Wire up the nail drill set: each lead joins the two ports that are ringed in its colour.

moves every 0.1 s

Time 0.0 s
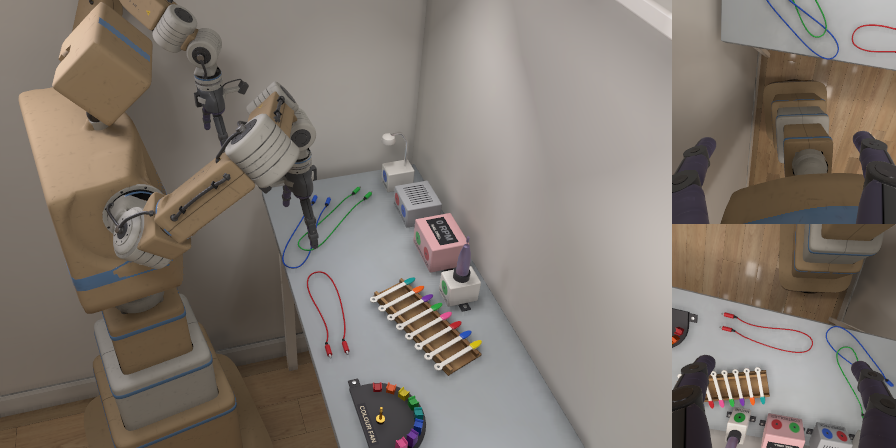C542 R479745522500600500456500590126t500426646i500574647e468662469 L430732579500600500544500410126t500575646i500426647e378642607

R498499500 L498499500
hold
hold
R499498500
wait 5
L499499500t500499500i500501500
L499500500t500488500i500512500
Li500512500e505502504
Lt500489500i500511500
Lt500493500i500511500
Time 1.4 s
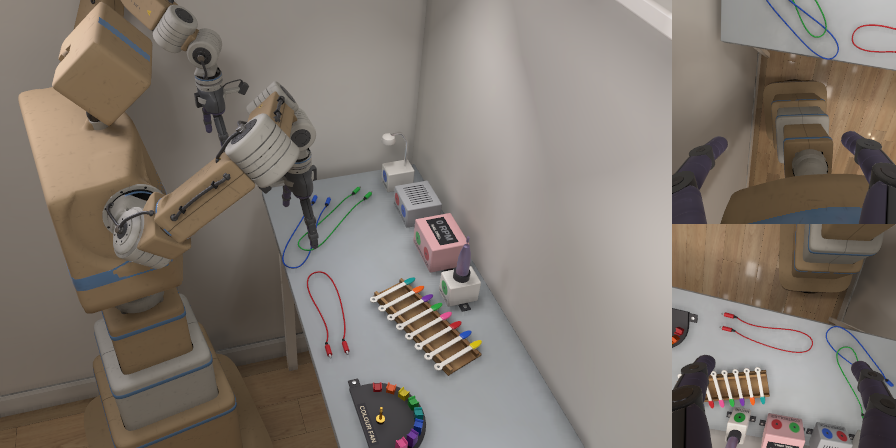C542 R479745522500600500456500590126t500426646i500574647e468661469 L430732579500600500544500410108t500562646i500438647e379643608

L498500500t500494500i500511500
Lt500495500i500511500
Lt500494500i500511500
Lt500493500i500511496 B500499499
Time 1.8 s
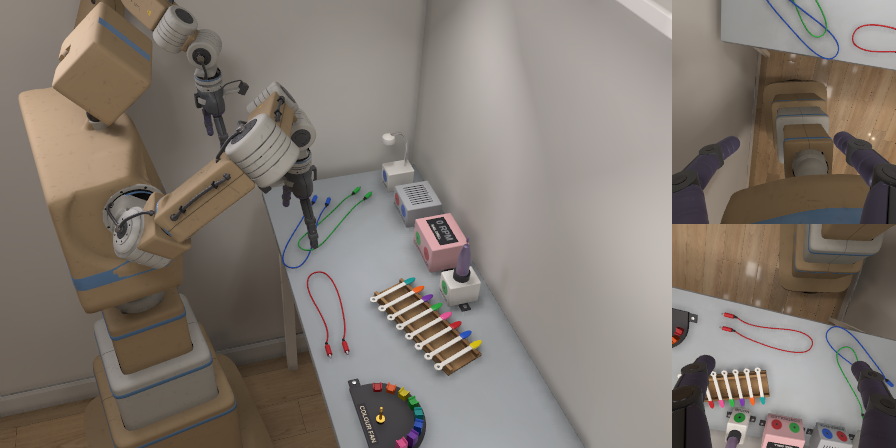C542 R479745522500600500456500590126t500426646i500574647e468661469 L430732579500600500544500410088t500555646i500451647e379643608

Lt500492500i500511492 B502493494
Lt500492500i500513485 B505483485
Lt500492497i500511487 B508471474
Lt500492494i500510492 B511461465
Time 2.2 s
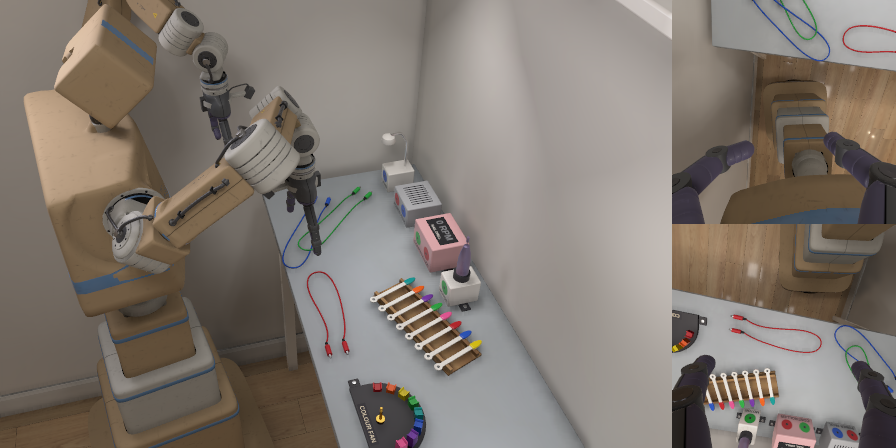C542 R483745514500600500460500592126t500426646i500574647e470662461 L435732573500600499540499408061t500545646i500468634e387643603

Lt500492491i500510497 B513451456
Lt500490487i500512499 B514444450
Lt500490489i500506499 B515439445
Lt500492493i500505500 B516436442
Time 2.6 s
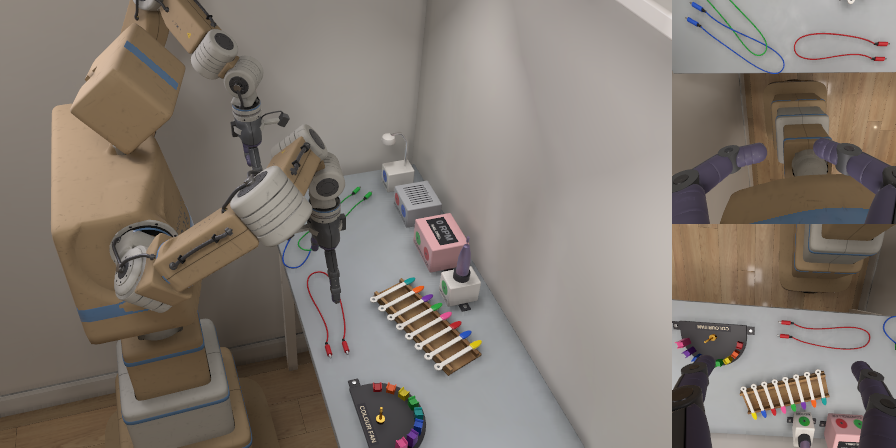C542 R495745481500600500473500596126t500426646i500574647e474662430 L456732545500600500527500404037t500532632i500479631e411643583

Lt500494498i500503500 B517433439
Lt500495500 B517432439
Lt500495500 B516435442
Lt500493500 B515438445
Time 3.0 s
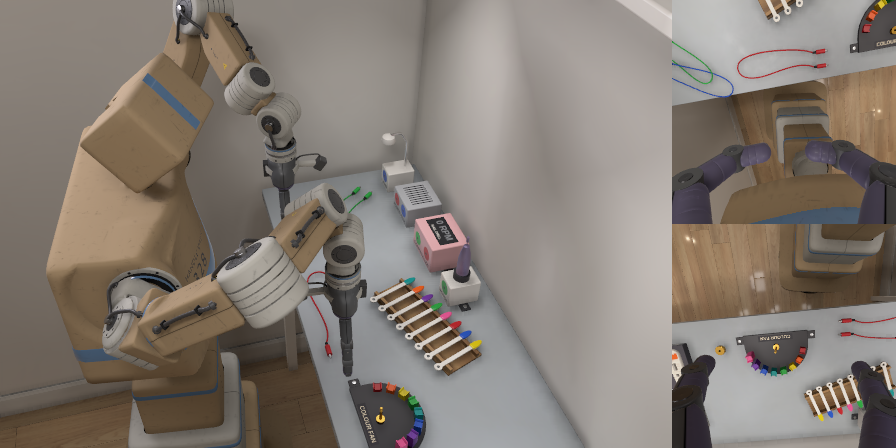C542 R502745439500600500490500599126t500426646i500574647e473661393 L475732509500600500510500401027t500525630i500481631e437643554

B514444450
Lt500496500 B512454458
Lt500500499i500503499 B510463466
Li500501500 B507473476
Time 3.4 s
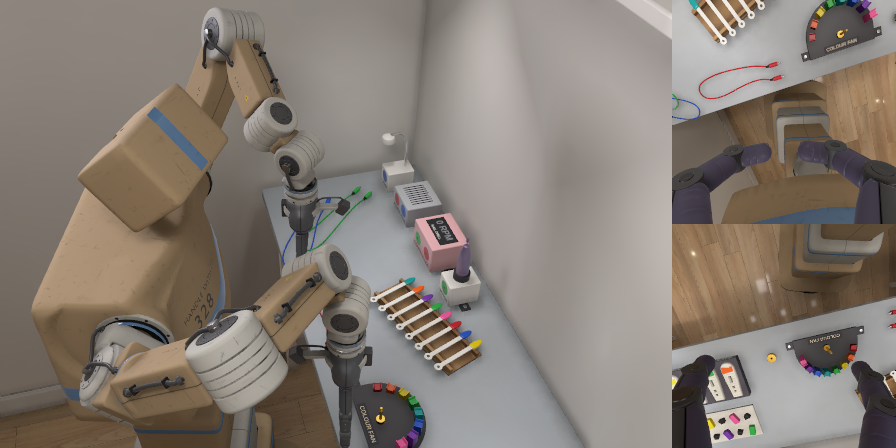C542 R502745407500600501503499600126t500426646i500574647e468661366 L484732480500600500497500400021t500520630i500482631e453643531

L499499503t500499499i500503499 B504484486
Lt500498500i500499500
hold
hold
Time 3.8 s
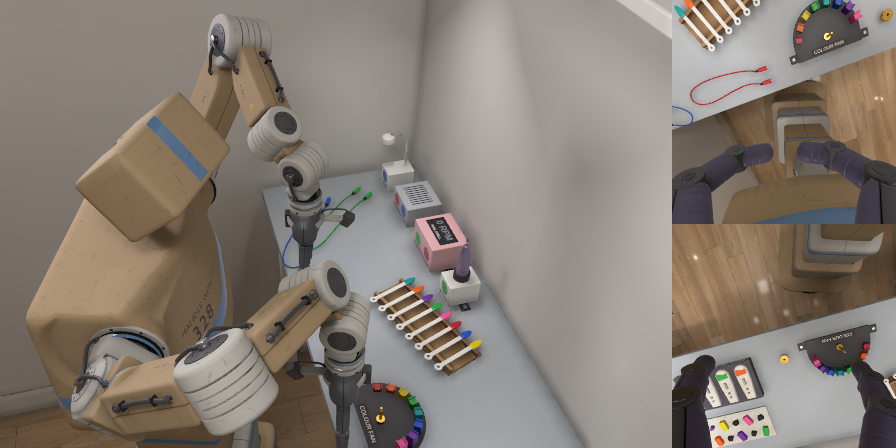C542 R501745402500600500505500600126t500426646i500574647e466661361 L485732475500600500495500400019t500519629i500483630e455643526

hold
hold
hold
hold
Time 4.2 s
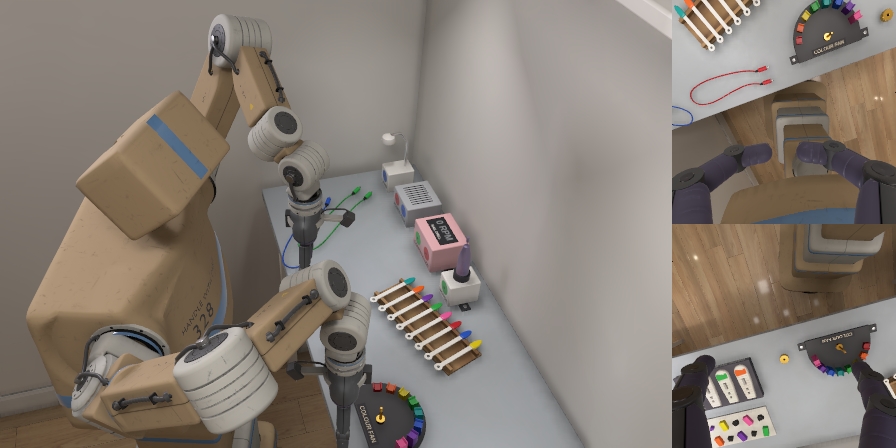C542 R502745402500600500505500600126t500426646i500574647e466662361 L485732475500600500495500400020t500519630i500482630e455643525

hold
L503512504500488503500e521510504
L507525507499476506500
L510534510499468507500
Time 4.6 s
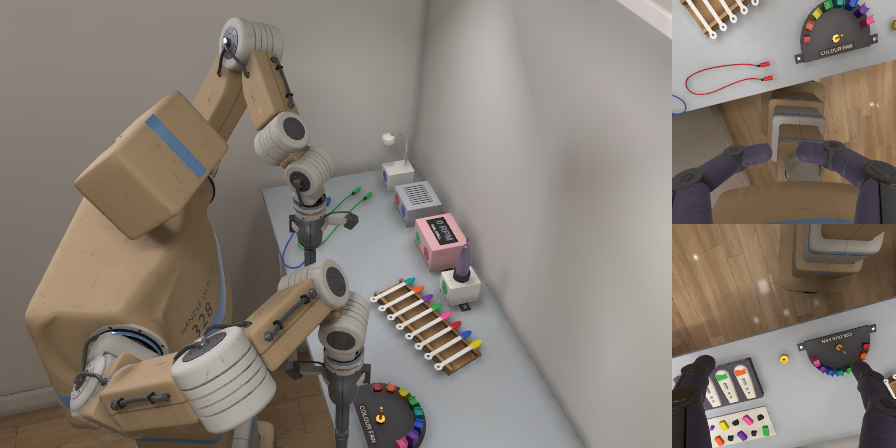C542 R501745402500600500505500600126t500426646i500574647e466662361 L487737476495600499511500401020t500519630i500482630e463646527

L510534511498467507500
L508535510497467507500
L508534510496467506500
L508534510495467506500
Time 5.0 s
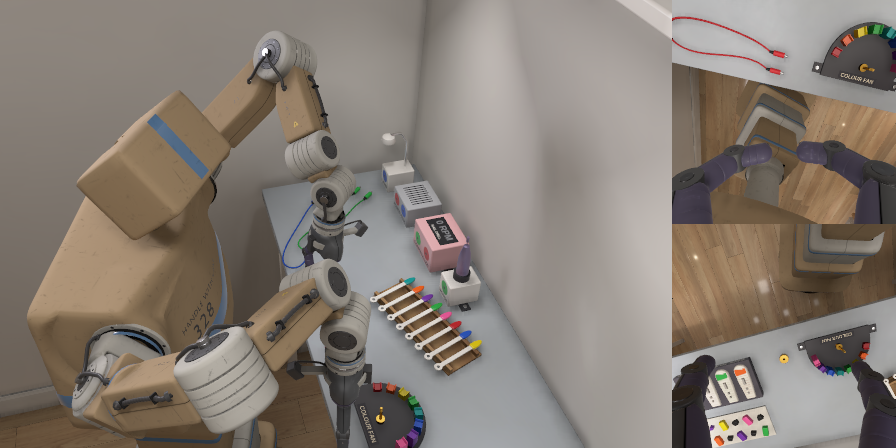C542 R502745402500600500505500600126t500426646i500574647e466661361 L490750479487599493550500414020t500519630i500482630e476657533

L509534511494467505500
L509534510494467505500
L508534510493467504500
L508535510493467503500e515538534
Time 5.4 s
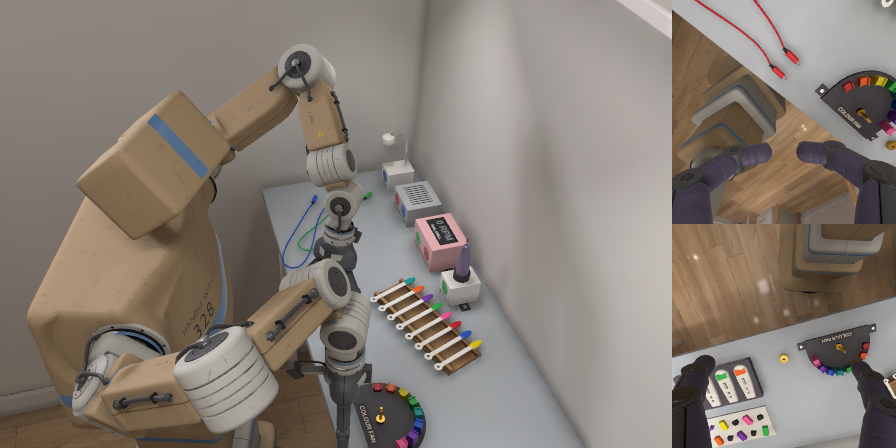C542 R502745402500600500505500600126t500426646i500574647e466661361 L495767483487596476588500453020t500519630i500482630e485670545

L507534510493468502500e512543535
L507535510492467501500e508546535
L508535510492467500500e503543532
L508537510492469499500e501548527
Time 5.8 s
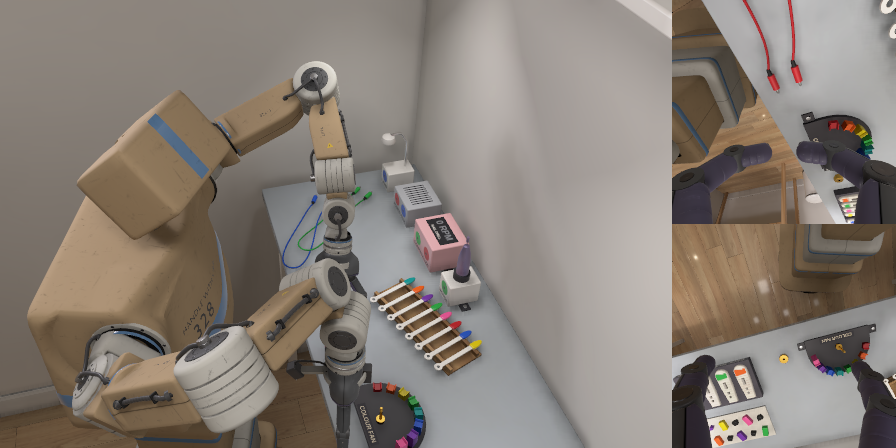C542 R502745402500600500505500600126t500426646i500574647e466661361 L499782487499593462600500498020t500519630i500482630e488688559

L509538509494473499500e500546523
L508536509496483499500e500538512
L507531507498493499500e500531507
L504518504e500519503
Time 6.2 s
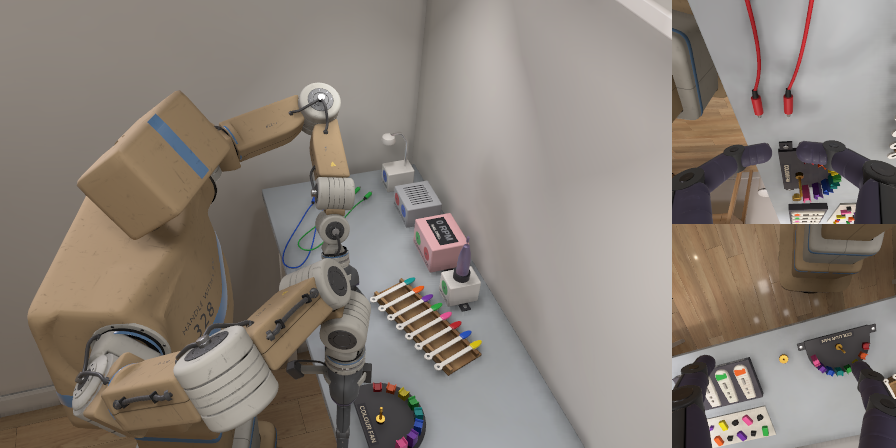C542 R502745402500600500505500600126t500426646i500574647e466662361 L503798491510590458597501524020t500519630i500482630e488704566

L501505501e500508501
hold
hold
hold
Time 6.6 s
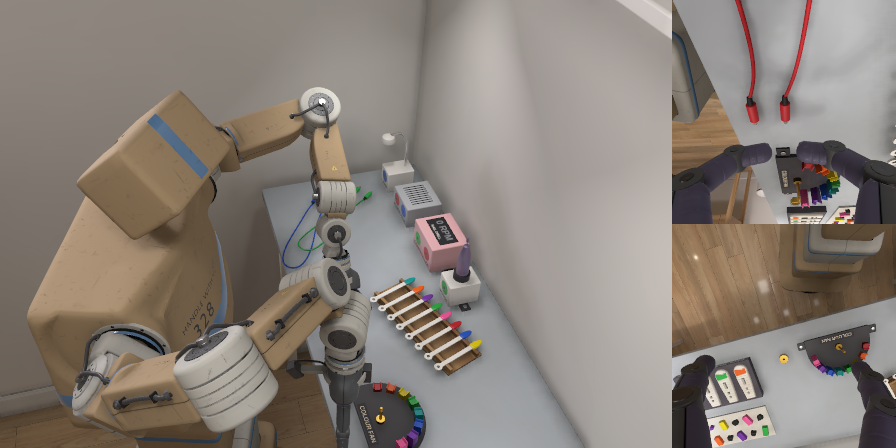C542 R502745402500600500505500600126t500426646i500574647e466661361 L504799491510590458597500524020t500519630i500482630e488706567

hold
L498498499
L498497499
hold
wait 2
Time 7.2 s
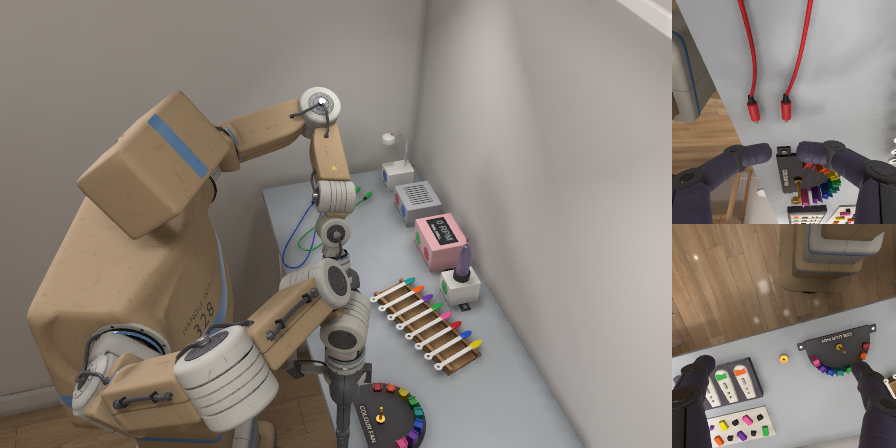C542 R502745402500600500505500600126t500426646i500574647e466661361 L503799491510590458597500524020t500519630i500482630e488705566

L502516498
L504531497
L503534497
L502524499
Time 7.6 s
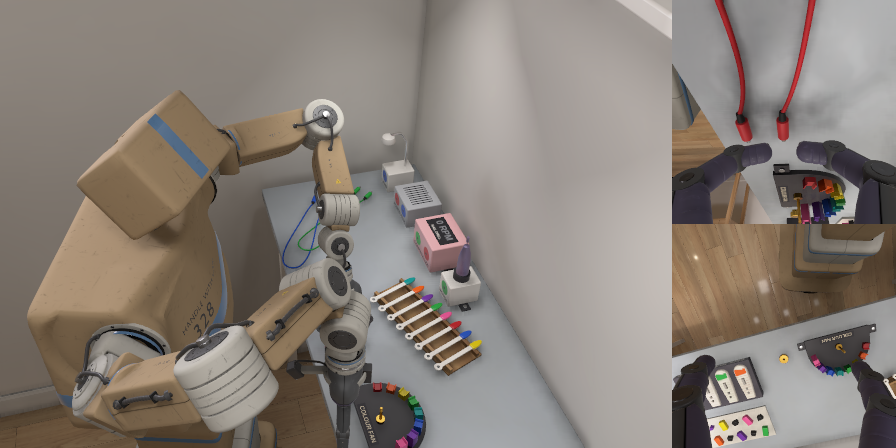C542 R502745402500600500505500600126t500426646i500574647e466662361 L505809490510590458597501524020t500519630i500482630e490713564

L503514501
L505506502
L505503501e499506501
L502503500e498509502
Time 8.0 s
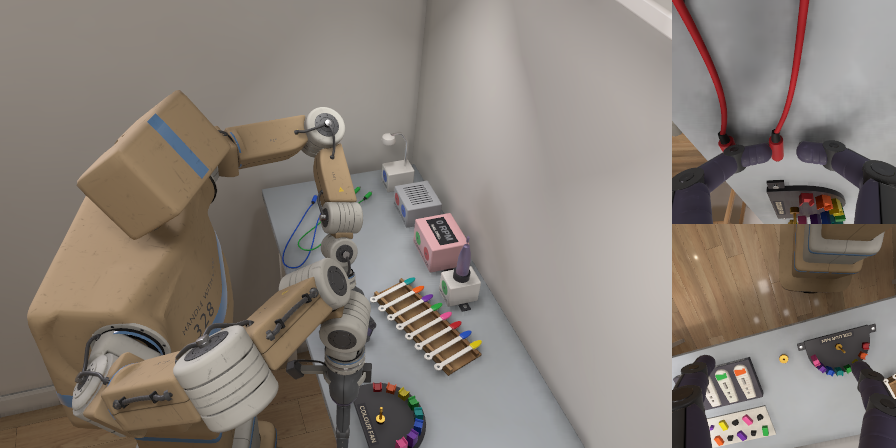C542 R502745402500600500505500600126t500426646i500574647e466661361 L507813490510590457597500524020t500519630i500482630e489716564

L500503500
L499502500
hold
Lt500500501
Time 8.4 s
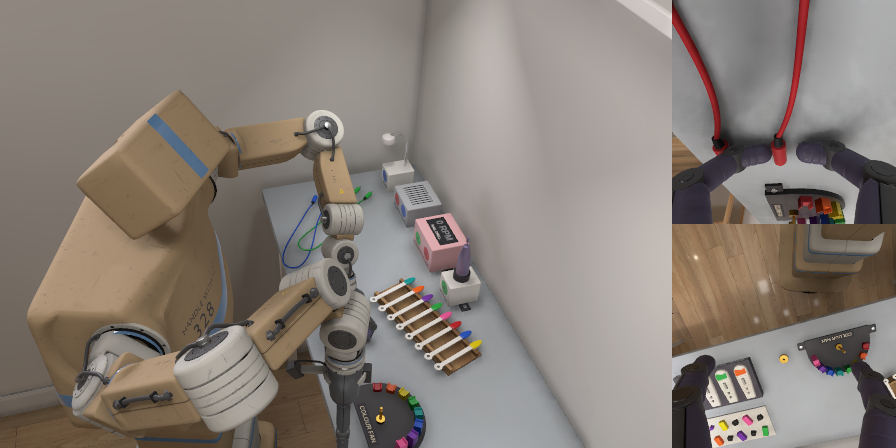C542 R502745402500600500505500600126t500426646i500574647e466661361 L507814490510590457597500524020t500518629i500482630e489718564

Li500499501
hold
Lt500496501i500504501
hold
Lt500496501i500504501
Lt500497501i500504501
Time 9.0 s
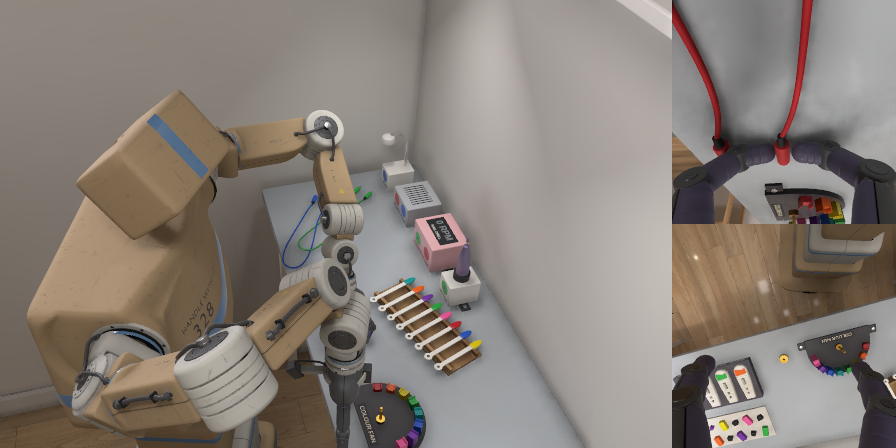C542 R502745402500600500505500600126t500426646i500574647e466662361 L507814490510590457597500524012t500514630i500486630e489718564

Li500504501
Lt500497500i500500501
Lt500495496i500510494
Lt500488491i500521485
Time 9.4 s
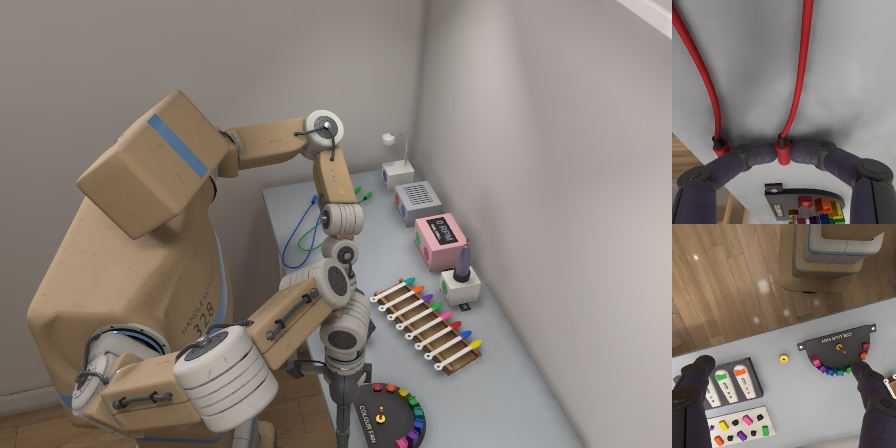C542 R502745402500600500505500600126t500426646i500574647e466662361 L507814490510590457597500524007t500512629i500488630e489718564

L499499501t500484487i500528478
L499488501
L499473500t500484489i500526481
L498457500500499499500t500487492i500522486
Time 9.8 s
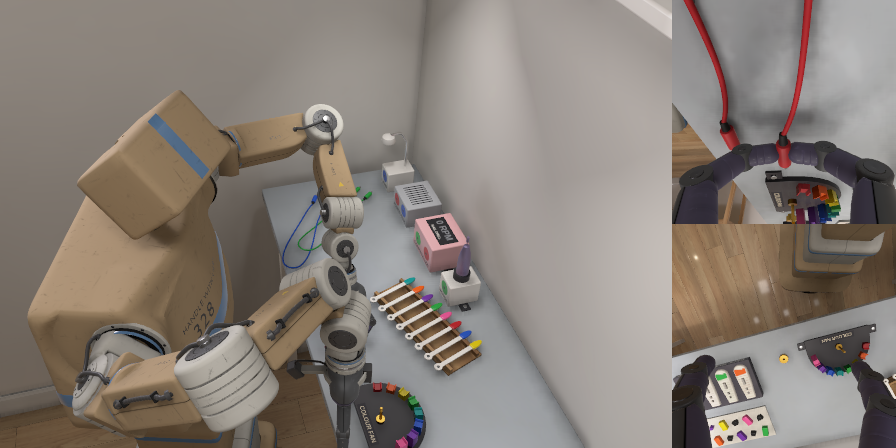C542 R502745402500600500505500600126t500426646i500574647e466661361 L507807490511590457597500524006t500511629i500489629e489715565

L498447504501498500500t500490494i500517490
L499448517501494500500i500518489
L499456531501488501500t500488492i500521486e478470526
L499469544501483501500t500486490i500523484e470480533
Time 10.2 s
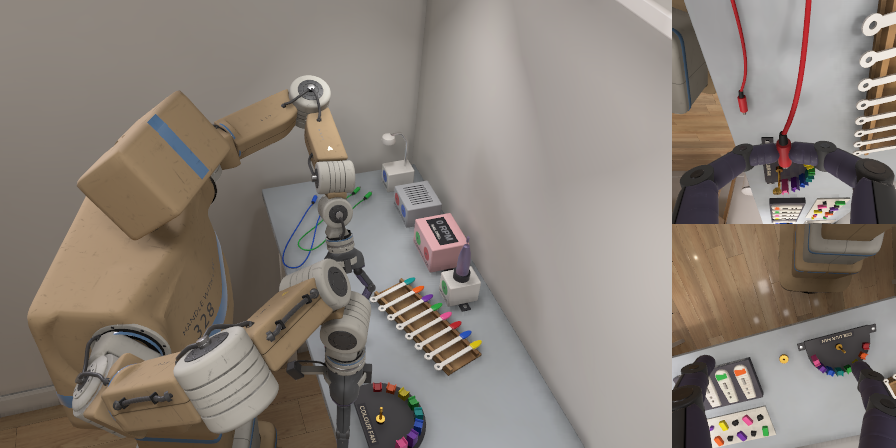C542 R502745402500600500505500600126t500426646i500574647e466662361 L507788499516590460593499536006t500512629i500489630e483702573

L499481553501480501500t500484489i500525481e463490537
L499487557501478501500t500482487i500528478e460498535
L499489558502477501500e458502533
R499499499 L500489557502478501500e459504527
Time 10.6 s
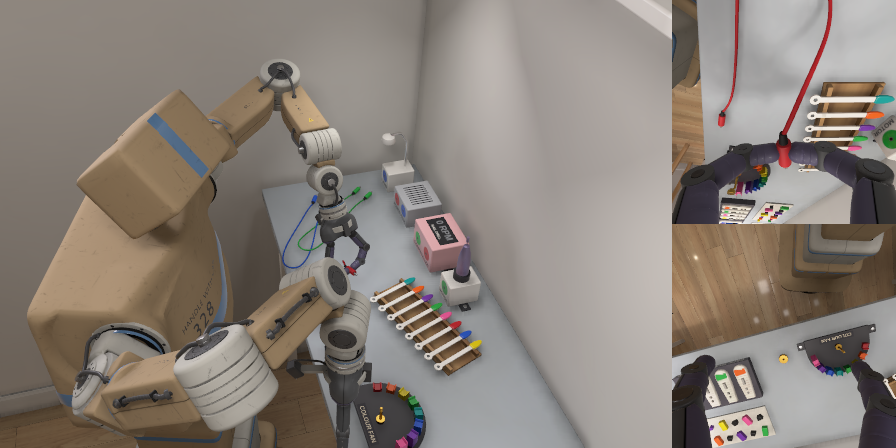C542 R502745402500600500505500600126t500426646i500574647e466661361 L508783520525591467580500560006t500511629i500489630e466700588

L501490557502478502500e461505522
L502492557501477502500e463505517
L505493557501477501500e468509513
L509495556502477501500e476509509
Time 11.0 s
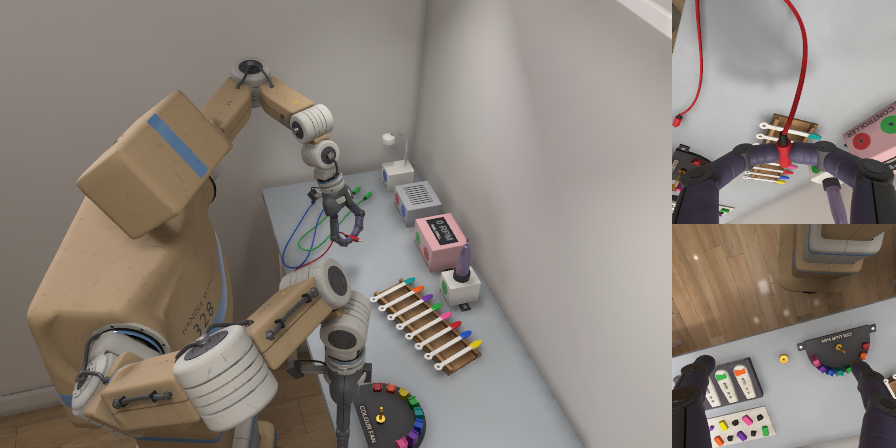C542 R502745402500600500505500600126t500426646i500574647e466662361 L510780544532592477558501582006t500511629i500489630e449704597

L511497556502477502500
L513498556502477502500
L513498556501477502500
L514498556501477501500
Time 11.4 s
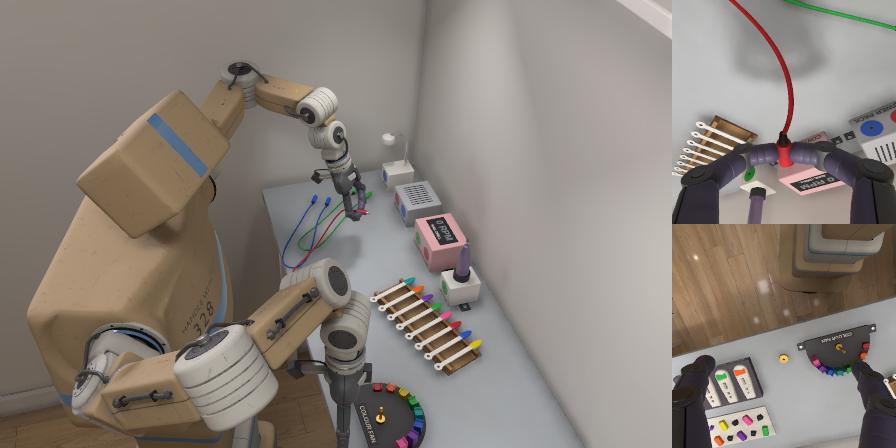C542 R502745402500600500505500600126t500426646i500574647e466662361 L516780571535593490524501597006t500511629i500489630e443706599

L514498556501476501500
L514498555502477502500
L514500554502477502500
L514508552501478501500
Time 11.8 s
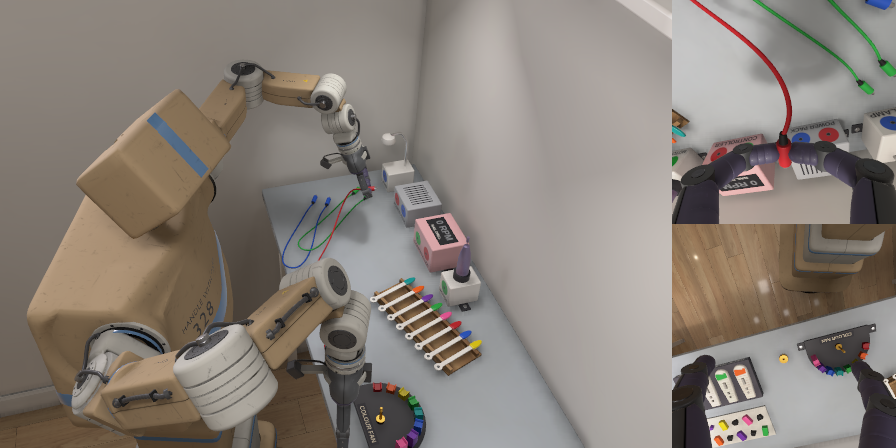C542 R502745402500600500505500600126t500426646i500574647e466662361 L521780591534594501496501600006t500511629i500489630e445706599

L514519546501481501500
L511535531501487501500
L508547516501493500500
L505548506
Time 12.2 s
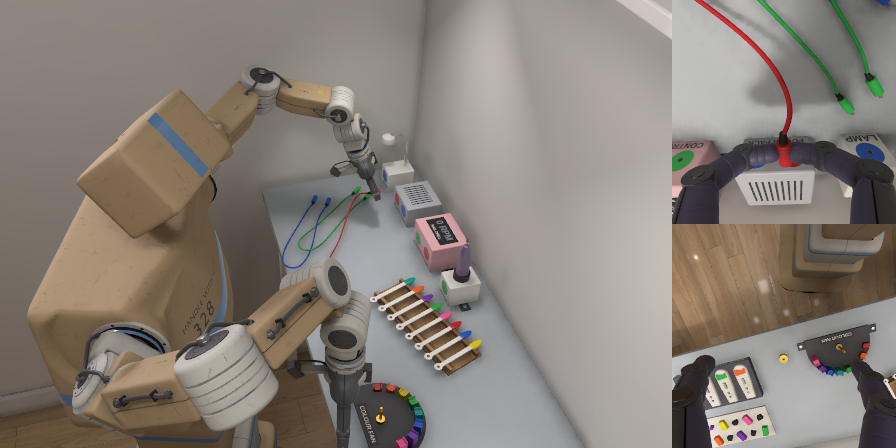C542 R502745402500600500505500600126t500426646i500574647e466662361 L526797606532595507476501597006t500511629i500489630e453708596

L502540501
L501524500
L500509499
Lt500484488i500526480
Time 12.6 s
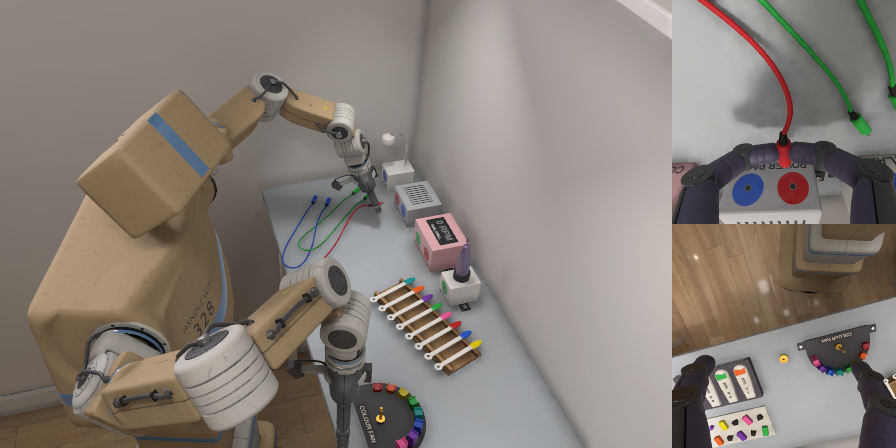C542 R502745402500600500505500600126t500426646i500574647e466662360 L527806606532594508476500597006t500511629i500489630e457712594

Lt500487491i500522485
L500498500t500490494i500517489
L506498504500501501500t500492496i500514492
L513498508500501502500
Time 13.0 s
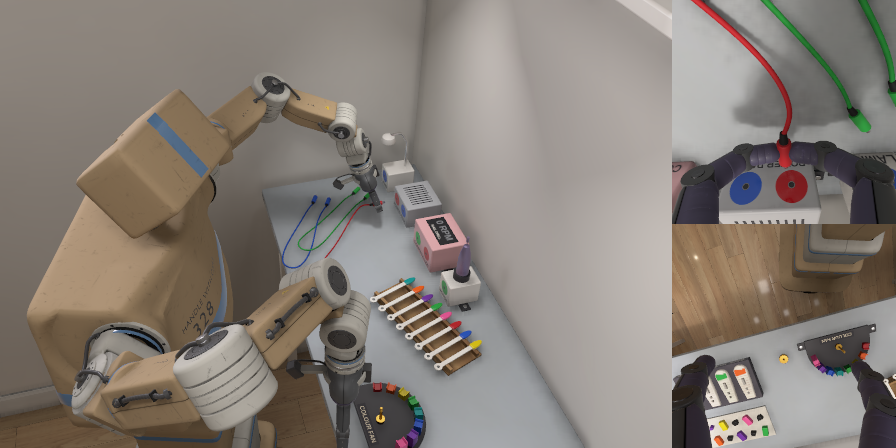C542 R502745402500600500505500600126t500426646i500574647e466662361 L528806607532594507476500597006t500512629i500489630e458712594

L518498508500501502500t500492495
L517497506
L512497504
L507497502
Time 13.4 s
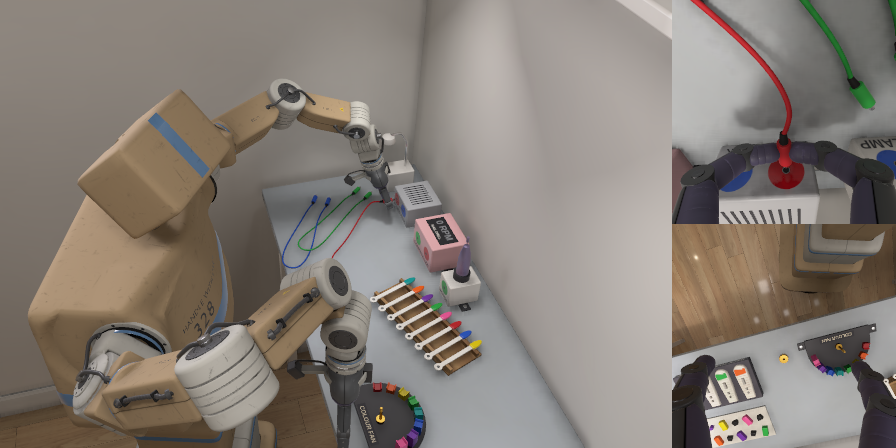C542 R502745402500600500505500600126t500426646i500574647e466662361 L536806610530595507477500597006t500512630i500489630e467713589

L505498501
L506498500
L507497501
L508496501t500491494i500515490
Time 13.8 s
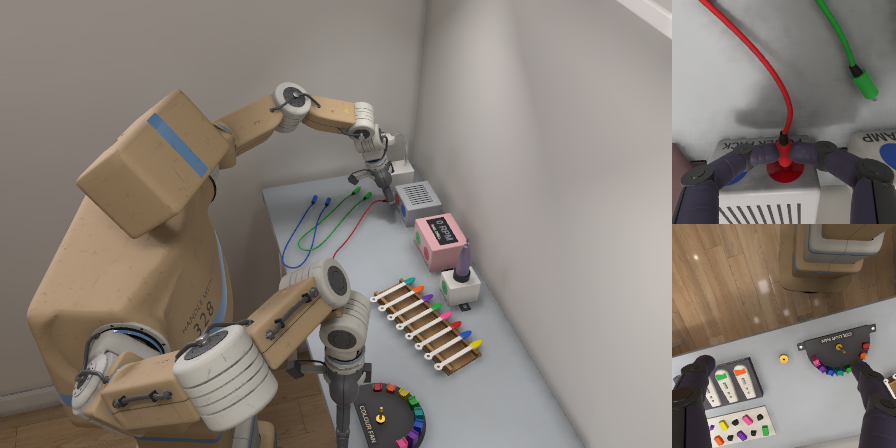C542 R502745402500600500505500600126t500426646i500574647e466662361 L538806611530595507477500597006t500512629i500489630e470714586

L509496502t500489493i500518488
L510496502t500487491i500521485
L508496501t500486490i500523482
Lt500484489i500526480
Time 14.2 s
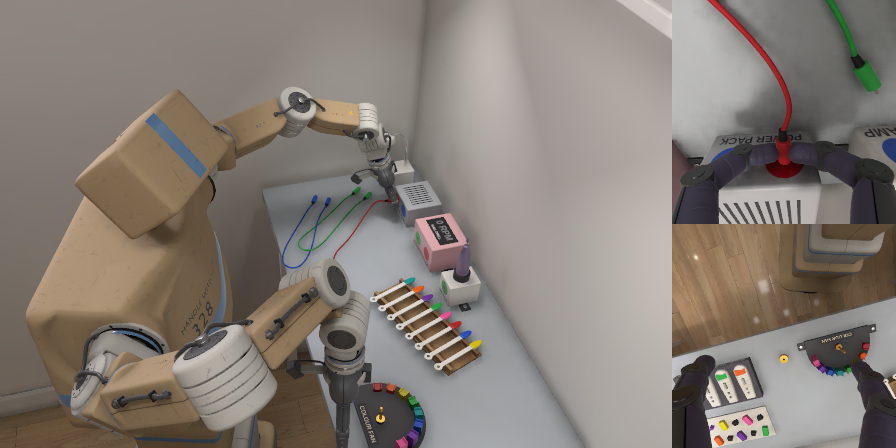C542 R502745402500600500505500600126t500426646i500574647e467662361 L540806611529595507477500597006t500512629i500489630e473715583

Lt500482487i500528477
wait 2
L502495499
L500496499
L499496499
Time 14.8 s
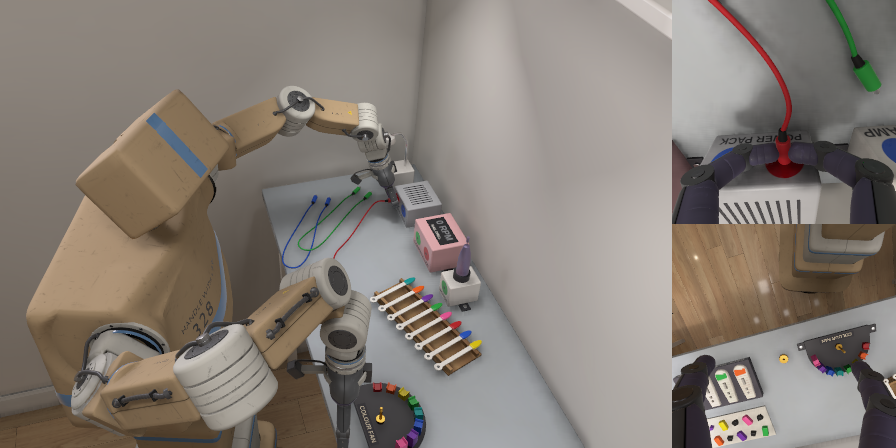C542 R502745402500600500505500600126t500426646i500574647e467662361 L540806611530595507477500597006t500511629i500489630e472715584

L498497498
L498497498
hold
Lt500485489i500524482
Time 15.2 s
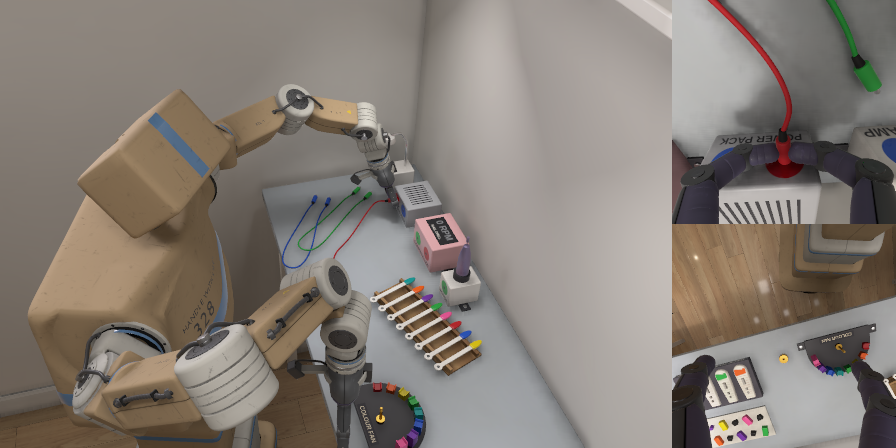C542 R502745402500600500505500600126t500426646i500574647e466662361 L540806611530595507477500597006t500512629i500489630e472715585

Lt500488492i500520487
Lt500492495i500513492
Lt500497499i500505498
L499497499t500501500i500499500
Lt500503500i500497500
L499496499t500505500i500495500
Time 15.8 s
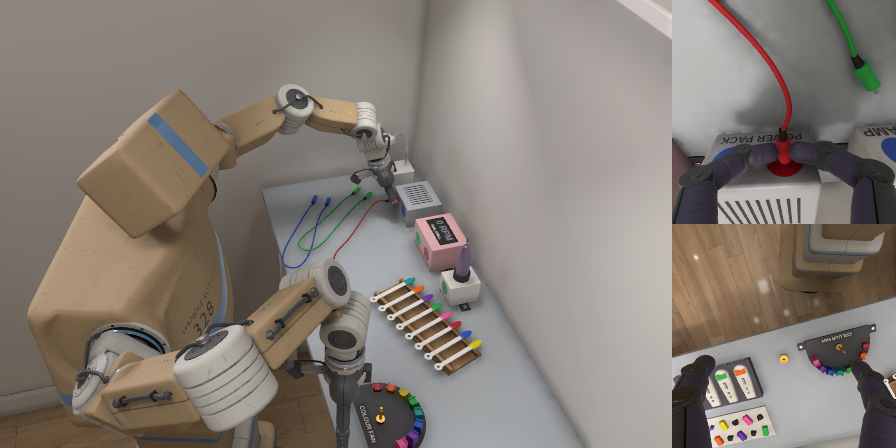C542 R502745402500600500505500600126t500426646i500574647e466662360 L540805611530595507477500597009t500513630i500488631e472715585

L496483498t500507500i500493500
L490469497t500504500i500495500
L477462493500501500500
L466463486500503500500
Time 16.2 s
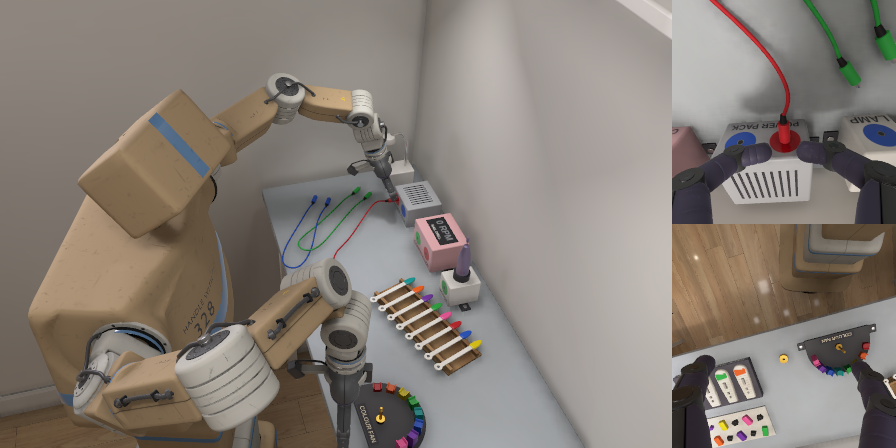C542 R502745402500600500505500600126t500426646i500574647e466661360 L536796610531595507478500597021t500519630i500482631e464708590

L464473474500510500500
L469485462500517500500
L475494453500524499500
L482499449500527499500
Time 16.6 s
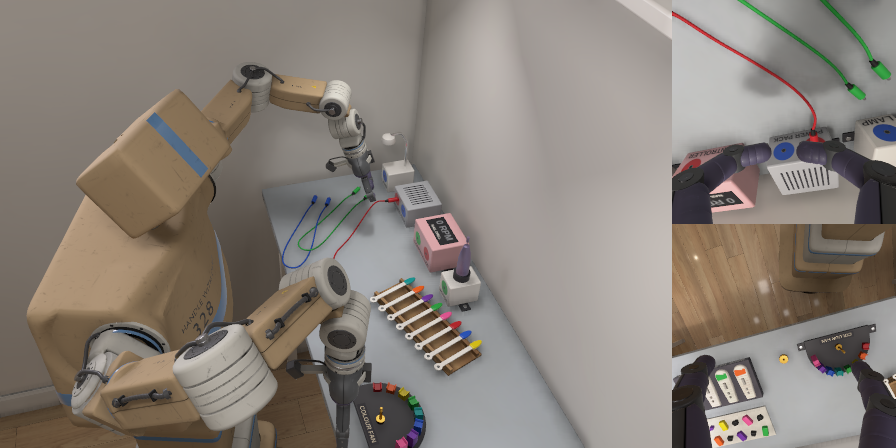C542 R502745402500600500505500600126t500426646i500574647e466662361 L524788599533595503495499600021t500519630i500482631e448707598

L484501447499529499500
L484501447499529499500
L484501446498530498500
L484501447498530498500
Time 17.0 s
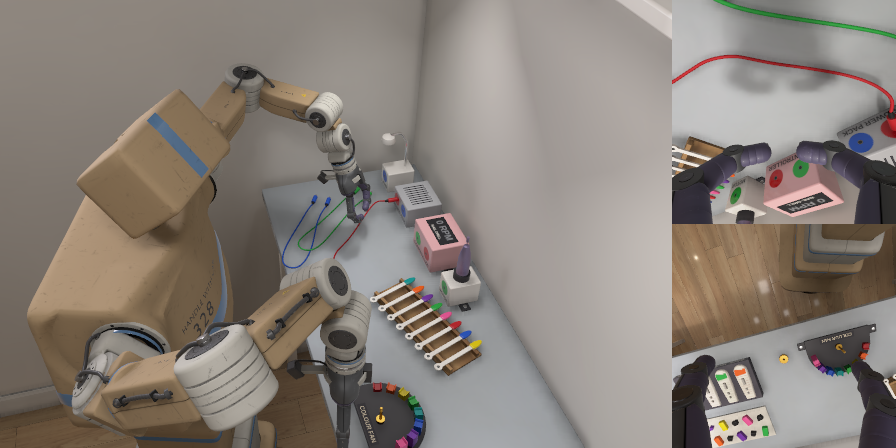C542 R502745402500600500505500600126t500426646i500574647e466662361 L517789575533594487539499592021t500519630i500482631e444709599

L484501447498529499500
L485500447498529499500e512496497
L485501446498530499500e516494494
L485501446498530498500e520494493
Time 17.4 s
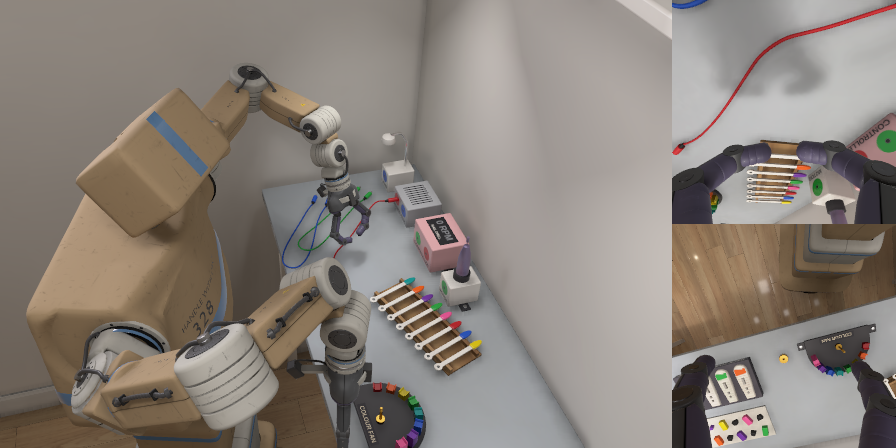C542 R502745402500600500505500600126t500426646i500574647e467661361 L511790553526593473573499568021t500519630i500482631e448708598

L485501447498529499500
L486500448498528499500
L486500448497529500500
L486501448497528500500
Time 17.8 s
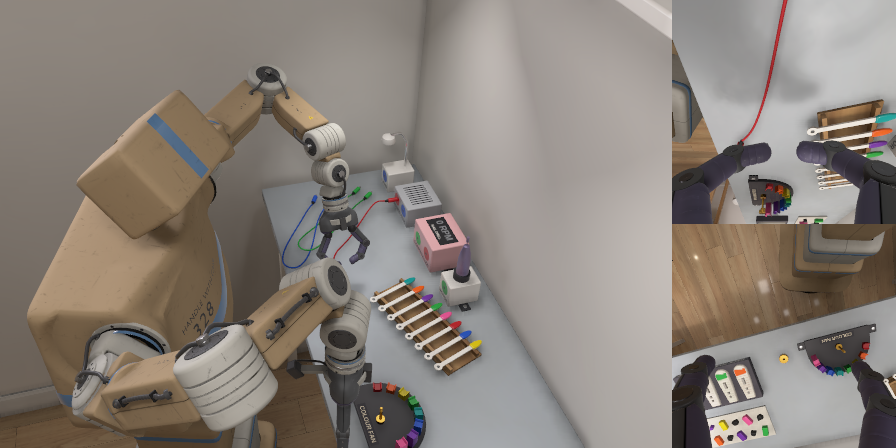C542 R502745402500600500505500600126t500426646i500574647e466662361 L505791531514592462595499532021t500519630i500482631e459706593

L486502447498527500500
L486505448498524500500e540498472
L486511452498517500500e536503472
L488516458498510500500e531508474
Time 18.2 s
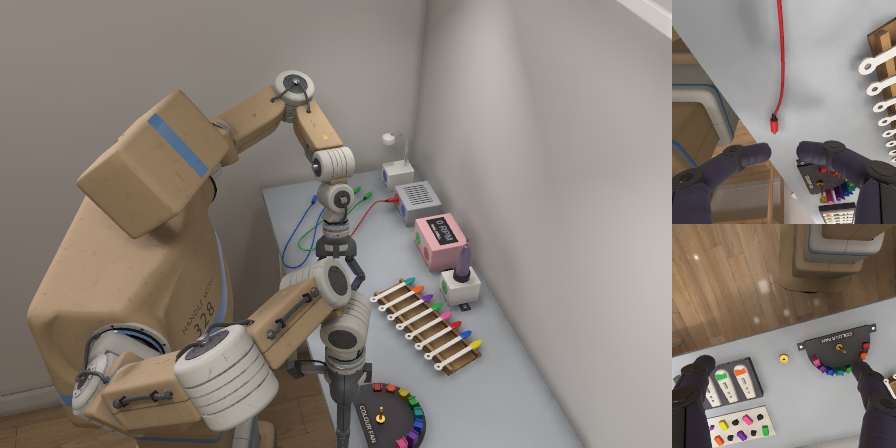C542 R502745402500600500505500600126t500426646i500574647e466661361 L499794509500591458600500499021t500519630i500482631e475705582

L489518465499504500500
L491516472
L494509483
L498502494
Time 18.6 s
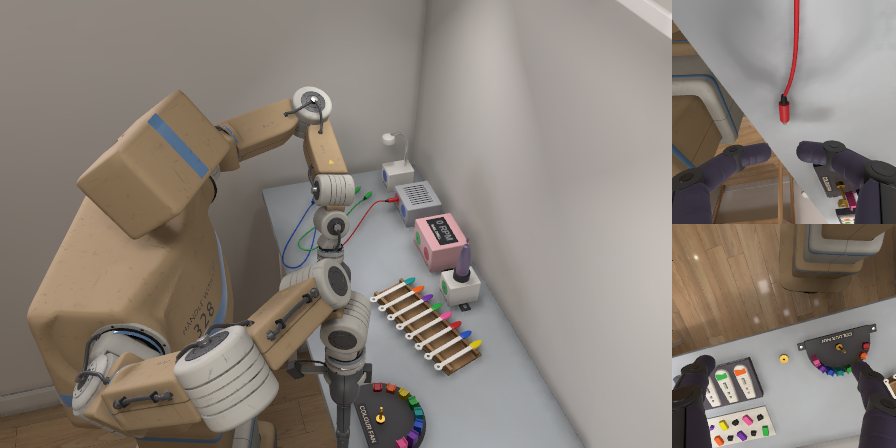C542 R502745402500600500505500600126t500426646i500574647e466661361 L495801498498590457600500495021t500519630i500482631e483710574

hold
hold
hold
hold
L499499501
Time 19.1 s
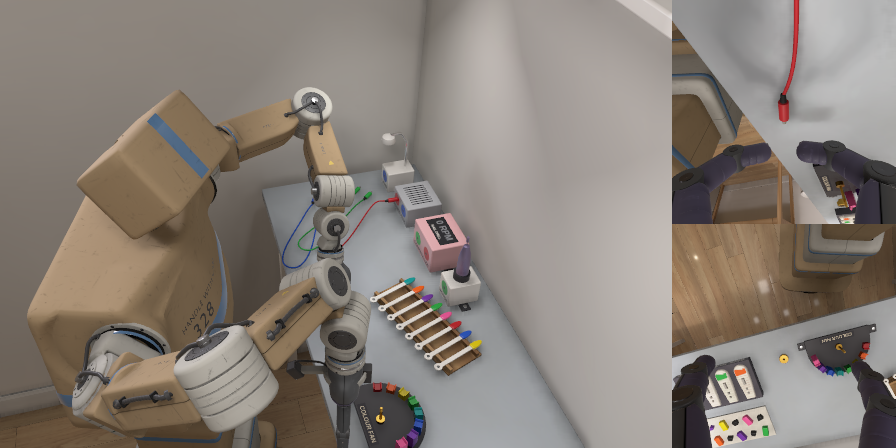C542 R502745402500600500505500600126t500426646i500574647e466661361 L495801497498590457600500495021t500519630i500482631e483710574

hold
hold
hold
L499514499
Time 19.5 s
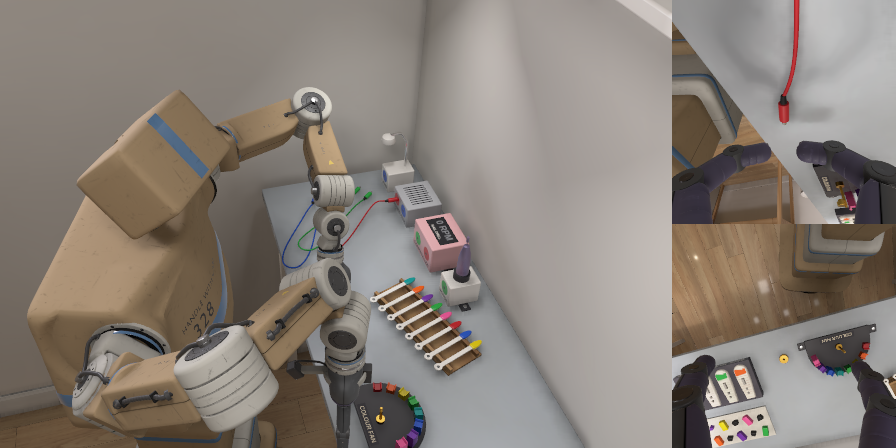C542 R502745402500600500505500600126t500426646i500574647e466661361 L495801498498590457600500495021t500519630i500482631e483710574

L500527499
L500529500
L500520500
L498512500
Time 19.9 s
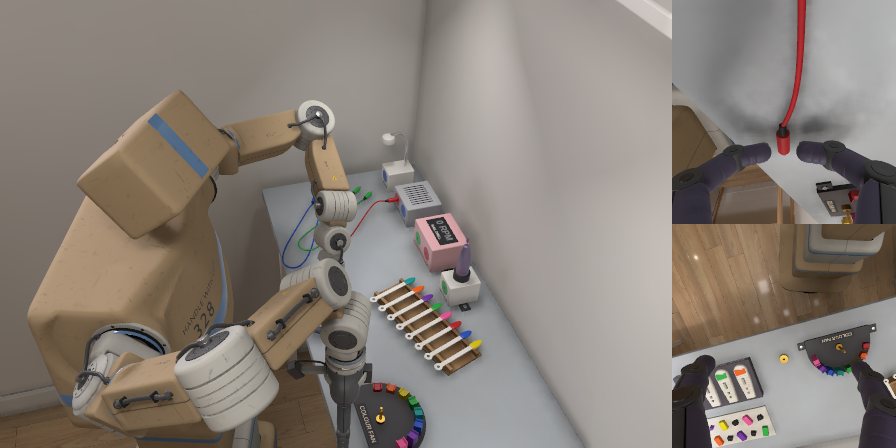C542 R502745402500600500505500600126t500426646i500574647e466661361 L496811498498590457600500495021t500519630i500482631e484717572

L499508499
L499505499
L499504500
hold
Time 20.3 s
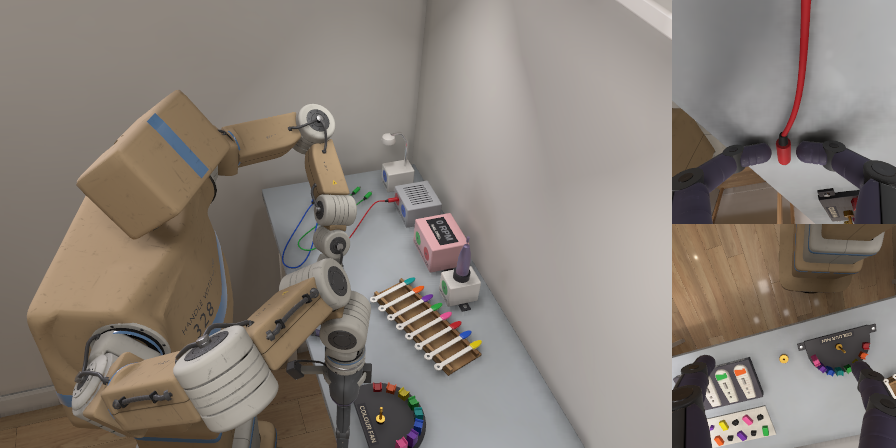C542 R502745402500600500505500600126t500426646i500574647e466661361 L495814497498590457600500495020t500518629i500482630e484719572

L499502501i500500501
Lt500500501
hold
Lt500496501i500504501
hold
Li500504501
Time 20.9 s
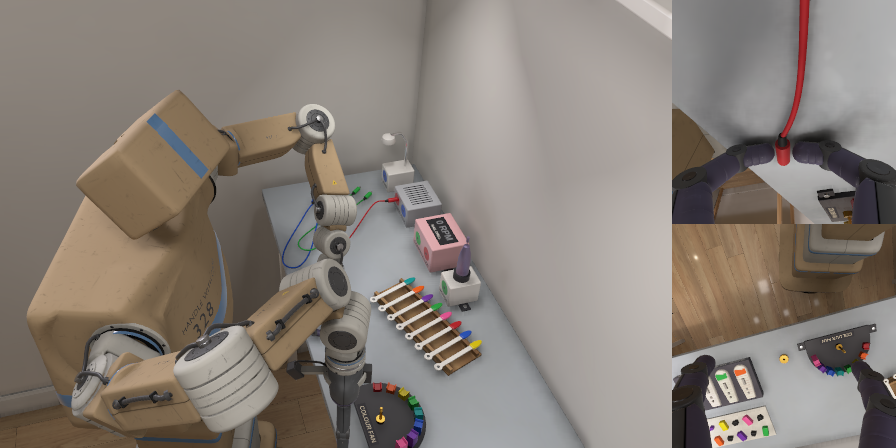C542 R502745402500600500505500600126t500426646i500574647e466662361 L496814497498590457600500495013t500515629i500485630e484719572

Lt500498501i500504501
Lt500498501i500504501
L498501500500500500500t500498501i500504501
Lt500499499i500504498
Lt500492495i500515491
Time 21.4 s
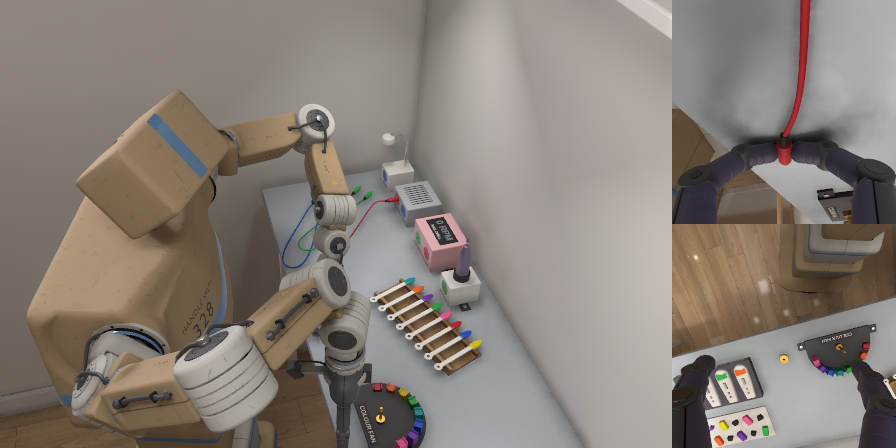C542 R502745402500600500505500600126t500426646i500574647e466662361 L496814497498590457600500495009t500513629i500488630e484719572

Lt500485489i500524482
Lt500483488i500526480
L499499500t500482488i500527480
L499489500
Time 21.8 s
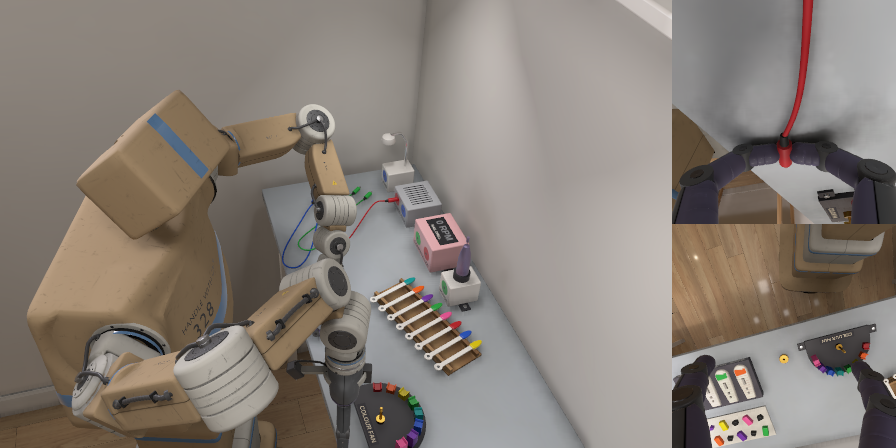C542 R502745402500600500505500600126t500426646i500574647e466662361 L496814497498590457600500495006t500512628i500489629e484719572

L499476500
L499460501t500484489i500526481e497475507
L499450502500498500500t500487491i500521485e495468509
L501449511500492500500t500485490i500524483e486467516
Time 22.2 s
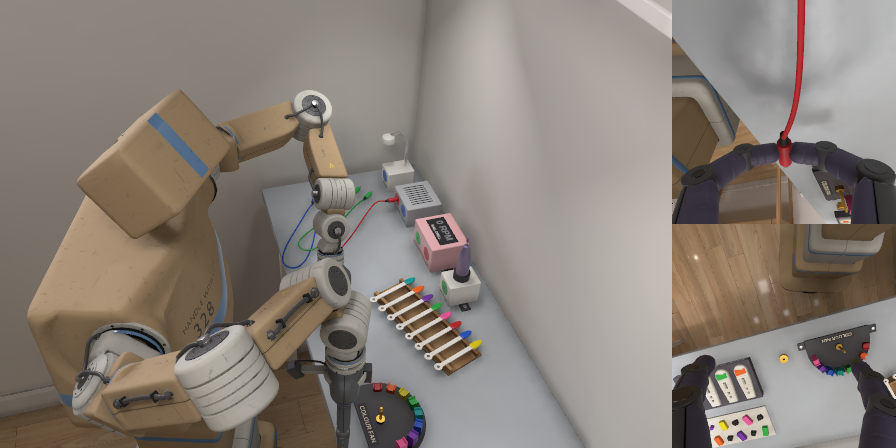C542 R502745402500600500505500600126t500426646i500574647e466662361 L496800498499590456600499496006t500512629i500490630e482710575

L504453521501485500500t500483488i500526480
L508466532501478501500t500482487i500527478
L510480539502473501500t500481487i500529478
L511488542502471501500
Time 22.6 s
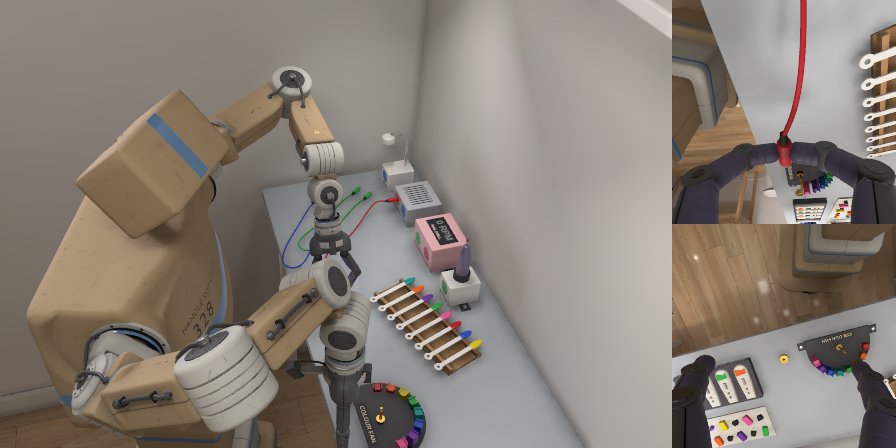C542 R502745402500600500505500600126t500426646i500574647e466661361 L499786510511591459597500525006t500512629i500489630e471702585

L512490542502470501500i500529477
L512491542502470501500
L512490541502470501500
L513490539502470501500
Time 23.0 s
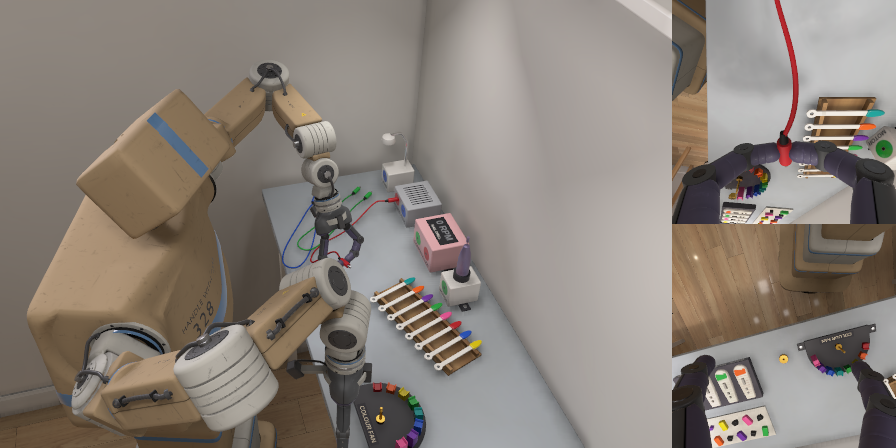C542 R502745402500600500505500600126t500426646i500574647e466661361 L505783528525592469577500564006t500512630i500490631e459703593

L516491536502470501500
L521493530501471501500e502495498
L527495525501470501500t500482487i500527478e513490492
L533497519501470502500t500484489i500525481e525490486
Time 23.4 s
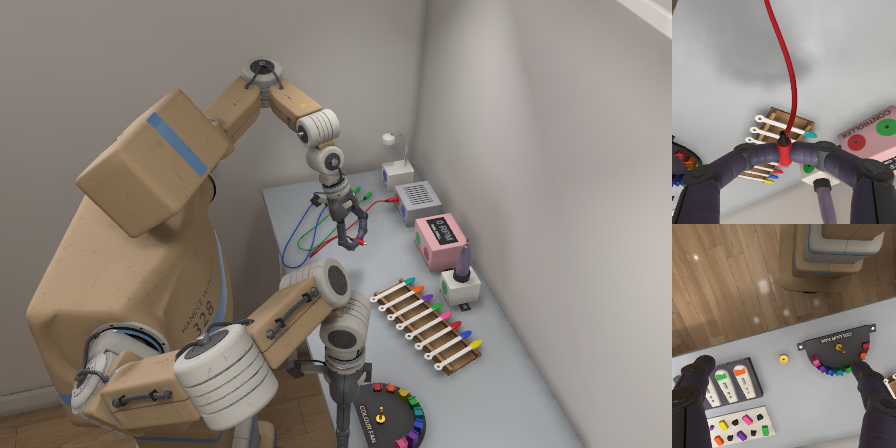C542 R502745402500600500505500600126t500426646i500574647e466662361 L515780542534593483543501590006t500512630i500490631e457701594

L536497514501470502500t500487492i500521486e532491481
L538497512501470501500t500489493i500518488e534489477
L539500513501470501500t500487491i500520485
L537510512501472501500t500485490i500523483
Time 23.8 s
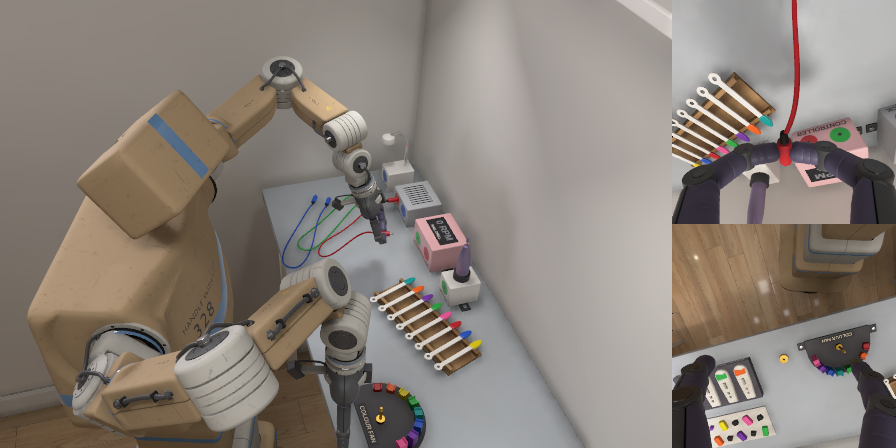C542 R502745402500600500505500600126t500426646i500574647e466662361 L531780549535594499502501600006t500512630i500490631e470697585

L534523510500475501500t500483488i500525480
L524539506500483500500t500481486i500528477
L512547503500493500500i500529476
L504545501
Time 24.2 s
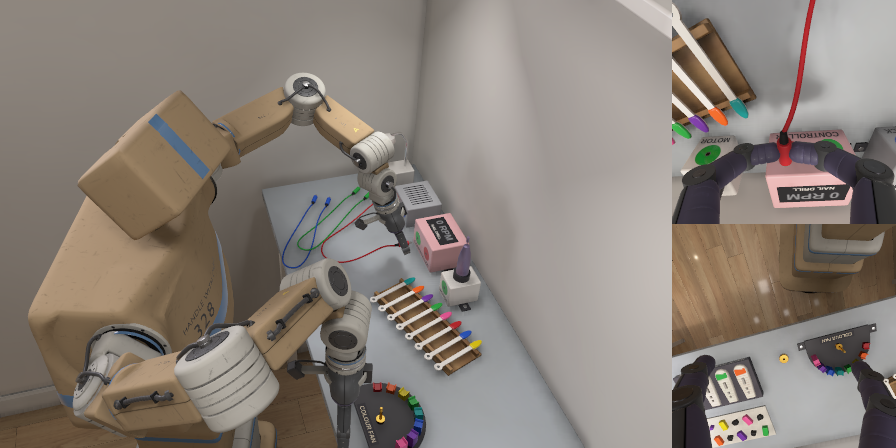C542 R502745402500600500505500600126t500426646i500574647e466662361 L541792552532594507477500597006t500512630i500490631e480704576

L501537501500500499500
L499522500
hold
Lt500482487i500527478
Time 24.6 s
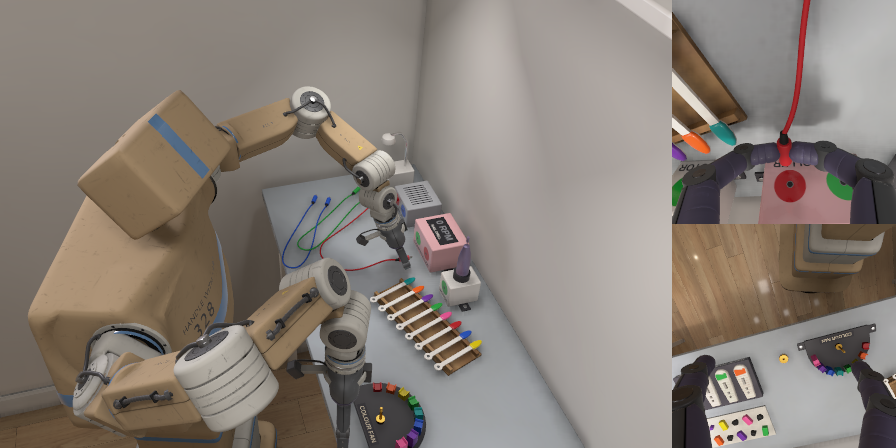C542 R502745402500600500505500600126t500426646i500574647e466662361 L542806553533594508476500597006t500512630i500490631e482710575

L498499499t500485490i500523483
L500499499t500489493i500518487
L506499502t500491495i500515490
L513498505501501500500
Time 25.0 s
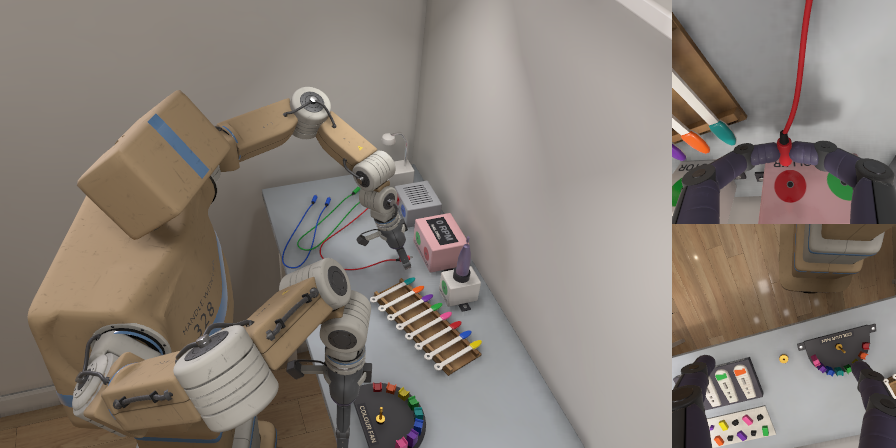C542 R502745402500600500505500600126t500426646i500574647e466662361 L543806553533594507476501597006t500512630i500490631e482711575

L517498506e509498488
L516498504
L511498503
L507498502
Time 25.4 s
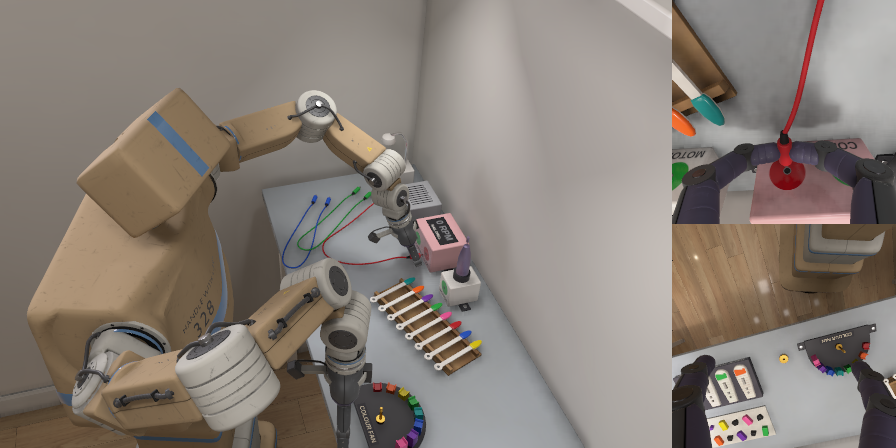C542 R502745402500600500505500600126t500426646i500574647e467661361 L550806555532594508477500597006t500512630i500490631e485710571

L505497501
L506497501
L506497501
L509496501t500490494i500516489
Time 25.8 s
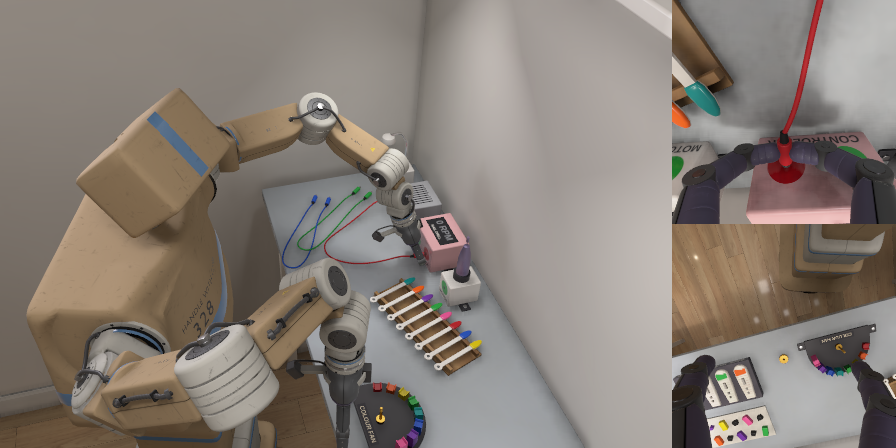C542 R502745402500600500505500600126t500426646i500574647e467661361 L552806556532594508477500597006t500512630i500490631e486711569

L510496502t500488492i500519486
L511496502t500486491i500522484
L510496502t500484489i500524481
Lt500482487i500527479
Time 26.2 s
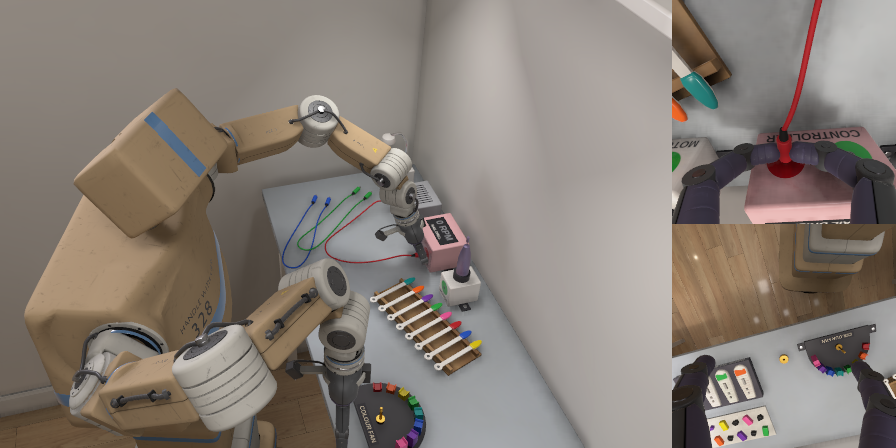C542 R501745402500600500505500600126t500426646i500574647e467661361 L554805556532594508478499597006t500512630i500490630e488711567

Lt500480485i500529476
L504496500
hold
hold
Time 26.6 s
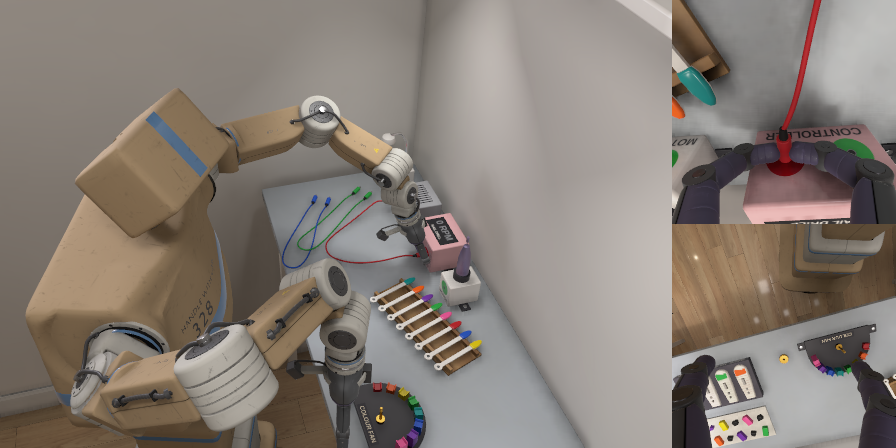C542 R502745402500600500505500600126t500426646i500574647e467661361 L555806557532594508477499597006t500512630i500490631e488711567

L502497499
L499497499
L498498499
L497498498
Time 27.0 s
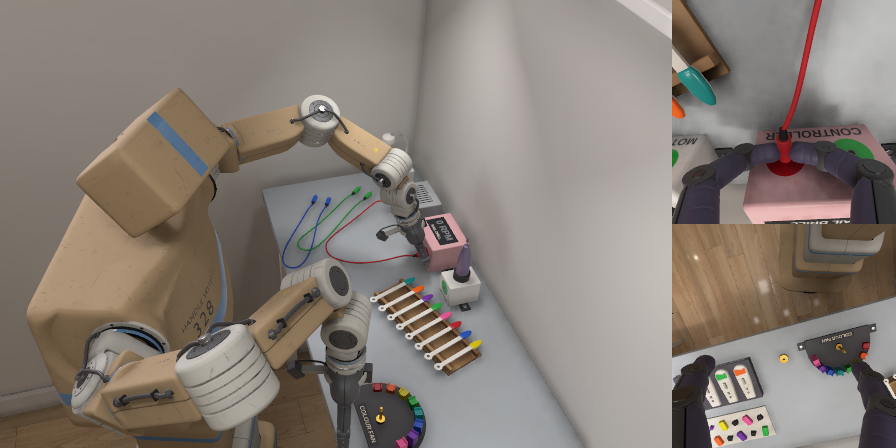C542 R502745402500600500505500600126t500426646i500574647e467661361 L555806556533594508477500597006t500512630i500490631e487711568

hold
hold
L498498499t500485489i500523483
L499498499t500494497i500509495
Lt500501500i500499500
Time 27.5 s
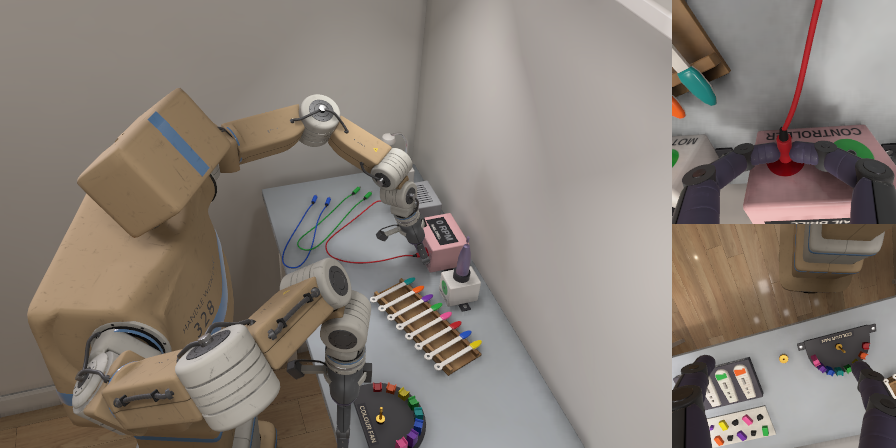C542 R502745402500600500505500600126t500426646i500574647e467661361 L555806556533594508477500597006t500512630i500490631e487711568

L498495499t500503500i500497500
L495482498t500505500i500495500
L490468497t500507500i500492500
L476461496t500504500i500494500
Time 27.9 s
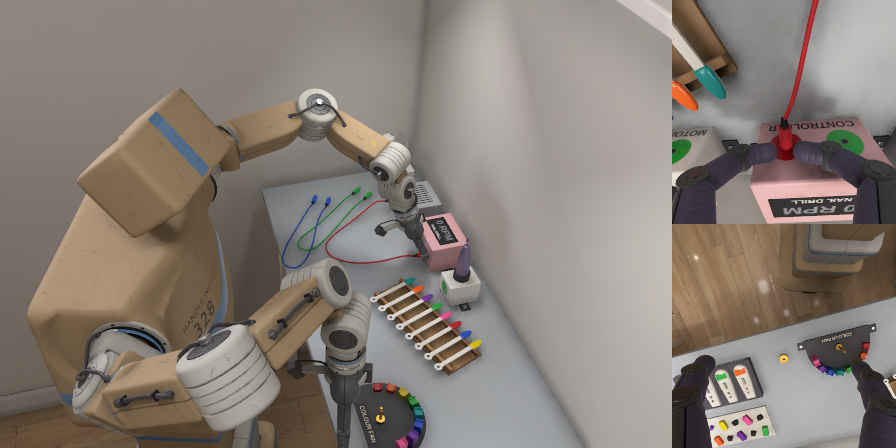C542 R502745402500600500505500600126t500426646i500574647e467661361 L553799556533594508477500597016t500517630i500485631e485707571

L464464498500498500500i500497500
L463476515500492499500
L469487536501486499500t500499500e474492524
L476496549501482499500
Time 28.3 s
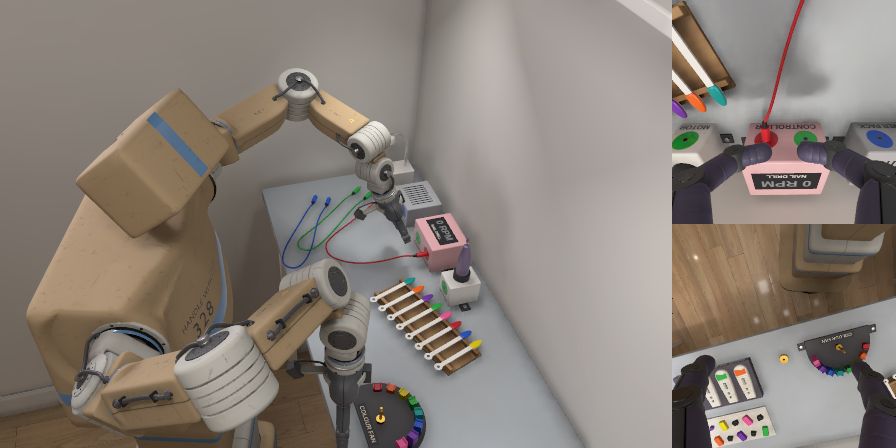C542 R502745402500600500505500600126t500426646i500574647e466661361 L540789562534593512467500595021t500519630i500482631e475702582

L481500552501481498500
L484501554501481498500
L484501555502481498500
L484501553502482498500
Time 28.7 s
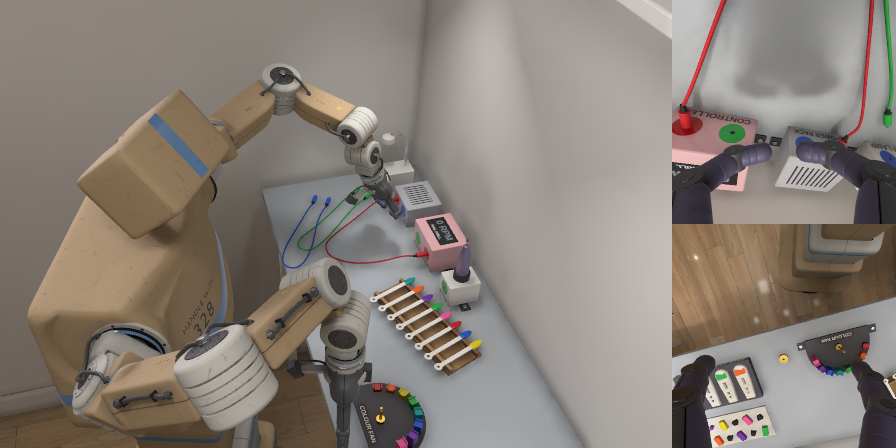C542 R502745402500600500505500600126t500426646i500574647e466662361 L533790585532592521444500583020t500518630i500482631e465704590

L484501554502481498500
L485502552503482498500
L485504552503482498500e492504504
L485509549502485498500e496503503
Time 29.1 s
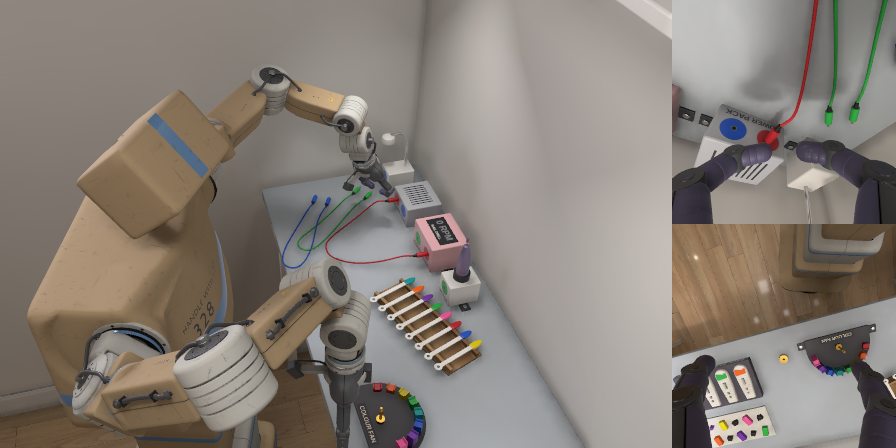C542 R502745402500600500505500600126t500426646i500574647e466662361 L527792608527591532424500565020t500518630i500482631e459706593

L488513544502489498500e498506502
Re501500502 L489518536502494499500e499512501
L491520526e501514499
L495512513
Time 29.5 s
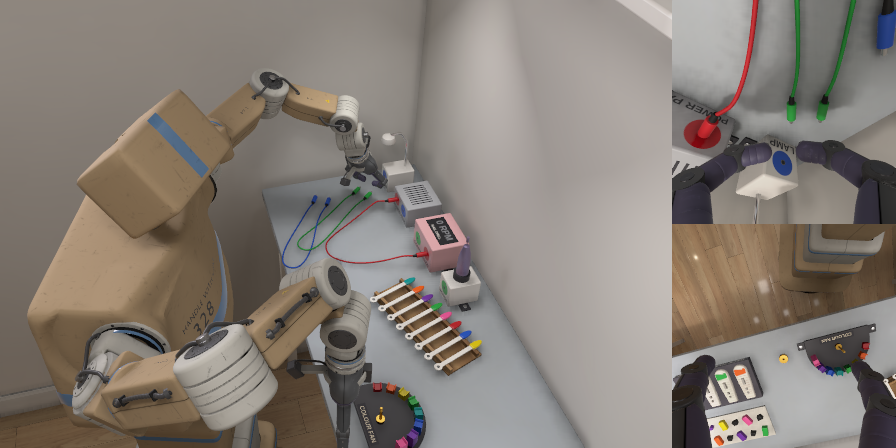C542 R502745402500600500505500600126t500426646i500574647e466661361 L523799624525590536418500557020t500518630i500482631e457710594

L498503504
hold
hold
hold
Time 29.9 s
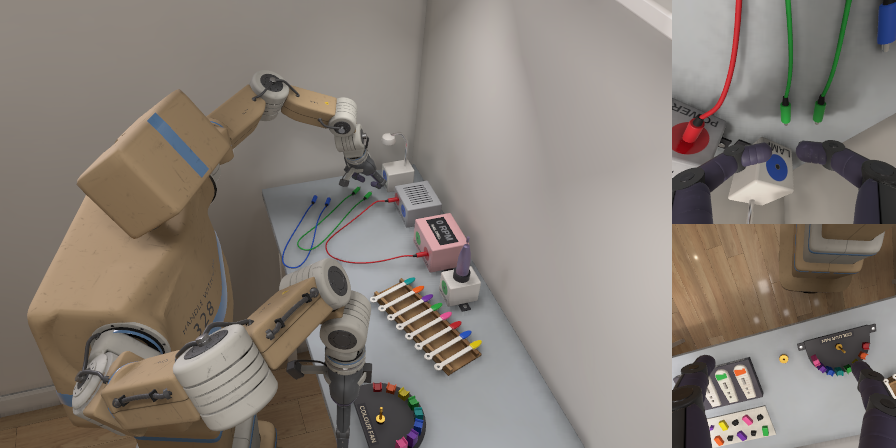C542 R502745402500600500505500600126t500426646i500574647e466661361 L523800625525590536418500557020t500518630i500482631e457711594

hold
L499498498
L499498497
hold
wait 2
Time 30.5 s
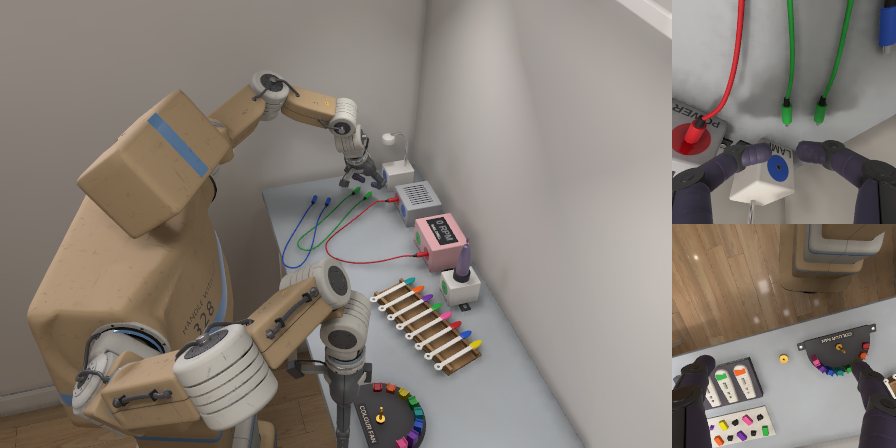C542 R502745402500600500505500600126t500426646i500574647e466661361 L523801625525590536418500557020t500518630i500482631e457711594

L499512502
L500526504499501500500
L500528503
L500520500
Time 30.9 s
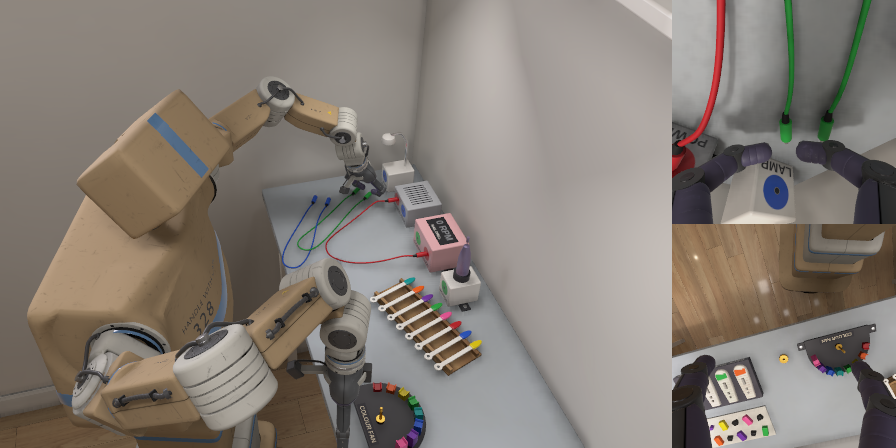C542 R502745402500600500505500600126t500426646i500574647e466661361 L523809626525590535418500558020t500518630i500482631e461714592

L501511497
L504505494
L504502495
L502503497
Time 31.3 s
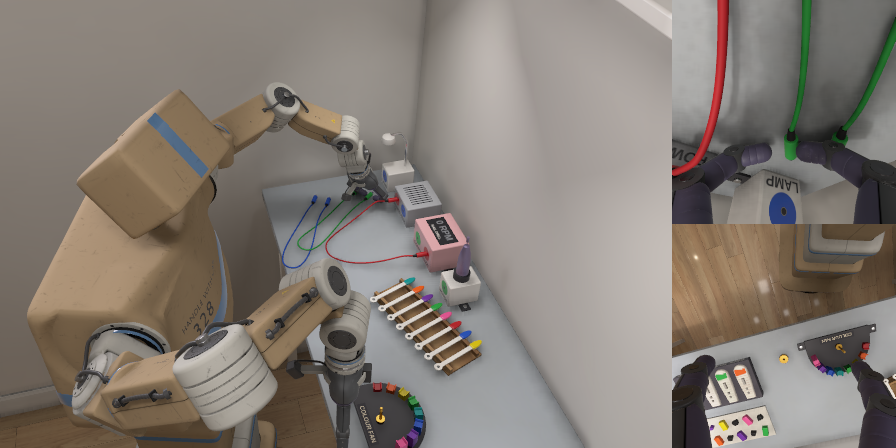C542 R502745402500600500505500600126t500426646i500574647e466661361 L525813625525590535418500558020t500518630i500482631e463717591

L499503499
L499503499
Lt500501500
hold
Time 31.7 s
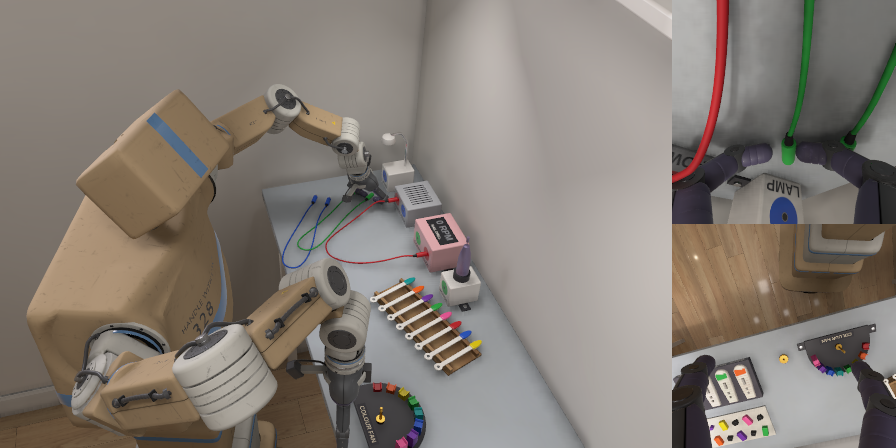C542 R502745402500600500505500600126t500426646i500574647e466661361 L525814625525590535418501558019t500518629i500483630e464717590

Lt500501501
Li500498501
Li500500501
Lt500496501i500504501
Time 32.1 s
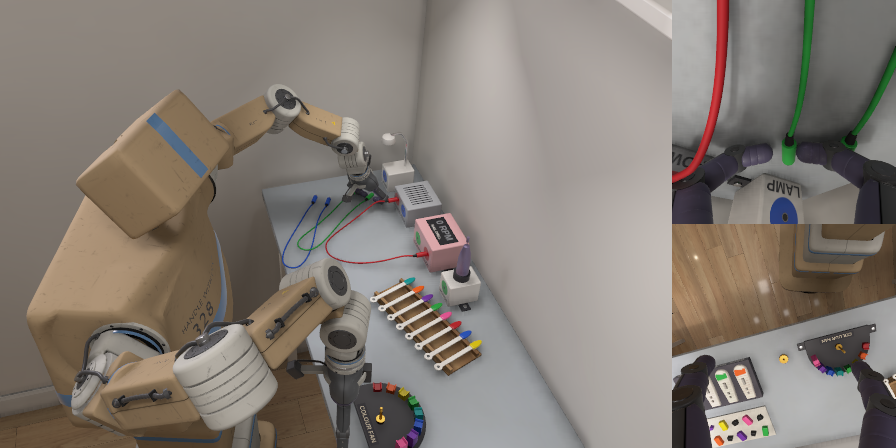C542 R502745402500600500505500600126t500426646i500574647e466661361 L525814625526590535418501558019t500518629i500483630e464717590

hold
Lt500496501i500504501
Lt500497501i500504501
Li500504501
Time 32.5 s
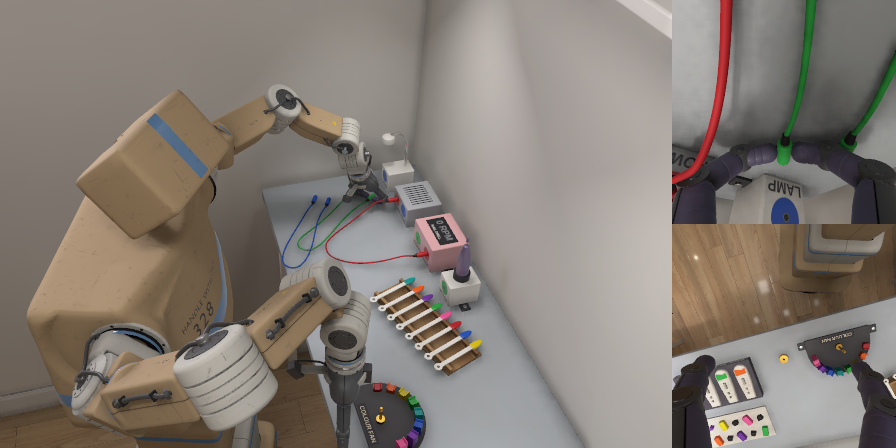C542 R502745402500600500505500600126t500426646i500574647e466661361 L525814625525590535418501558010t500514629i500487630e464718590

Lt500502500i500501500
Lt500494496i500512493
Lt500487491i500522484
Lt500483488i500526479
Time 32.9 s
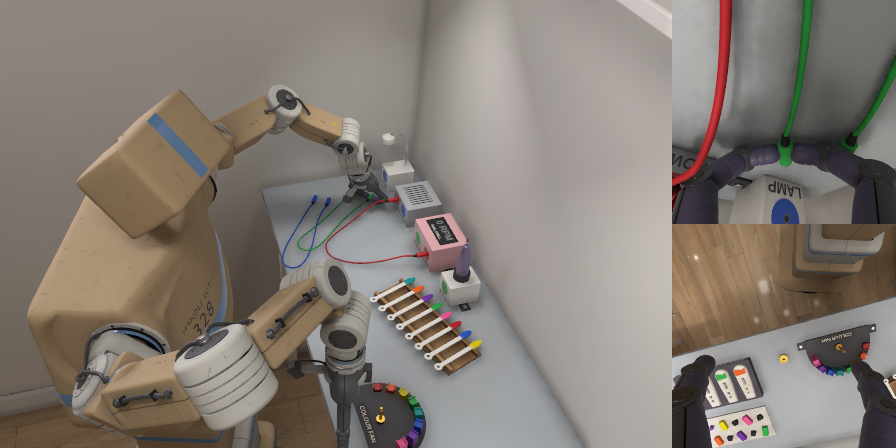C542 R502745402500600500505500600126t500426646i500574647e466661361 L525814625525590535418501558007t500513628i500490629e464718590

Li500525480
L498492500t500482489i500527480
L498482500
L499466499t500484490i500525482
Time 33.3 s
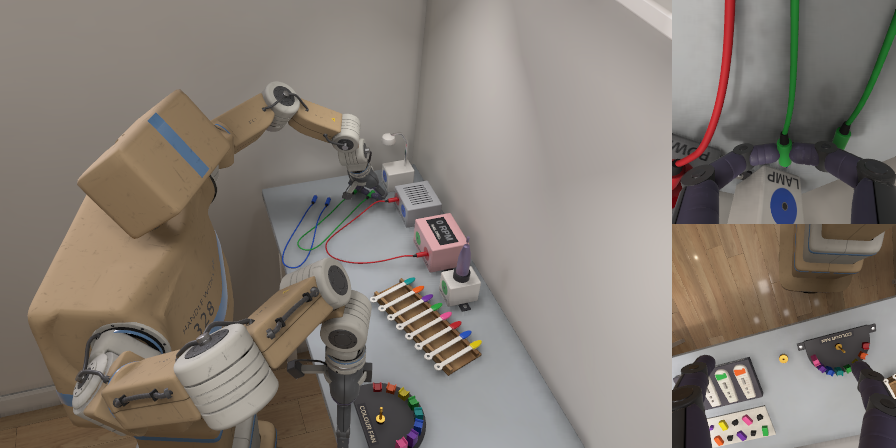C542 R502745402500600500505500600126t500426646i500574647e466661361 L525810625525590535418501558006t500512629i500489630e463716591

L499454498t500488492i500521485
L500448492500503501500t500491495i500516490
L502451482500506501500t500490494i500518488
L504461469499511502500t500488492i500520485
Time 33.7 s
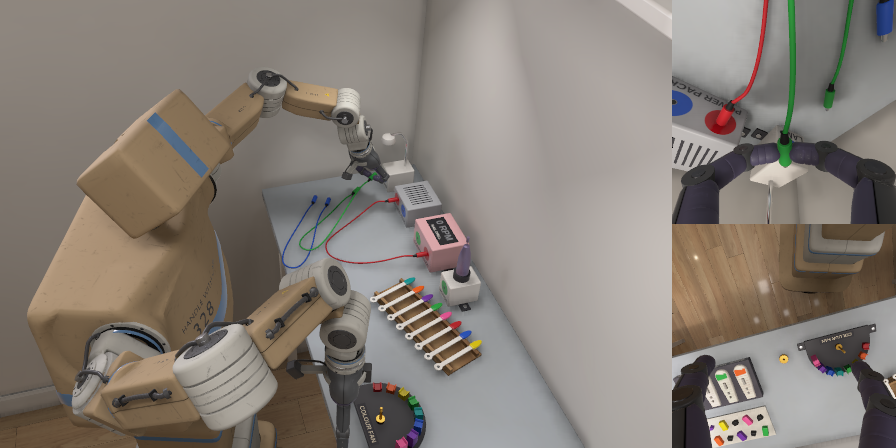C542 R502745402500600500505500600126t500426646i500574647e466661361 L526791620527590533422501562006t500512629i500490630e457709594

L507473457498515502500t500486491i500523483e501488499
L509482450498517502500t500484489i500525480e505490497
L509488448498518502500t500483487i500527477e510491495
L509490447498519503500
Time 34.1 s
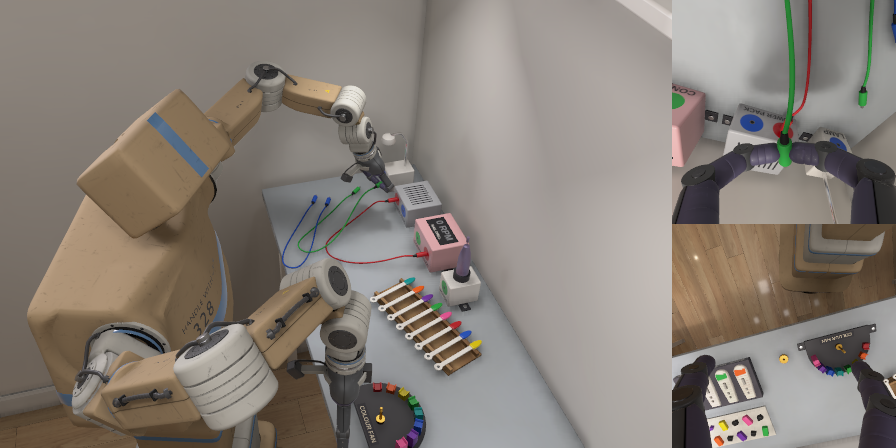C542 R502745402500600500505500600126t500426646i500574647e466661361 L530785600531592524440500580006t500512629i500490630e457704594

L508491448498519503500t500481487i500529476
L509491448498518502500t500483489i500527479
L509491448498518503500t500485490i500525482
L509499451499517503500t500488493i500521486
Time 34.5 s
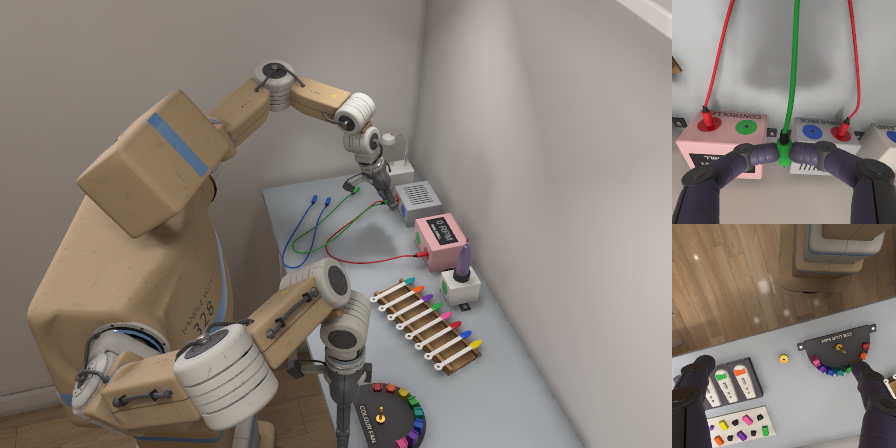C542 R502745402500600500505500600126t500426646i500574647e466661361 L534782578533594513463500593006t500512629i500490630e463702591

L509513455499516502500t500491495i500516490
L508529468499512501500i500517489
L506542483499507501500e518515488
L503544494t500488493i500520487
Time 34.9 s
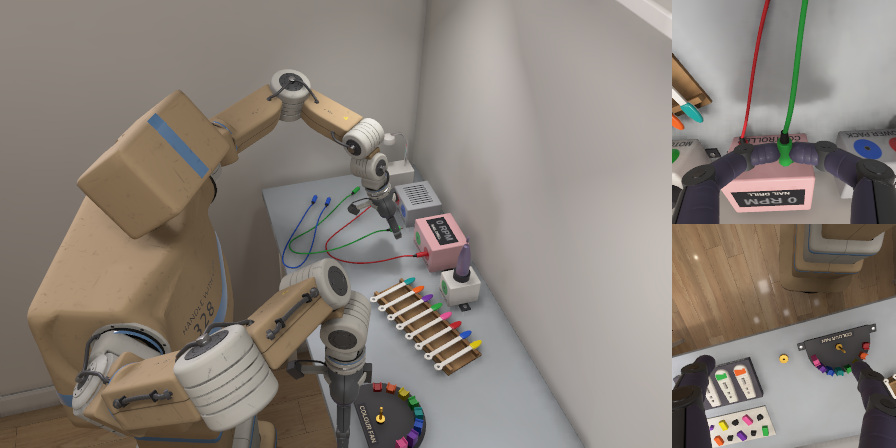C542 R502745402500600500505500600126t500426646i500574647e466661361 L537793567532594508476500597006t500512629i500490631e471705585

L502539499t500486491i500522484
L501527501t500484490i500525481
Lt500483488i500527478
L499501500t500481486i500529475
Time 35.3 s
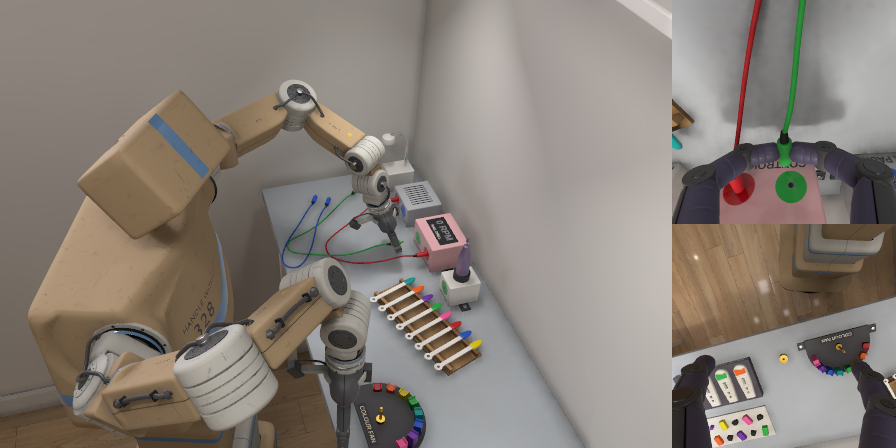C542 R502745402500600500505500600126t500426646i500574647e466661361 L538805567532594508476500597006t500512629i500490631e474711583

Lt500485490i500525481
Lt500488493i500521486
Lt500492495i500516490
L498498500
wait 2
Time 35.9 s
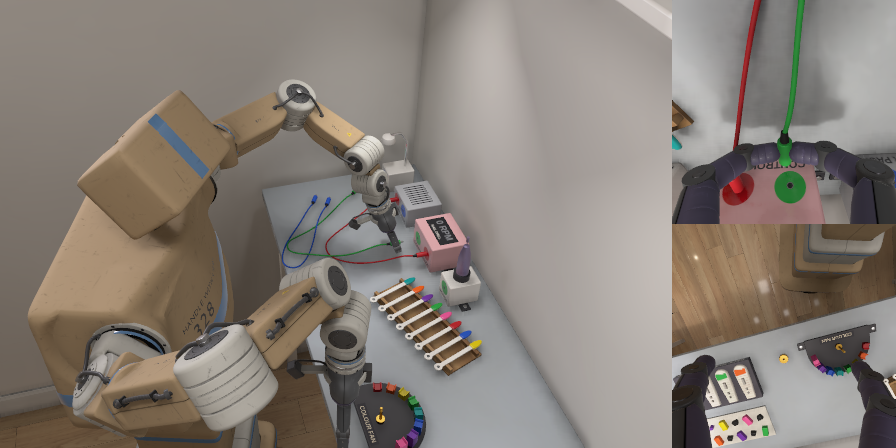C542 R502745402500600500505500600126t500426646i500574647e466661361 L538805567532594508476500597006t500512629i500490631e474711584

hold
hold
L507498503500499501500
L515498506500498501500
L519498506500498501500
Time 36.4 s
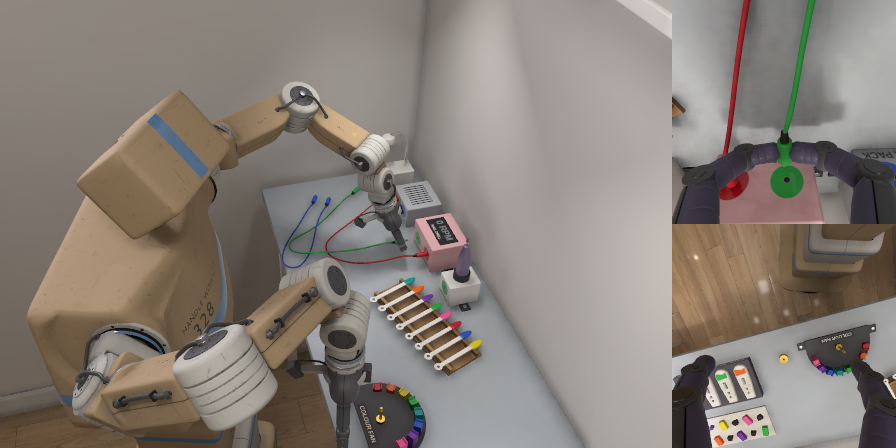C542 R502745402500600500505500600126t500426646i500574647e466661361 L541806568531595508475500597006t500512629i500490631e476711582

L517498505
L512498503
L508498502
L505498501
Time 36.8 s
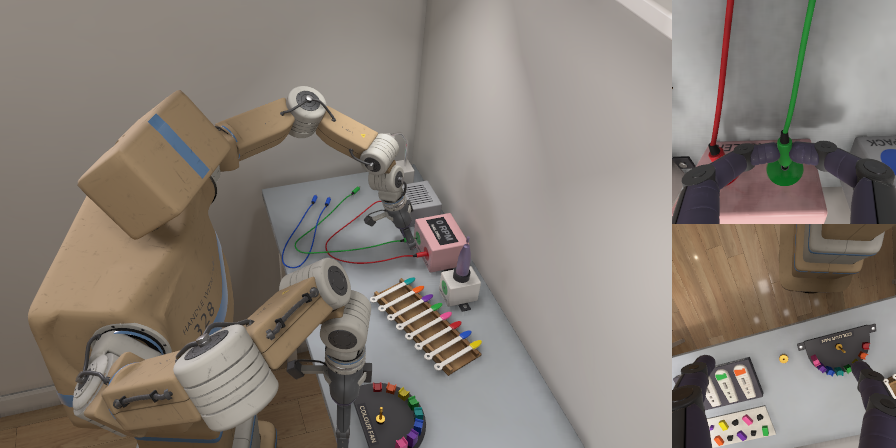C542 R502745402500600500505500600126t500426646i500574647e466661361 L547806570531595508474500597006t500512629i500490631e479712578

L505497501
L506497501
L508496502t500490495i500517488
L510496502t500488494i500520486
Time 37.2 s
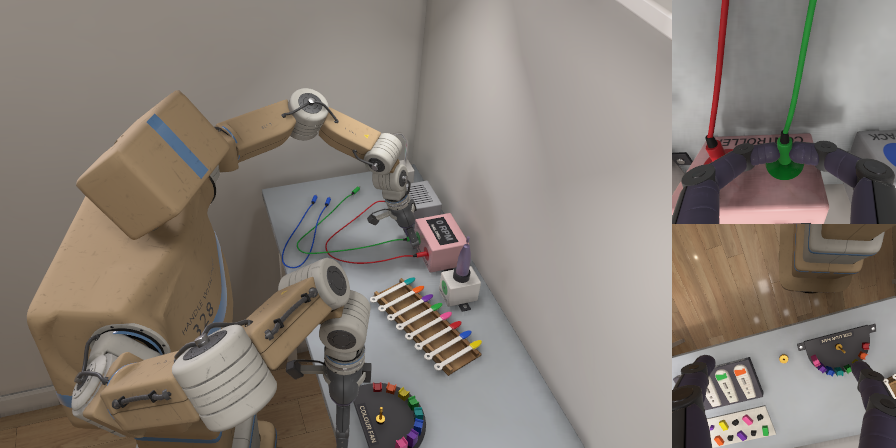C542 R501745402500600500505500600126t500426646i500574647e466661361 L549805571530595508474500597006t500512629i500489631e481712576

L511496502t500487492i500523483
Lt500485490i500525480
L506496501t500483488i500527477
L504495501t500481486i500529474
hold
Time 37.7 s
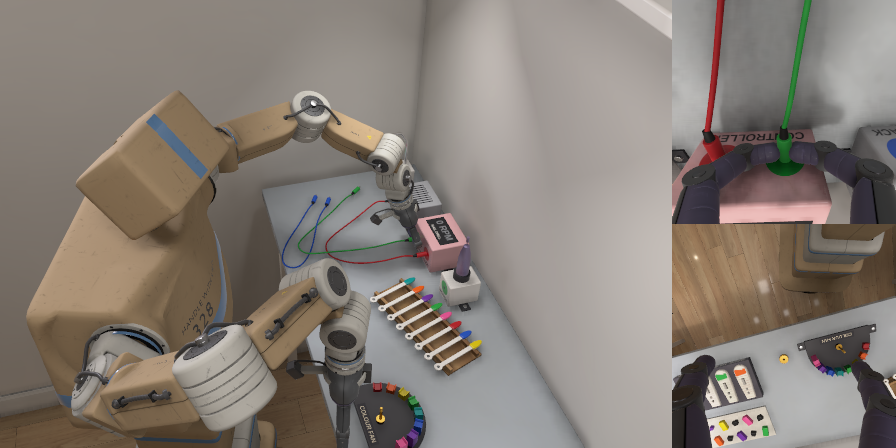C542 R502745402500600500505500600126t500426646i500574647e466662361 L551806571530595508474500597006t500512630i500489631e482713574

hold
L502496500
L500496500
L498497499
hold
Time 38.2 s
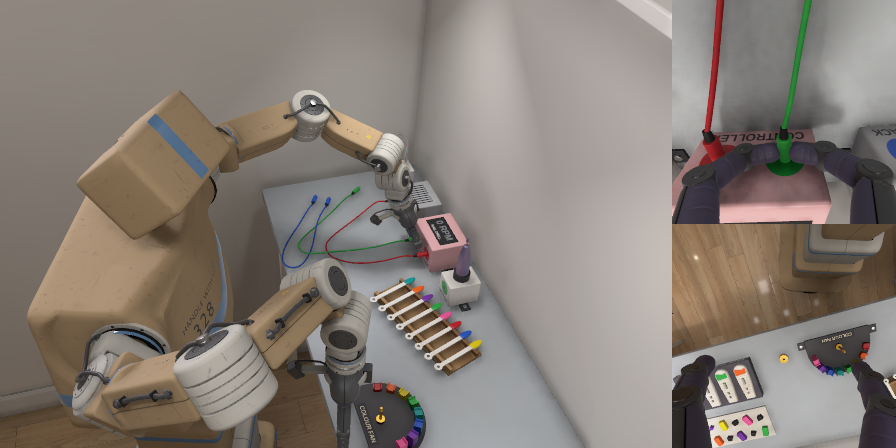C542 R502745402500600500505500600126t500426646i500574647e466662361 L551806571530595508474500597006t500512630i500489631e482713575

L497497499
Lt500484489i500526479
Lt500485490i500525480
Lt500483488i500528477
Lt500486491i500523483
L498497499t500495497i500509495
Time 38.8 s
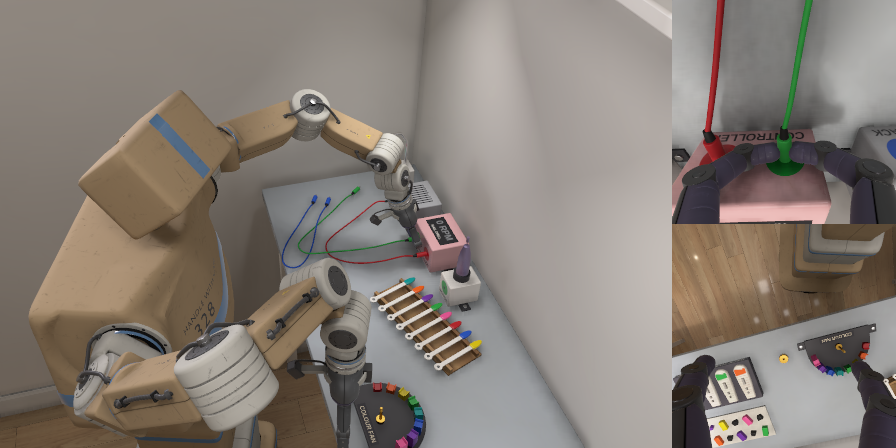C542 R502745402500600500505500600126t500426646i500574647e466661361 L551805571531595508474500597006t500512630i500490631e481712576

L499497500t500501500i500499500
Lt500503500i500497500
L499496500t500506500i500495500
L496484498t500507500i500493499
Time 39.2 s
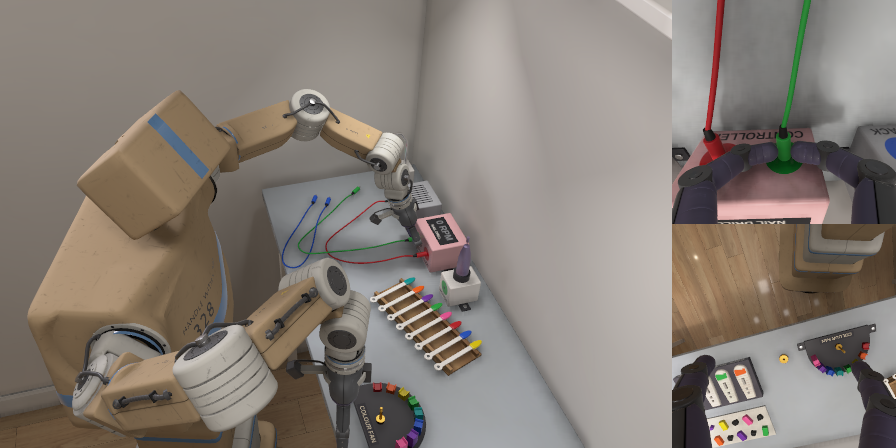C542 R502745402500600500505500600126t500426646i500574647e466661361 L551805571531595508474500597012t500515630i500487631e481712576

L490469497t500504500e493481508
L477461494i500497500
L465464494500498500500i500499500
L455474502500494500500
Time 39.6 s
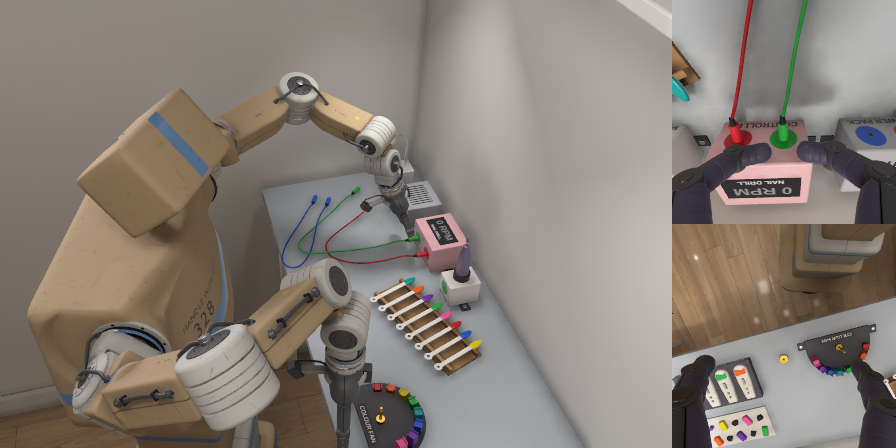C542 R502745402500600500505500600126t500426646i500574647e466661361 L542792570531595509473500596021t500519630i500482631e474704583

L452485513500489499500
L452494523500485499500
L454499529501484499500
L455501531501483499500
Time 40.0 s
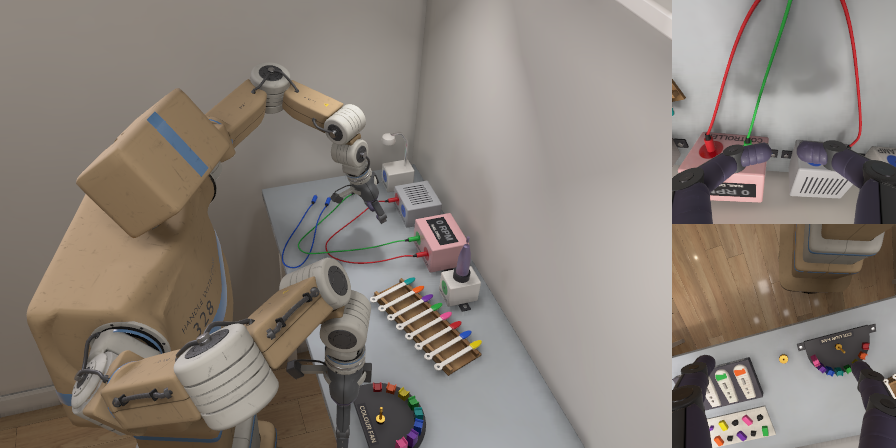C542 R502745402500600500505500600126t500426646i500574647e466661361 L523788579531594515456500590021t500519630i500482631e458705594

L455501531501482499500
L455501531501482499500
L456501531502482499500
L456501531502482499500
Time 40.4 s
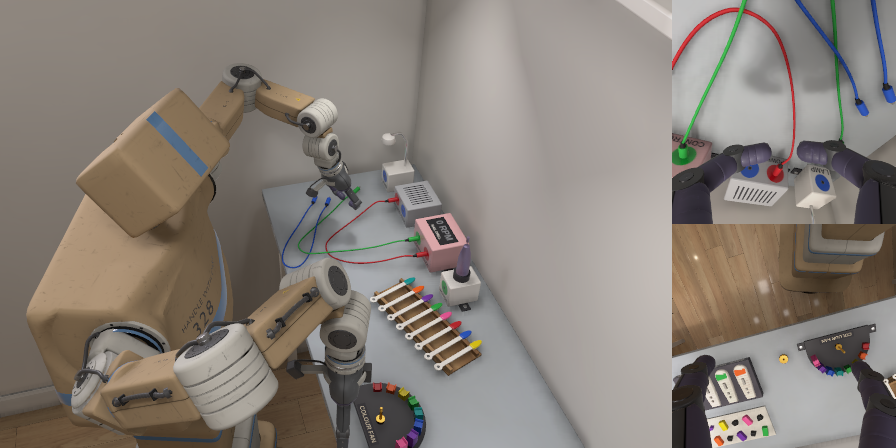C542 R502745402500600500505500600126t500426646i500574647e467661361 L505789592528593524434500575021t500519630i500482631e441709600

L456501532502482499500e461512504
L456501532502482499500
L456501531502482499500
L455500532502482499500e465499498
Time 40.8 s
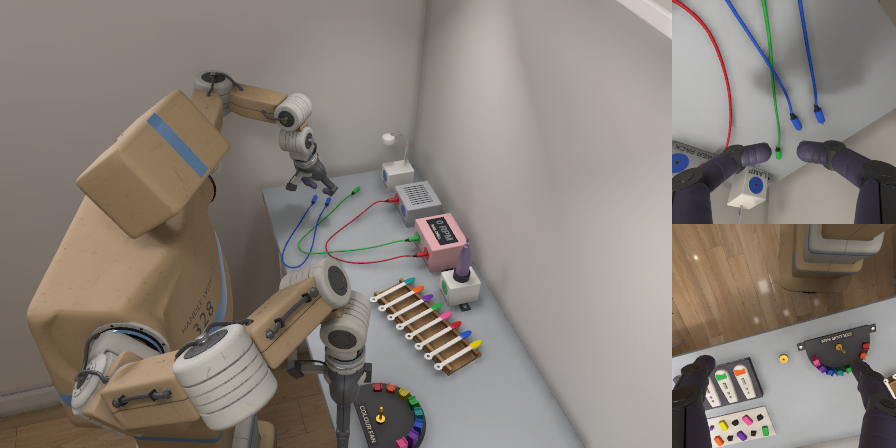C542 R502745402500600500505500600126t500426646i500574647e466661361 L487790606523592532417501556021t500519630i500482631e424714601

L456500531502482499500e467491497
L458500530502483500500e473487496
L461500528502484499500e476484497
L465500525502486500500
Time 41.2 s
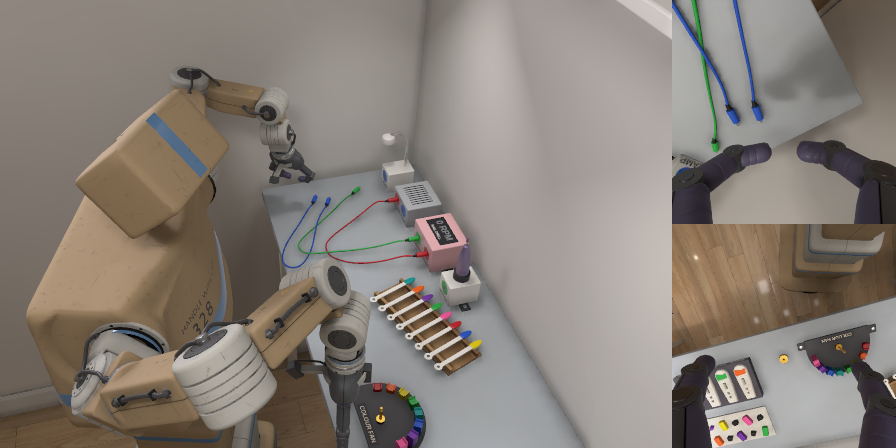C542 R502745402500600500505500600126t500426646i500574647e466662361 L472791618515591538407500537021t500519630i500482631e410709600

L472499520502489500500
L483499511501493500500
L493499504
hold
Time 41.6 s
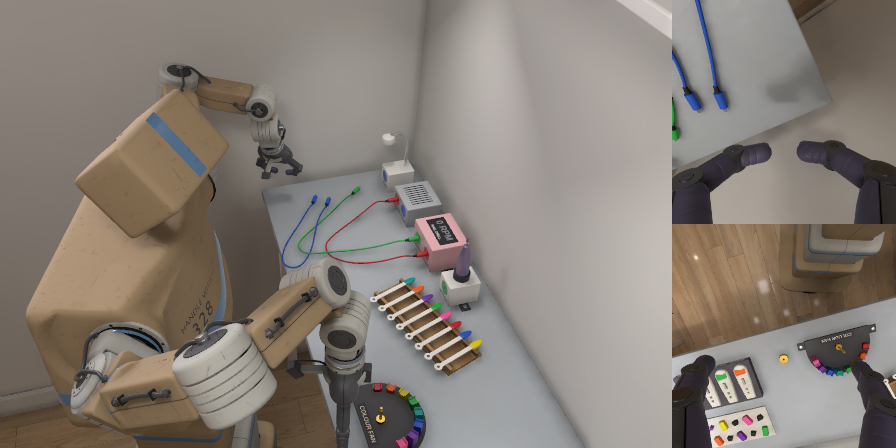C542 R502745402500600500505500600126t500426646i500574647e466661361 L462791626510590542403500524021t500519630i500482631e406708598

hold
hold
hold
B503499500
B510498500
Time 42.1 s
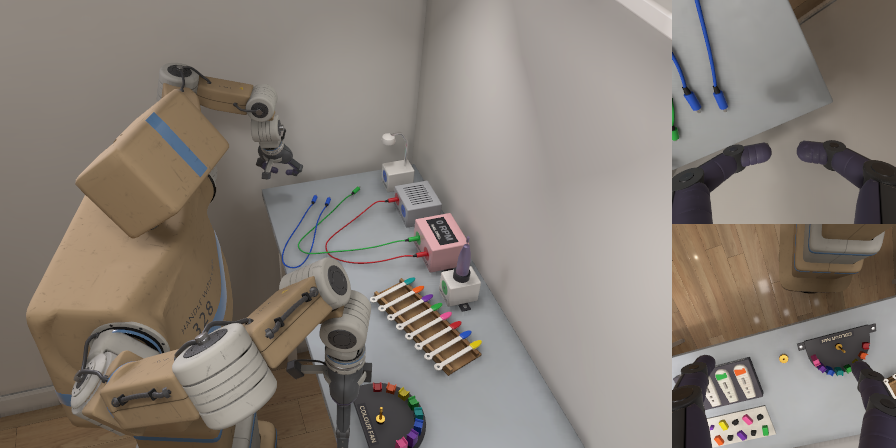C542 R502745402500600500505500600126t500426646i500574647e467661361 L463791625510590542403500524021t500519630i500482631e406708598

B520497501
B530495501
B538493501
B543492501
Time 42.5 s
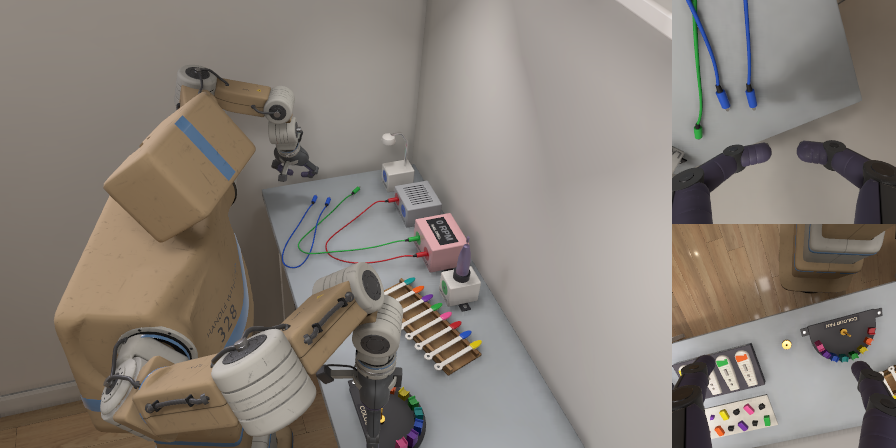C542 R513745400500600500505500600126t500426646i500574647e478662358 L473791623510590542403500524021t500519630i500482631e417708596

B544492501
B542493501
B537494501
B529495501
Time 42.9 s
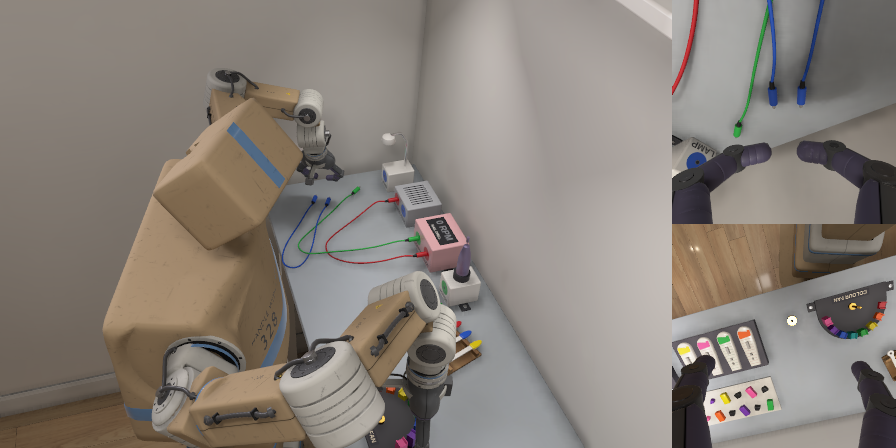C542 R532745396500600500505500600126t500426646i500574647e495661355 L492791619510590542403500523021t500519630i500482631e434708592

B520496501
B509498500
hold
hold
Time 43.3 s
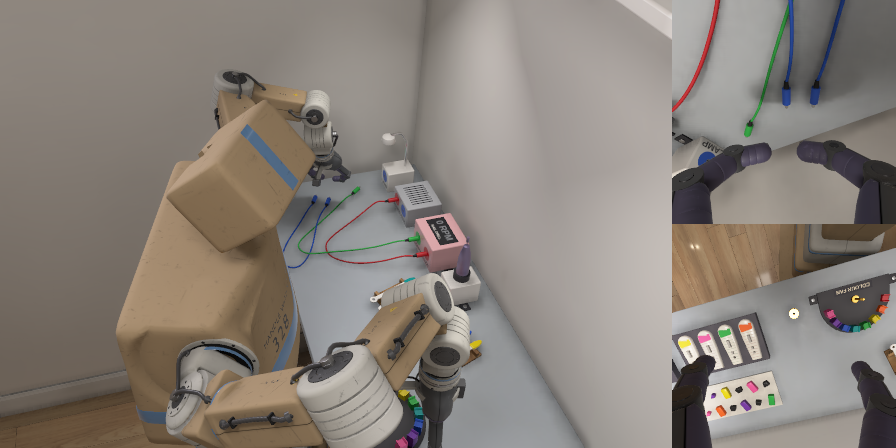C542 R535745395500600500504500600126t500426646i500574647e500661353 L495791618510590542403500523021t500519630i500482631e438708590

hold
hold
hold
hold
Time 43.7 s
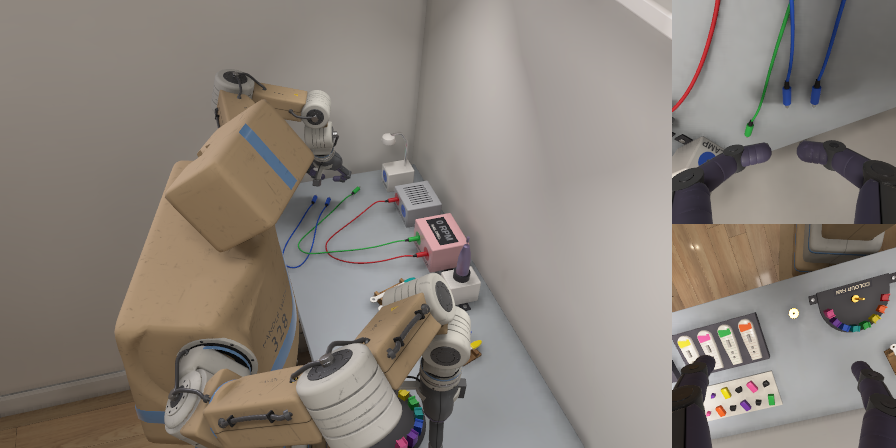C542 R536745395500600500505500600126t500426646i500574647e501661353 L495791618510590542403500523021t500519630i500482631e439708591

hold
L498516501
L498533502500501500500
L498540503
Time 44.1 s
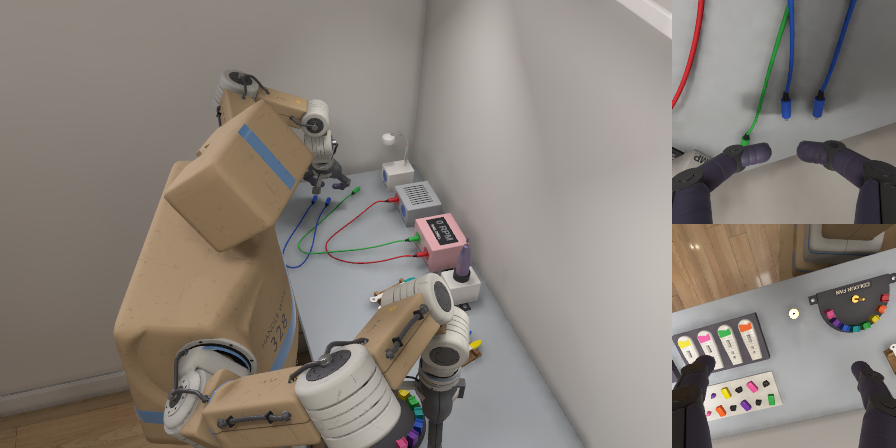C542 R536745395500600500505500600126t500426646i500574647e501661353 L495801619510590542403499524021t500519630i500482631e441708591

L498536502501501499500
L498528501
L499520500
L502512498
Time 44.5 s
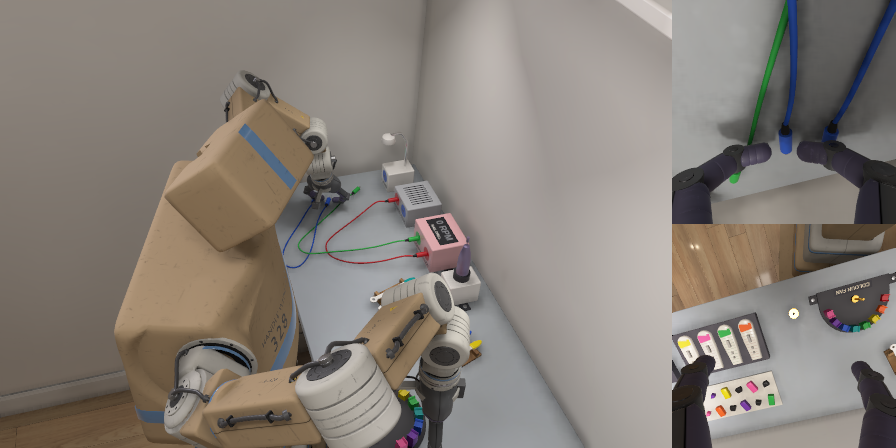C542 R536745395500600500505500600126t500426646i500574647e501661353 L494811620511590542403500524021t500519630i500482631e446710592

L505505497
L504503497
L502504498
L499504499
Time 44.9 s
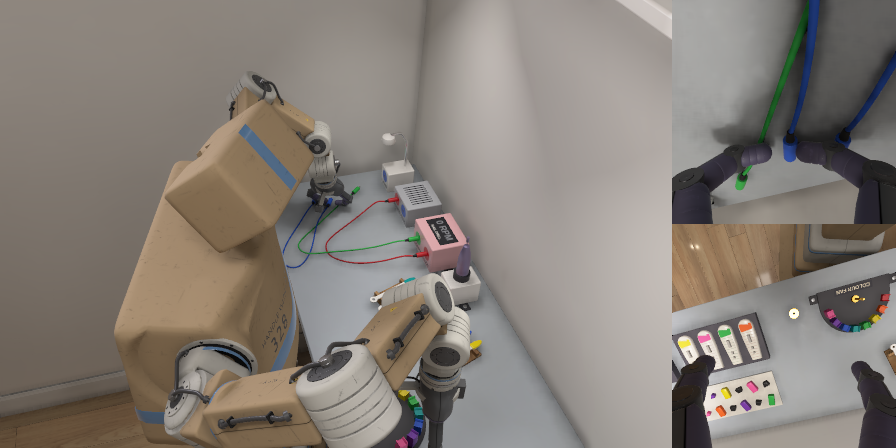C542 R536745395500600500505500600126t500426646i500574647e501661353 L497814619511590543403500524020t500518630i500482630e449711593

L498504499
hold
hold
Li500499502
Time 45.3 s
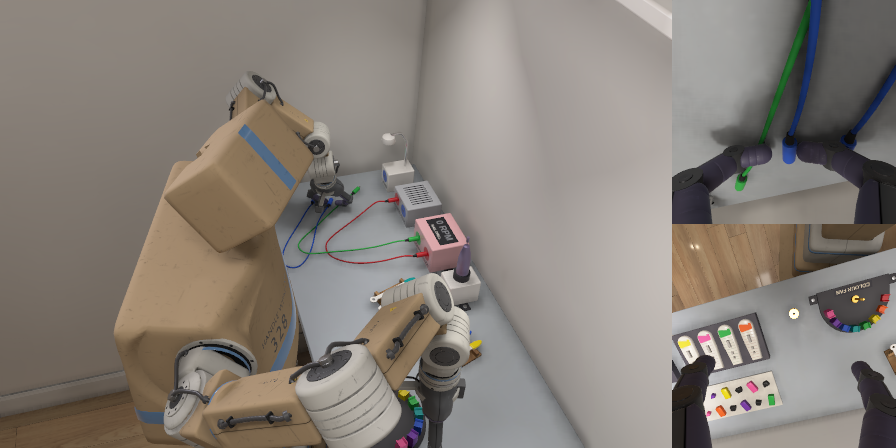C542 R536745395500600500505500600126t500426646i500574647e501661354 L497814619511590542403501524020t500519630i500482629e449711593

Li500499503
Lt500495500i500503502
hold
Li500498501
Lt500497500
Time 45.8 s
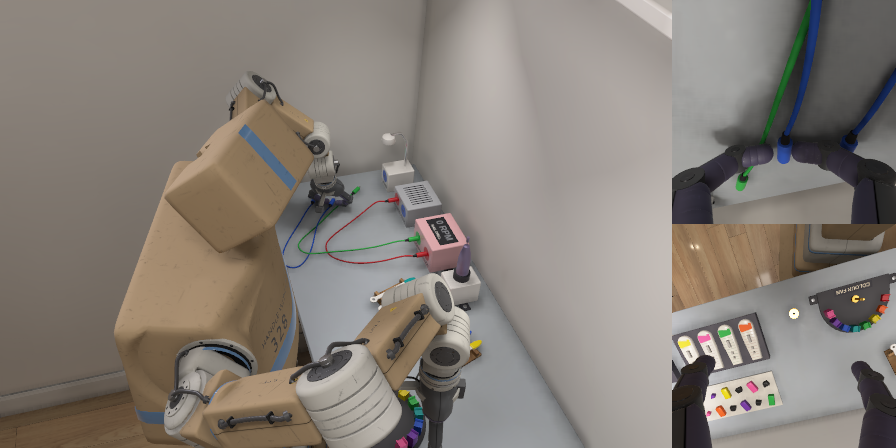C542 R536745395500600500505500600126t500426646i500574647e501661354 L497814619512590542403501524014t500514630i500483629e449711593

Lt500497500
Li500498502
Lt500497500i500498502
Li500498502
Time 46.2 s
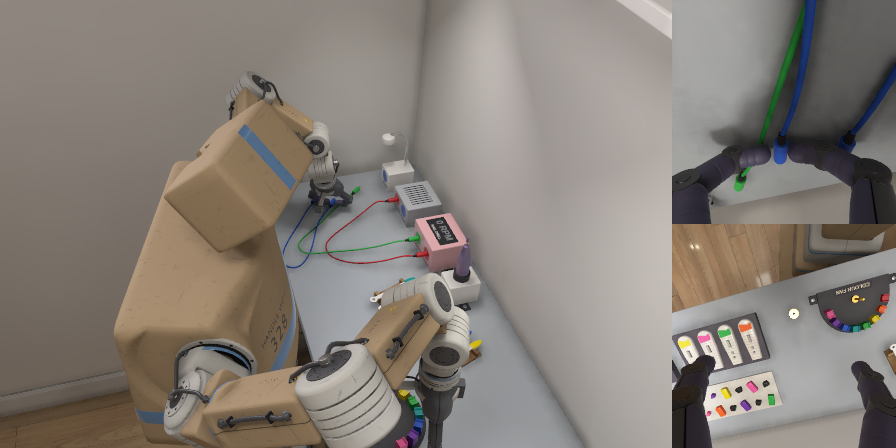C542 R536745395500600500505500600126t500426646i500574647e501661354 L497814619512590542403501524013t500511630i500481628e449711593

Lt500497500
Lt500498501
Lt500498501
Lt500498501
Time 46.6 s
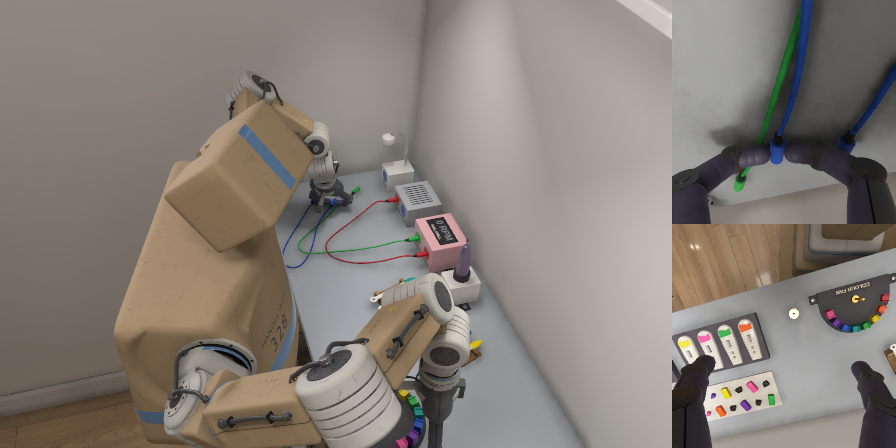C542 R536745395500600500505500600126t500426646i500574647e501661354 L497814619511590542403501524011t500508630i500481628e449711593

Lt500498500i500498502
Lt500502500
Lt500495496i500510497
Lt500488491i500521490
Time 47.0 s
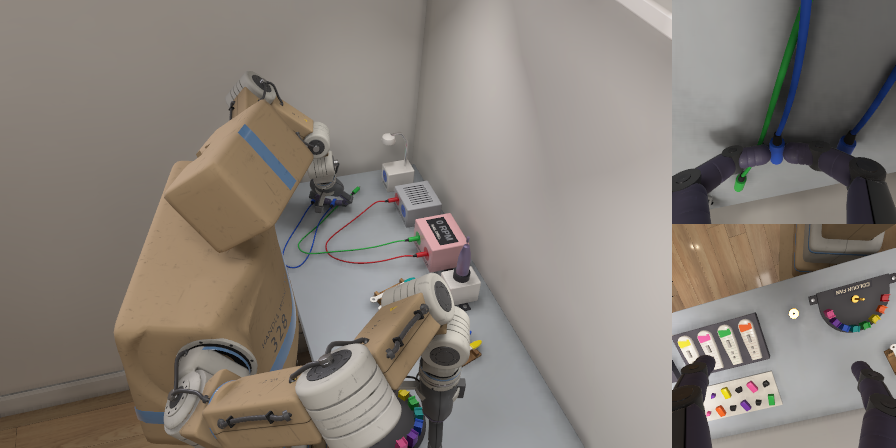C542 R536745395500600500505500600126t500426646i500574647e501661354 L497814619512590542403501524008t500506628i500482628e449711593

L498499498t500483486i500527483
L497489499t500484487i500526484e494500499
L497475499t500483487i500527484e485499498
L500458498500501500500t500484488i500525485e480496496
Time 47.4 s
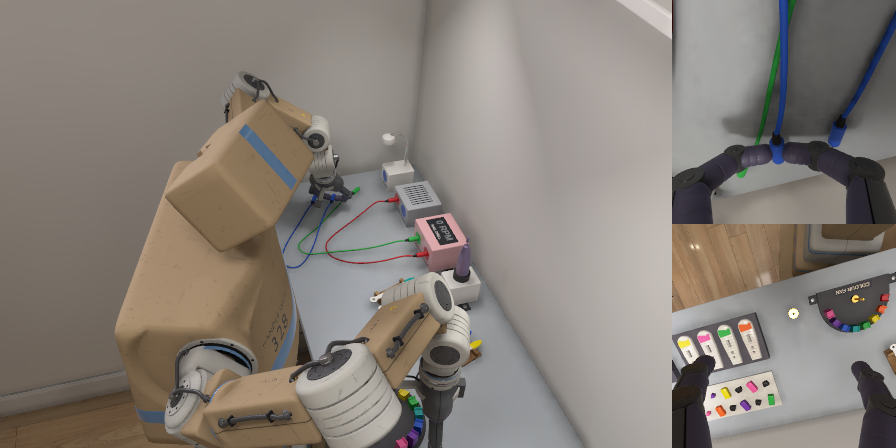C542 R536745395500600500505500600126t500426646i500574647e501661353 L496810619511590542403501524007t500506629i500483628e446711592

L502448496500503500500t500484487i500525484e481494496
L509447492499510501500t500483486i500527482e487494497
L517453486499518501500t500481485i500528481e494493499
L525468481498525502500e502492500
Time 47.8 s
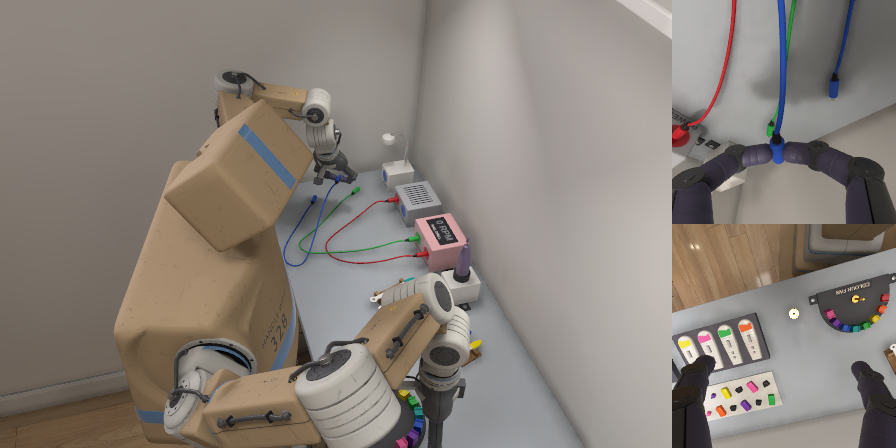C542 R536745395500600500505500600126t500426646i500574647e501661353 L502788615518591538409501542007t500506630i500483629e439708591

L529481477498529502500e508494502
L531488476498530502500
R499499499 L531489476498531502500
L531489476497531502500t500485487i500524484
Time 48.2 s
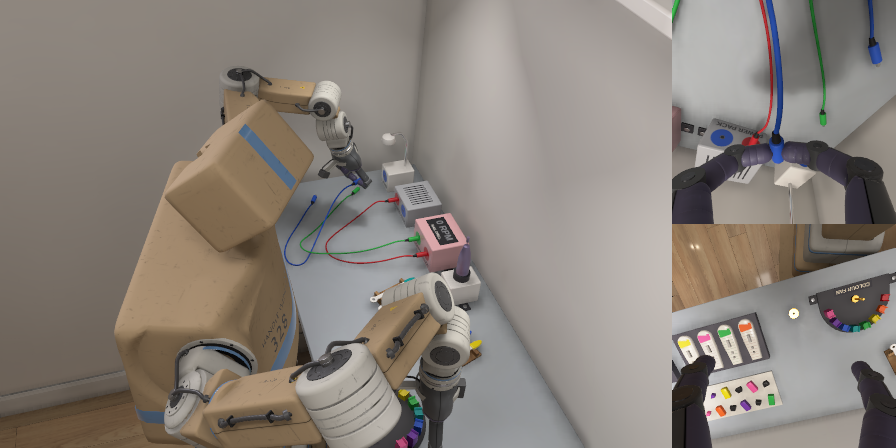C542 R536745395500600500505500600126t500426646i500574647e501661354 L514784606528592527432499573006t500506630i500483630e443706592

L531491476498530502500t500488490i500520488
L532500476498530502500t500491493i500514492
L529513479499528502500t500492494i500514493
L521531485499519501500
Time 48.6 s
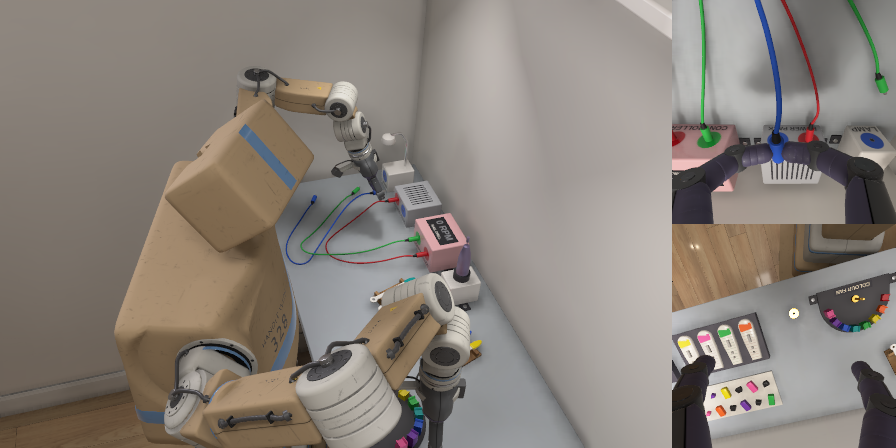C542 R536745395500600500505500600126t500426646i500574647e501661353 L528787595532594510472500596006t500506630i500483630e452707593

L512544493500509500500t500491493i500515492
L505547498500503500500t500489491i500518489
L502540500t500487489i500521487
L499522500t500485488i500523485
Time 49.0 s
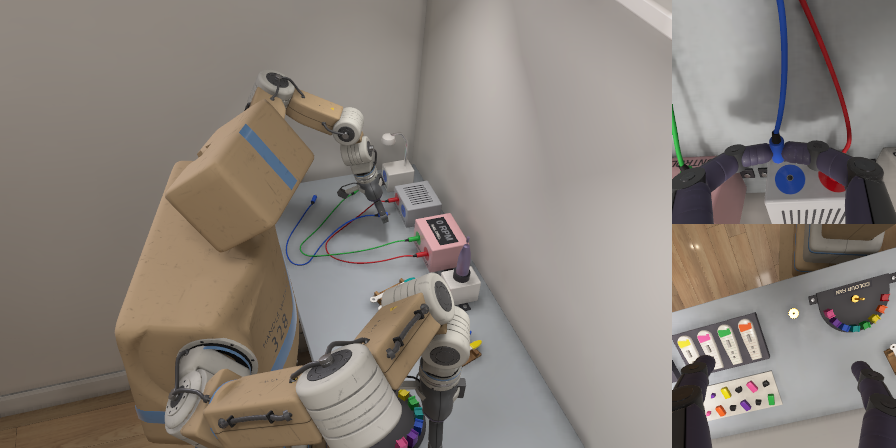C542 R536745395500600500505500600126t500426646i500574647e501661353 L531805595532594507477500597006t500506630i500483630e461710594

L498507500t500483486i500526482
Li500525483
Lt500487490i500521488
L500498500500500499500t500490493i500516492
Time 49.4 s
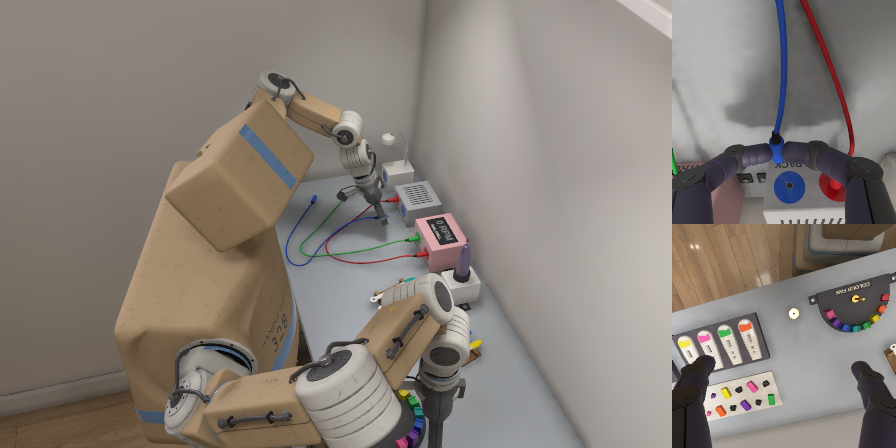C542 R536745395500600500505500600126t500426646i500574647e501661353 L531806595533594508476500597006t500506630i500483630e461710594

L507498505501500496500t500492494i500514493
L513498510502500492500
L517498510502499493500
L517497507502499496500t500490493i500515492
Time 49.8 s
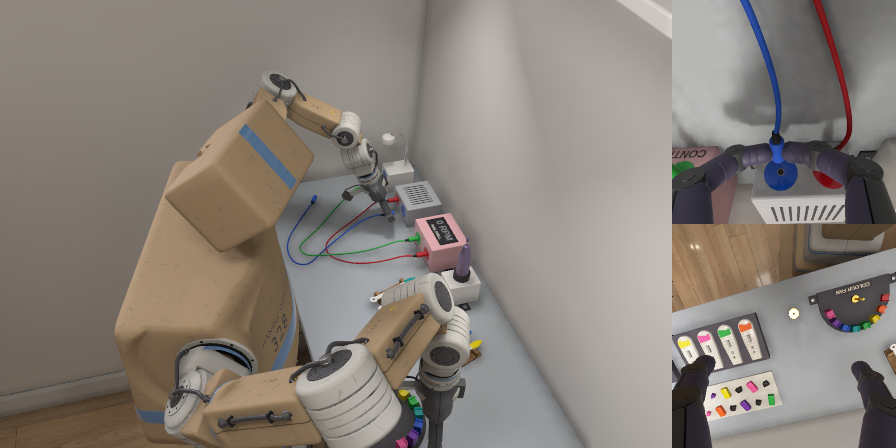C542 R536745395500600500505500600126t500426646i500574647e501661353 L537806599540591510476500597006t500506630i500483630e462711594

L513498503501500498500t500491493
L509498502i500514493
L505498501
L505497501
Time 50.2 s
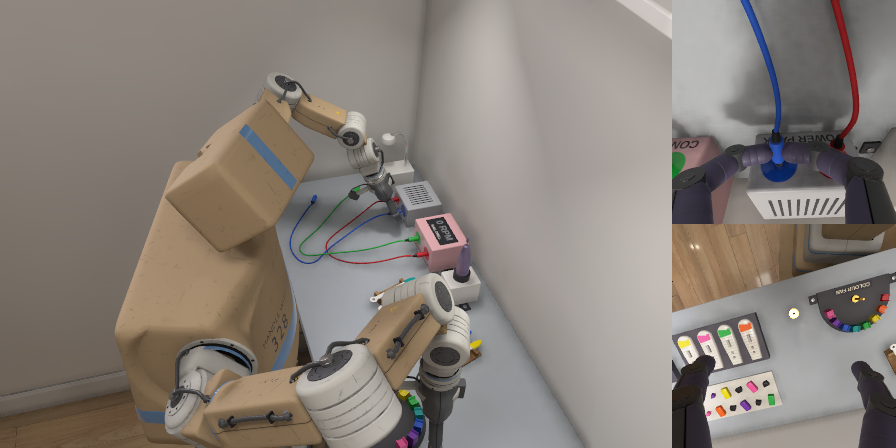C542 R536745395500600500505500600126t500426646i500574647e501661353 L541806600541591510476500597006t500506630i500483630e465712593

L507497501
L509496502t500490492i500517490
L510496502t500488491i500520488
L509496502t500486490i500523485
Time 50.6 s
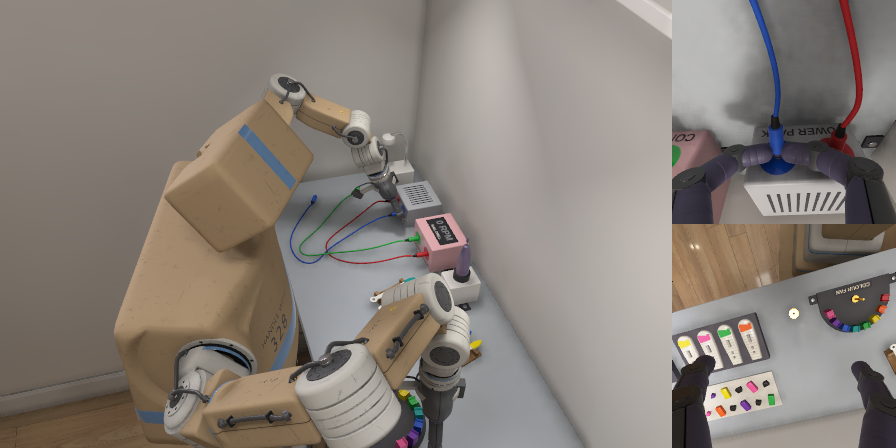C542 R536745395500600500504500600126t500426646i500574647e501662353 L543805600540591510476500597007t500506630i500483630e467712593

Lt500485488i500525483
L503497500t500483486i500528480
Lt500482485i500529478
hold
Lt500486489i500523485
Lt500495497i500509496
L501497499t500501500i500499500
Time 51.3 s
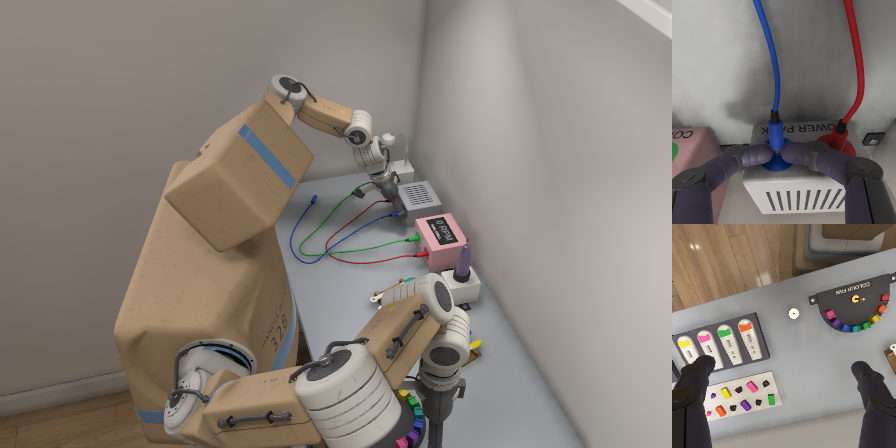C542 R536745395500600500505500600126t500426646i500574647e501661354 L544805601541591510476500597006t500506630i500483630e468713593

L500498499t500503500i500497500
Lt500505500i500495500
Li500497500
L497498499i500502500
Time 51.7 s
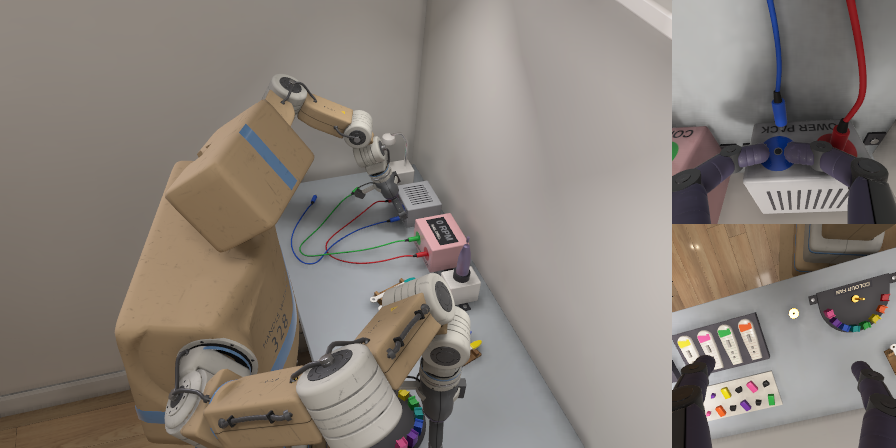C542 R536745395500600500505500600126t500426646i500574647e501661353 L544805600541591510476500597012t500508629i500480630e468713593

L491500496t500502501i500504500
L484503492t500503500
L480504490t500506500
L481503490t500506500
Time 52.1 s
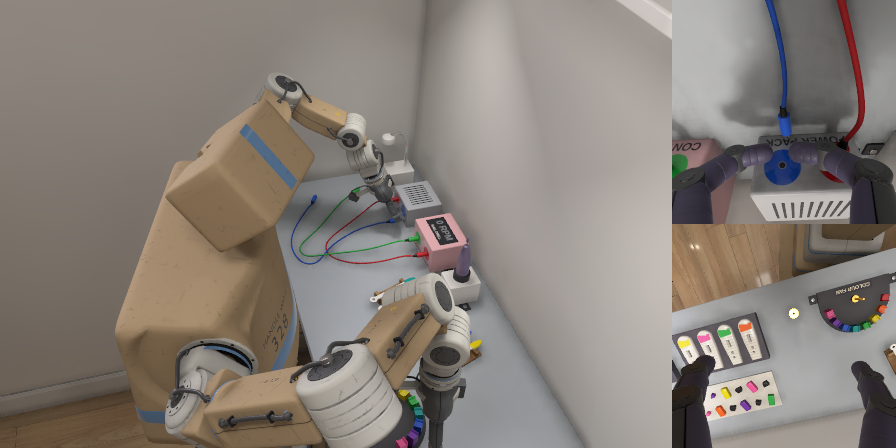C542 R536745395500600500505500600126t500426646i500574647e501661353 L539806598541591510476500597014t500513630i500483630e464711593

L488501494
hold
L499499499
hold
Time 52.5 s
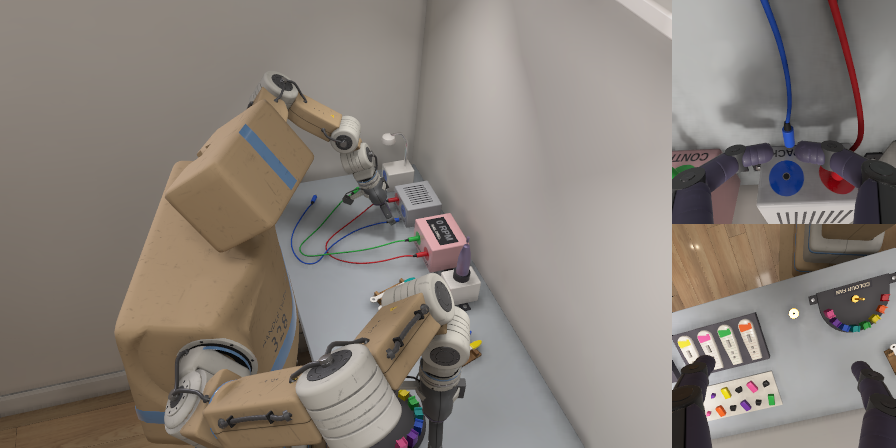C542 R536745395500600500505500600126t500426646i500574647e501661353 L537807597541591510476500597018t500517630i500483630e462711594

L499498499500499500500t500501500i500499501
L501499500500494500500
L503501501500489499500
L504502502500486499500i500499500
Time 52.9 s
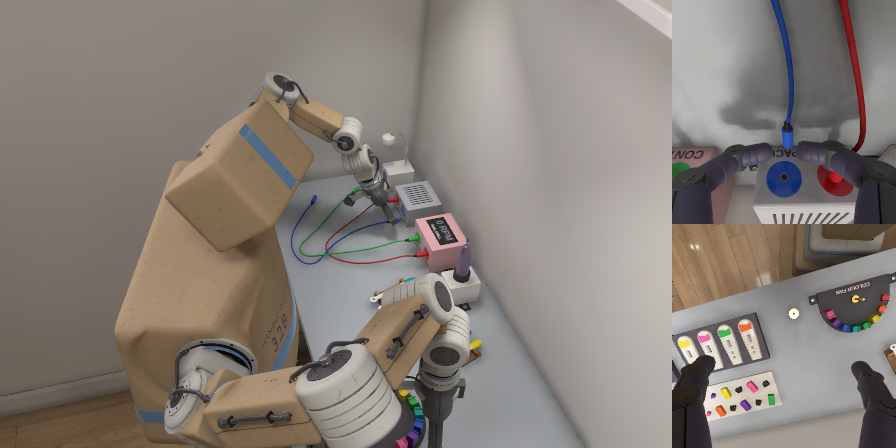C542 R536745395500600500505500600126t500426646i500574647e501661353 L537808597540591513468500595019t500518630i500483631e464711593

L504503502500485499500
L504502502501484500500
L504503502501485500500
L504505501500488499500
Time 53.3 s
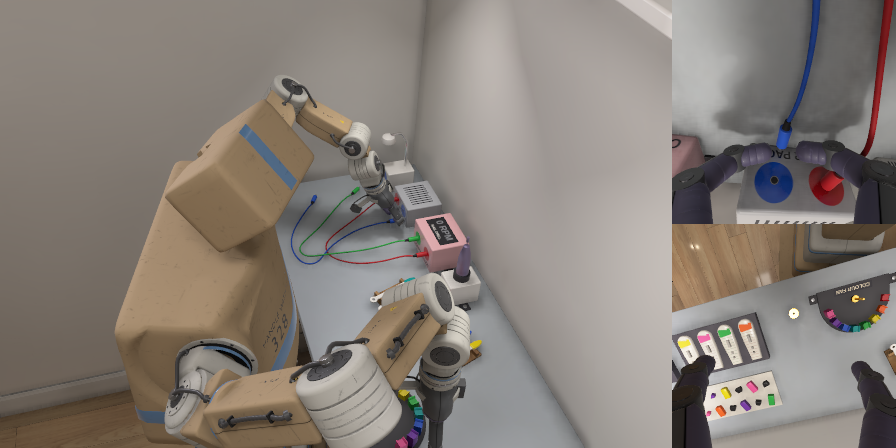C542 R536745395500600500505500600126t500426646i500574647e501661353 L539809599537590522449500586020t500518630i500482631e469713593

L502509500500492499500
L500507499
L499504498
L499503498
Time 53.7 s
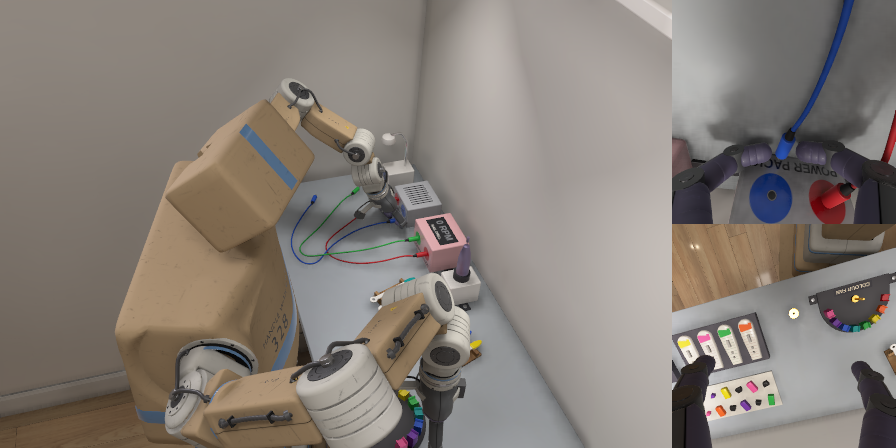C542 R536745395500600500504500600126t500426646i500574647e501661353 L540813599536590525443501582020t500518630i500482631e472715592

L499503498
L500502498
L499502499
hold
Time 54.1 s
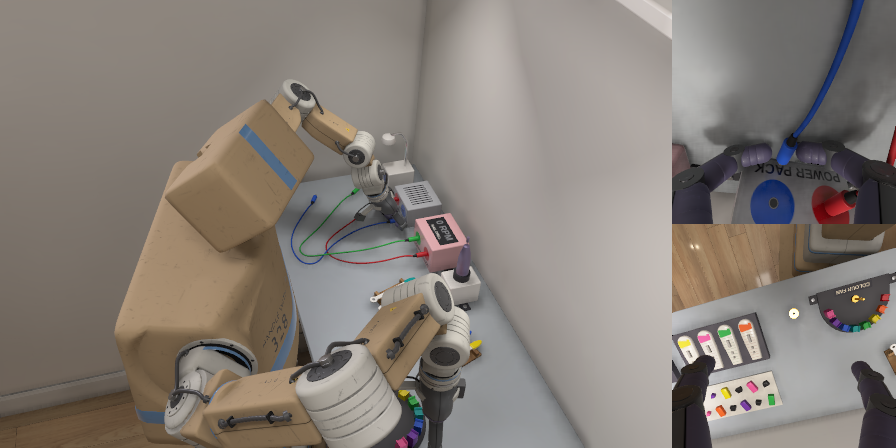C542 R536745395500600500505500600126t500426646i500574647e501661353 L540814599536590525443501582019t500518629i500482630e472716592

L498502499500500501500
Lt500501501
hold
L498501499t500496501i500504501
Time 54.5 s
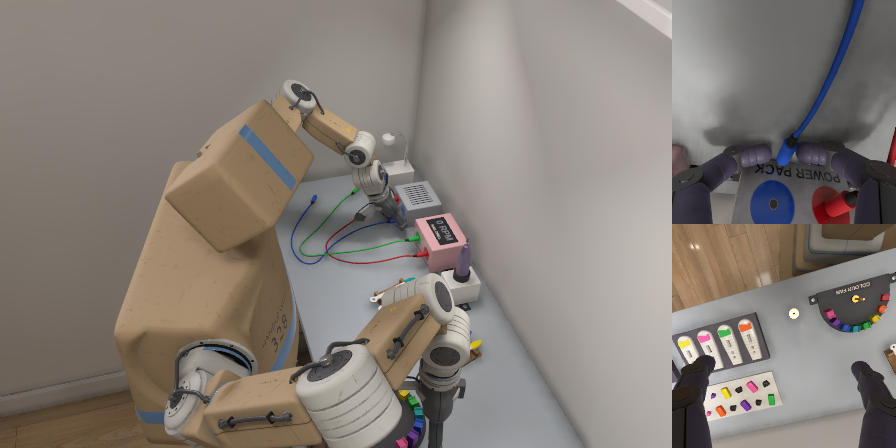C542 R536745395500600500505500600126t500426646i500574647e501661354 L540814599536590525442500582019t500518629i500482630e473716592

hold
Li500504501
Lt500497501i500504501
Li500504501
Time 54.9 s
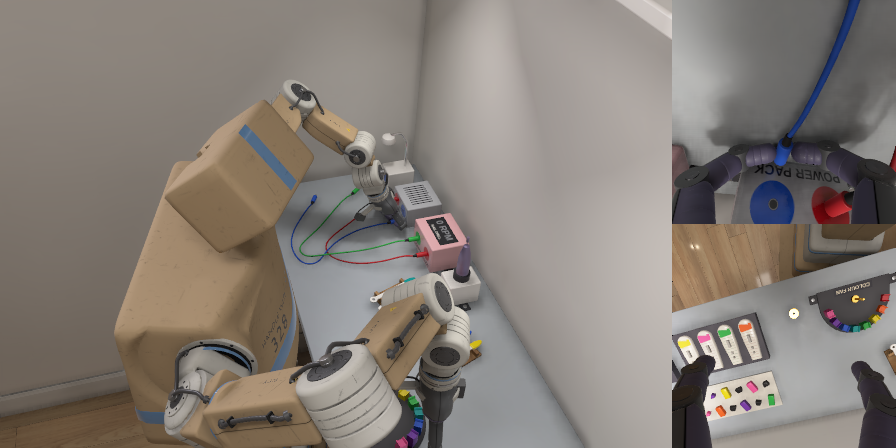C542 R536745395500600500504500600126t500426646i500574647e501661354 L540814599535590525442500582012t500514629i500486630e473716592

Lt500502500i500500501
Lt500496497i500511494
Lt500488492i500521486
L497499499t500482488i500526479
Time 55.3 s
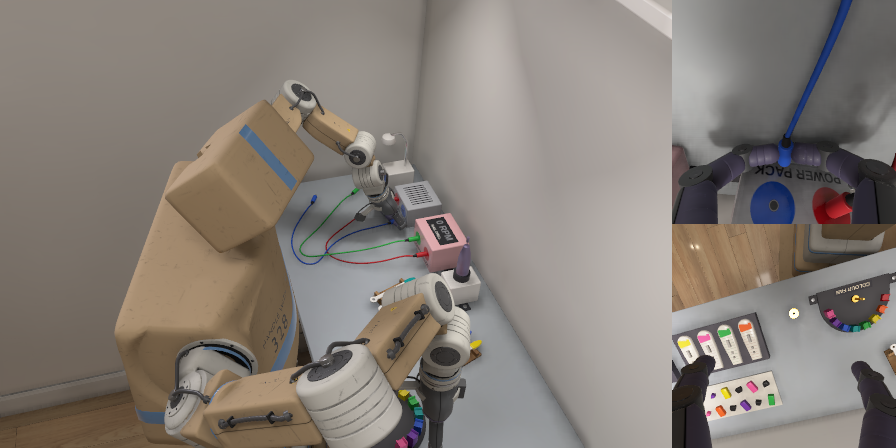C542 R536745395500600500505500600126t500426646i500574647e501661354 L540815599535590525442500582007t500513628i500489629e473716592

L493490498500502500500t500484489i500525481
L489480497499505501500t500482489i500527480
L486478495498512503500t500485491i500523484
L484483494498519505500t500489494i500519488
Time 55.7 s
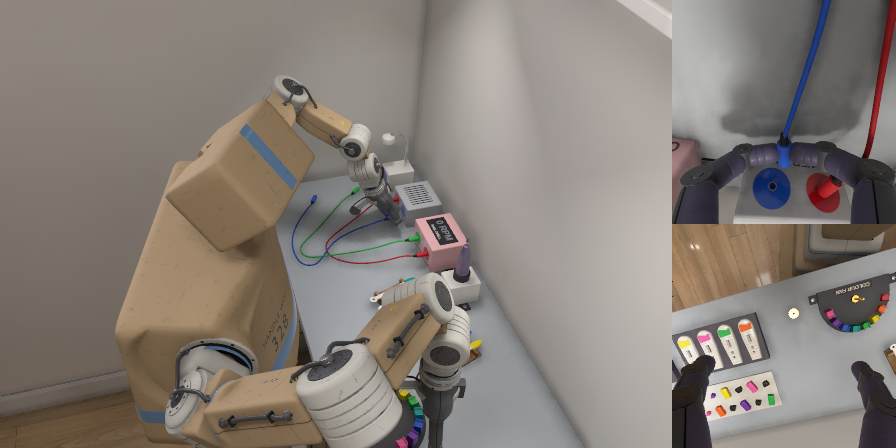C542 R536745395500600500505500600126t500426646i500574647e501661353 L537809598535591521449500586006t500512628i500489630e467713593

L483488494497522506500t500488493i500521486
L485491495497521506500t500487491i500523483
L491494496498514504500t500489493i500519487
Lt500493496i500514492
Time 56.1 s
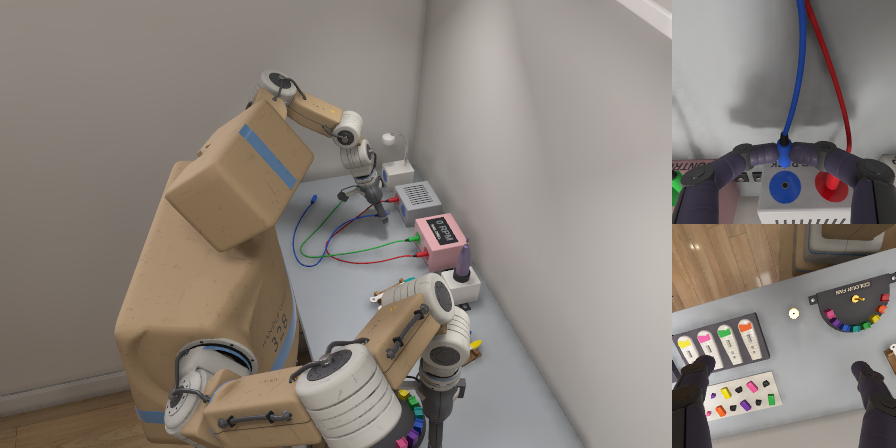C542 R536745395500600500505500600126t500426646i500574647e501661353 L531806596532594508475500597006t500512629i500489630e462710594

L499498499
hold
L500498500
L506498501500498500500
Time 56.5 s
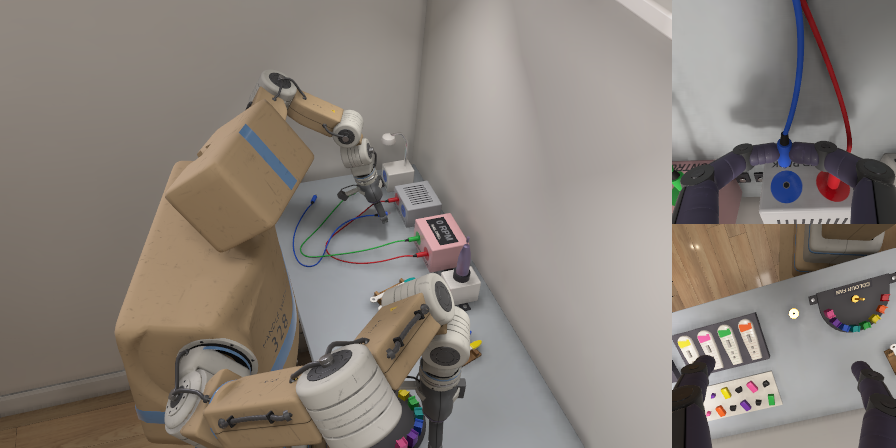C542 R536745395500600500505500600126t500426646i500574647e501661353 L531806596532594508475501597006t500512629i500489630e462710594

L513498503501496501500
L516499504501496501500
L516498503
L511498502
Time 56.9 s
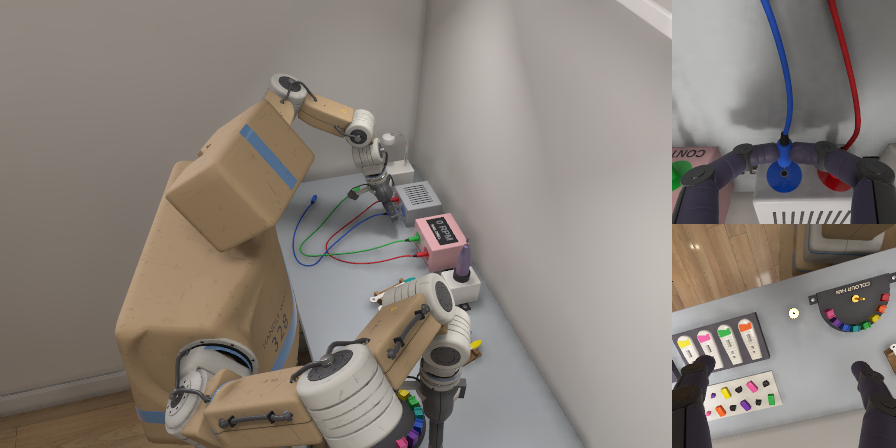C542 R536745395500600500505500600126t500426646i500574647e501661353 L537806597531595509471500596006t500512629i500489630e468712593

L507498502
L505498501
L506497501
L507497501
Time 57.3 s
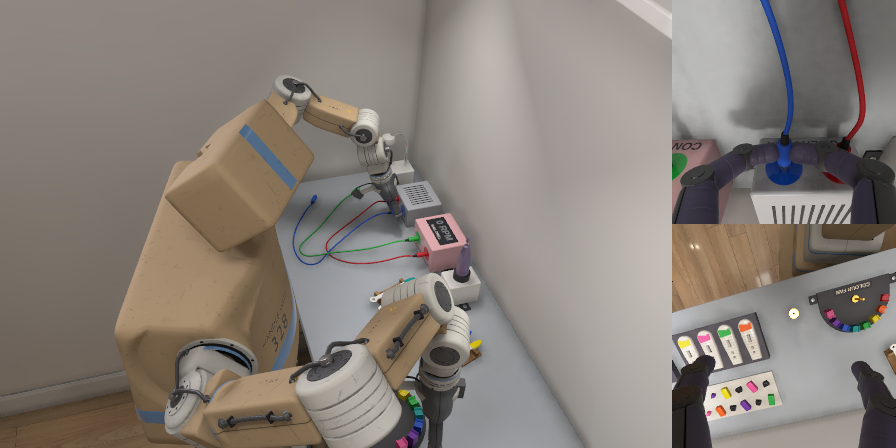C542 R536745395500600500505500600126t500426646i500574647e501661353 L540806598530595509471500596006t500512629i500489630e470713593

L509497502t500492496i500515490
L511496502t500490494i500518487
L511496502t500488493i500521484
L509496502t500487492i500523482
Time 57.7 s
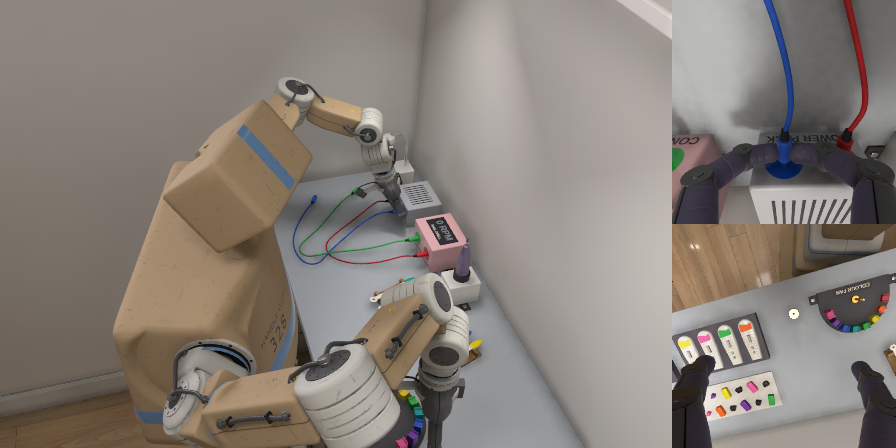C542 R535745395500600500504500600126t500426646i500574647e501662354 L542806599530595509472500596006t500512629i500489630e473714592

Lt500485490i500526479
Lt500483488i500528476
hold
Lt500487492i500523483
L505497501t500495497i500509495
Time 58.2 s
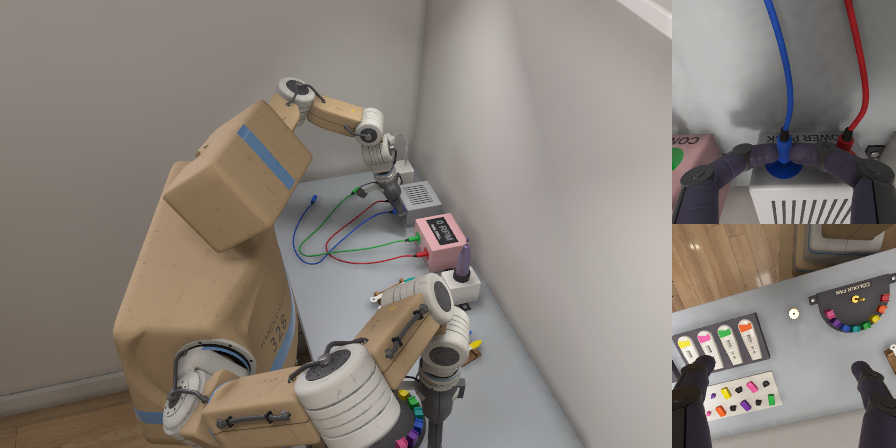C542 R535745395500600500504500600126t500426646i500574647e501662354 L543806599530595509472499596006t500512629i500489630e473714592

L503497501t500501500i500499500
L501498500t500503500i500497500
L497499499t500505500i500496500
hold
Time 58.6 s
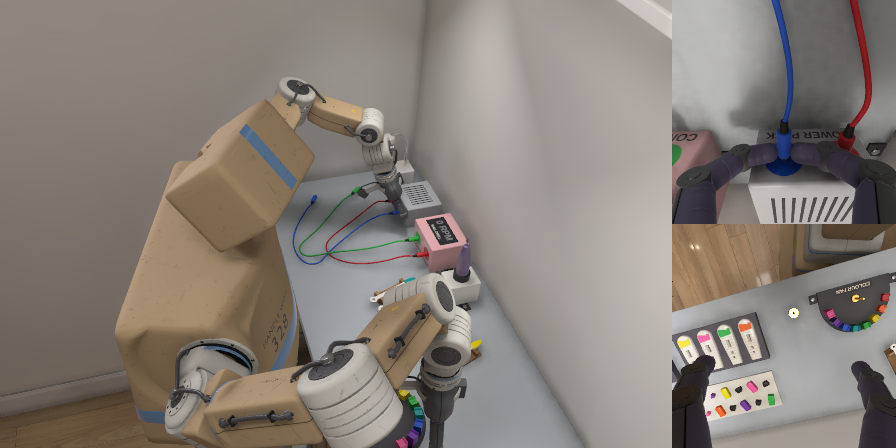C542 R536745395500600500505500600126t500426646i500574647e501662354 L543806599531595510471500596012t500514629i500486630e473714592

L495498498t500502500
L492500497t500501501i500498500
L488502496
L486502495
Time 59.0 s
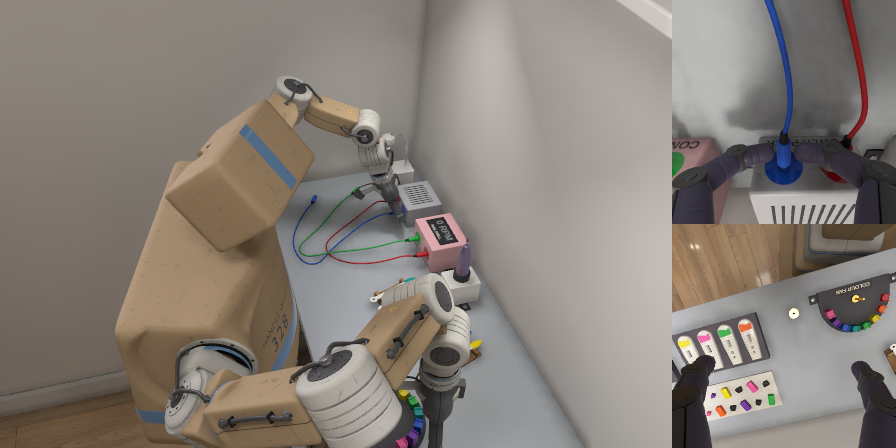C542 R536745395500600500505500600126t500426646i500574647e501661353 L540806598531595510471500596017t500517629i500484631e470713593

L486502495
L491500496
L496499498
hold
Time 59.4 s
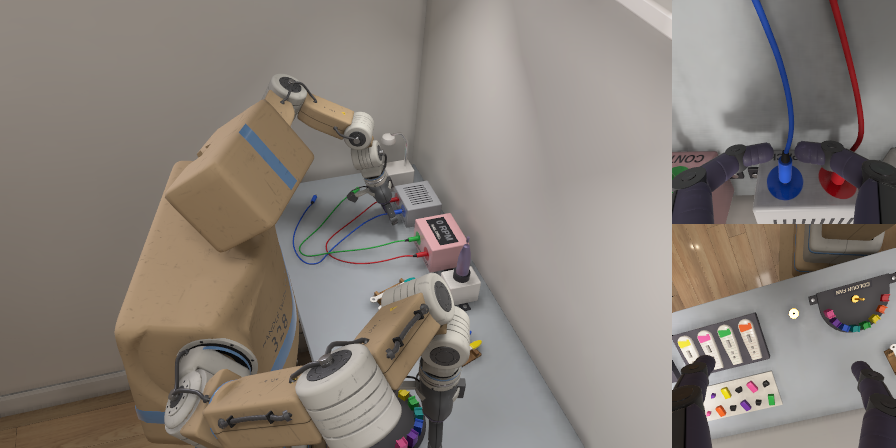C542 R536745395500600500505500600126t500426646i500574647e501661353 L537807597531595510471500596017t500517630i500483631e468712593

hold
Lt500495500i500505500
L499498499499500500500
Lt500495500i500505500
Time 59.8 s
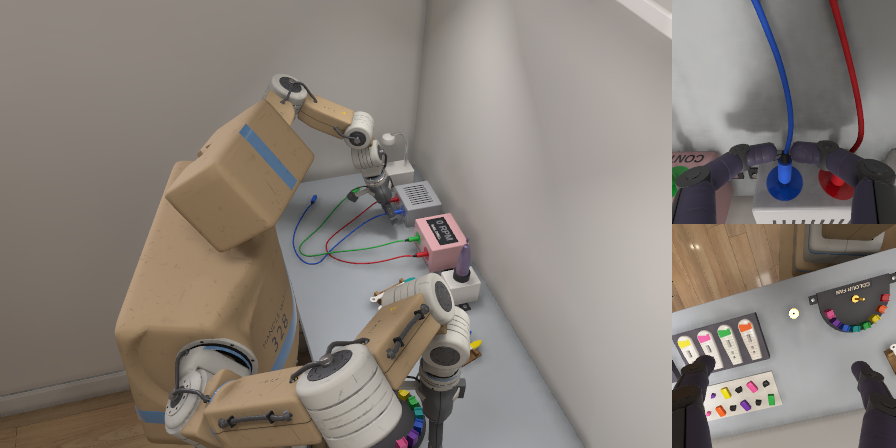C542 R536745395500600500504500600126t500426646i500574647e501661353 L537807597531595509471500596009t500513630i500487631e468712593

Lt500497501i500505500
Lt500497501i500505500
L500497499t500497500i500505500
L501497499t500501499i500501499
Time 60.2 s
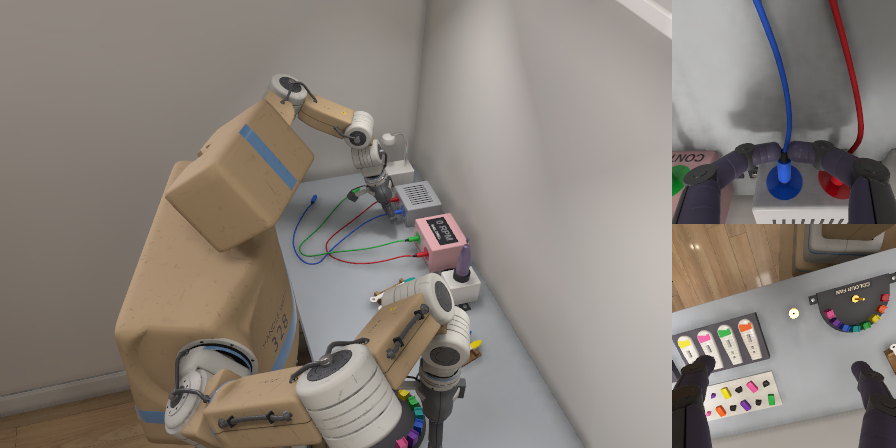C542 R536745395500600500505500600126t500426646i500574647e501661353 L537807597531595509471500596003t500511631i500491632e468712593

L503497500t500496497i500507496
L504497500t500492495i500513492
L505498500t500490494i500516490
L507498501i500515491
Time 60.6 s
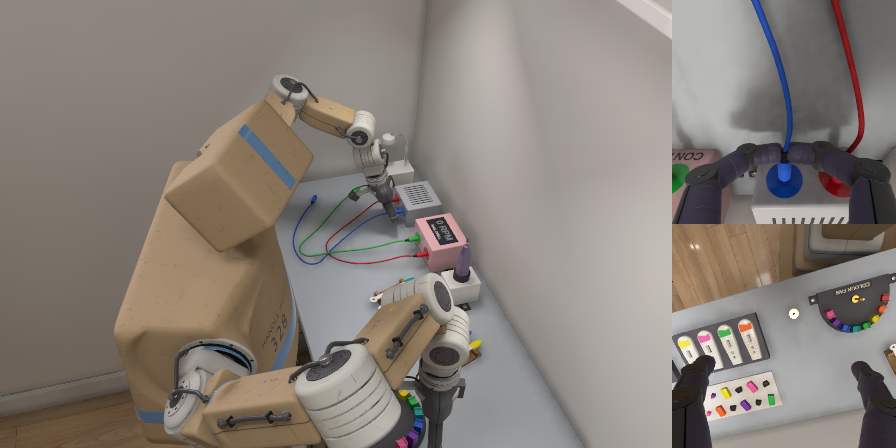C542 R535745395500600500504500600126t500426646i500574647e501661353 L538807597530595509471500596001t500510629i500492630e469713593

L509497501
L511497502
L512497502
hold
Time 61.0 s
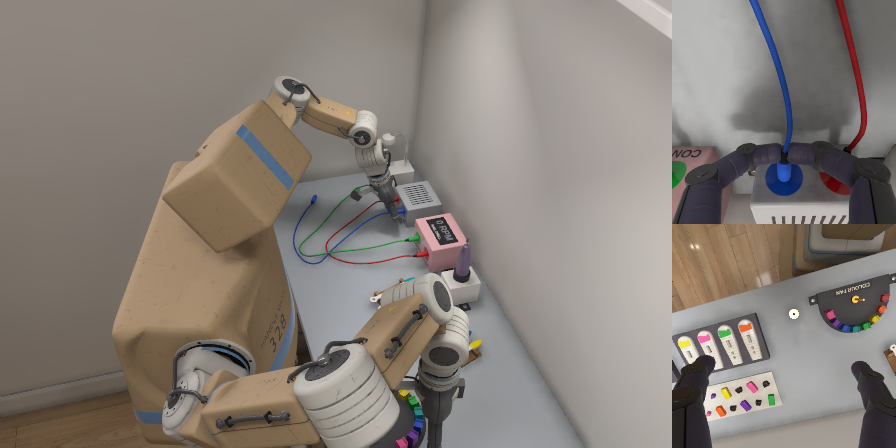C542 R535745395500600500504500600126t500426646i500574647e501662354 L539807598530595509471500596000t500509628i500492629e471713593

hold
hold
L504497500
L501498499
L499498499500500499500
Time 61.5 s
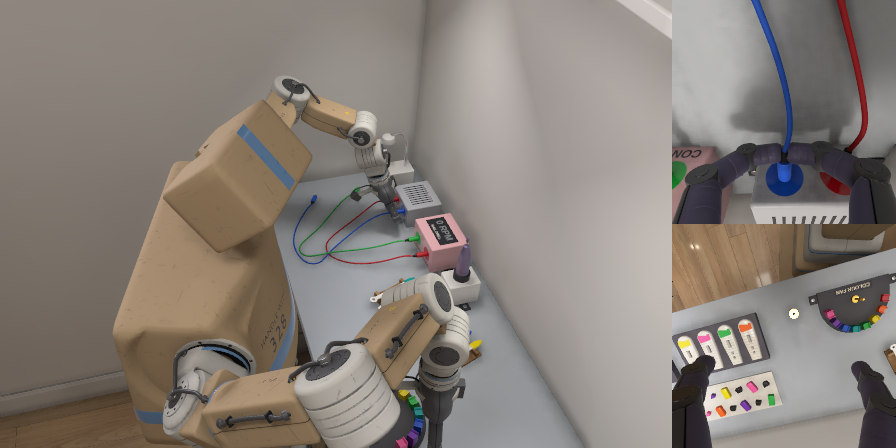C542 R536745395500600500505500600126t500426646i500574647e501662354 L539807598531595509471500596000t500509628i500492629e470713593

L498498498
hold
hold
Lt500492496i500514492
Lt500496498i500508495
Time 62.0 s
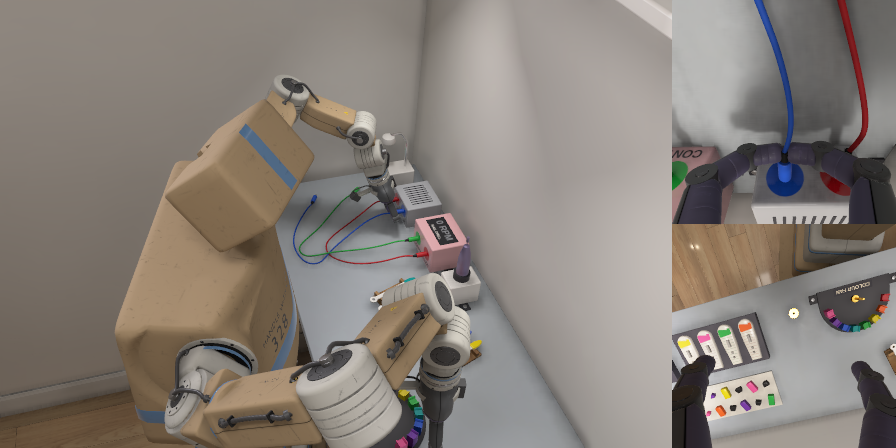C542 R536745395500600500505500600126t500426646i500574647e501662353 L539807597531595509471501596000t500509628i500492630e469713593

L500498499t500503500i500498499
Lt500509502i500491501
Lt500509502i500489501
L499499500t500507501i500490501
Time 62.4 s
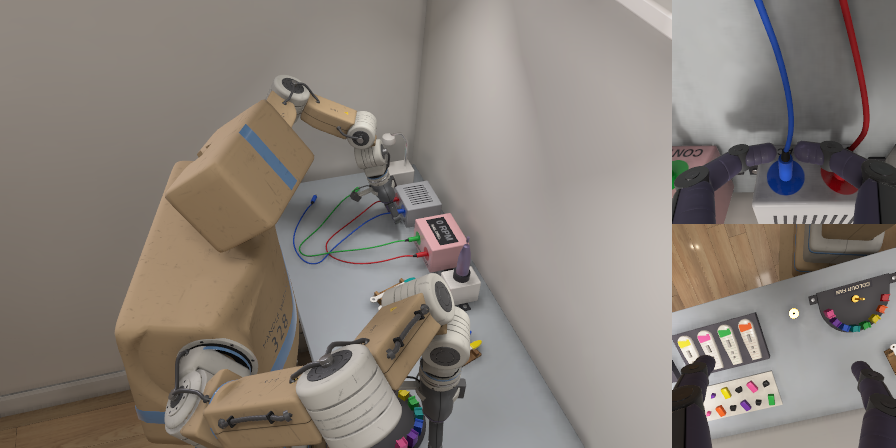C542 R536745395500600500505500600126t500426646i500574647e501661353 L539807597531595509471501596017t500518630i500484630e469713593

Lt500502500i500495501
Li500499500
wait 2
L498496499
L496484498
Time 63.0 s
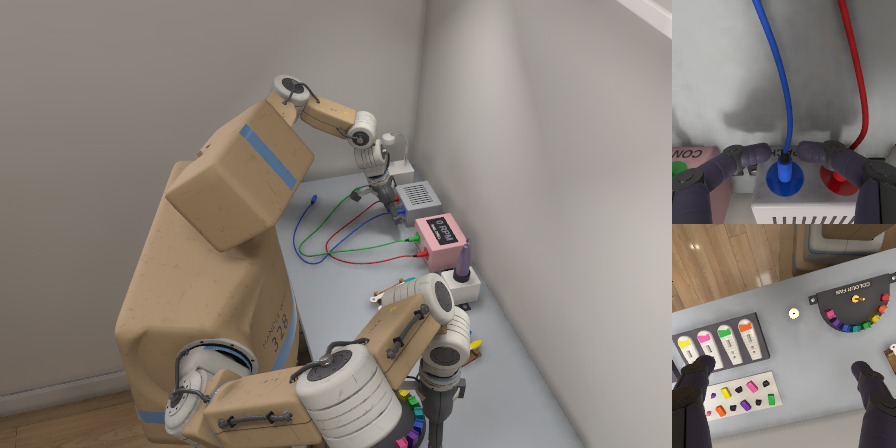C542 R536745395500600500505500600126t500426646i500574647e501661353 L539807597531595509471500596021t500519630i500481631e469713593

L492471497
L482464494
L471465495500499500500
L466473506500492499500
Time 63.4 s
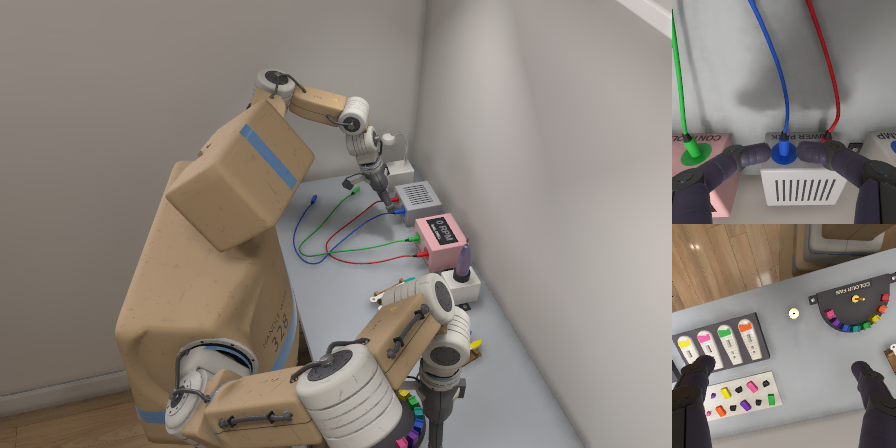C542 R536745395500600500505500600126t500426646i500574647e501661353 L532795596531594509471500596021t500519630i500482631e460708594

L466482521501484498500e467492498
L474492534502477496500
L481499542502474496500
L484501546503473496500
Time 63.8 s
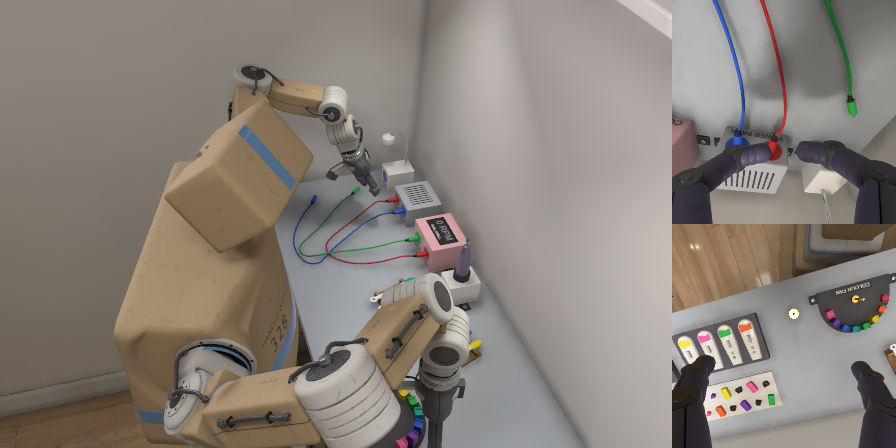C542 R536745395500600500505500600126t500426646i500574647e501662354 L521791609531593520444501583021t500519630i500482631e449705593

L485503546503474497500
L486507541503477497500
L489513535503482498500
L492519526502490499500
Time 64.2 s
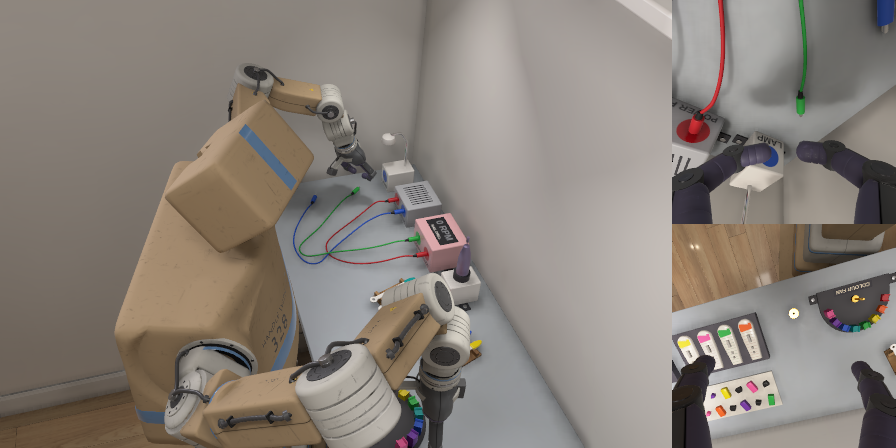C542 R536745395500600500505500600126t500426646i500574647e501662353 L516794627526591533421501561021t500519630i500482631e450706593

L494521517
L496513508501499499500
L498504502
hold
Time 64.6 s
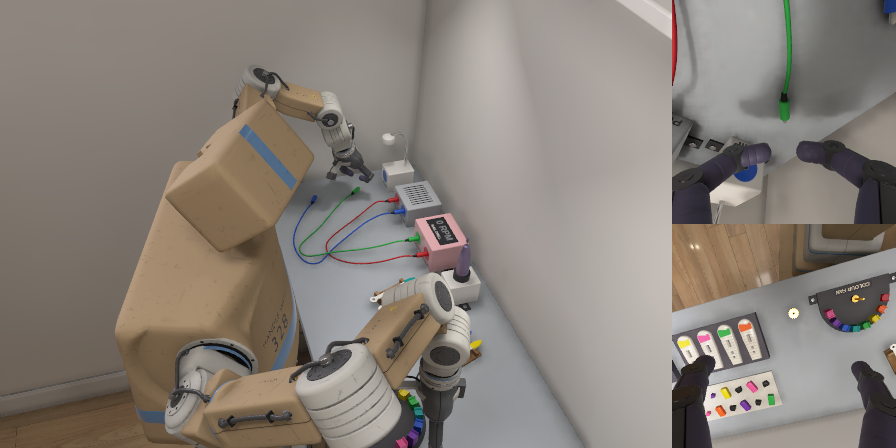C542 R536745395500600500505500600126t500426646i500574647e500662353 L515801633526590535418501558021t500519630i500482631e452707593

hold
hold
hold
L498513498500501501500
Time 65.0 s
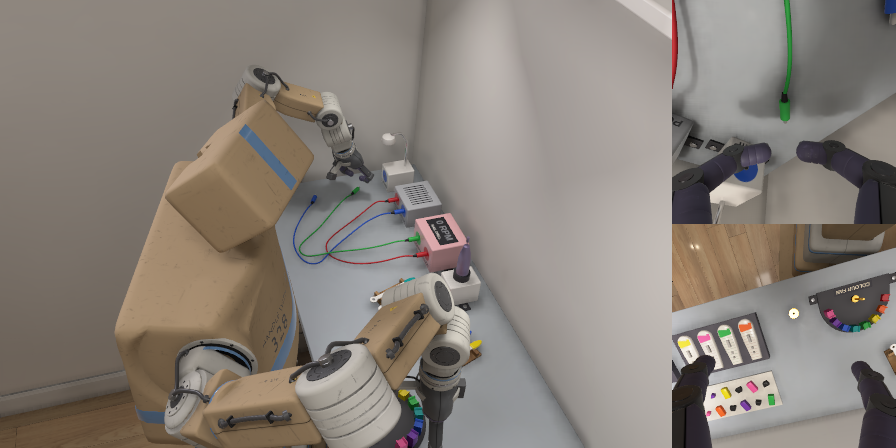C542 R536745395500600500505500600126t500426646i500574647e501662353 L515801632526590535418501558021t500519630i500482631e453707593

L497526498
L498527498
L498520499
L498513499
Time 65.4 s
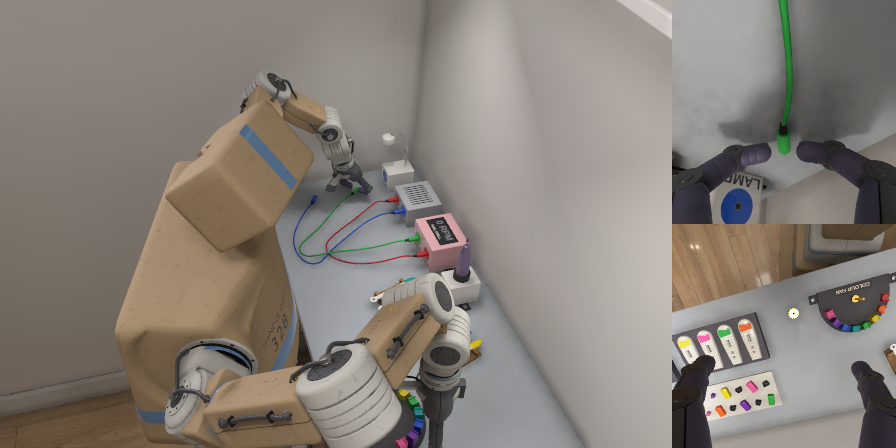C542 R536745395500600500505500600126t500426646i500574647e501662353 L514811632525590535419500558021t500519630i500482631e458710594

L499508498
L499504499
L499503499
L499502499
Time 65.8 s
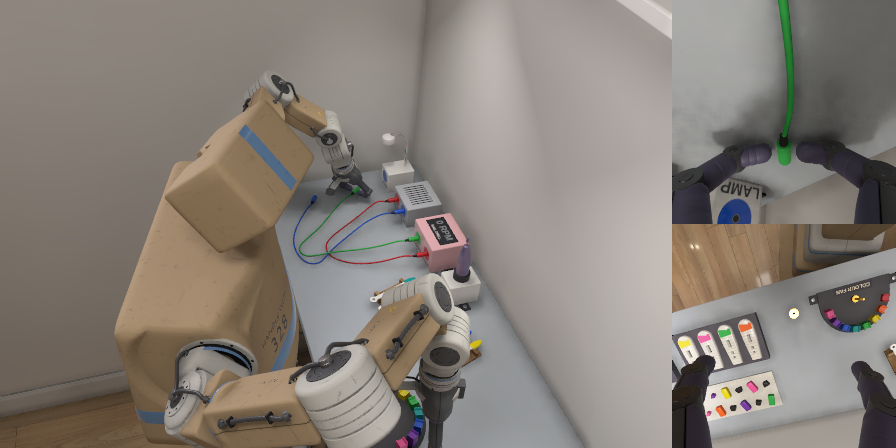C542 R536745395500600500505500600126t500426646i500574647e500662353 L514814632525590535419500558020t500518629i500482630e459711594

hold
Li500500501
hold
Lt500496501i500504501
hold
Li500504501
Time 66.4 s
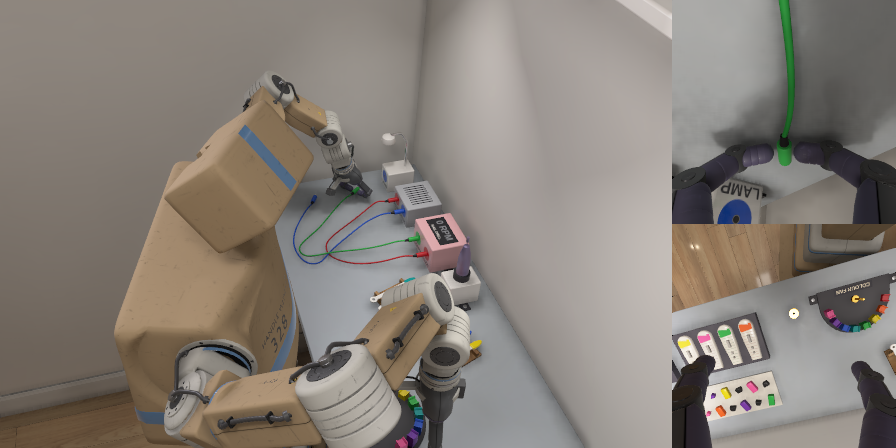C542 R536745395500600500505500600126t500426646i500574647e501662354 L514814632525590535419500559014t500515629i500485630e460711594

Lt500498501i500504501
Lt500498501i500504501
Lt500498501i500504501
Lt500499499i500504498
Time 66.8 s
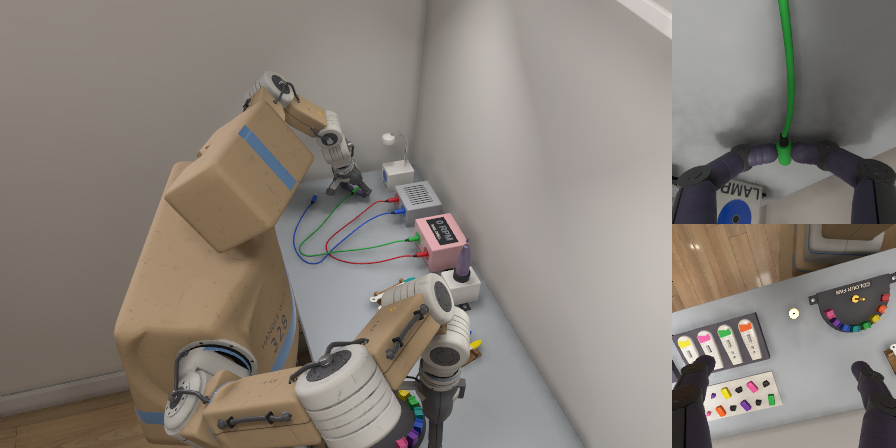C542 R536745395500600500505500600126t500426646i500574647e501662354 L514814632525590535419500559009t500513629i500488630e460711594

Lt500492495i500515491
Lt500485490i500524482
Lt500483489i500526481
L498498499t500482489i500527481
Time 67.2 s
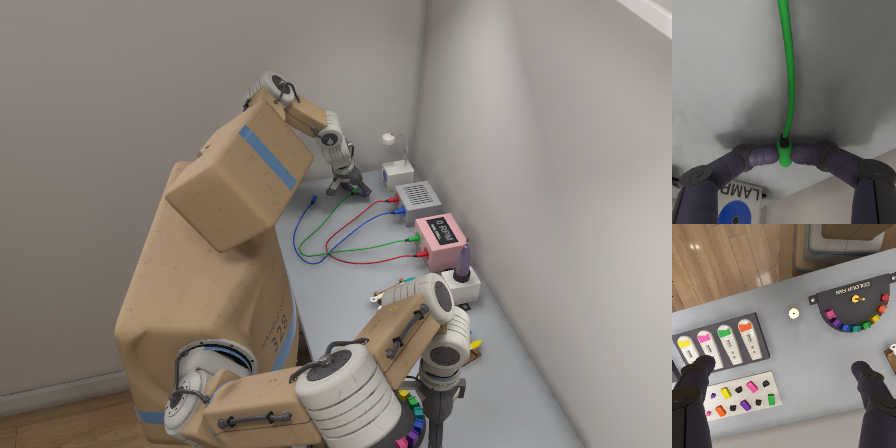C542 R536745395500600500505500600126t500426646i500574647e501662354 L514814632525590535419500559007t500513628i500489629e460711594

L498489499i500527480
L499476498t500482488
L503463492500502500500t500485489i500524482
L508457483500505500500t500488492i500519487e482492499
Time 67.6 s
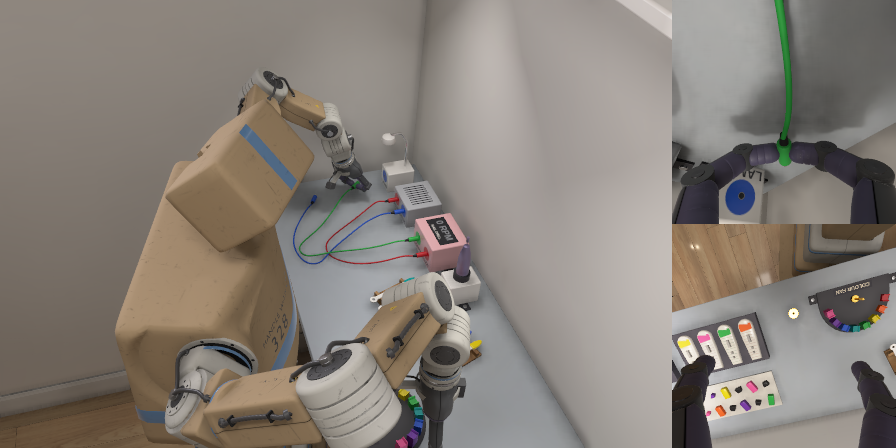C542 R536745395500600500505500600126t500426646i500574647e500662353 L515806631526590534420500559006t500512629i500489630e455708594

L515464471499510501500i500521486e491498500
L522476460498514502500t500486490i500523483
L525486454498516502500t500484488i500525480
L525490452499516502500t500482487i500528478
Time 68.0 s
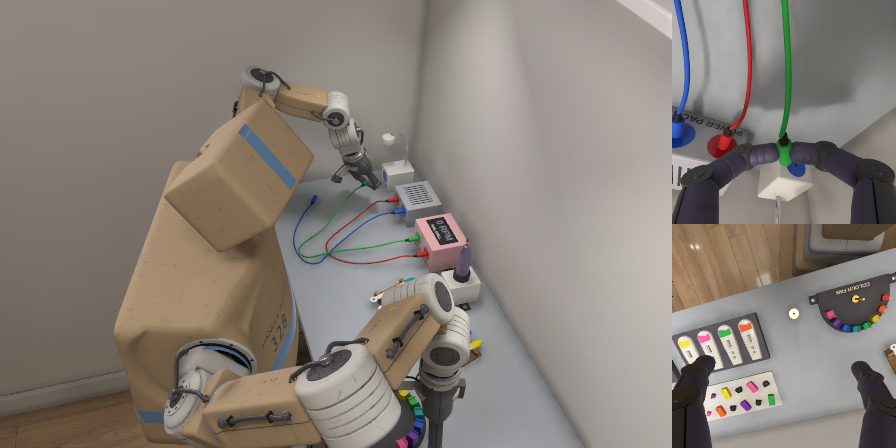C542 R536745395500600500505500600126t500426646i500574647e501662353 L523796616529591528431500572006t500512629i500489630e453707593

L523491450499515501500t500483488i500526479
L521491449498513501500t500487491i500522484
L518491448498511501500t500490494i500517489
L515491448499510501500t500492495i500514491
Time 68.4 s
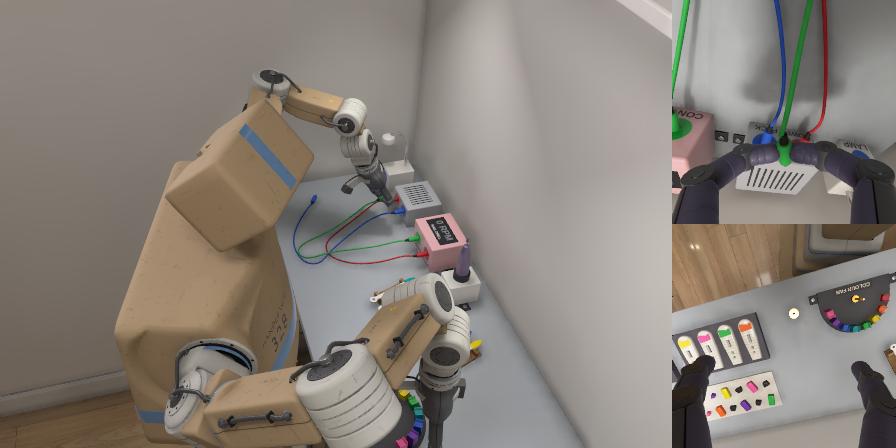C542 R536745395500600500505500600126t500426646i500574647e501661353 L532793595532592521446500584006t500512629i500489630e460709594

L513491448499509501500i500515490
L513490446499508501500i500514491
L513489446499508501500i500515490
L512489447500508501500t500489493i500518488
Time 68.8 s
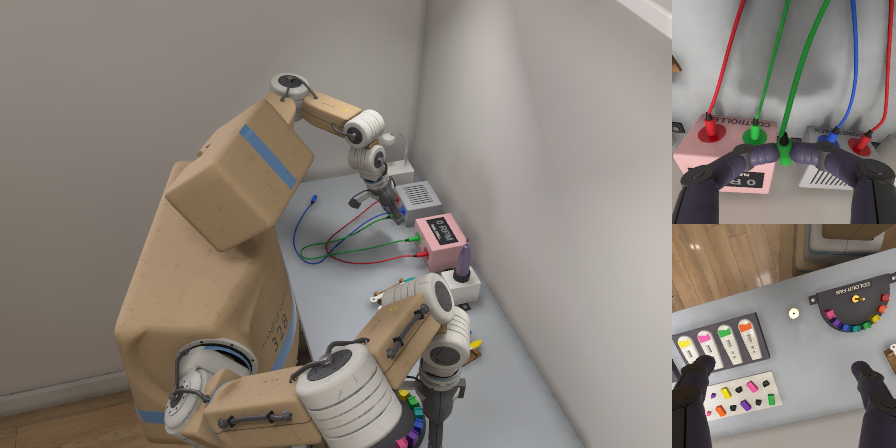C542 R536745395500600500505500600126t500426646i500574647e501661353 L538789573534593516457500590006t500512629i500489630e473712592

L512487448499507501500t500487491i500520485e547502486
Re501501500 L513486447499506502500t500490494i500516490e551491483
Re501501500 L513484447499506502500t500491495i500515491e553479478
L512484447500506501500t500492495i500514491e551473472
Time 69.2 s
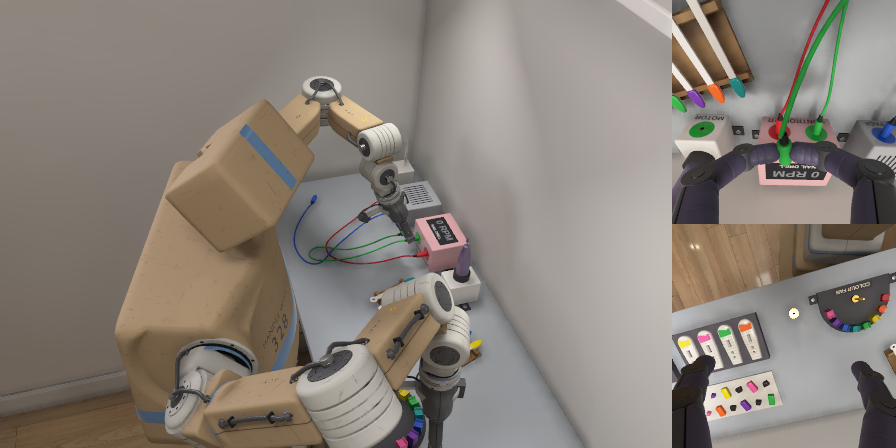C542 R536745395500600500505500600126t500426646i500574647e501662353 L543784551533594512466500594006t500512629i500489630e493708585

L510487448500506501500e547472468
L508492447499506502500e545471461
L506506450499505502500e541477459
L504521457499504501500t500491494i500515490e535489460
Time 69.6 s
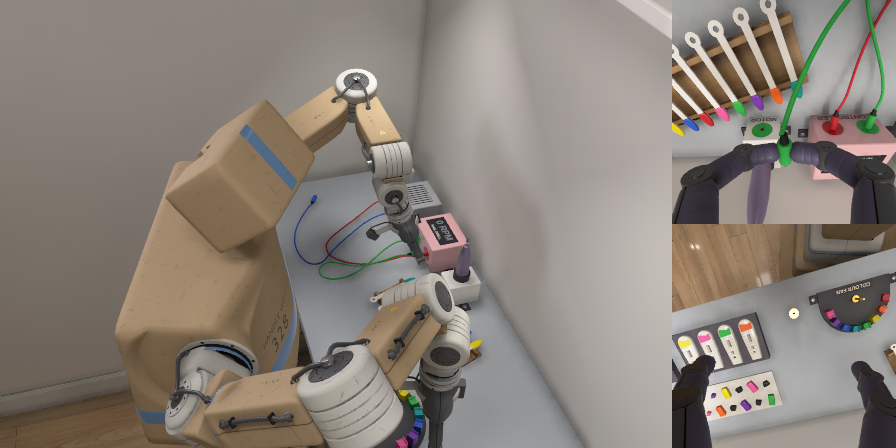C542 R536745395500600500504500600126t500426646i500574647e501661353 L547783530532594509473499596006t500512629i500489630e511697570

L503536471499503500500t500489493i500518488e526508471
L503546486499502500500t500487491i500520485e517530485
L502545497t500485490i500523483
L501538501t500484488i500525480
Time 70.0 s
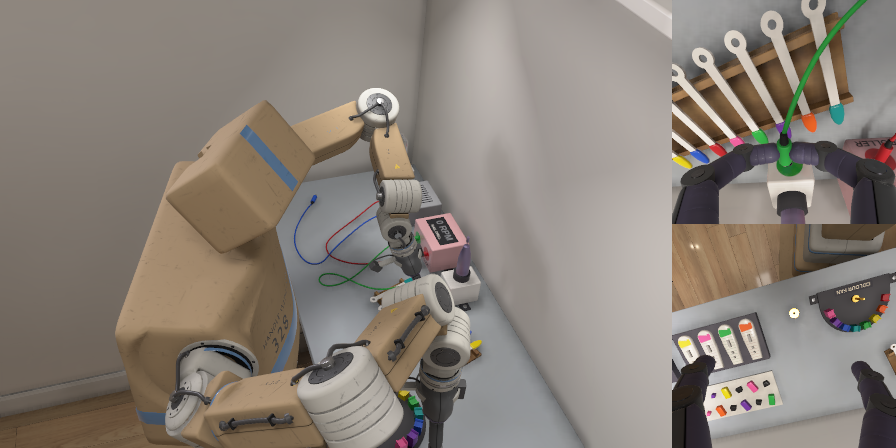C542 R536745395500600500504500600126t500426646i500574647e501661353 L549800522532594508476500597006t500512629i500489630e519705561

L500522501t500482487i500528477
hold
L499499499t500482488i500527479
Lt500485491i500523484
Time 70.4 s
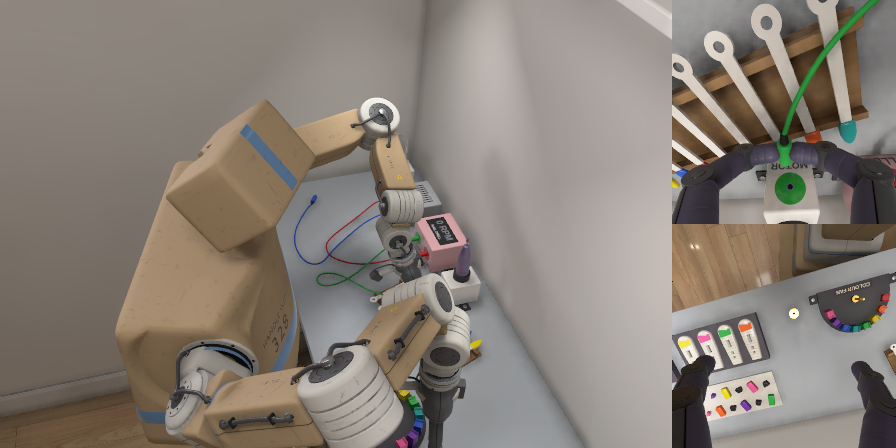C542 R536745395500600500504500600126t500426646i500574647e501661353 L549806523532594508476500597006t500512629i500489630e520709561

L500499500t500489493i500518488
L508499504501500499500t500491495i500515491
L516499507501500497500
L519499507
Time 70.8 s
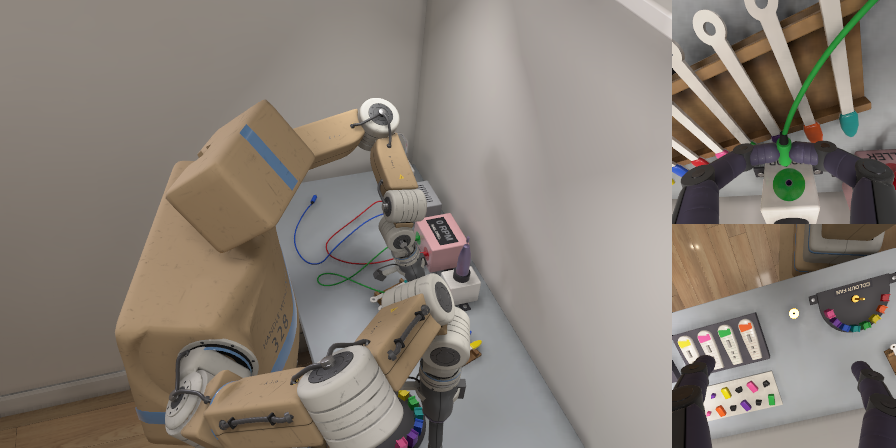C542 R536745395500600500505500600126t500426646i500574647e501661353 L552806524534594508476500597006t500512630i500489630e519710562

L518499506500500498500
L513499504
L509498502
L506498501
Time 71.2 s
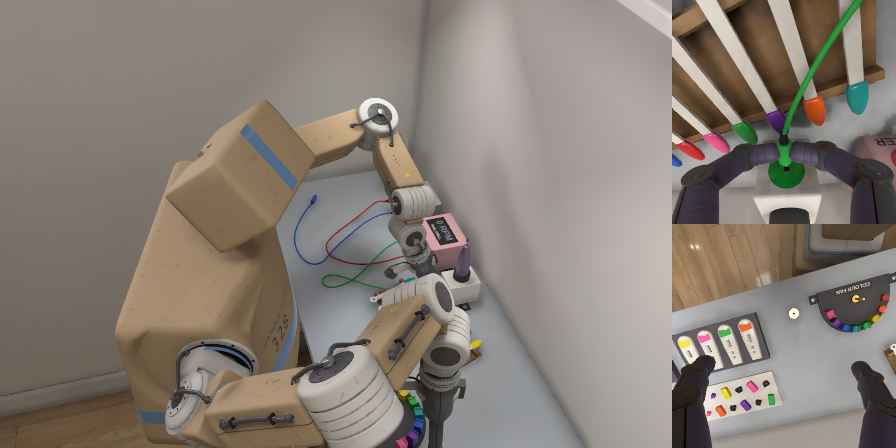C542 R536745395500600500505500600126t500426646i500574647e501661353 L559806526535593508476500597006t500512630i500489630e519710562

L506498502
L507497502t500490494i500517490
L509496502t500488492i500519487
L511496502t500486491i500522484
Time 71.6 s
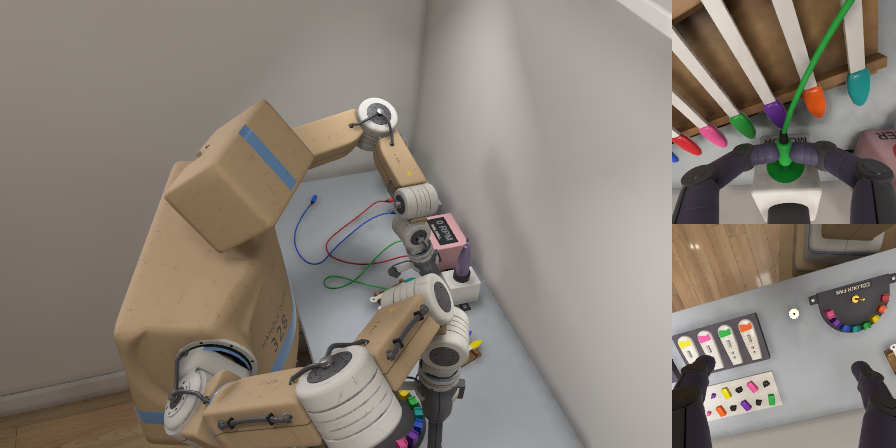C542 R535745395500600500505500600126t500426646i500574647e501661353 L561806527534594508477500597006t500512630i500489630e519710562

L512496503t500484489i500525481
L511496502t500483488i500527479
L509497502t500481486i500529477
hold
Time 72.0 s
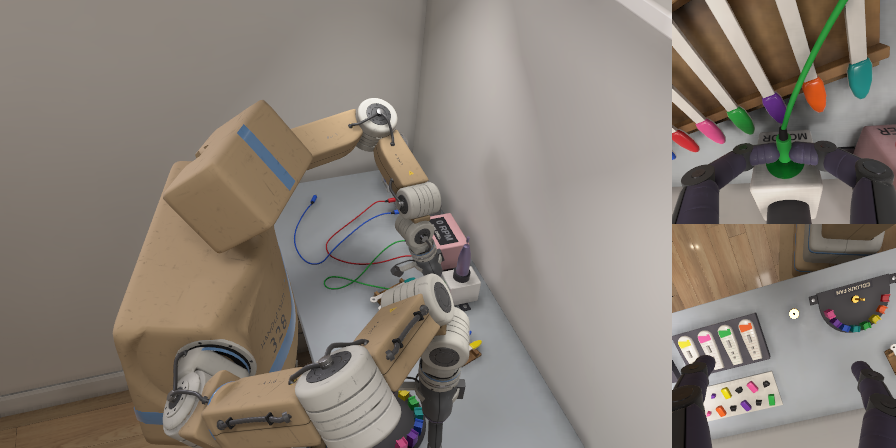C542 R535745395500600500505500600126t500426646i500574647e501662354 L562806527534593508477500597006t500512630i500489630e519710562

L506497501500500499500
hold
hold
L502497500
L499498499
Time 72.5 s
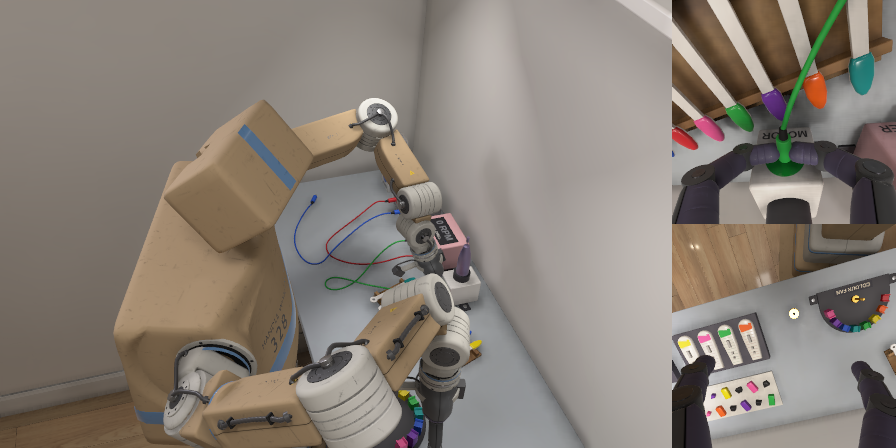C542 R536745395500600500505500600126t500426646i500574647e501662354 L563806527535593508477500597006t500512630i500489630e519710562

L498498499
L497498499
hold
Lt500484488i500525481
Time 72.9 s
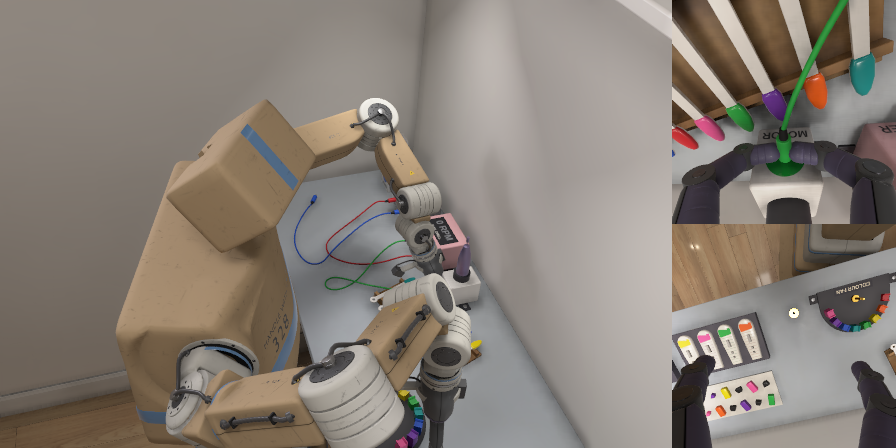C542 R536745395500600500505500600126t500426646i500574647e501661353 L563806527535593508477500597006t500512630i500489631e519710563

Lt500484489i500524482
Lt500482487i500527479
L498499499t500486490i500522484
Lt500495497i500509496
L499499499t500501500i500499500
Lt500503500i500497500
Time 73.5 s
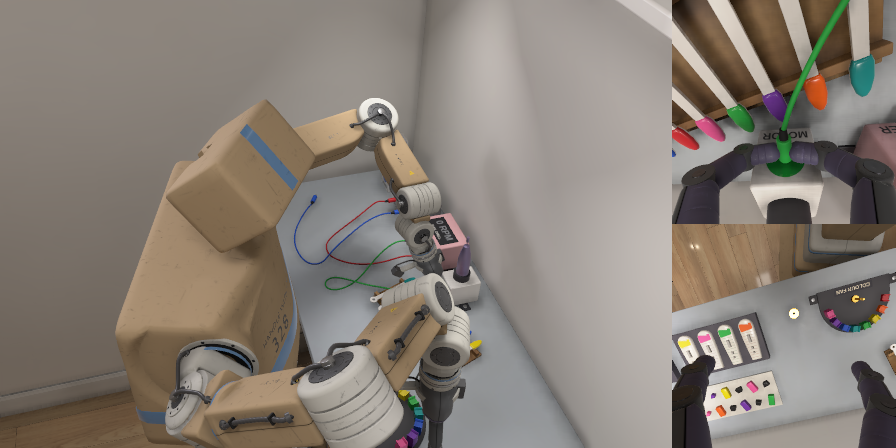C542 R536745395500600500505500600126t500426646i500574647e501661353 L562806527535593508477500597007t500513630i500489631e519710562

L499496499t500505500i500495500
L496483499t500507500i500492500
L490468498t500505500e499479502
L477462496t500502500i500497500
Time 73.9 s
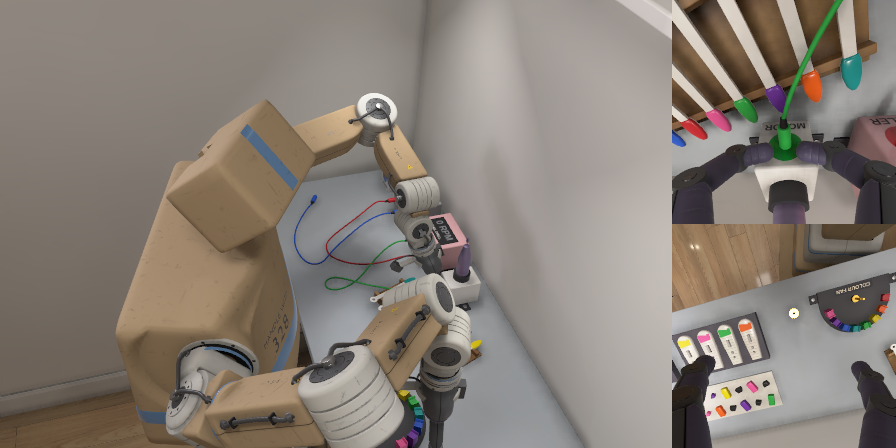C542 R536745395500600500505500600126t500426646i500574647e501661353 L561799527535593508477500597021t500519630i500482631e518706563

L465465497500498500500
L462475513501494500500t500499500
L466488532501490500500
L471497546501487500500
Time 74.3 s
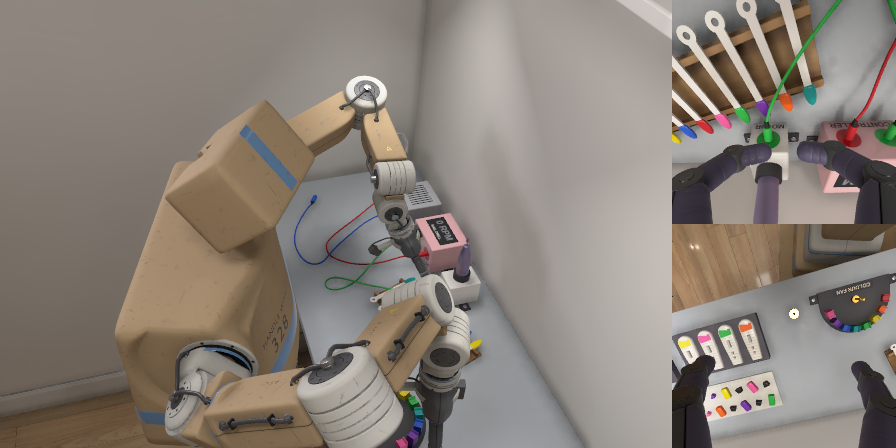C542 R536745395500600500505500600126t500426646i500574647e501661353 L547789532535593511470500595021t500519630i500482631e512700570

L475502551500486500500
L478503553500486499500
L479504551501486499500
L479503550501486500500
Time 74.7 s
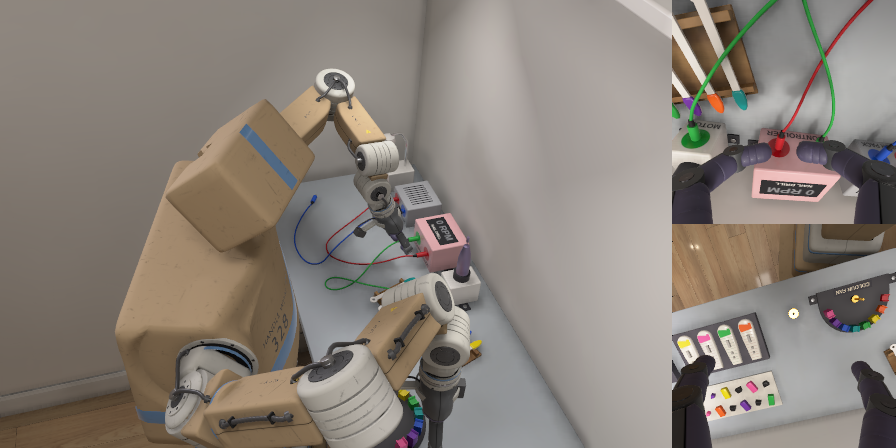C542 R536745395500600500505500600126t500426646i500574647e501661353 L538791554534593518452501588020t500519630i500482631e494704584

L478503550501486500500
L475502549501485499500
L471501546502484499500
L467499543502482499500
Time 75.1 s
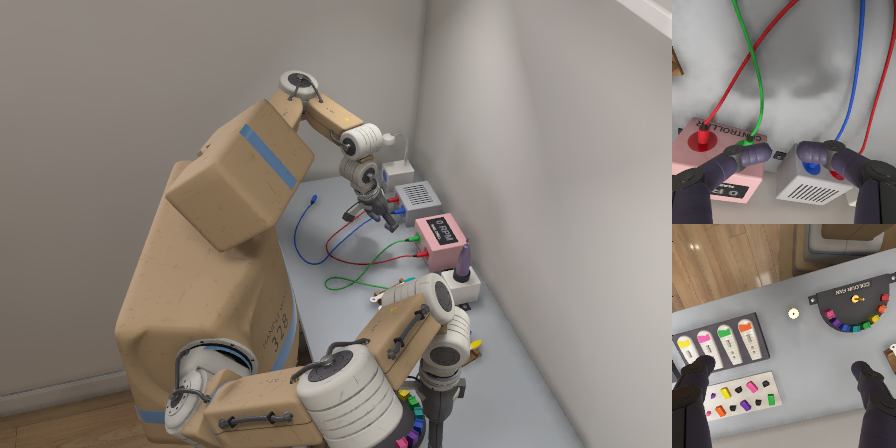C542 R536745395500600500505500600126t500426646i500574647e501662353 L528792575529592525434501575020t500519630i500482631e473710592

L463499540502481499500
L461498537502481499500
L458498537502481499500e458501499
L459497536502481499500e462492497
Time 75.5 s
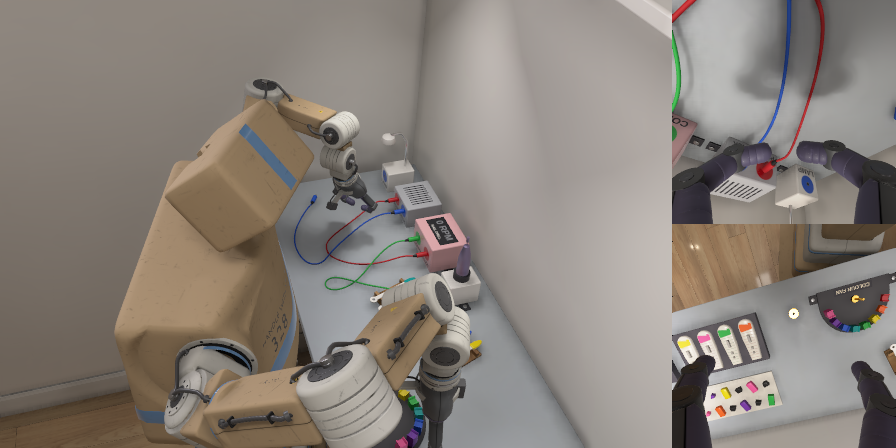C542 R536745395500600500505500600126t500426646i500574647e501662353 L512792592523591534416501555020t500519630i500482631e453714593

L458497537502481500500e466486494
L460499537502481500500e470485494
L461502538502483500500e472485492
L465508537501488500500
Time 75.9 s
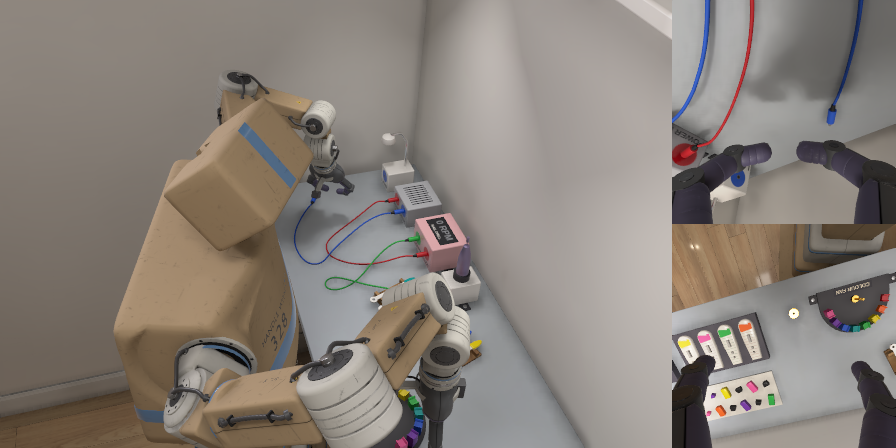C542 R536745395500600500505500600126t500426646i500574647e501661353 L496793608513591540405500531020t500519630i500482631e439708591

L469514535501493500500
L475517530
L481517524501499499500
L490509513
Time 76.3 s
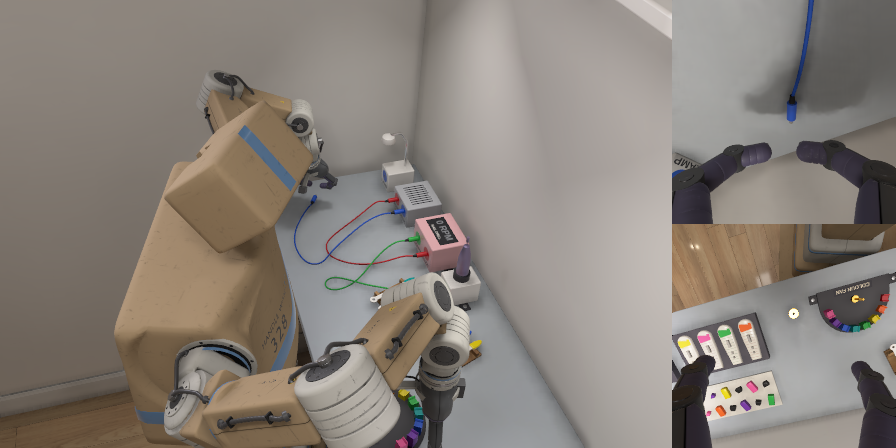C542 R536745395500600500505500600126t500426646i500574647e501662353 L485800621510590542403500524020t500519630i500482631e432707588

L495502504
hold
hold
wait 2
L500499499
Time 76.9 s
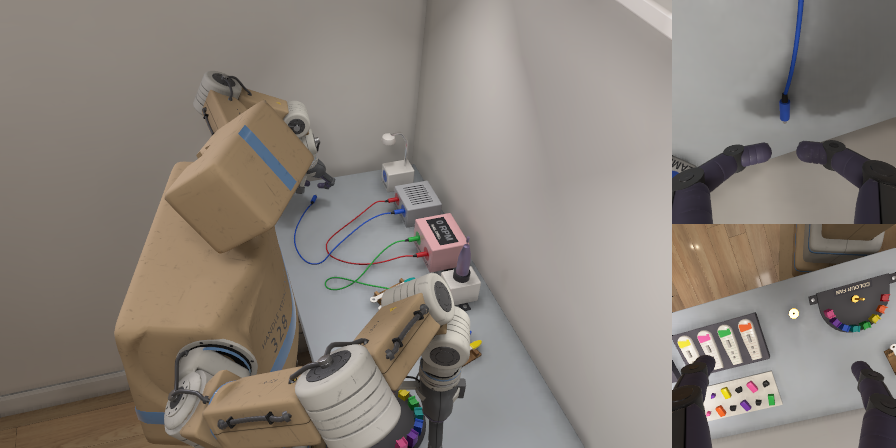C542 R536745395500600500505500600126t500426646i500574647e501662353 L484801623511590542403500524020t500519630i500482631e431707588

hold
hold
hold
L498513499500502500500
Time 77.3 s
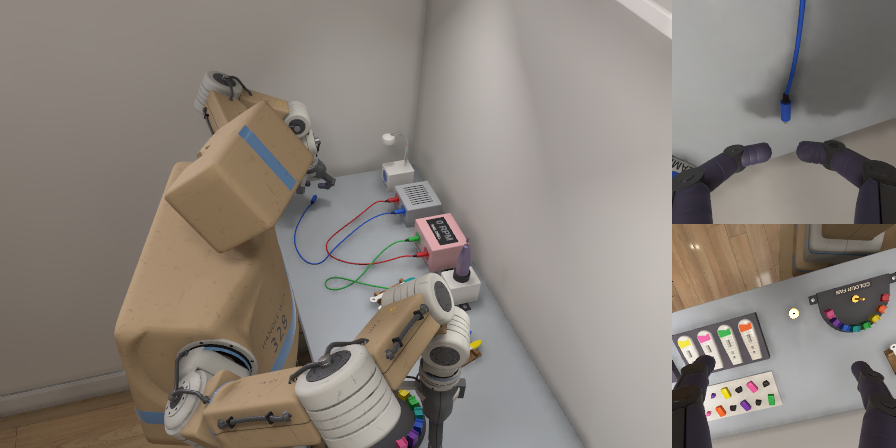C542 R536745395500600500505500600126t500426646i500574647e501662353 L485801622511590542403500525020t500519630i500482631e431707588

L497527499500503500500
L498528499
L499520499
L499512499e505506503
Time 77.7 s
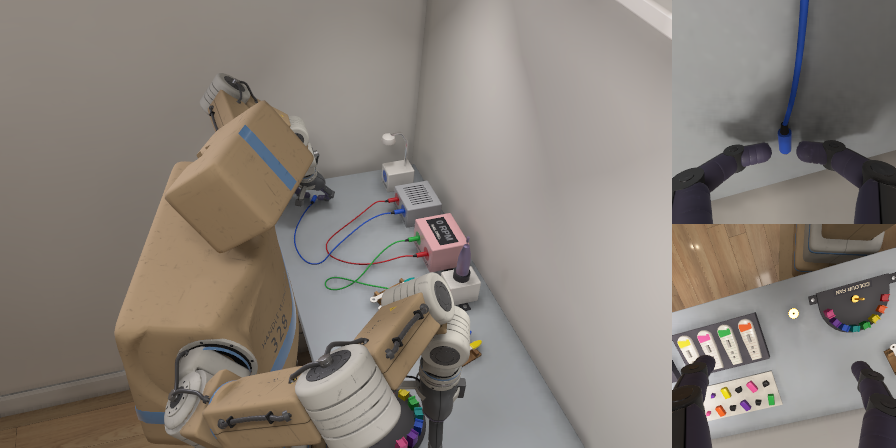C542 R536745395500600500505500600126t500426646i500574647e501662353 L484811623511590542404500527020t500519630i500482631e435710589

L499508498e502506502
L499505498
L498504499
hold
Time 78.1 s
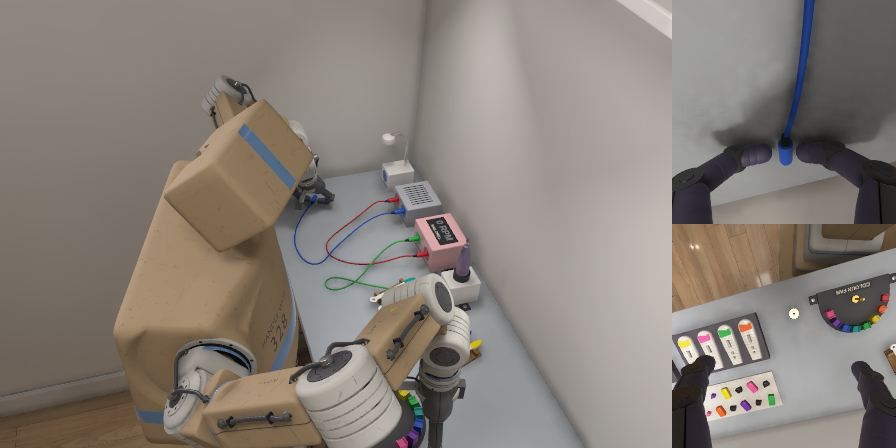C542 R536745395500600500505500600126t500426646i500574647e501662353 L484814622512590542404500527020t500518629i500482630e435712590

hold
hold
Lt500496501i500504501
hold
Li500504501
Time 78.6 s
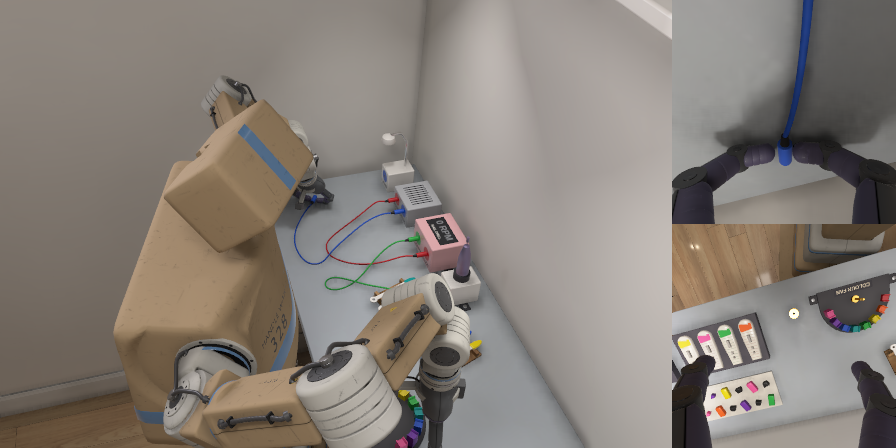C542 R536745395500600500505500600126t500426646i500574647e501662354 L484814622512590542404500527013t500515629i500485630e435712590

L499501499t500498501i500504501
Lt500498501i500504501
Lt500498501i500504501
Lt500499499i500504498
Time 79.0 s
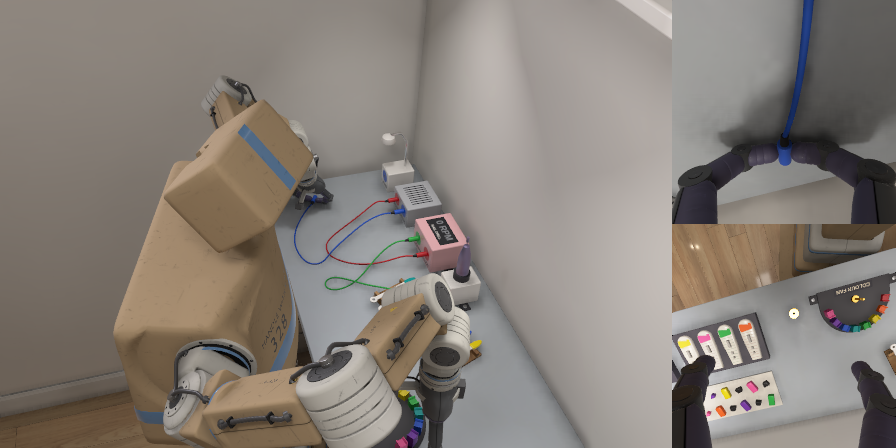C542 R536745395500600500505500600126t500426646i500574647e501662354 L484814622512590542404500527009t500514629i500488630e435712590

Lt500492495i500515491
Lt500485490i500524482
Lt500483489i500526481
L499495499t500482489i500527480
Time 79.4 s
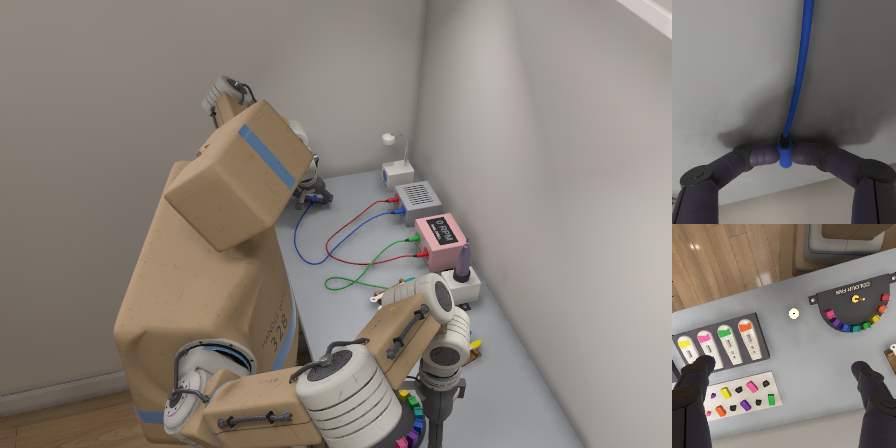C542 R536745395500600500505500600126t500426646i500574647e501662354 L484814622512590542404500527006t500513628i500490629e435712590

L499484499
L499469499t500483489i500525481
L499456499t500487491i500521485
L503450498500504500500t500489493i500519488
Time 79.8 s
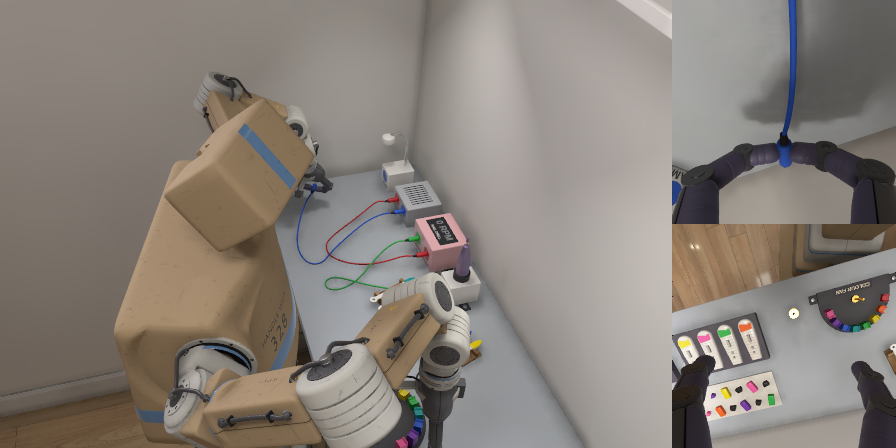C542 R536745395500600500505500600126t500426646i500574647e501662353 L484801622512590542404500528006t500512629i500490630e431708588

L511449497499510501500t500487491i500522485e492488496
L521459496498517501500t500485490i500524482e497493498
L530471495498524501500t500483488i500526479
L534483495498528502500t500482487i500527478
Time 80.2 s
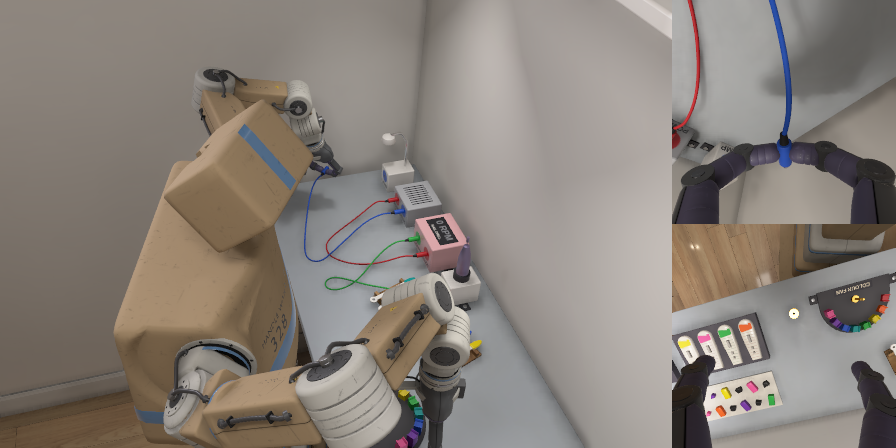C542 R536745395500600500505500600126t500426646i500574647e501662353 L494787620521591535415500552006t500512629i500490630e429704587

L536488494498528502500
L537489493498529502500t500484489i500526480
L536490493498529501500t500487492i500522485
L536491494498529501500t500491494i500517489
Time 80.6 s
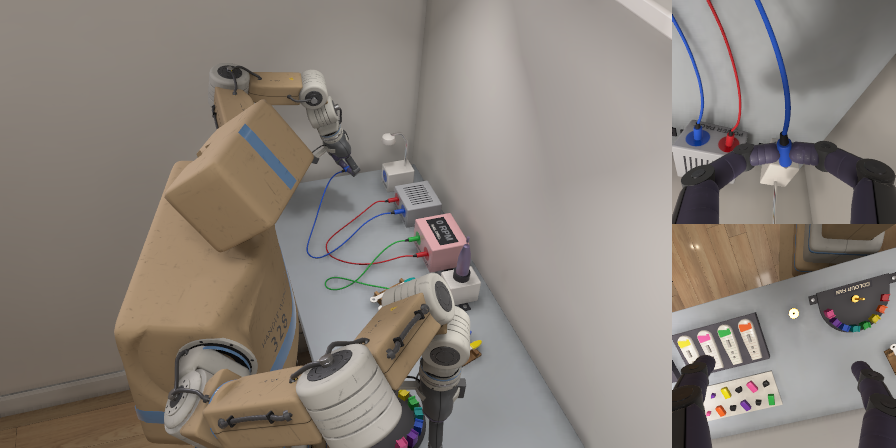C542 R536745395500600500505500600126t500426646i500574647e501662353 L510783618530593521444500583006t500512629i500490630e437704590

L536493496498529502500t500493496i500513492
L530504504499525502500
L522522515500520501500
L510535524500512501500t500490494i500516490
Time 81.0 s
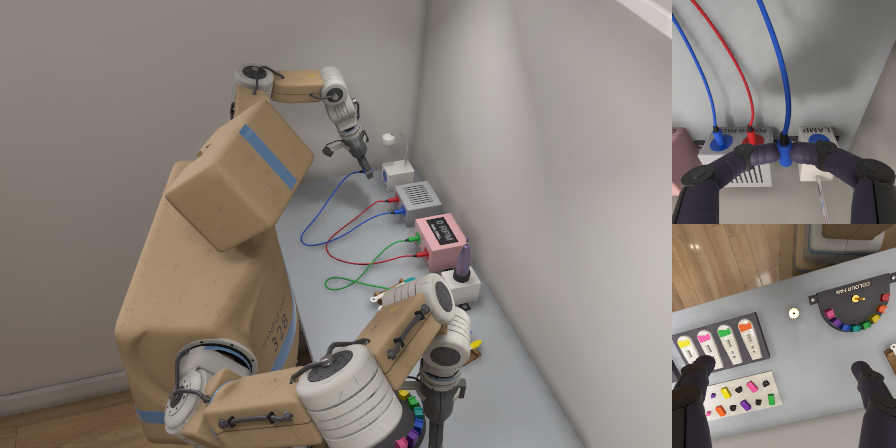C542 R536745395500600500505500600126t500426646i500574647e501662353 L522789621532594508474501596006t500512629i500490630e450705593

L501540528t500488492i500519487
L495537526501501500500t500486491i500521484
L494532523t500485490i500524482
L495522516t500483488i500526479
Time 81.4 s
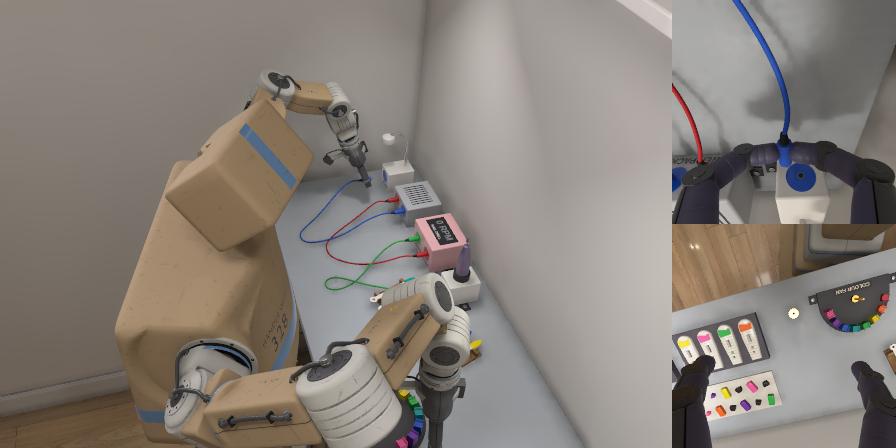C542 R536745395500600500505500600126t500426646i500574647e501662353 L521804631532594507476501597006t500512629i500490630e461710594

L497510508t500482487i500527478
L498501501501500500500t500484488i500526480
Lt500487491i500521484
Lt500490494i500517489
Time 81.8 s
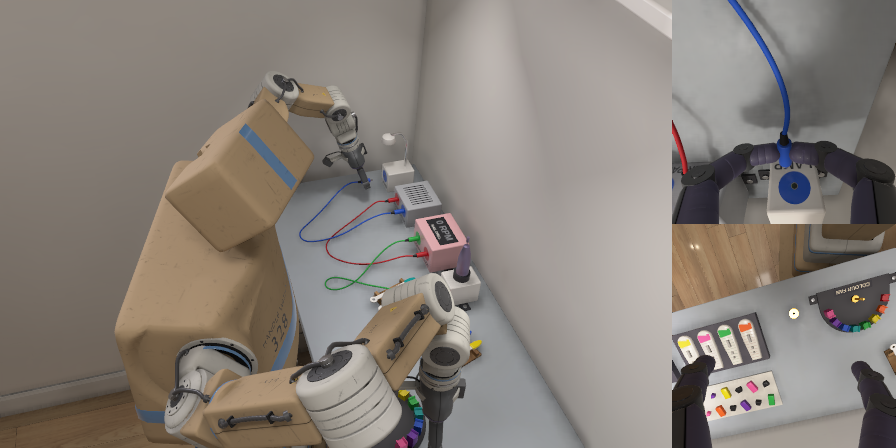C542 R536745395500600500505500600126t500426646i500574647e501662353 L521806632532594508477500597006t500512629i500490630e463711594

L502498502t500493496i500513492
L509498507
L514498509500500501500
L515498507
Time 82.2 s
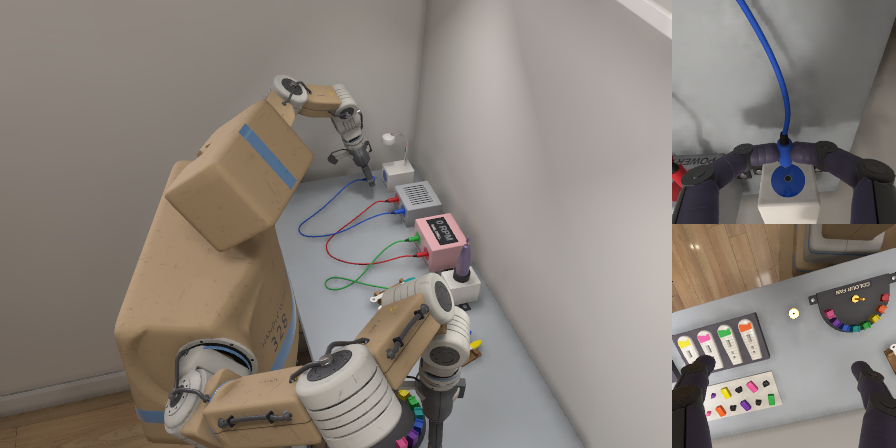C542 R536745395500600500505500600126t500426646i500574647e501662353 L525806635531595507477500597006t500512629i500490630e468713593

L513498504
L509497502
L506497501
L505498500
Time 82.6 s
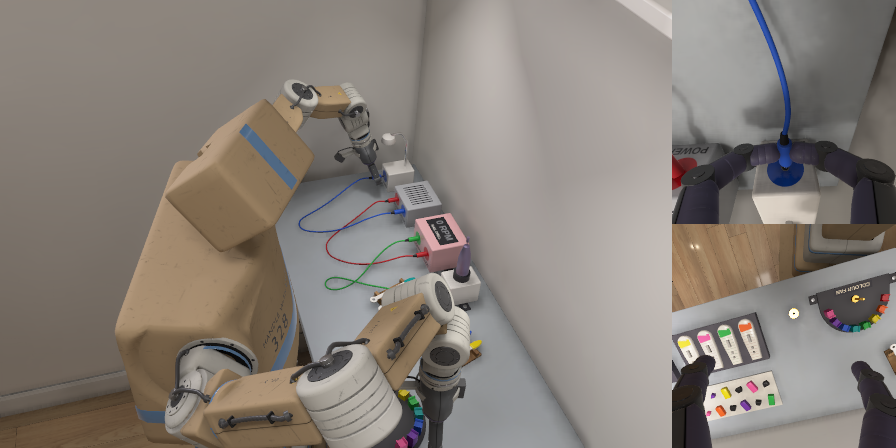C542 R536745395500600500505500600126t500426646i500574647e501662353 L529806637531595507477500597006t500512629i500490630e474716592

L506498501
L508497501
L509496501t500492495i500515490
L510496502t500490494i500518488
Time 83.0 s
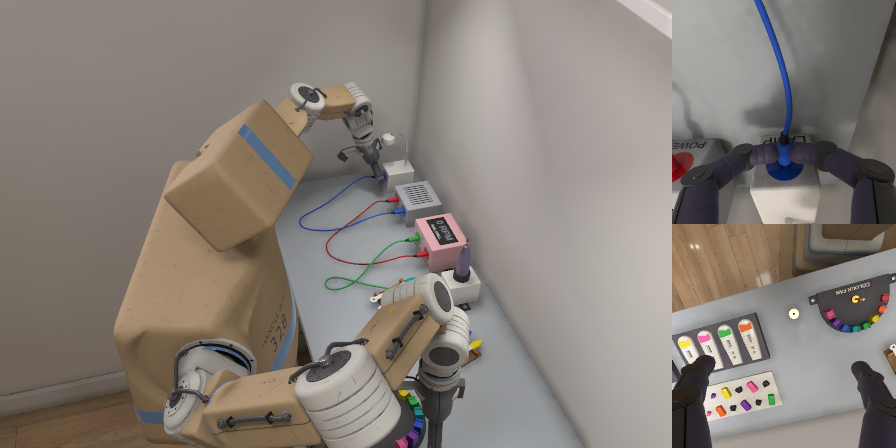C542 R535745395500600500504500600126t500426646i500574647e501662353 L531805637530595507476500597007t500512629i500489630e478717591

L510496502t500488492i500521485
L508497501t500486491i500524482
Lt500485490i500526479
Lt500483488i500529476
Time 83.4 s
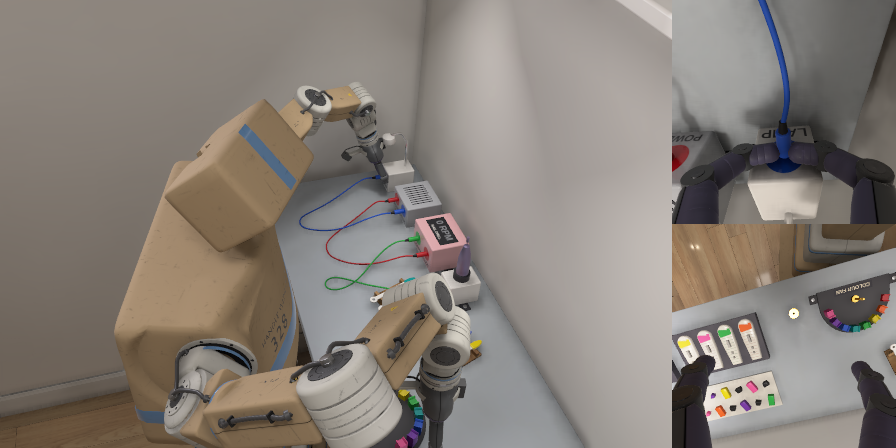C542 R536745395500600500505500600126t500426646i500574647e501662353 L534805638531595507477500597006t500512629i500489631e482718589

hold
hold
L501497499
L502497499
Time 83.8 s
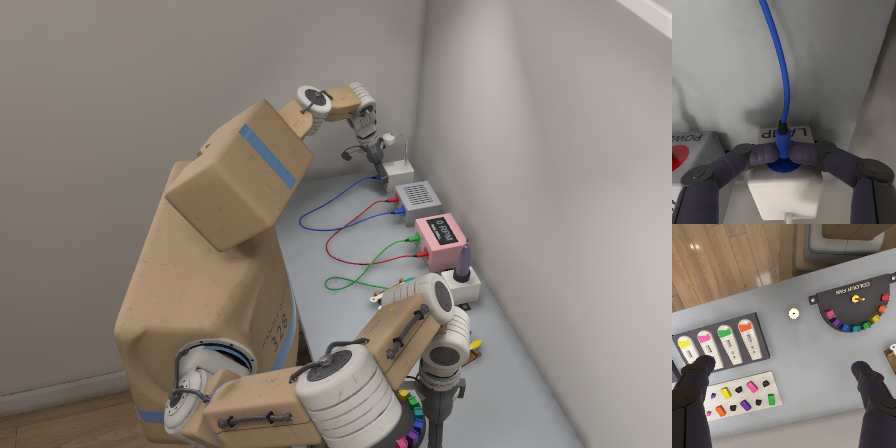C542 R536745395500600500505500600126t500426646i500574647e501662353 L534805638531595507477500597006t500512629i500489631e482718589

L503497499
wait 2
L501497500t500487491i500523483
Lt500495497i500509495
L500498500t500501500i500499500
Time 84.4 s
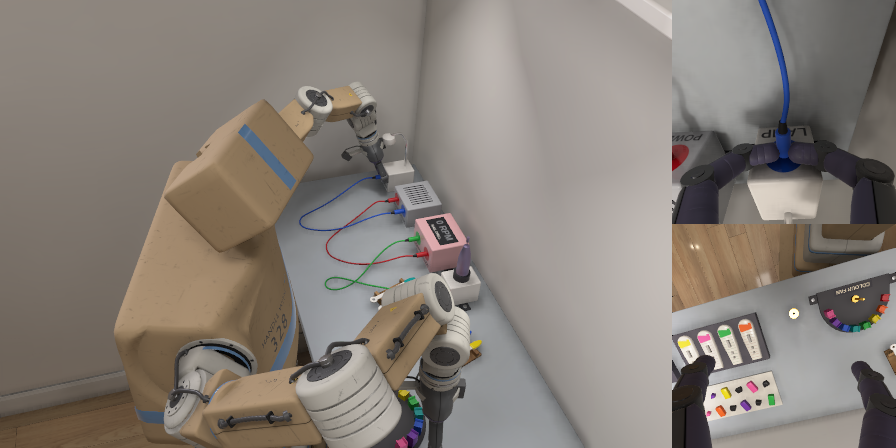C542 R536745395500600500505500600126t500426646i500574647e501662353 L534805638531595507477500597007t500512629i500489631e483718589

L499498499t500504500i500497500
Lt500506500i500495500
L497498499
L492500497
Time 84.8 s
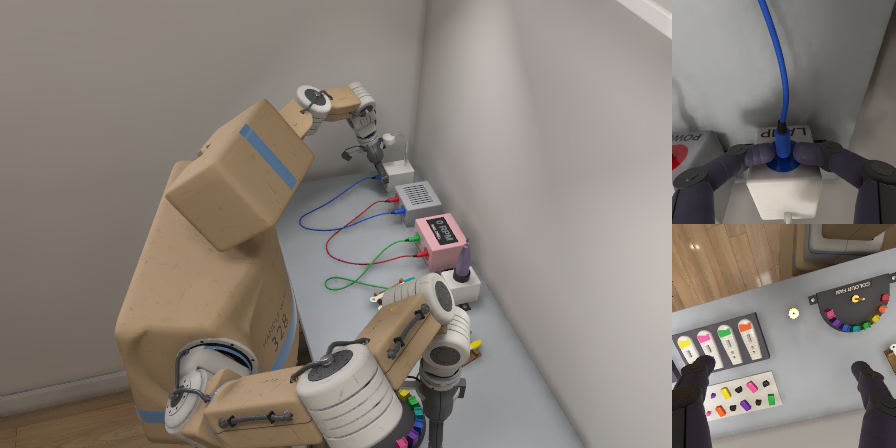C542 R536745395500600500505500600126t500426646i500574647e501662353 L534805638531595508477500597015t500516628i500485631e482718589

L486502495t500503501i500498500
L482502493t500501501
L482502493t500500501
L489500495
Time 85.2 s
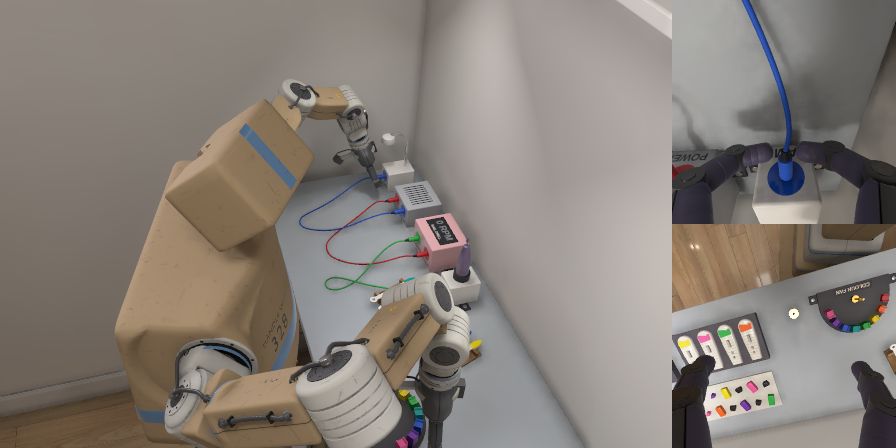C542 R535745395500600500505500600126t500426646i500574647e501662353 L527807636531595508476500597018t500518630i500483631e473716592

hold
hold
hold
Lt500495500i500505500
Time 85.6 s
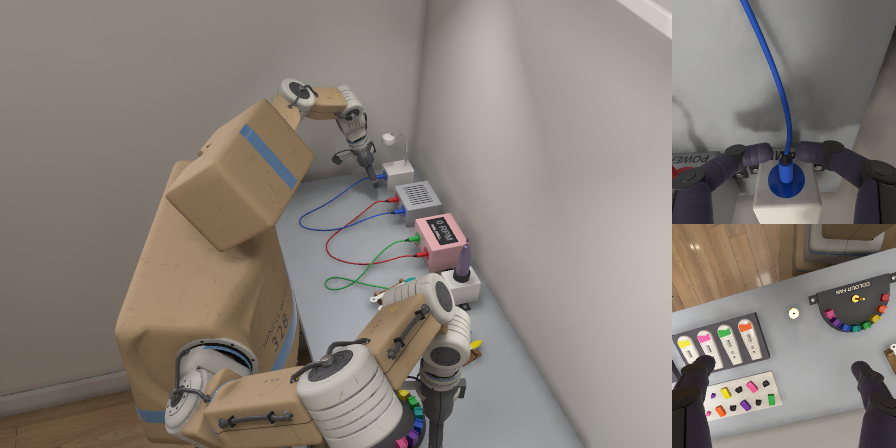C542 R536745395500600500505500600126t500426646i500574647e501662353 L527807636531595508476500597018t500518630i500483631e472715592

L498496499
Li500505500
Lt500497500i500505500
Lt500497500i500505500
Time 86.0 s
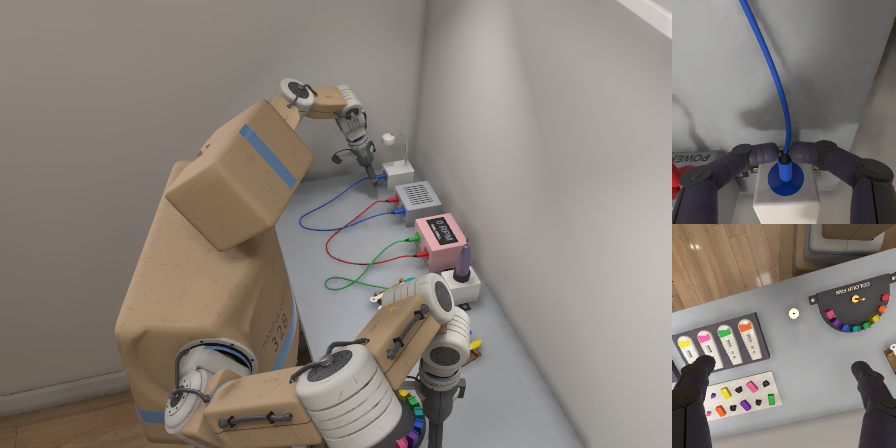C542 R536745395500600500505500600126t500426646i500574647e501662353 L527807636531595508477500597006t500512630i500489631e472715592

L500499499t500497500i500505500
L501499499t500496500i500505500
L502499499t500499499i500504498
L504498499t500495496i500510494
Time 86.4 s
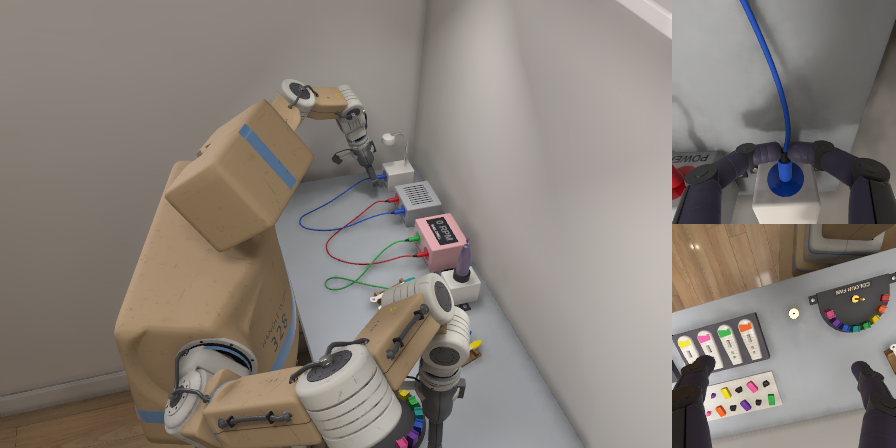C542 R536745395500600500505500600126t500426646i500574647e501662353 L527807636531595508476500597003t500511630i500491631e472715592

L506498500t500491494i500516490
L507498500t500490494i500516490
L508497500500501499500
L508497500
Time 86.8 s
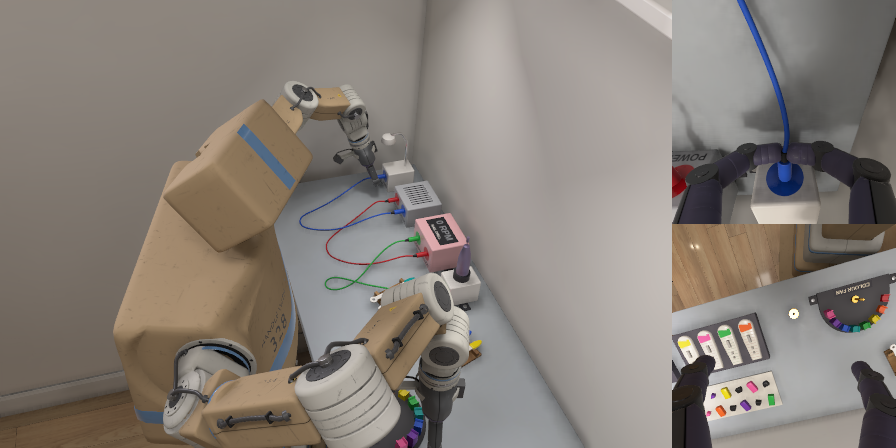C542 R535745395500600500504500600126t500426646i500574647e501662353 L528807637530595507477500597001t500509629i500492630e475716592

L509497500
hold
hold
hold
L504497499
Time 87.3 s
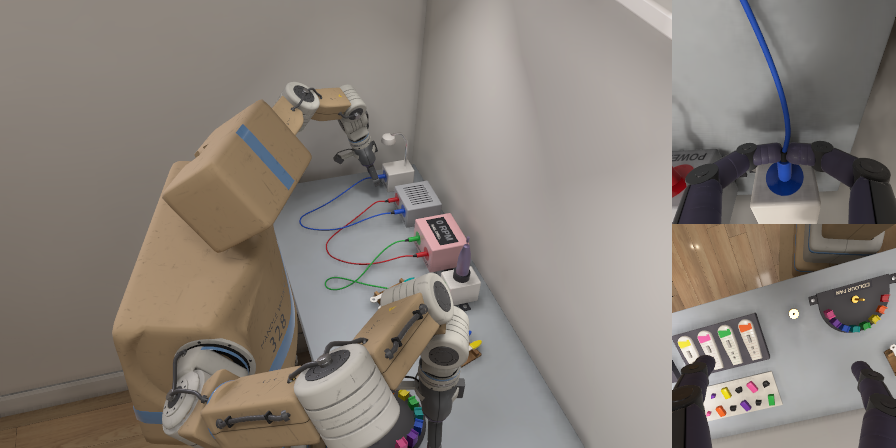C542 R535745395500600500504500600126t500426646i500574647e501662354 L528807637531595507477500597000t500509628i500492630e476717591

L501498498
L499498497
L498498497
hold
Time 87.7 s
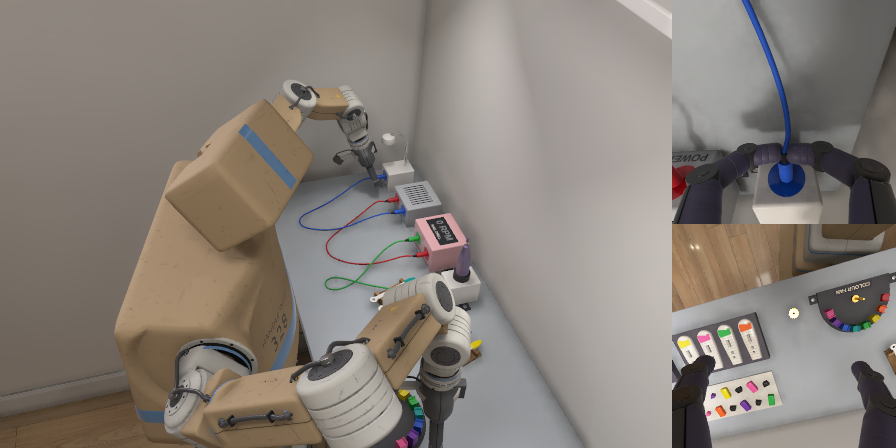C542 R536745395500600500505500600126t500426646i500574647e501662353 L528807636531595507477500597000t500509629i500492630e473716592

hold
Lt500492496i500515491
Lt500497497i500508494
Lt500505500i500496498
Lt500512502i500488500
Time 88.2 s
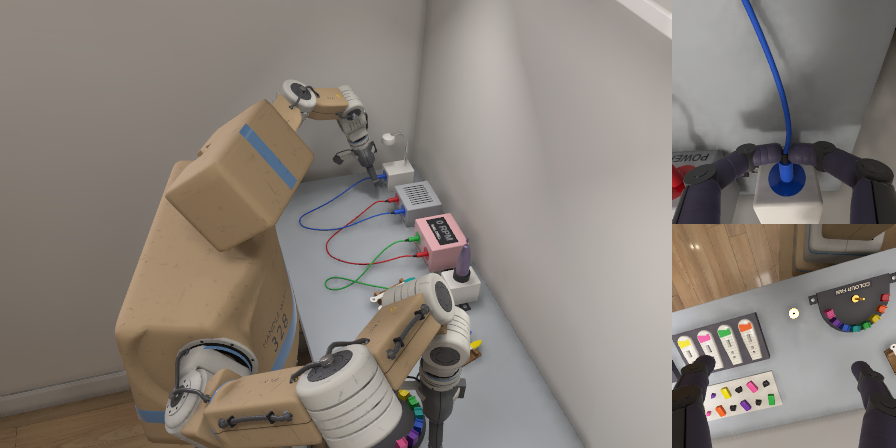C542 R536745395500600500505500600126t500426646i500574647e501662353 L528807636531595507477500597005t500512628i500491629e473716592

L499498499t500512503i500486501
Lt500508501
Li500495501
Lt500500499
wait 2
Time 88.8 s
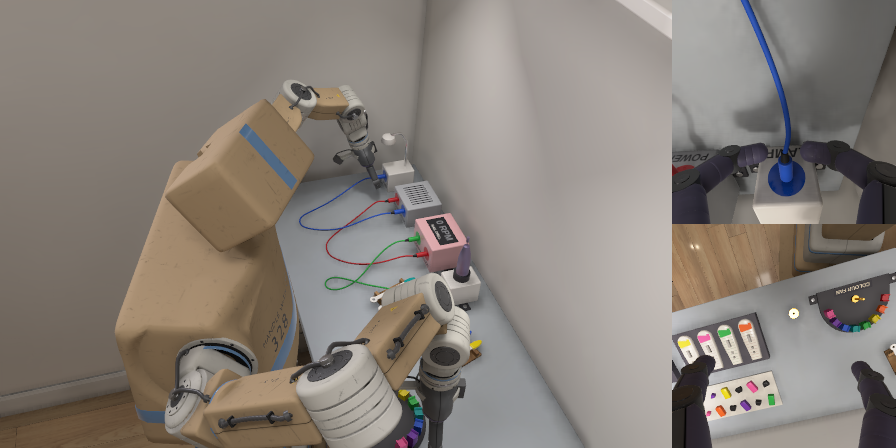C542 R536745395500600500505500600126t500426646i500574647e501662353 L528807636531595507477500597026t500522630i500479631e473716592

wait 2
L498496498
L496484497
L493471494
L489466481
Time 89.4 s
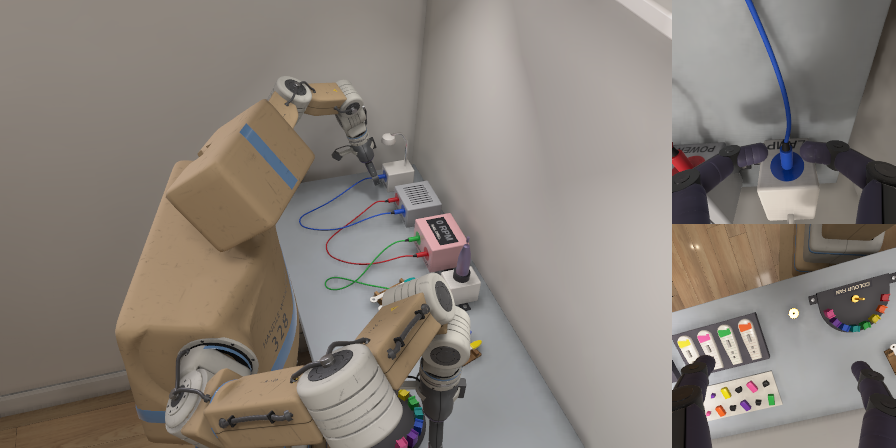C542 R536745395500600500505500600126t500426646i500574647e501662353 L527803636531595507477500597026t500522630i500479631e469713593

L486469468e462486504
L483473459
L481476457
L476475462
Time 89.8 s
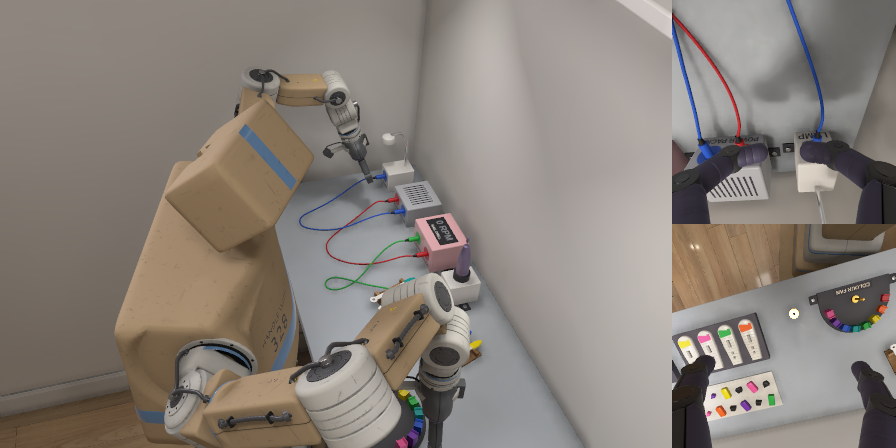C542 R536745395500600500505500600126t500426646i500574647e501662353 L520791621531595508477499597026t500522630i500479631e451707593

L472472470
L472473480
L474476488e476496493
L478479492
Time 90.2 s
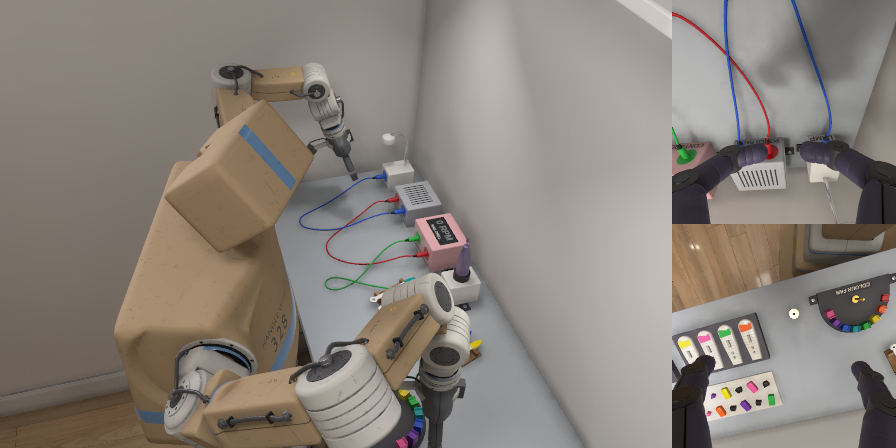C542 R536745395500600500505500600126t500426646i500574647e501662353 L509780612532595508477499597026t500522630i500479631e437704590

L482482494
L489489496
L495495498
hold
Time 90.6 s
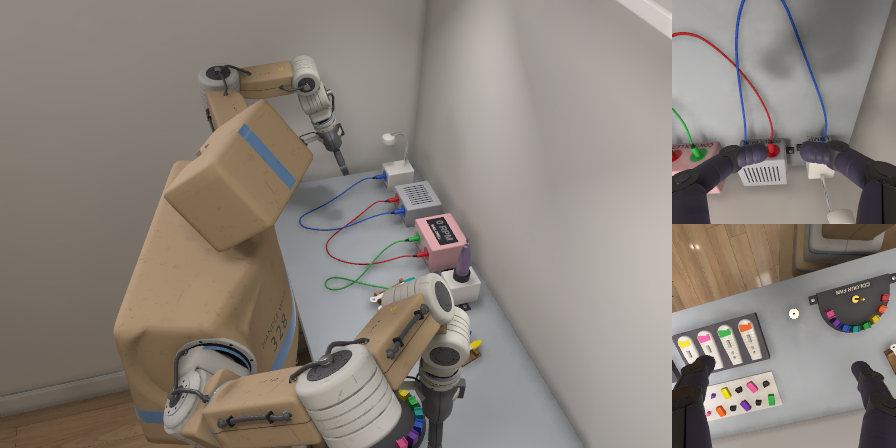C542 R536745395500600500505500600126t500426646i500574647e501662353 L505776611531595507477500597026t500522630i500479631e433703588

hold
hold
hold
hold
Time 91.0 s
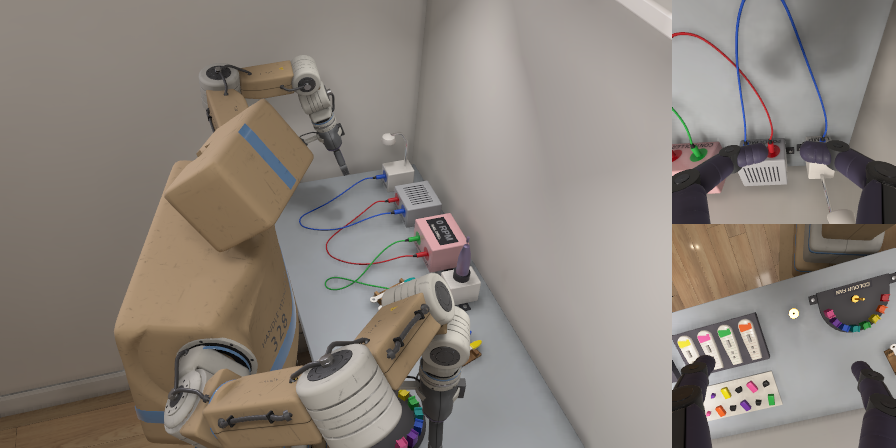C542 R536745395500600500505500600126t500426646i500574647e501662353 L505776611531595507477500597026t500522630i500479631e433703588

hold
hold
hold
hold
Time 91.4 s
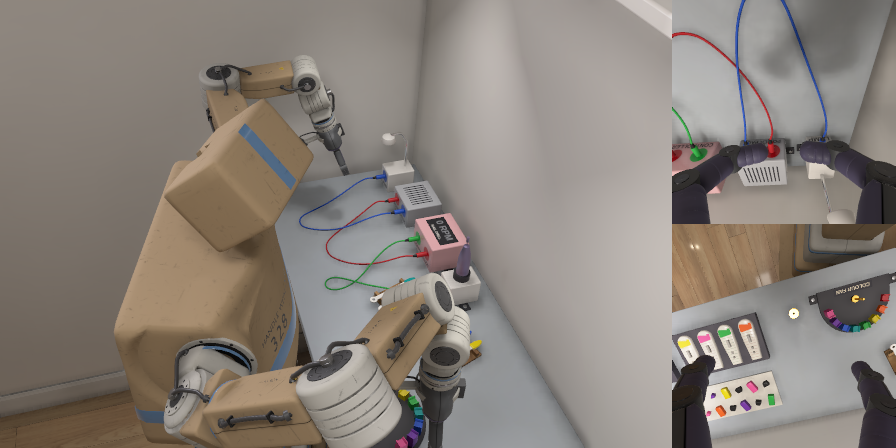C542 R536745395500600500505500600126t500426646i500574647e501662353 L505776611531595507477500597026t500522630i500479631e433703588

done
